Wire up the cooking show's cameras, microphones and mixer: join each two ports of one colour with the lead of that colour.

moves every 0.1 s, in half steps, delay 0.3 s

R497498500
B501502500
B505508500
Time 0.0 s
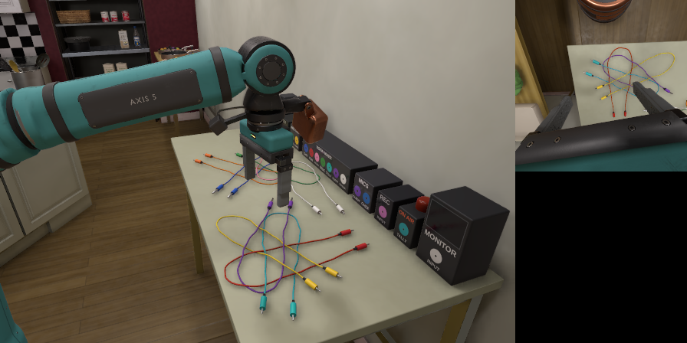C527 R502585395500600500449500586110

B510516500
B515524500
B519531500
B523537500
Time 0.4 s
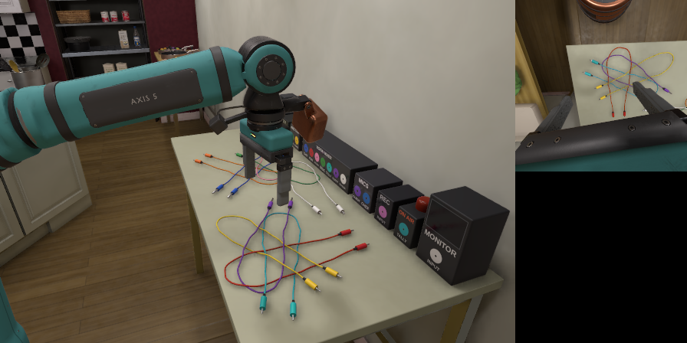C527 R502585397500600500449500586110

B526543500
B529549500
B532553500
B534556500
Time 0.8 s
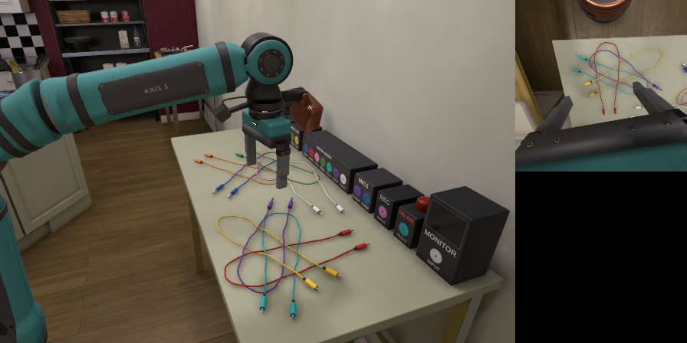C527 R502585414500600500449500586110

B536558500
B537560500
B537560500
B536559500
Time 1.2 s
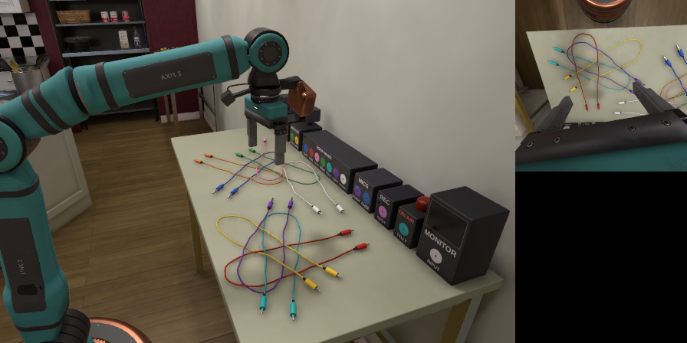C527 R503585437500600500449500586110

B534557500
B533554500
B531550500
B528545500
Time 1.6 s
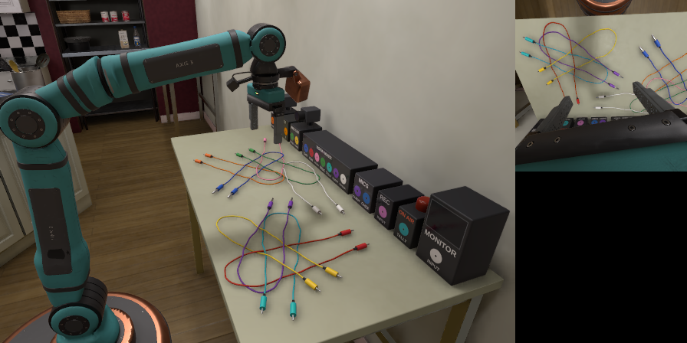C527 R503585471500600500449500586110

B524540500
B520533500
B515526500
B511518500
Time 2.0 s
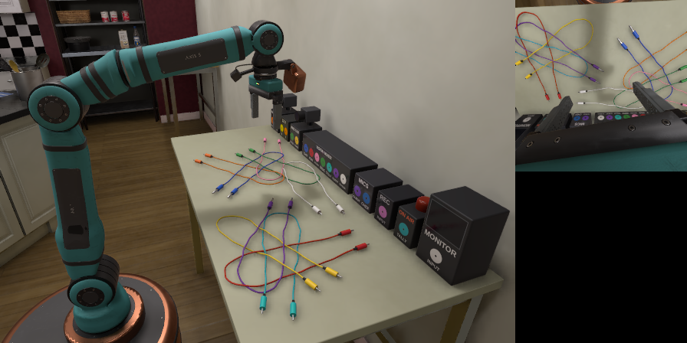C527 R504585493500600500449500586110

B506510500
hold
hold
hold
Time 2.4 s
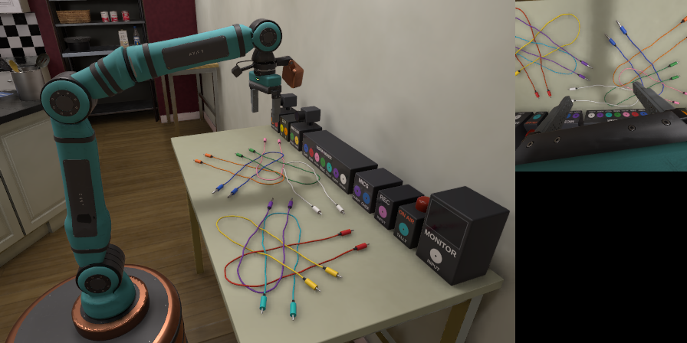C527 R503585508500600500449500586110

hold
hold
hold
R493504513502498499460
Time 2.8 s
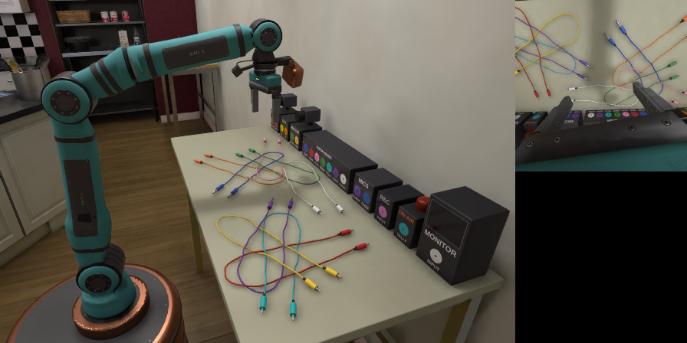C527 R504585508500600500449500586110

R485512530500496497460
R472524555501490494460
R464536577501486494460
R456546599504482492466
R453554611504482492500
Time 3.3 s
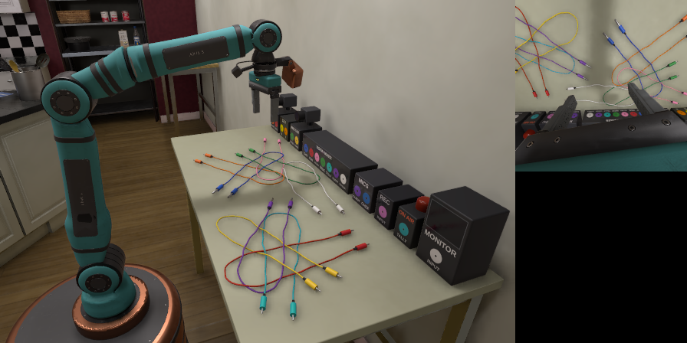C527 R503586509501600500449500586082

R455556620504480489500
R461558625504476489500
R470558629506474488500
R478558630507472487500
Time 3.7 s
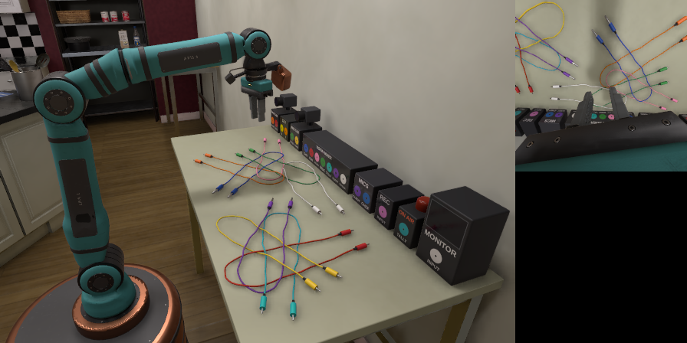C527 R497593524504600501441502581030

R488556632508472488500
R497556635510470487500
R509556636510468487500
R519554636512466486500
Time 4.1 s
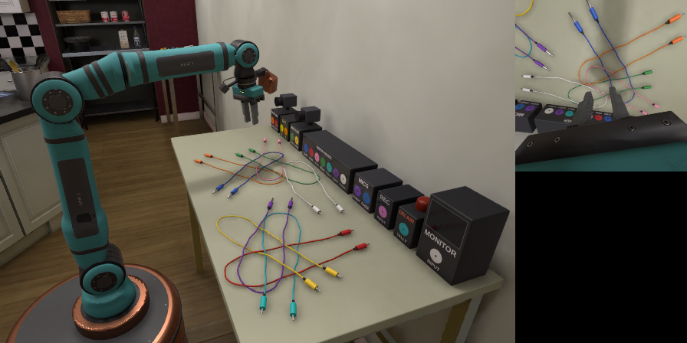C527 R492603544510599504431504572030

R529550633512466486500
R539548633513464487500
R548546631513464487500
R556546629516462488500
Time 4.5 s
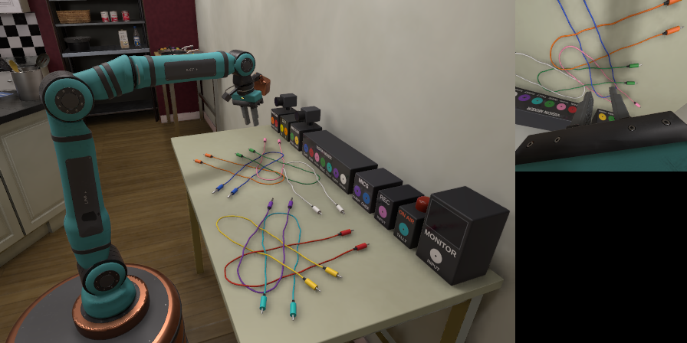C527 R492611564516598510421506561030

R559544629516462488500
R562544627516462488500
R564546623515464490500
R564552615515466490500
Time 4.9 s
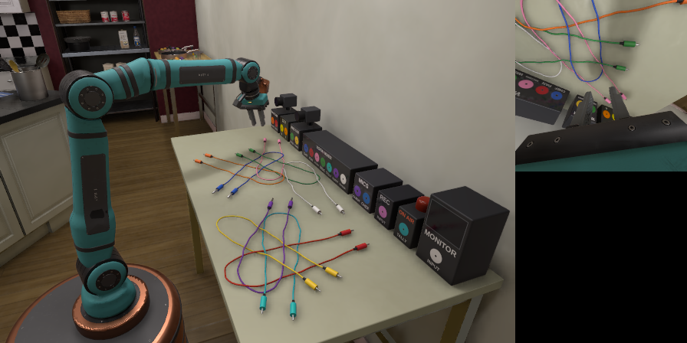C527 R500620588520596521410509542030

R565558601514470492500
R562562584512476493500
R556560560509484495500
R547554540
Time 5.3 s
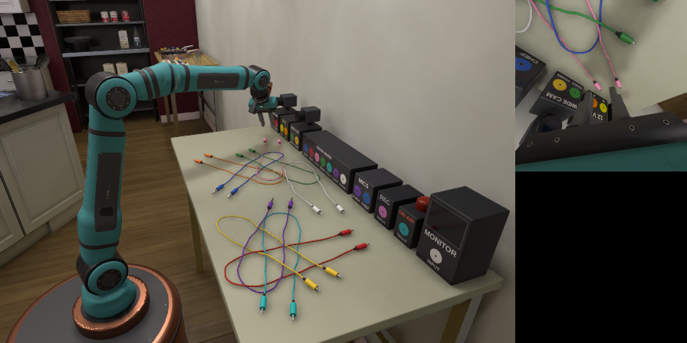C527 R510628608519592533404512524030

R535542521
R523530510
R514516504
hold
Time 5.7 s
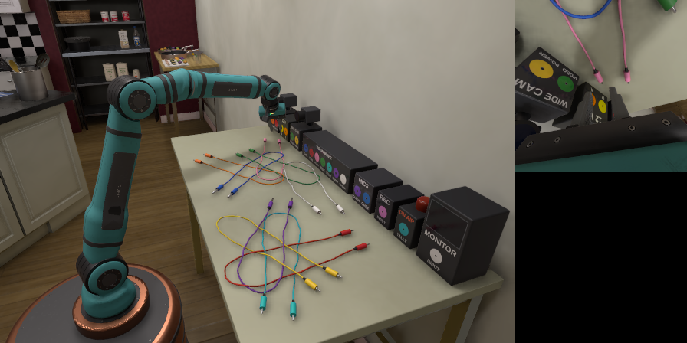C527 R518638620518590539402514514030

hold
R499498498
hold
hold
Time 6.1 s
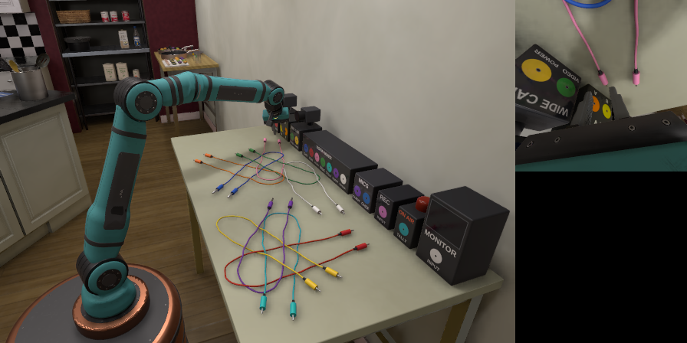C527 R522643622518590540402514513030

R499496498500498500500
hold
hold
hold
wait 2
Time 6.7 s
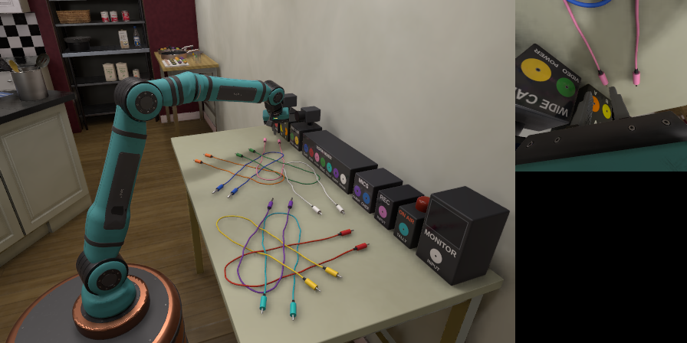C527 R522643622518590540402514513030

hold
R498496497
R498494497
hold
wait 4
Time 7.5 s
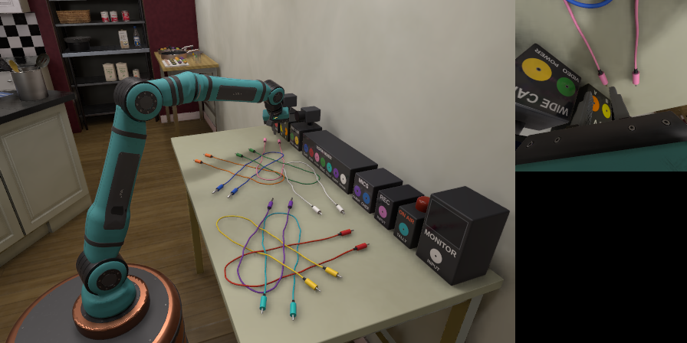C527 R522643622518590540402514512030

hold
R498508501
R500520503
R499534506
R499542508
R498540507
R500534503
R499526498
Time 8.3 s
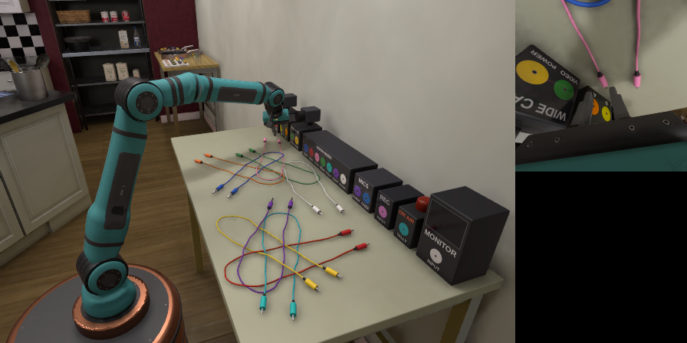C527 R522646623518590540402514512030

R499520498
hold
R499504498
hold
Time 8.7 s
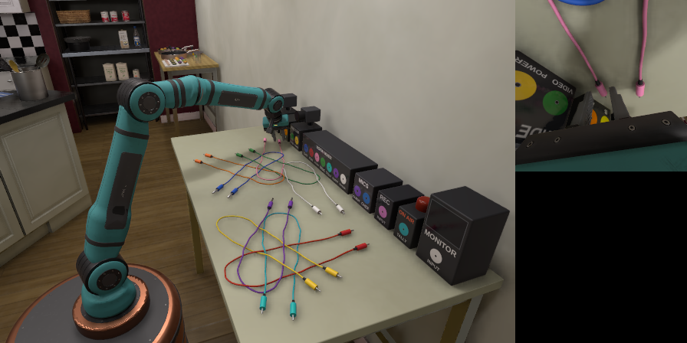C527 R522652624518590540402514512030

R500498497500500500470
hold
hold
hold
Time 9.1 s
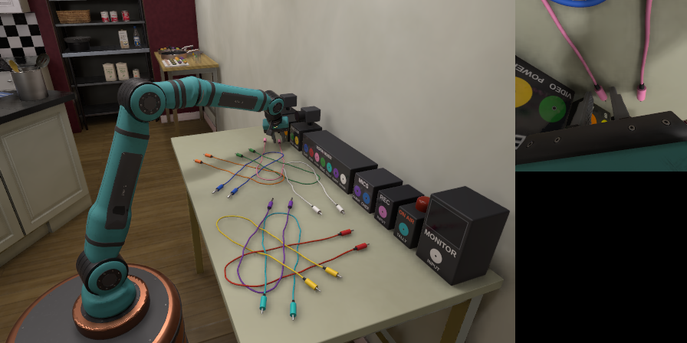C527 R522654624518590540402514512030

hold
hold
R491486492
R482474481
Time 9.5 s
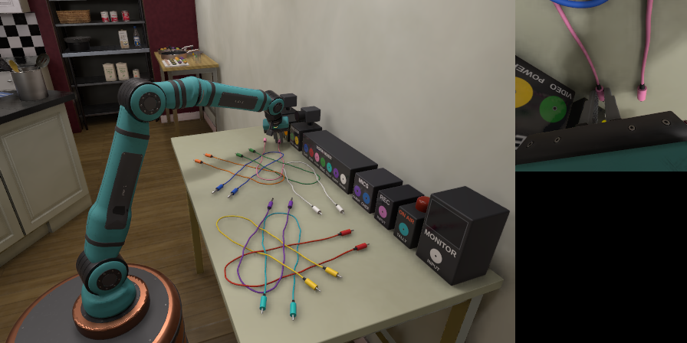C527 R522654624518590540402514512013

R471456467
R462442456
R459432446500504500500
R464430439501508502500
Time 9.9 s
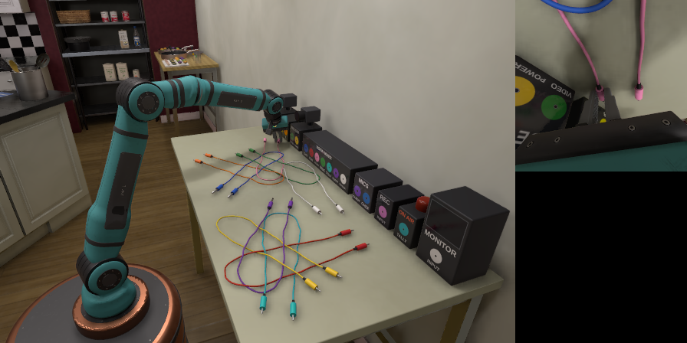C527 R521652622518590540402514512013

R481432428500518503500
R501438418501528504500
R520448413501538504500
R532454408501544504500
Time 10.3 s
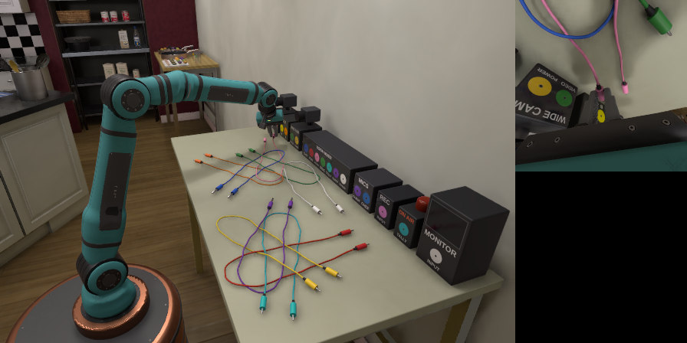C527 R515641614519590540402514515013

R539460410501546504500
R542464411501548504500
R543468412502548506500
R543472412502548506500
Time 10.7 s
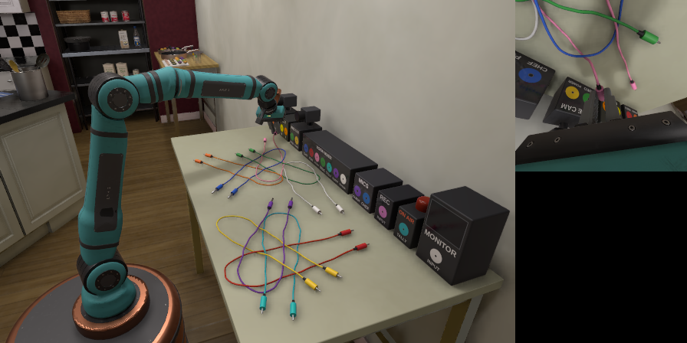C527 R517634601523590537406511532013

R542476411502548503500
R542480411502548503500
R542484411502548503500
R542488411502548503500
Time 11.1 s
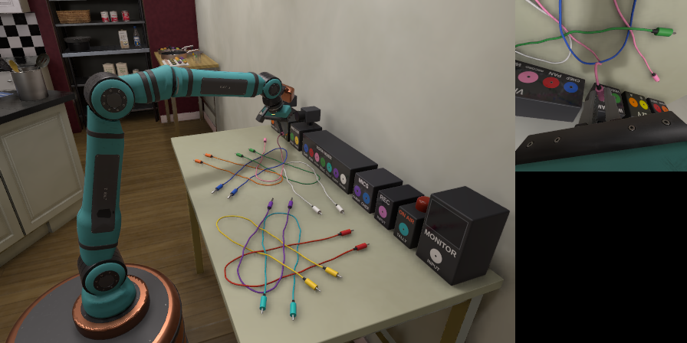C527 R524629587529590531418507556013

R541494414502546503500
R541498416504546502500
R540500425504542502500
R540504435504536502500
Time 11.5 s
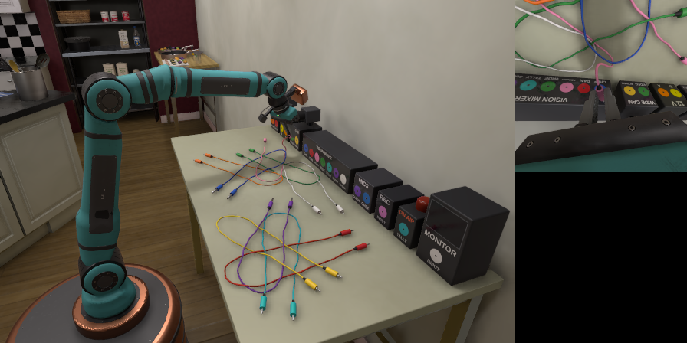C527 R532626571535591523439504579013

R541508449503530500500
R543514464501524502500
R537514479500516500500
R527512492
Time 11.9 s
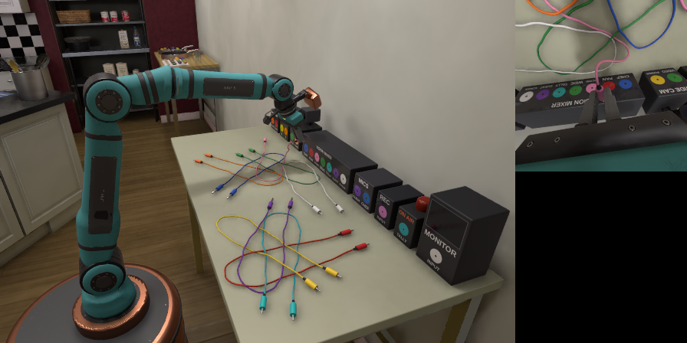C527 R539627559538591517458501591013

R514506499
hold
hold
hold
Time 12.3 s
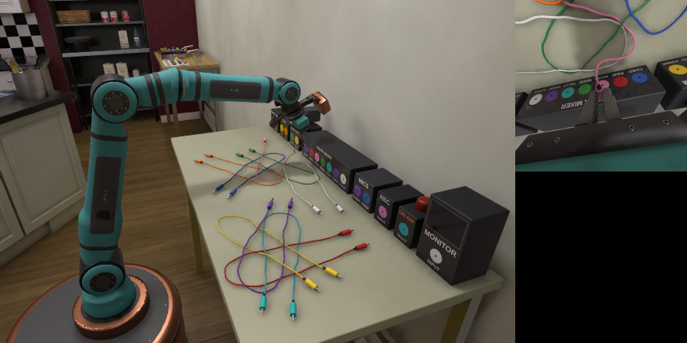C527 R545629556539591514466500594013

hold
hold
hold
R497498500
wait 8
R498512501
R500528503
R501548502
R501560502
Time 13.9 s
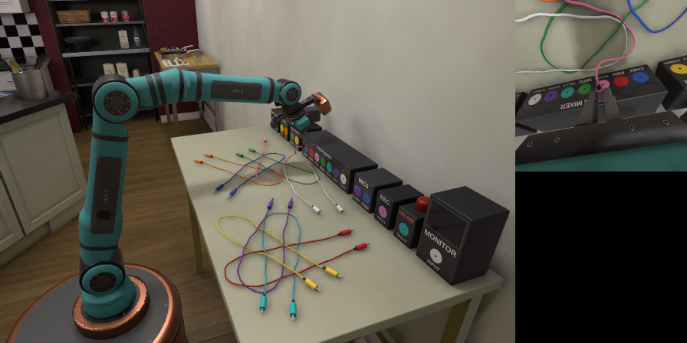C527 R546630556540591514467500594013

R501560502
R501550502
R501534502
R504518502
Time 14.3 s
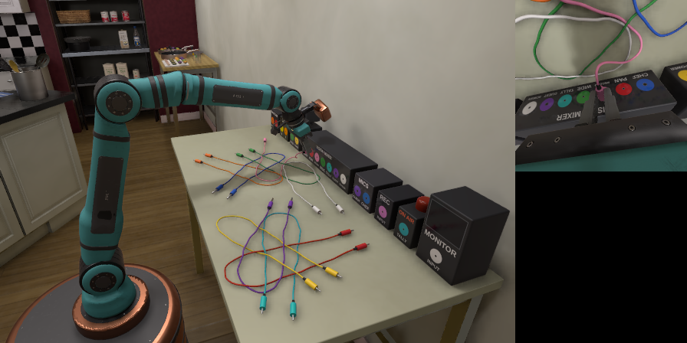C527 R546638556540591514467500594013

R507508502
R511502504
R514500504
R515498506
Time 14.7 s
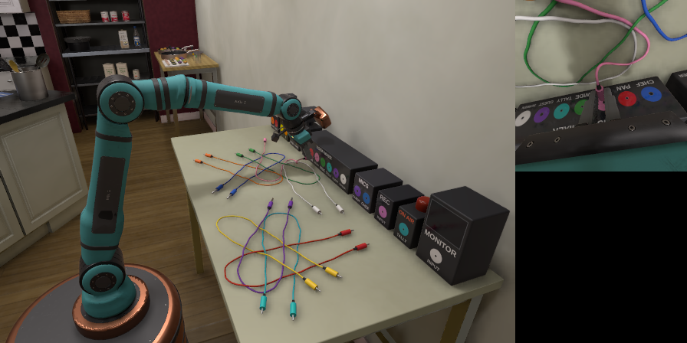C527 R547644557540591514467500594013

R518498506502502499500
R522498508
R525500509
R523500507500500497500
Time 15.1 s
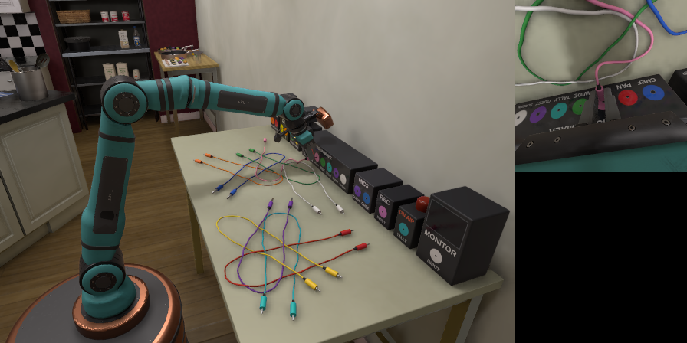C527 R549644557539591514467500594013

R519500508
hold
hold
R511502504503500495500
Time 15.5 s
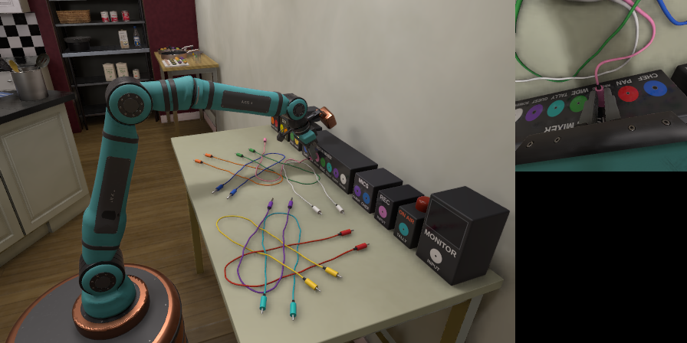C527 R552644558539591513467500595013

hold
hold
hold
R505500503502500496500
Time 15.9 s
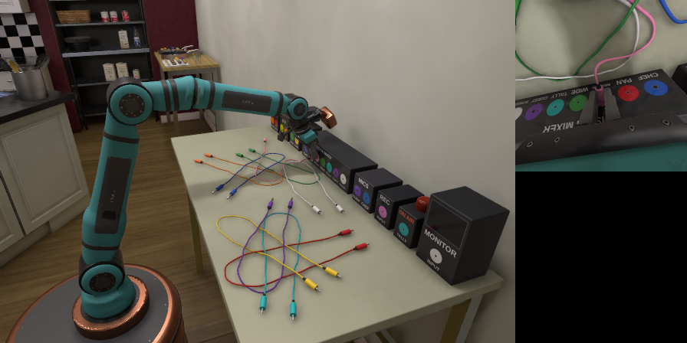C527 R552644558539591513467500595013

R501498502502500499517
hold
R500498500
R496494498
R493492498
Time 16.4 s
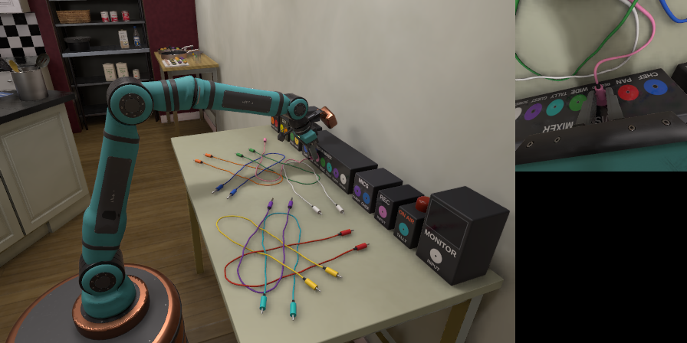C527 R553644559539591514467500595028

R489480496
R482468494
R475448484500504500500
R472438474500510500500
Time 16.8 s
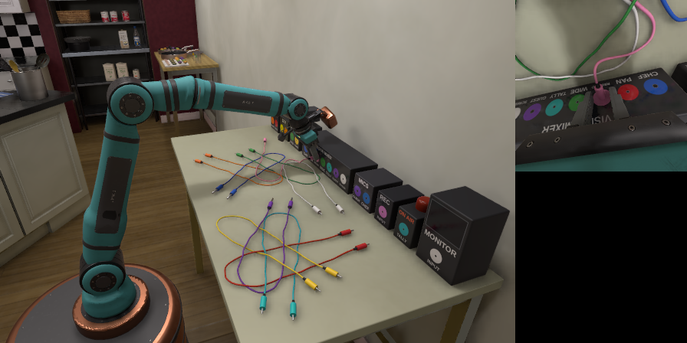C527 R553644559539591514467500595030

R479442458502520499500
R488454443503530500500
R502472432503540500500
R509484424503546500500
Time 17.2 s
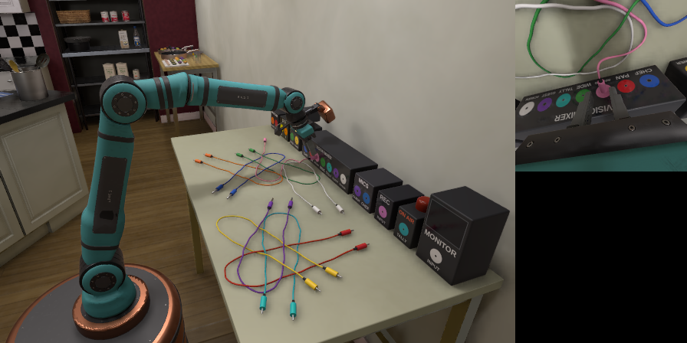C527 R549637556540591513470500595030

R513490423503548500500
R515494422504550499500
R516498421504550499500
R516500421503550498500
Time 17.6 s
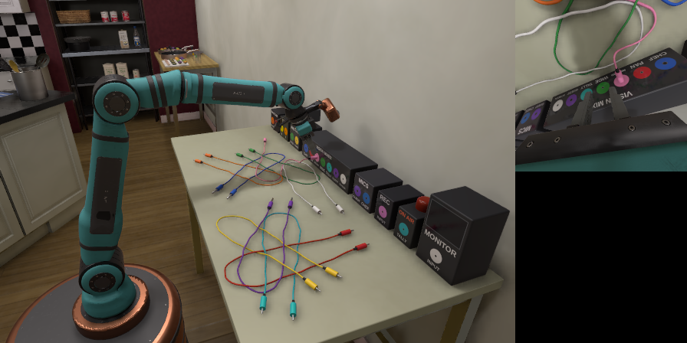C527 R549632545542591506492498600030

R516500421502550499500
R516502421502550499500
R515502422503550498500
R516502421503550498500
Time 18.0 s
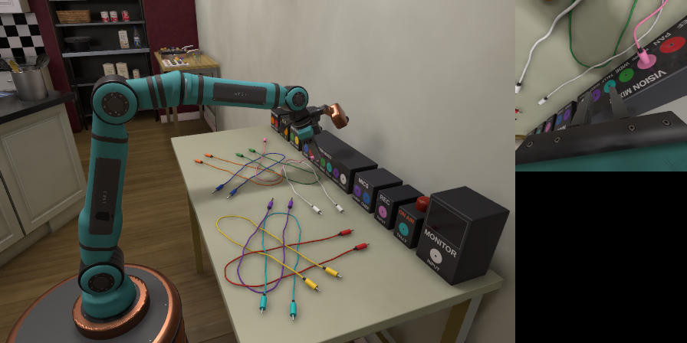C527 R552632532542591496520495598030

R515502422503550498500
R515504422503550498500
R515506422502550499500
R515506422502548496500
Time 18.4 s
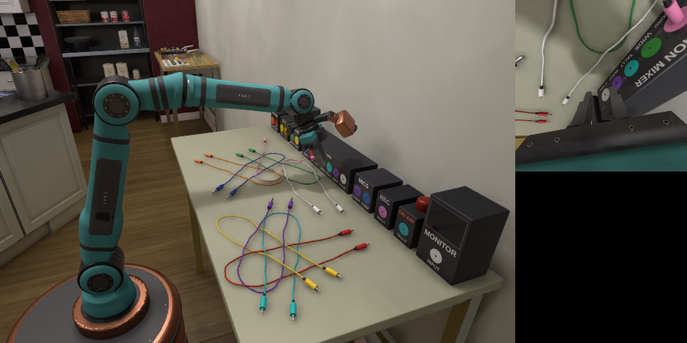C527 R555633519540590486547492588030

R515508422500548497500
R515508422502550496500
R513508423500550497500
R513508423502550496500
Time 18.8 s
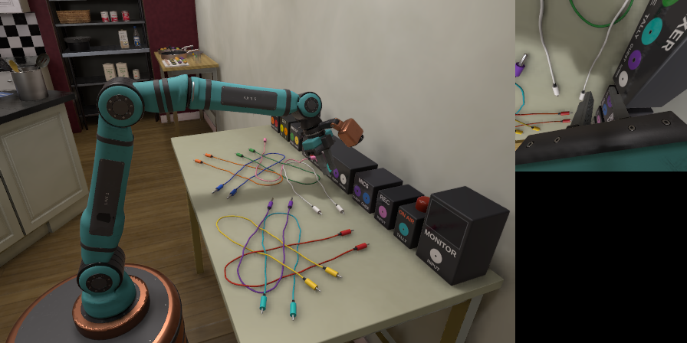C527 R558634506536590477569490571030

R511508427500546497500
R512508434500544497500
R509506444500536497500
R507504454500530497500
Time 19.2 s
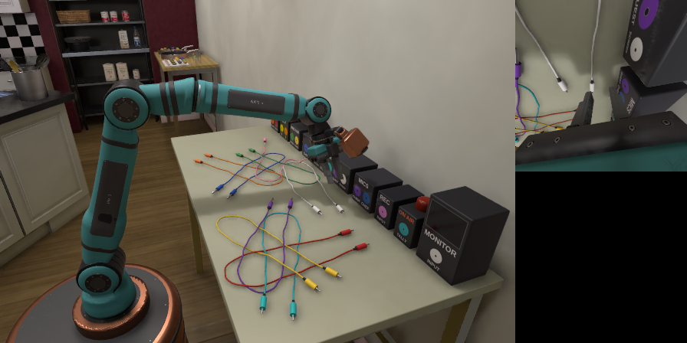C527 R561636493530590469586488549030

R504502466499522498500
R503502478499516498500
R501500489
hold
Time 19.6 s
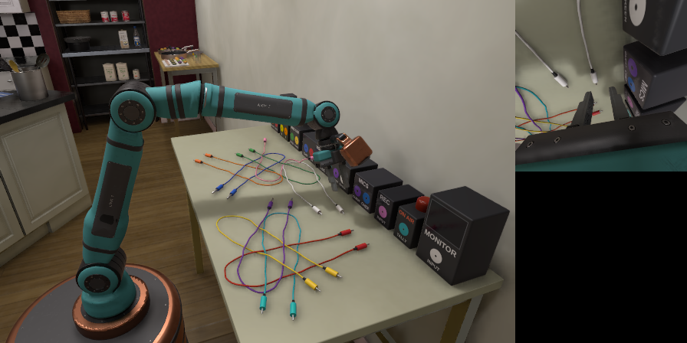C527 R563638484525590464594486530030

hold
R497496500
hold
hold
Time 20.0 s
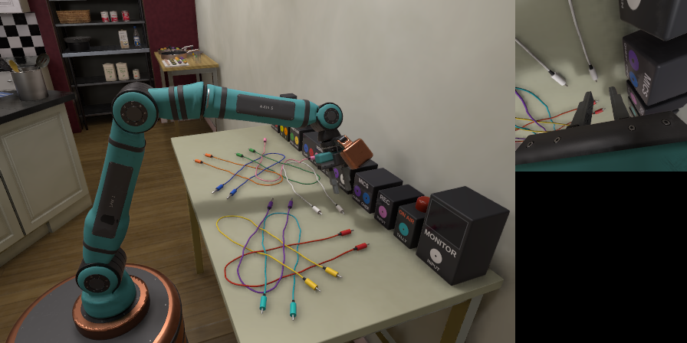C527 R563638482523590462596486525030

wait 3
R497506500500496503500
R497516500498494507500
R496534498497488512500
R496546498495484517500
R495550497495484517500
R496550498494484515500
R496544498496488511500
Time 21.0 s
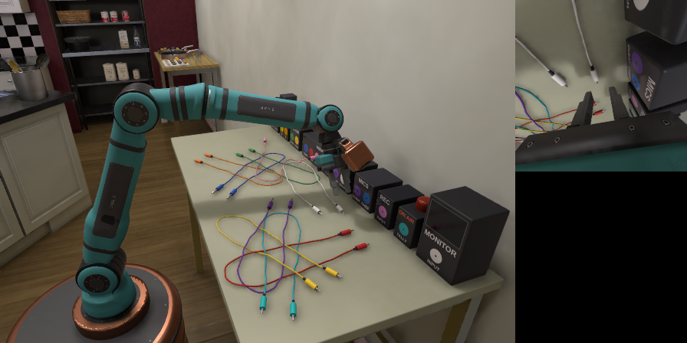C527 R563640482522590462595488527030

R497538500
R497528500
R497520500
R497512500
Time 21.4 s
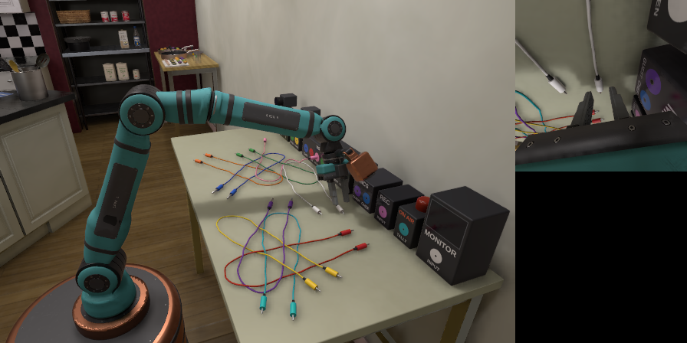C527 R563649481517591461593499537030

hold
hold
R498498501500500500470
hold
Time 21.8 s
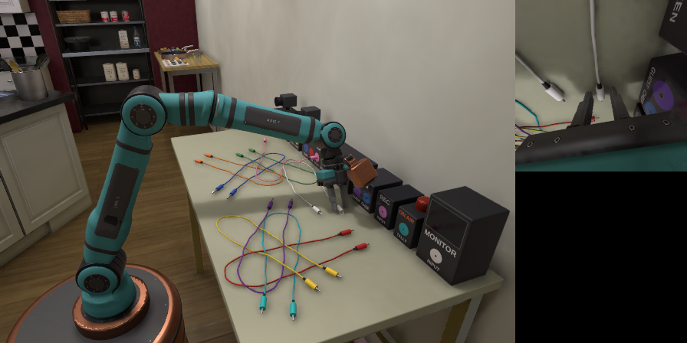C527 R563654481516591461592500538030

hold
hold
hold
hold
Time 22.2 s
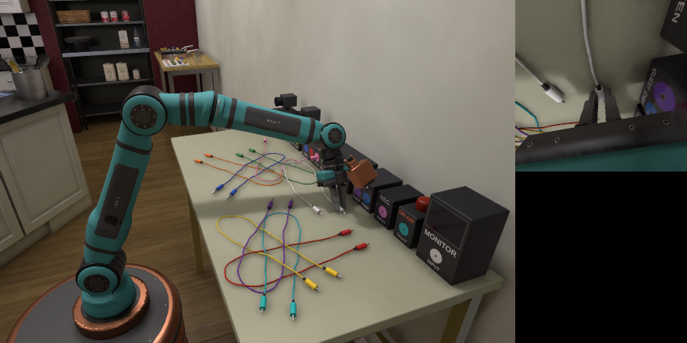C527 R563654481516591461592500538012

R493484508
R490466516
R486442527
R483426536500498500500
R483422539500490500500
R486428540500478500500
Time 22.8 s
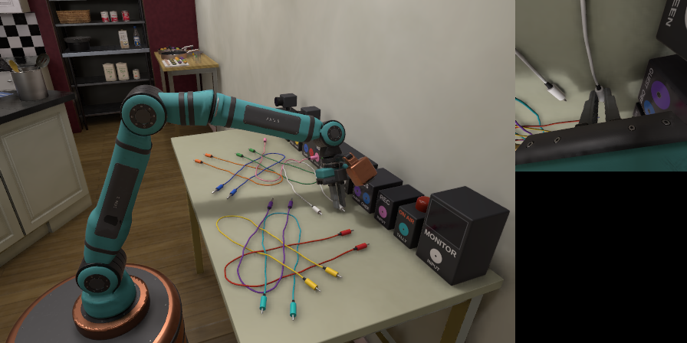C527 R562652482516591461592500538012

R489438534500468500500
R492448532500460500500
R494456528500454500500
R494462525500452500500
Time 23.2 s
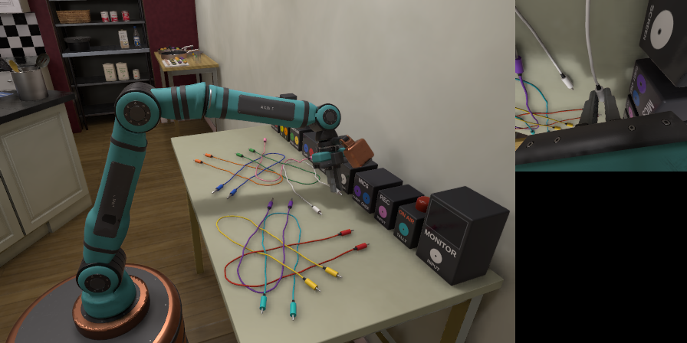C527 R560640489519591462589500545012

R496468524502450499500
R496470524502450499500
R495472522502450499500
R496476524502450499500
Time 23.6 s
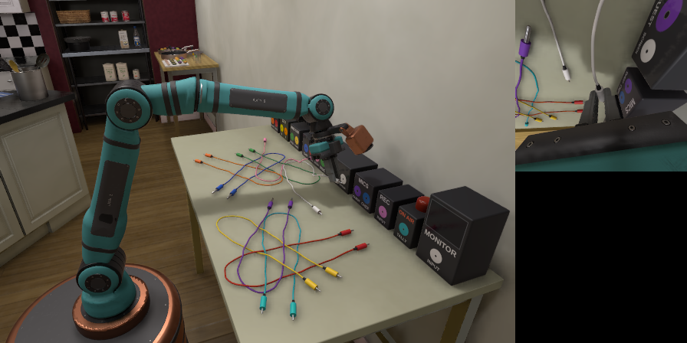C527 R559633493527591468575501566012

R493478523499450498500
R493480523499452498500
R494482525500452500500
R496484524502450499500
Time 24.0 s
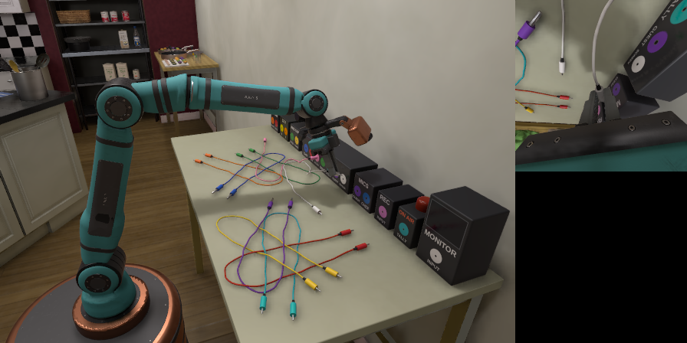C527 R559630497535591478553500585012

R493488523502450499500
R493492523502450499500
R493496523500450500500
R494498525500452500500
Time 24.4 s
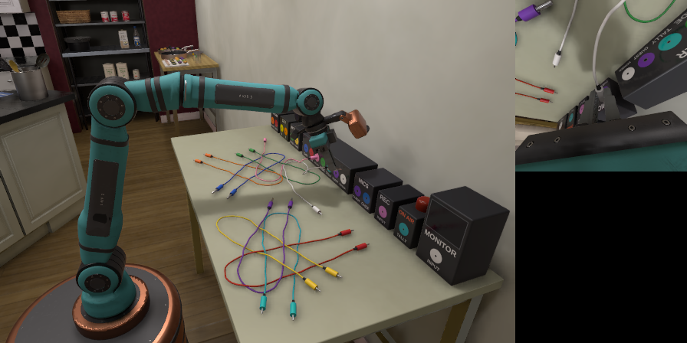C527 R559627500540591486531501595012

R496498524500452500500
R496500524502454499500
R499502521502458499500
R503504520502464499500
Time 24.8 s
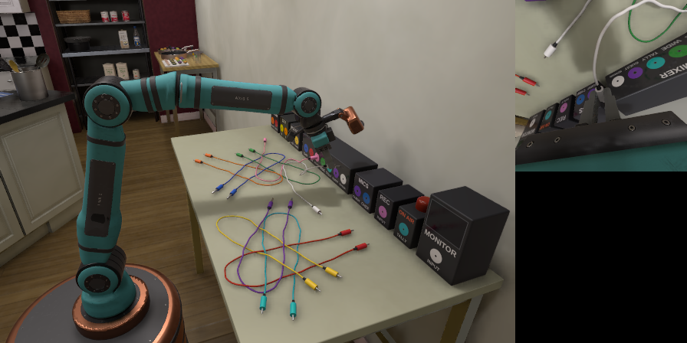C527 R558627504542591498503501600012

R509508521501470502500
R516512520501474502500
R519514518500482500500
R518514513
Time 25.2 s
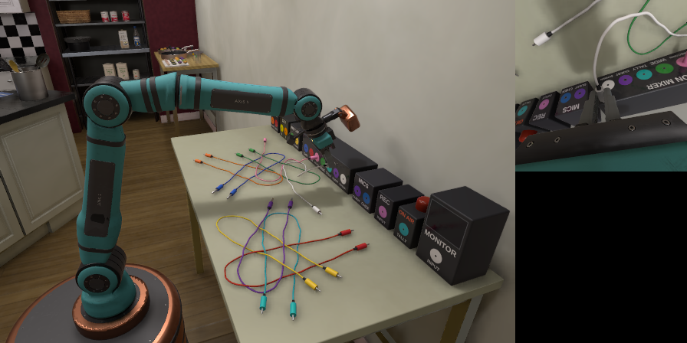C527 R558628508542590510477500597012

R512508508500496500500
R504502505
hold
hold
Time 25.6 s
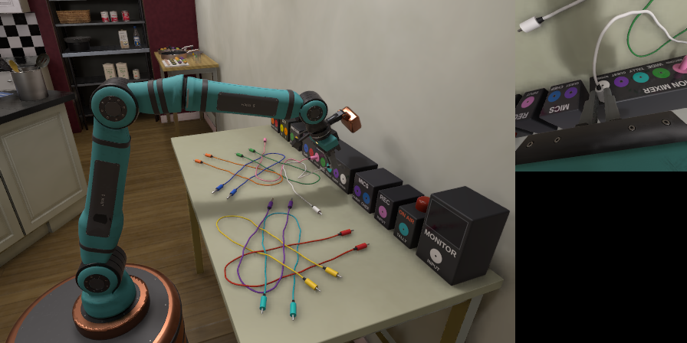C527 R562631511540591514467500595012

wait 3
R498510501
R498526501
R500548500
R501560502
R501556502
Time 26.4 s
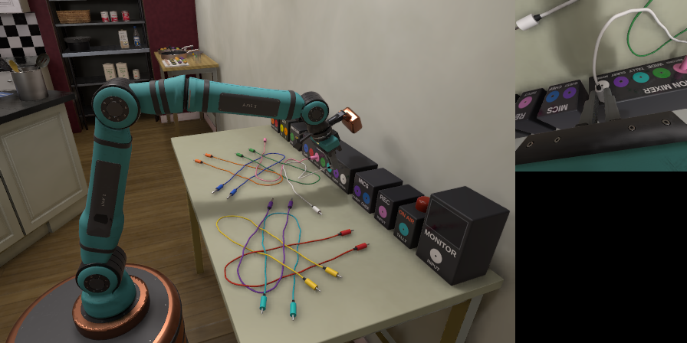C527 R562631511540591514467500594012

R501548502
R501530502
R504518502
R507506505
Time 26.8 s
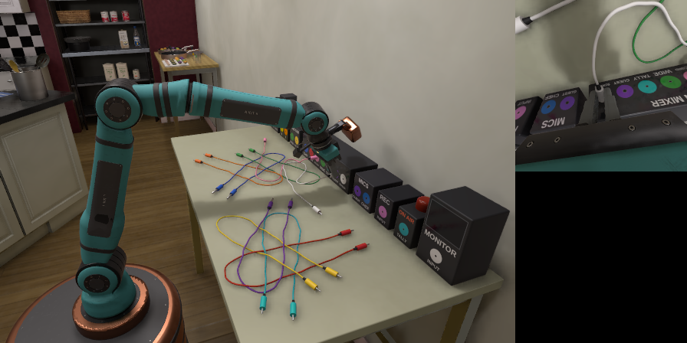C527 R563640511539591514467500594012

R509500505
R512498506
R512498506499500498500
R519498508
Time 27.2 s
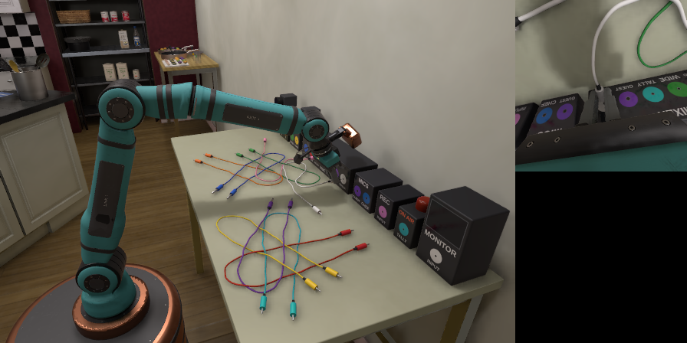C527 R564645511539591514467500594012

R523498510500500497500
R525500509
R522500508502498496500
R516500508
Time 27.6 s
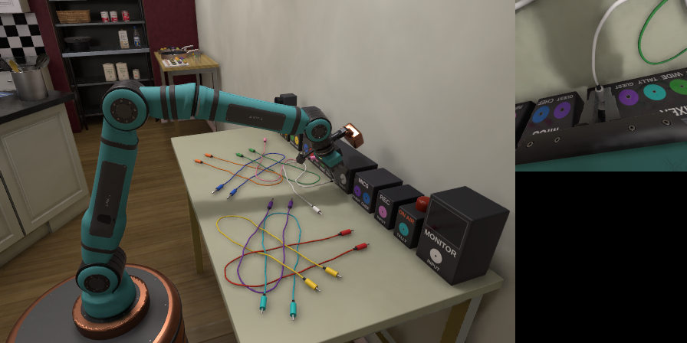C527 R566645512540591514467500594012

hold
hold
hold
R512500506
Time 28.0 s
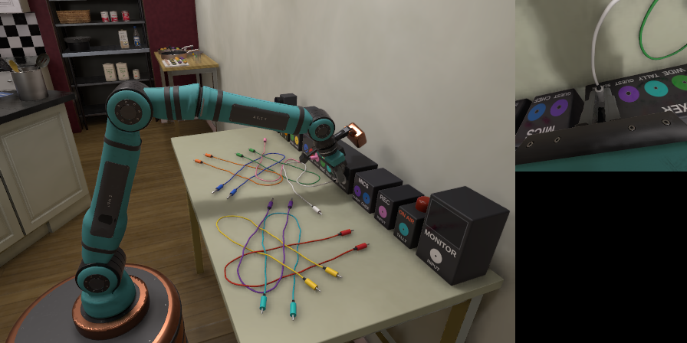C527 R568645513539591514467500594012

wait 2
R505498503502500496500
R501498502500500497518
R500496500
R498496501
hold
R494492499
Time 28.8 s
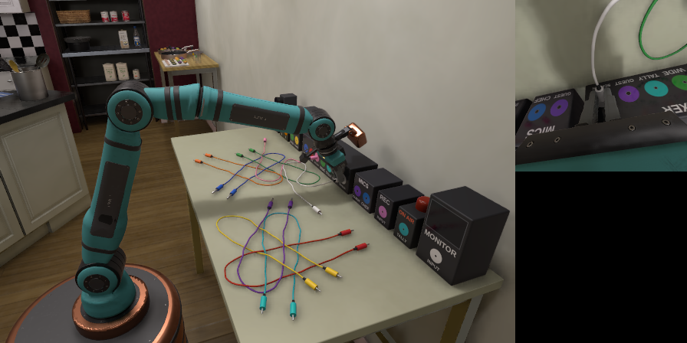C527 R568645513539591514467500594018

R489482499
R482468494
R470448488502504499500
R464438483500510497500
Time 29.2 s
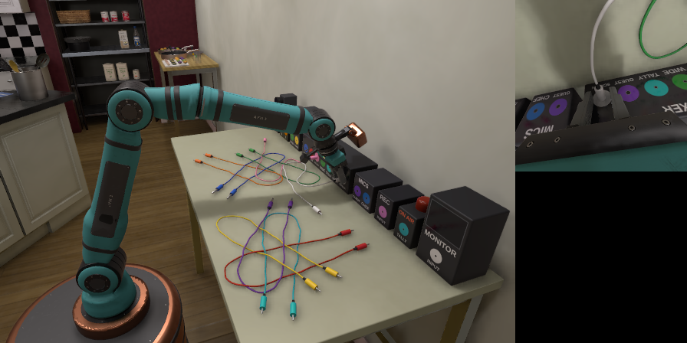C527 R569645513540591514467500594030

R461442477501520494500
R465454472501530492500
R469468468501540489500
R473478466503544488500
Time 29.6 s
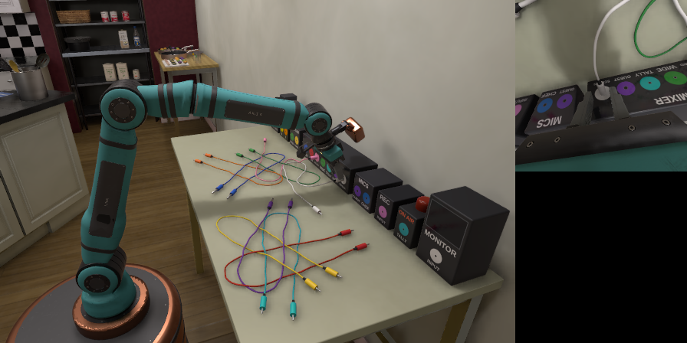C527 R566640512540590514468500595030

R475486466502548486500
R477494465499548486500
R477496465499548486500
R478500466497548487500
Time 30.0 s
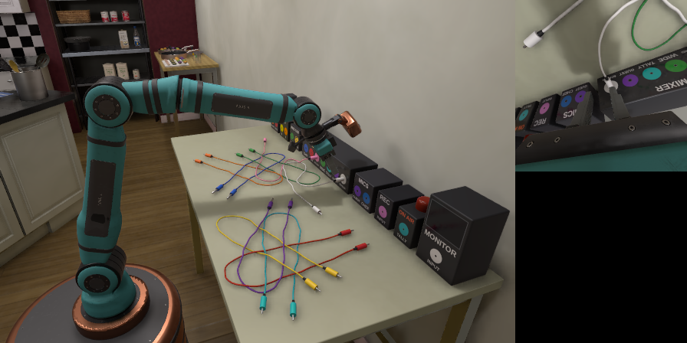C527 R560632506547588506488500599030

R475502466496548485500
R477506467496548485500
R477508467494548487500
R477510465494550487500
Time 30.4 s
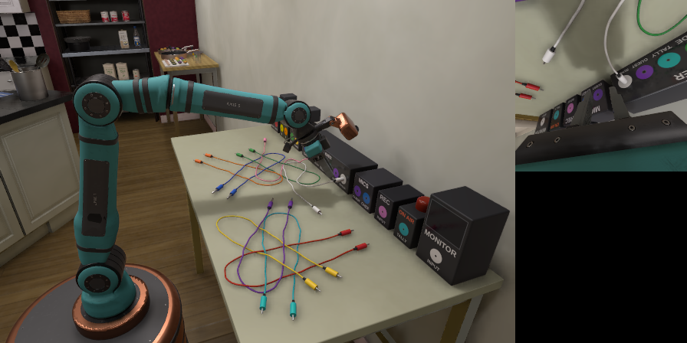C527 R557632500554584492515500599030

R477512465493550488500
R475514466493550488500
R475514466490548487500
R475516466490548487500
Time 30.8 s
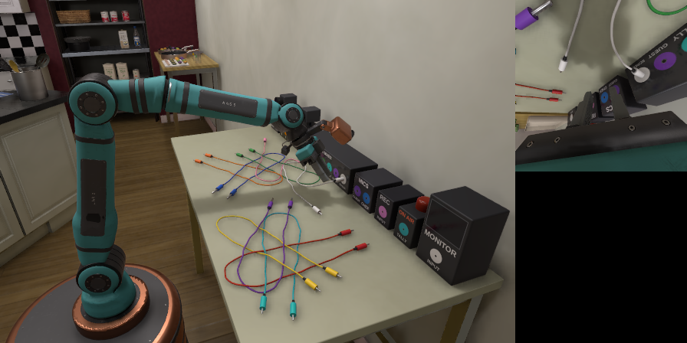C527 R553634495555579475542500591030

R475518466490548490500
R477518467490548490500
R478518469488546492500
R478518472489544493500
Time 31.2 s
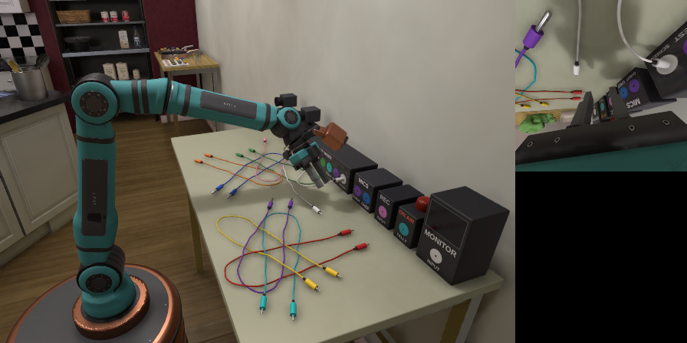C527 R550637489551574457565500576030

R480514475491538495500
R484512480492530496500
R489508486493522498500
R490506490496514498500
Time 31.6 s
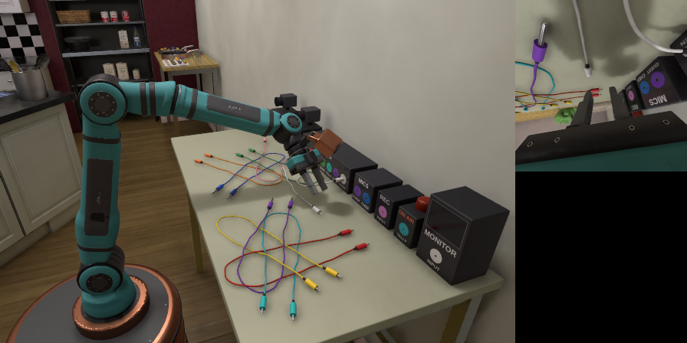C527 R546640484541569440582500557030

R493502495497508500500
hold
hold
hold
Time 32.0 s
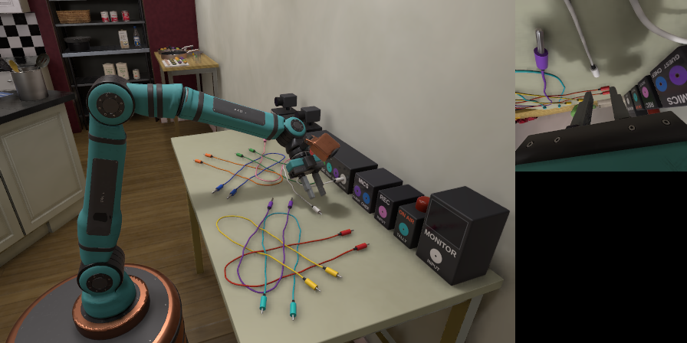C527 R544642481533566432590500544030

hold
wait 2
R497508500500502500500
R497520500
R497534500500504500500
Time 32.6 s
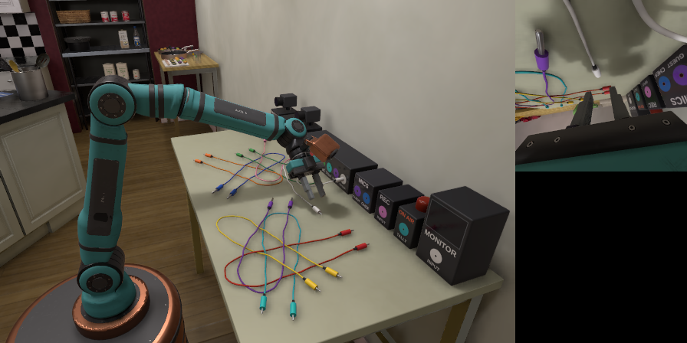C527 R544643481532565431591500543030

R496540498
R496538498
R496534498
R497526500
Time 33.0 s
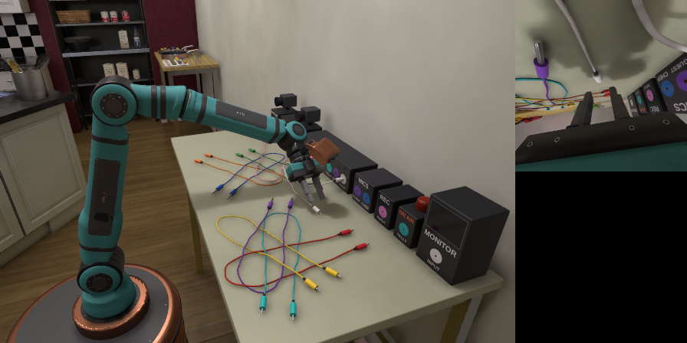C527 R544646481531565431591501542030

R498518501
R498510501502500499500
hold
hold
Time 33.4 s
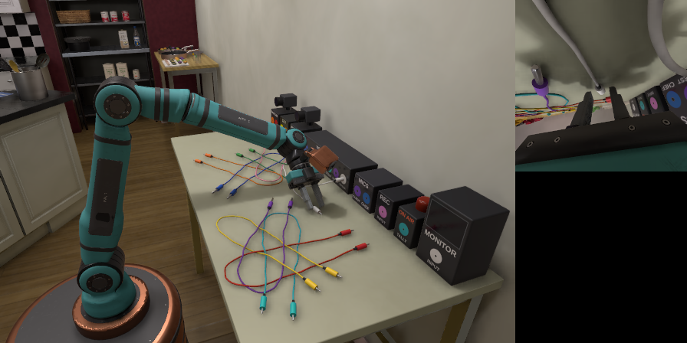C527 R544652480531565431591500541030

R497498500500500500470
hold
hold
hold
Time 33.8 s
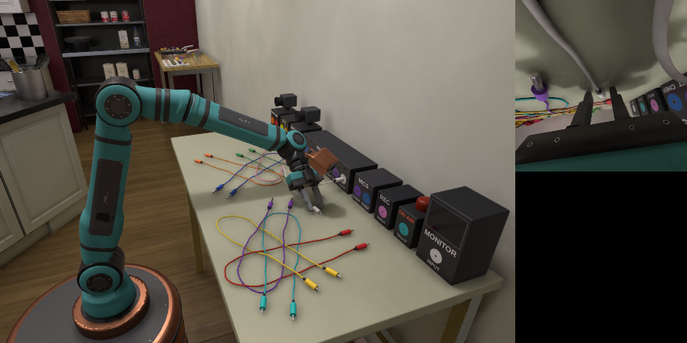C527 R544653480531566431591500541030

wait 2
R495482509
R492466516
R486442527
R485428530500498500500
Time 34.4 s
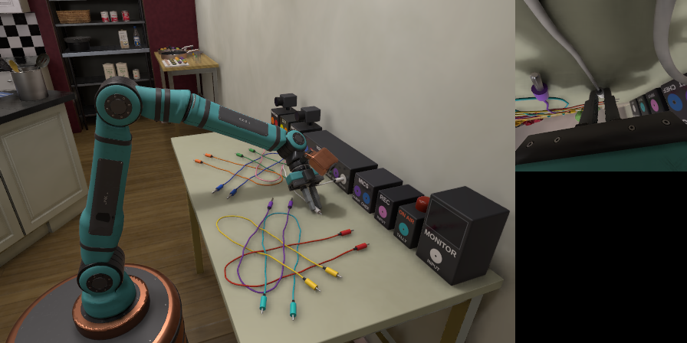C527 R544653480531566431591500541012

R494422518497492502500
R505428496497484505500
R524440469493472511500
R538452445493464513500
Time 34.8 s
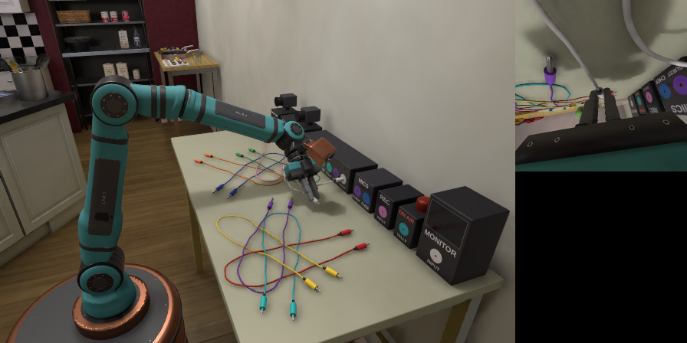C527 R543646484531566431591500541012

R547460427491458515500
R551466419488454514500
R552470415487452513500
R554474414484452512500
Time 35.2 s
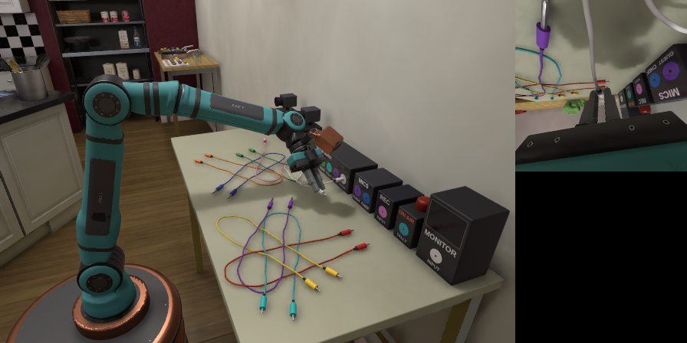C527 R546636479537566434583508555012

R554476414484454512500
R554478414483454511500
R554482414483452511500
R552484415482452509500
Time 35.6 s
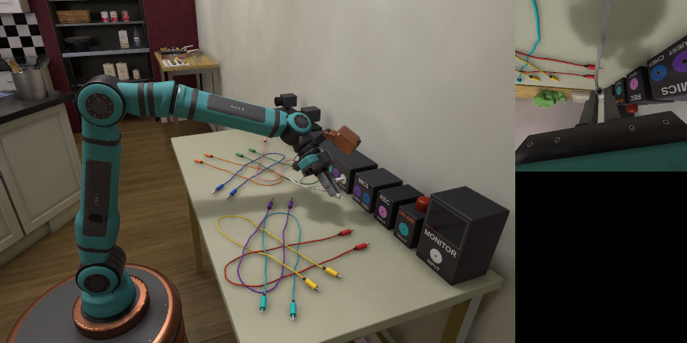C527 R556631465548565441565519574012

R552486415482452507500
R552488415482454507500
R552492415481454505500
R552496415481454505500
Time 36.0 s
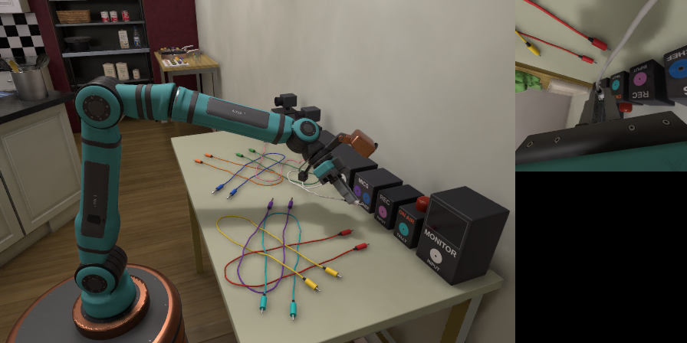C527 R565629451559563449542530586012

R551500416480454503500
R549504417481454502500
R546506423482458499500
R541506429483462498500
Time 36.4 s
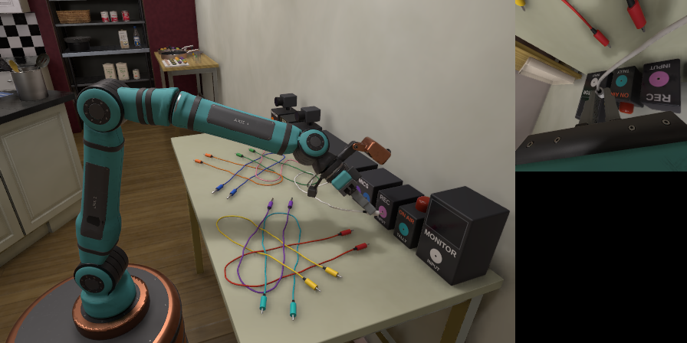C527 R574628437568561460517540590012

R535504439486466498500
R532506447486470498500
R528504452488474497500
R526504456488476497500
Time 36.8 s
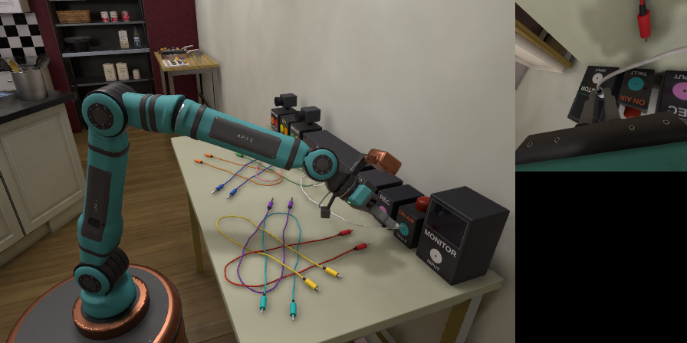C527 R582630425576558471496549587012

R524504463490480497500
R524504469492482499500
R521504475493484498500
R522508480493486498500
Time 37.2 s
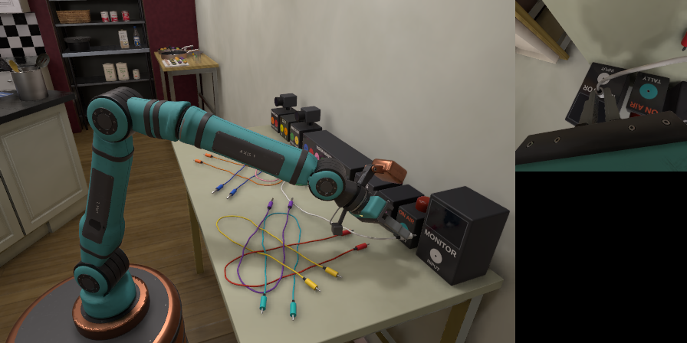C527 R587632417581555479484555582012

R526512482493486498500
R530512486495488497500
R529512492496490498500
R524512499
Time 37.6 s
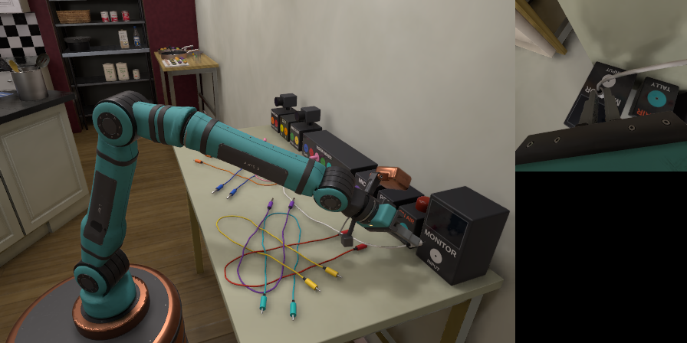C527 R591633413583554484477558578012

R514506502
hold
hold
hold
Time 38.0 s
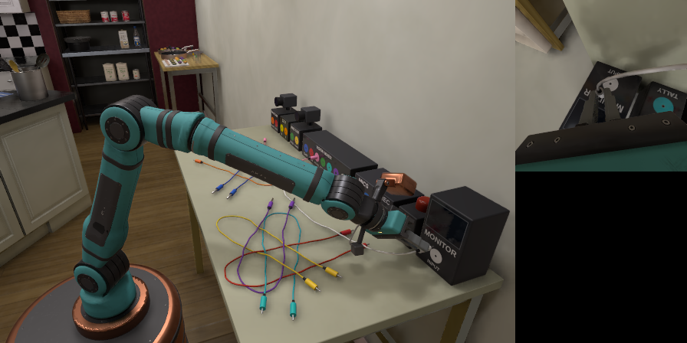C527 R596635411584553487474560576012

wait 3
R498510501
R498526501
R501538502
R501540502
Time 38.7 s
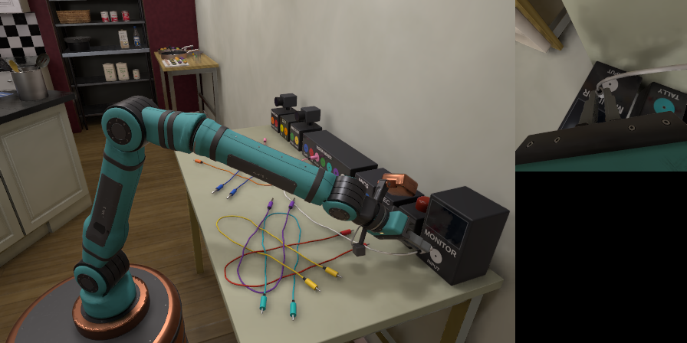C527 R597636412584553487474560575012

R502530503
R505518503
R508506504
R509500505
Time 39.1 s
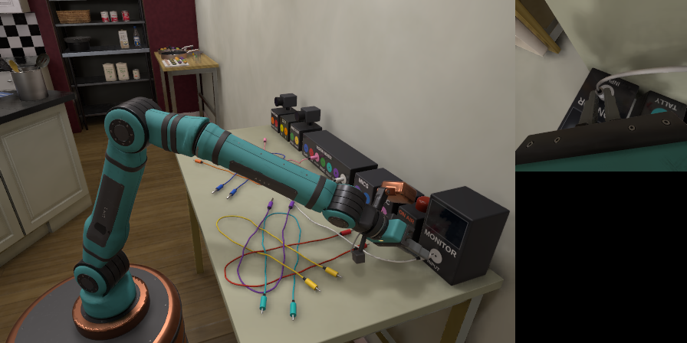C527 R597642412584553487474560575012

R512498506
R513498507
R519498508
R525498509
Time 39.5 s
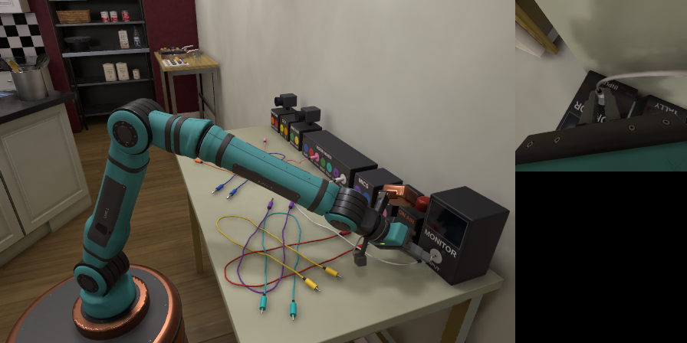C527 R599644412584553487474560575012

R526500507502498499500
R523500507
R519500505
hold
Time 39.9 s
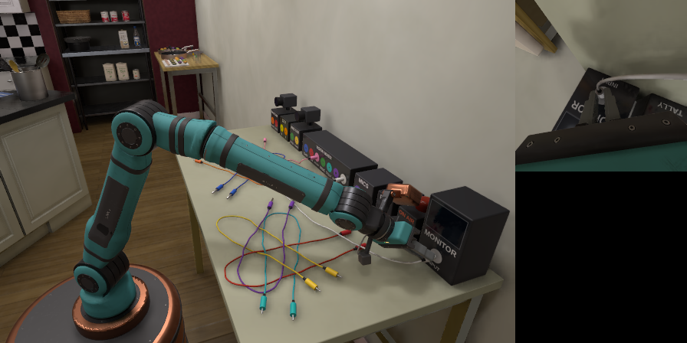C527 R602644413584553487474560575012

hold
hold
hold
R507500502
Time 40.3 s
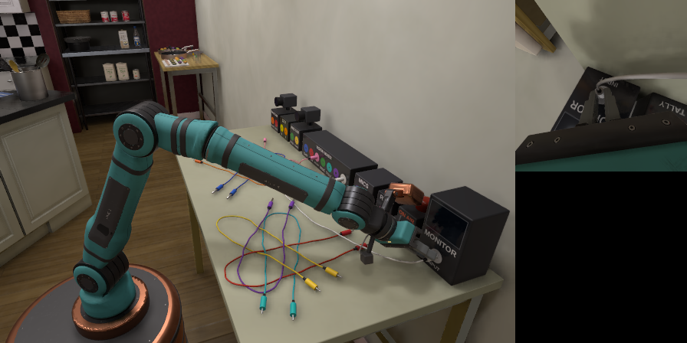C527 R603644414584553488473559576012

R500498500499500498518
R498498501
hold
hold
R492488499
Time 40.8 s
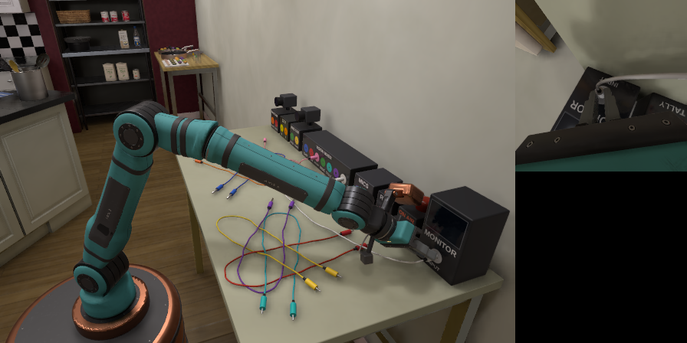C527 R603644414584553487473560576022

R487480503500500500500
R476470509
R459452520501498502500
R441440532502494503500
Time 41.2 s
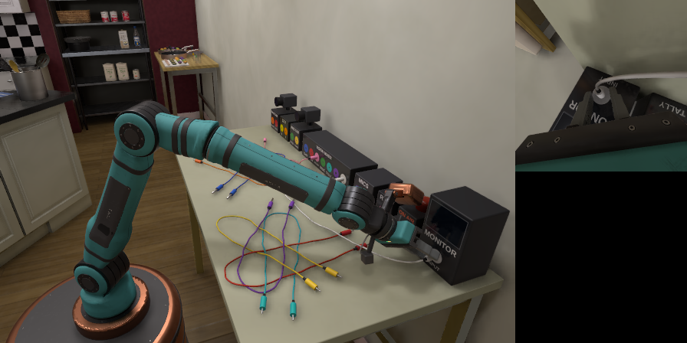C527 R603644414584553487473560575030

R423442551507488509500
R408454571511480514500
R399470588513472520500
R393482600516466523500
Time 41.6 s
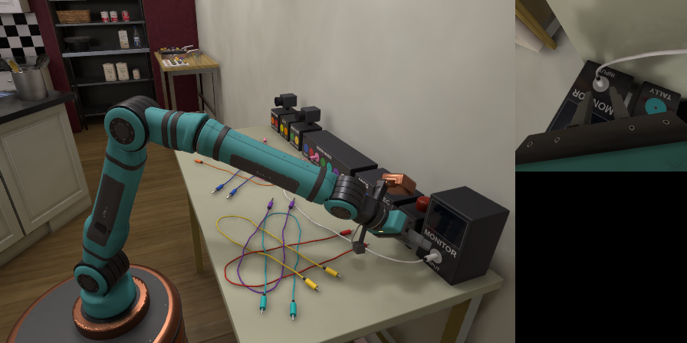C527 R598639416584554488472559575030

R393492606517462528500
R391498607516462530500
R391504607512462531500
R391508607511460533500
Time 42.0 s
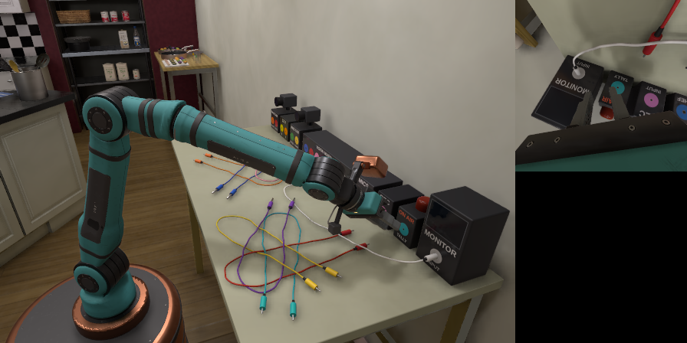C527 R580633431578563506454550574030

R393512606508460532500
R394514605506460533500
R394518602503460533500
R394520602501460533500
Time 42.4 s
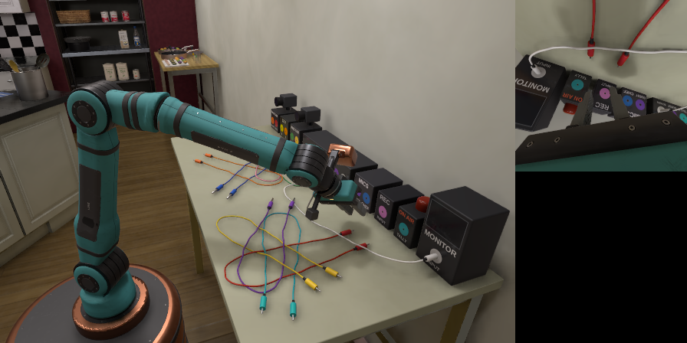C527 R563634448563574525432535564030

R396522601501460533500
R396524598498460532500
R404524592496462531500
R412522582496464527500
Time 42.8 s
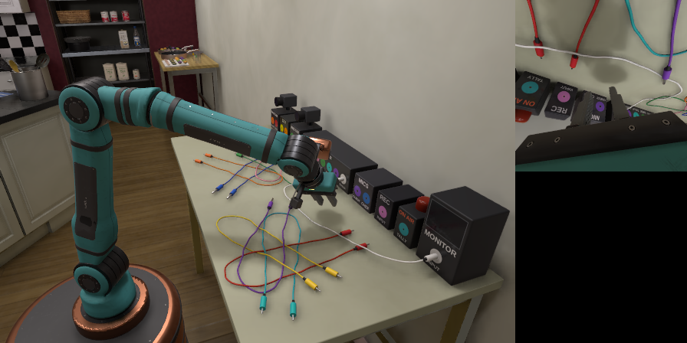C527 R546637465542583538415521548030

R425520570496470524500
R438518557495474519500
R455514543496482514500
R470508529497486510500
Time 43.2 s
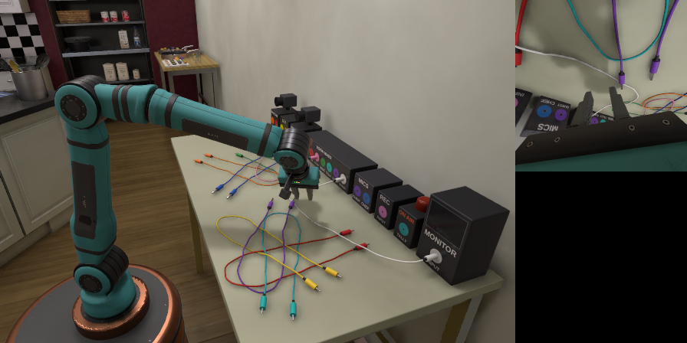C527 R533640478522588542405509531030

R481504518
hold
hold
hold
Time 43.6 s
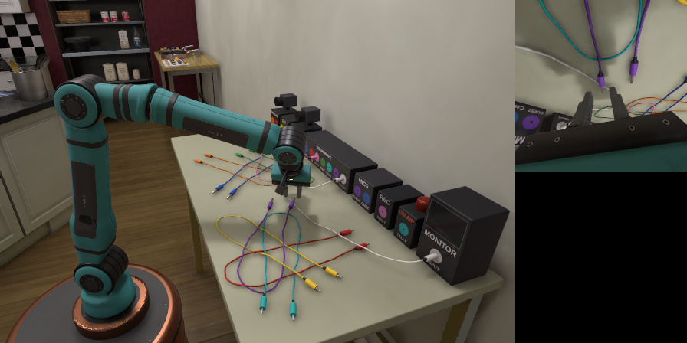C527 R525643486509590542402501519030

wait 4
R501504507500506500493
R504512518500512500500
R508524527500518500500
R511530533500520500500
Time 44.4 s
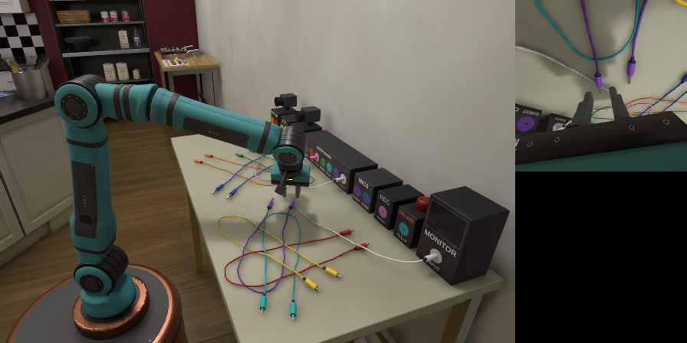C527 R524644487507591542402500517030

R508534529499518498500
R506536521499514498500
R500532510
R497528500
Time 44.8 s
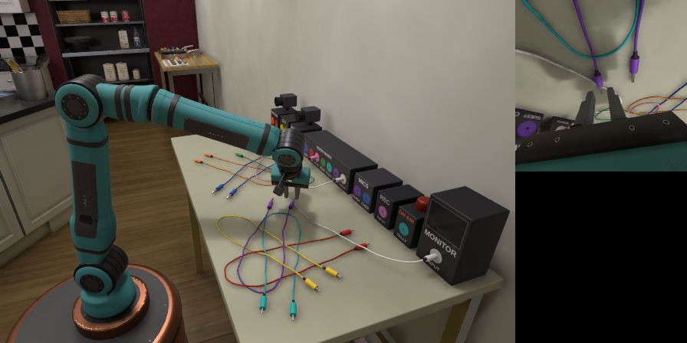C527 R525647490510591541403499526023

R494516489
R489508480
R490502477
R491502479
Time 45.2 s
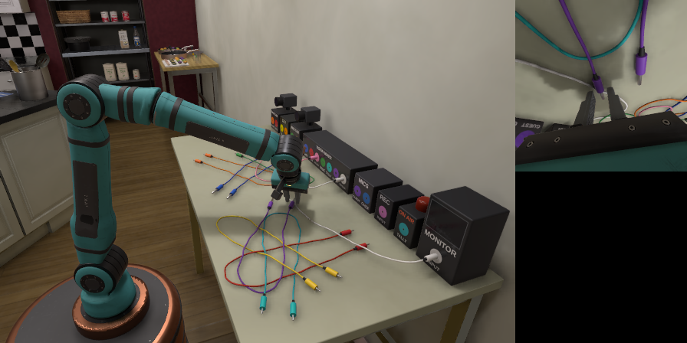C527 R526653492513591540405500531023

hold
hold
hold
R496502498498500501477
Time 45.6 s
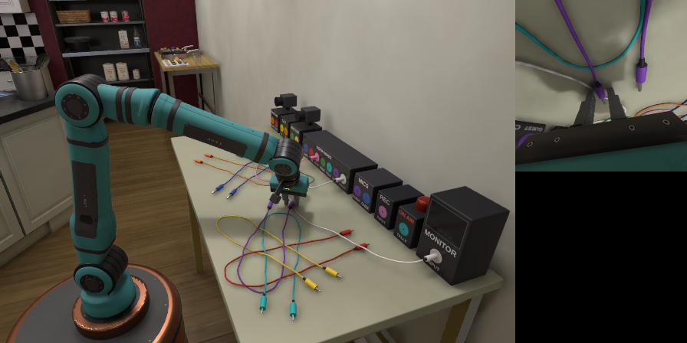C527 R525654489514591540405500531023

hold
hold
hold
hold
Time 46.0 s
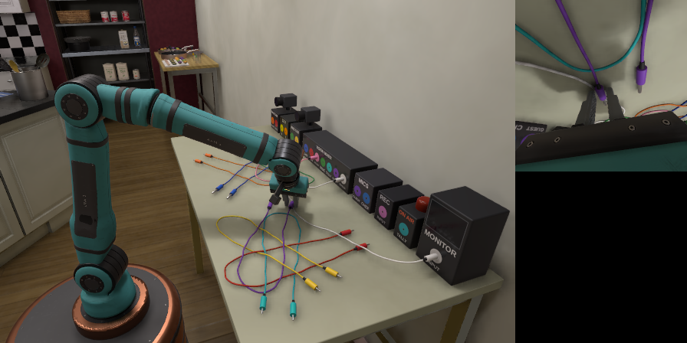C527 R525654489514591540405501531013

hold
R495488494
R492472486
R487448474
R488428469500502500500
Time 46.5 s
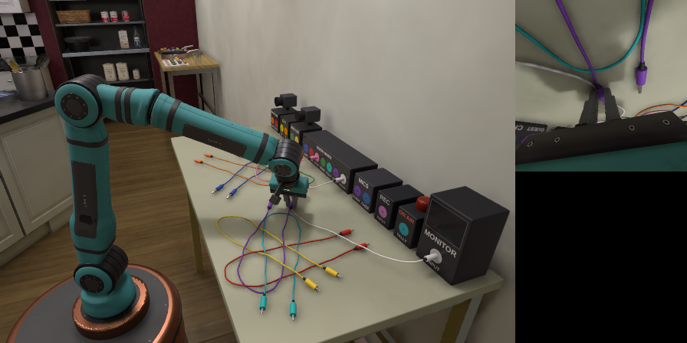C527 R525654488514591540405501531013

R495420478500510500500
R506420495500518500500
R520428522500528500500
R532434544500538500500
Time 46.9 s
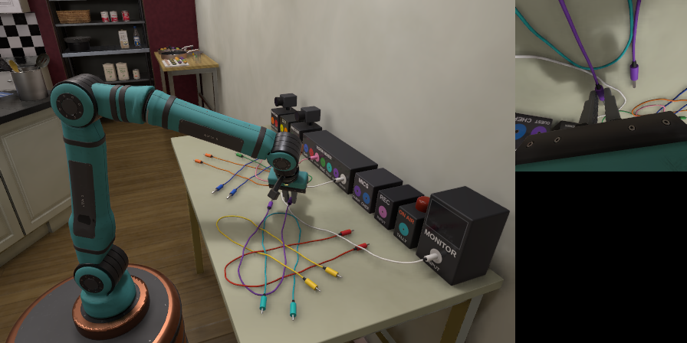C527 R523646484513591540405500532013

R540442560500544500500
R546448568500546497500
R547456572500548497500
R547460572500548497500
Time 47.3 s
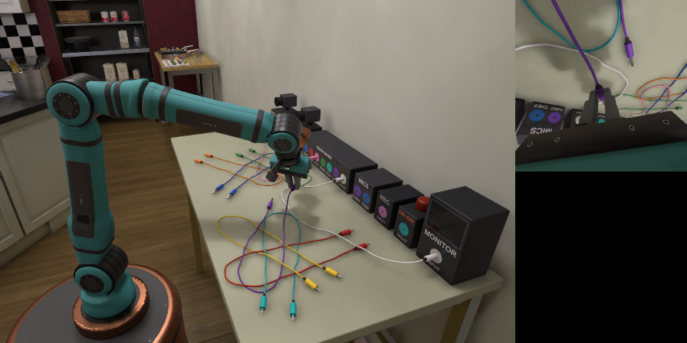C527 R527635488519591537412499547013

R547466572502548499500
R547472572502548499500
R547478572502548499500
R548482569499548498500
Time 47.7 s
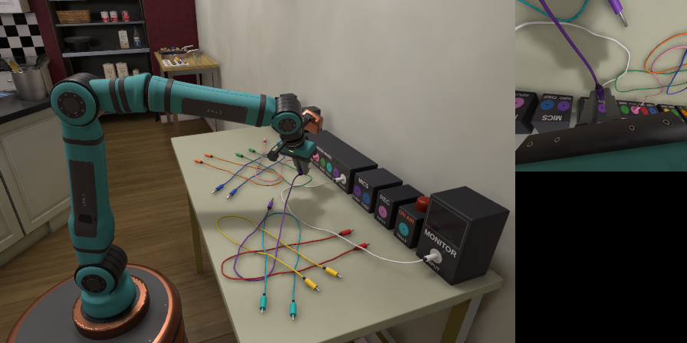C527 R535628499529591530428500569013

R547488565499542498500
R544494559499538498500
R544502552500530497500
R544506542502524499500
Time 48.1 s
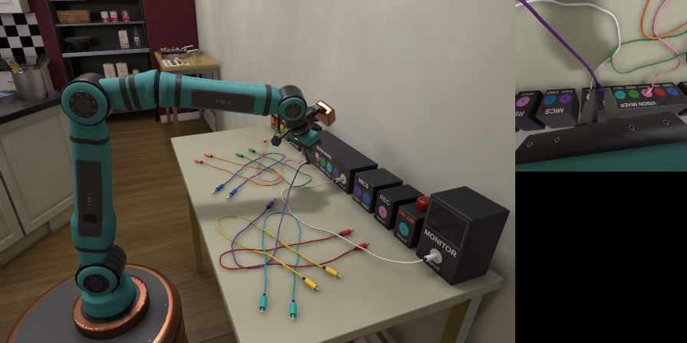C527 R543625511536591521449500586013

R538512531502516499500
R528510519
R513506510
hold
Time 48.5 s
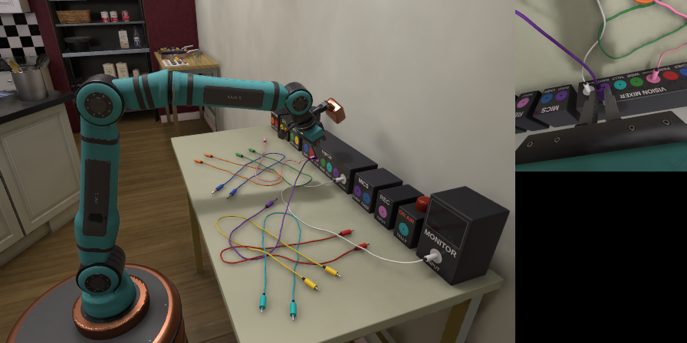C527 R551626519539591515465500594013

R500498503
hold
hold
hold
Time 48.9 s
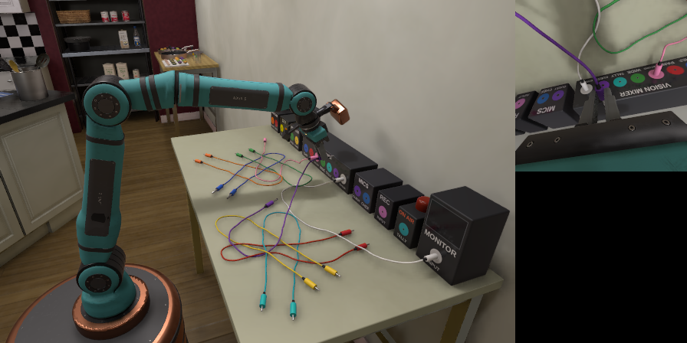C527 R554627521540591514467500594013

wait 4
R498512501
R498532501
R500558500
R500572500
R501570502
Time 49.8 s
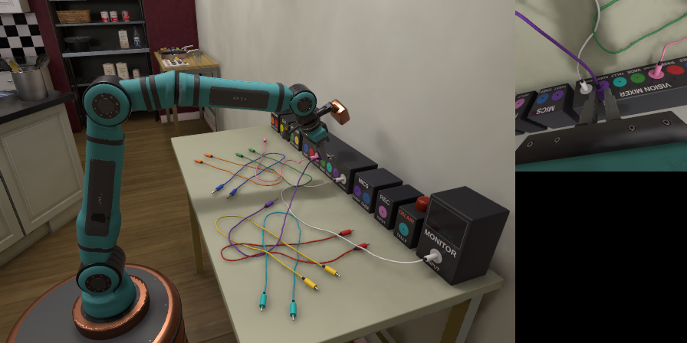C527 R554627521540591514467500594013

R501560502
R501542502
R504526502
R508510504
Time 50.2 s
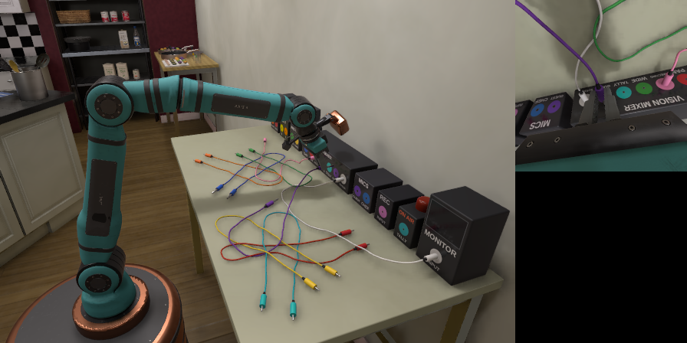C527 R555638521540591514467500594013

R511502504
R513498507
R516496508499500498500
R520498509
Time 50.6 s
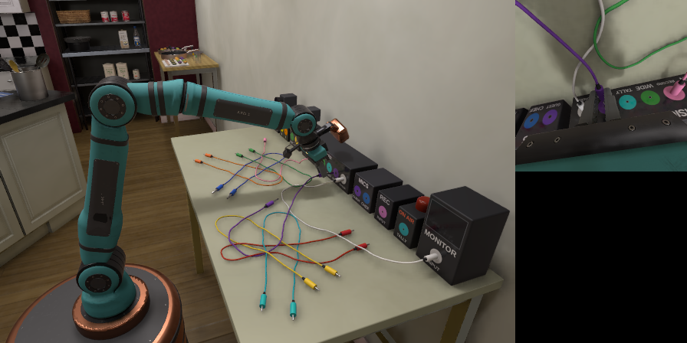C527 R555644521540591514467500594013

R526498510
R530500512500500497500
R532498511
R532498511
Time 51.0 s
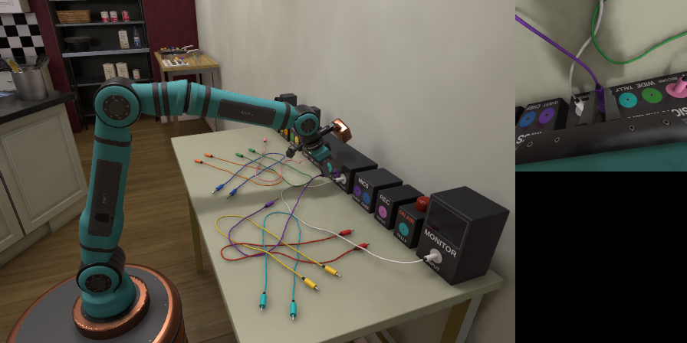C527 R559644522540591514467500594013

R529498510502500496500
R526500510504500492500
R518500506504500489500
R509498505500500497500
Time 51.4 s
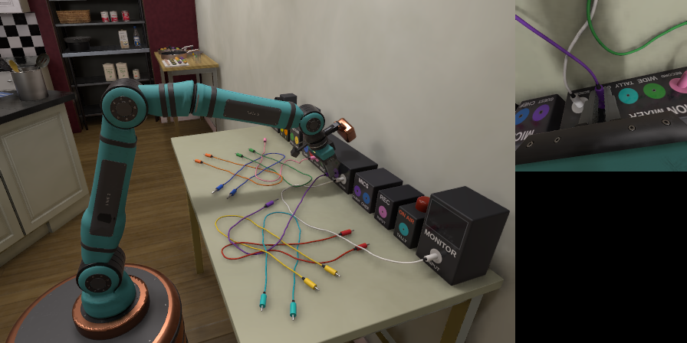C527 R562644523539591513467500594013

R508498504498500504500
R508498504500500503500
R508498504502500496500
hold
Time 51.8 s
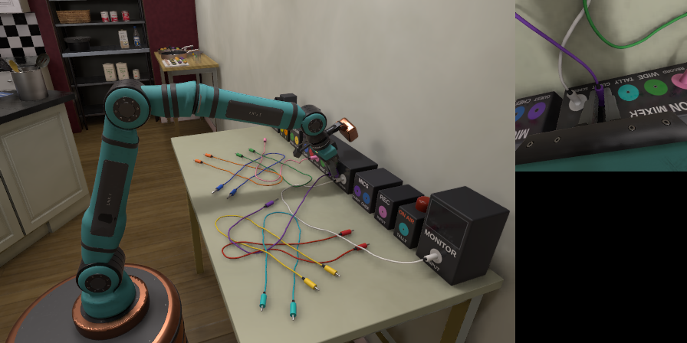C527 R565644524541590514467500594013

hold
hold
hold
hold
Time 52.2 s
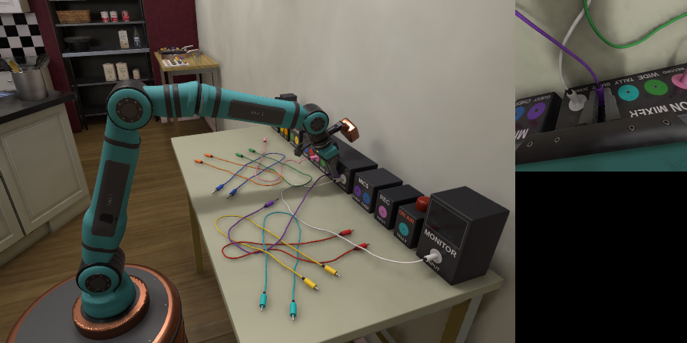C527 R565644524538591513467500594013

R504496502
R501494502500500497517
R500494500
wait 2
R498494497
R492482496
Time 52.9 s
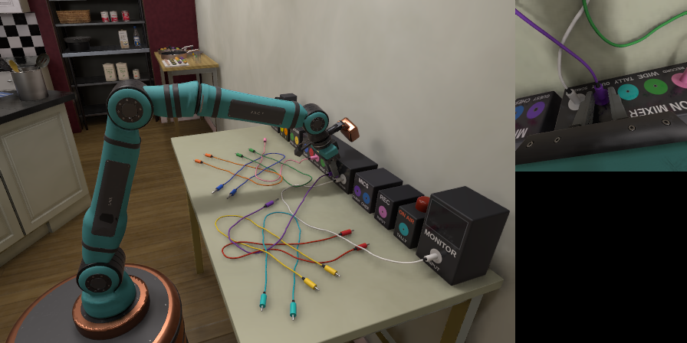C527 R565644525539591514467500594029

R482466494
R463448486500498500500
R446436477500496500500
R423440461500490500500
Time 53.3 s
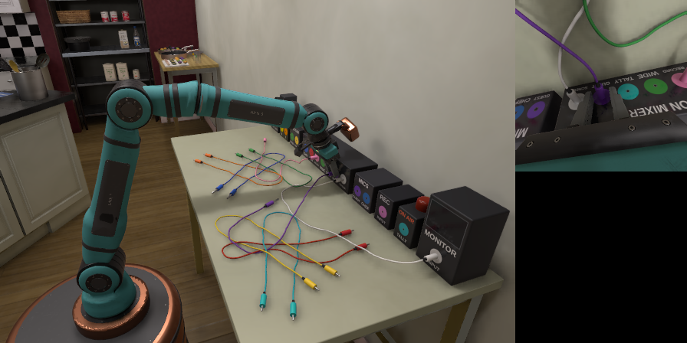C527 R565644524540591514467500594030

R403452449500484500500
R389470437500480500500
R381488431500476500500
R379504428500474500500
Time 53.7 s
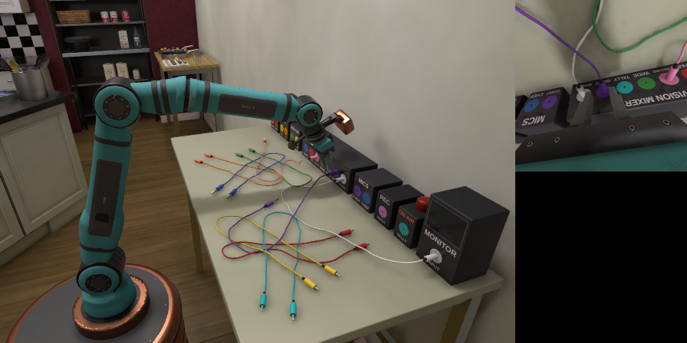C527 R559636522540591514465500594030

R377516426500474500500
R379526428500474500500
R380532429498476501500
R388536433498476501500
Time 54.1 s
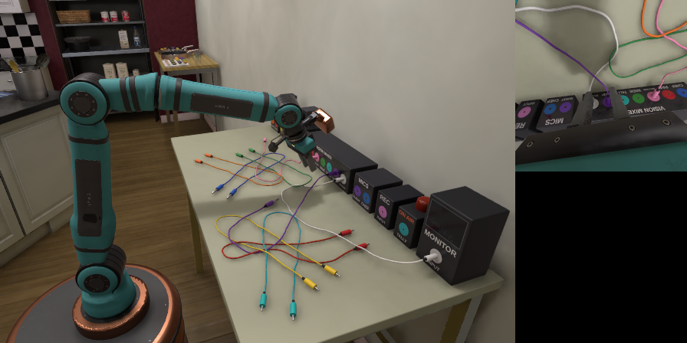C527 R539632510538591520453500588030

R397536438498478501500
R412532447500482500500
R428528458501486502500
R448520470501490502500
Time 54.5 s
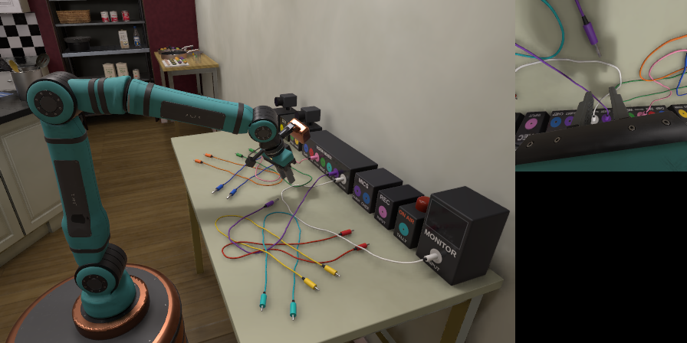C527 R522637500535590524442501582030

R463514479498492501500
hold
R488502494
hold
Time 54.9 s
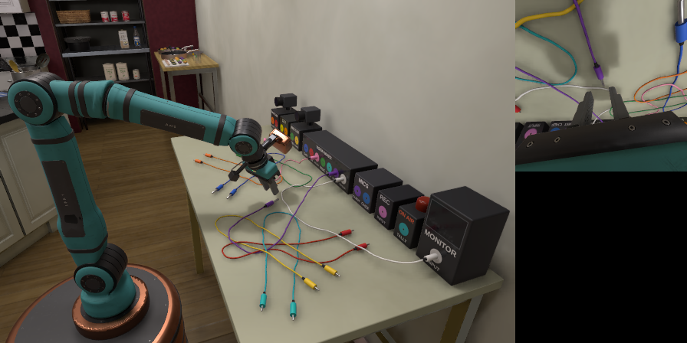C527 R508643491532590528434500575030

hold
hold
hold
hold
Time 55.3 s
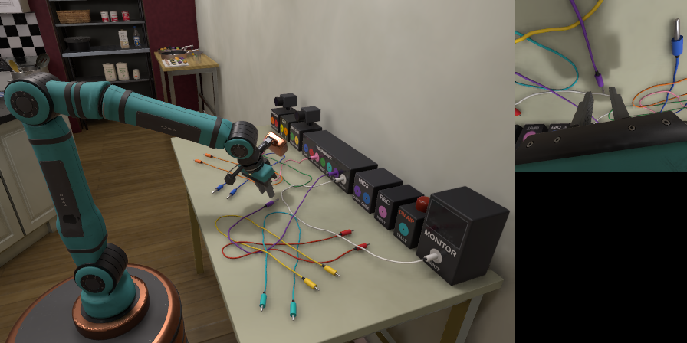C527 R505644489531591528432501573030

hold
R500508503
R502520503501498502500
R504532505
R507538505503496500500
R504538505
R501534502
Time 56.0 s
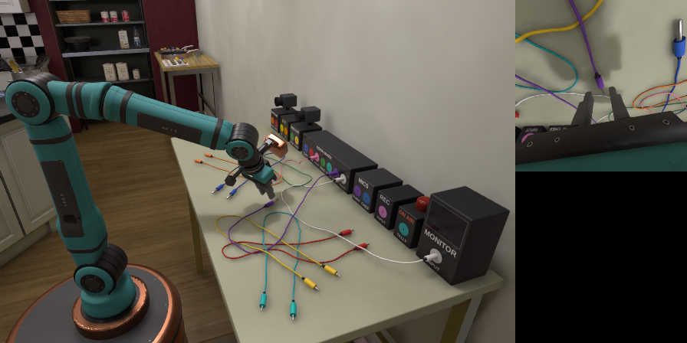C527 R506646489531591529432500573030

R498526501
R497518500
R498510501
hold
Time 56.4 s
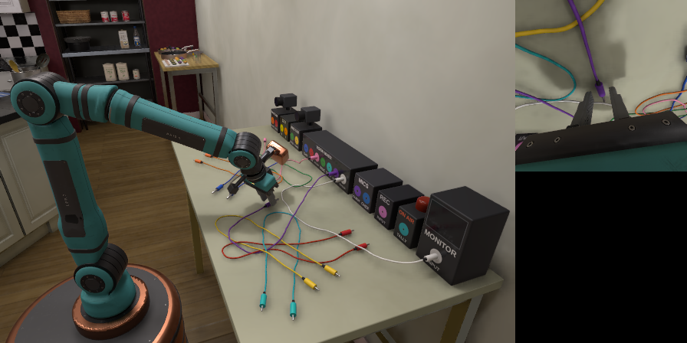C527 R507651490530591530431499572030

hold
R497498500500500500470
hold
hold
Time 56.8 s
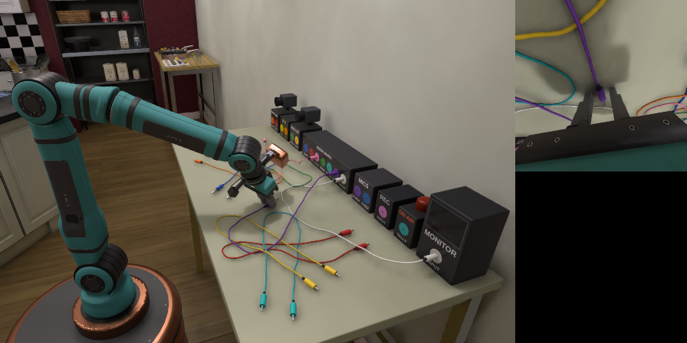C527 R507654490530590530431499572030

hold
hold
hold
R493484495
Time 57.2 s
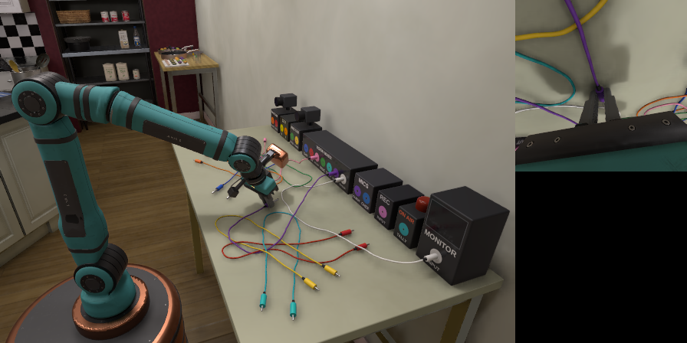C527 R507654490530590530431499572012

R487468490
R478446482
R476430476
R493420475499504498500
R519420479497510500500
R558422487498516501500
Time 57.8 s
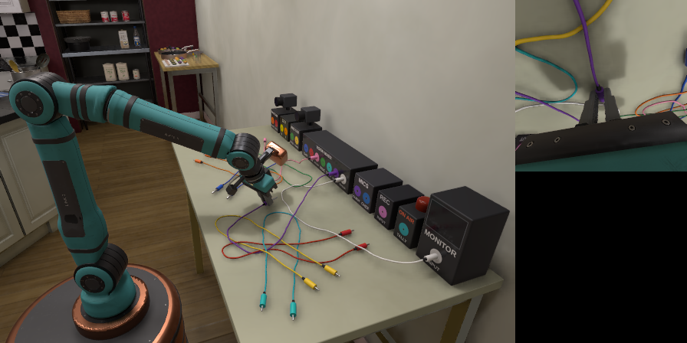C527 R505651489530590530431499572012

R590428495500522500500
R615436500500526500500
R628444503502528499500
R633454507500528497500
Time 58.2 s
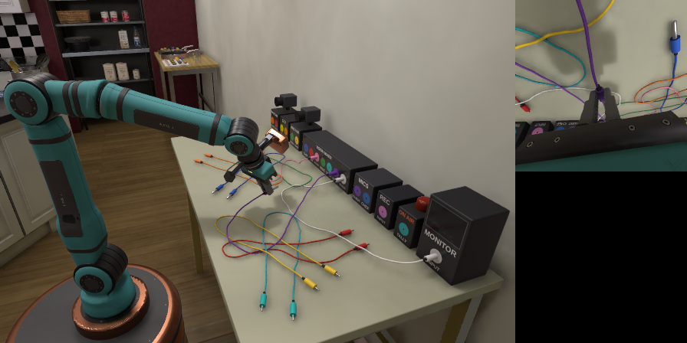C527 R507638485532591528434500575012

R636462507500528497500
R636470507499528498500
R631480508499528498500
R620488509500524497500
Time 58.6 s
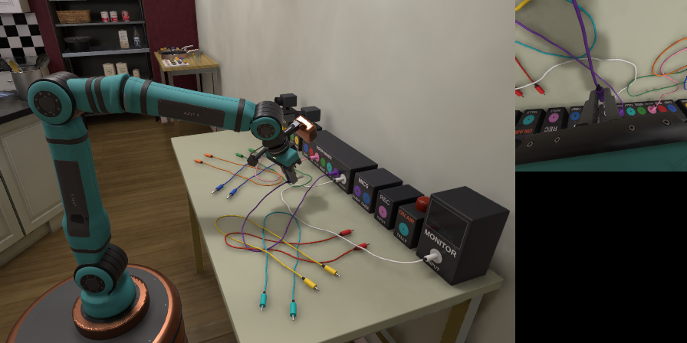C527 R527629485535591523446499584012

R604496509500520497500
R587502510500514497500
R573506511499510498500
R553510512499506498500
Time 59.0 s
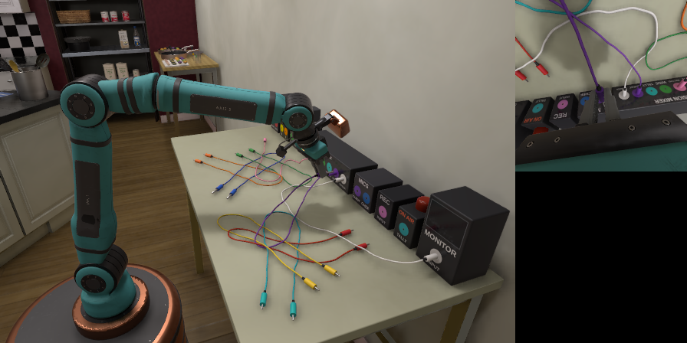C527 R549625486538591517460499592012

R535508508
R518504506502502499500
hold
hold
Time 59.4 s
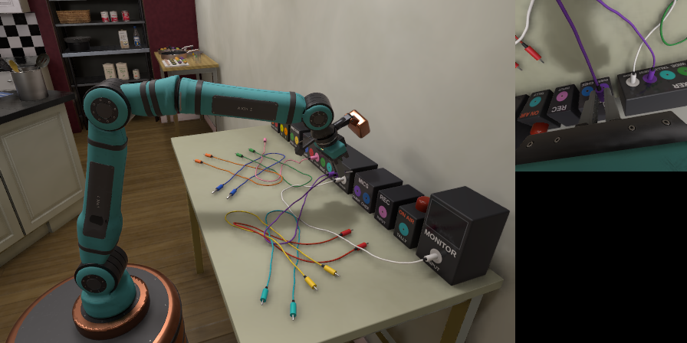C527 R563626488540591514466500594012

hold
hold
R497498500
hold
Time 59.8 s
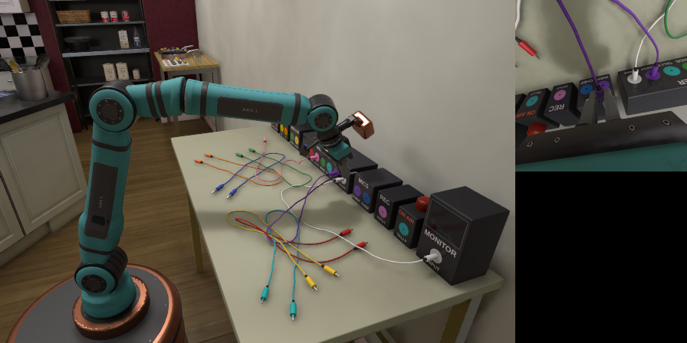C527 R565627489540590514467500594012

hold
hold
R498512501
R498528501
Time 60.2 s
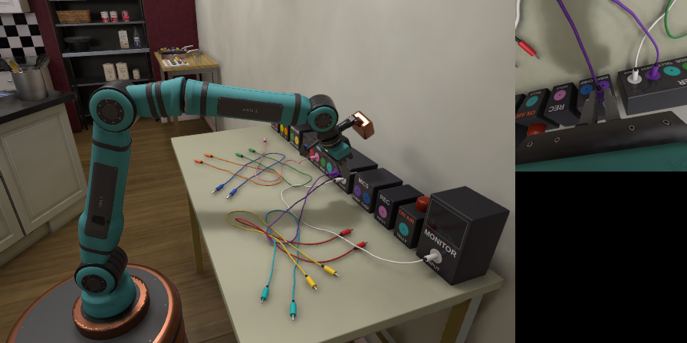C527 R565627489540590515467499594012

R500550503
R500566503
R500568503497500500500
R498564501
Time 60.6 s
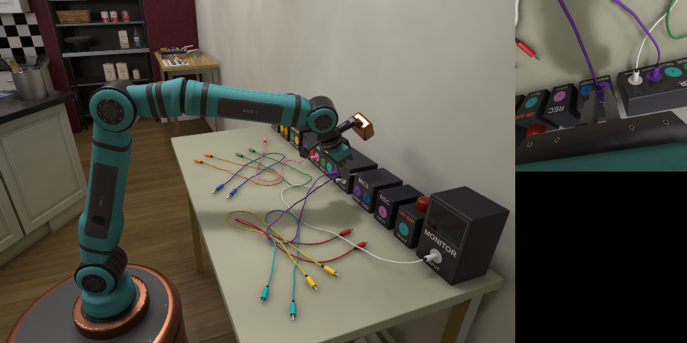C527 R565629489540590515467499594012

R498546501
R501530502
R504516502
R508506504
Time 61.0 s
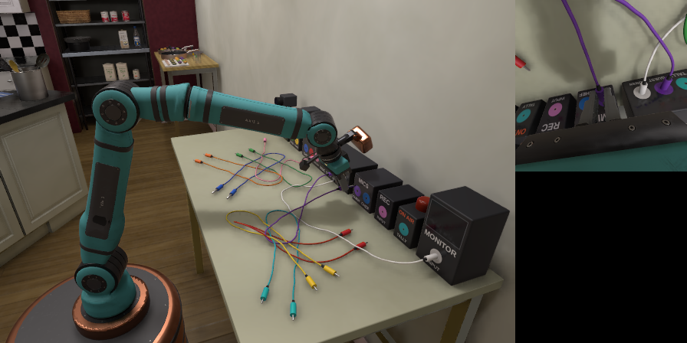C527 R566640489540591514467500594012

R509502505
R512498506
R513498507
R518498506502500499500
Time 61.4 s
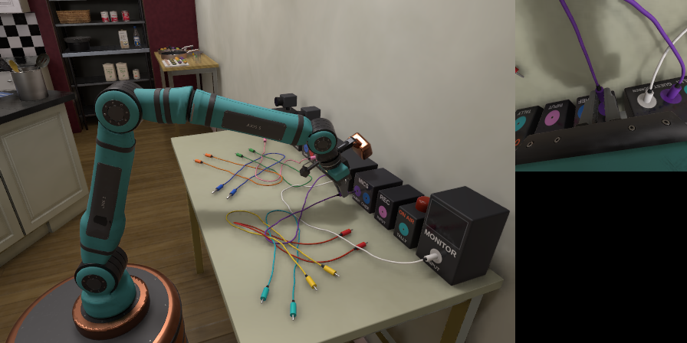C527 R567645489540591514467501594012

R522498508
R526498510
R527498512500500497500
R531498514
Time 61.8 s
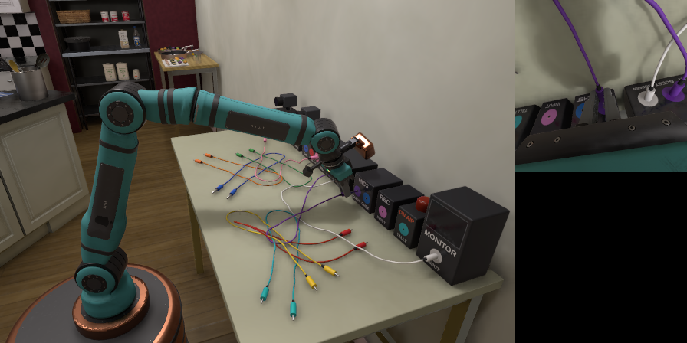C527 R569645490540591514467500594012

R530500512
R529500510
hold
hold
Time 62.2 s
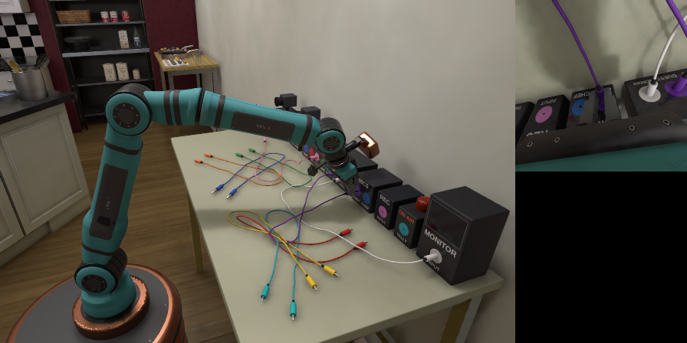C527 R573645492540591514467500594012

hold
hold
hold
R504498502
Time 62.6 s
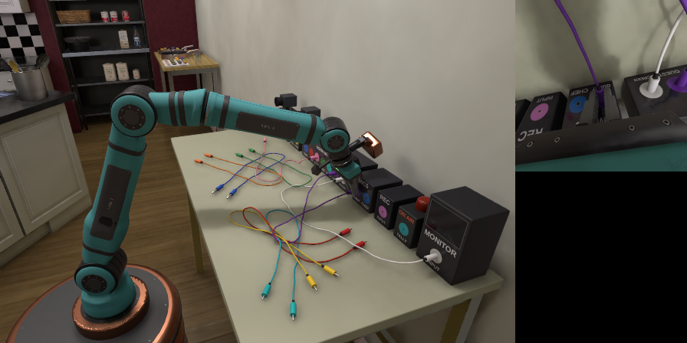C527 R575645492540591514467500594012

R500496500500500497518
R498496501
hold
R494494499500500500500
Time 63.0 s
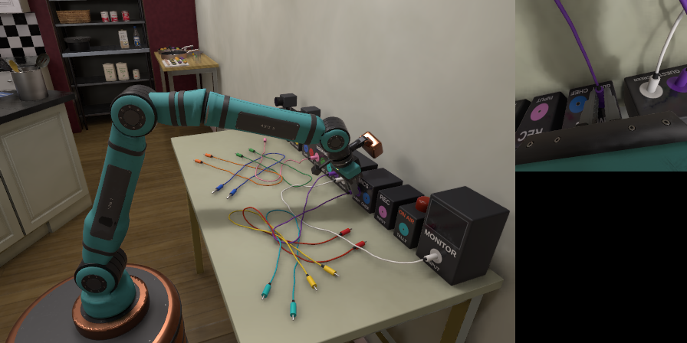C527 R575645492539591514467500594012

R494492499
R490482497
R482468494500502500500
R466446483499504498500
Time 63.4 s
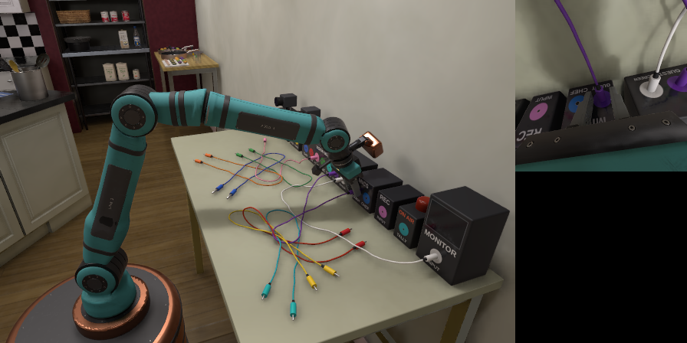C527 R576645492540591514467500594030

R453434466500510497500
R444438440500522497500
R440452412500534497500
R439470395500542497500
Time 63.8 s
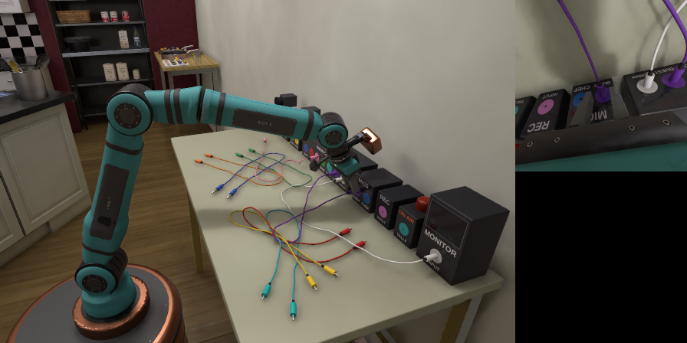C527 R573640491540591513468500595030

R439484385500548497500
R439494382500550497500
R440500379498550497500
R440506379498550497500
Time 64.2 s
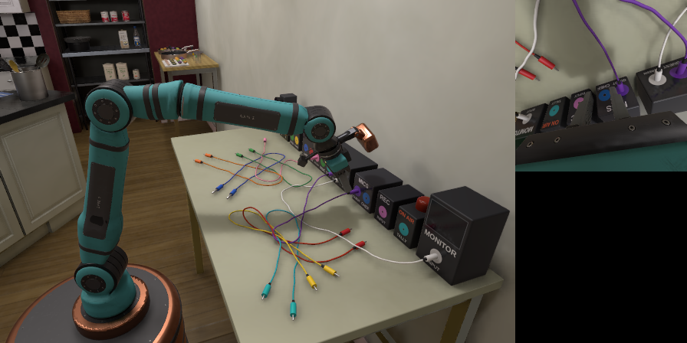C527 R563633477543590506486500599030

R440508379498552497500
R440512379498552497500
R440514379498552497500
R439518378498552497500
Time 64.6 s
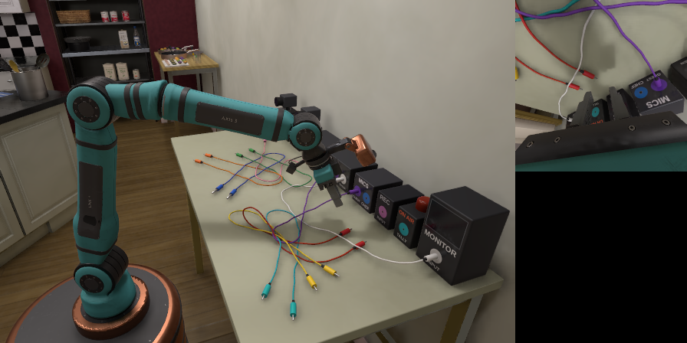C527 R554633457545589494514500599030

R440518379498550497500
R439522378498550497500
R440524379496550498500
R442524385496550498500
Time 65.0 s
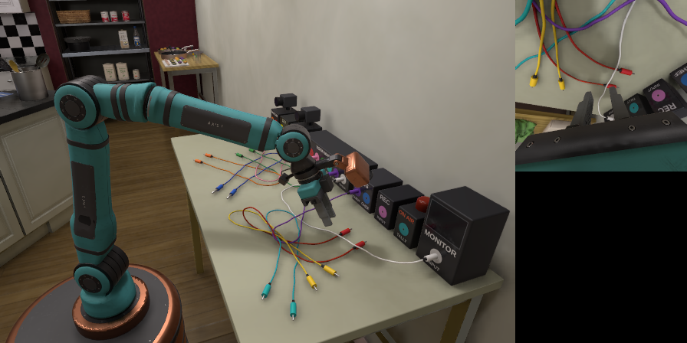C527 R545636437543588480542500591030

R447524394496546498500
R453520409496540498500
R460518427497532500500
R470512447497524500500
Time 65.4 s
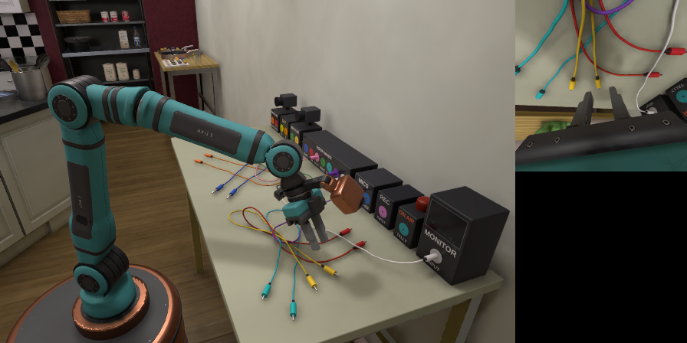C527 R535640418537587468566500575030

R479508463497516500500
hold
R493500491
hold
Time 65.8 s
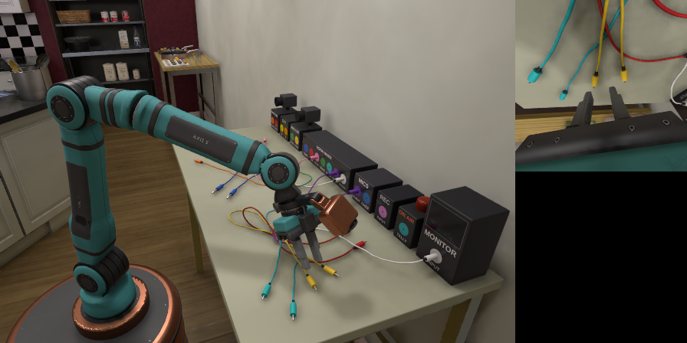C527 R530643406531587462578500563030

hold
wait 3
R499498498500506500500
R499500498500512500500
R500504497500522500500
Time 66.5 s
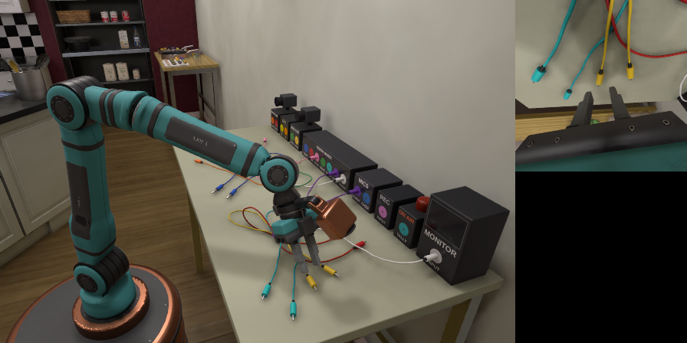C527 R529644404530586460580500561030

R502506499500530500500
R502508499500536500500
R502508499500536500500
R499512498500532500500
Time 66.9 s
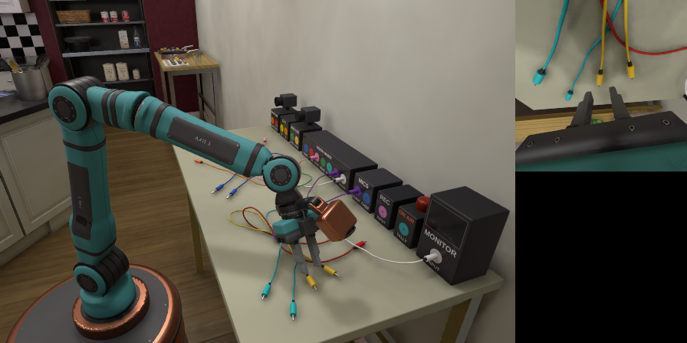C527 R529645404527587458584500554030

R499520498500526500500
R499530498500518500500
R500536500
R497534500
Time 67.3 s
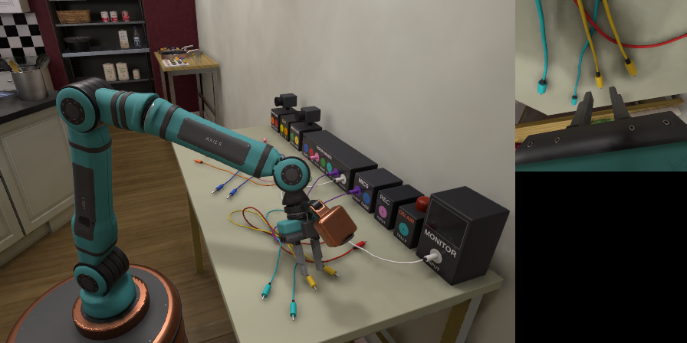C527 R529647403518587454593500537030

R497526500
R496516501
hold
R498500501
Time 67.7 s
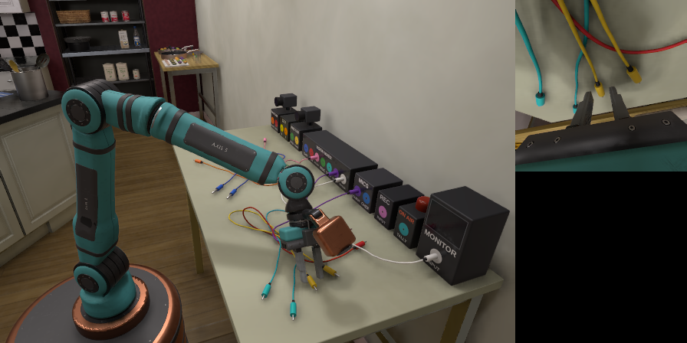C527 R530653403515587453595500531030

R498498501500500500470
hold
hold
hold
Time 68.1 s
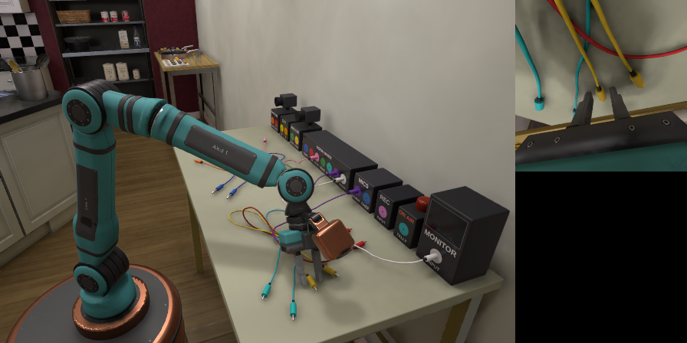C527 R529654403515587453595500531030

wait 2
R496482508
R492466516
R488442530
R485428542
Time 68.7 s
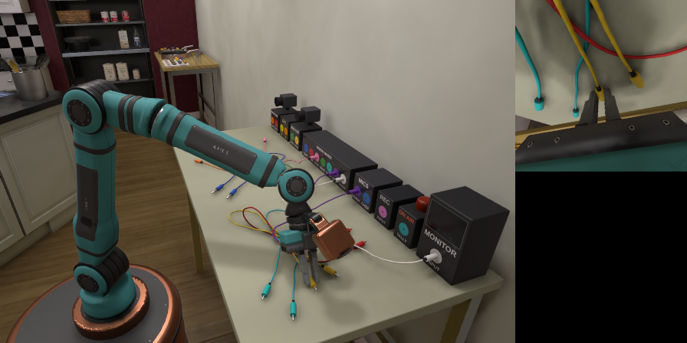C527 R529654403515587453595500531012

R486424560500494497500
R487432577502488496500
R492446599502480493500
R494458617504474492500
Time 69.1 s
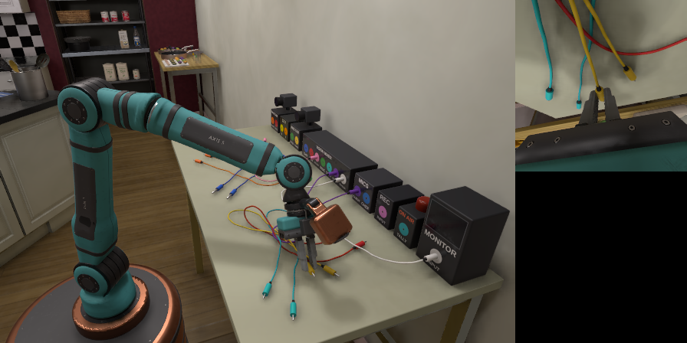C527 R528646408515587453595500531012

R496468633505470491500
R497474641505466491500
R496476646507464489500
R497480648508464491500
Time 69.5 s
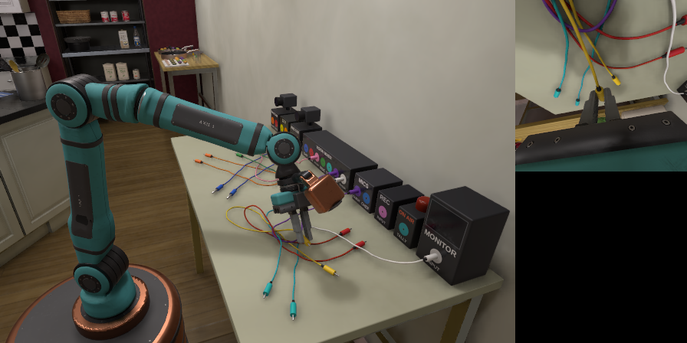C527 R527637424524586455591497542012

R497480651508464491500
R497482651509462493500
R498482652509462493500
R497482651511462491500
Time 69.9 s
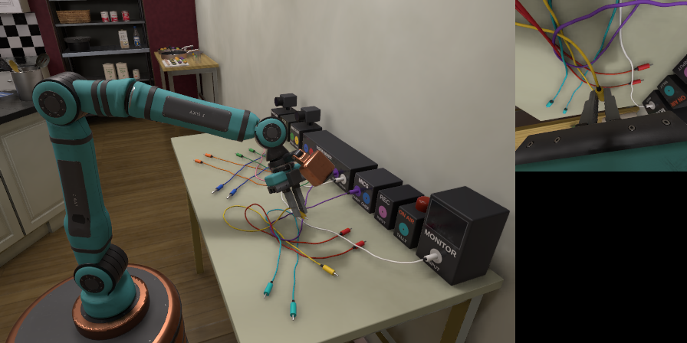C527 R527634445535586463582492557012

R498482652511462491500
R497482653511462491500
R497484653512462493500
R497486653511462494500
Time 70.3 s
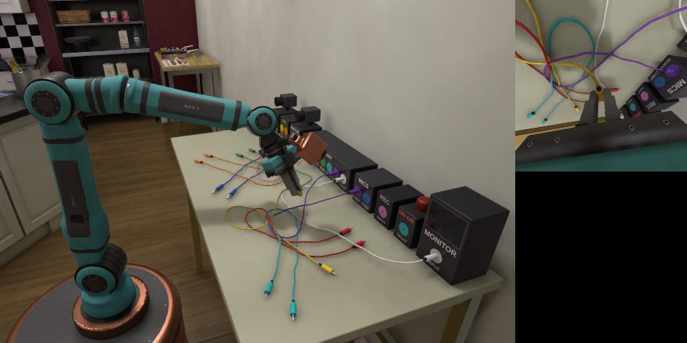C527 R527631472546586476566485573012

R498488652511462494500
R498488655512462496500
R498490655513462494500
R498490655513462494500
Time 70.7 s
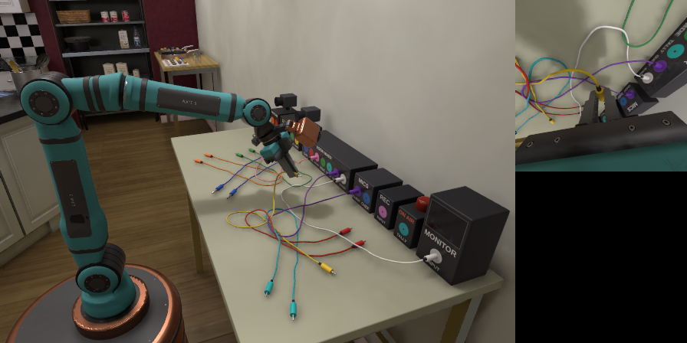C527 R526629497552585491549479585012

R497492653515462496500
R497494653513462497500
R497496653513462497500
R497498653513462497500
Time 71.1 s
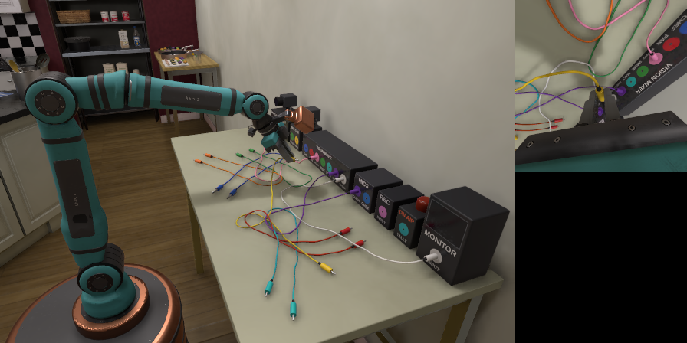C527 R526628522555583508529472591012

R497500653514462499500
R497500653513462500500
R497500653513462500500
R497502653513462500500
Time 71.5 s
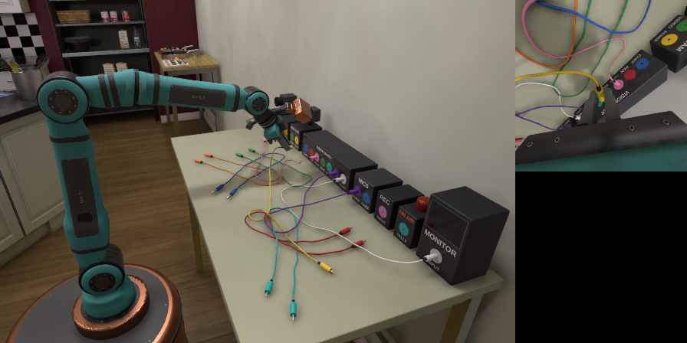C527 R526627544553582522512467594012

R497502648514464502500
R500504641512466503500
R503504626512470503500
R506508607510474503500
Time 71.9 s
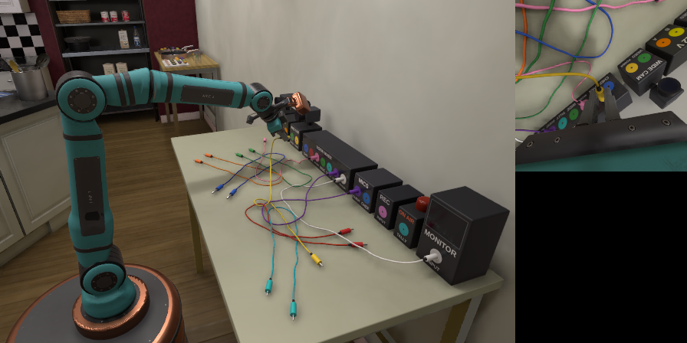C527 R525628569547580538492461592012

R514512588508480501500
R520516571506484501500
R523516548
R521512529503494500500
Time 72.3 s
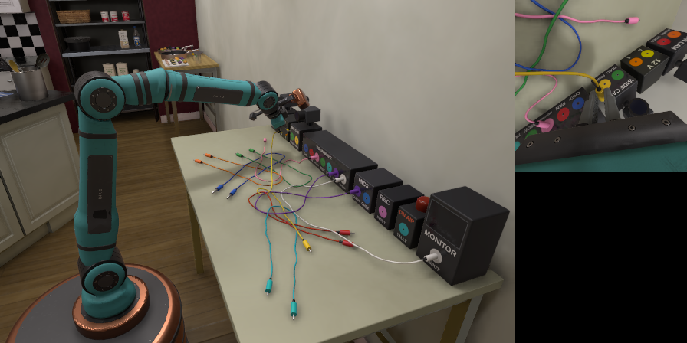C527 R526629592537578551476455586012

R513506513
R507502505
hold
hold
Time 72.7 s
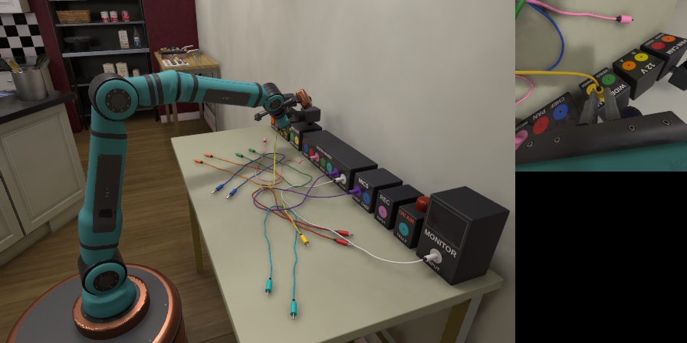C527 R530632600533577554471453584012

hold
hold
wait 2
R499510498
R502526499
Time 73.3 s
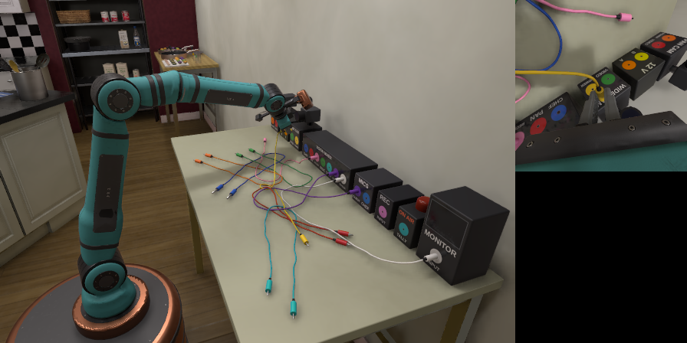C527 R530632601533577555471453583012

R502544499
R502556499
R502552499
R503542500
R504528499
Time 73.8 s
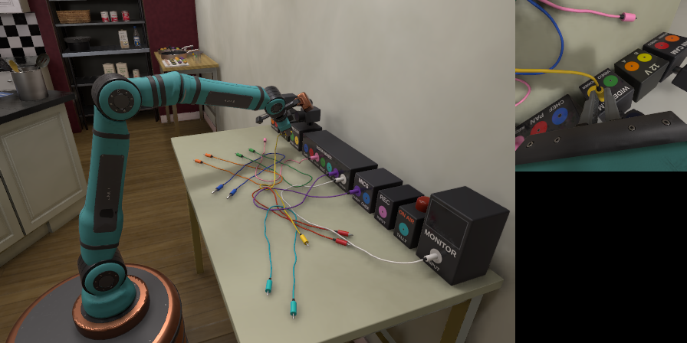C527 R531636601533577555471453583012

R507516502
R510506503
R511500504
R512498503
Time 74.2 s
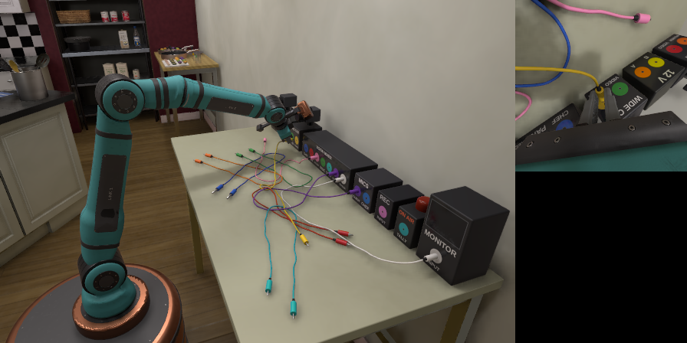C527 R531643601533577555471453583012

R514498504502502499500
R518498506
R522500508
R525500509500502497500
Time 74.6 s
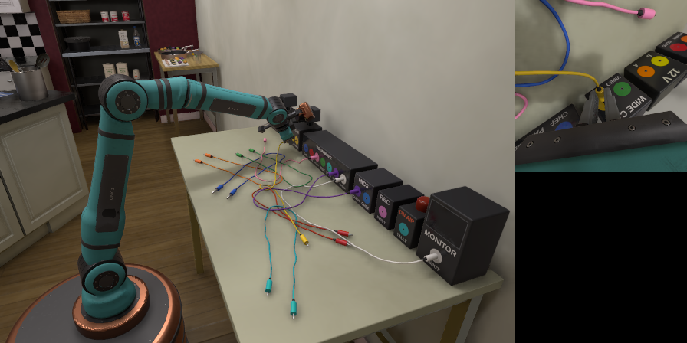C527 R533645601533577555471453583012

R525500509
R522500508
hold
hold
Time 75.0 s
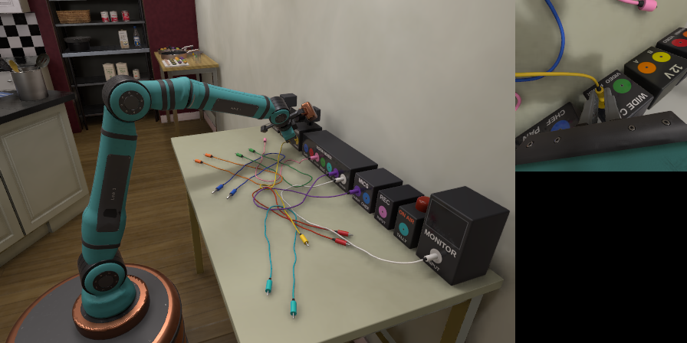C527 R536645602533577555471453583012

hold
hold
R507498502
R502498499502502499518
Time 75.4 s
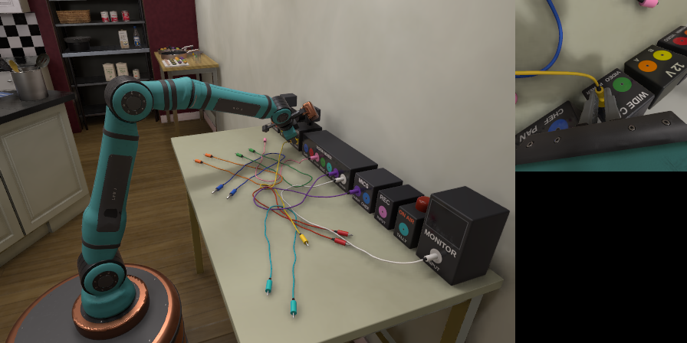C527 R537645603533577555471453584012

hold
R498498497
R495494497
R495492497
R491482492
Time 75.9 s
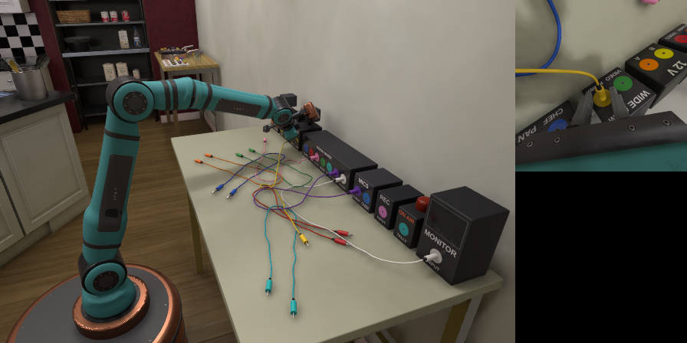C527 R538645603533577555471453583030

R485468484500498500500
R476452476499494498500
R469444471497490500500
R464448475496480498500
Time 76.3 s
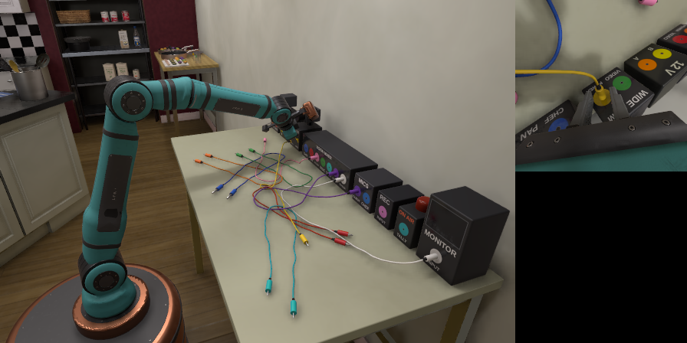C527 R537644602534577555471453583030

R463456479493470498500
R462470487490460497500
R461480493489454496500
R460486498489452496500
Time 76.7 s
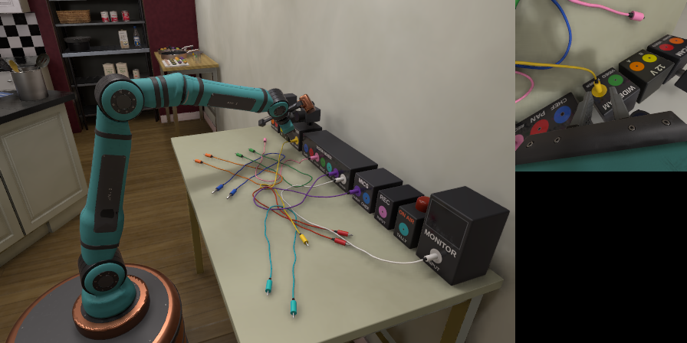C527 R533637599531577556467454582030

R462492500491450495500
R463496501489450493500
R463498501489450493500
R462498500491450492500
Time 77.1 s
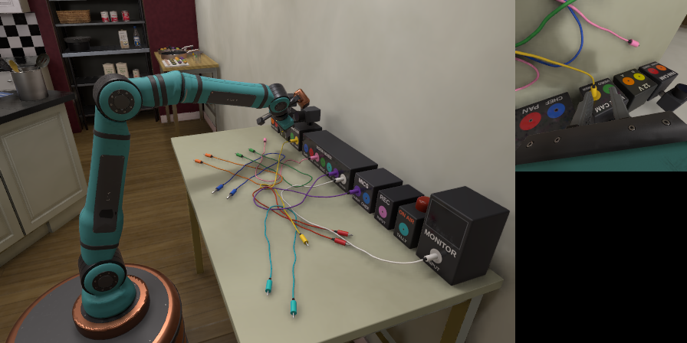C527 R526633597518580557444461573030

R462500500491450492500
R463502499491450492500
R463504499493450491500
R462506500493450491500
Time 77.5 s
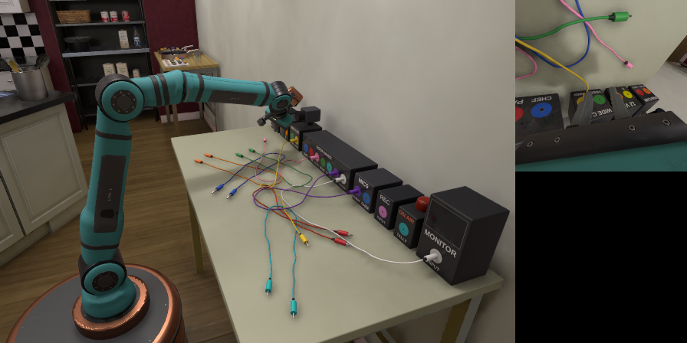C527 R521633597507583556426467559030

R462506500494450489500
R462506500494450489500
R463508499497450490500
R462508497497450490500
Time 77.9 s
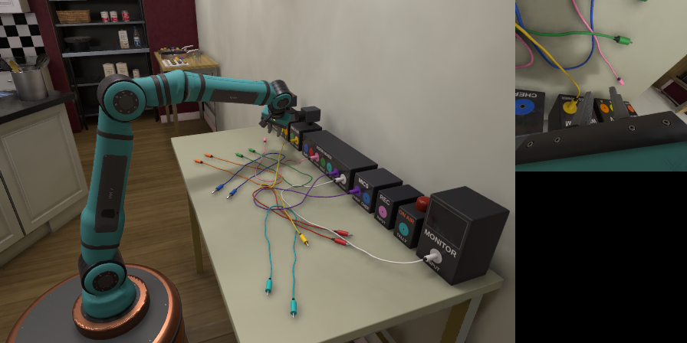C527 R514634597495586552409474534030

R462510497497450490500
R462510497498450488500
R460512498498450488500
R460512498500450487500
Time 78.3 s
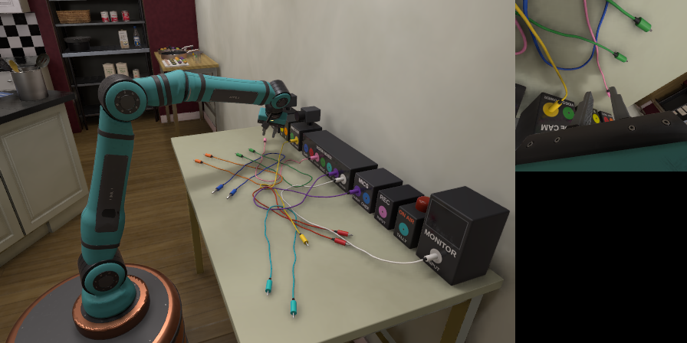C527 R508636597486587547402481507030

R460514498500450487500
R462514497500450487500
R463516496501452489500
R465516497504454489500
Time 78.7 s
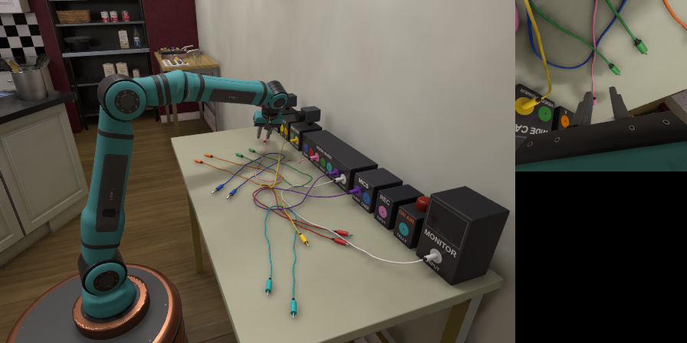C527 R503638597481589542402487482030

R468514498504456489500
R472512497504462492500
R476510496502470493500
R483508498502478496500
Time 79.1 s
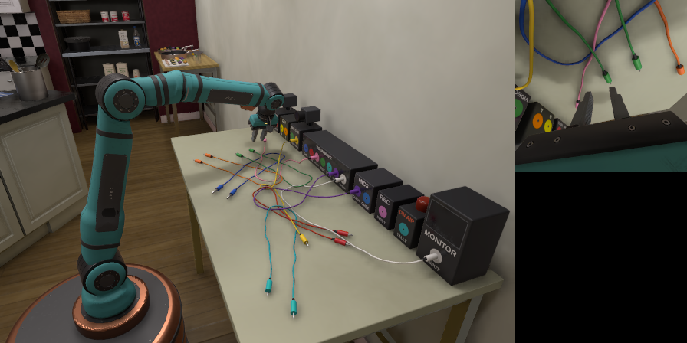C527 R496641597476590536412495453030

R488504497502484496500
hold
R496500498
hold
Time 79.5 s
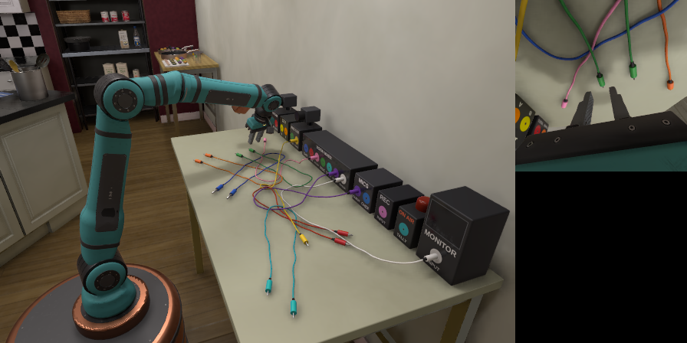C527 R492643597473590533421499439030

hold
hold
hold
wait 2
R497508502497502500500
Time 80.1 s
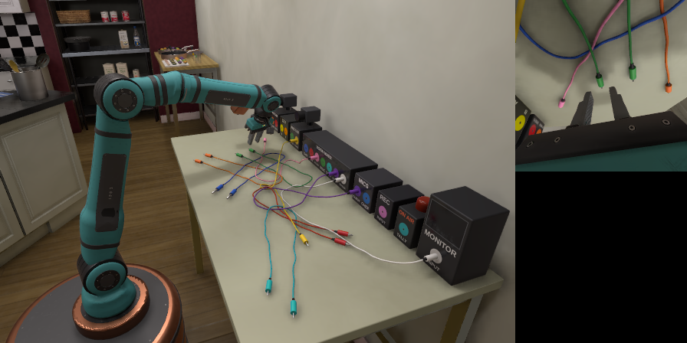C527 R492643597473590533423500436030

R494518505496504498500
R489532509495506497500
R487540510495506497500
R491540507
R495536504498504497500
R497528500
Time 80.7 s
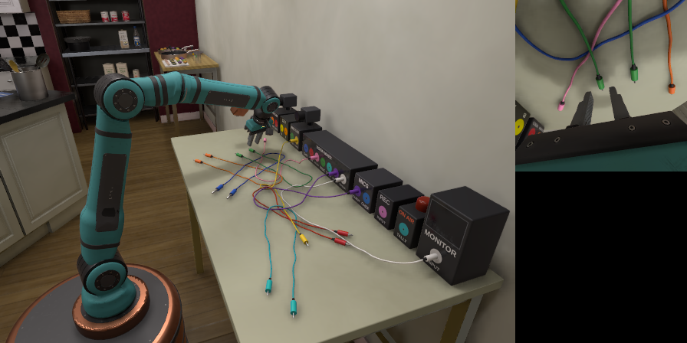C527 R491646597474591532422500438030

R497520500
R499510498
hold
hold
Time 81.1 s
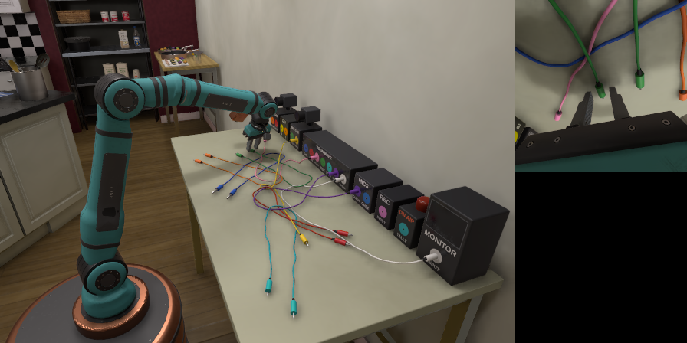C527 R490653599476592531420500440030

R499498498500500500470
hold
hold
hold
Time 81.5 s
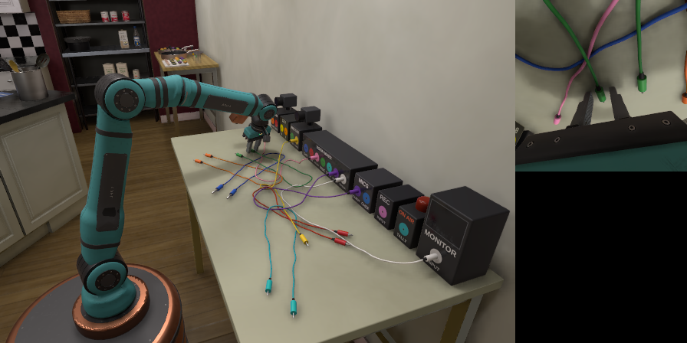C527 R490654599477592531420500440030

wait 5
R500498497
hold
hold
R504484492
R509466485
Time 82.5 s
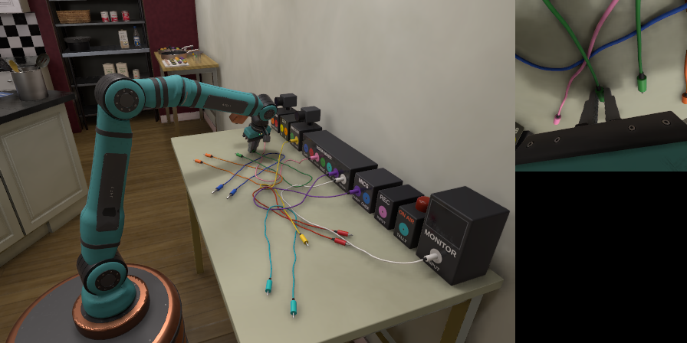C527 R490654599477592531420500440012

R517442474
R525424464500504500500
R534422455501512502500
R540428453501524502500
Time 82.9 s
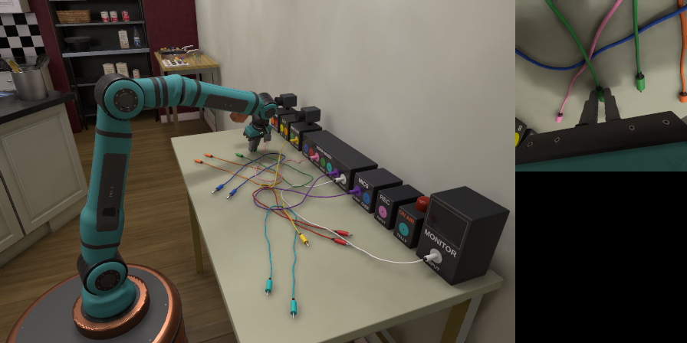C527 R491652597477592531420500440012

R544442450500536500500
R545452451502544499500
R547464450502548499500
R547470453502550499500
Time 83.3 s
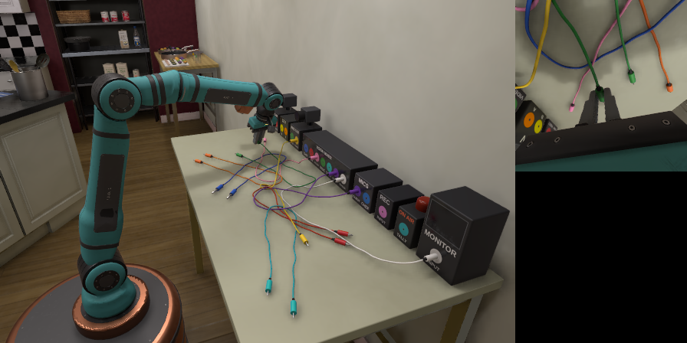C527 R496641591478592532417499445012

R547476453500552500500
R545476454500552500500
R545476454502552499500
R545478454502550499500
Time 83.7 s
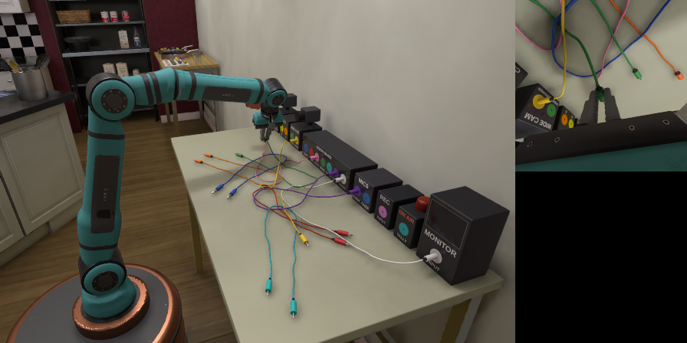C527 R505634583488592538404499471012

R545480454502550499500
R547482453502550499500
R545482454500552497500
R545484451500552497500
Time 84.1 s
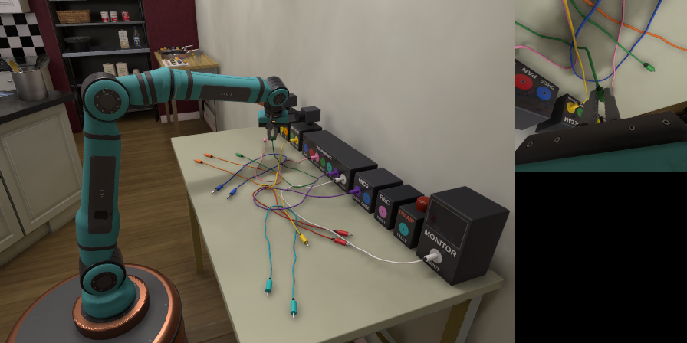C527 R513631575499592540400499500012

R545484451500552497500
R545486451500550500500
R545488454500550500500
R545492454500550497500
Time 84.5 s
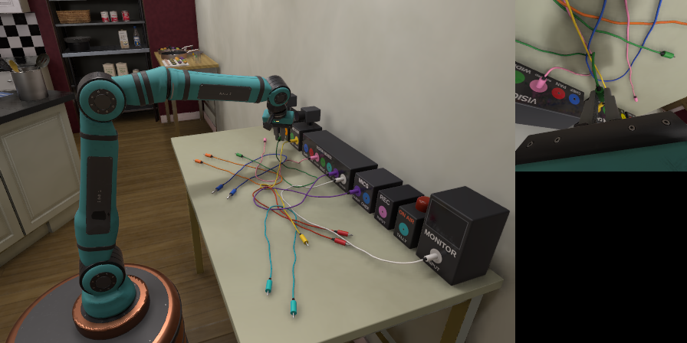C527 R520628568512591539404499530012

R544494452500552497500
R544494452500552497500
R544496450499552498500
R545498451499550498500
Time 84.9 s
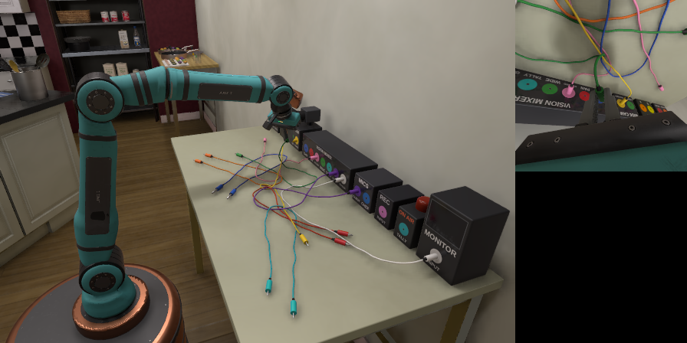C527 R528627560522591535417499555012

R544500452500550497500
R544500455500548497500
R540502460500544497500
R539504466499538498500
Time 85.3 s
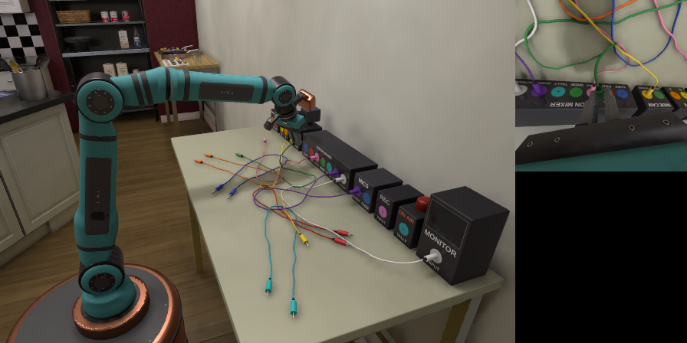C527 R535627553531591528434499575012

R541510475500532500500
R543512481500526500500
R538514490500518500500
R529512498
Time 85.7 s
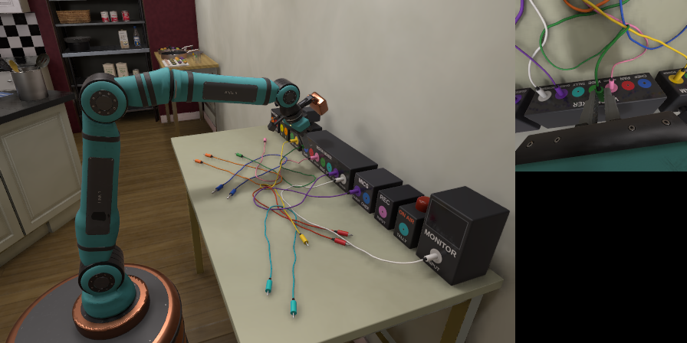C527 R543628546538591518457500590012

R516508500
hold
hold
hold
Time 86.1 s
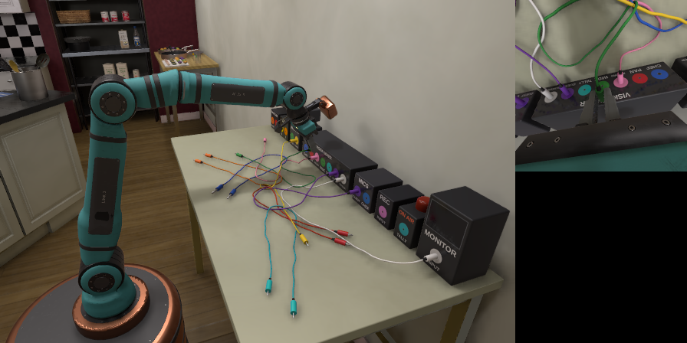C527 R549630544539591515466499594012

hold
hold
R498496501
hold
R497496502
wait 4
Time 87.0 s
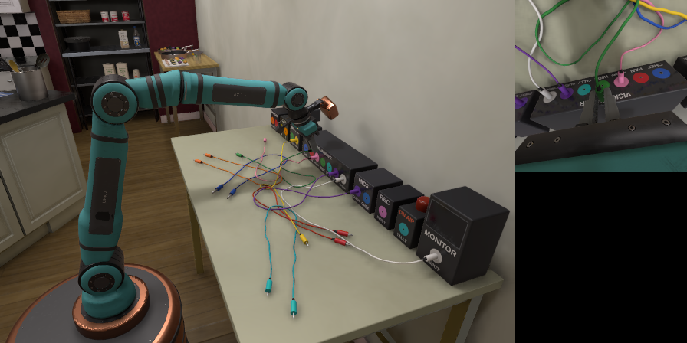C527 R550631545539591514466500594012

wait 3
R499512498
R500528500499502498500
R500548500
R501560502
R500558500500500497500
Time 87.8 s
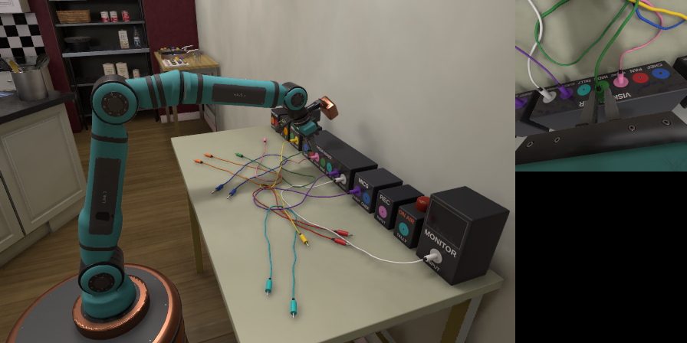C527 R550631545539591514466500594012

R502550499
R503532500
R504518502
R508508504
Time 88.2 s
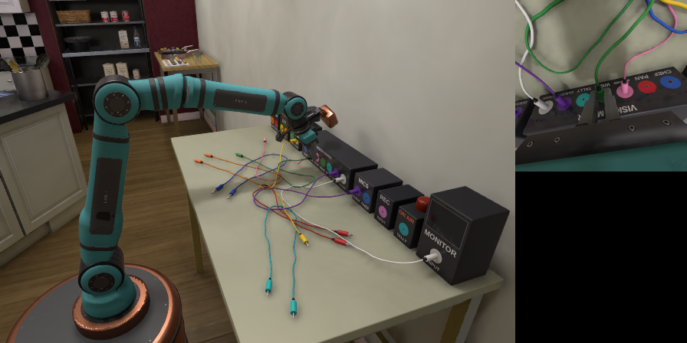C527 R550640545540591514467500594012

R511502504
R512500506
R514498504
R518498506
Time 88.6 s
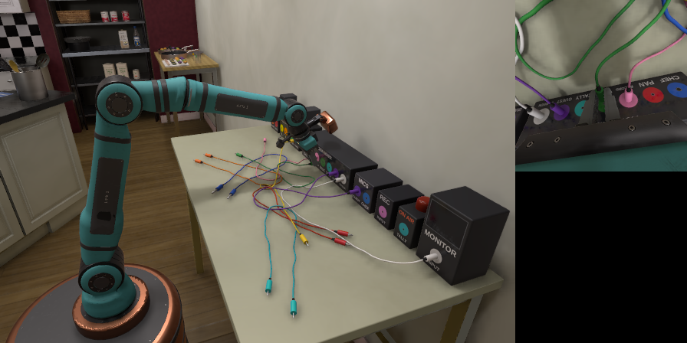C527 R551645545541590514467500594012

R522500508500500497500
R525500509
R525500509
hold
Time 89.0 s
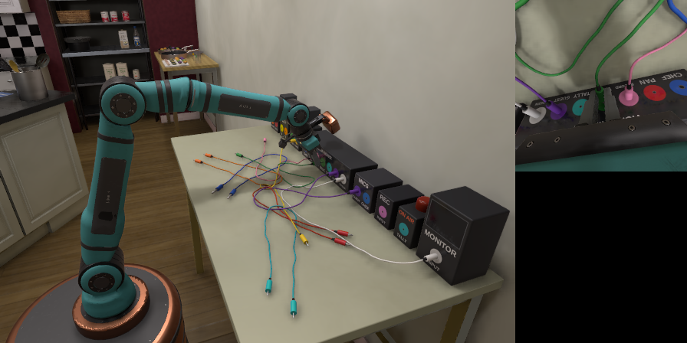C527 R554645546541590514467500594012

hold
R511500504502500496500
hold
hold
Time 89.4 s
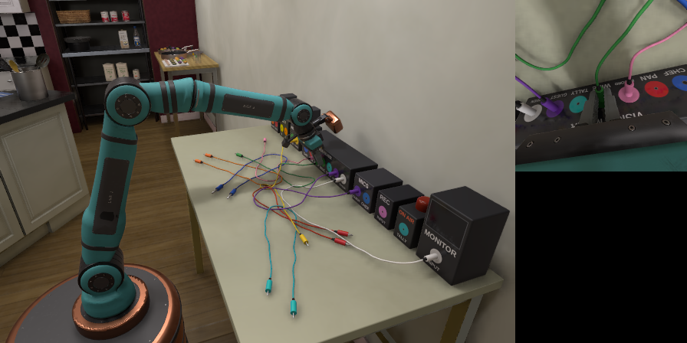C527 R556645547540590514467500594012

R506498501
R500498500500500497518
hold
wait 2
R493490498
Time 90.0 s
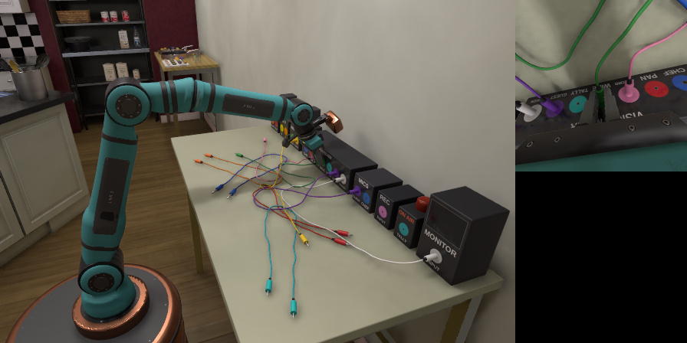C527 R557645547540590514467500594020

R490482497
R483468495
R469450494500496500500
R456438496500490500500
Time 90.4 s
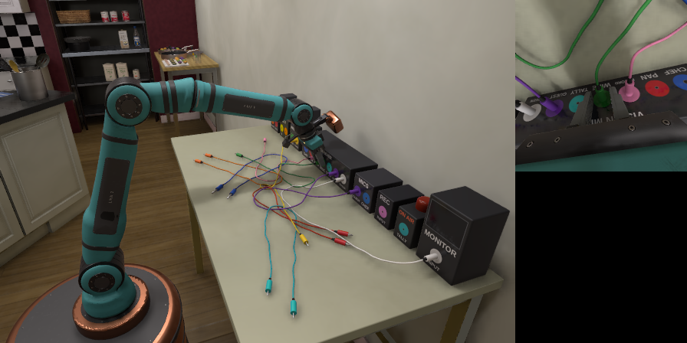C527 R557645547541590514467500594030

R445440505500480500500
R438454516500470500500
R436470525501460502500
R435482531501454502500
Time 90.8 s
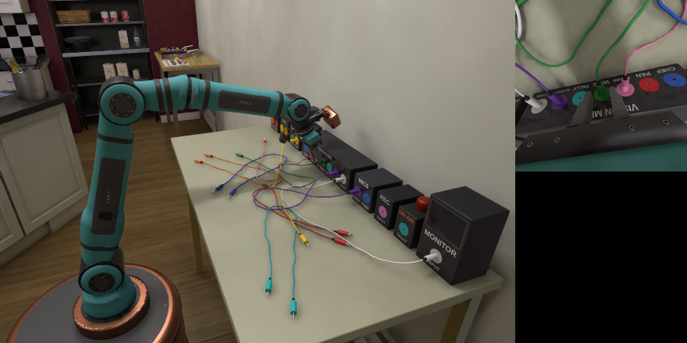C527 R553639546541590515465500594030

R438490534500452500500
R437494537500450500500
R437498537500450500500
R437498537501450502500
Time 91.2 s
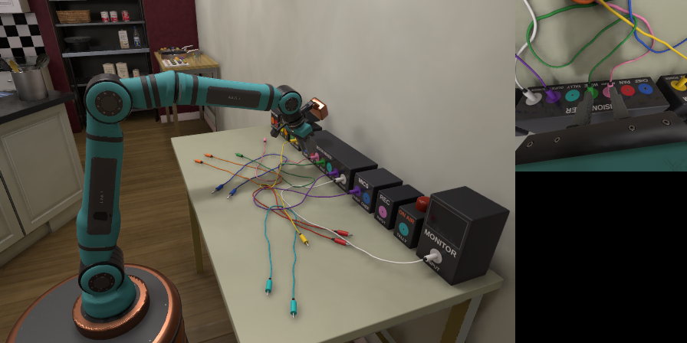C527 R543633549537590522447500585030

R439498536501450502500
R438500534501452502500
R438502534501452502500
R438502534500452500500
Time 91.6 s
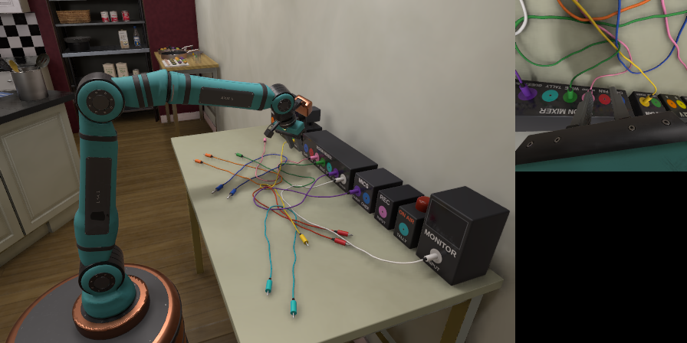C527 R533633555529590532426501567030

R438504534500450500500
R438506534500450500500
R438506534501450502500
R438508534501450502500
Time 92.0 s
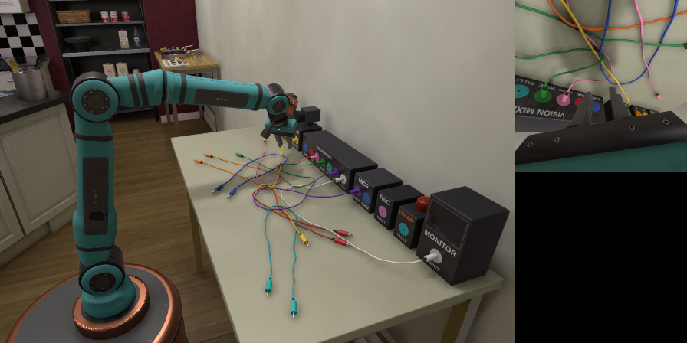C527 R523633561519590538410501544030

R438508534501450502500
R438508534500450500500
R436508533498452501500
R436510533498452501500
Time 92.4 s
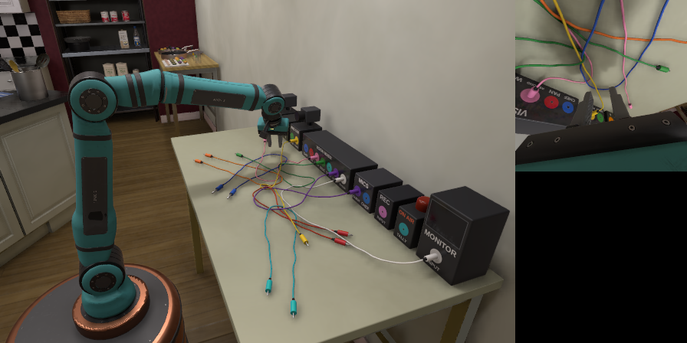C527 R513635567508590542401501517030

R438512531501452502500
R438514534501450502500
R438514531501450502500
R438514531500450500500
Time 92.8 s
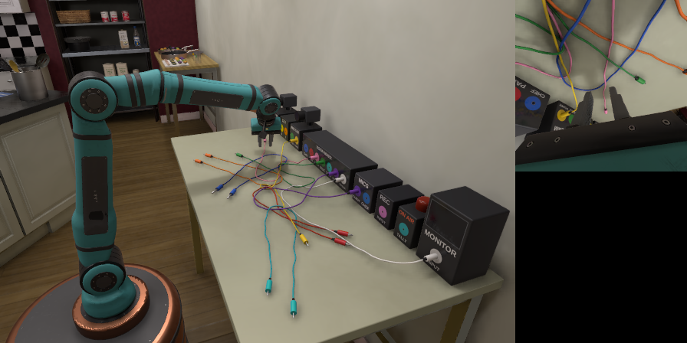C527 R503636572496591542401501489030

R438514531500450500500
R438514531500452500500
R442514530498454501500
R447512527500458503500
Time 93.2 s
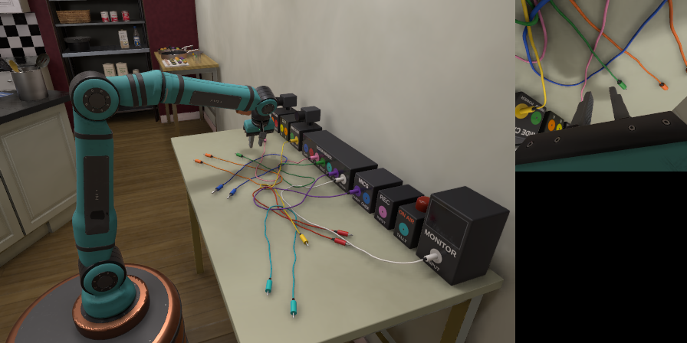C527 R493639578484590540408501461030

R455510523501464502500
R462510517501470502500
R472506512500478500500
R481504508500486500500
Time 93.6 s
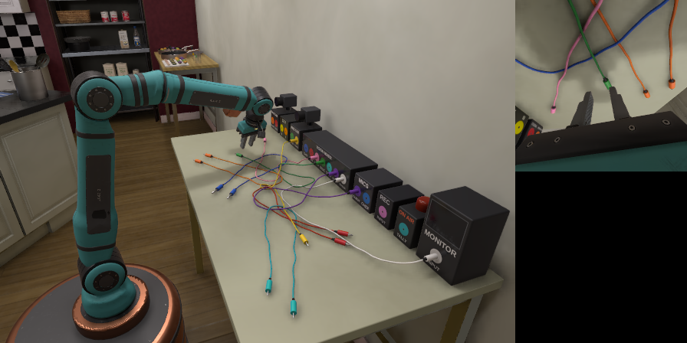C527 R484642583474591534421500438030

R488500504500492500500
hold
hold
hold
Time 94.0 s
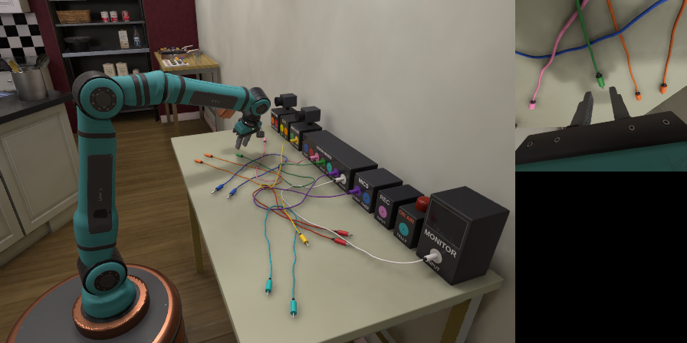C527 R479643585470590530430500428030

hold
hold
R500498497
hold
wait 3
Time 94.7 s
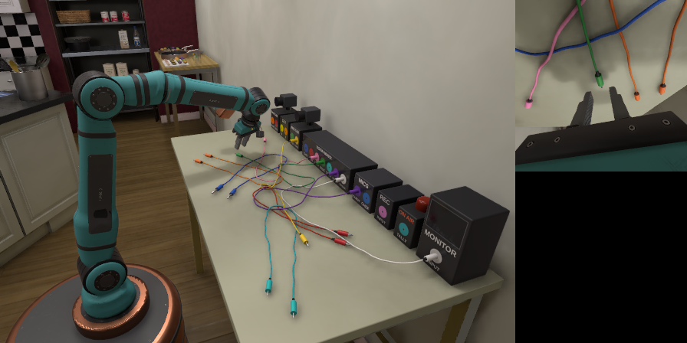C527 R478644586469590529432500427030

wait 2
R496508501
R494520502500502500500
R492534506499502498500
R492540506
R492540503497502500500
R494534502
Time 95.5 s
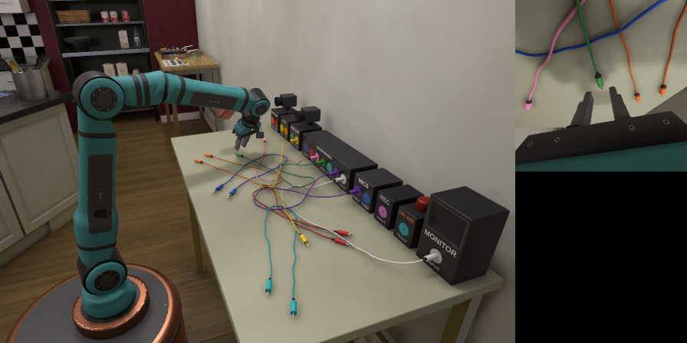C527 R478644586469590529432500427030

R496526501
R497518500
R499510498
hold
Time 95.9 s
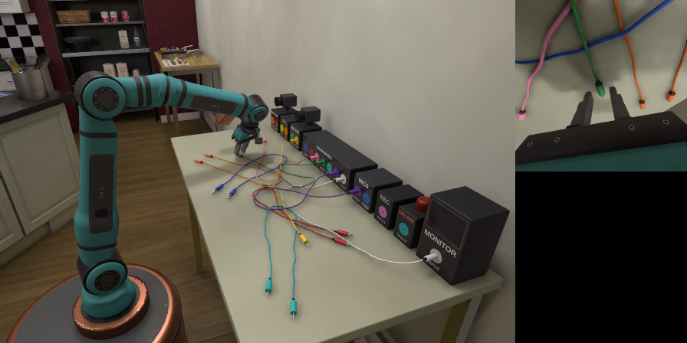C527 R477652587469591529431500428030

R499500498
R499498498502500499470
hold
hold
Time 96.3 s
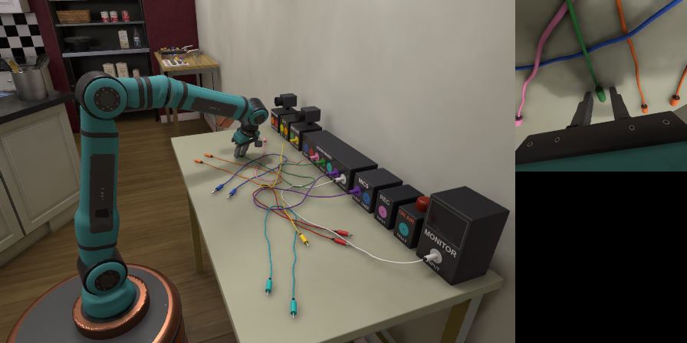C527 R477654587469591529431499428030

hold
hold
hold
R503484495
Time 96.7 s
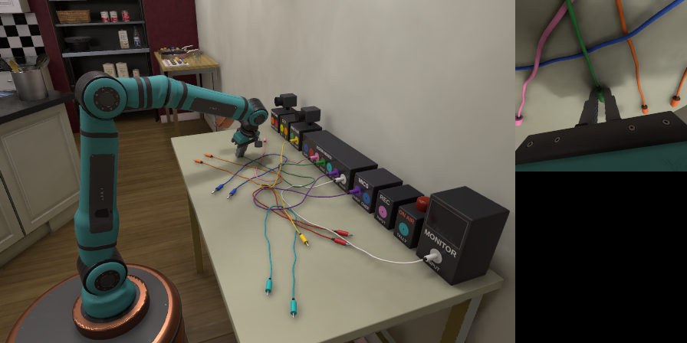C527 R477654587470591529431500428013

R510468487
R519444479
R527428473500502500500
R534426478502510499500
R536432487503520498500
R534444501505532496500
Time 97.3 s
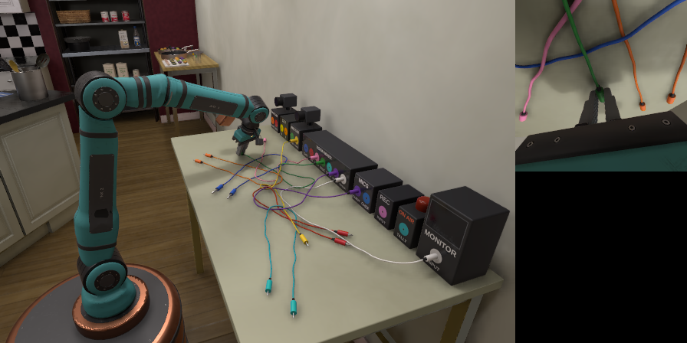C527 R479650586470591529431500428013

R534456511505540493500
R534464517505546493500
R533470522505548491500
R531474524505548491500
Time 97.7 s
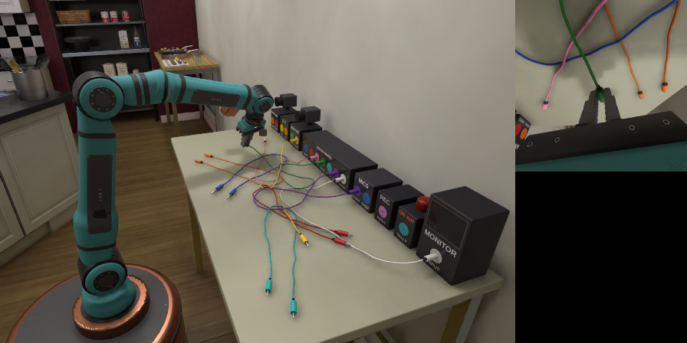C527 R484640583472591532426501432013

R530476525504548489500
R530478525504548489500
R530480525503550490500
R531482524503550490500
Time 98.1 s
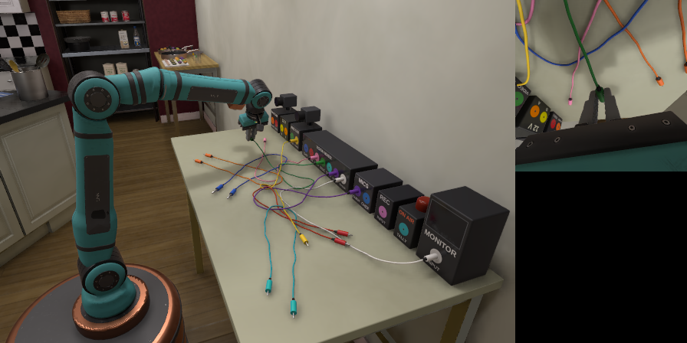C527 R490635587487591540410506456013

R531482524503548490500
R530482522503548490500
R530482522501548489500
R529482523501548489500
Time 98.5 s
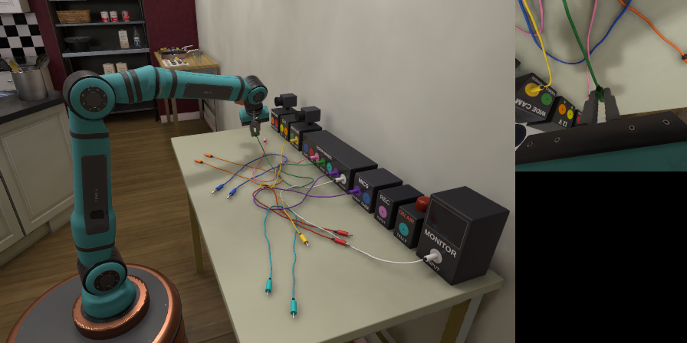C527 R495632591503590543402511483013

R531484524498548488500
R531486524500550490500
R531486524497550490500
R530488522497550490500
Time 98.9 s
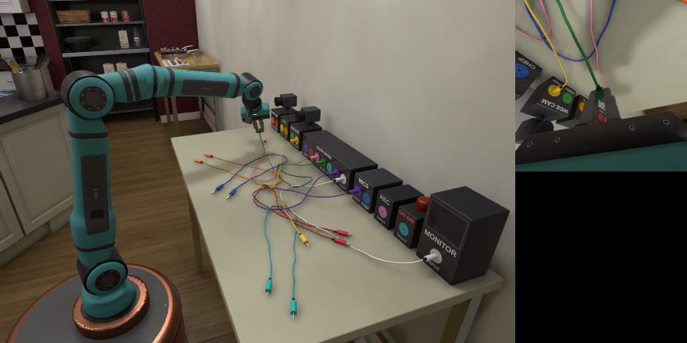C527 R500630594517590541402516507013

R530490522497548490500
R529492520497548490500
R529492520495548491500
R529494520495550491500
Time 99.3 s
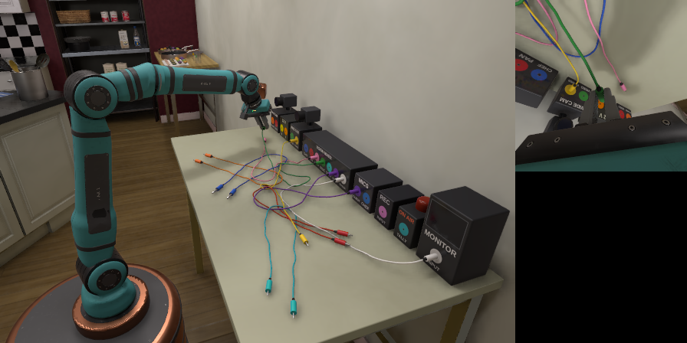C527 R506627599534589531410522537013

R530498522494550492500
R532498521494550492500
R531498519494548492500
R531498519494546492500
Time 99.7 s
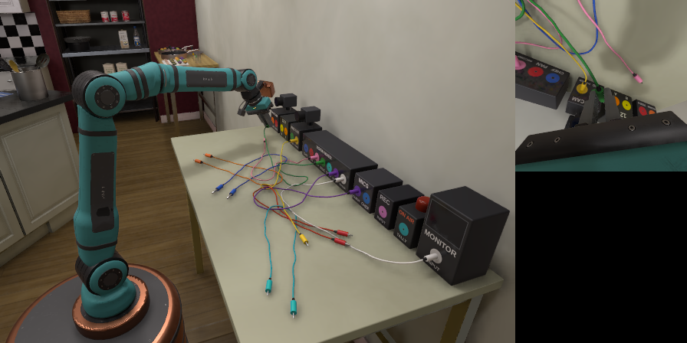C527 R511627602545587518424527559013

R529500518492544493500
R529502518493540495500
R529506518495536497500
R534508517495530497500
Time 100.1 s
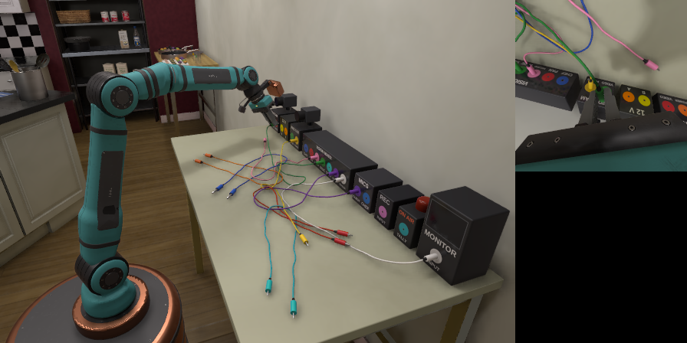C527 R516627606551586501444532577013

R535512515496524498500
R533514512496516498500
R526512510
R517506505
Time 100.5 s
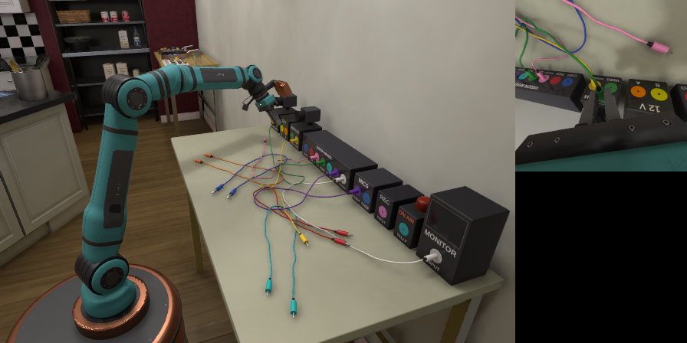C527 R520628609552585489461535585013

hold
hold
hold
hold
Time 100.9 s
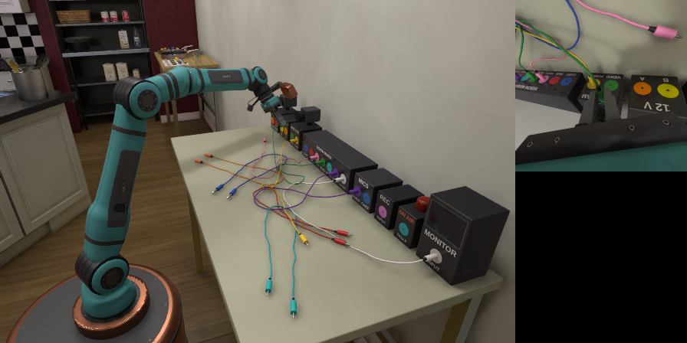C527 R526630611552584482469538587013

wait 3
R500510497
R500526497
R500548497501502502500
R500560497
R503558498
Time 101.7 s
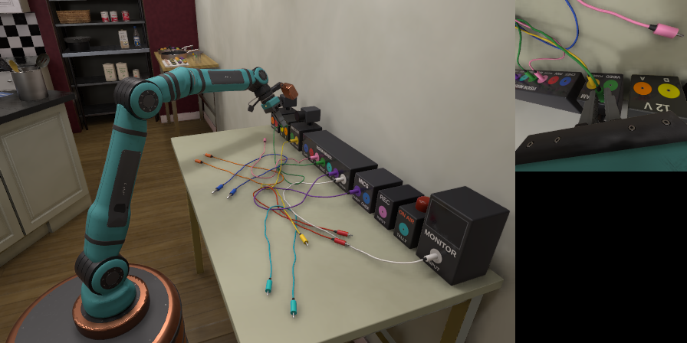C527 R526631612552584482469538587013

R503548498
R504530499502500499500
R506518501
R508508501
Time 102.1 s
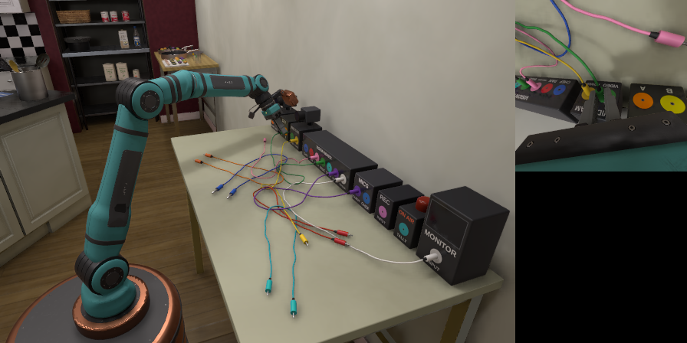C527 R527640612551584482469537588013

R511502501
R514498502
R515498503
R521498504
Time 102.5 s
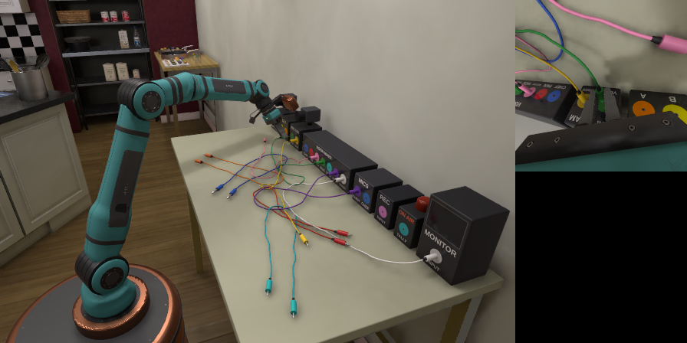C527 R528645612551584482470537588013

R525498506500500497500
R525498506
R524500504
R521500504502498496500
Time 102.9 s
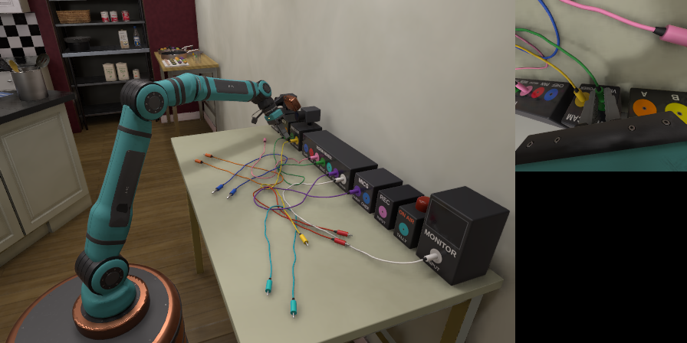C527 R530645613551584482470537588013

hold
hold
hold
hold
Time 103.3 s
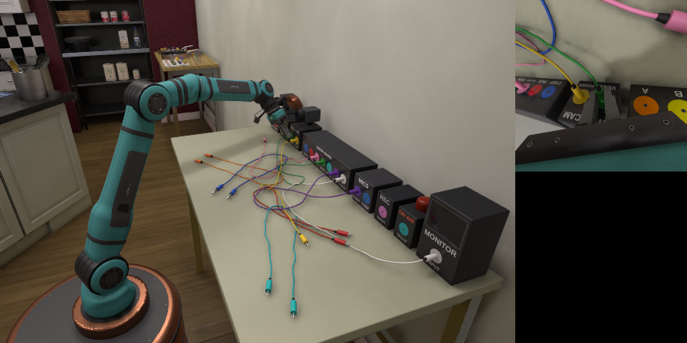C527 R533645614551584482470537588013

R506498501502500499500
R502496499500500500517
R500496497
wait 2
R493490498
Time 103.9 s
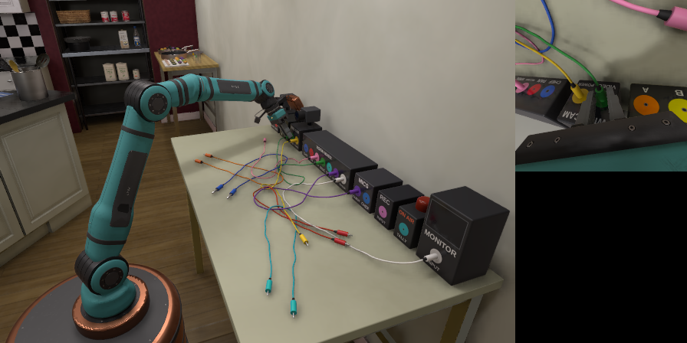C527 R533645614551584482470537588029

R490482500
R481468502
R468452502503496500500
R461442503503492500500
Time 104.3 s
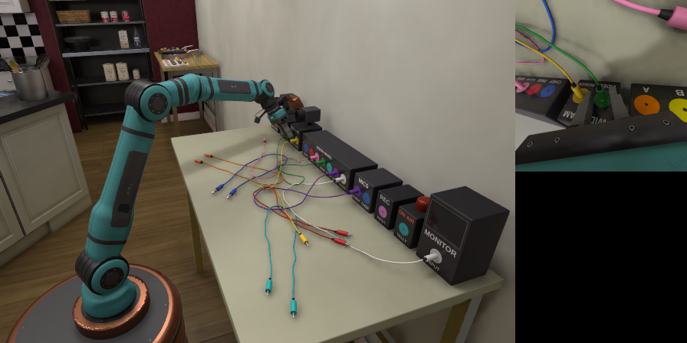C527 R533645614551584482470537588030

R459444507507482502500
R460454511508472504500
R464468513509462505500
R467476513511456507500
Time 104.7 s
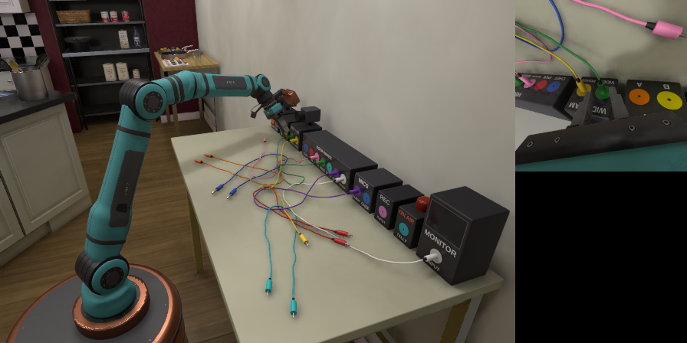C527 R529639614552584484468537587030

R470486514512452508500
R473492514512452508500
R474496513513452510500
R474498513512452511500
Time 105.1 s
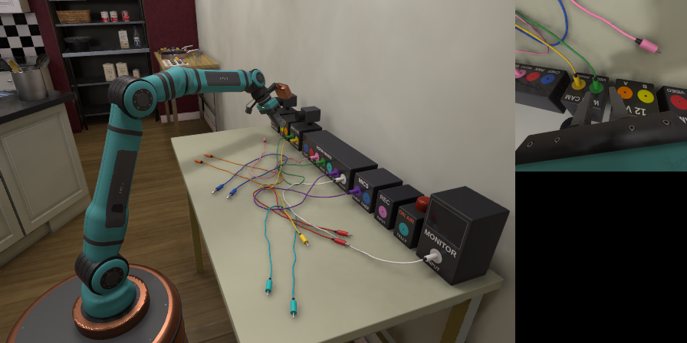C527 R522633617551586499449531580030

R474500513512452511500
R473504514509452511500
R473506514509452511500
R473506514507452512500
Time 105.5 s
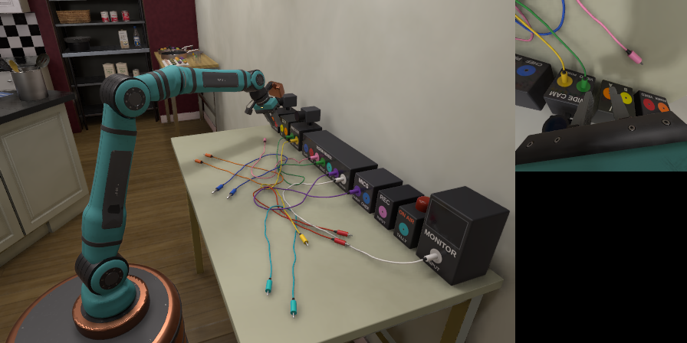C527 R518632619544588518427523564030

R473508514507452515500
R473510514507452515500
R473512511506452513500
R473512511504452515500
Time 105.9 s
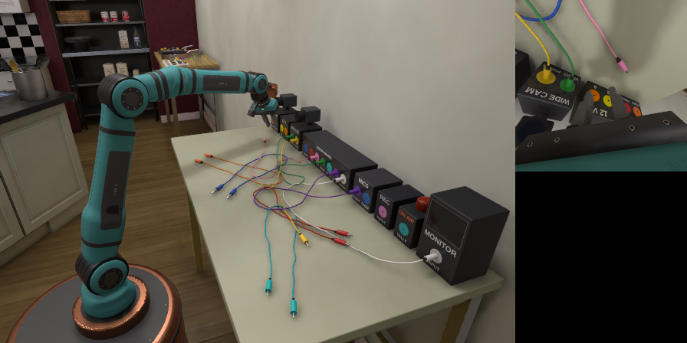C527 R514634622533589530413517546030

R473512511503454513500
R476512511503458513500
R479512509502464512500
R484510505500472510500
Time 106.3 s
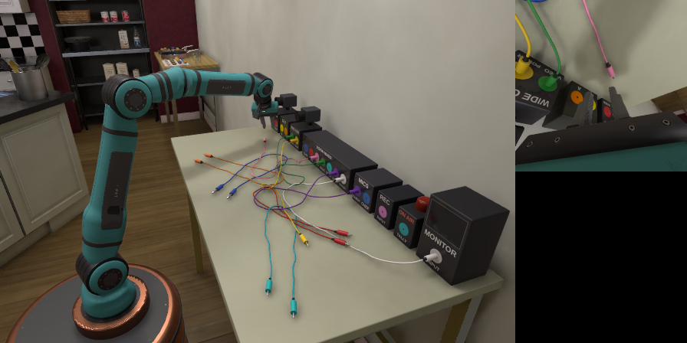C527 R509636624514590540402507517030

R487506503501478507500
R491502502499486506500
R494500502500492503500
hold
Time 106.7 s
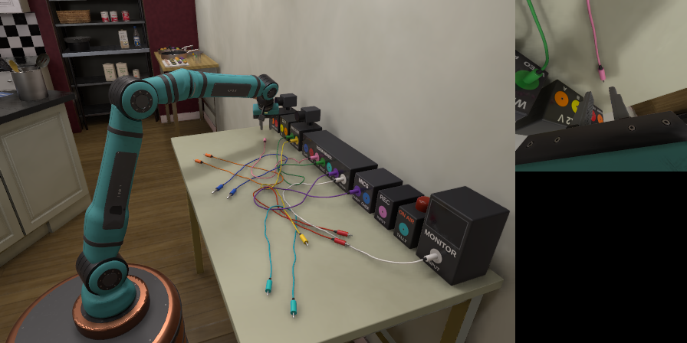C527 R506639626500591542400501498030

hold
hold
hold
hold
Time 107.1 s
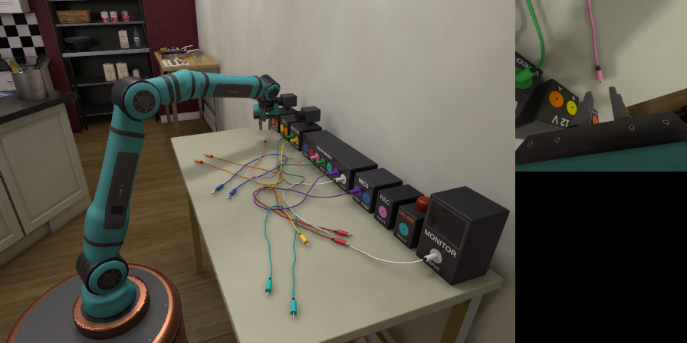C527 R505639627497591542400500493030

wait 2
R499512498500504500500
R498528501500508500500
R498548504500512500500
R497558505502512499500
R498558504502510499500
R498550501502508499500
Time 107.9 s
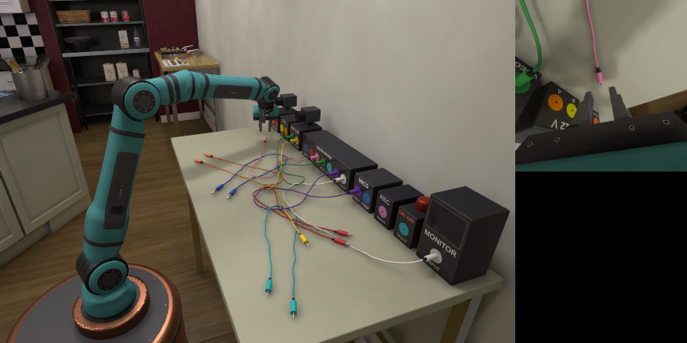C527 R505642627497591542400499495030

R500538500
R499526498
R499514498
hold
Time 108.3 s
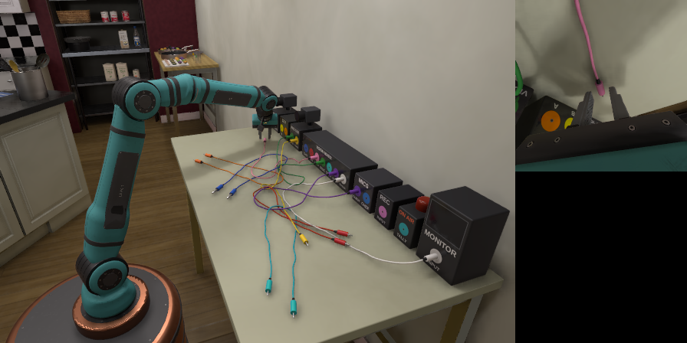C527 R505651628500591542400500501030

hold
R499496498500500500470
hold
hold
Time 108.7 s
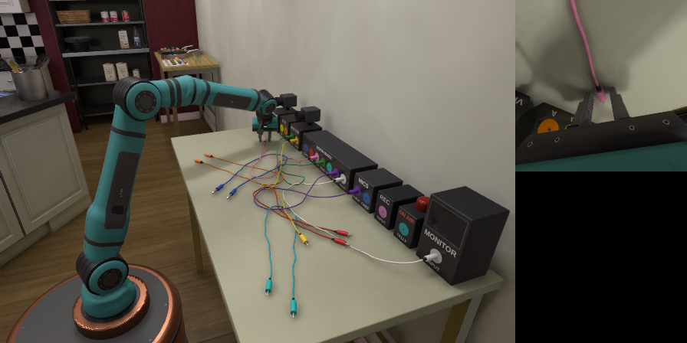C527 R505654628501591542400500501030

hold
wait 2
R500482490
R499466480
R500442464
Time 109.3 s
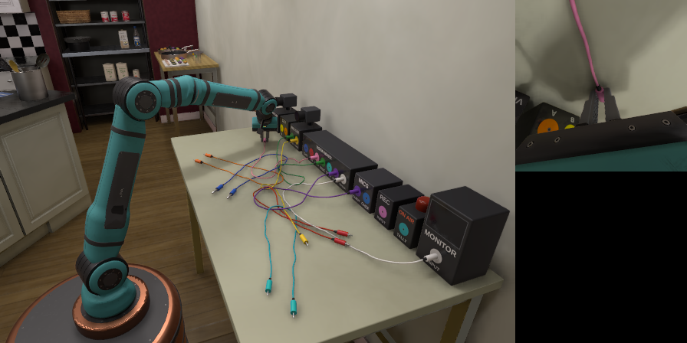C527 R505654628500591542400500501012

R500426452
R505426435500504500500
R511432417500506500500
R520448397500510500500
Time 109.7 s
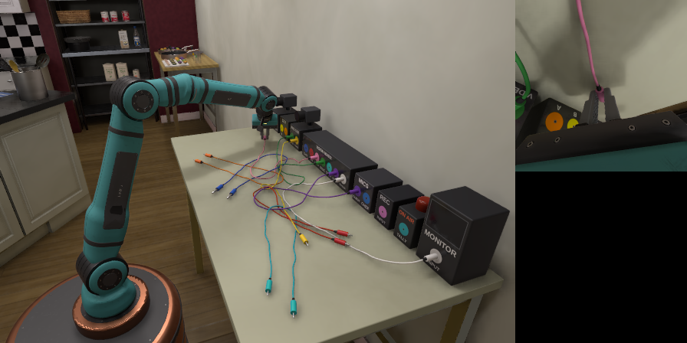C527 R505650626501591542400500501012

R527458379500512500500
R532466367500516500500
R534472360500518500500
R538476358497518500500
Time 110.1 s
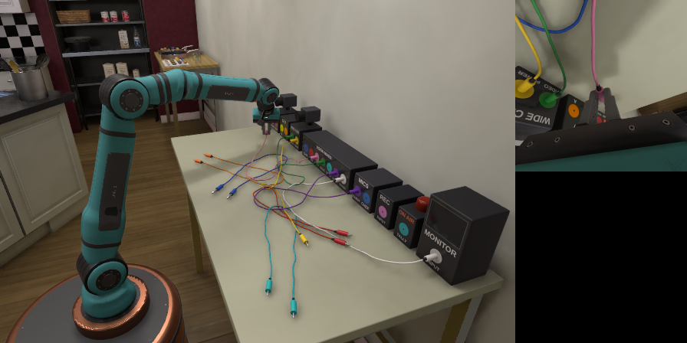C527 R507639614502590543400500504012

R539478356497520500500
R542480357497520500500
R542480357499522498500
R545480357500522500500
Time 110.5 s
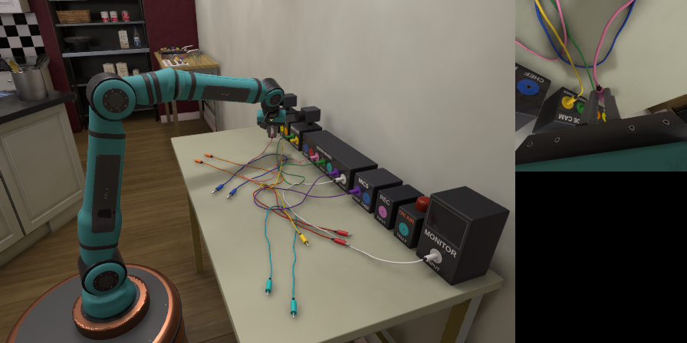C527 R513635592506590543401500514012

R545482357500522500500
R548482357499524498500
R549484359497524500500
R550484361497526500500
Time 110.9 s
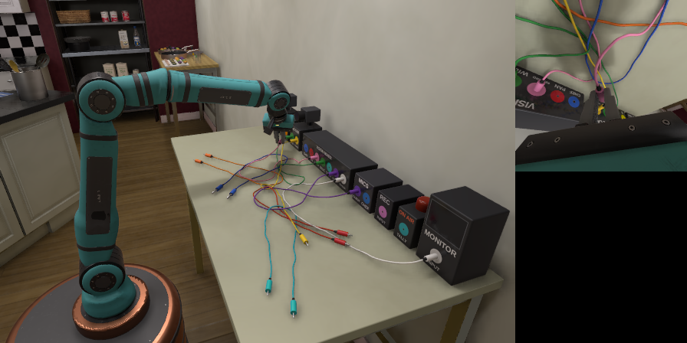C527 R521631566511590541404499527012

R553484361497528500500
R554486360499530498500
R556486361499530498500
R560488363499532498500
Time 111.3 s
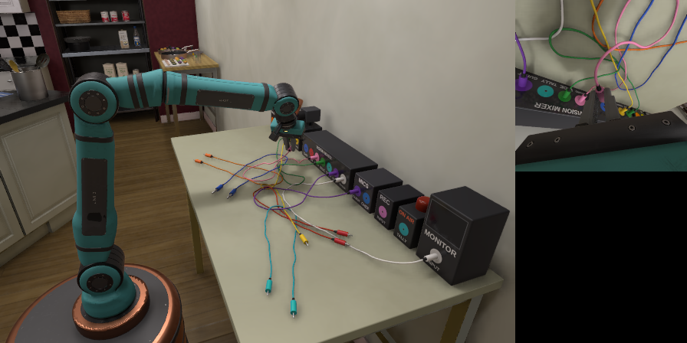C527 R529629543516591539408499540012

R563490363500532500500
R565492364500534500500
R568494364499536498500
R572496366497540500500
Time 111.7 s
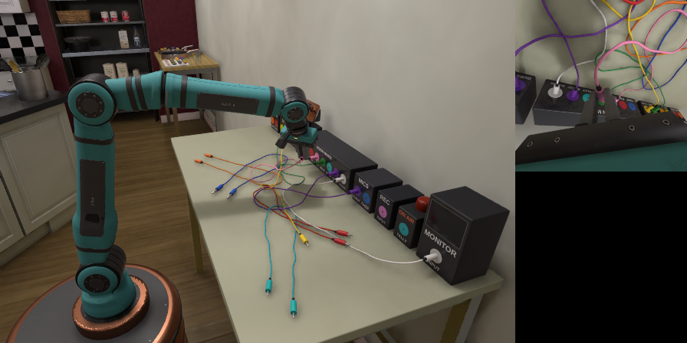C527 R539627520523590536416500555012

R575498369497540500500
R578498369497542500500
R578500369499542498500
R577498372499542498500
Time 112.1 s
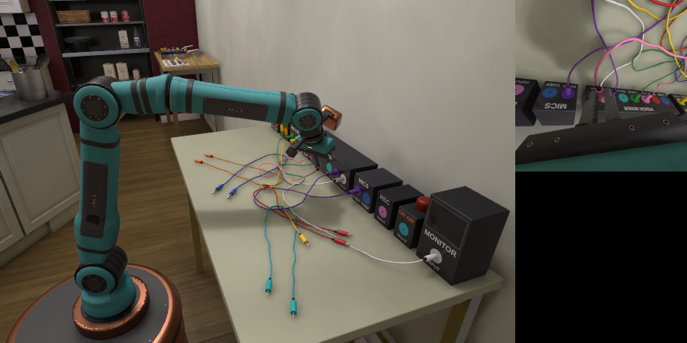C527 R550627498530591531430499571012

R574500377499540498500
R569502391499536498500
R565504408499530498500
R561508429499524498500
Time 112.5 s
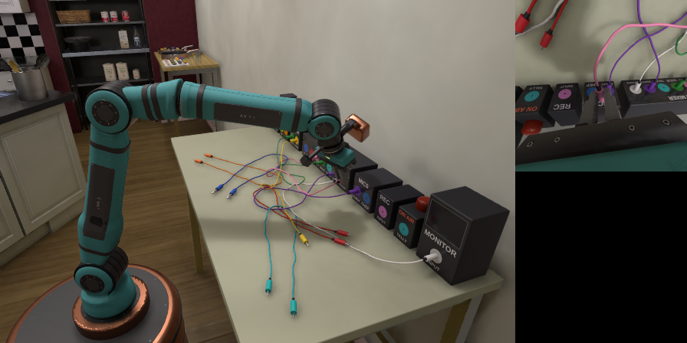C527 R562627479535591524445499584012

R557514450499518498500
R546514471499512498500
R533512489
R517506499
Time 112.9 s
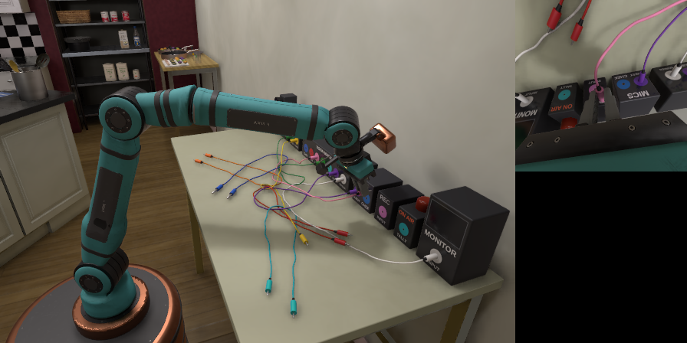C527 R574628461539591516463499593012

R507502502
hold
hold
hold
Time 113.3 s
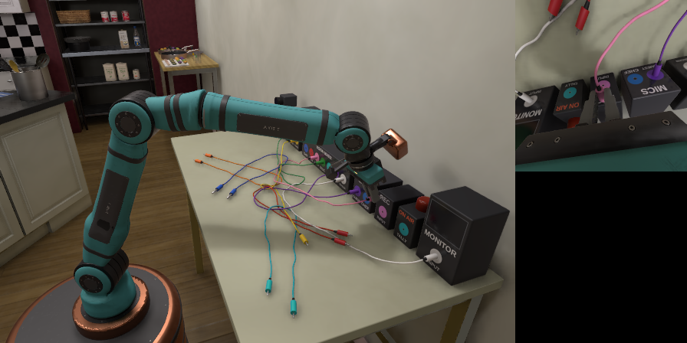C527 R579630459540591514466500594012

hold
R497496502
hold
hold
R497496502
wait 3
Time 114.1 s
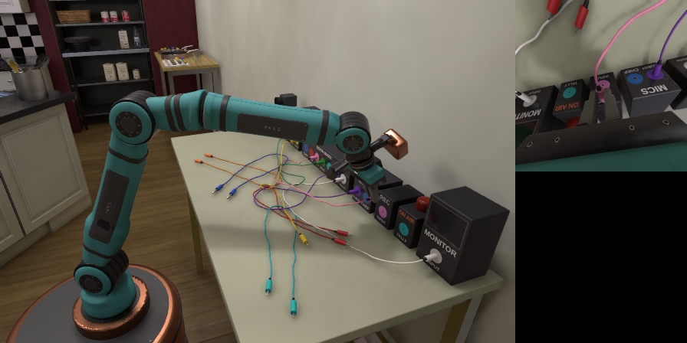C527 R580631459540590514467500594012

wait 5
R497510500
R498526501500502500500
R498548501
R500560503
R500558503
R500548503
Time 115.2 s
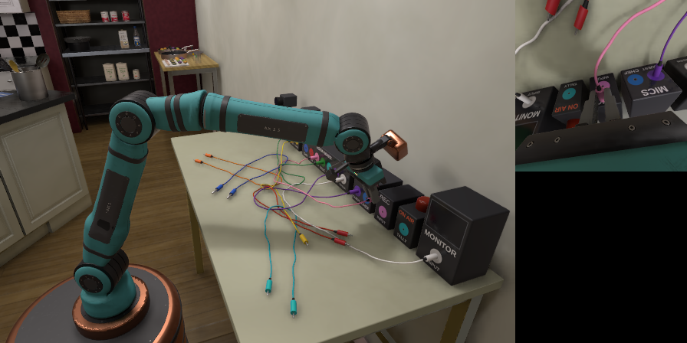C527 R580632459540590514467500594012

R502532503
R504518502
R508508504
R509502505
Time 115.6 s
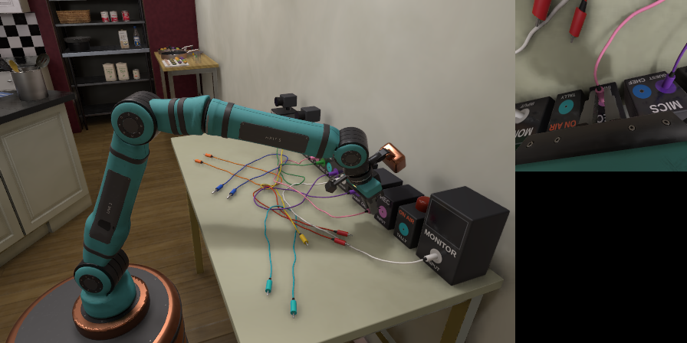C527 R580641460540591514467500595012

R512498506
R512498506
R516498508
R522498508
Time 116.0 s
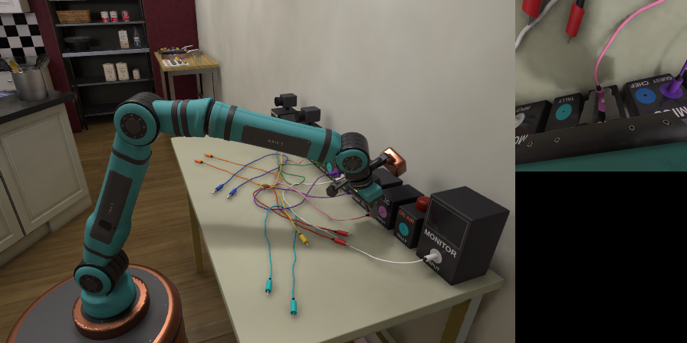C527 R581645460540591514467500595012

R525498509500500497500
R525500509
R519500508
hold
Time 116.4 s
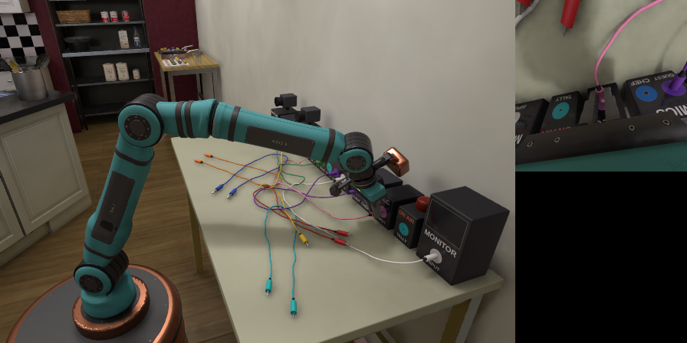C527 R584645461540591514467500594012

hold
hold
hold
R504498502
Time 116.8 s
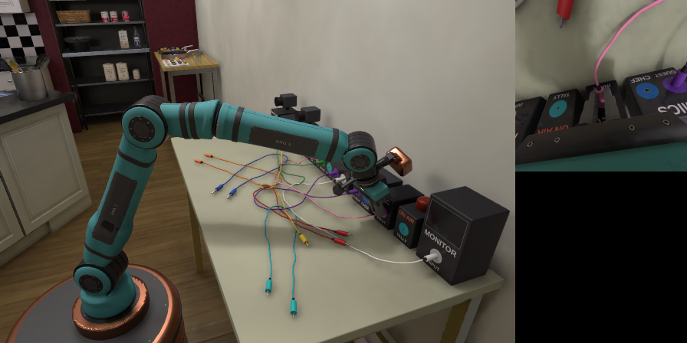C527 R586645462539591514467499594012

R500496500500502497518
R497496500
R494494499499500498500
hold
R494490499
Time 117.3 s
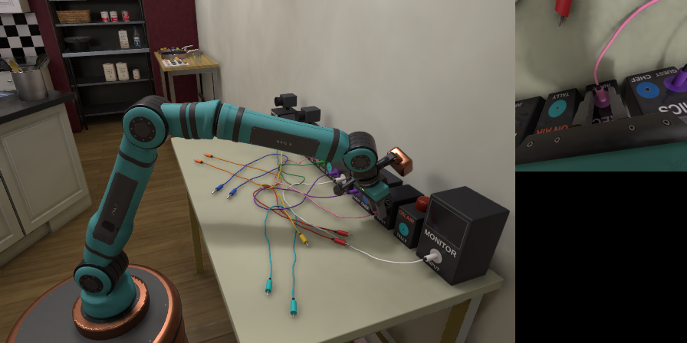C527 R587645462539591514467500595030

R490482497
R482468497
R463446496500506500500
R449434500500512500500
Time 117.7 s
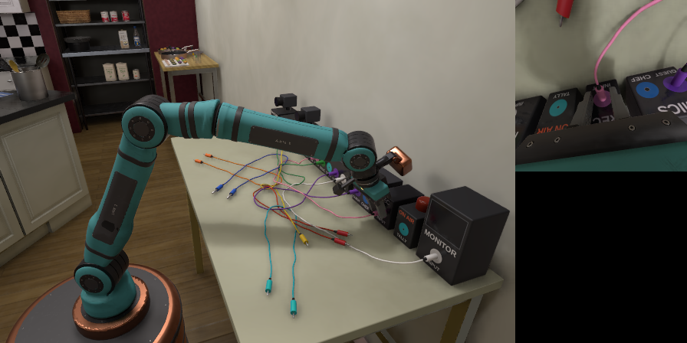C527 R586645462540591514467500594030

R431440509500524500500
R421454522500534500500
R415472532500542500500
R413484538500546500500
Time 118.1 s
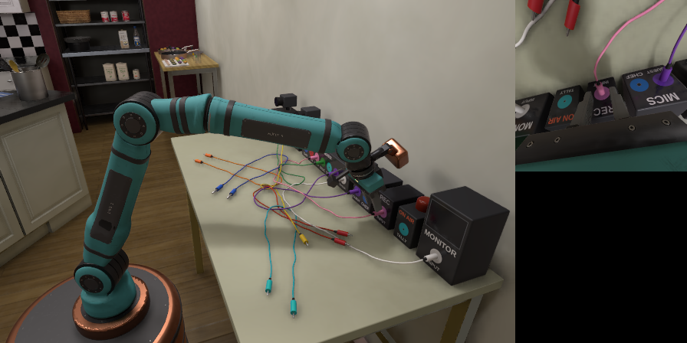C527 R580637461540591512471500596030

R414492540500548500500
R414496543500550500500
R414496543500550500500
R412496544500550500500
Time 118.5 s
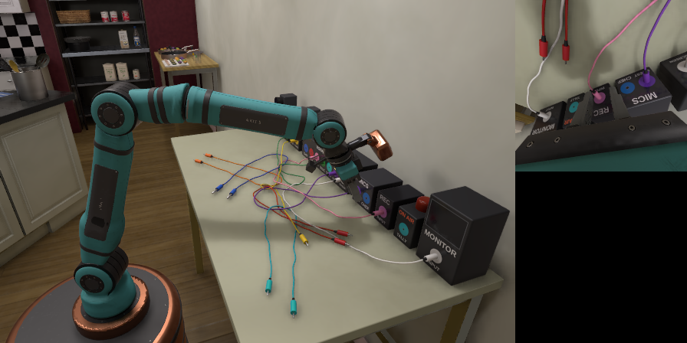C527 R567633466542591503494500600030

R411498543500550500500
R413500541500552500500
R414500543500552500500
R414502543498550501500
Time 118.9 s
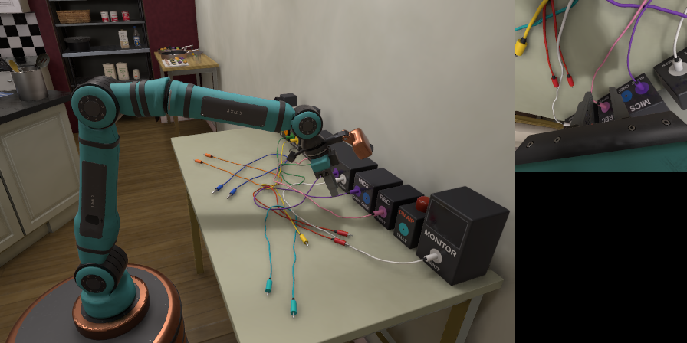C527 R553632473541591491522500597030

R412502544498550501500
R412502544498550501500
R411504543500552500500
R411504543500552500500
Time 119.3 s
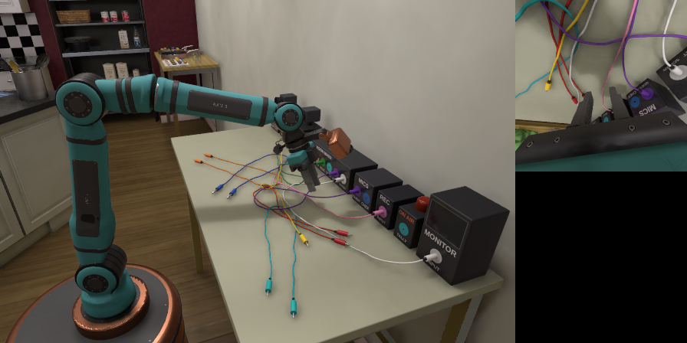C527 R539633480537591479549500587030

R411504543500550500500
R412506544500550500500
R412506544500550500500
R412508544501550502500
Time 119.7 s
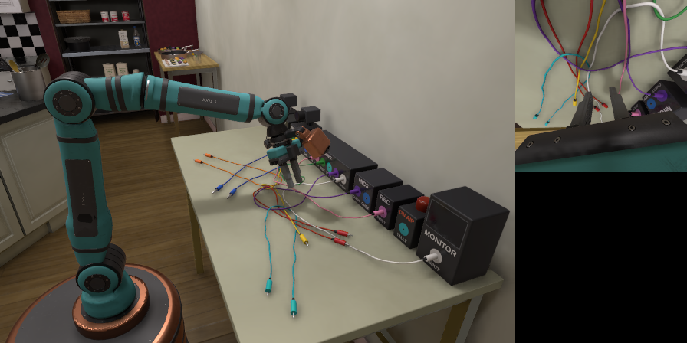C527 R525634487530591469572500569030

R412510544500550503500
R412508544500550503500
R411510543501552502500
R410510544501552502500
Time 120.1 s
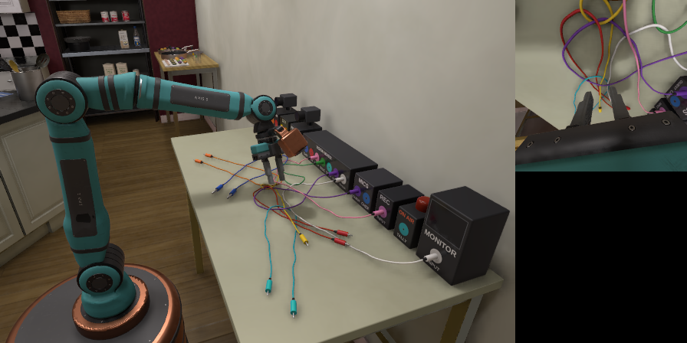C527 R511636494520591463589499546030

R411512545501552502500
R411512545500550503500
R412512544500550503500
R412512544501550502500
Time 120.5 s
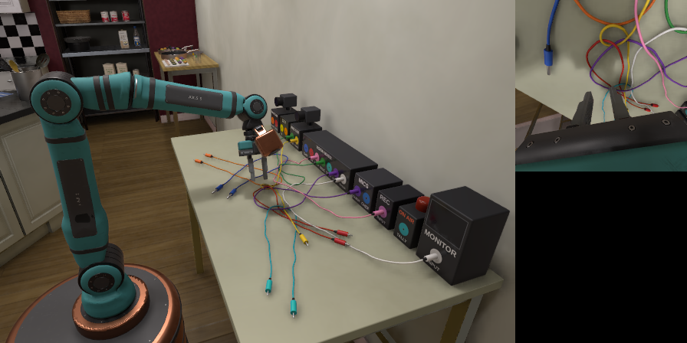C527 R499637500510591459598499522030

R412512547501550502500
R412514547501550502500
R417514543501548502500
R423514541501546502500
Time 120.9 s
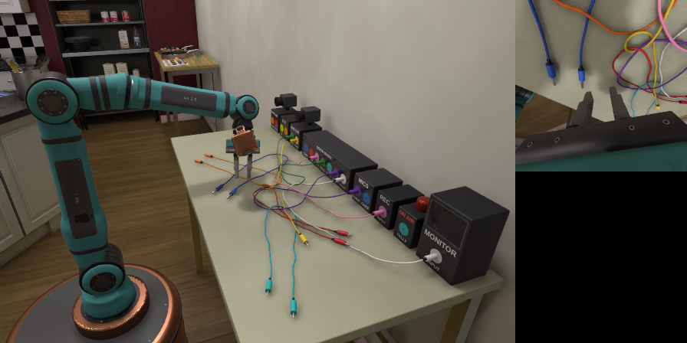C527 R483640508496591458599499490030

R433512535501538502500
R446510528501532502500
R461506521501522502500
R473504514501516502500
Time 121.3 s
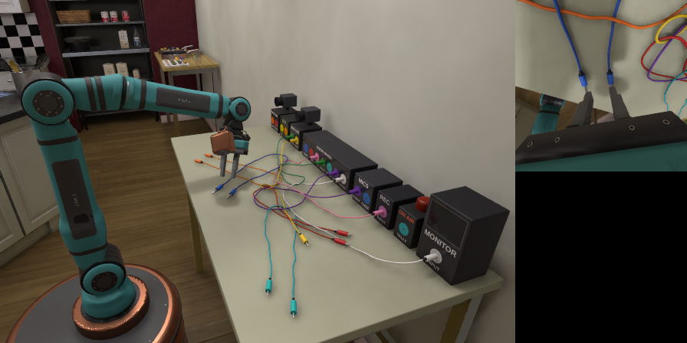C527 R470642516485591460593499464030

R483502508
hold
R496498501
hold
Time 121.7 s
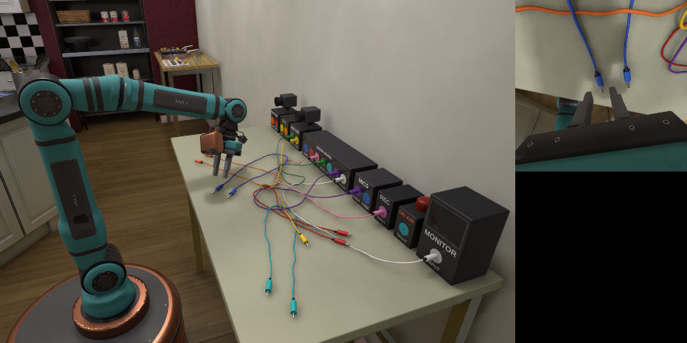C527 R464644519480591462588499453030

hold
hold
hold
R500500497
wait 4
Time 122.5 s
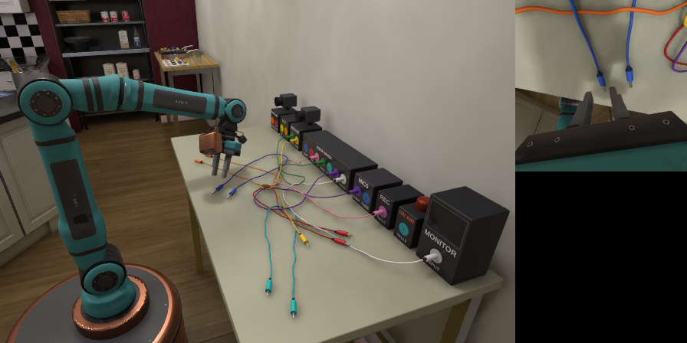C527 R463644519479591463587500451030

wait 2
R496508495
R497520492
R495532491500498500500
R497538490
R497538492
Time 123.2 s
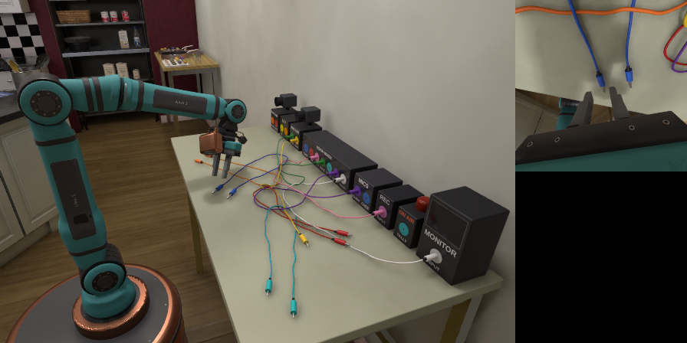C527 R463644519479591463587500451030

R498534494
R498526497
R499518498
R499510498
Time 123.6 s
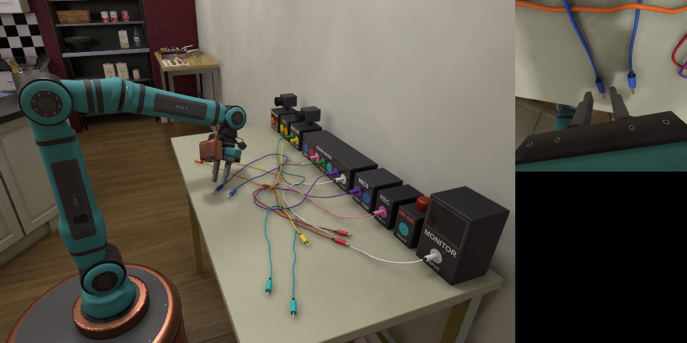C527 R463650518480591463588500452030

R499504498
hold
R497498500500500500470
R497498500
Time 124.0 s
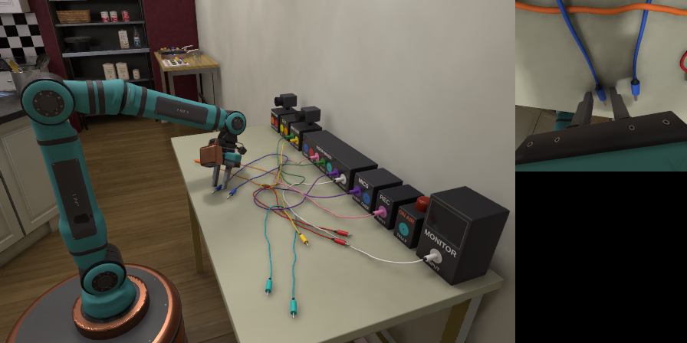C527 R462654517480591463588500452030

hold
hold
hold
hold
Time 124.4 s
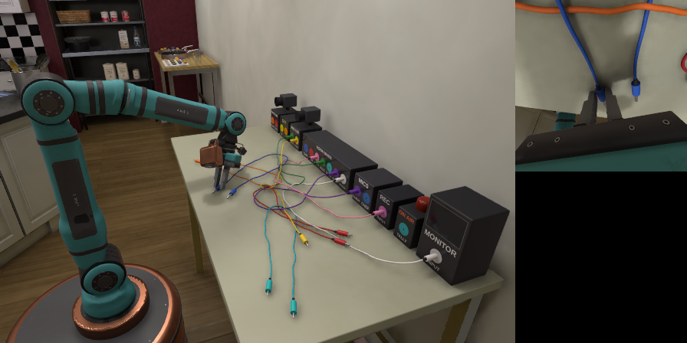C527 R462654517480591463588500452013

R502484506
R507468512
R514444524502498499500
R521428529500496500500
R533424525500488500500
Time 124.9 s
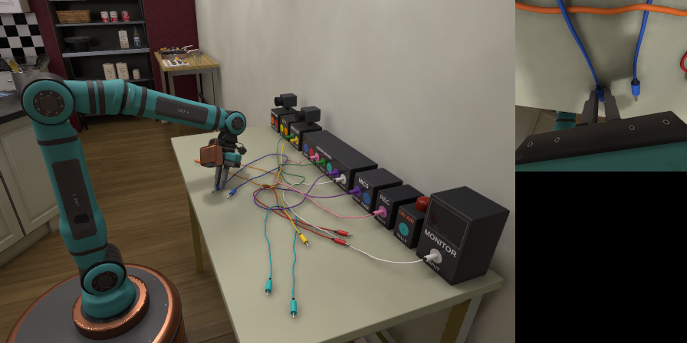C527 R462654517479591463588500452012

R544432511500480500500
R556448494500468500500
R565460479500458500500
R568470469500452500500
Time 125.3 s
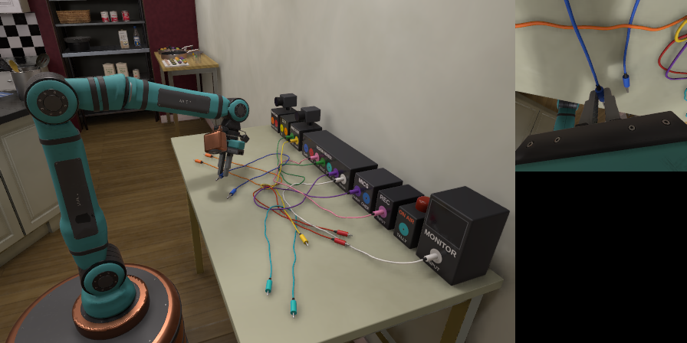C527 R467643522481591462590500455012

R571474464500450497500
R570478460500450497500
R571480461500450497500
R571480461499450498500
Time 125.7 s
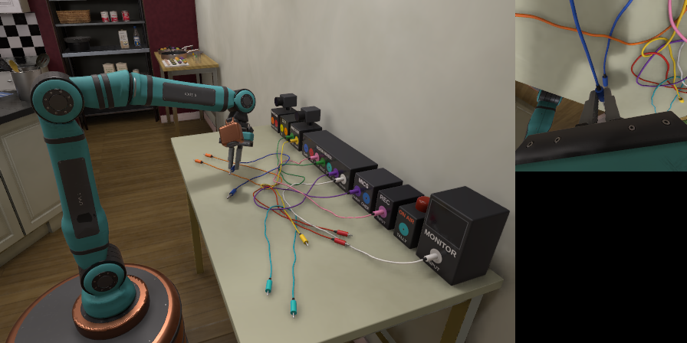C527 R477636519489591459597501477012

R571480461499448498500
R571482461499448498500
R571482461499448498500
R571484461500450497500
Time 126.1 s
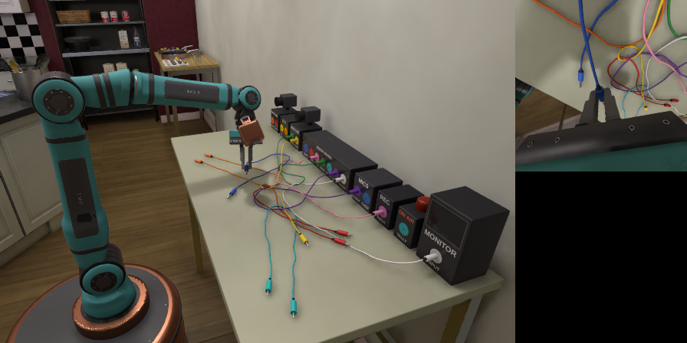C527 R489633513502591458600501505012

R571484461500450497500
R571484461500450497500
R570484462499448498500
R571484464499448498500
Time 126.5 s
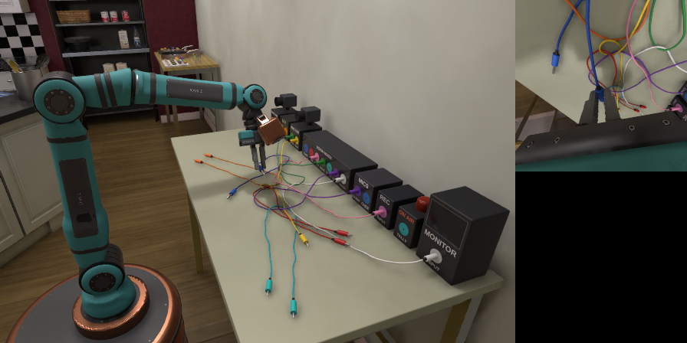C527 R501631507514591460594501534012

R571486464502448499500
R571486464502450499500
R570486462502450499500
R570486462500450497500
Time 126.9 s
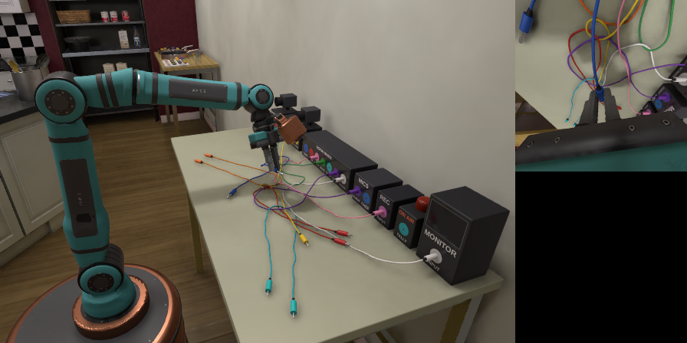C527 R513628501524591466581501559012

R570488462500448497500
R568490464499448498500
R568490464499450498500
R569490465499450498500
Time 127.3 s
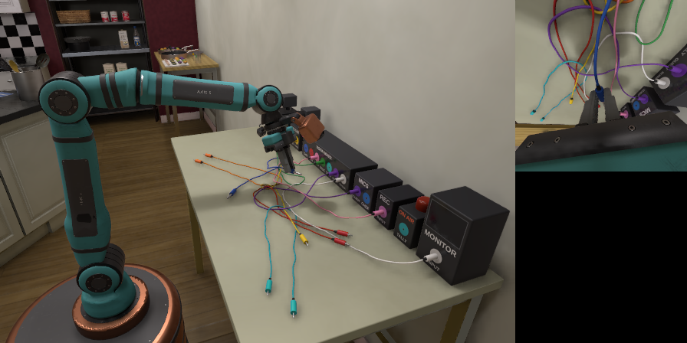C527 R525627495533591475560500580012

R569492465502450499500
R569494465502450499500
R567494465502450499500
R567494465500450497500
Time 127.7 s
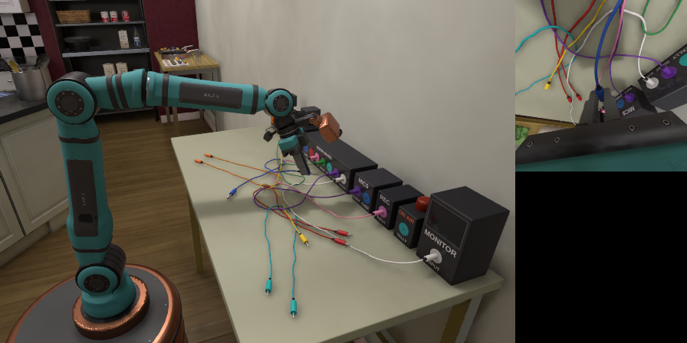C527 R537626489539591485535501594012

R567494465499450498500
R565494466499450498500
R563496470500452500500
R558496474502458499500
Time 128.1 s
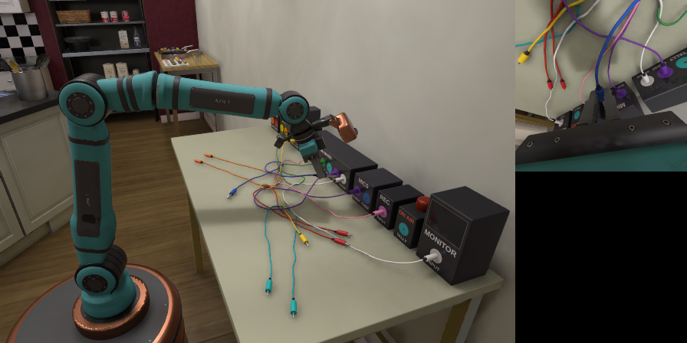C527 R548625483542591497507500600012

R555500479502464499500
R554506485500470500500
R554510490500476500500
R546512497500484500500
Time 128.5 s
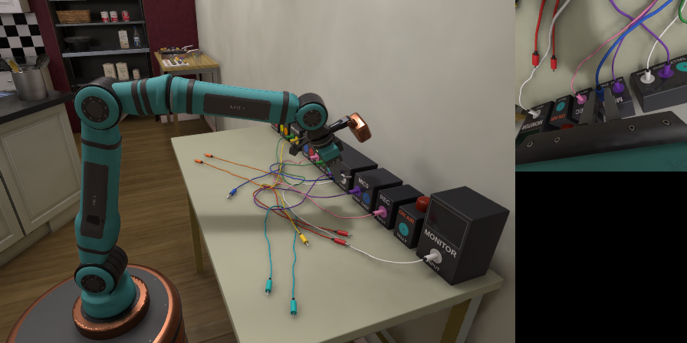C527 R559625478541591508481500598012

R532510502
R517506505499496498500
hold
hold
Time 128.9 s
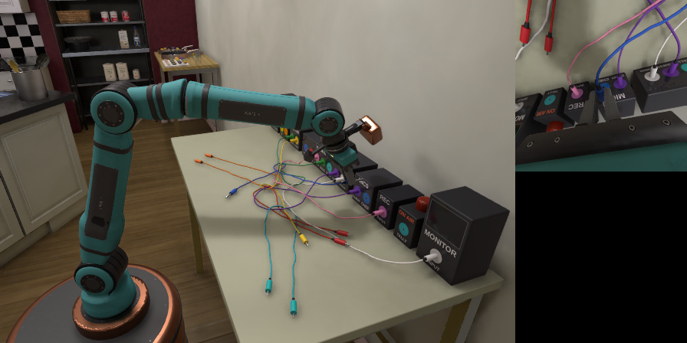C527 R567627477539591513469500595012

hold
hold
hold
hold
R497496500
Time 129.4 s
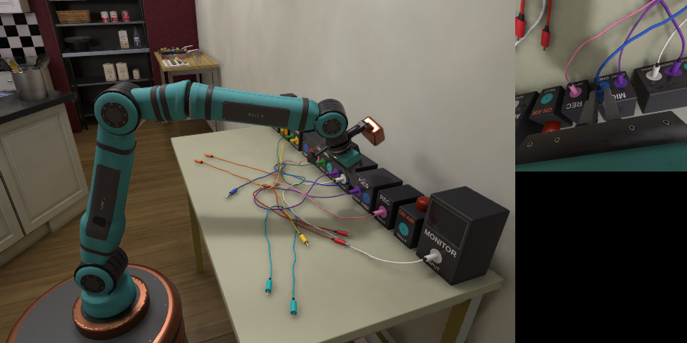C527 R569628477540591513467500595012

hold
hold
R496494501
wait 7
R498512501
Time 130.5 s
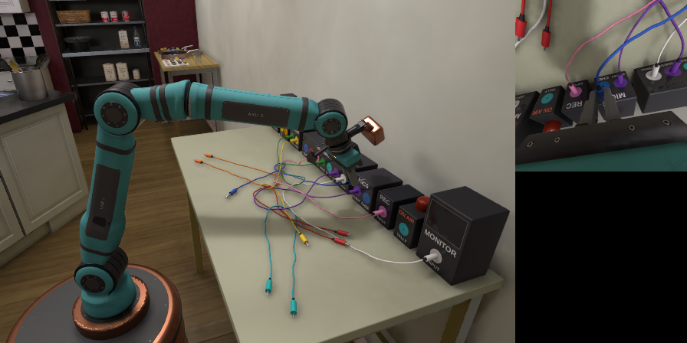C527 R569628477540591513467500595012

R500528500
R501550502500498500500
R501566502
R501568502
R501562502
R502546503502500499500
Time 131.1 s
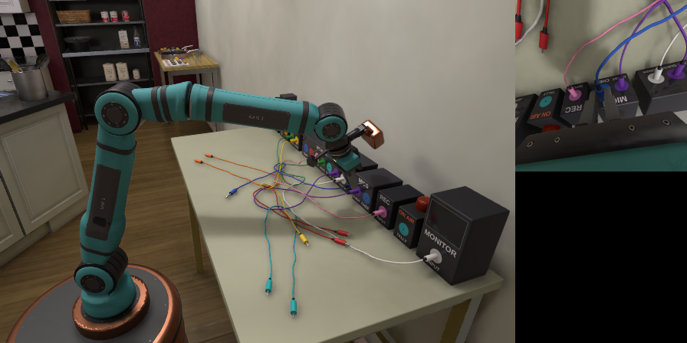C527 R569632477540591514467500594012

R502530503
R504516505
R507506505
R509500505
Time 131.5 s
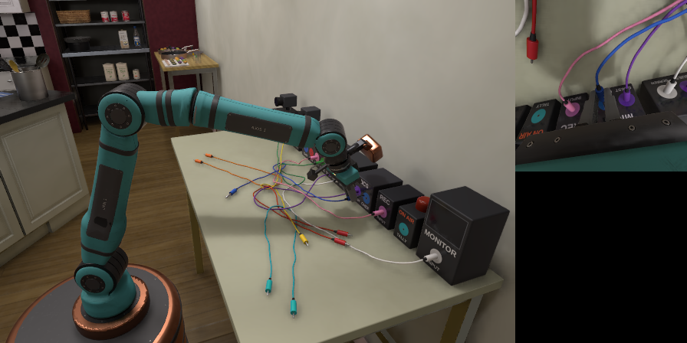C527 R570643478540591514467500594012

R511498504
R514496504
R518498506
R523498510
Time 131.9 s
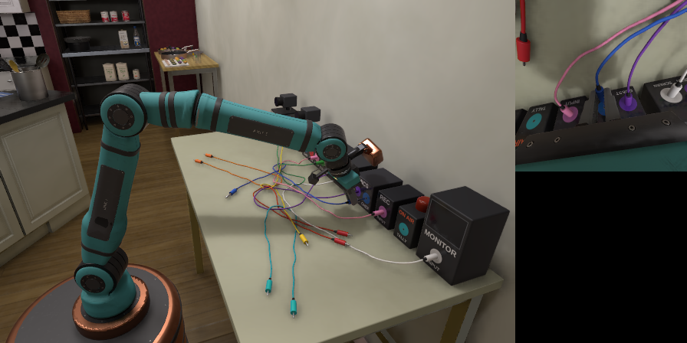C527 R571645478540591514467500594012

R526500510
R527498512500500497500
R533498512
R530500512
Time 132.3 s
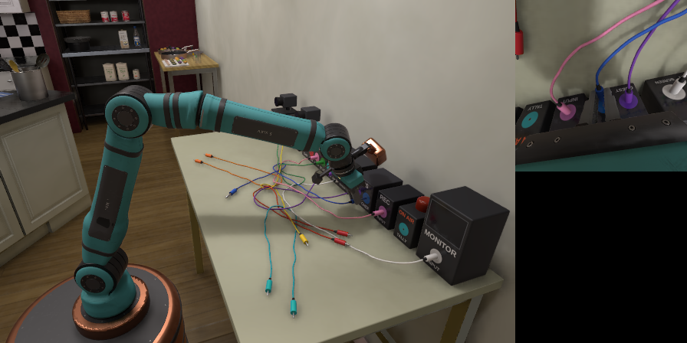C527 R574645479540591514467500594012

R530500512
R526500510
hold
hold
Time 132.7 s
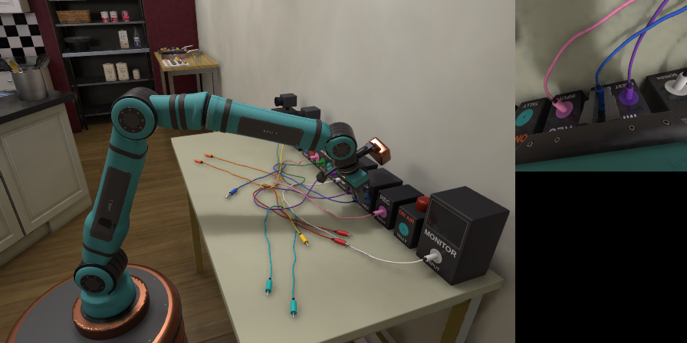C527 R578645480539591514466500594012

hold
hold
R504498502
R501496502500500497518
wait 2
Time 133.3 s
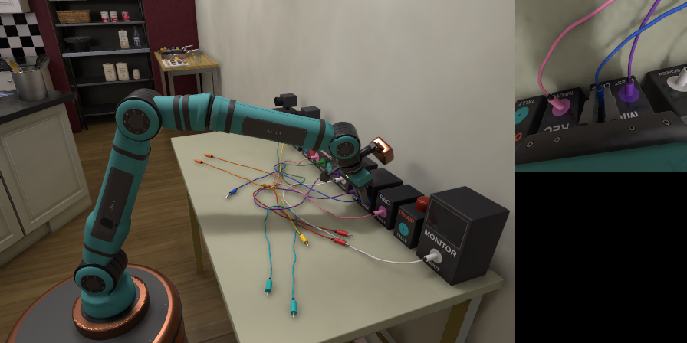C527 R580645481539591514466500594012

R499496498
R499494498
R492482496
R481466495
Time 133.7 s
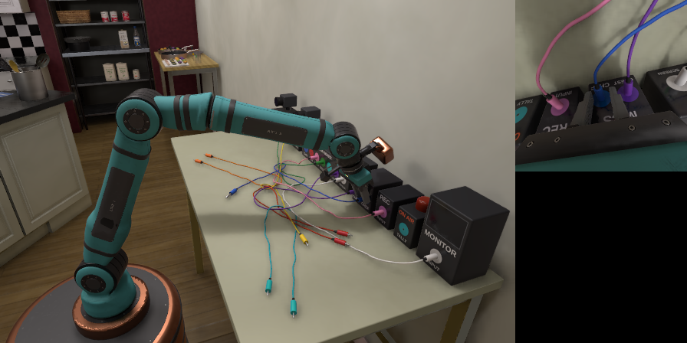C527 R580645482539591514466500594030

R460444498500496500500
R443432505500490500500
R422438524500478500500
R404454543500468500500
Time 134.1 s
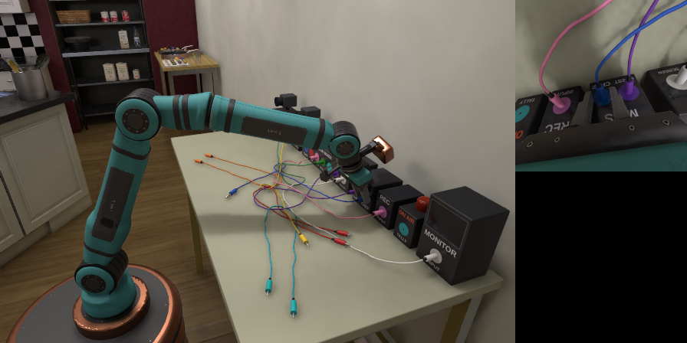C527 R580644481540591514466500594030

R392472563500458500500
R385484574500452500500
R384492579500448500500
R384496579500448500500
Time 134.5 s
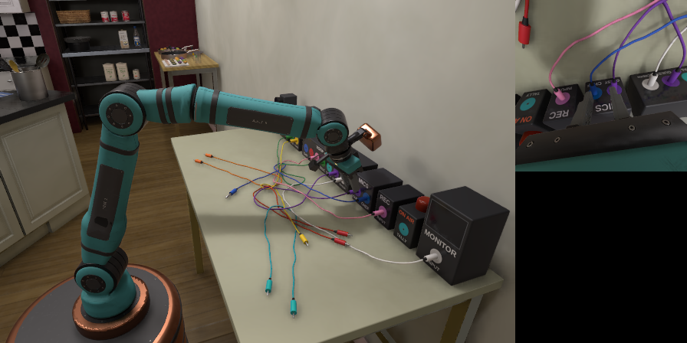C527 R569634484538591518457500590030

R384498579501448502500
R383500581501448502500
R383500581501448502500
R383502581501448502500
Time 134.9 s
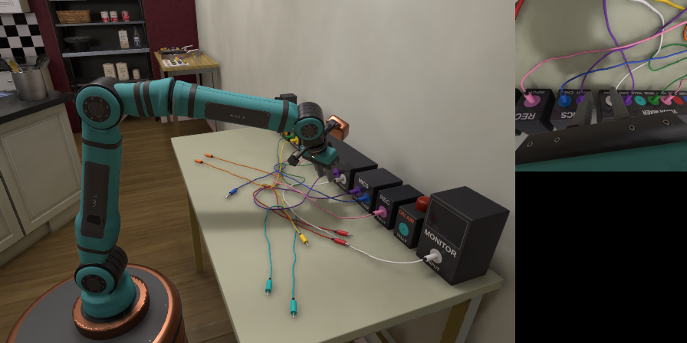C527 R553633494533591526437500578030

R383502581501448502500
R383504578501448502500
R383504578501448502500
R383506578501448502500
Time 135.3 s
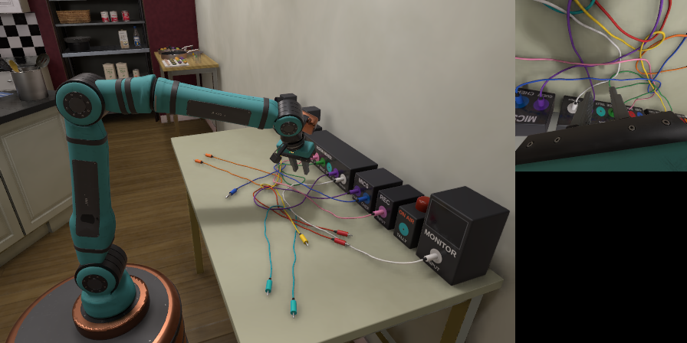C527 R531633509523591536415500553030

R381506579501448502500
R383508581500448500500
R383508578501448502500
R383510578501448502500
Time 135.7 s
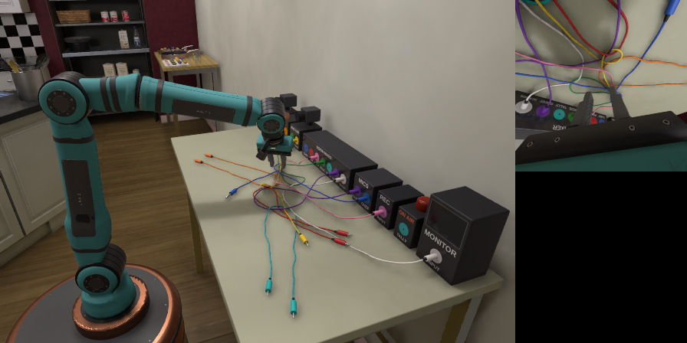C527 R515634520513591540405500530030

R383510578501448502500
R383512578501446502500
R383512578498446501500
R383512575498448501500
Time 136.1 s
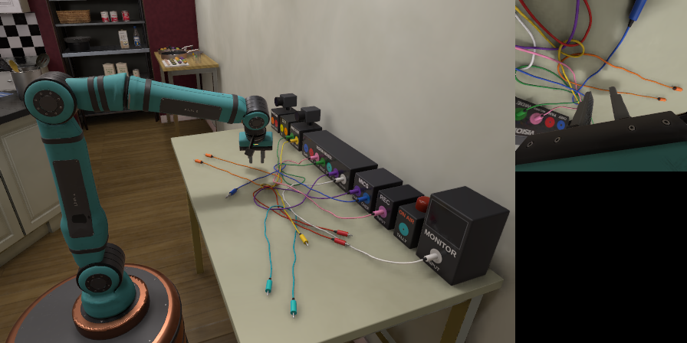C527 R494636534499591542400500497030

R383512575501448502500
R383514575501448502500
R383514575501448502500
R384516576501448502500
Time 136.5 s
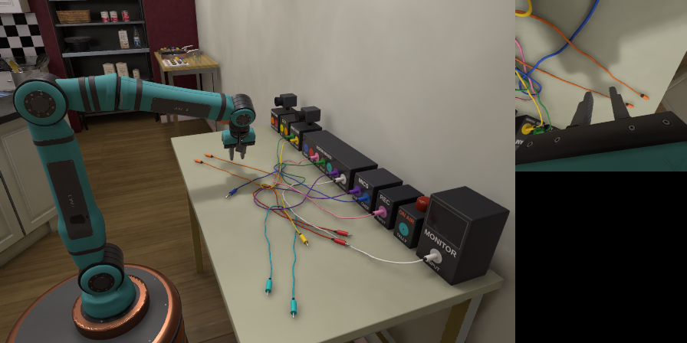C527 R475638547487591540405500468030

R389516573501450502500
R397516567500454503500
R412512557501460502500
R428510547501468502500
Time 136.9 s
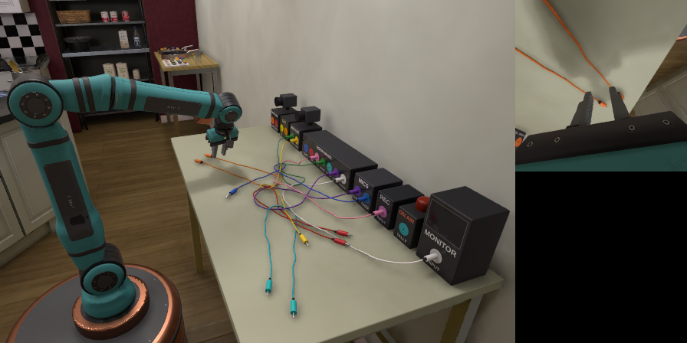C527 R456641559476591534418500442030

R448506534501476502500
R463504524500484500500
R479502512
hold
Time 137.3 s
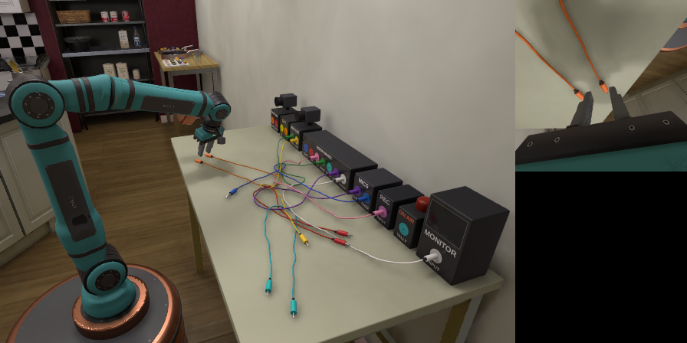C527 R441643569468591528434500424030

hold
R497498500
hold
hold
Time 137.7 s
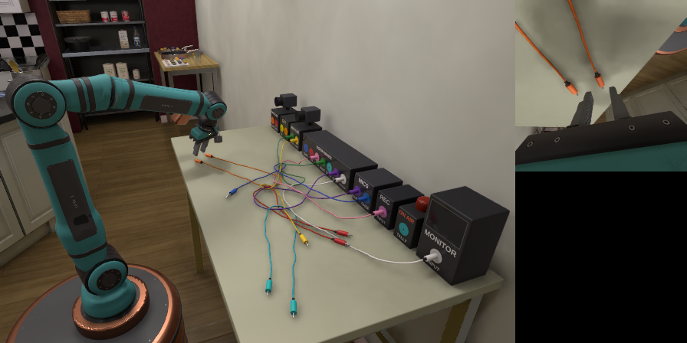C527 R437644572466591525440500420030

hold
hold
R502500499
hold
hold
R499498498
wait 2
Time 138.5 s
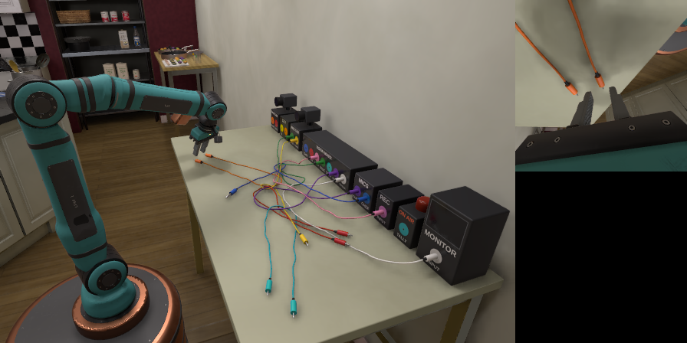C527 R437644572466591525440500420030

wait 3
R497508500500496500500
R494518502501492502500
R491532505501488502500
R491538505500488500500
R492538503500490500500
R496532501
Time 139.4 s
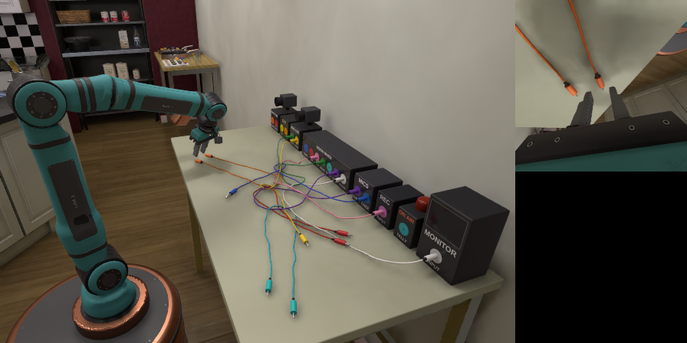C527 R437645572466591525441500419030

R497526500
R499518498
R499510498
R499504498
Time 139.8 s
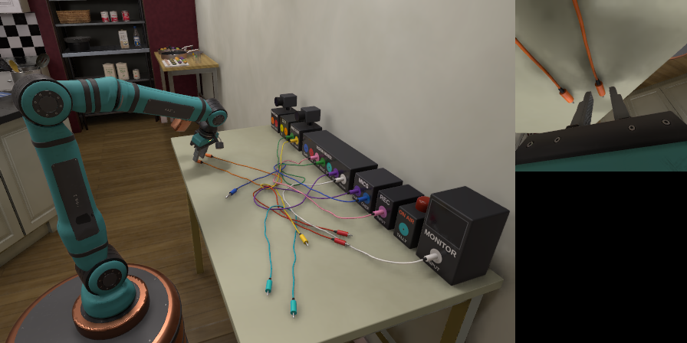C527 R436652573464590523446500416030

hold
R499498498500500500470
R499498498
hold
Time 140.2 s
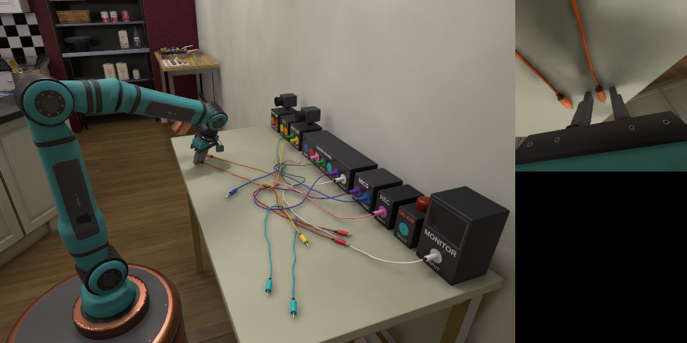C527 R435654573464590523446500416030

hold
hold
hold
R505484493
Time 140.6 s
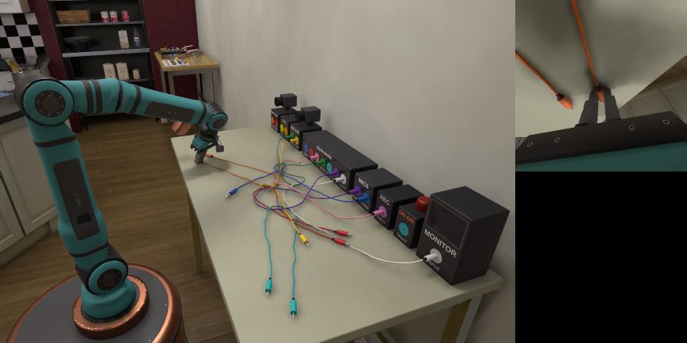C527 R435654573464590523447500416012

R513468490
R525442483
R533426484500504500500
R542424498502512499500
R546430517503522498500
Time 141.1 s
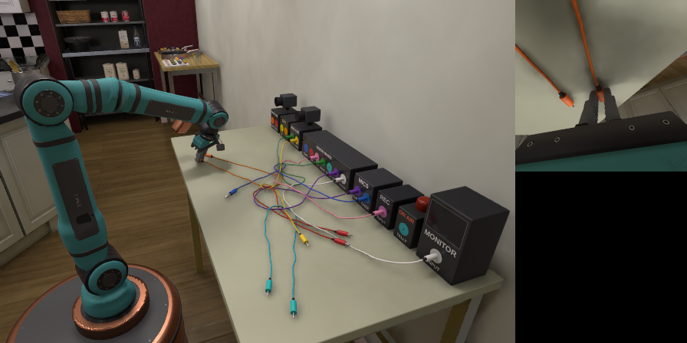C527 R436653572464590523446500416012

R547446540505532496500
R546458558505542493500
R546468571505546493500
R545474576507550492500
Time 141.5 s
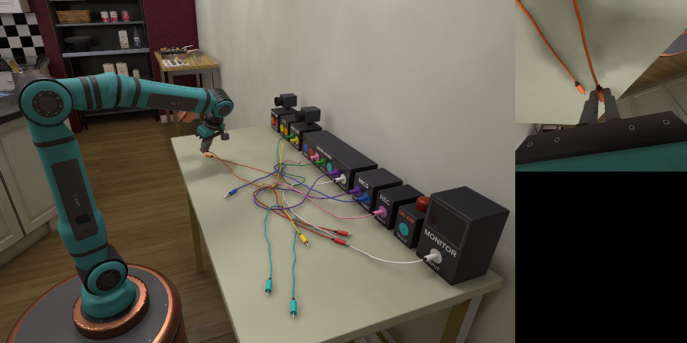C527 R444640572466590526440501420012

R545478576507550492500
R545478576508550491500
R545480576507550492500
R544482578505550491500
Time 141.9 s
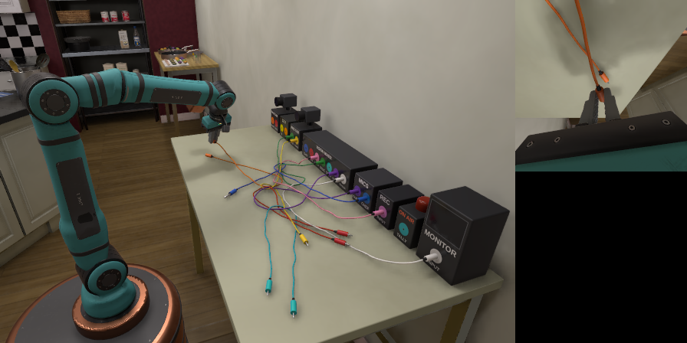C527 R451635584477591535422504438012

R544482578505550491500
R544482578505550491500
R545482576504550489500
R545482576504550489500
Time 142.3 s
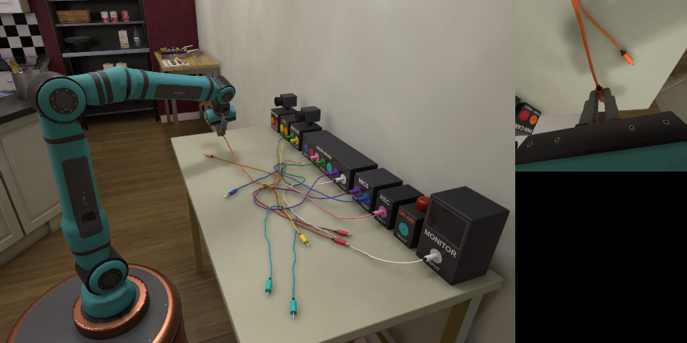C527 R459632597492590542408509463012

R545484576503550490500
R545484576503550490500
R545486576501550489500
R544486575500550490500
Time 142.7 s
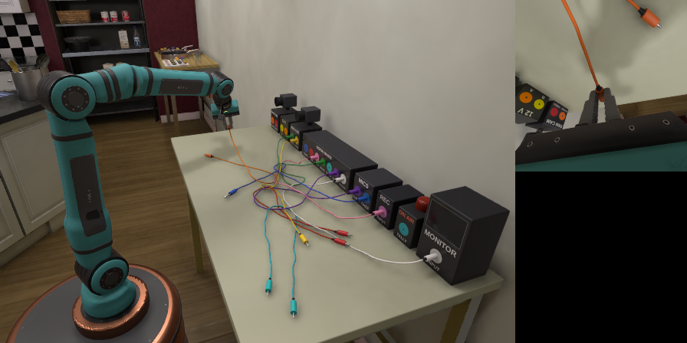C527 R467630609509590543402515490012

R544488575500550490500
R546490574500550490500
R546490574498550488500
R546492574497550490500
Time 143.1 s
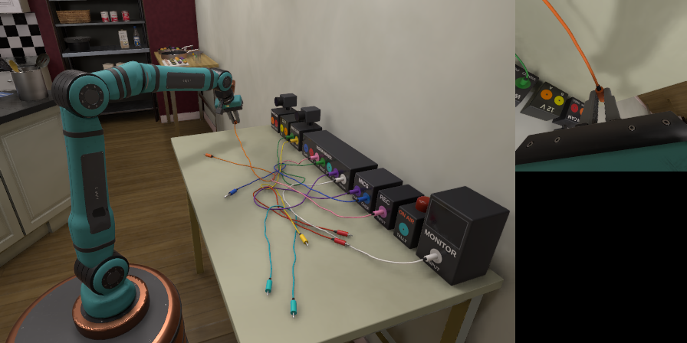C527 R473628620523589539403519515012

R546492574497550490500
R546494574497550492500
R544496572497550492500
R544498572495550491500
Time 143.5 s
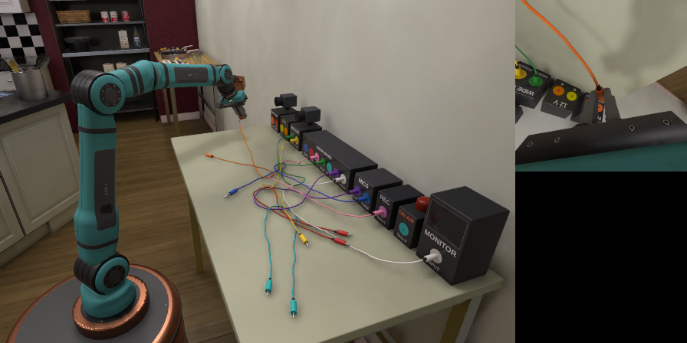C527 R482627634539588527414525544012

R544498572494550492500
R544498572494550492500
R545498569494550492500
R544500565493546495500
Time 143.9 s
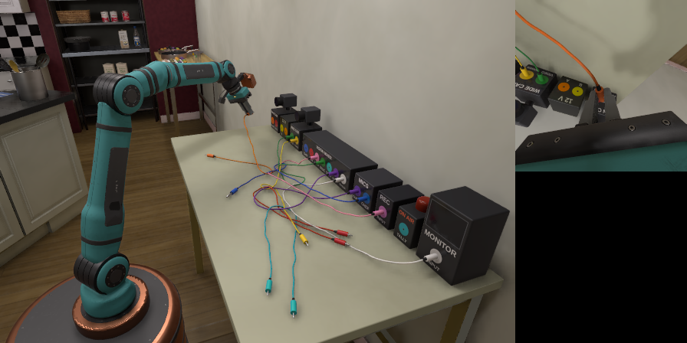C527 R489627647548587513431529566012

R540502557493542495500
R538504551495536497500
R539508546495530497500
R542512540498524497500
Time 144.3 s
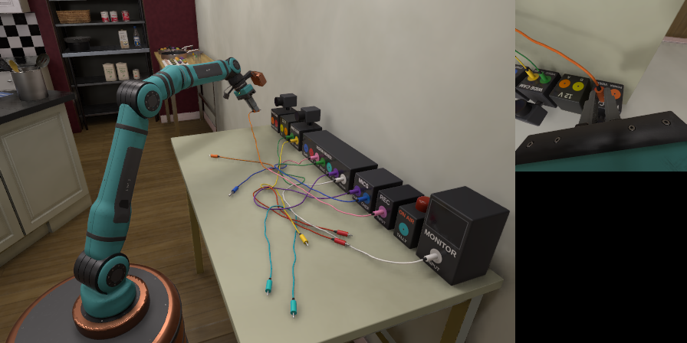C527 R497627658552585495452534581012

R538514529498516497500
R529512518
R516506508
hold
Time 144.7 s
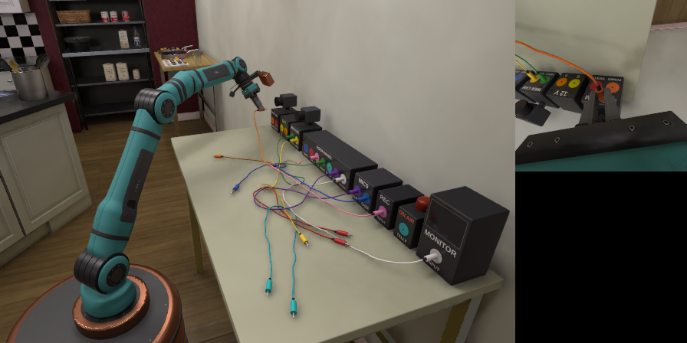C527 R502629666552584485465536587012

hold
hold
hold
hold
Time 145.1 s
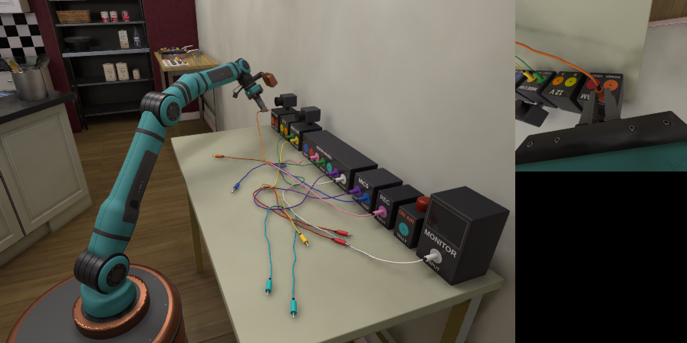C527 R506631668552584483469537587012

hold
hold
R500496497
hold
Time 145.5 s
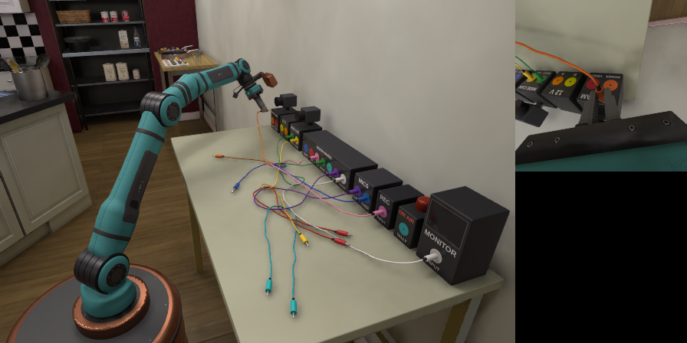C527 R506631668552584483469537587012

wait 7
R500510497
R500526497
R500546497500502503500
R502556499
R502556499
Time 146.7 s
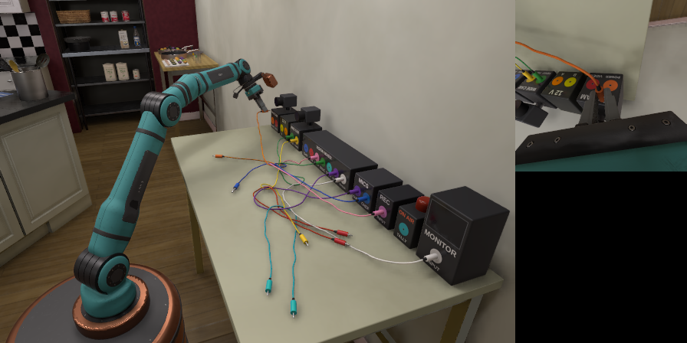C527 R507632668552584483469537587012

R503548498
R504530499
R507518499
R508506501
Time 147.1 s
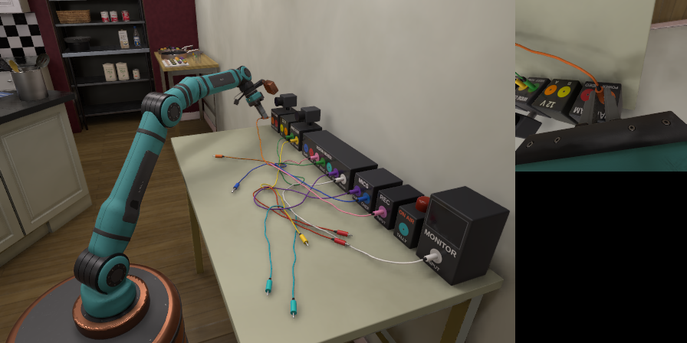C527 R507640668551584482469537588012

R511502501
R512498503
R515496503
R520496502
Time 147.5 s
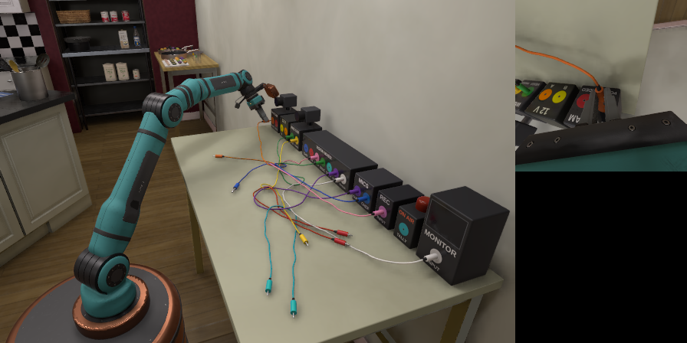C527 R508645669551584482469537588012

R524498504500500497500
R527498504
R525500506
R521500504
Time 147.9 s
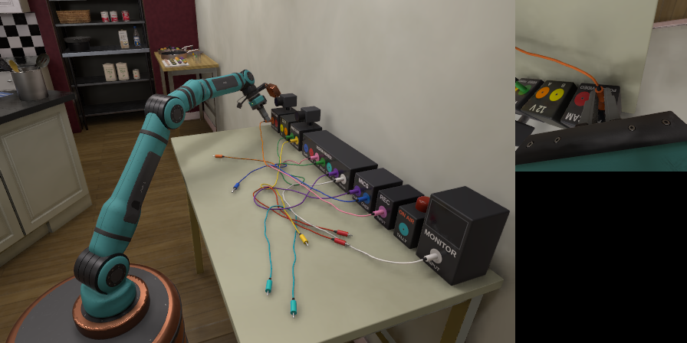C527 R511645669551584482469537588012

hold
hold
hold
hold
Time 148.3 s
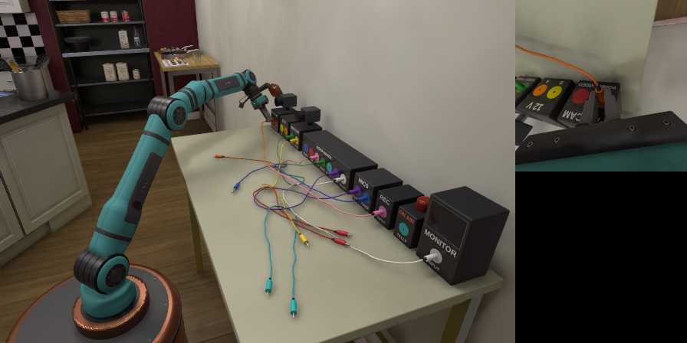C527 R513645670551584481470538587012

R504498499
R500496497502500499518
hold
R500496497
hold
R493490498
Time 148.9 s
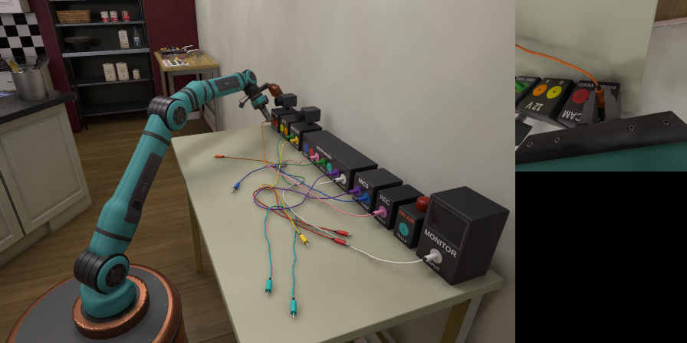C527 R513645670551584481469538587012

R489480499
R482468499
R468450495501494502500
R457438488501488502500
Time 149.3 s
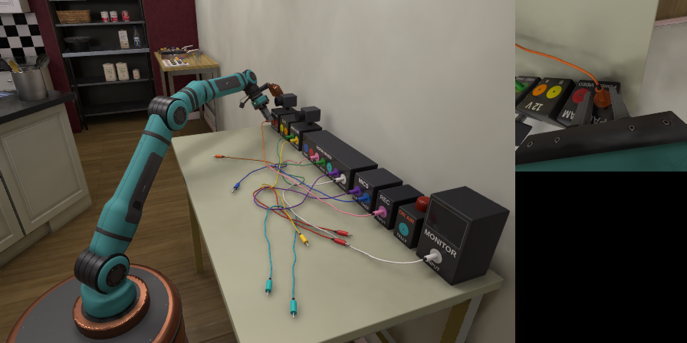C527 R513645670551584481470538588030

R453442476504478502500
R453454463504468502500
R459470451507460502500
R461482444507454502500
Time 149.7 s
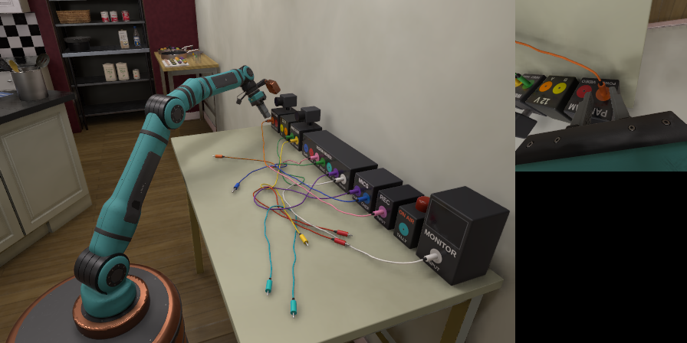C527 R510640670551584483468537587030

R464490442507452505500
R466494441507452505500
R467496439508452507500
R466496438508450507500
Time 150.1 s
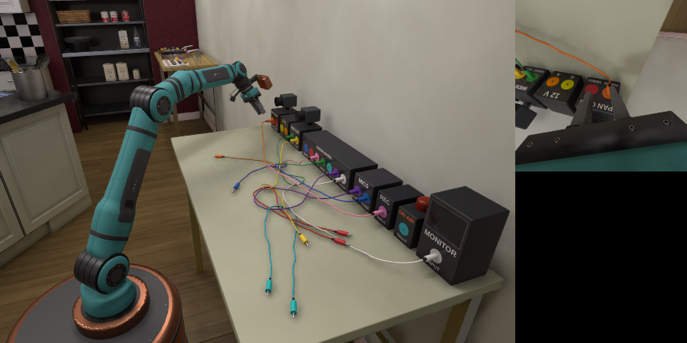C527 R503633665552585494453535581030

R466496438505450506500
R466496438505450506500
R466498438503452508500
R466500438503452508500
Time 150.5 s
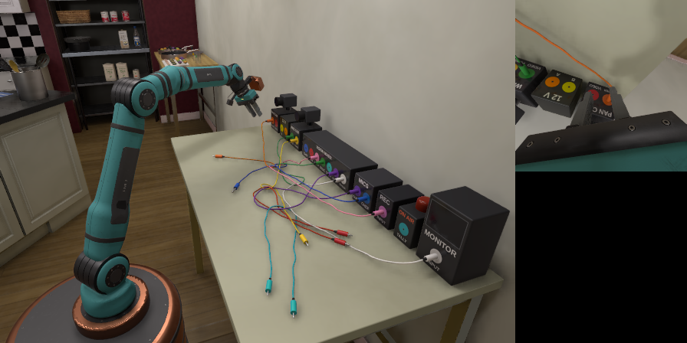C527 R497633655549586511431531566030

R466500438503452508500
R466502438503450508500
R466502438503450508500
R466502438502450509500
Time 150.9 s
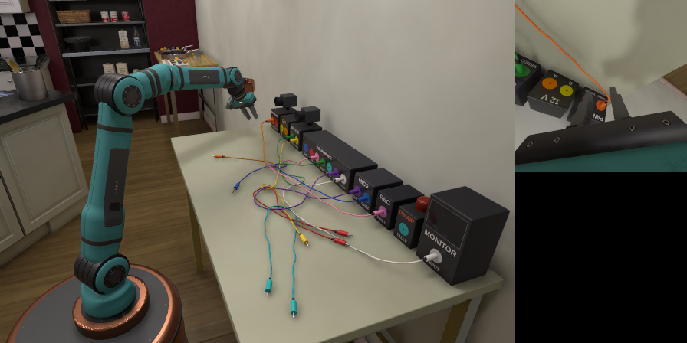C527 R492633646541588526414527544030

R466504438502450509500
R466504438500450510500
R466504438500450510500
R466504438499450508500
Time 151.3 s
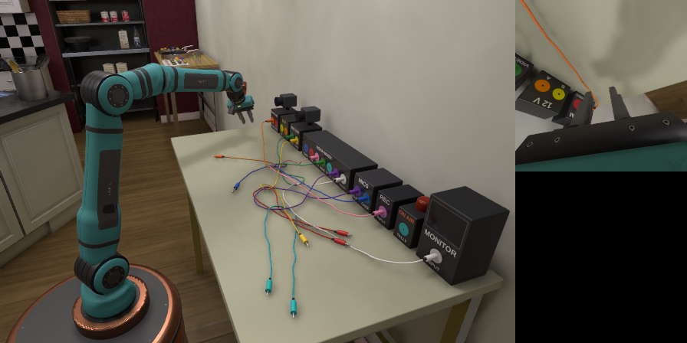C527 R486634635527588538404522516030

R466506438499450508500
R465506436499450508500
R465508436498450507500
R465508436496450508500
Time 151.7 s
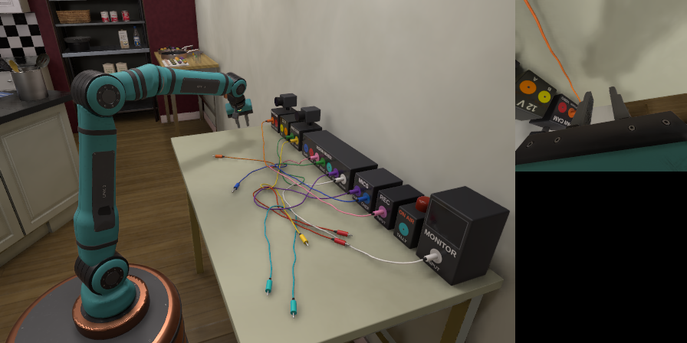C527 R480635625511589544402517488030

R465510436496450508500
R465508436496452508500
R466510435495452507500
R466510435495450507500
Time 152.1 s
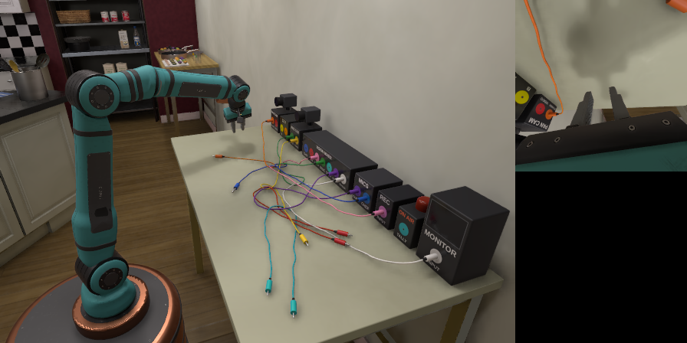C527 R474637615495590543409514461030

R466512435492450506500
R467512436492450506500
R467512436492450506500
R467514436492450506500
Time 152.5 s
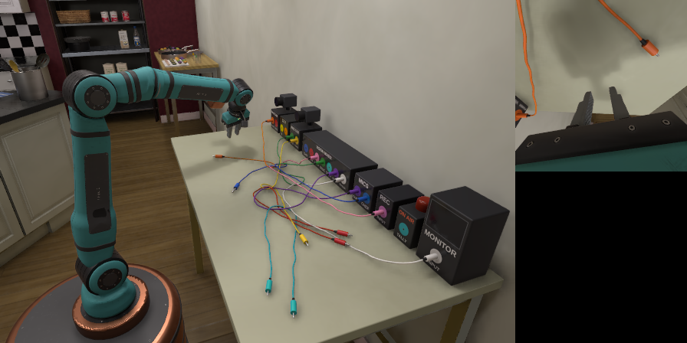C527 R469638604480590538423509437030

R469514438492454503500
R470512442492458503500
R476510450494464502500
R480508459494470502500
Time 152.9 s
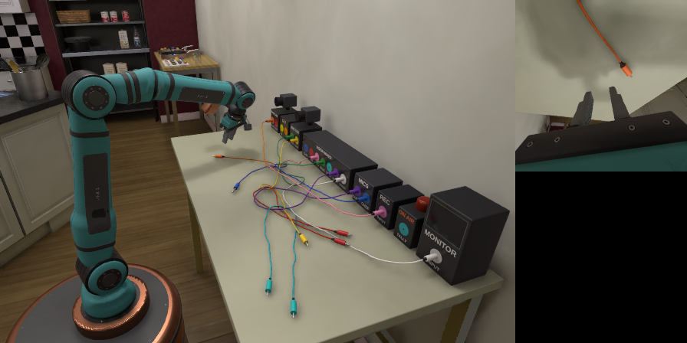C527 R464641594468591527444505417030

R486506470496478501500
R488502479496484501500
R493500488
hold
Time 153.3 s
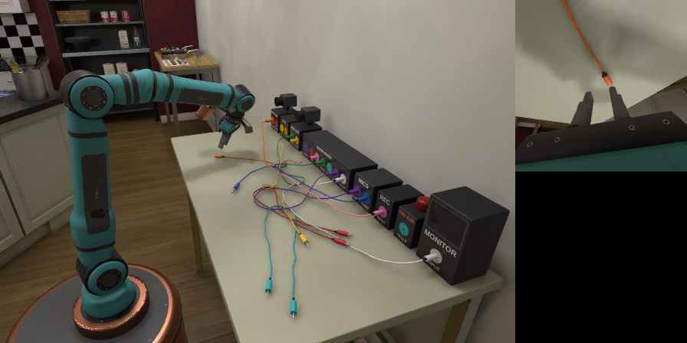C527 R460643587462591518461502408030

hold
hold
hold
hold
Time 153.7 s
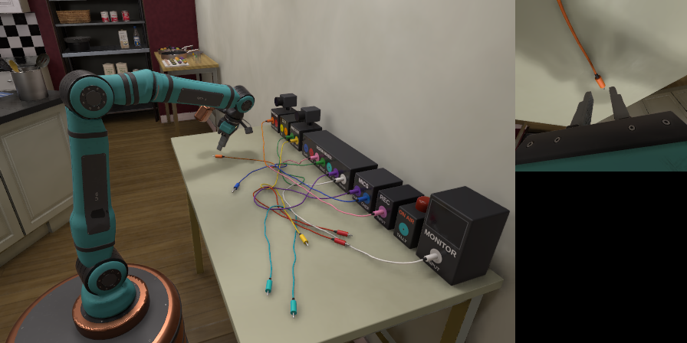C527 R458644583460591513469500405030

hold
R494506499500494500500
R490514500501488502500
R484524502501482502500
R482532504501478502500
R484538502500480500500
R488540502500486500500
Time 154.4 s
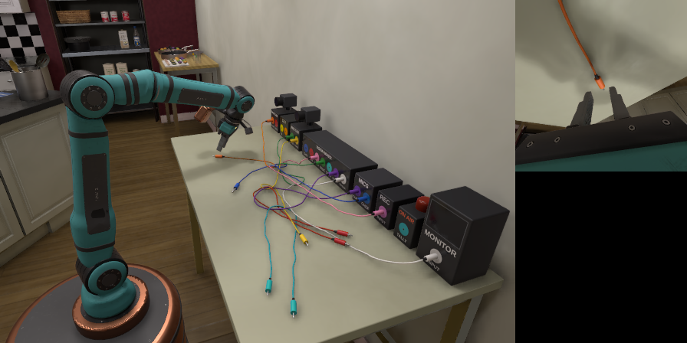C527 R458645583460591511472500404030

R493534501
R496526498
hold
hold
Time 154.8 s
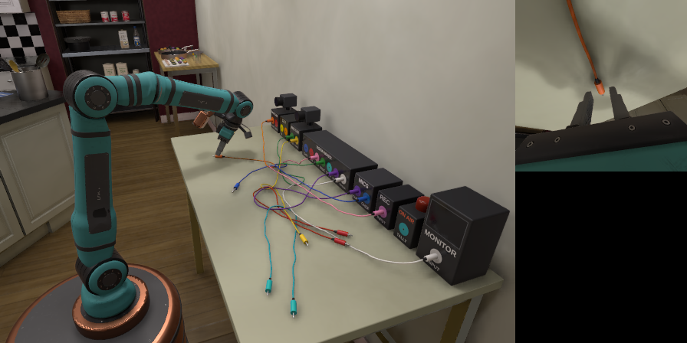C527 R456650584458591507482500402030

hold
R499498498502500499470
hold
hold
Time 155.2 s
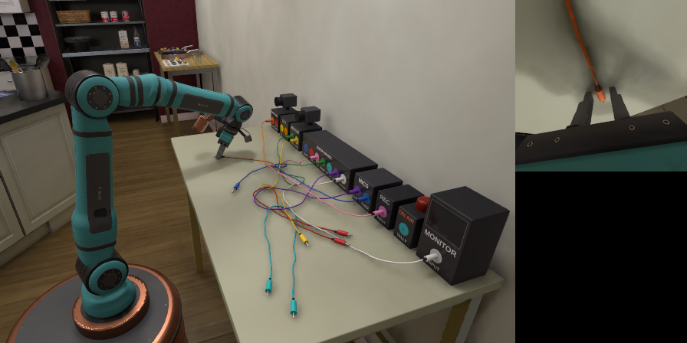C527 R455654584458590507484500401030

R499498498500500500500
hold
hold
hold
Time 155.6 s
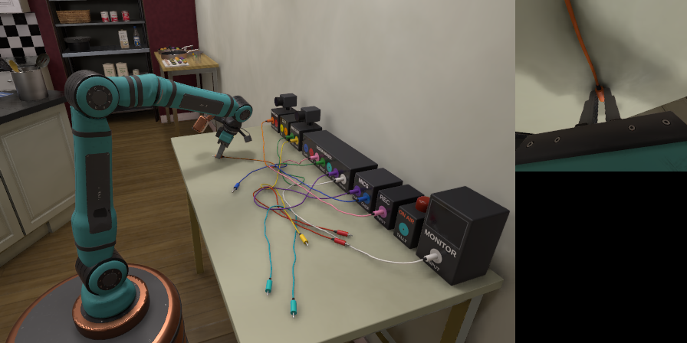C527 R455654584458591507484500401012

hold
R500498500
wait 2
R506486498
R515468496
R528446493
R538428493500502500500
R543428499500510500500
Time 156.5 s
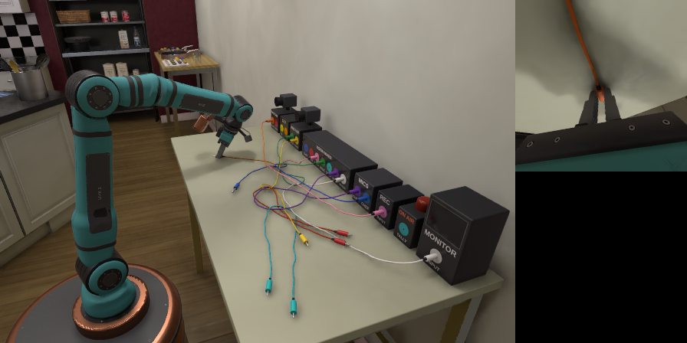C527 R456654584458591507484500401013

R543434506500520500500
R540448514500532500500
R539458520500540500500
R536468525500544500500
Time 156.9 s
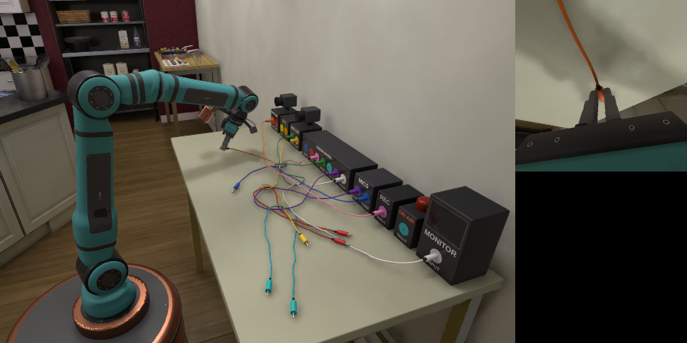C527 R462643584458591508481500402013

R535476528502548499500
R534480529502550499500
R534482529502550499500
R532482528502550499500
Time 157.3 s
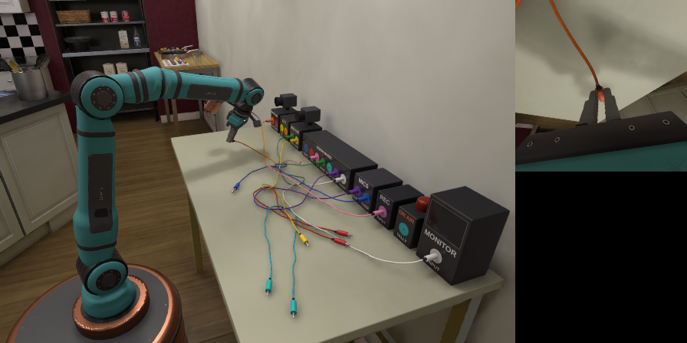C527 R468637588461591516460499408013

R531482529500550500500
R531482529500550500500
R534484529502550499500
R534484529502550499500
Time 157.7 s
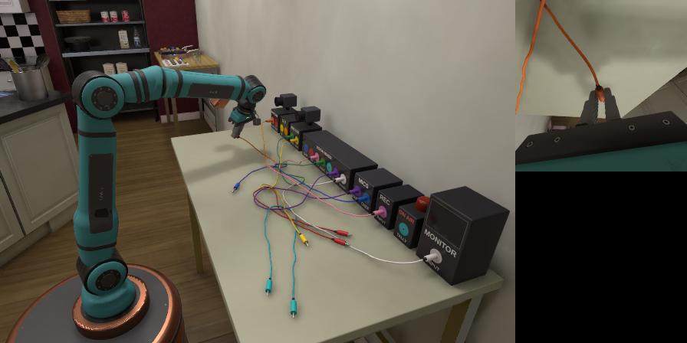C527 R474634593468591527436500423013

R534484529502550499500
R532484528502550499500
R532484528502550499500
R532486528502550499500
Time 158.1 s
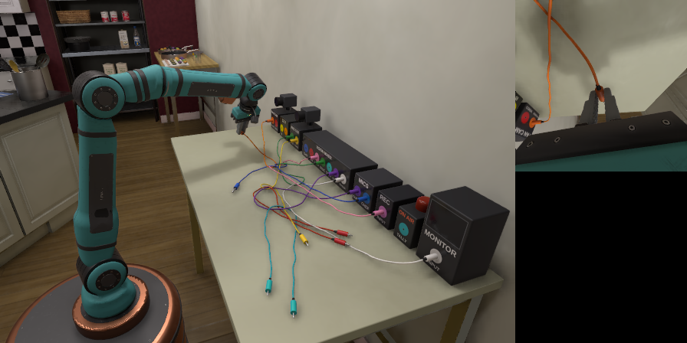C527 R479632598476591535417500445013

R534486527502550499500
R535488528500550500500
R534488527500550500500
R532488528500550500500
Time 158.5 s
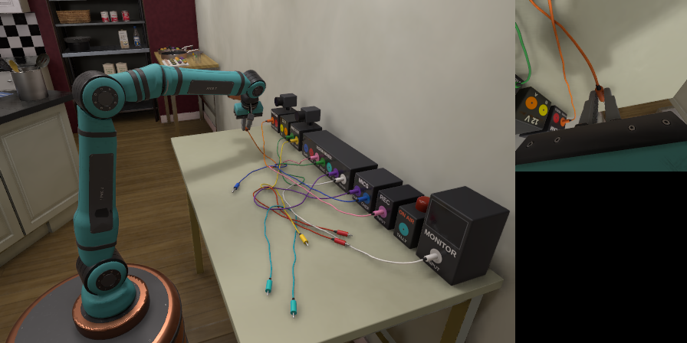C527 R485630603487591540404500471013

R532488528500550497500
R534490527500550497500
R534490527500550497500
R534492527502550499500
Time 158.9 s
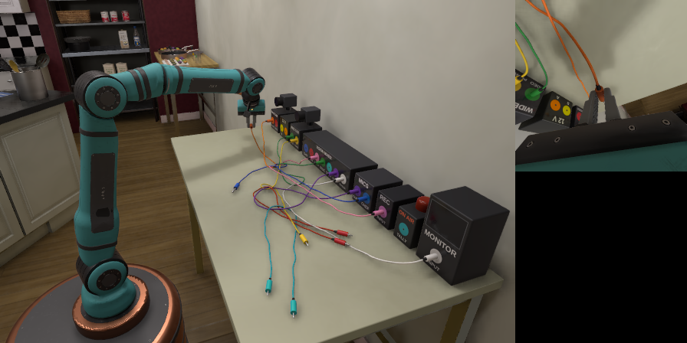C527 R490629607497591542400499495013

R534492527502548499500
R533494525502548499500
R533496525500550500500
R533496525500550500500
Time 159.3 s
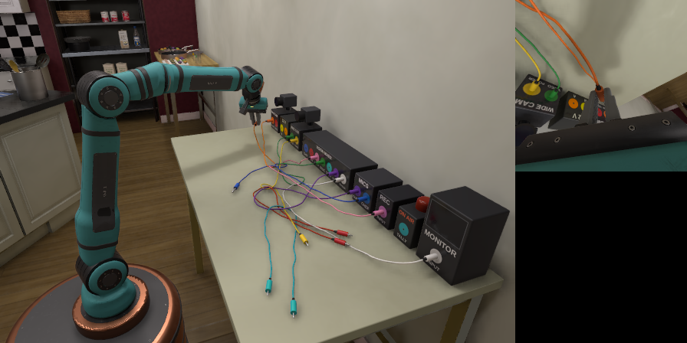C527 R496627612511591541404500527013

R533496525499550498500
R533498525500550497500
R533500525500550497500
R533498525502550499500
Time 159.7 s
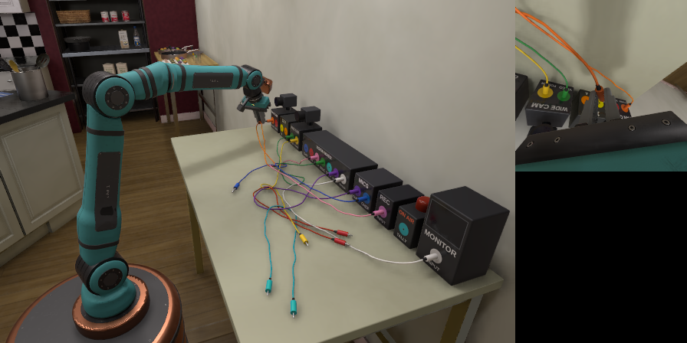C527 R502627617522591536415499553013

R533498525500550500500
R533500522500548500500
R533498522500544500500
R530500522500538497500
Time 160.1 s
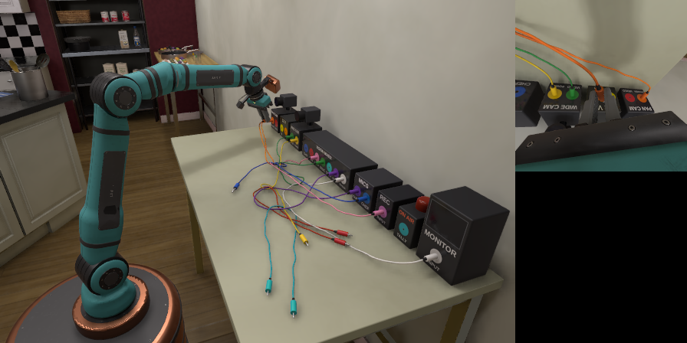C527 R508627621531591528433500575013

R531504519499534498500
R532508518500530500500
R536512517500524500500
R534512514502518499500
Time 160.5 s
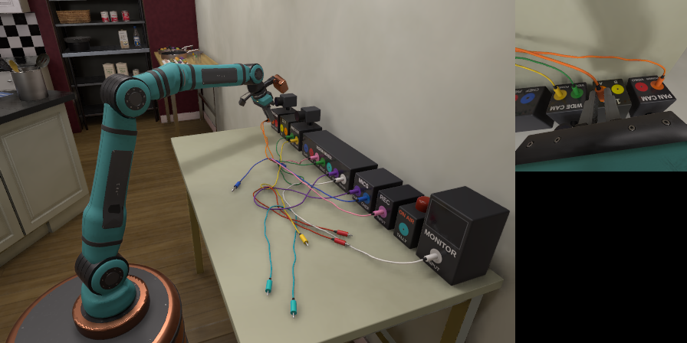C527 R513628625537591519454500589013

R527512509
R517506505
hold
hold
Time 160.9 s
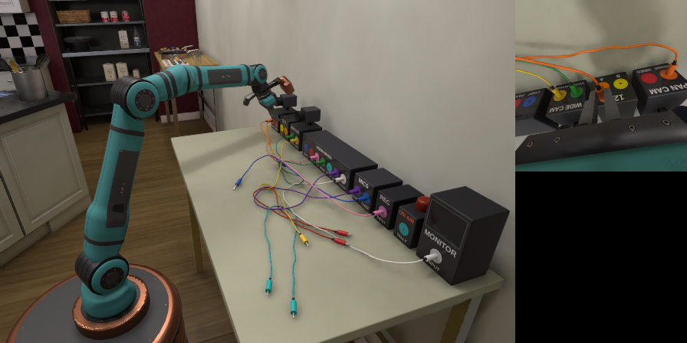C527 R519630628540591514466500594013

hold
hold
hold
hold
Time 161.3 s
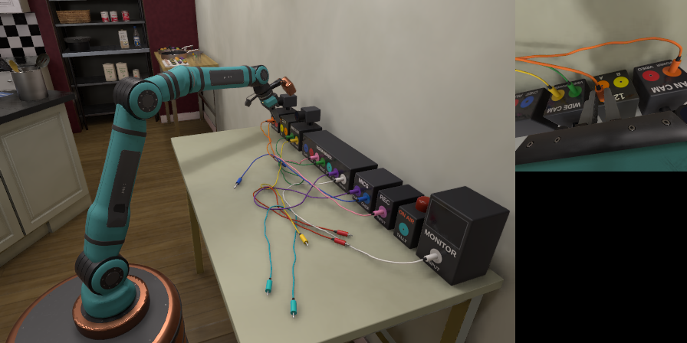C527 R520631629540590514467500594013

hold
R500510497
R502526499
R503548498
R504558499500500503500
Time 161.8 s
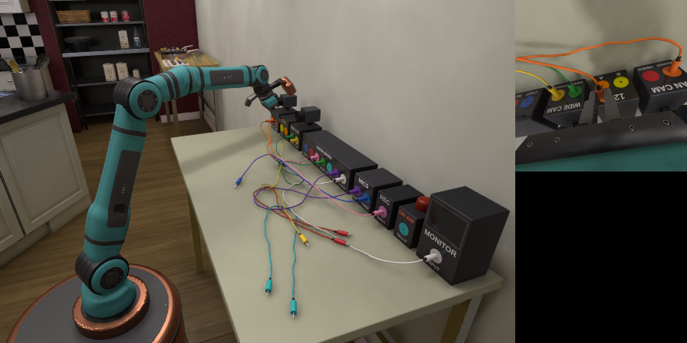C527 R520631629540590514467500594013

R504556499
R504546499
R504530499
R506518498
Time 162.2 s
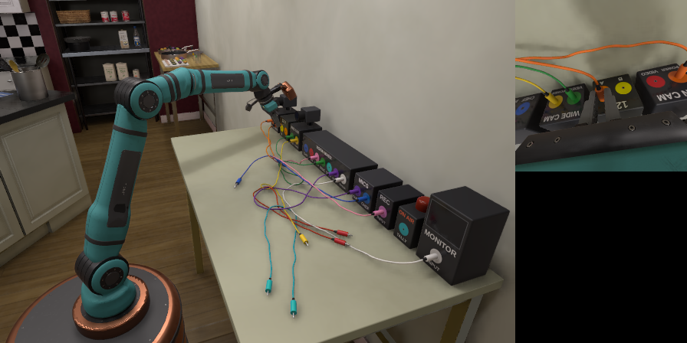C527 R521638629540591514467500594013

R508508501
R511502501
R512498503
R515498503
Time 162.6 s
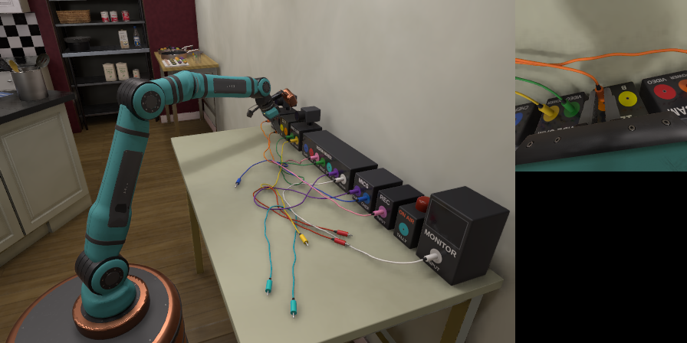C527 R522644629539591514467500594013

R519498505502500499500
R523498507
R526500507502502496500
R523500507
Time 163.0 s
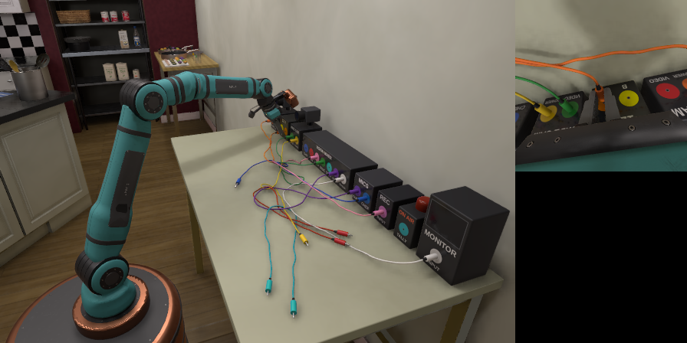C527 R523645630539591514467500594013

R519500505
hold
hold
hold
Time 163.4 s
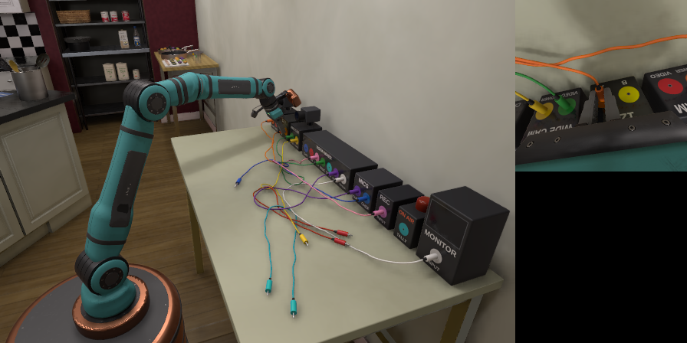C527 R527645631540591514467500594013

hold
R507498502502500496500
R502498499502500499517
hold
R500498497
hold
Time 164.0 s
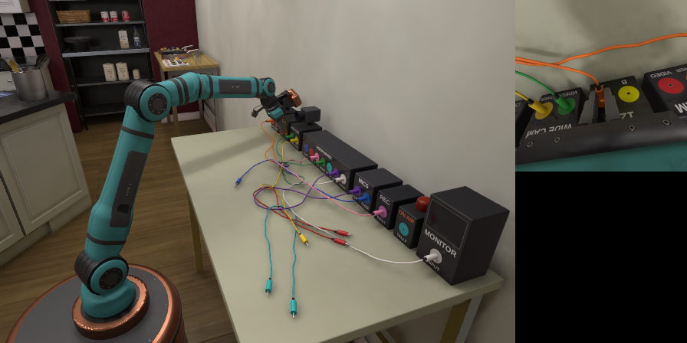C527 R527645631539591513467500595013

R495492497
R491480495
R484466492
R475450481
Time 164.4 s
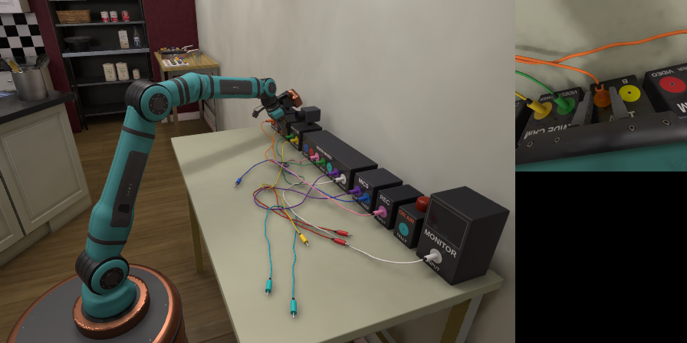C527 R528645631539591513467500595030

R471438467500504500500
R475440436500514500500
R482452407500522500500
R492468381500530500500
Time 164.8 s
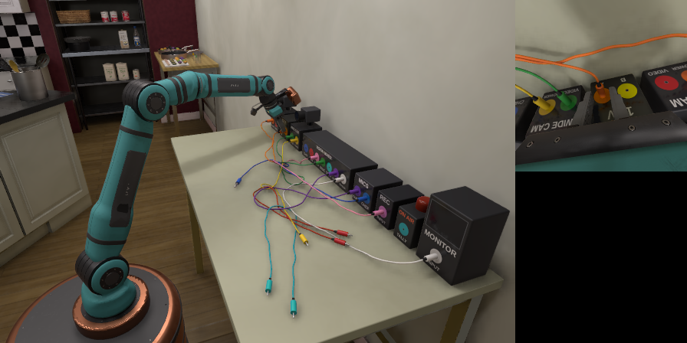C527 R525641630539591513467500595030

R499482363500534500500
R504490354500538500500
R504496351500540500500
R507498351500540500500
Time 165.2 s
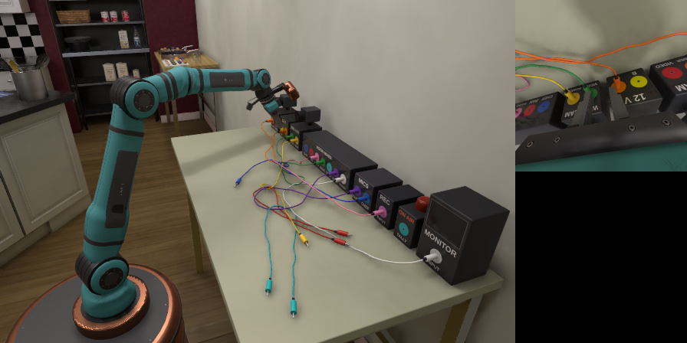C527 R522633618541591510477500597030

R507498351497540500500
R507498351497538500500
R506500350497540500500
R504502351500540500500
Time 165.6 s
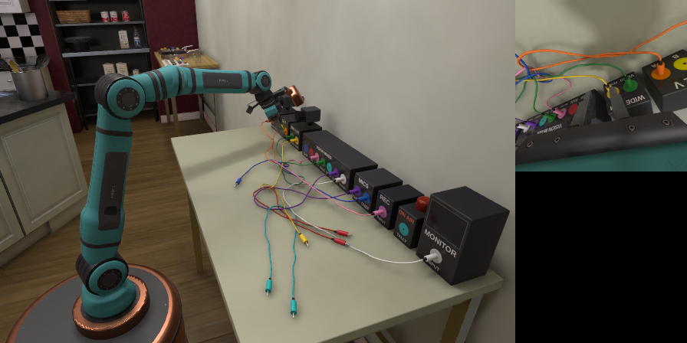C527 R523633594542591501499499600030

R504504351500540500500
R504504351500540500500
R504504351497538500500
R505504353497538500500
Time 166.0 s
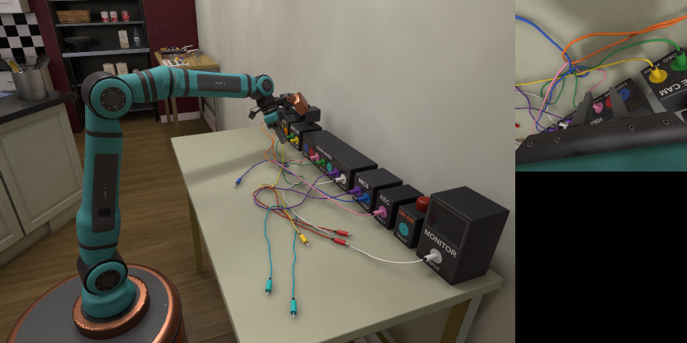C527 R524633573541591493518500598030

R505506353497538500500
R505506353498540501500
R505508353498540501500
R505508353500540500500
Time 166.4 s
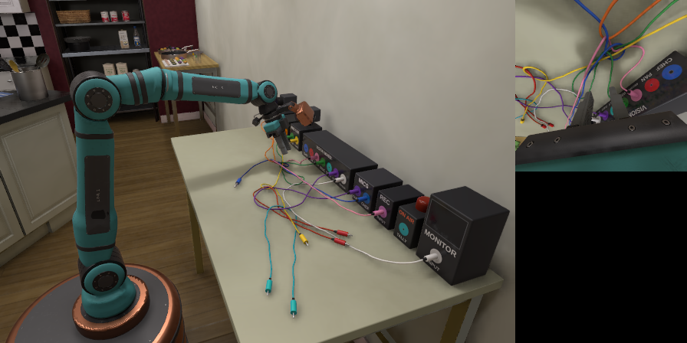C527 R525634546538591483542499591030

R505510353499540498500
R504510354499540498500
R504510354497538500500
R504512354497538500500
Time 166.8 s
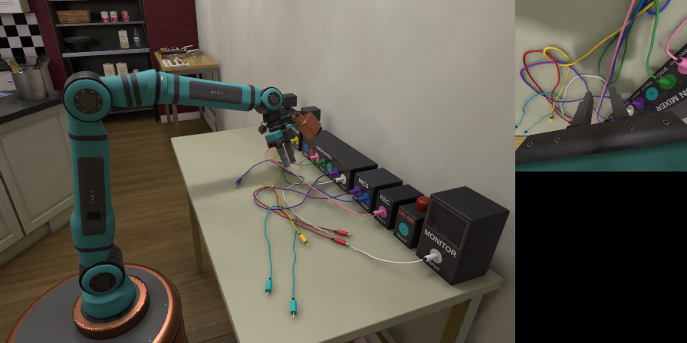C527 R526636522533591475561500579030

R504512354498538501500
R504512354498540501500
R505512355498540501500
R505514355497538500500
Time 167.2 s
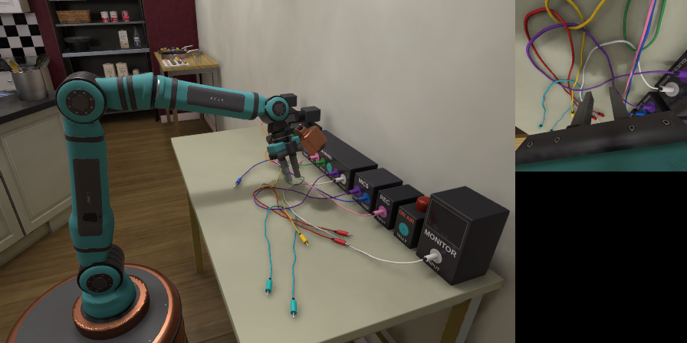C527 R527637501528591469575499566030

R505514358497538500500
R503514365499536498500
R503512375499534498500
R502510393499528498500
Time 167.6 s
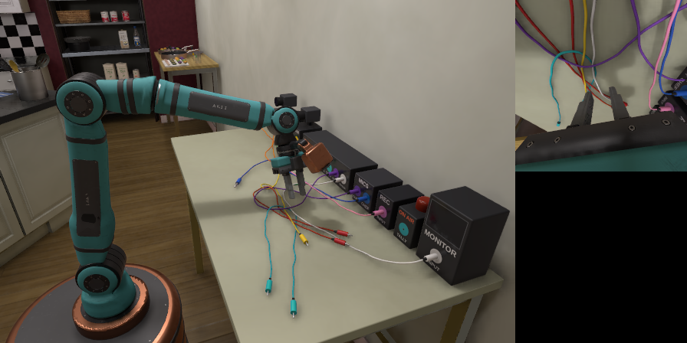C527 R528640475519591463589500546030

R503508413498524501500
R501506438498516501500
R500504459498512501500
R500500477
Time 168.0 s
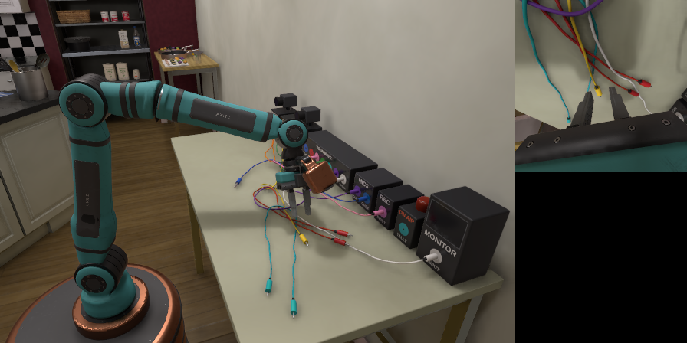C527 R529642456513591461596499530030

hold
hold
hold
hold
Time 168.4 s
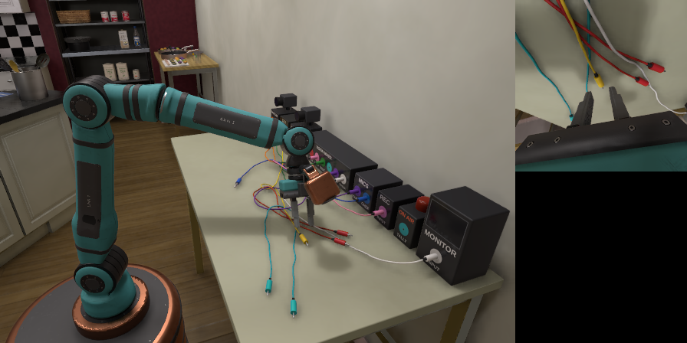C527 R529644445508591459598500520030

hold
hold
R497496502
hold
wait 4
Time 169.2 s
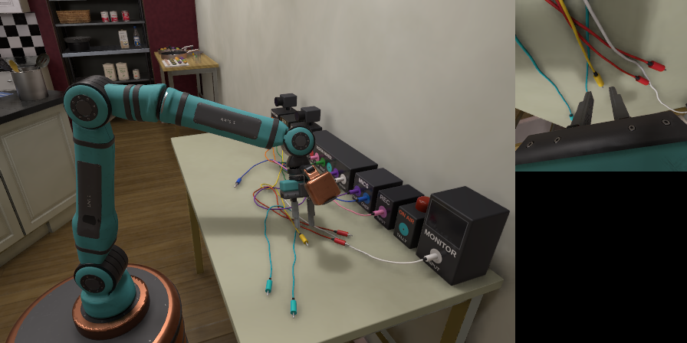C527 R530644445508591459598500519030

hold
R497506500500496500493
R498514497499490498500
R497526492499484498500
R495534491499482498500
R497538492500484500500
R498536497500488500500
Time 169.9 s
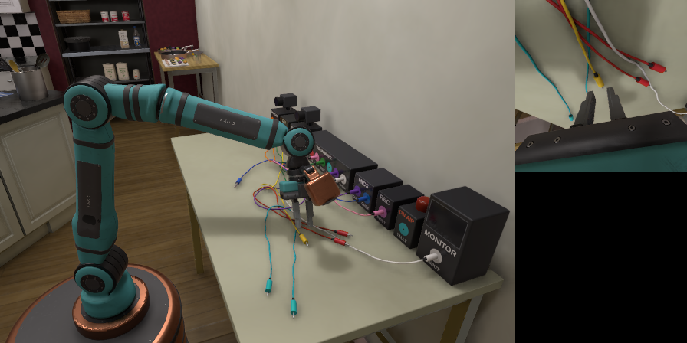C527 R530645445509591459598500521023

R499530498
R497522500
R497512500
hold
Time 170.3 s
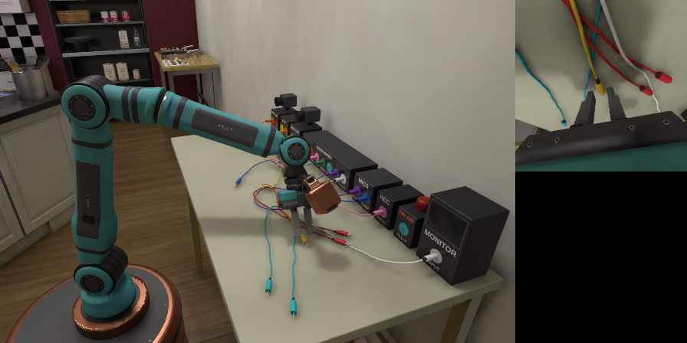C527 R529651444512591460595500530023

hold
R497498500502500499477
hold
hold
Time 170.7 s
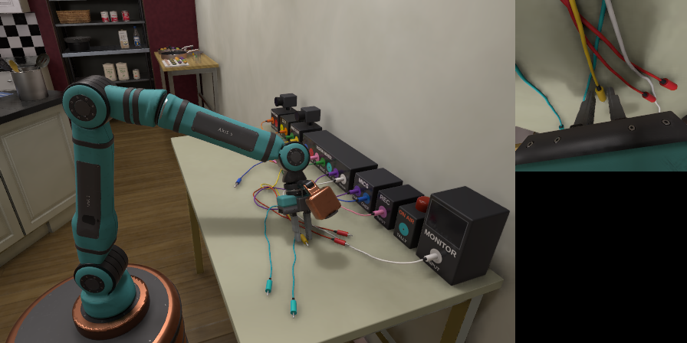C527 R529654443513591460595500531023

hold
hold
hold
R496484508
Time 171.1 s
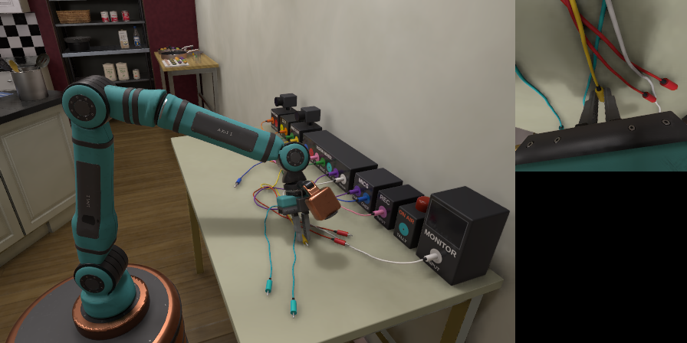C527 R529654443513591460595500531012

R492466516
R488442530
R484426544
R483424562500494500500
R485432581500488500500
R486448601500480500500
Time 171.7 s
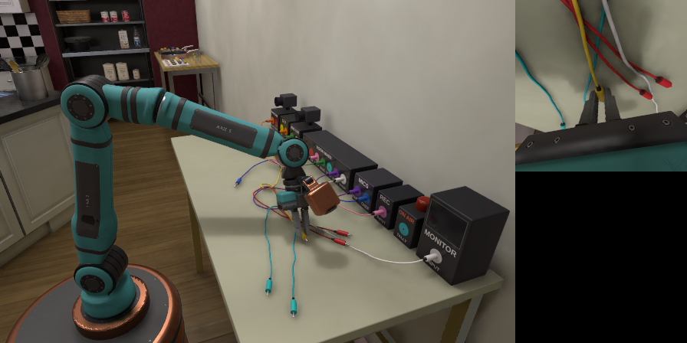C527 R529650445513591460595500531012

R485460619500474500500
R486468634500470500500
R487474641500466500500
R486478646502464499500
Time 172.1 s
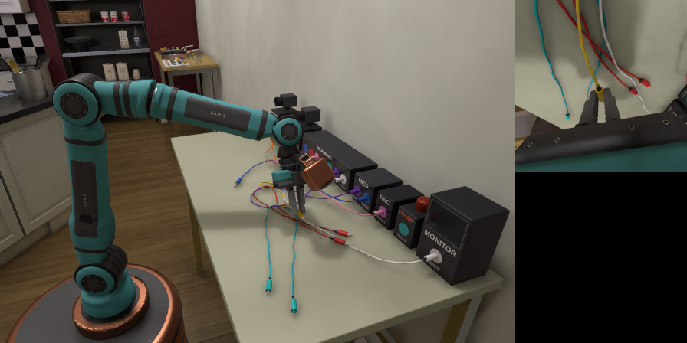C527 R527640457516591461593500537012

R485478648502464499500
R486480649503464500500
R487480648503464500500
R487482648501464502500
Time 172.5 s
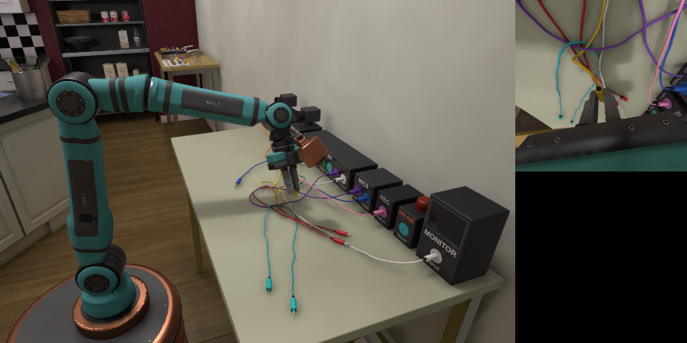C527 R525635479523590463585500553012

R486482649502464499500
R486484649502464499500
R486484649503462500500
R486486649501462502500
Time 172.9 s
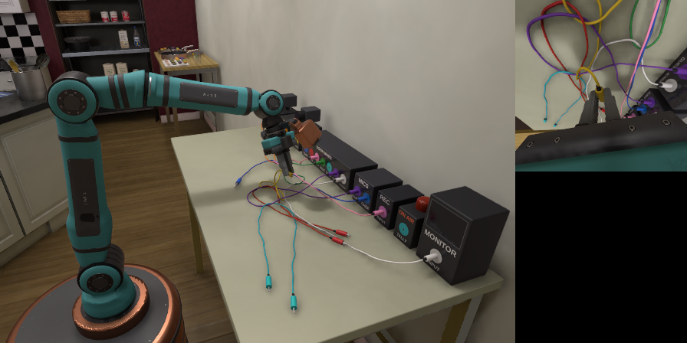C527 R523632501529590468574500567012

R487486651501462502500
R487486651502464499500
R486486649502464499500
R486488649503464500500
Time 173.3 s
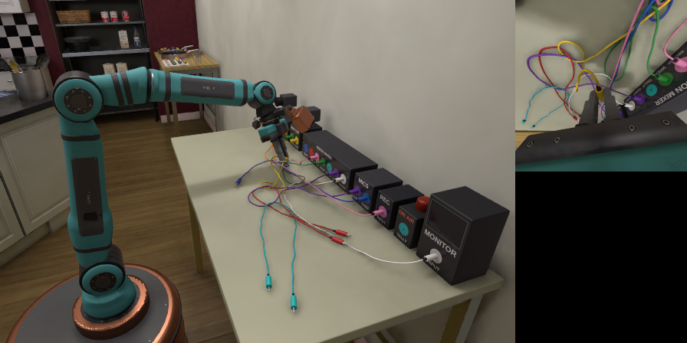C527 R521630528535591476556500583012

R486490649503464500500
R487490651503464500500
R487492651503462500500
R487494651501462502500
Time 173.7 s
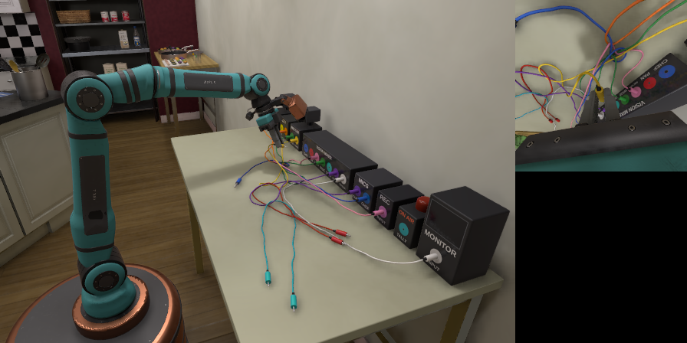C527 R518628552539590483538500592012

R486496649500462500500
R486498649502464499500
R486498649502464499500
R486498649503464500500
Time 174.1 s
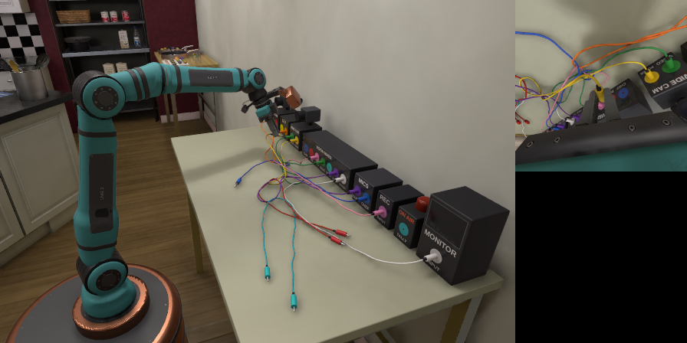C527 R517627577541591492518500598012

R485500648501464502500
R485500645503464500500
R487500638503466500500
R491502624503468500500
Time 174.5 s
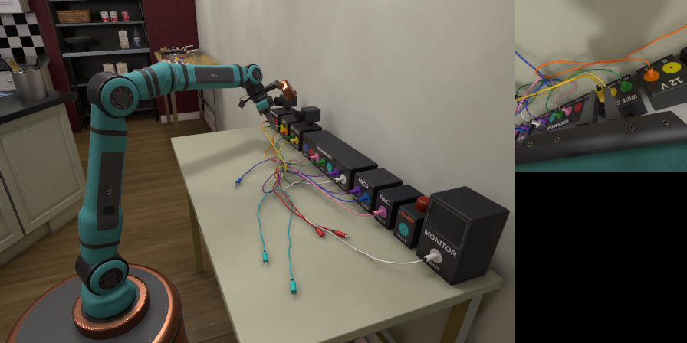C527 R514627602542591501497501600012

R497502609502474499500
R507508589502478499500
R516512572502484499500
R520514548501490502500
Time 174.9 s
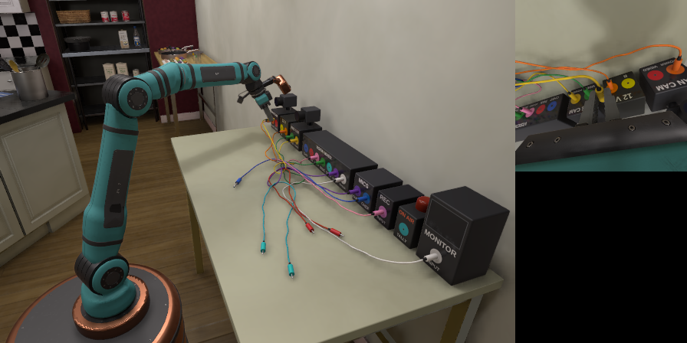C527 R512627625541591509478500598012

R520512528
R514506512
hold
R502498499502500499500
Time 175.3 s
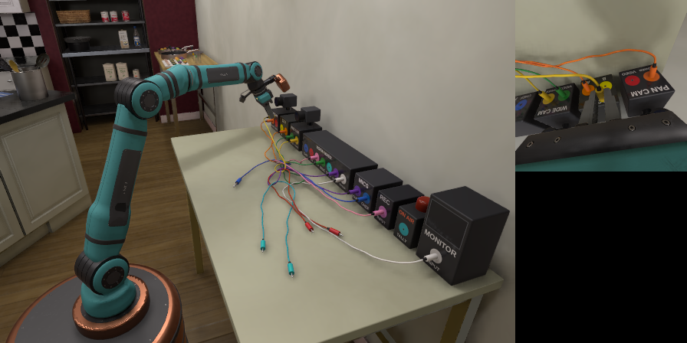C527 R514630639540591513468500595012

hold
hold
hold
hold
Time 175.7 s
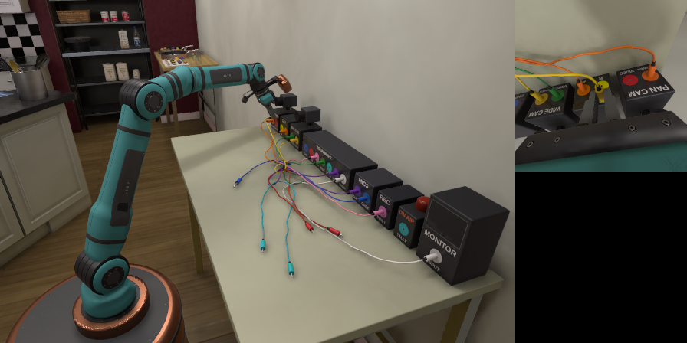C527 R516631640539591514467500594012

hold
hold
hold
hold
R501496494
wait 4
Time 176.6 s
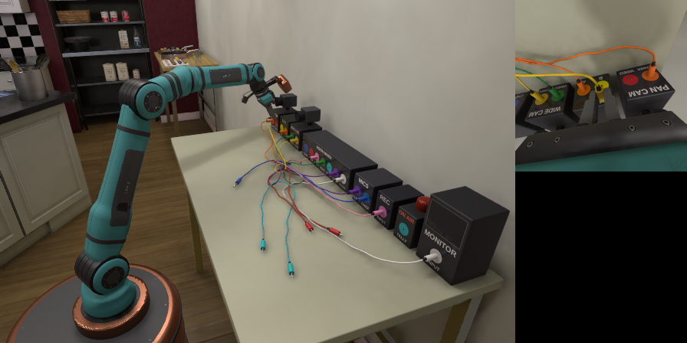C527 R516631640540591514467500594012

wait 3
R499512498
R500528497
R502548499
R503558498
R502558499
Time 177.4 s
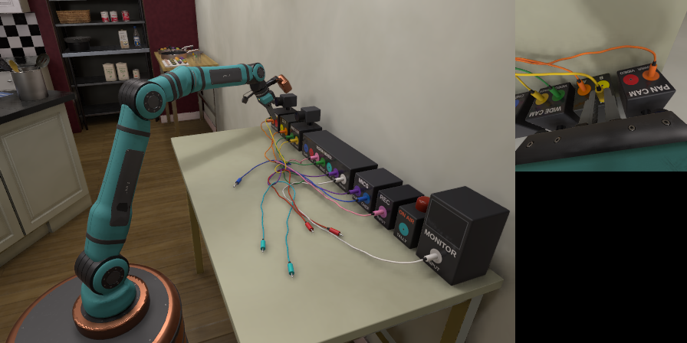C527 R516631640540591514467500594012

R502548499500498500500
R504532499
R507518499
R510508503
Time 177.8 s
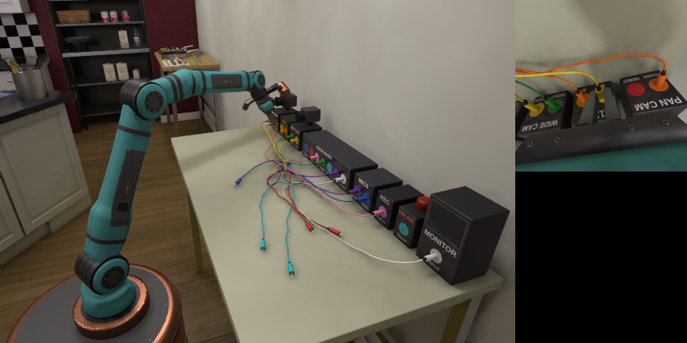C527 R517640640540591514467500594012

R512502503
R512498503
R515498503
R519498505500500497500
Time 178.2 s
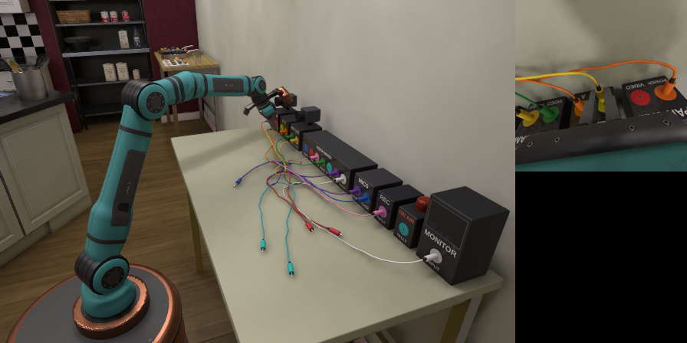C527 R518645640540591514466500594012

R525500506
R525500506502500496500
R525500506
R519500505
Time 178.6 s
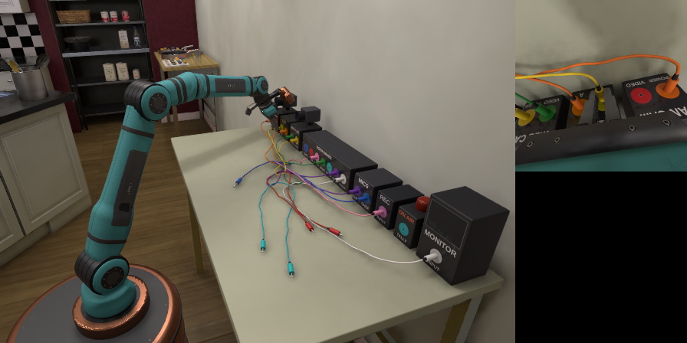C527 R520645641540591514466500594012

R517500505
hold
hold
hold
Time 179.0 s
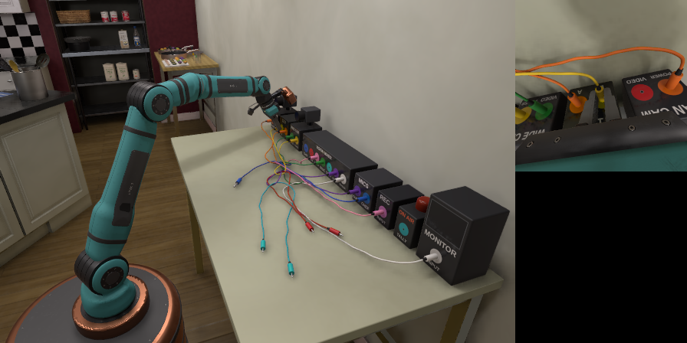C527 R523645642540590514466500594012

R506498501502500499500
R502496499502500499518
R500496497
hold
hold
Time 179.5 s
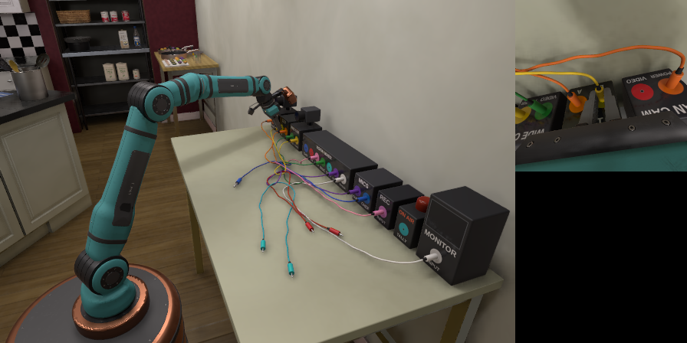C527 R523645642540591514467500594012

R495492497
R491482495500500500500
R483468491
R471446480500506500500
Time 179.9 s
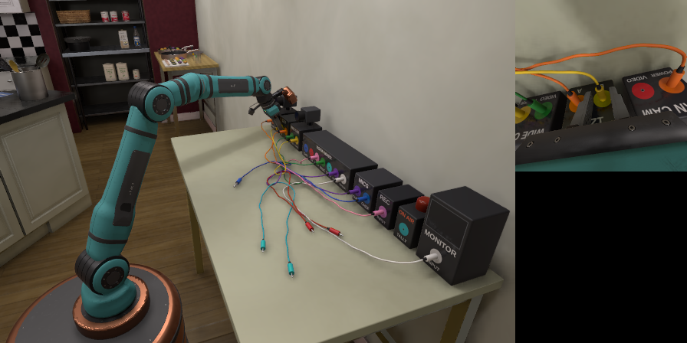C527 R523645642540590514467500594030

R461434464500512500500
R456438445500524500500
R458454428500534500500
R464472416500544500500
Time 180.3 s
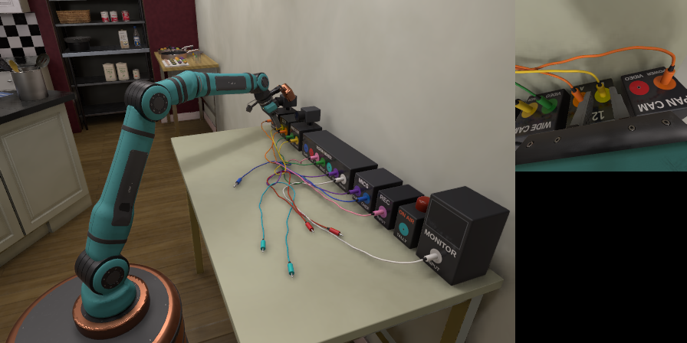C527 R520640641540590514468500595030

R466484409500548500500
R469490407500550500500
R468496405500550500500
R469498407498550501500
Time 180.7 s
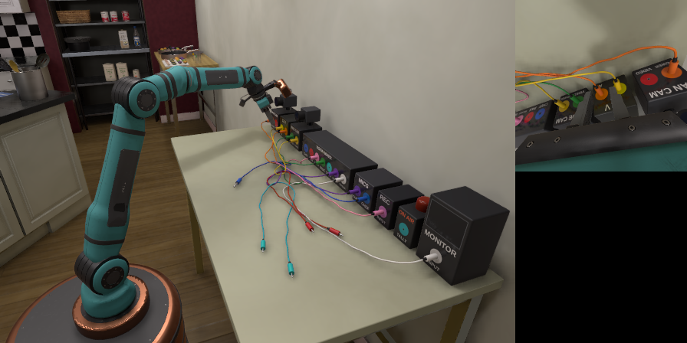C527 R514633629542590506487500599030

R468498405498552501500
R469500407498552501500
R468500405500552500500
R470502404500550500500
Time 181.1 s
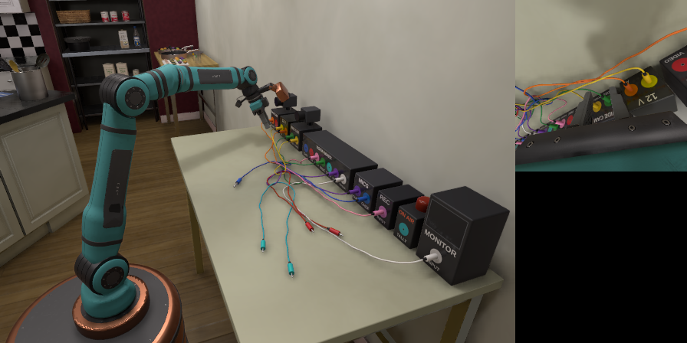C527 R509633614542591494515499599030

R470504404498550501500
R468504405498552501500
R468506408498552501500
R467506407498552501500
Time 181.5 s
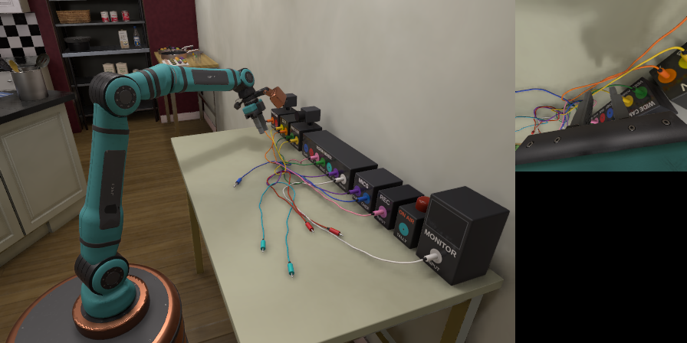C527 R504633601539591484540499592030

R468506408498550501500
R468508405498550501500
R468508408498550501500
R467510407500552500500
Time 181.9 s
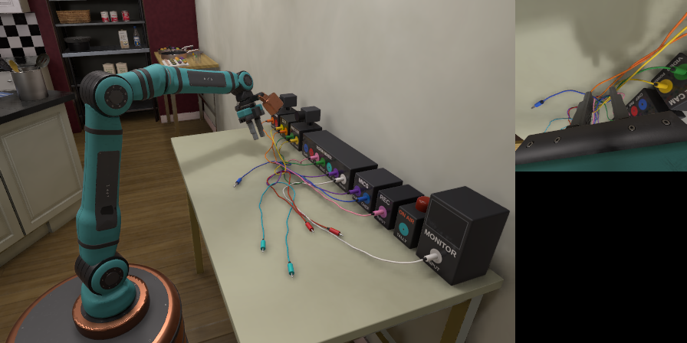C527 R499635584531591472568500574030

R468510408500552500500
R467510407500552500500
R466512409498550501500
R466512409498550501500
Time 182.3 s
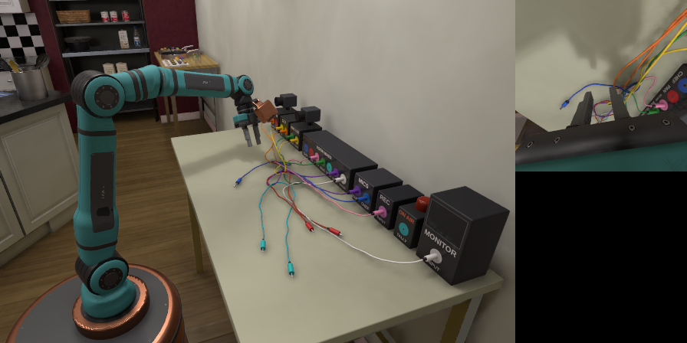C527 R494637569522591464586500551030

R466514409498550501500
R466514409498552501500
R466514409500550500500
R467514414500548500500
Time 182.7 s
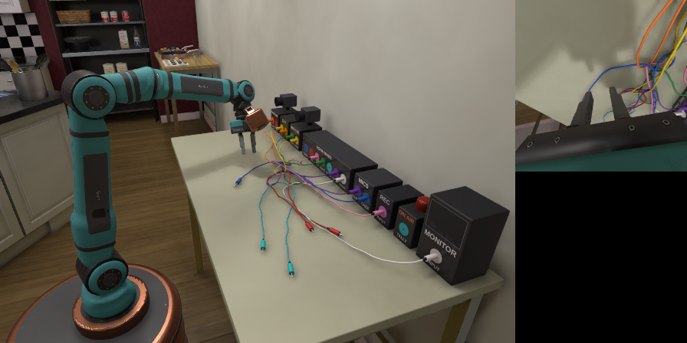C527 R488639554510591459597500524030

R471514421500544500500
R475512433498538501500
R479510445498532501500
R483506460498524501500
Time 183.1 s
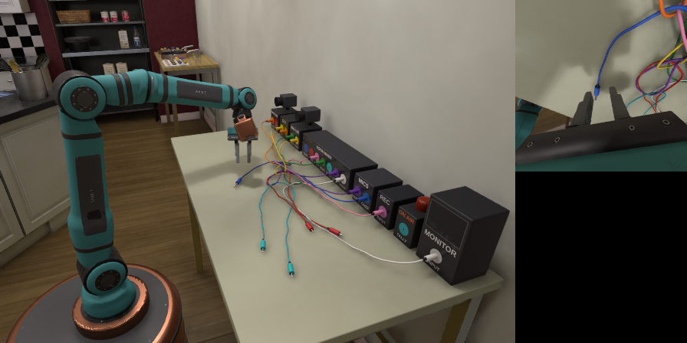C527 R483642540499591458600500496030

R488504472500516500500
hold
R497500492500504500500
R498498497
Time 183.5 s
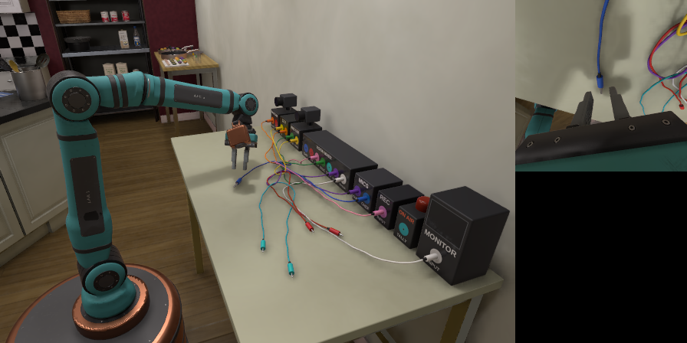C527 R480644531491591459598500479030

R499498498
hold
hold
hold
hold
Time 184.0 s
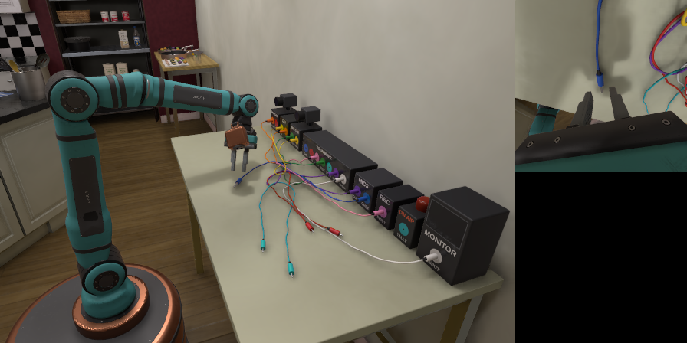C527 R479644530490591459597500476030

R497498500
hold
hold
hold
hold
R500498500
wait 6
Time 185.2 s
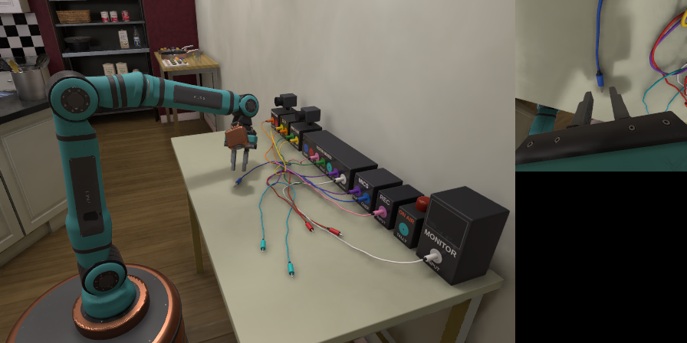C527 R479644530490591459597500476030

R498506497500504500500
R498516494500510500500
R497530492500514500500
R498538491499516498500
R498540494499514498500
R499536496
R499530498
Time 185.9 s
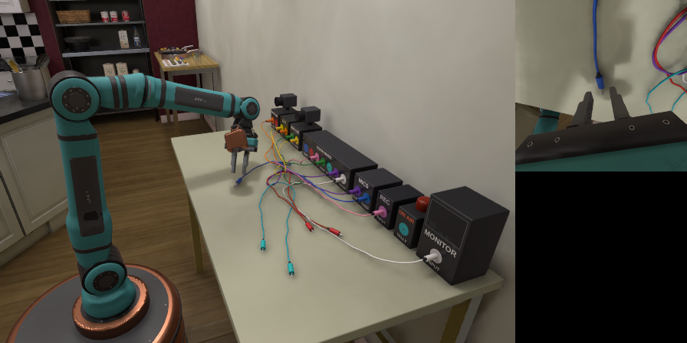C527 R479647530488591460596500471030

R499522498
hold
hold
hold
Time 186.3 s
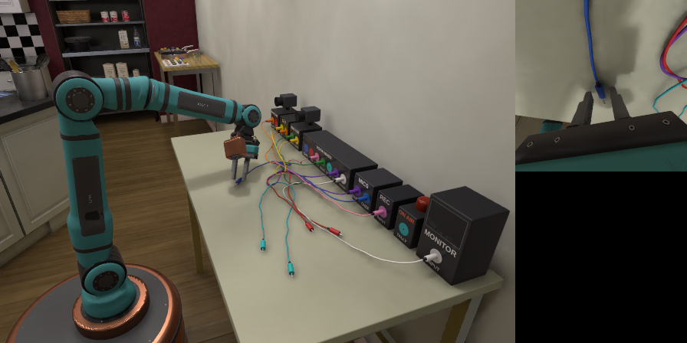C527 R479653529486590460594499466030

R497498500500500500470
hold
hold
R499498498
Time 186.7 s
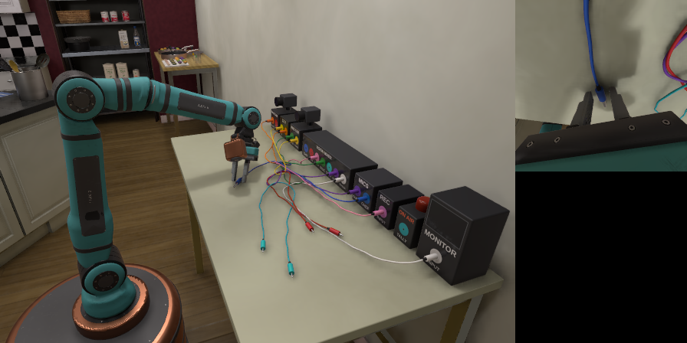C527 R479654529486590460594499466030

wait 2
R502484506
R504468515
R510444528
R514428537500498500500
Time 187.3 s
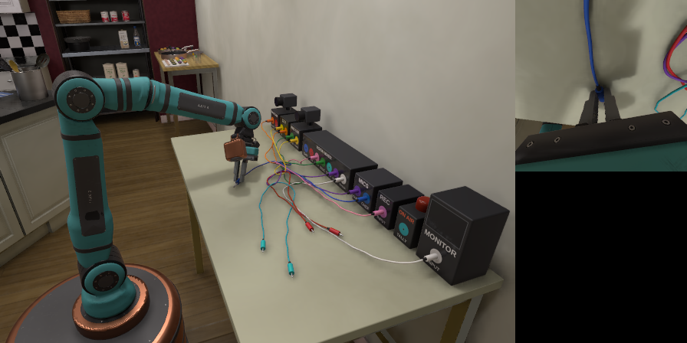C527 R479654529486590460594500466012

R520424541500488500500
R525432541500478500500
R530446538500466500500
R533458535500458500500
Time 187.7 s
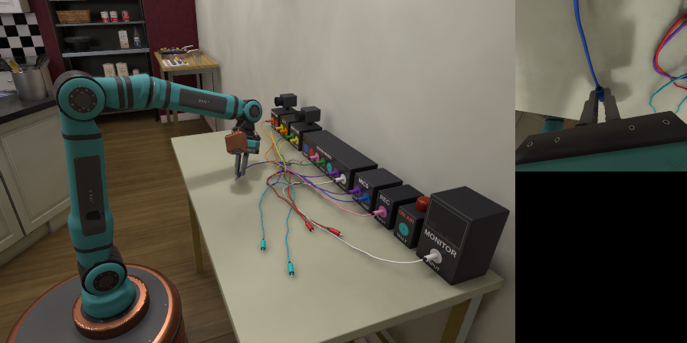C527 R480649532486590460594499466012

R536468530500454500500
R538472529502452499500
R537476527502450499500
R535478528502450499500
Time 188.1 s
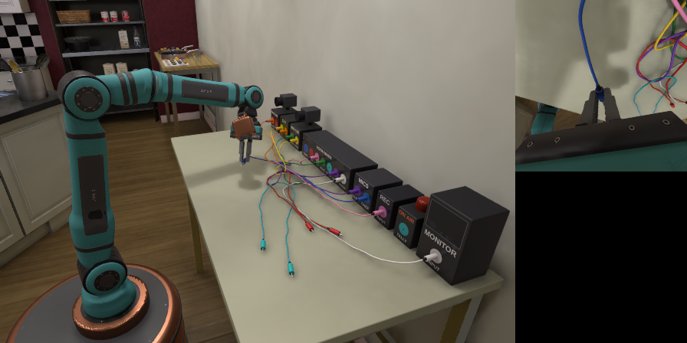C527 R485638539492590458598500482012

R535480528500450500500
R535482528500450500500
R537482527500450500500
R537480527502450499500
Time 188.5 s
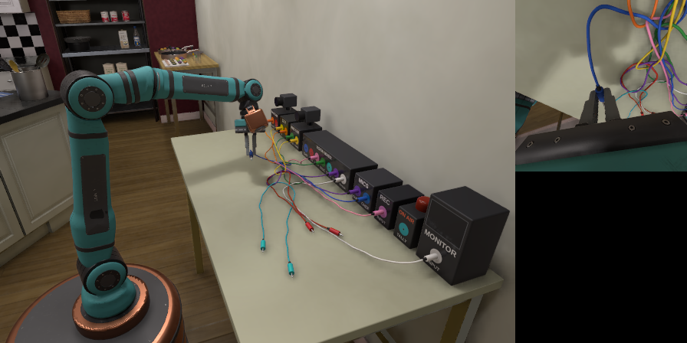C527 R491634544503591458600500506012

R535482528502450499500
R535482528502450499500
R535484528500450497500
R535484528500450497500
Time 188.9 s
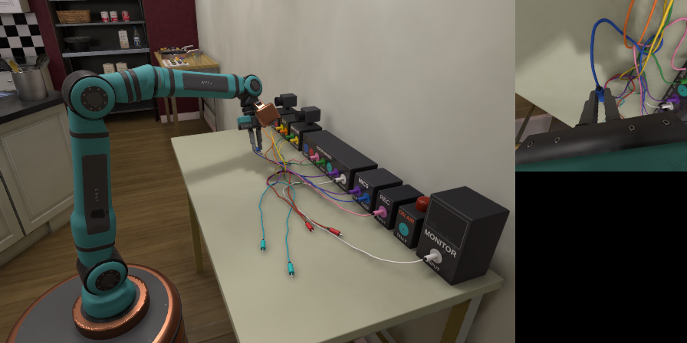C527 R498631549515591460593501538012

R535484528502450499500
R535484528502450499500
R536486530502450499500
R536488530500450500500
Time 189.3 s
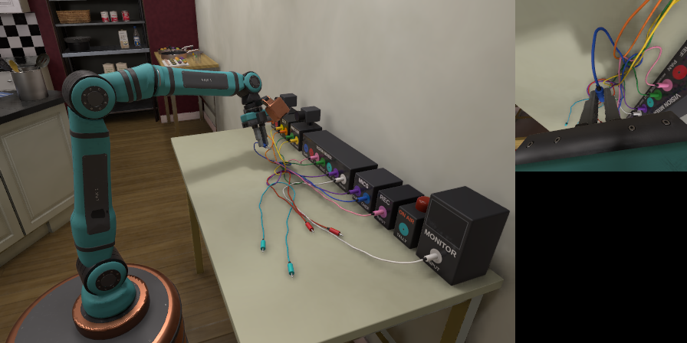C527 R504629554526590467578500562012

R534488529500450500500
R534490529502450499500
R534490529502450499500
R534490529502448499500
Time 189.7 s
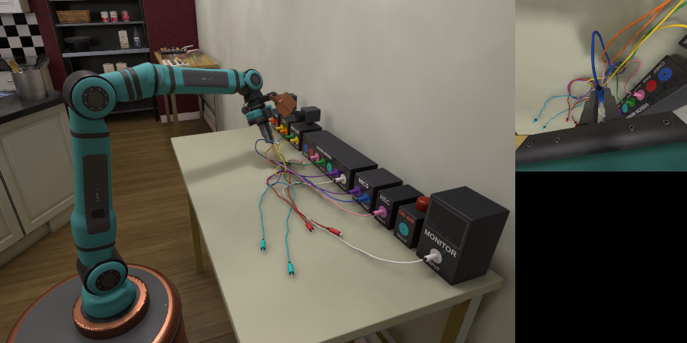C527 R510627559535591476557500582012

R535492528502450499500
R535494528502450499500
R534494529502450499500
R534494529502450499500
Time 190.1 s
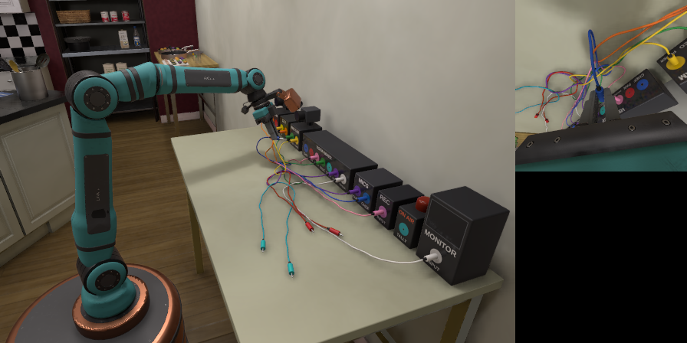C527 R516626564540591486532500595012

R534494529502452499500
R532496528502454499500
R533498525500458500500
R531502524500464500500
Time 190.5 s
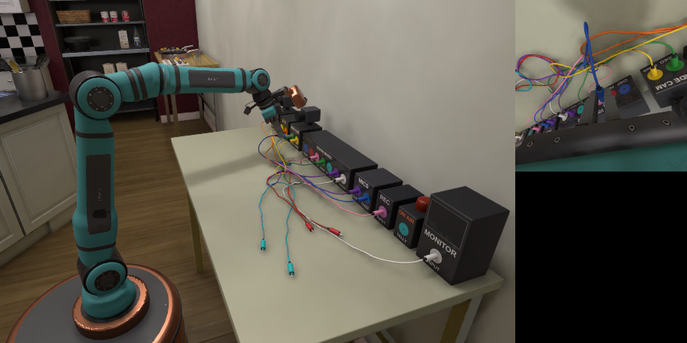C527 R522625569542591499503500600012

R534506524500470500500
R536510523502474499500
R535512518502482499500
R527512512
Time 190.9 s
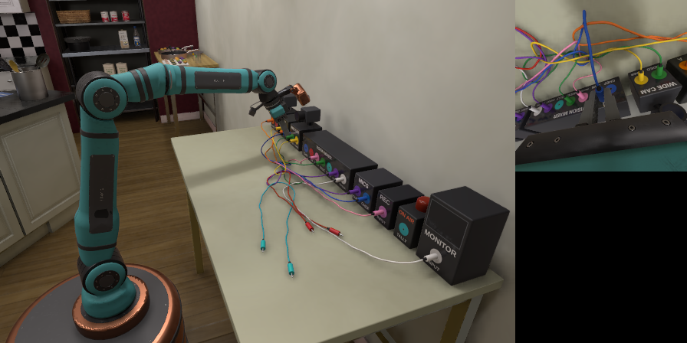C527 R527625573541591509479500598012

R515506506
hold
hold
R500498500
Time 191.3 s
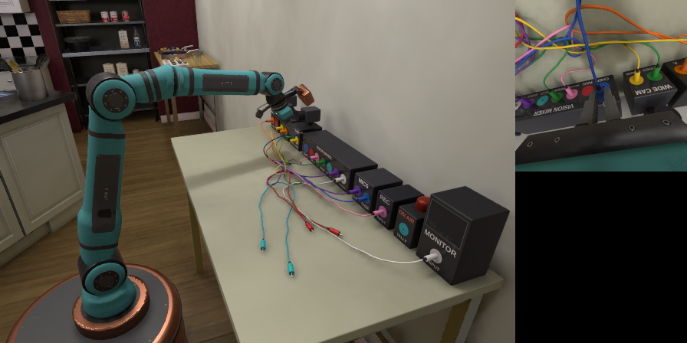C527 R533627577540591514467500595012

hold
hold
hold
hold
hold
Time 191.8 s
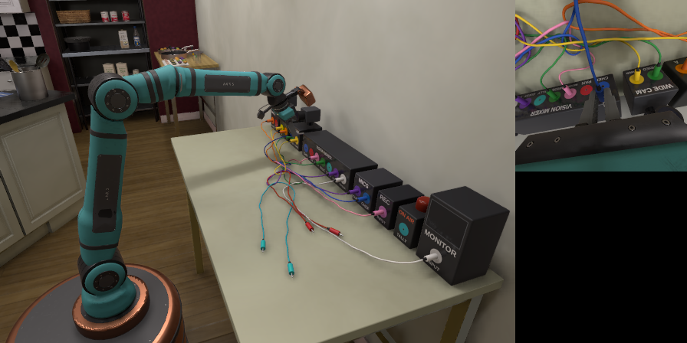C527 R534628577540590514467500594012

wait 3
R499514498
R499532498
R502556499
R502570499
R502572499500498500500
R502560499
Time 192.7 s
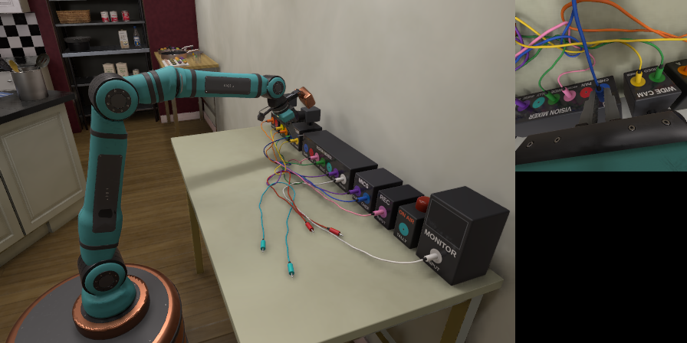C527 R534630577540590514467500594012

R503540500
R505522503500500500500
R508510504
R511504504
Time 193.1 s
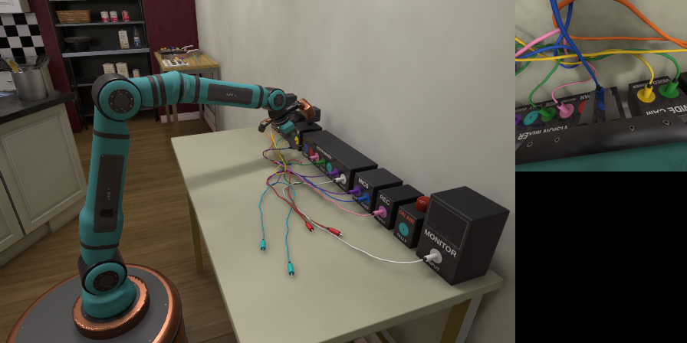C527 R535642577540590514467500594012

R514500504
R517498505
R523498507
R527498509
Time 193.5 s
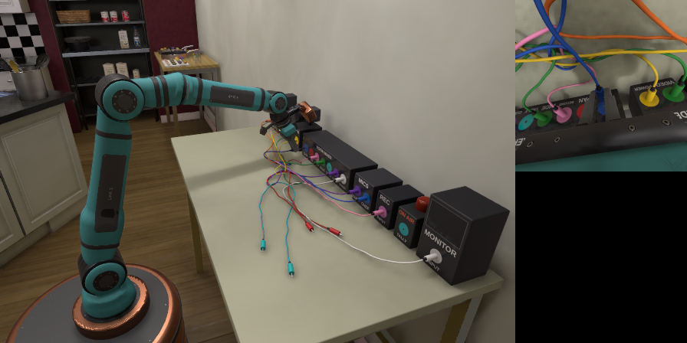C527 R536645578540590514467500594012

R530498509500500497500
R532500511
R532500511
R530500509
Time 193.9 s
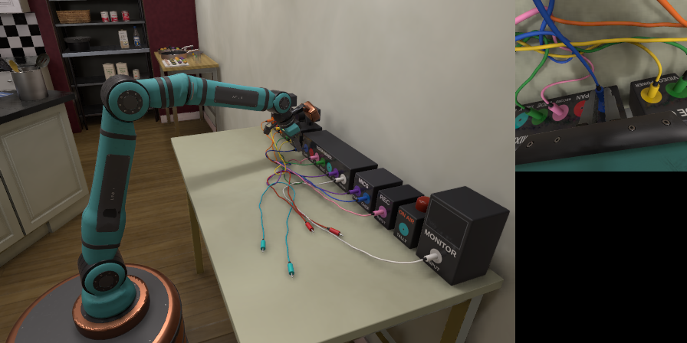C527 R540645579540591514467500594012

R523500507502500496500
hold
hold
hold
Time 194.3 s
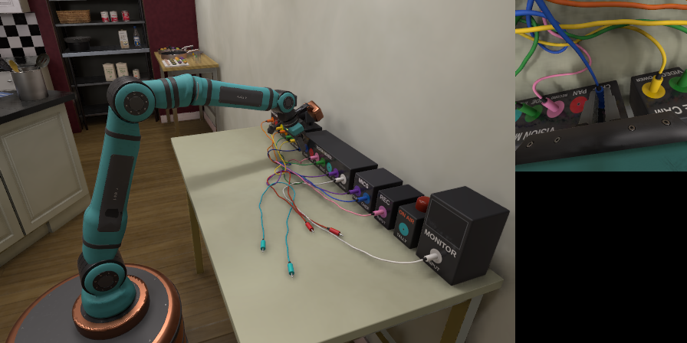C527 R544645581540591514467500594012

hold
R506498501500500497500
R500496500502500499518
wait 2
R495494497
R495492497
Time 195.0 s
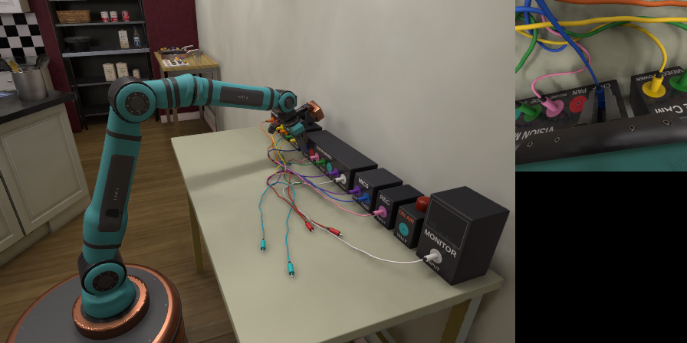C527 R544645581540591514467500594014

R491482495
R484468492
R475450481500502500500
R471438467498506501500
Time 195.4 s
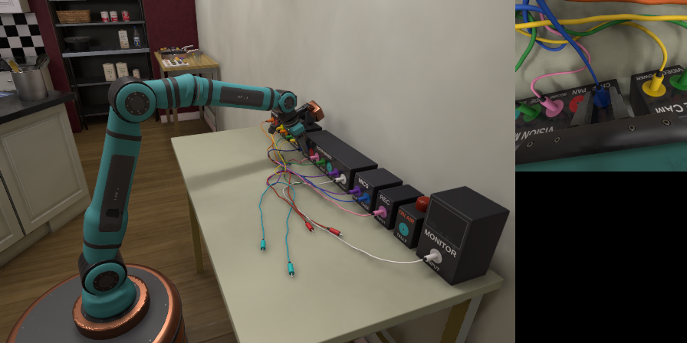C527 R545645581540590514467500594030

R476440435498514501500
R487452403498524504500
R499468376499532506500
R507484361499538506500
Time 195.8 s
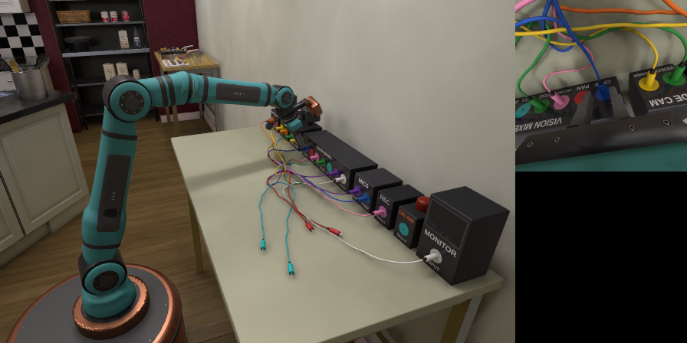C527 R541639578540590514468500595030

R512494355499540506500
R513498352498540504500
R513502352498540504500
R513502352499540506500
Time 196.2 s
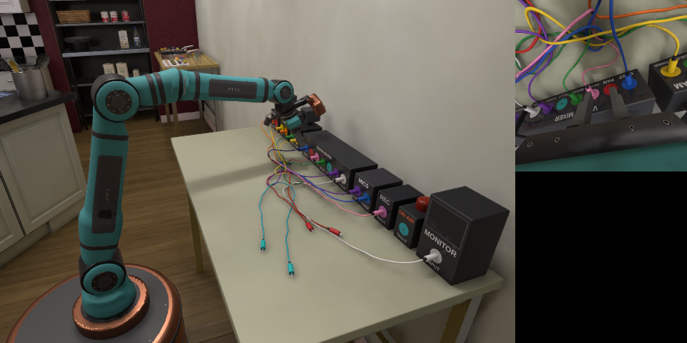C527 R541633561540592507483499599030

R514506351499540506500
R514508351499540506500
R514510351499540506500
R514512354499540506500
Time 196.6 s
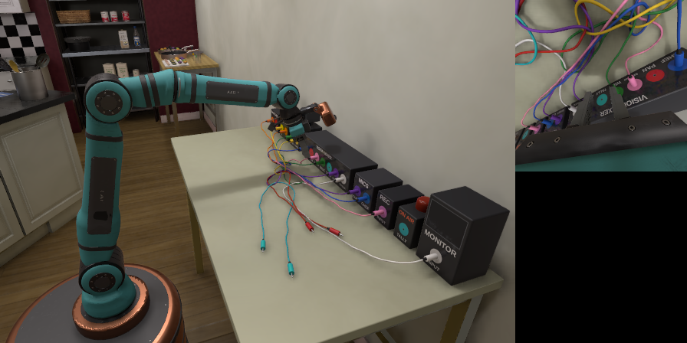C527 R543633537538593499505499600030

R514514354499540506500
R512516355499540506500
R512518355501540504500
R512520355501540504500
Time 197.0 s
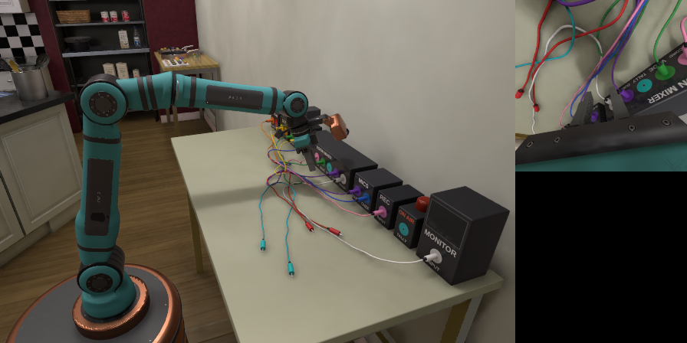C527 R546634513533594491528499596030

R512522355501540504500
R512522358501540504500
R511520363501538504500
R510520374500534503500
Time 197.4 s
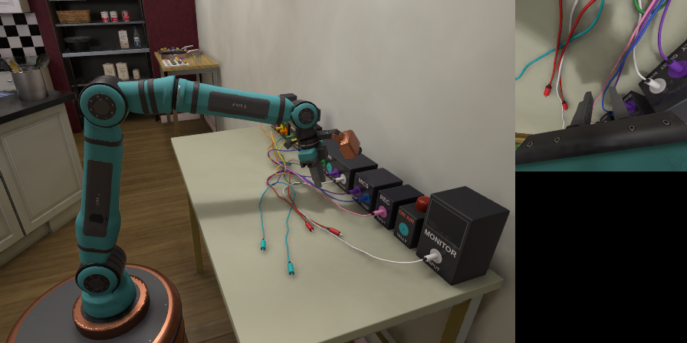C527 R548638489528595486549499587030

R508518394500528503500
R507514415501524502500
R504508438501518502500
R502506458
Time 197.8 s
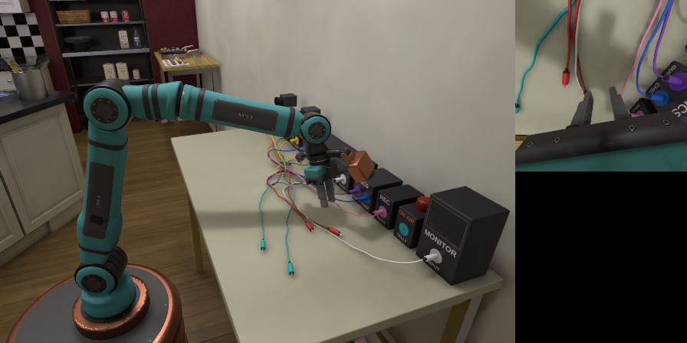C527 R550642466522596481566500575030

R500502477498506501500
hold
hold
hold
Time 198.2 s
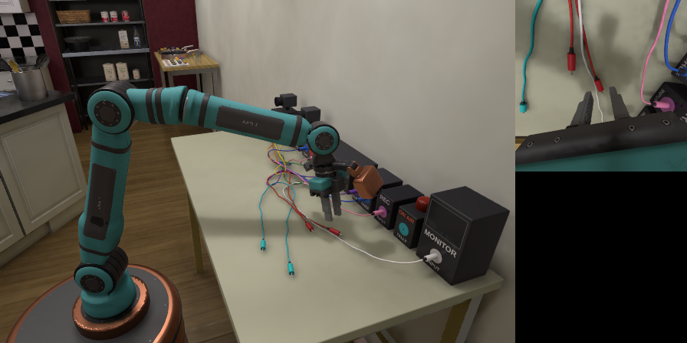C527 R552644455518596480574500567030

hold
hold
hold
hold
R497496502
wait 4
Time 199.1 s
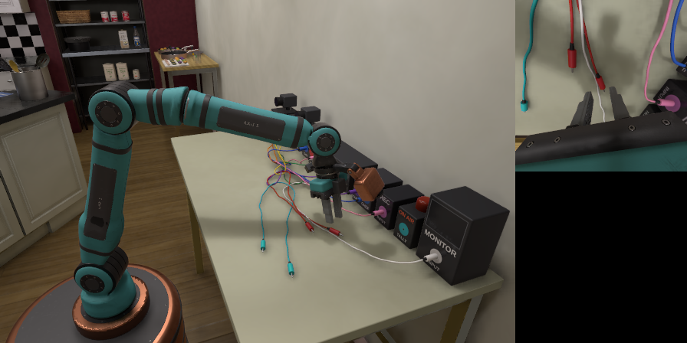C527 R552644453518596479575501566030

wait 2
R499504498503498500497
R500512497505494503500
R502524493509490505500
R503530495510488510500
R502534496509488508500
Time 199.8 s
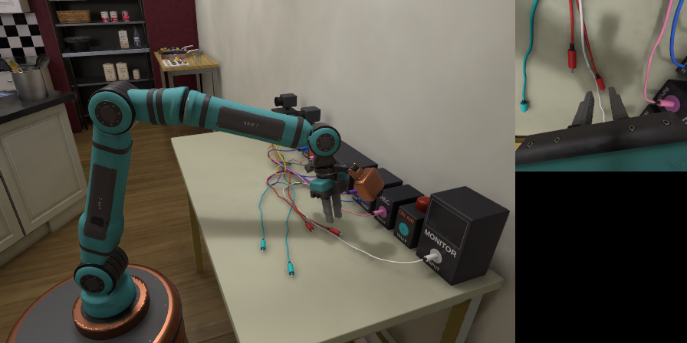C527 R552645453518596480575500566027

R500534497
R499530498
R497522500
hold
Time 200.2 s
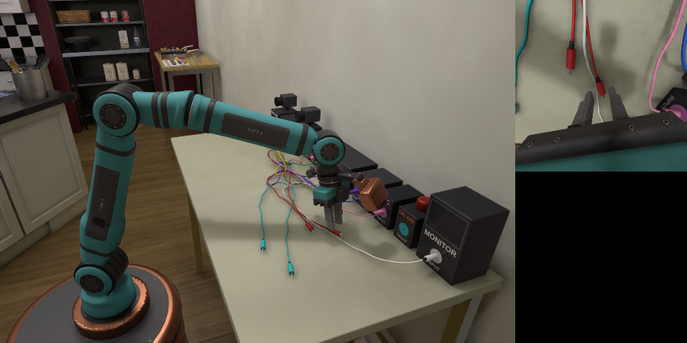C527 R553650452514598486570500571027

hold
hold
R497498500500500500473
hold
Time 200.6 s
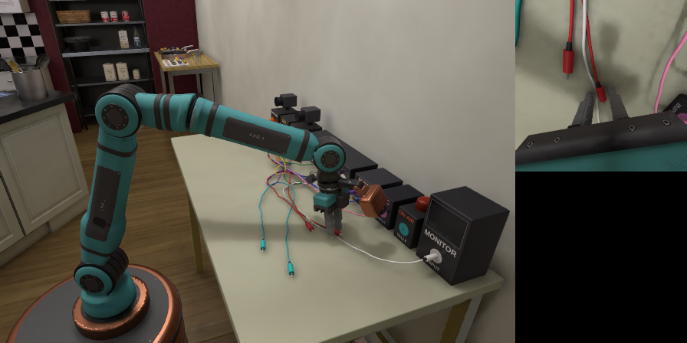C527 R553654452514598487570500572027

hold
hold
hold
hold
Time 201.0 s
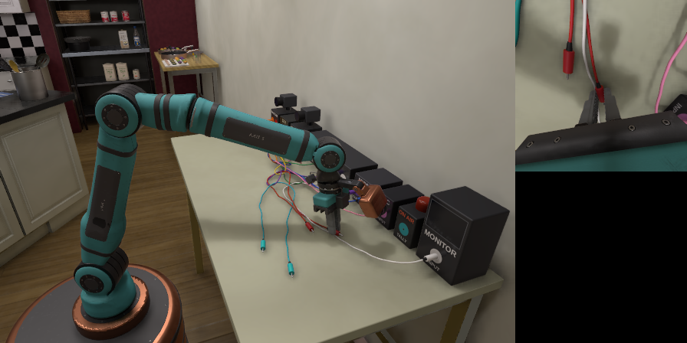C527 R553654452514598487570500572013

R492484506
R487468513
R479444522
R471428531502498499500
R469424548500494500500
R471428566500488500500
R475438591500478500500
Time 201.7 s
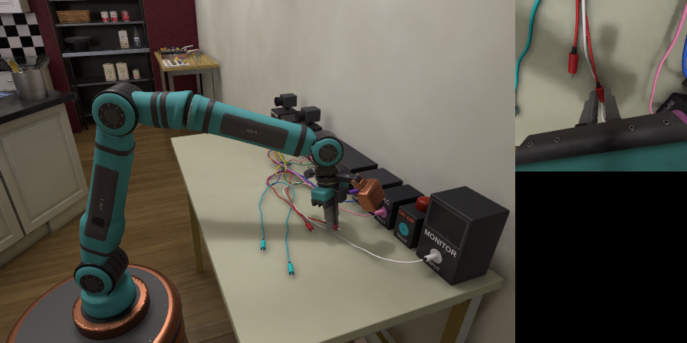C527 R551649454514598487570500572013

R479448611500470500500
R481456627500464500500
R483464636503460500500
R484468638503460500500
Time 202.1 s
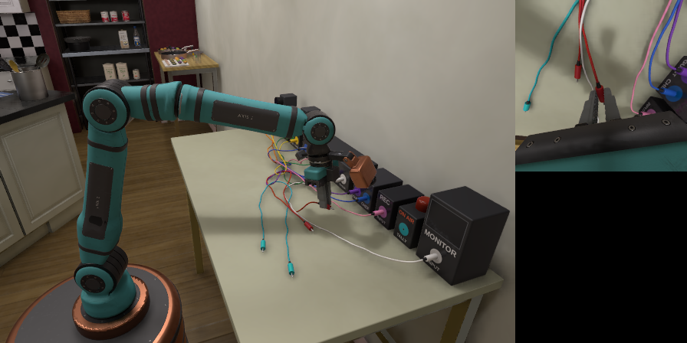C527 R546638465515598488564500577013

R486470639503458500500
R484470641502458499500
R484472641500458500500
R482474642500460500500
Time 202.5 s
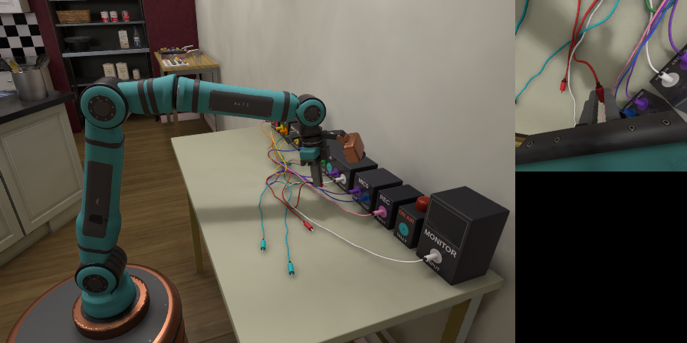C527 R544632487517598491545500589013

R485476642502460499500
R485478642503458500500
R484480643503458500500
R484482643503458500500
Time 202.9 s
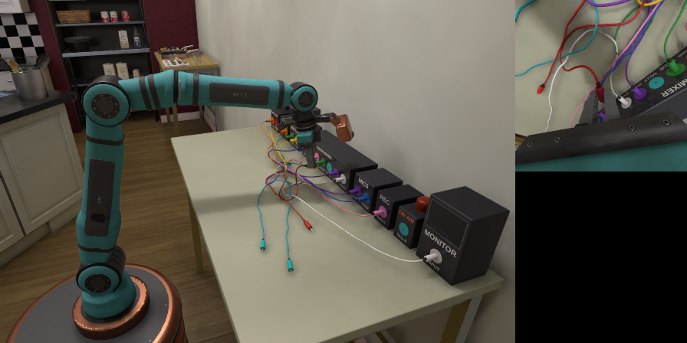C527 R542628510519598495523501597013

R482486642502458499500
R484488641500458500500
R485490635500460500500
R490492623501464502500
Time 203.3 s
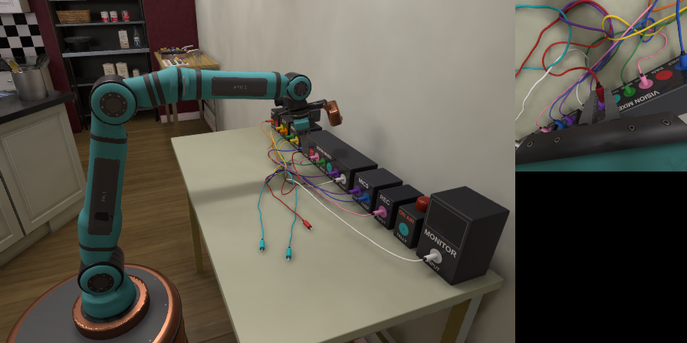C527 R540625534519598500499500600013

R498496607503470500500
R507504586503476500500
R515510567502482499500
R519514546
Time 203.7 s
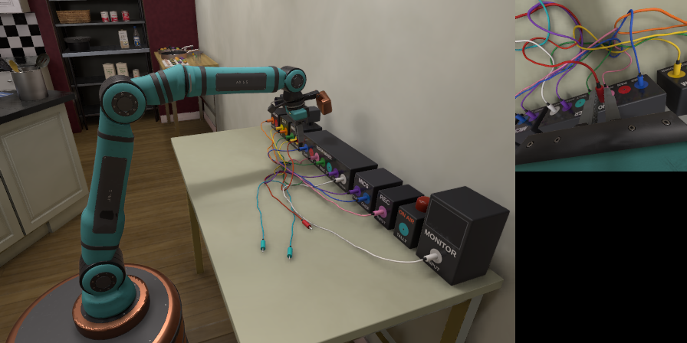C527 R538624553519598504479501598013

R518512529
R513506513
hold
hold
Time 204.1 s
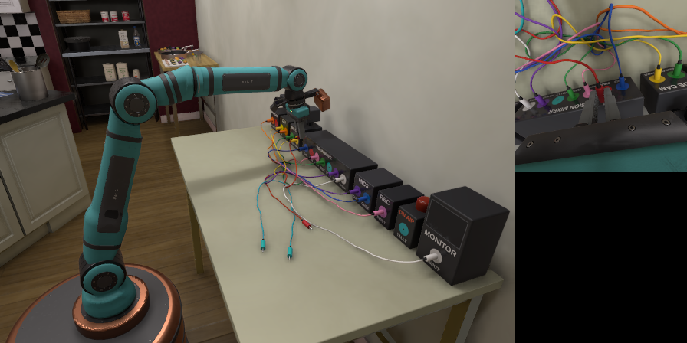C527 R540626566518598506467500595013

hold
hold
hold
hold
R498498497
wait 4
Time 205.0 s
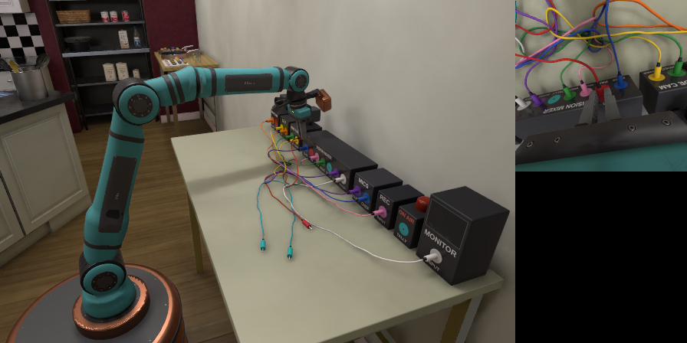C527 R542627567518598507467500595013

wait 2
R500512500
R500530500500498500500
R500556500
R500570500
R501572502
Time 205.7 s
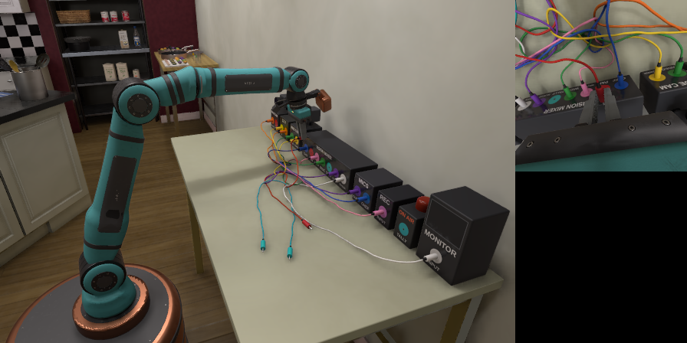C527 R542627567518598507467500595013

R501562502
R503544500
R504528502
R507514502
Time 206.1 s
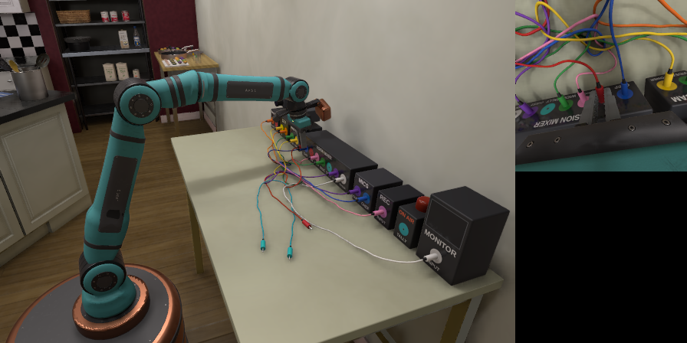C527 R542638567518598507466500594013

R510506503
R512500503
R514498504
R519498508500500497500
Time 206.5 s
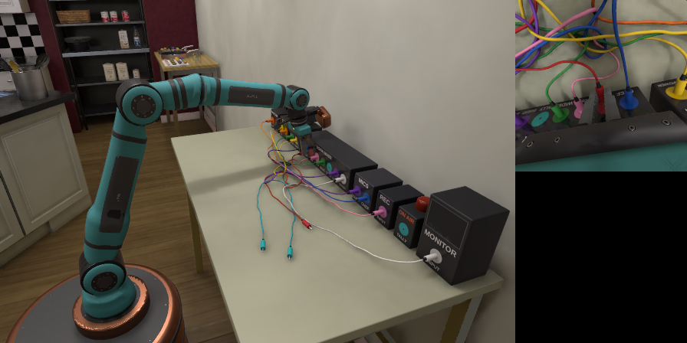C527 R543644568518598507466500594013

R523498510
R525498509
R525498509502500496500
hold
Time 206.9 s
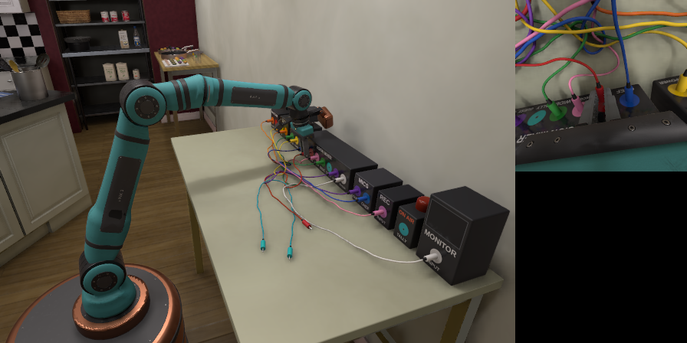C527 R545644568518598507466500594013

hold
hold
hold
hold
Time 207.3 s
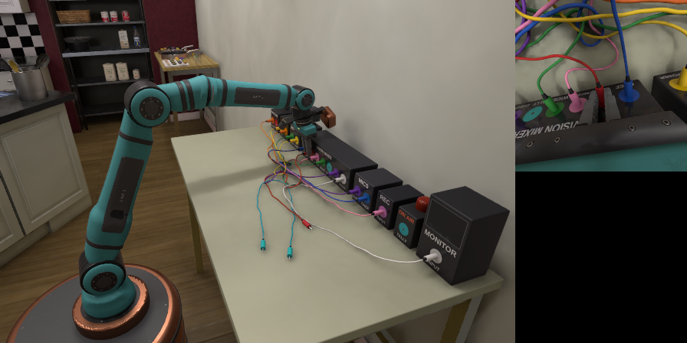C527 R548644569518598507467500594013

R506498501502500496500
R500498500502500499517
R499496498
hold
hold
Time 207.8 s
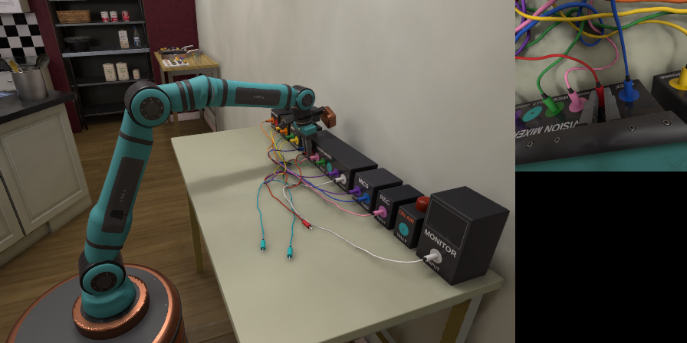C527 R548644569518598507467500594013

R493492498
R490484497
R484468492
R472448481499504498500
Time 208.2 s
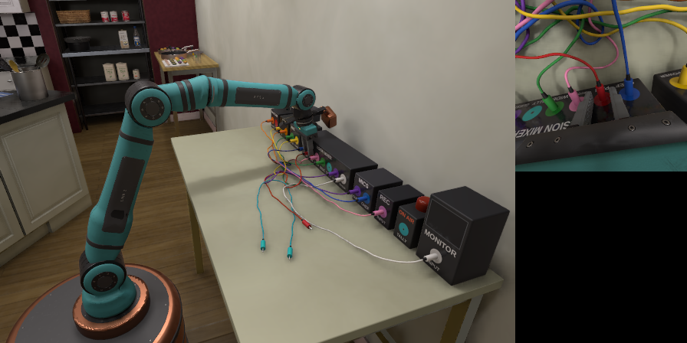C527 R548644569518598507467499594030

R464434465500510497500
R467440439501522494500
R475454417502534493500
R483472401501544492500
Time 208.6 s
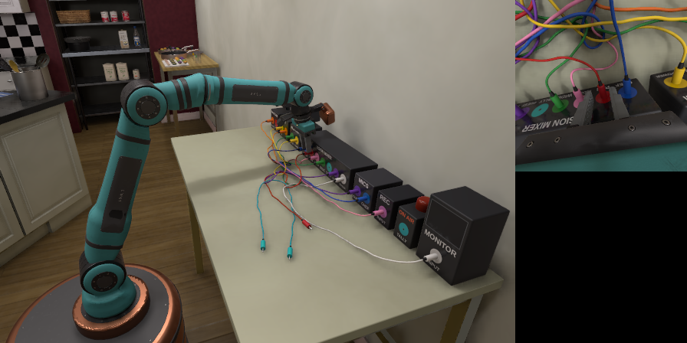C527 R546639568519598507468500595030

R488486395501548492500
R490494391500550490500
R491498389500550490500
R493502388498550491500
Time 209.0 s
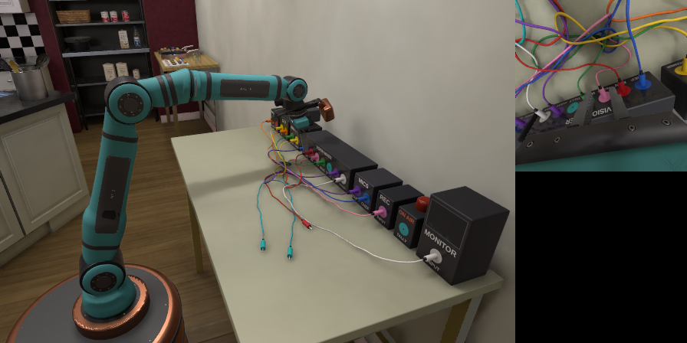C527 R542633557523597504483500598030

R491502389498550491500
R491504389495550491500
R491506389495550491500
R491506389495550491500
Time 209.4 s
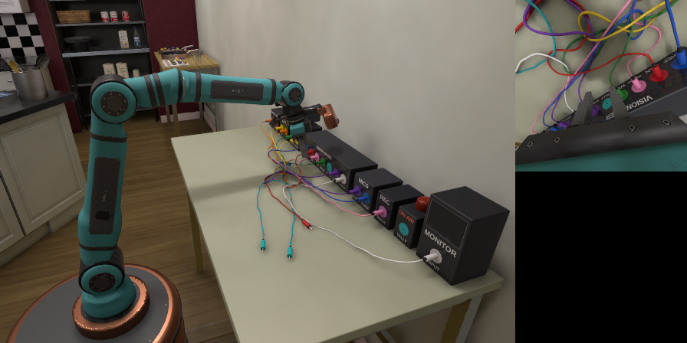C527 R541632537528596496515499599030

R491510389495550491500
R491510389493550491500
R490510391493550491500
R490512391491552492500
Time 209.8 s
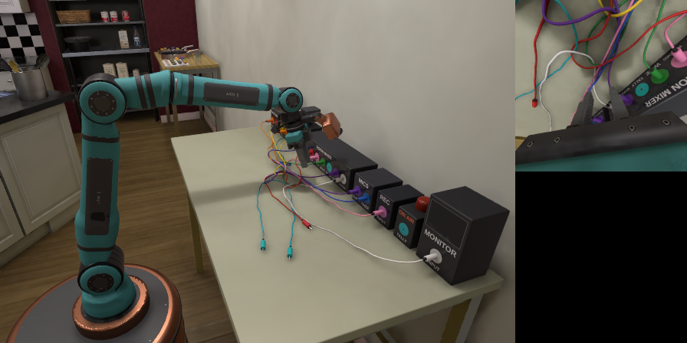C527 R540634521531594488539499592030

R490514391492552493500
R490516391492550493500
R490516391492550493500
R490518391491550495500
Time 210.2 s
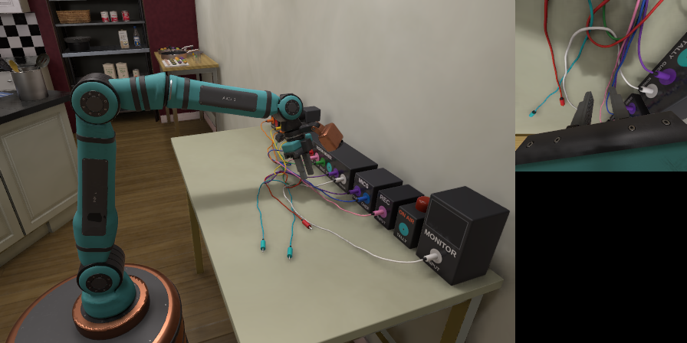C527 R539636500530592474566500575030

R491518392489550496500
R490518398490548497500
R491518405490544497500
R491514418490538497500
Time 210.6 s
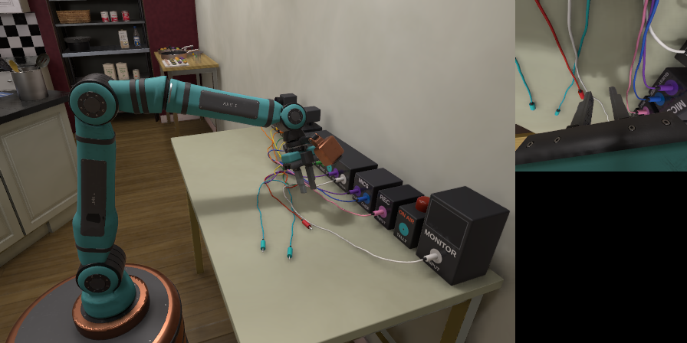C527 R537639482524590463585499553030

R492512432493532498500
R493506452494524499500
R494504467497516500500
R496502482497508500500
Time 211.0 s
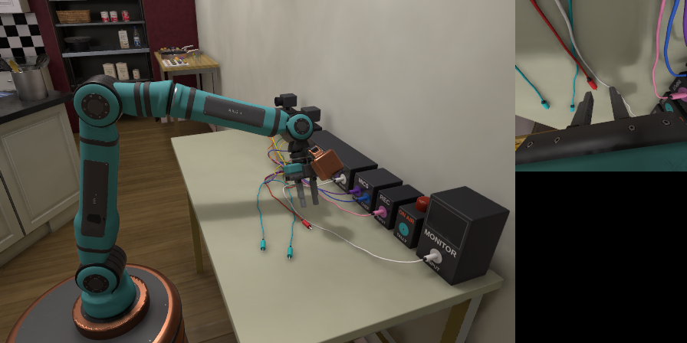C527 R536642469516588455594500533030

hold
hold
hold
hold
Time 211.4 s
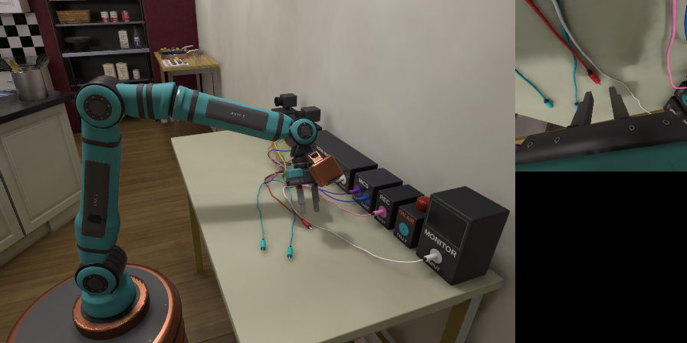C527 R536644462511587452598500522030

hold
hold
R497496502
hold
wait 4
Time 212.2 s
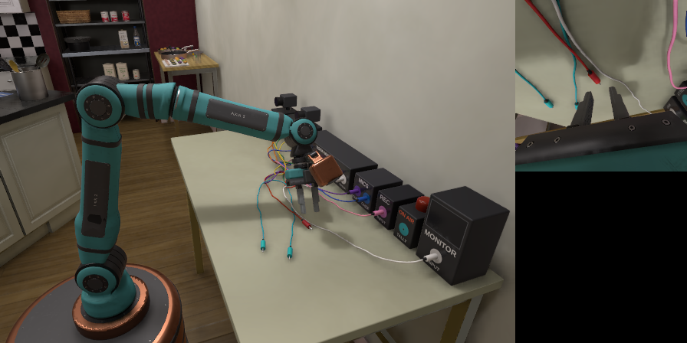C527 R536644462511587451598500522030

hold
R498502497499496498494
R497506492497490500500
R494512489496482498500
R494518487496476498500
R493520485496472498500
R493520485495472497500
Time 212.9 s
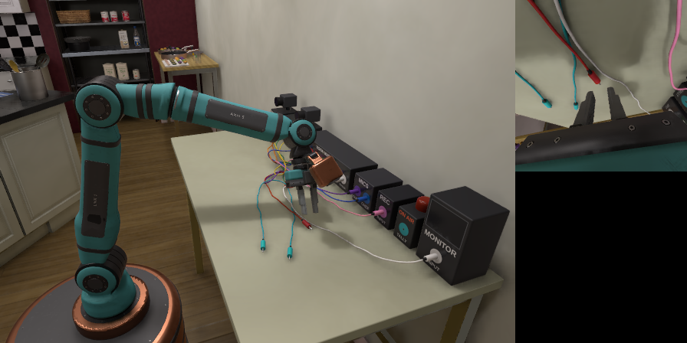C527 R536645461513586451597500525024

R494520487495476497500
R495522491496482498500
R496526495
R496528501
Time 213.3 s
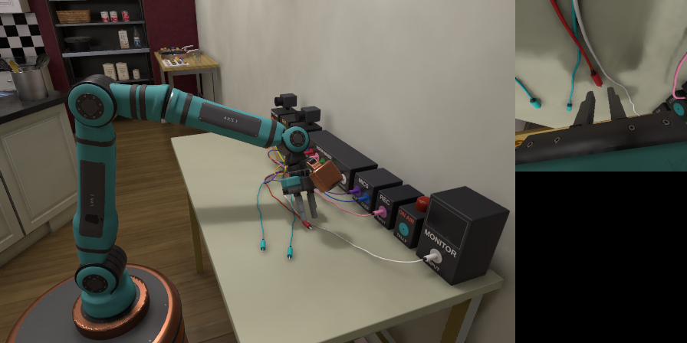C527 R535648459521585451592500540024

R495522509
R491512517
R491504520
R491502520
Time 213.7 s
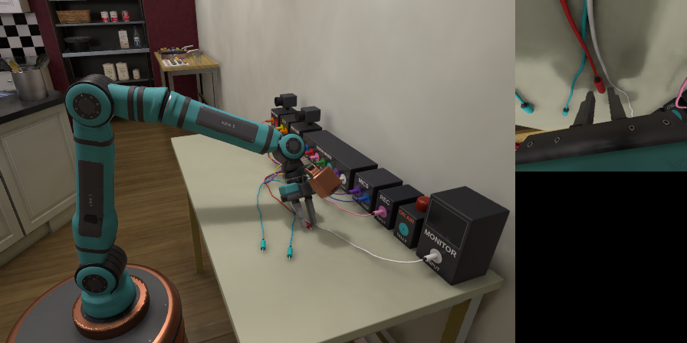C527 R535653458524584451589500545024

hold
hold
hold
R497500502501500502476
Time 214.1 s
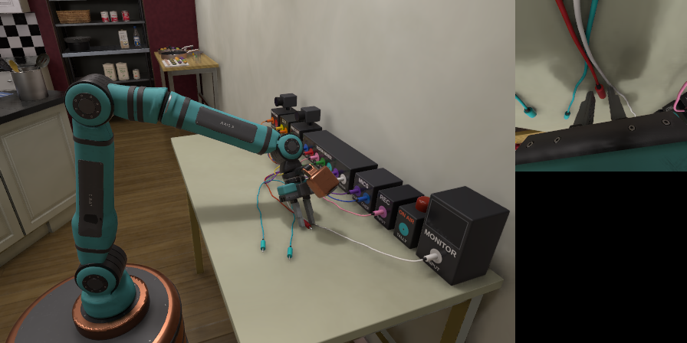C527 R534654460525584451589500545024

hold
hold
hold
hold
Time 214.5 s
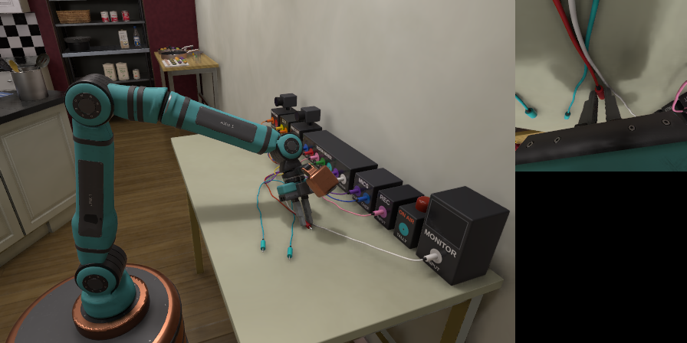C527 R534654461525584451589500545013

hold
R492488509
R488472517
R482446529
R478426540499498498500
R476424557500494497500
R479432576502490496500
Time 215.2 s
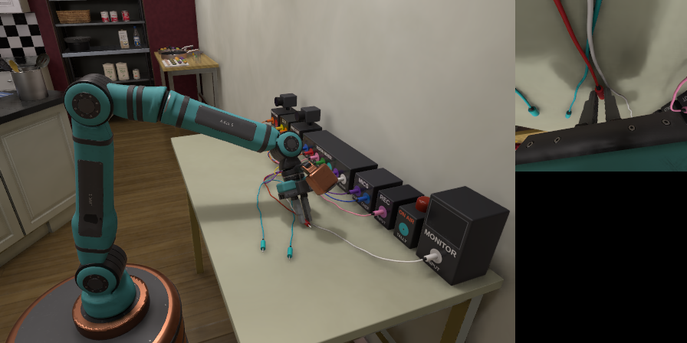C527 R533652463524584451589500545013

R480446597503484495500
R480458616505478493500
R479468631507472492500
R478474640507468492500
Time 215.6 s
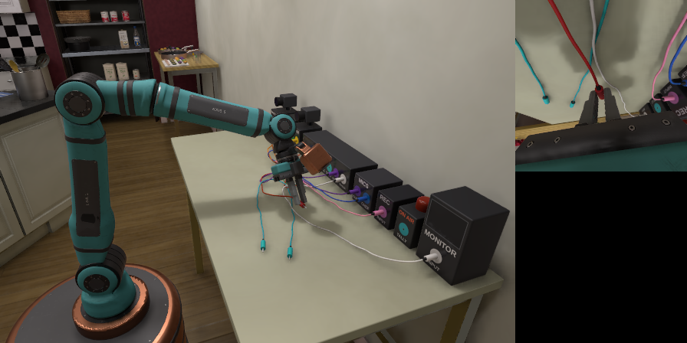C527 R530640472527584453588499548013

R479478644508468491500
R479480647508466491500
R480480649508466491500
R480480649508466491500
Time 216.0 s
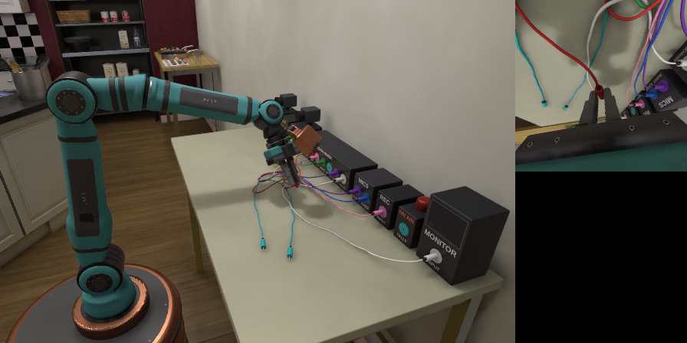C527 R527635493537583460579494561013

R480482649509466493500
R480482649509466493500
R480484649512466493500
R480484651512466493500
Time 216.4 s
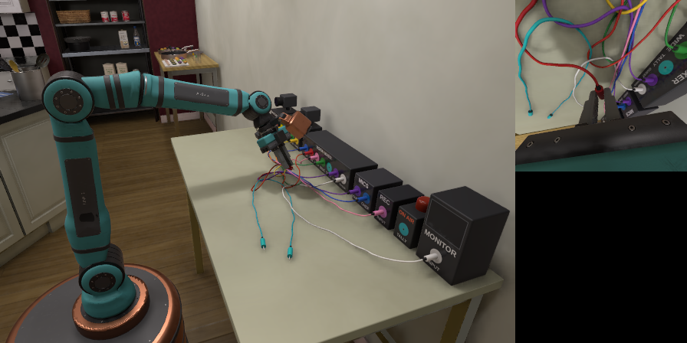C527 R524633514547583469568489573013

R480486651512466493500
R480486651511466494500
R479488650512466496500
R480488651512466496500
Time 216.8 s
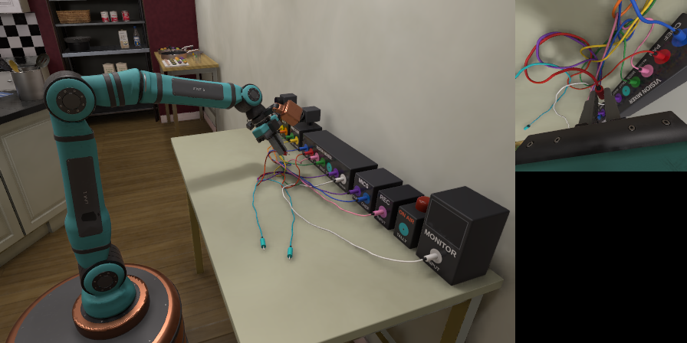C527 R521630542555582485550481584013

R480490651513466497500
R480492651513466497500
R480494651513466497500
R479494650513466497500
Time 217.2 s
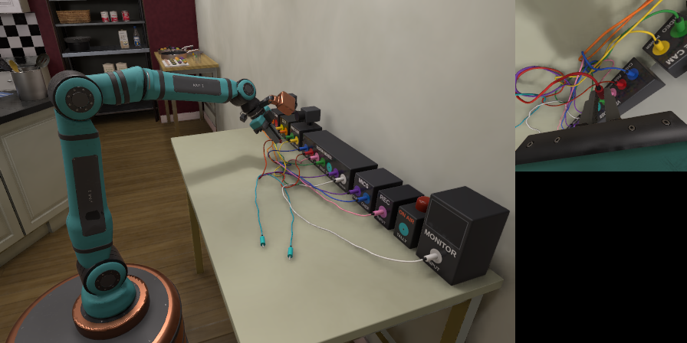C527 R518628563559581498535476590013

R480496651513466497500
R480498651513466497500
R480500651514466499500
R481502650514466499500
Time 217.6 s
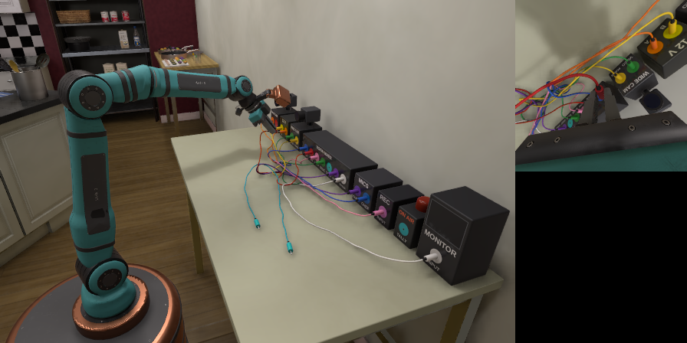C527 R514627591558579516515469594013

R480502651514466499500
R480504649513466500500
R480504646514466502500
R483504639512468503500
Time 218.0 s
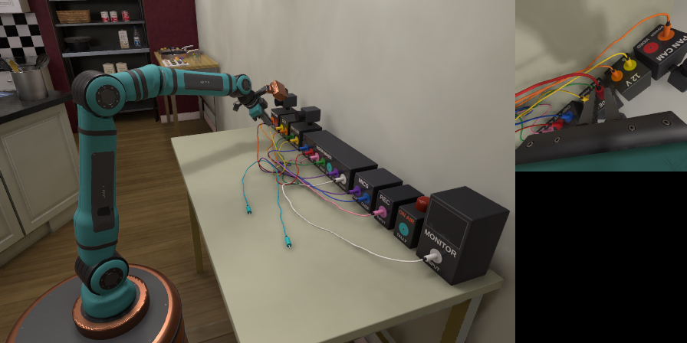C527 R511628616554577532497463593013

R489504624511472501500
R495506609510476503500
R504510589508482501500
R513514571507486502500
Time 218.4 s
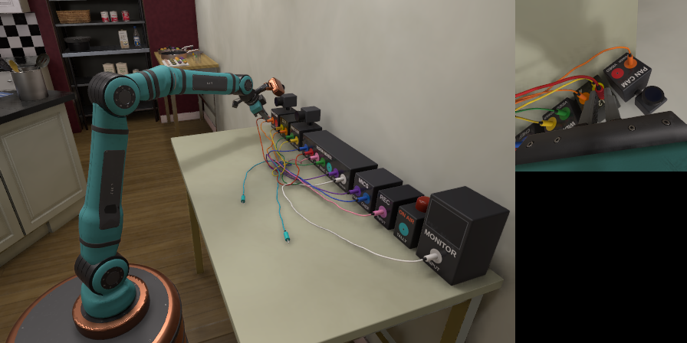C527 R507629640547575546481457588013

R519514549506490501500
R520512528
hold
R507500502
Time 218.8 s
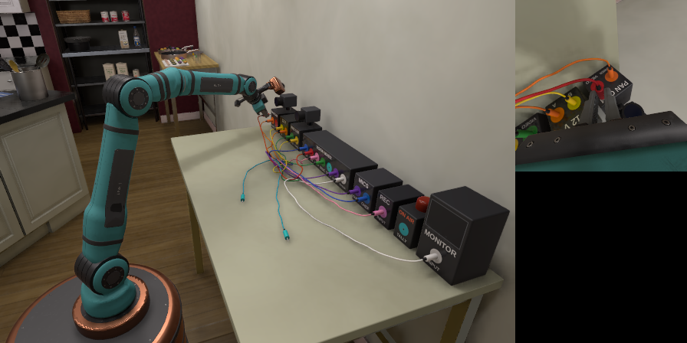C527 R508631653541574553473454585013

hold
hold
hold
hold
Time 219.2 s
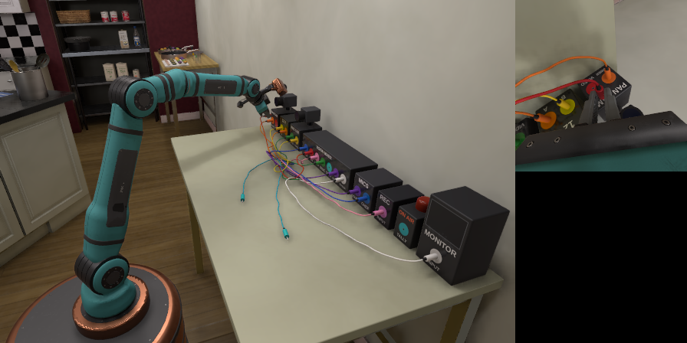C527 R510633657540573555471453583013

hold
hold
R499496496
hold
hold
R500496497
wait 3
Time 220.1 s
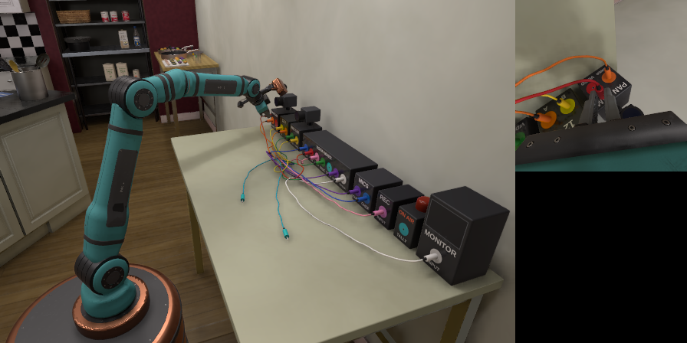C527 R511633657540573555471453583013

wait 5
R500510497
R502524499
R502542499
R503550500
R502548499
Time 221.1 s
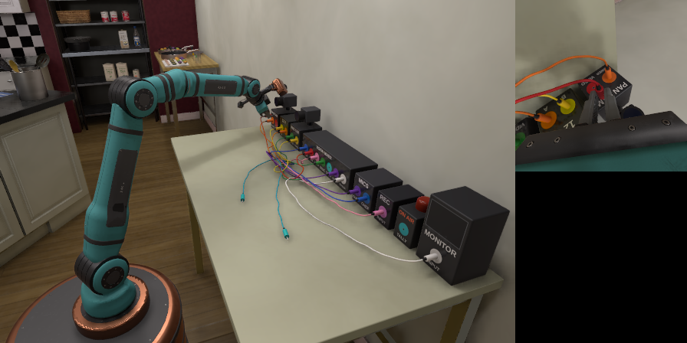C527 R511633657540573555471453583013

R504536499
R504524499
R508512501
R511504501
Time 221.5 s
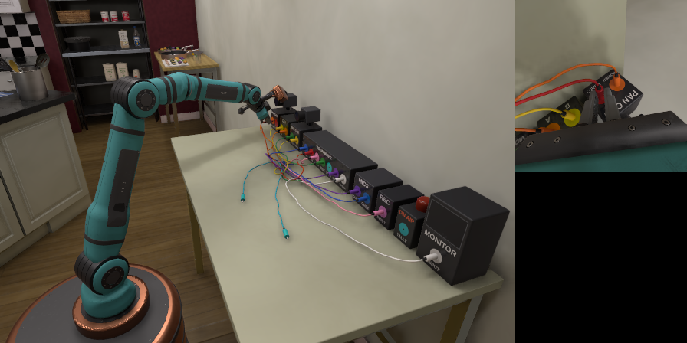C527 R511642657540573555471453583013

R512498503
R512496503
R515496503
R519498505
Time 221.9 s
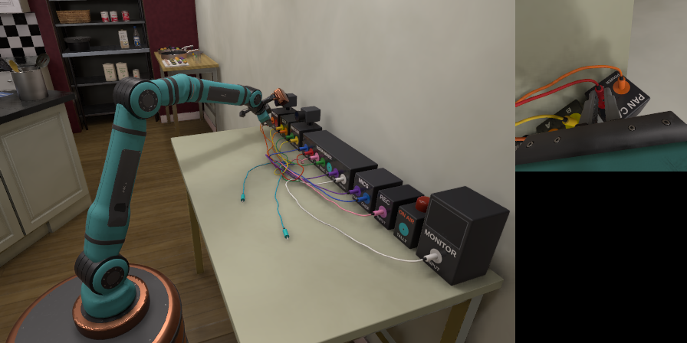C527 R513644658540573555471453583013

R523500507502502499500
R525500509
R523500507502502496500
R518500506502502493500
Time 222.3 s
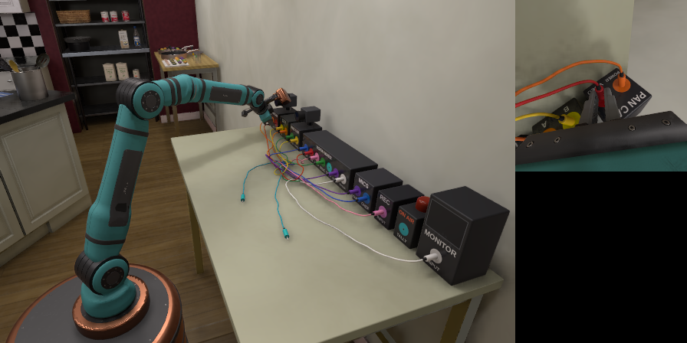C527 R515644658539573555471453583013

R514500504502504493500
R512500506502502499500
R512500506501498504500
hold
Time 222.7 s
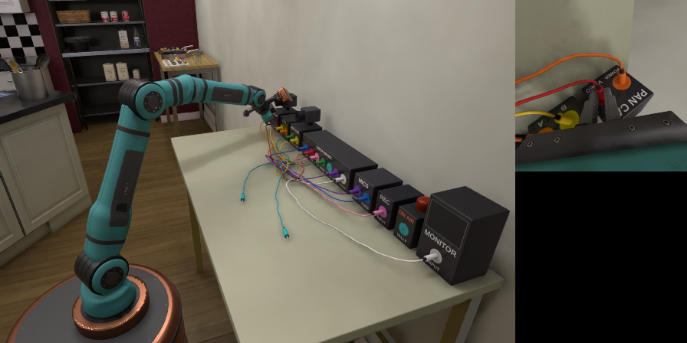C527 R517644659541573555471453584013

R511500504503500498500
hold
hold
hold
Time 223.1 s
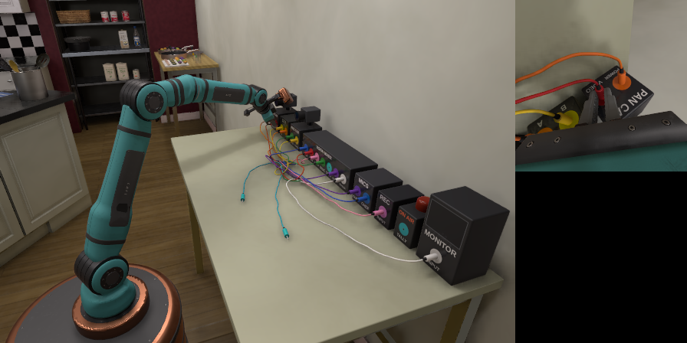C527 R517644659538575555471453584013

hold
hold
R506498501
R502496499500502497517
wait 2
R499494496502500499500
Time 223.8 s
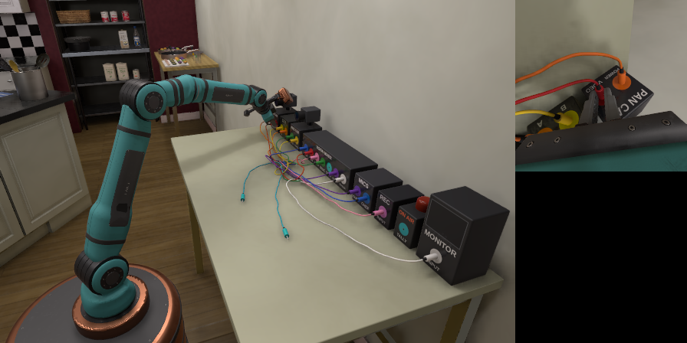C527 R517644659539574555471453583013

R498492494
R494482489
R488468482
R480452465500504500500
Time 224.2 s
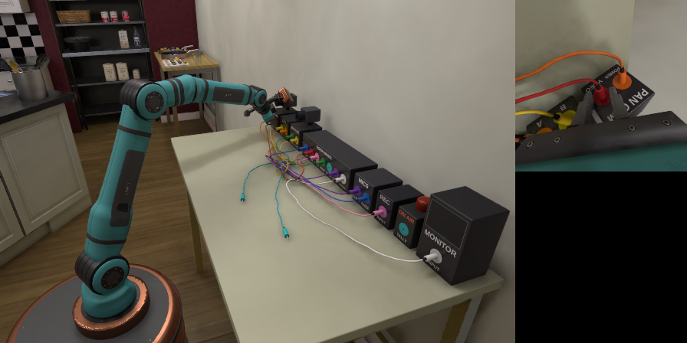C527 R518644659540574555471453584030

R475440443498506501500
R478444415497514500500
R485454392494522499500
R493472373492530499500
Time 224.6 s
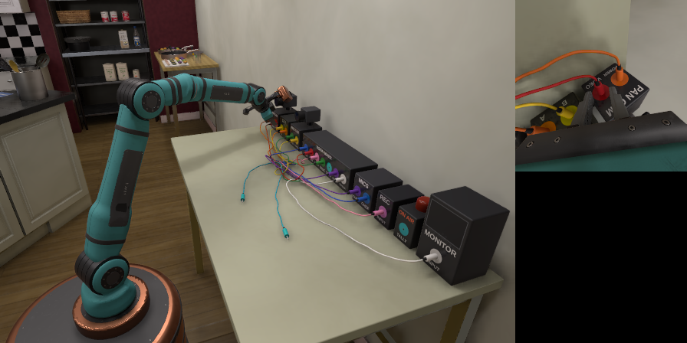C527 R516641657540573555471453583030

R499484360489534499500
R501492351489538499500
R503494347489538499500
R504496344488540502500
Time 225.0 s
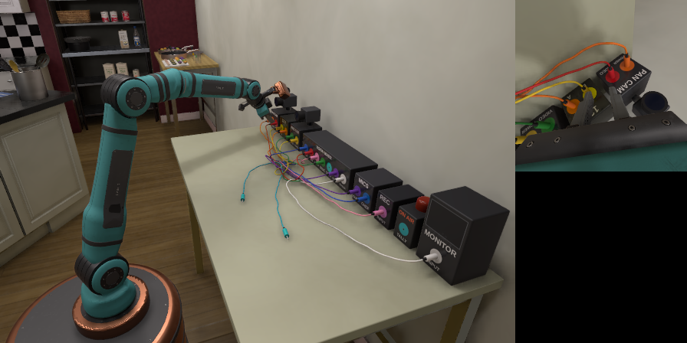C527 R514633642545574549480455587030

R503498347488540502500
R505500345488540502500
R503500347488540502500
R502502345488540504500
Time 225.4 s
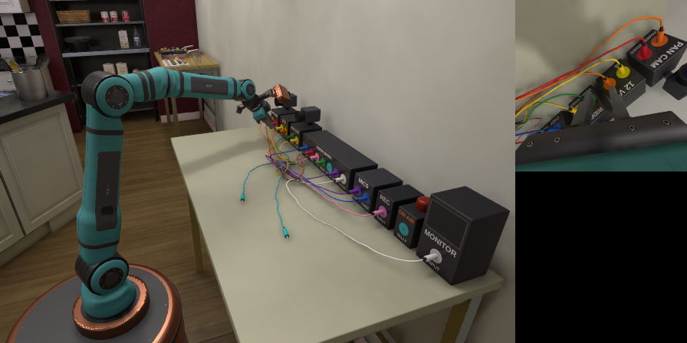C527 R514632618554577534499460592030

R504502344488542504500
R502502345488542504500
R502504345488542504500
R503504347489540506500
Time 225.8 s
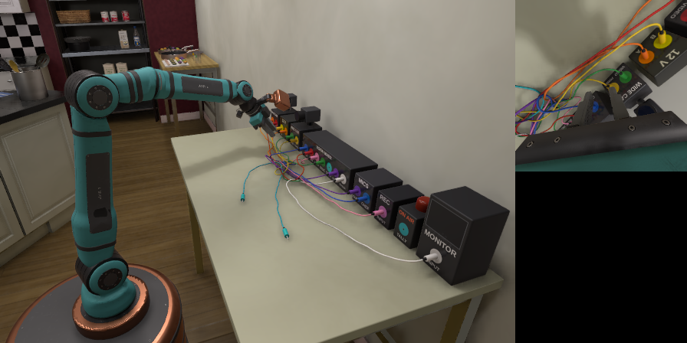C527 R515633596559579519517465592030

R503506347489540506500
R503506347491540507500
R500508346491540507500
R500508346491540507500
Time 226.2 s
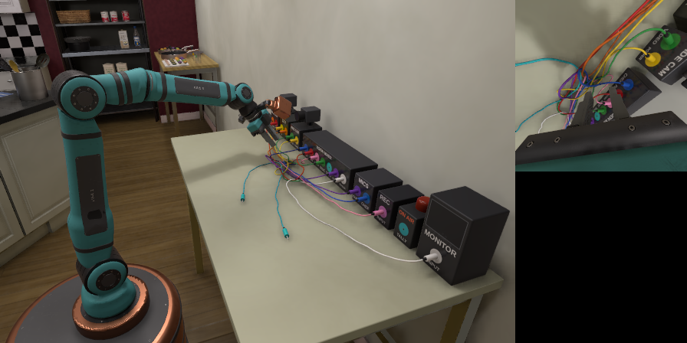C527 R515634568559581499541471587030

R500506346491540507500
R502508348492540509500
R502510348492540509500
R500510349493540511500
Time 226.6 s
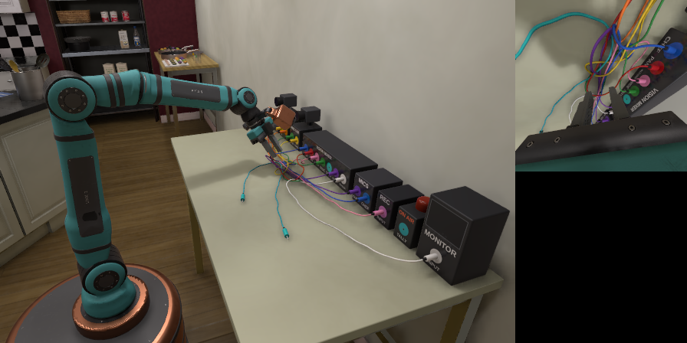C527 R516635543553583483560477576030

R500510349493542511500
R499510350493540511500
R500512352495540509500
R500512352495540509500
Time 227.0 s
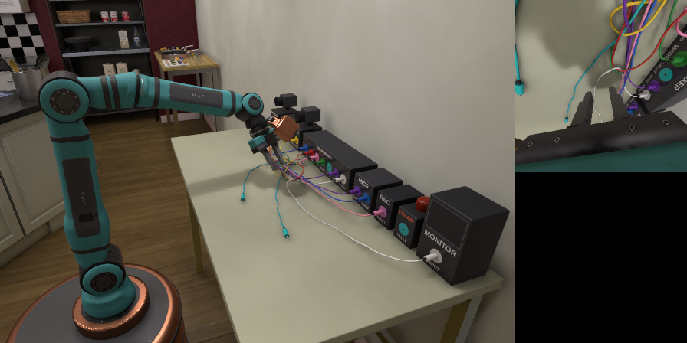C527 R516637519544584469577483562030

R500514352496540511500
R501514354496540511500
R501514354496538511500
R500514362497536510500
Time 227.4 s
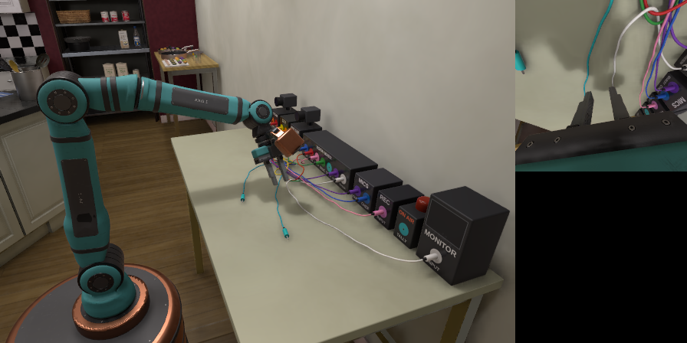C527 R517639494531586458589489543030

R500512375497534510500
R499510393499530508500
R500508413498524507500
R500506436499518506500
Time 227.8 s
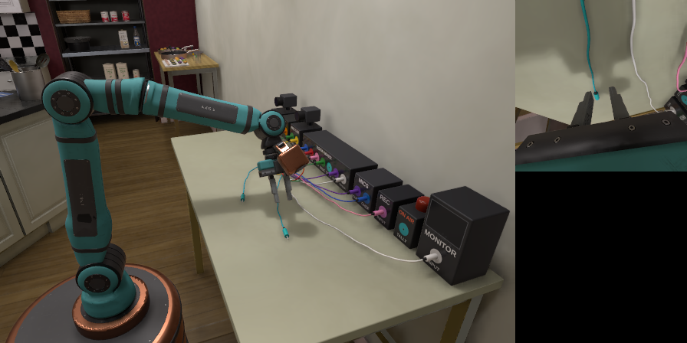C527 R517641471516586452597495523030

R499502457
R499500476498506501500
hold
hold
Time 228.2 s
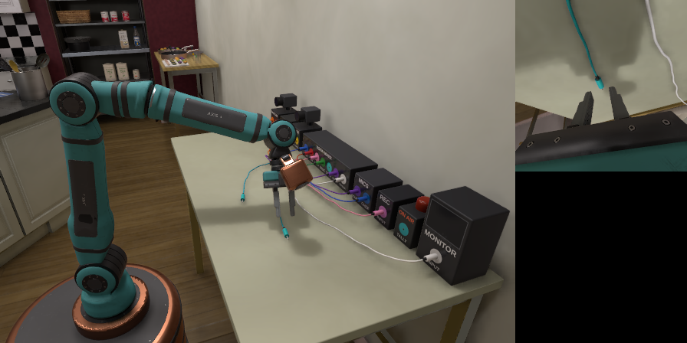C527 R517643457506587451600499510030

hold
hold
hold
hold
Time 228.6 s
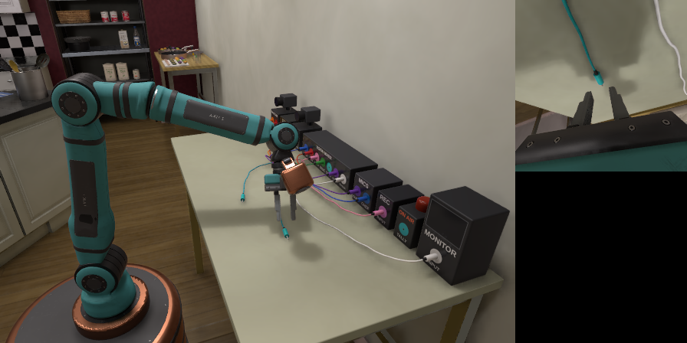C527 R517644452503586450600500506030

R497498502
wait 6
R497506500500496500500
R496518495500492500500
R497530492500488500500
R498538491500488500500
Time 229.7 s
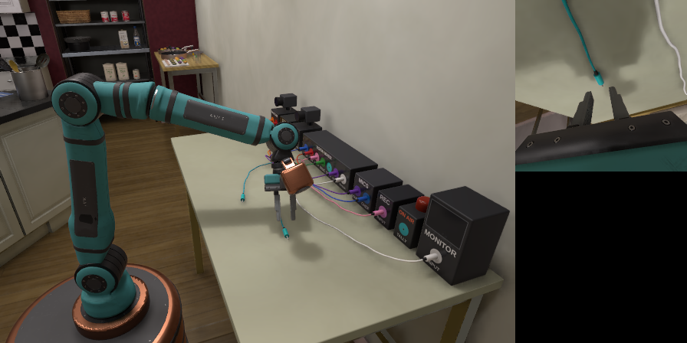C527 R517644452503586450600500506030

R498538494500490500500
R498534497
R497526500
R497520500
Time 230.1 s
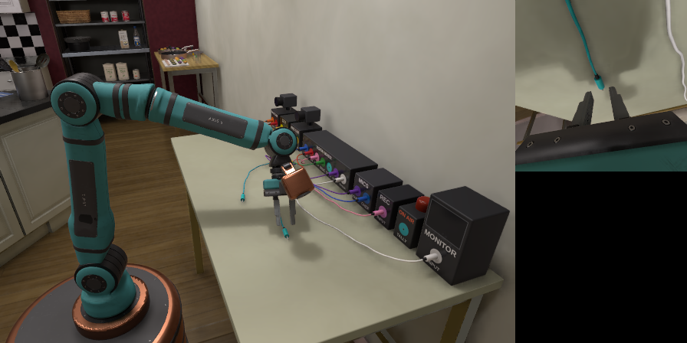C527 R517648451506586450599500511030

hold
hold
hold
R498498501500500500470
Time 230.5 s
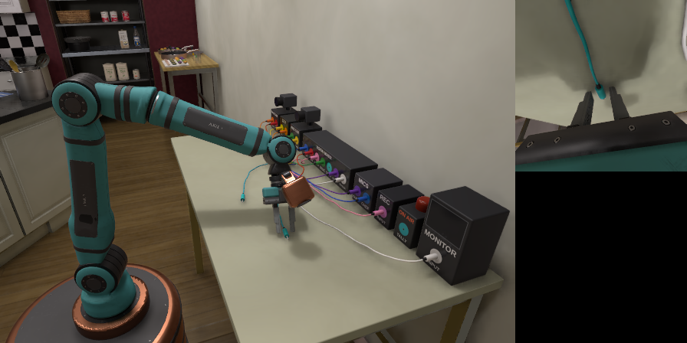C527 R517653451507586450599500514030

hold
hold
hold
hold
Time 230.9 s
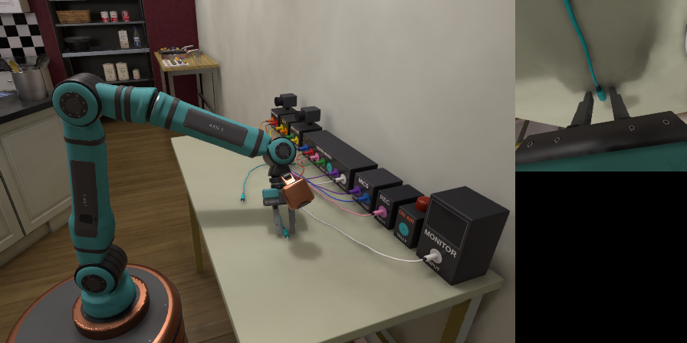C527 R517654451507586450599500514026

hold
R496484508
R495468517
R494444528
R495428535502498499500
R505426532502490499500
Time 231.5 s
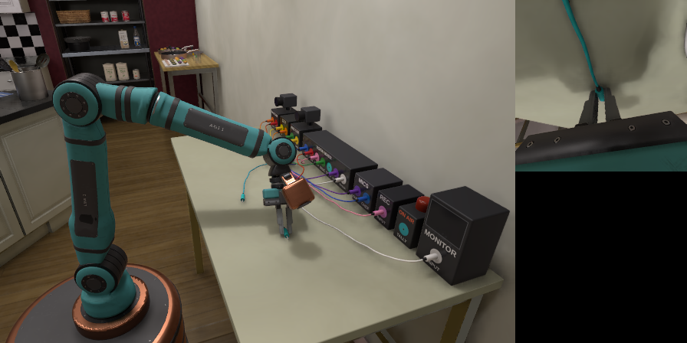C527 R517654451507586450599500514013

R516430523500480500500
R535440508500470500500
R547450495500462500500
R556460486500456500500
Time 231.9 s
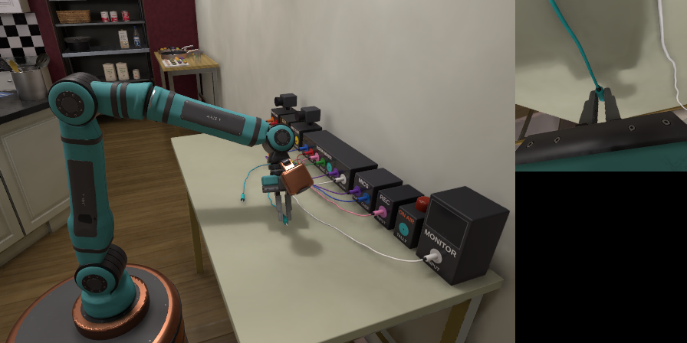C527 R517644456508587451599500515013

R559468481500452500500
R562472479499450498500
R564474477500450497500
R564476477500450497500
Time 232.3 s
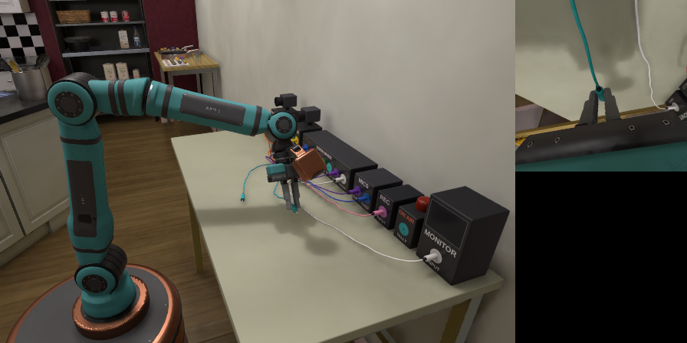C527 R524636456516587453594501534013

R562478479500450497500
R562480479499450498500
R562480479499450498500
R562482479500452497500
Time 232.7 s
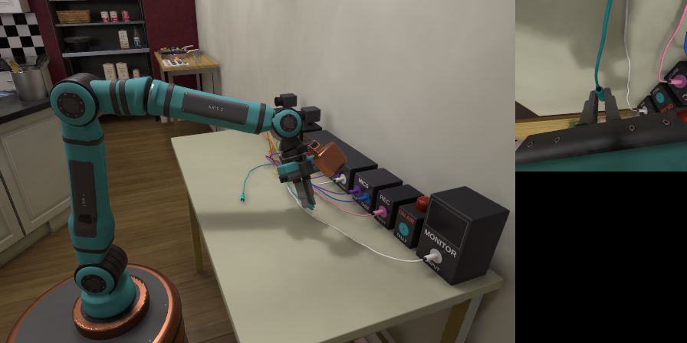C527 R533632453527587459583501556013

R562482479500452497500
R561486477502452499500
R561486477500450500500
R561488477500450500500
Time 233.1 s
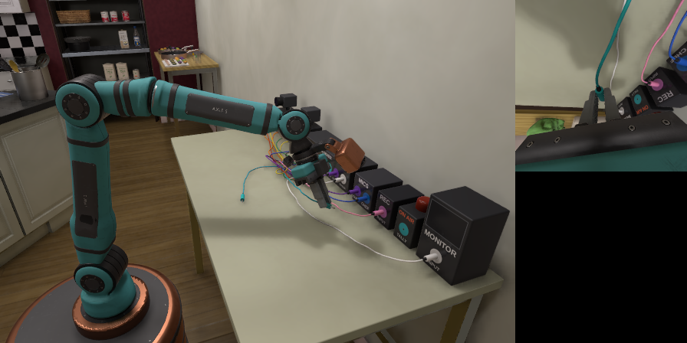C527 R545629449539587469561500579013

R562492479499450498500
R562494479500450497500
R562498479500450497500
R561498477502450499500
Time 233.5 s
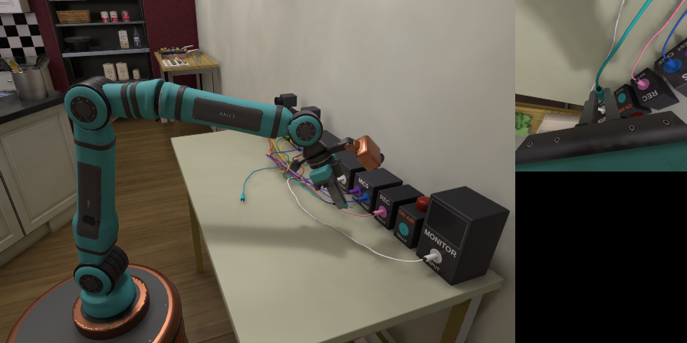C527 R556628446546587482537500593013

R559502478500450500500
R559502481500452500500
R558502482500454497500
R554504485500460497500
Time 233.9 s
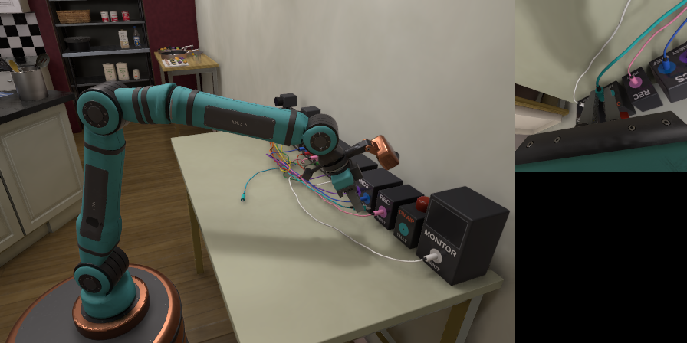C527 R566628442549587495509500600013

R551506487500464497500
R551510493500470500500
R550514499500476500500
R542514502500484500500
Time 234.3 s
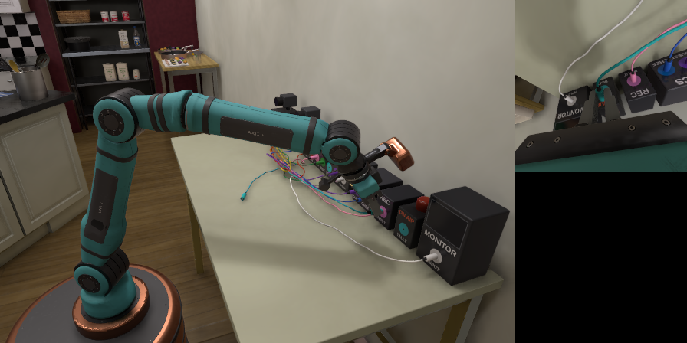C527 R576629439549587508483500599013

R531512504
hold
R505500503
hold
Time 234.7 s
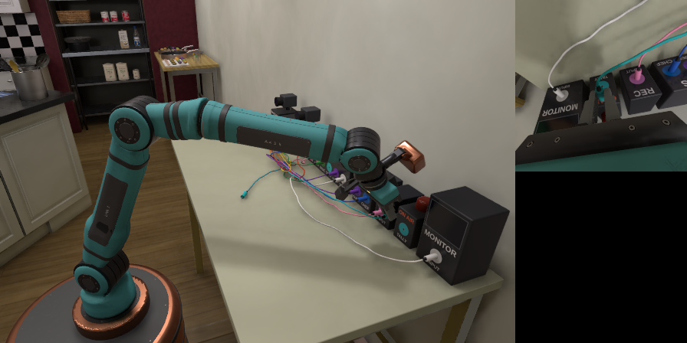C527 R584631438548587515470500595013

hold
hold
hold
hold
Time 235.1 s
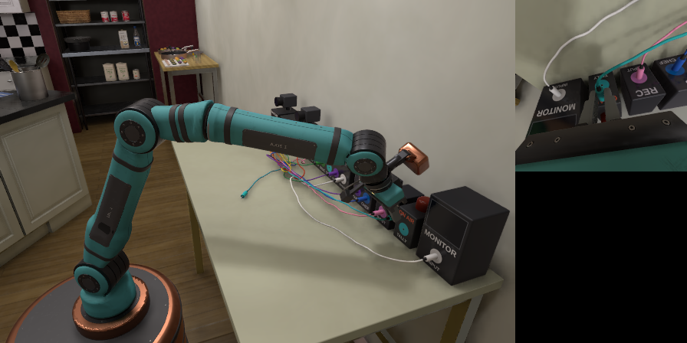C527 R587632439547587516468500595013

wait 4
R499510498500498500500
R500524500
R500544500
R501552502
R501550502
R501540502
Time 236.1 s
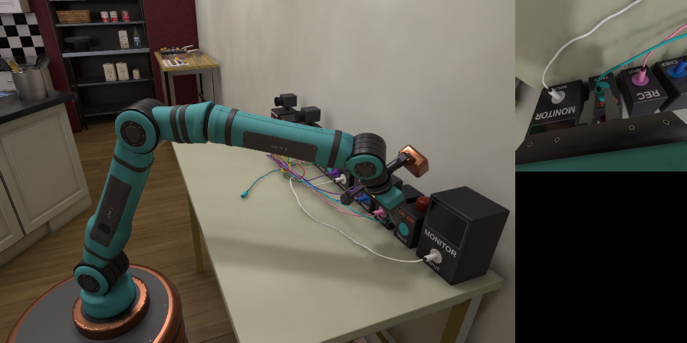C527 R587635439547587517467500594013

R504526502
R505514503
R508506504
R509500505
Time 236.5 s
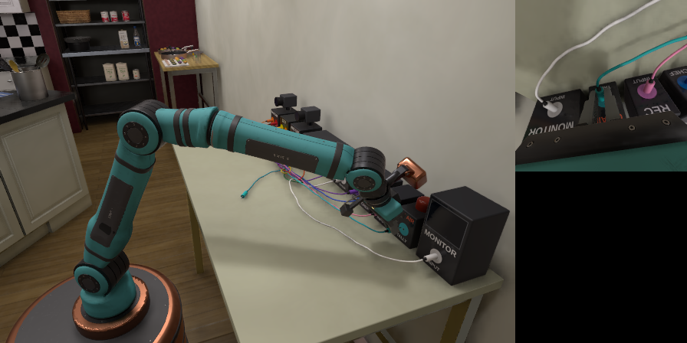C527 R588643439547587517467500594013

R511498504
R513498507499498498500
R519498508
R523498510500500497500
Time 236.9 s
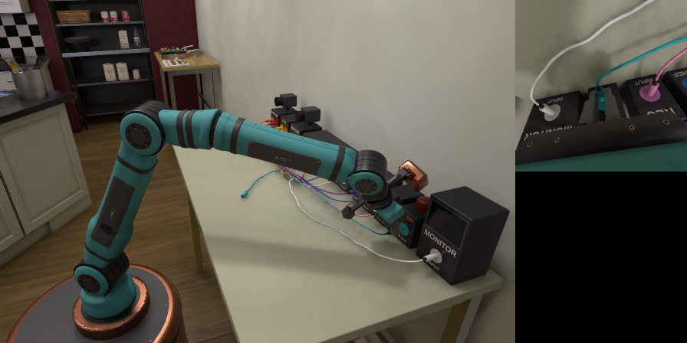C527 R589645439547587517467500594013

R525498509
R522500508502500496500
R521500507
hold
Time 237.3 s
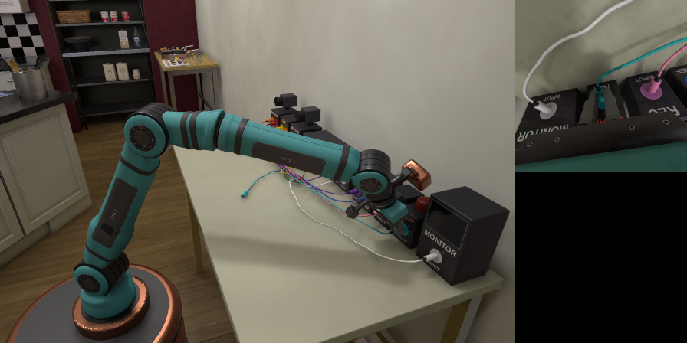C527 R592645440547587517466500594013

hold
hold
hold
R506498501499500496500
R500496500499500498517
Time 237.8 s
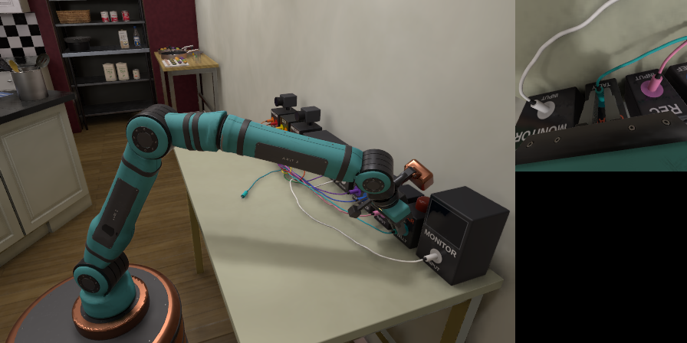C527 R593645441547587517466499594013

hold
hold
R493492498
R493492498
R488480497
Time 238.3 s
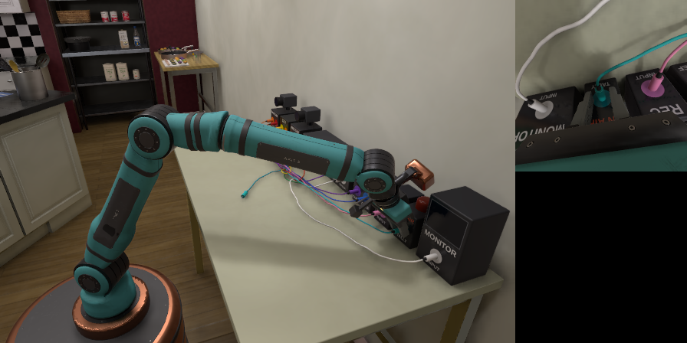C527 R594645441546587517466500594029

R481466495500502500500
R465446497500506500500
R450434501500512500500
R433438515500522500500
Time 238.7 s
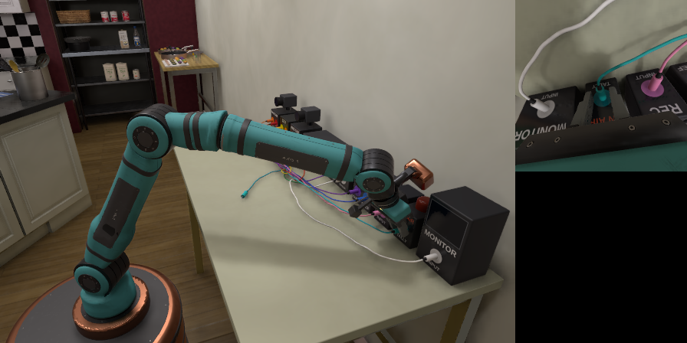C527 R594645441547587517466500594030

R424454530500534500500
R420472541498542501500
R421484548498548501500
R420490551500550503500
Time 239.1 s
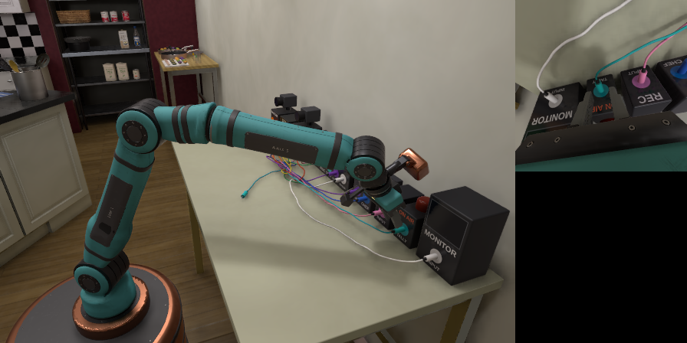C527 R587636441548587514472500596030

R420494551500550503500
R420496551500550503500
R420498551498550501500
R420498553500552500500
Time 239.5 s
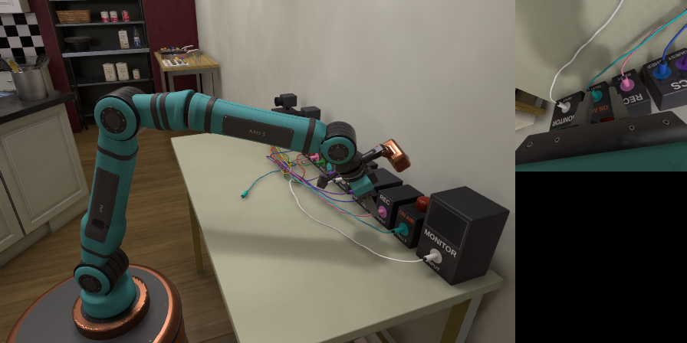C527 R574633448549587502497500600030

R420500553501552502500
R419502552501552502500
R419502552500550503500
R420502553500550503500
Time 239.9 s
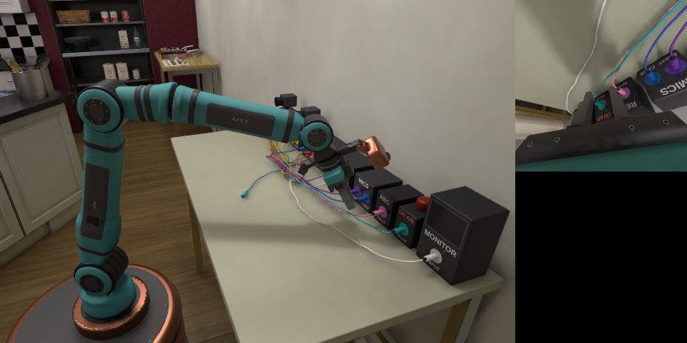C527 R562632456547588488525500597030

R419502552501550502500
R419504552501552502500
R417504553501552502500
R418508555501552502500
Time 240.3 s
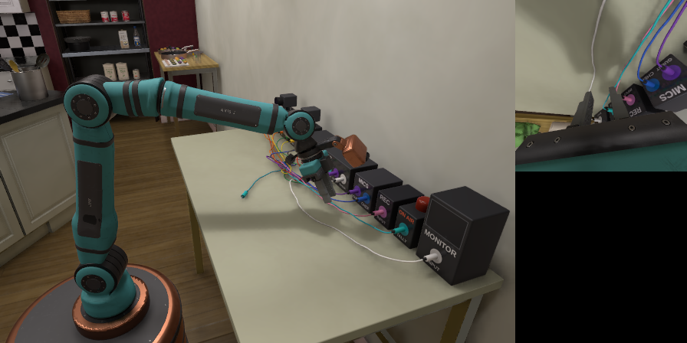C527 R550633463541588477549500587030

R418508555501550502500
R417508553501550502500
R417510553502550503500
R418510555502552503500
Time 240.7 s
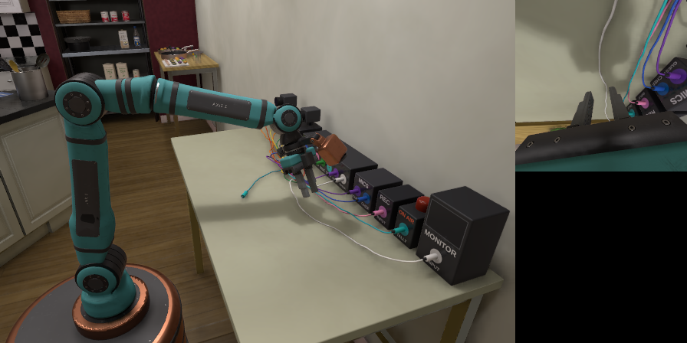C527 R536635473531588466574500567030

R418510555502552503500
R417510553501552502500
R417512553501550502500
R418512555503550500500
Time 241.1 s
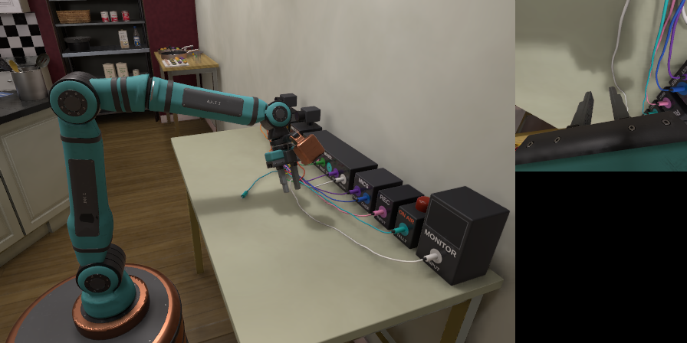C527 R522636482520589459590499543030

R418514555504550502500
R418514555504550502500
R418514555502550503500
R423514554502548503500
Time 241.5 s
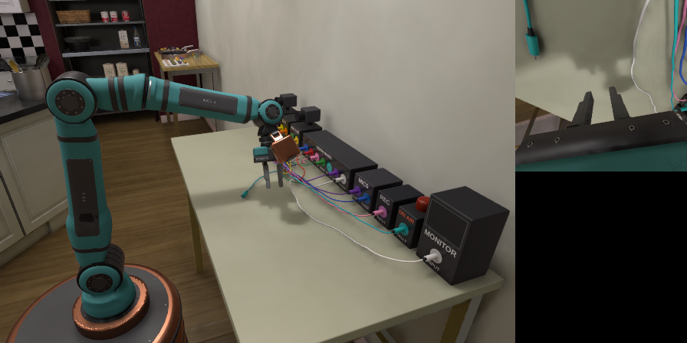C527 R509639490508589456599499515030

R427514550503546500500
R437512543503540500500
R448510534503532500500
R461508525501524502500
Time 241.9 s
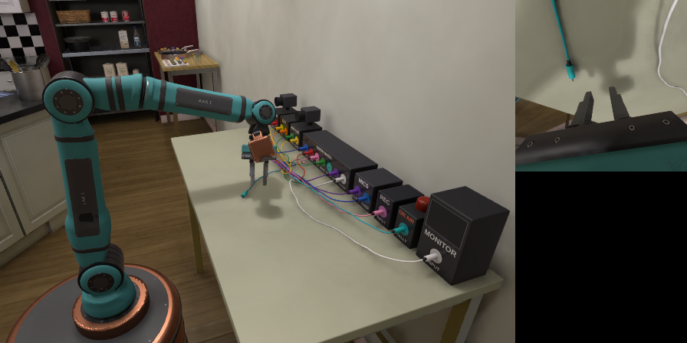C527 R498641498496590456600499490030

R474506518501516502500
hold
hold
hold
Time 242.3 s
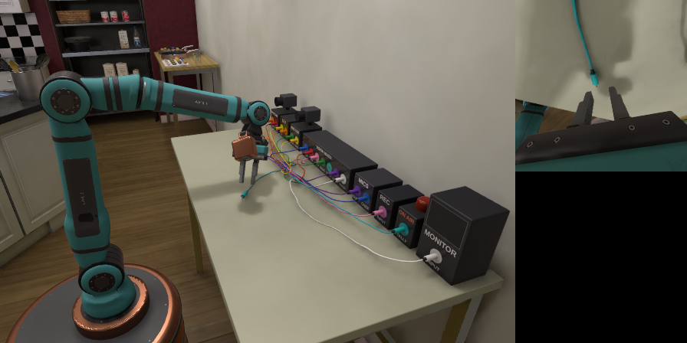C527 R488643505488590459595499469030

hold
hold
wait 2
R498508497
R496520495502502499500
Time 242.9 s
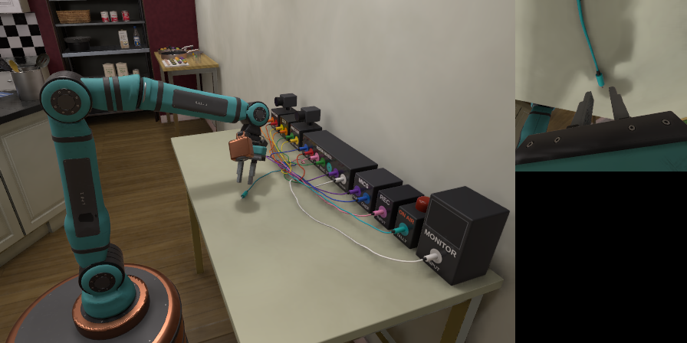C527 R486644507485590460593500464030

R497532492502504499500
R498538491
R498540494
R498536494501502502500
R498526497
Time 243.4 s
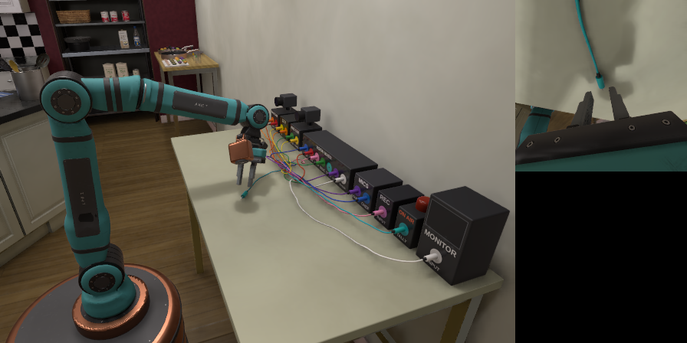C527 R486647506485591461593500463030

R499518498
hold
R497504500
hold
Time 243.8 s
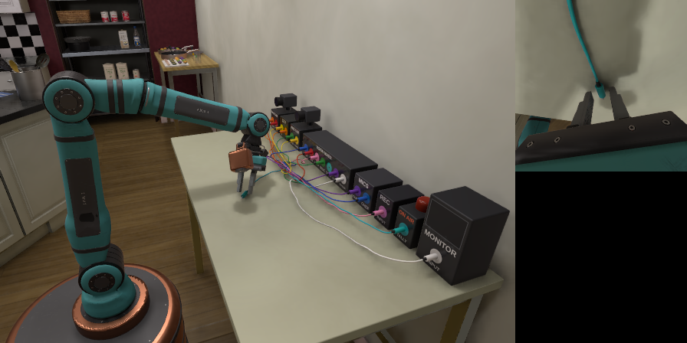C527 R486653505484591461592500462030

R497498500499500498470
hold
hold
hold
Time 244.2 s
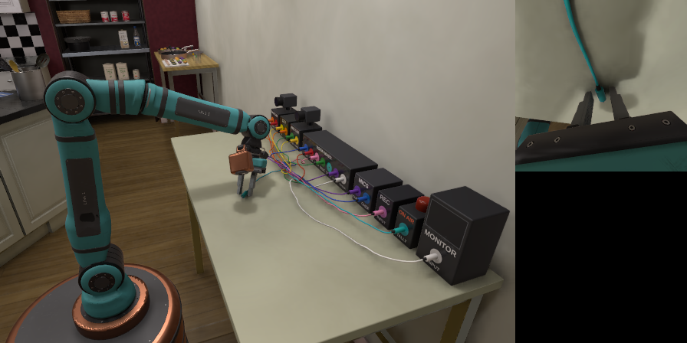C527 R486654505483591461592501462030

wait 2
R501484507
R505466516
R511444527
R517428535500496500500
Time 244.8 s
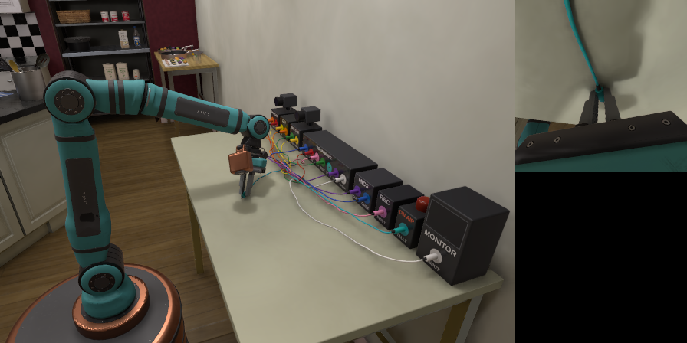C527 R485654505484591461592500462012

R524426537500488500500
R530432535500478500500
R537446527500466500500
R542458520500458500500
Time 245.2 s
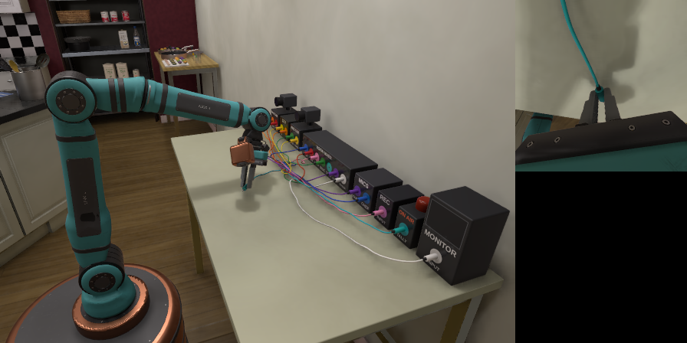C527 R487649508484591461592500462012

R545468515500452500500
R547474514502450499500
R547478514502450499500
R546478512502450499500
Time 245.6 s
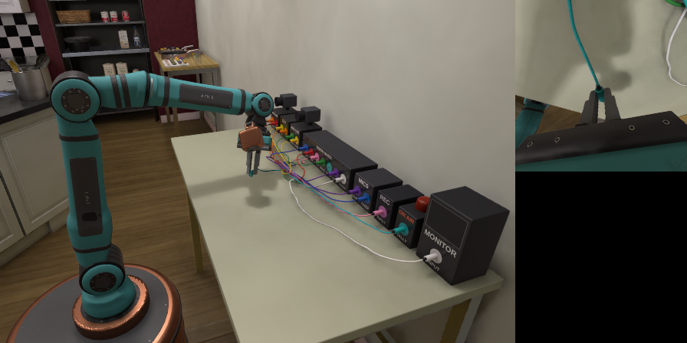C527 R493638514490591459597500478012

R546480512500448500500
R546480512499448498500
R546482512499448498500
R546482512500450497500
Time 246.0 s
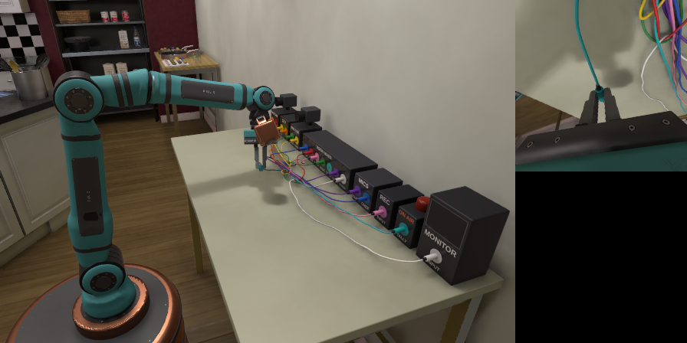C527 R501634516502591458600501506012

R546482512502450499500
R544482514502450499500
R544484514502448499500
R544484514502448499500
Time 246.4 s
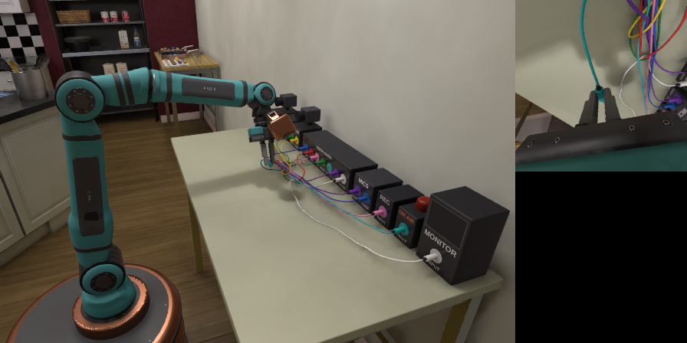C527 R509631518514591460594501535012

R544486514502448499500
R545486515499448498500
R545488515499450498500
R545490515499450498500
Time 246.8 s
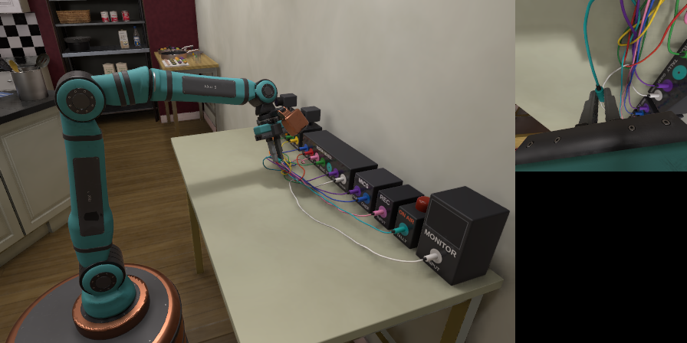C527 R516629521525591467580501560012

R544490514502450499500
R544492514502448499500
R544494514502448499500
R545496515502448499500
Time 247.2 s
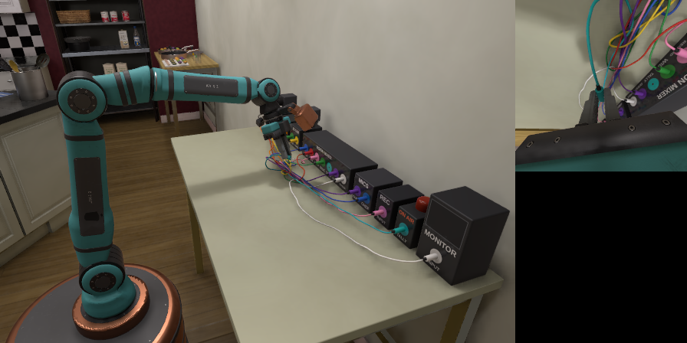C527 R524627523533591474559501581012

R545496515502450499500
R544496514502450499500
R542496515502450499500
R542498515500448500500
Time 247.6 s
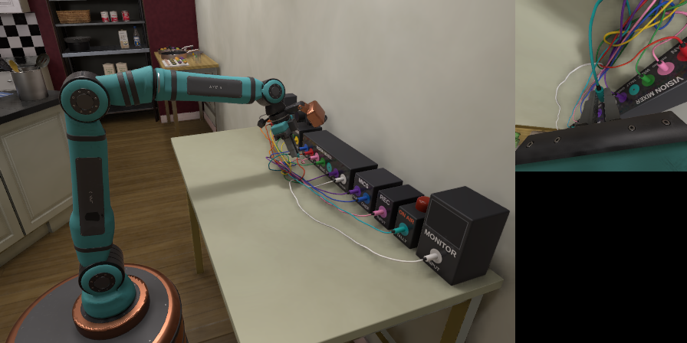C527 R532627526539591486533501594012

R542500515500450500500
R542500515500452500500
R540502514502458499500
R538504513502462499500
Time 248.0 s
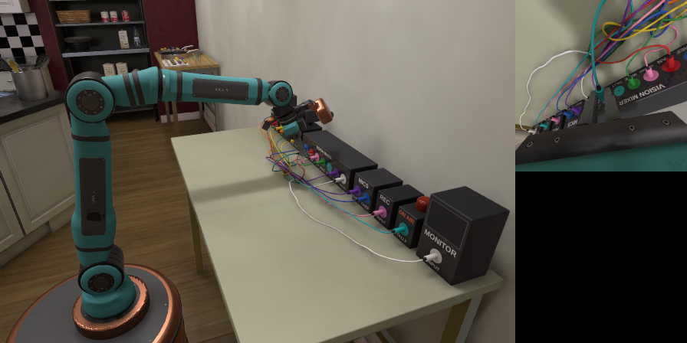C527 R539627528542591498505500600012

R540508514502468499500
R541512516500474500500
R537514514500482500500
R529512510
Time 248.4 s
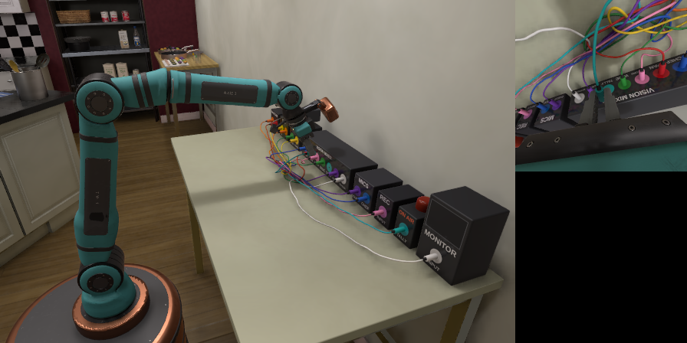C527 R545627530541591507482500598012

R517506505
hold
hold
R498498501
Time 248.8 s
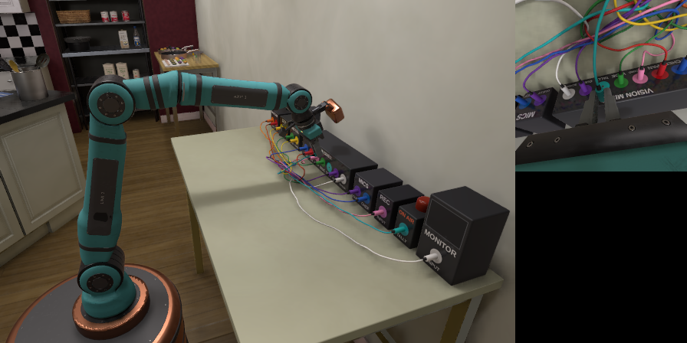C527 R552630533539591513468500595012

hold
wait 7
R497510500
R498526501
R500548500
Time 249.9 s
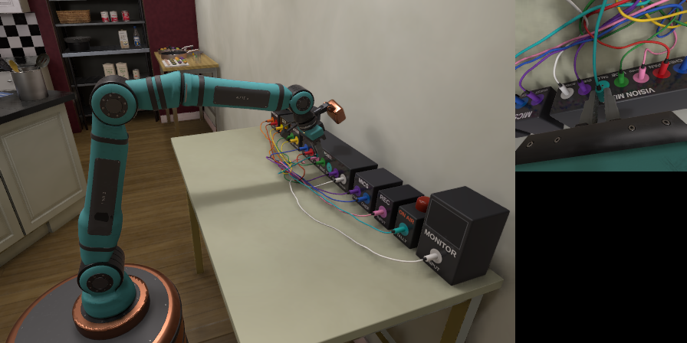C527 R554631533539591514467500594012

R501560502
R501560502
R501548502
R501532502
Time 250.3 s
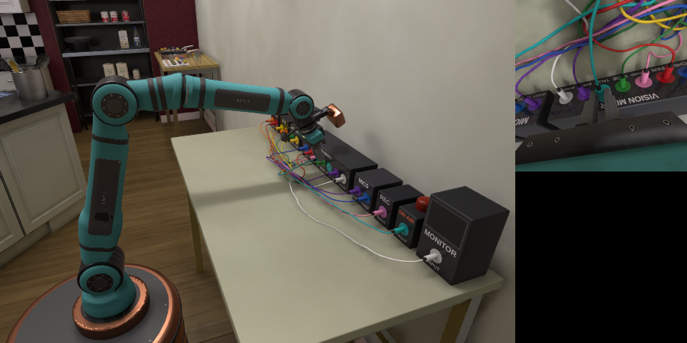C527 R554636533539591514467500594012

R504518502
R508508504
R509502505
R512500506
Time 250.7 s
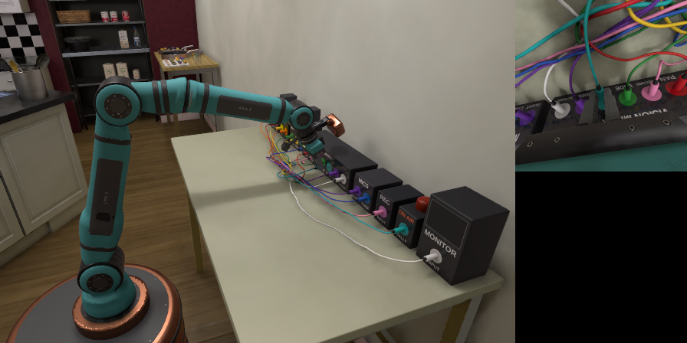C527 R555644534539591514467500594012

R512498506
R518498506502498499500
R522498508500498497500
R525500509502500496500
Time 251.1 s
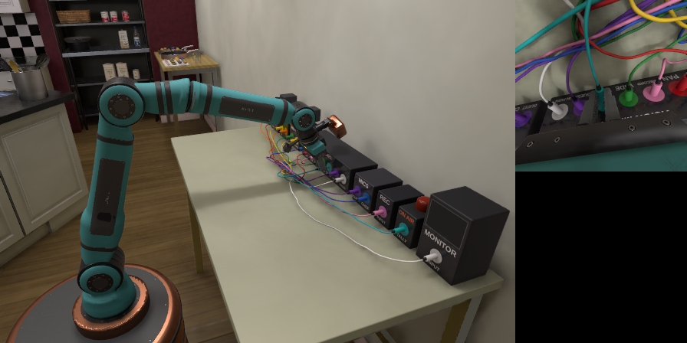C527 R557645534539591514467500594012

R522500508
R518500506
hold
hold
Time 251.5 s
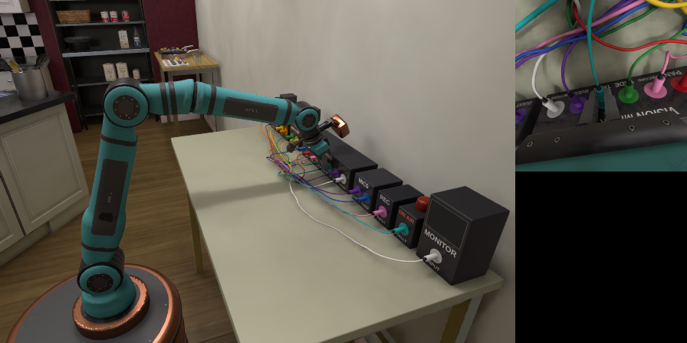C527 R560645535540591514466500594012

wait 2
R504498502500500497500
R500496500500500500518
hold
R497496500
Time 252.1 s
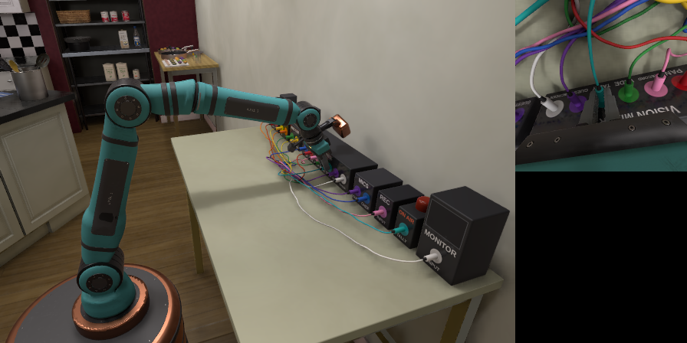C527 R560645536539591514466500594012

hold
R493492498
R490484497
R483472495
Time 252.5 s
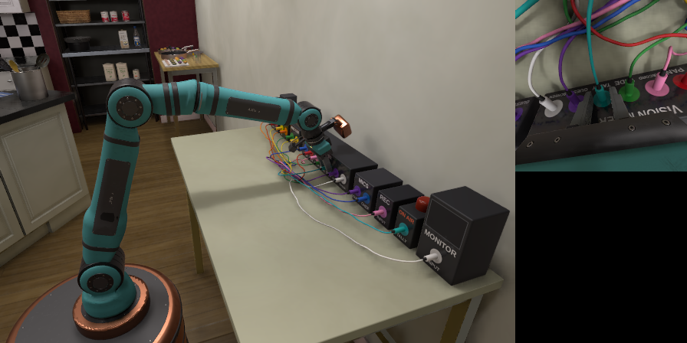C527 R561645536539591514466500594030

R470450491
R456432486499500498520
R437422479
R420422474
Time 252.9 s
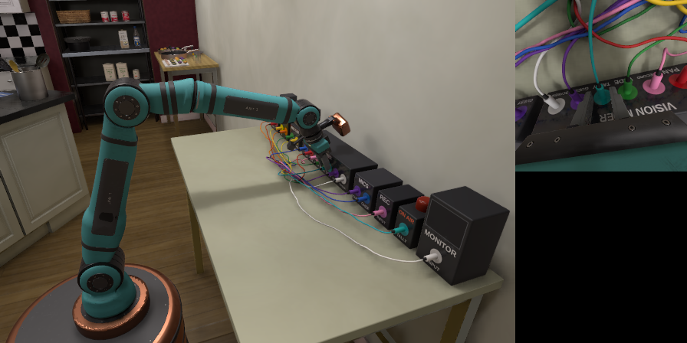C527 R559642535539591514466500594030

R405428468
R396434465
R397442464
R405448468
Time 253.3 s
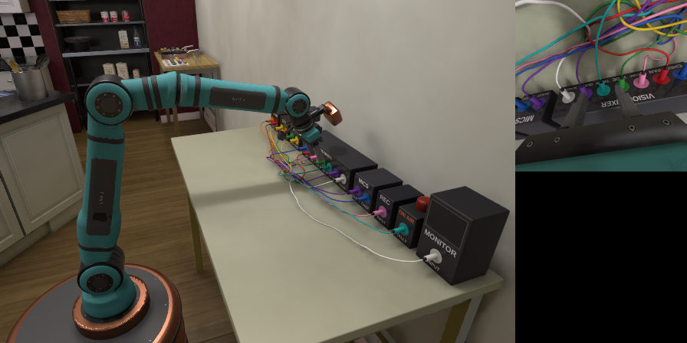C527 R549631532540591514466500594050

R420456474
R434464478
R452474485
R466482489
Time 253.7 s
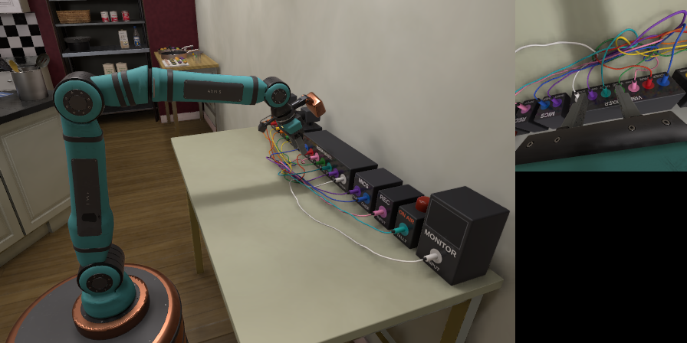C527 R533621526540591514466500594050

R481490495
hold
R494494499
hold
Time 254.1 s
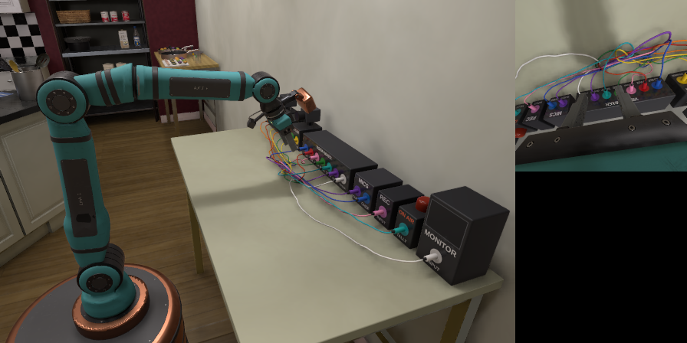C527 R526618523540591514466500594050

hold
hold
hold
hold
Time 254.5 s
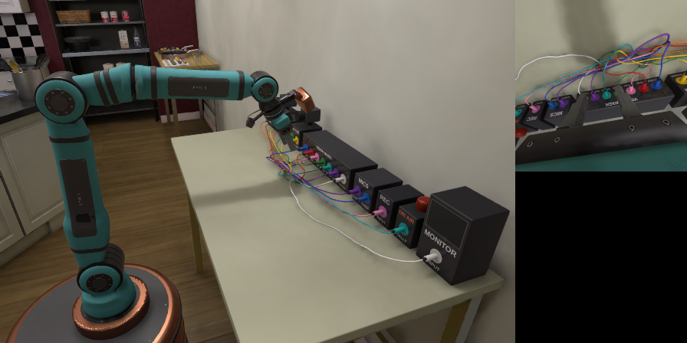C527 R525617523540591514466500594050

hold
hold
hold
hold
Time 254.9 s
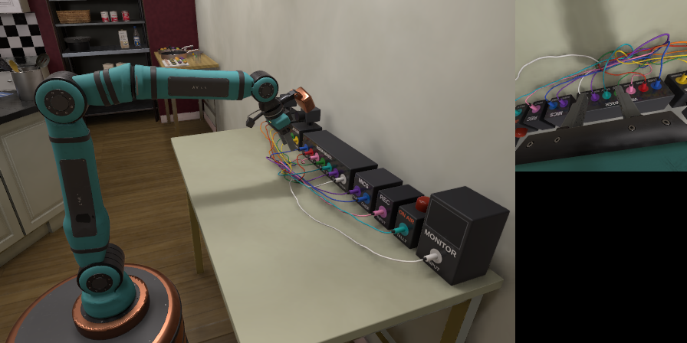C527 R525617523540591514466500594050

hold
hold
hold
hold
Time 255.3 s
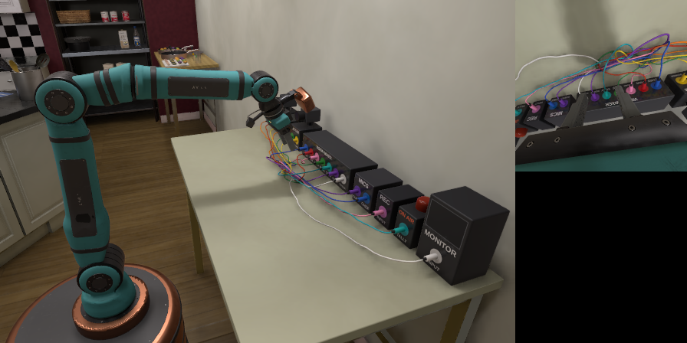C527 R525617523540591514466500594050

done
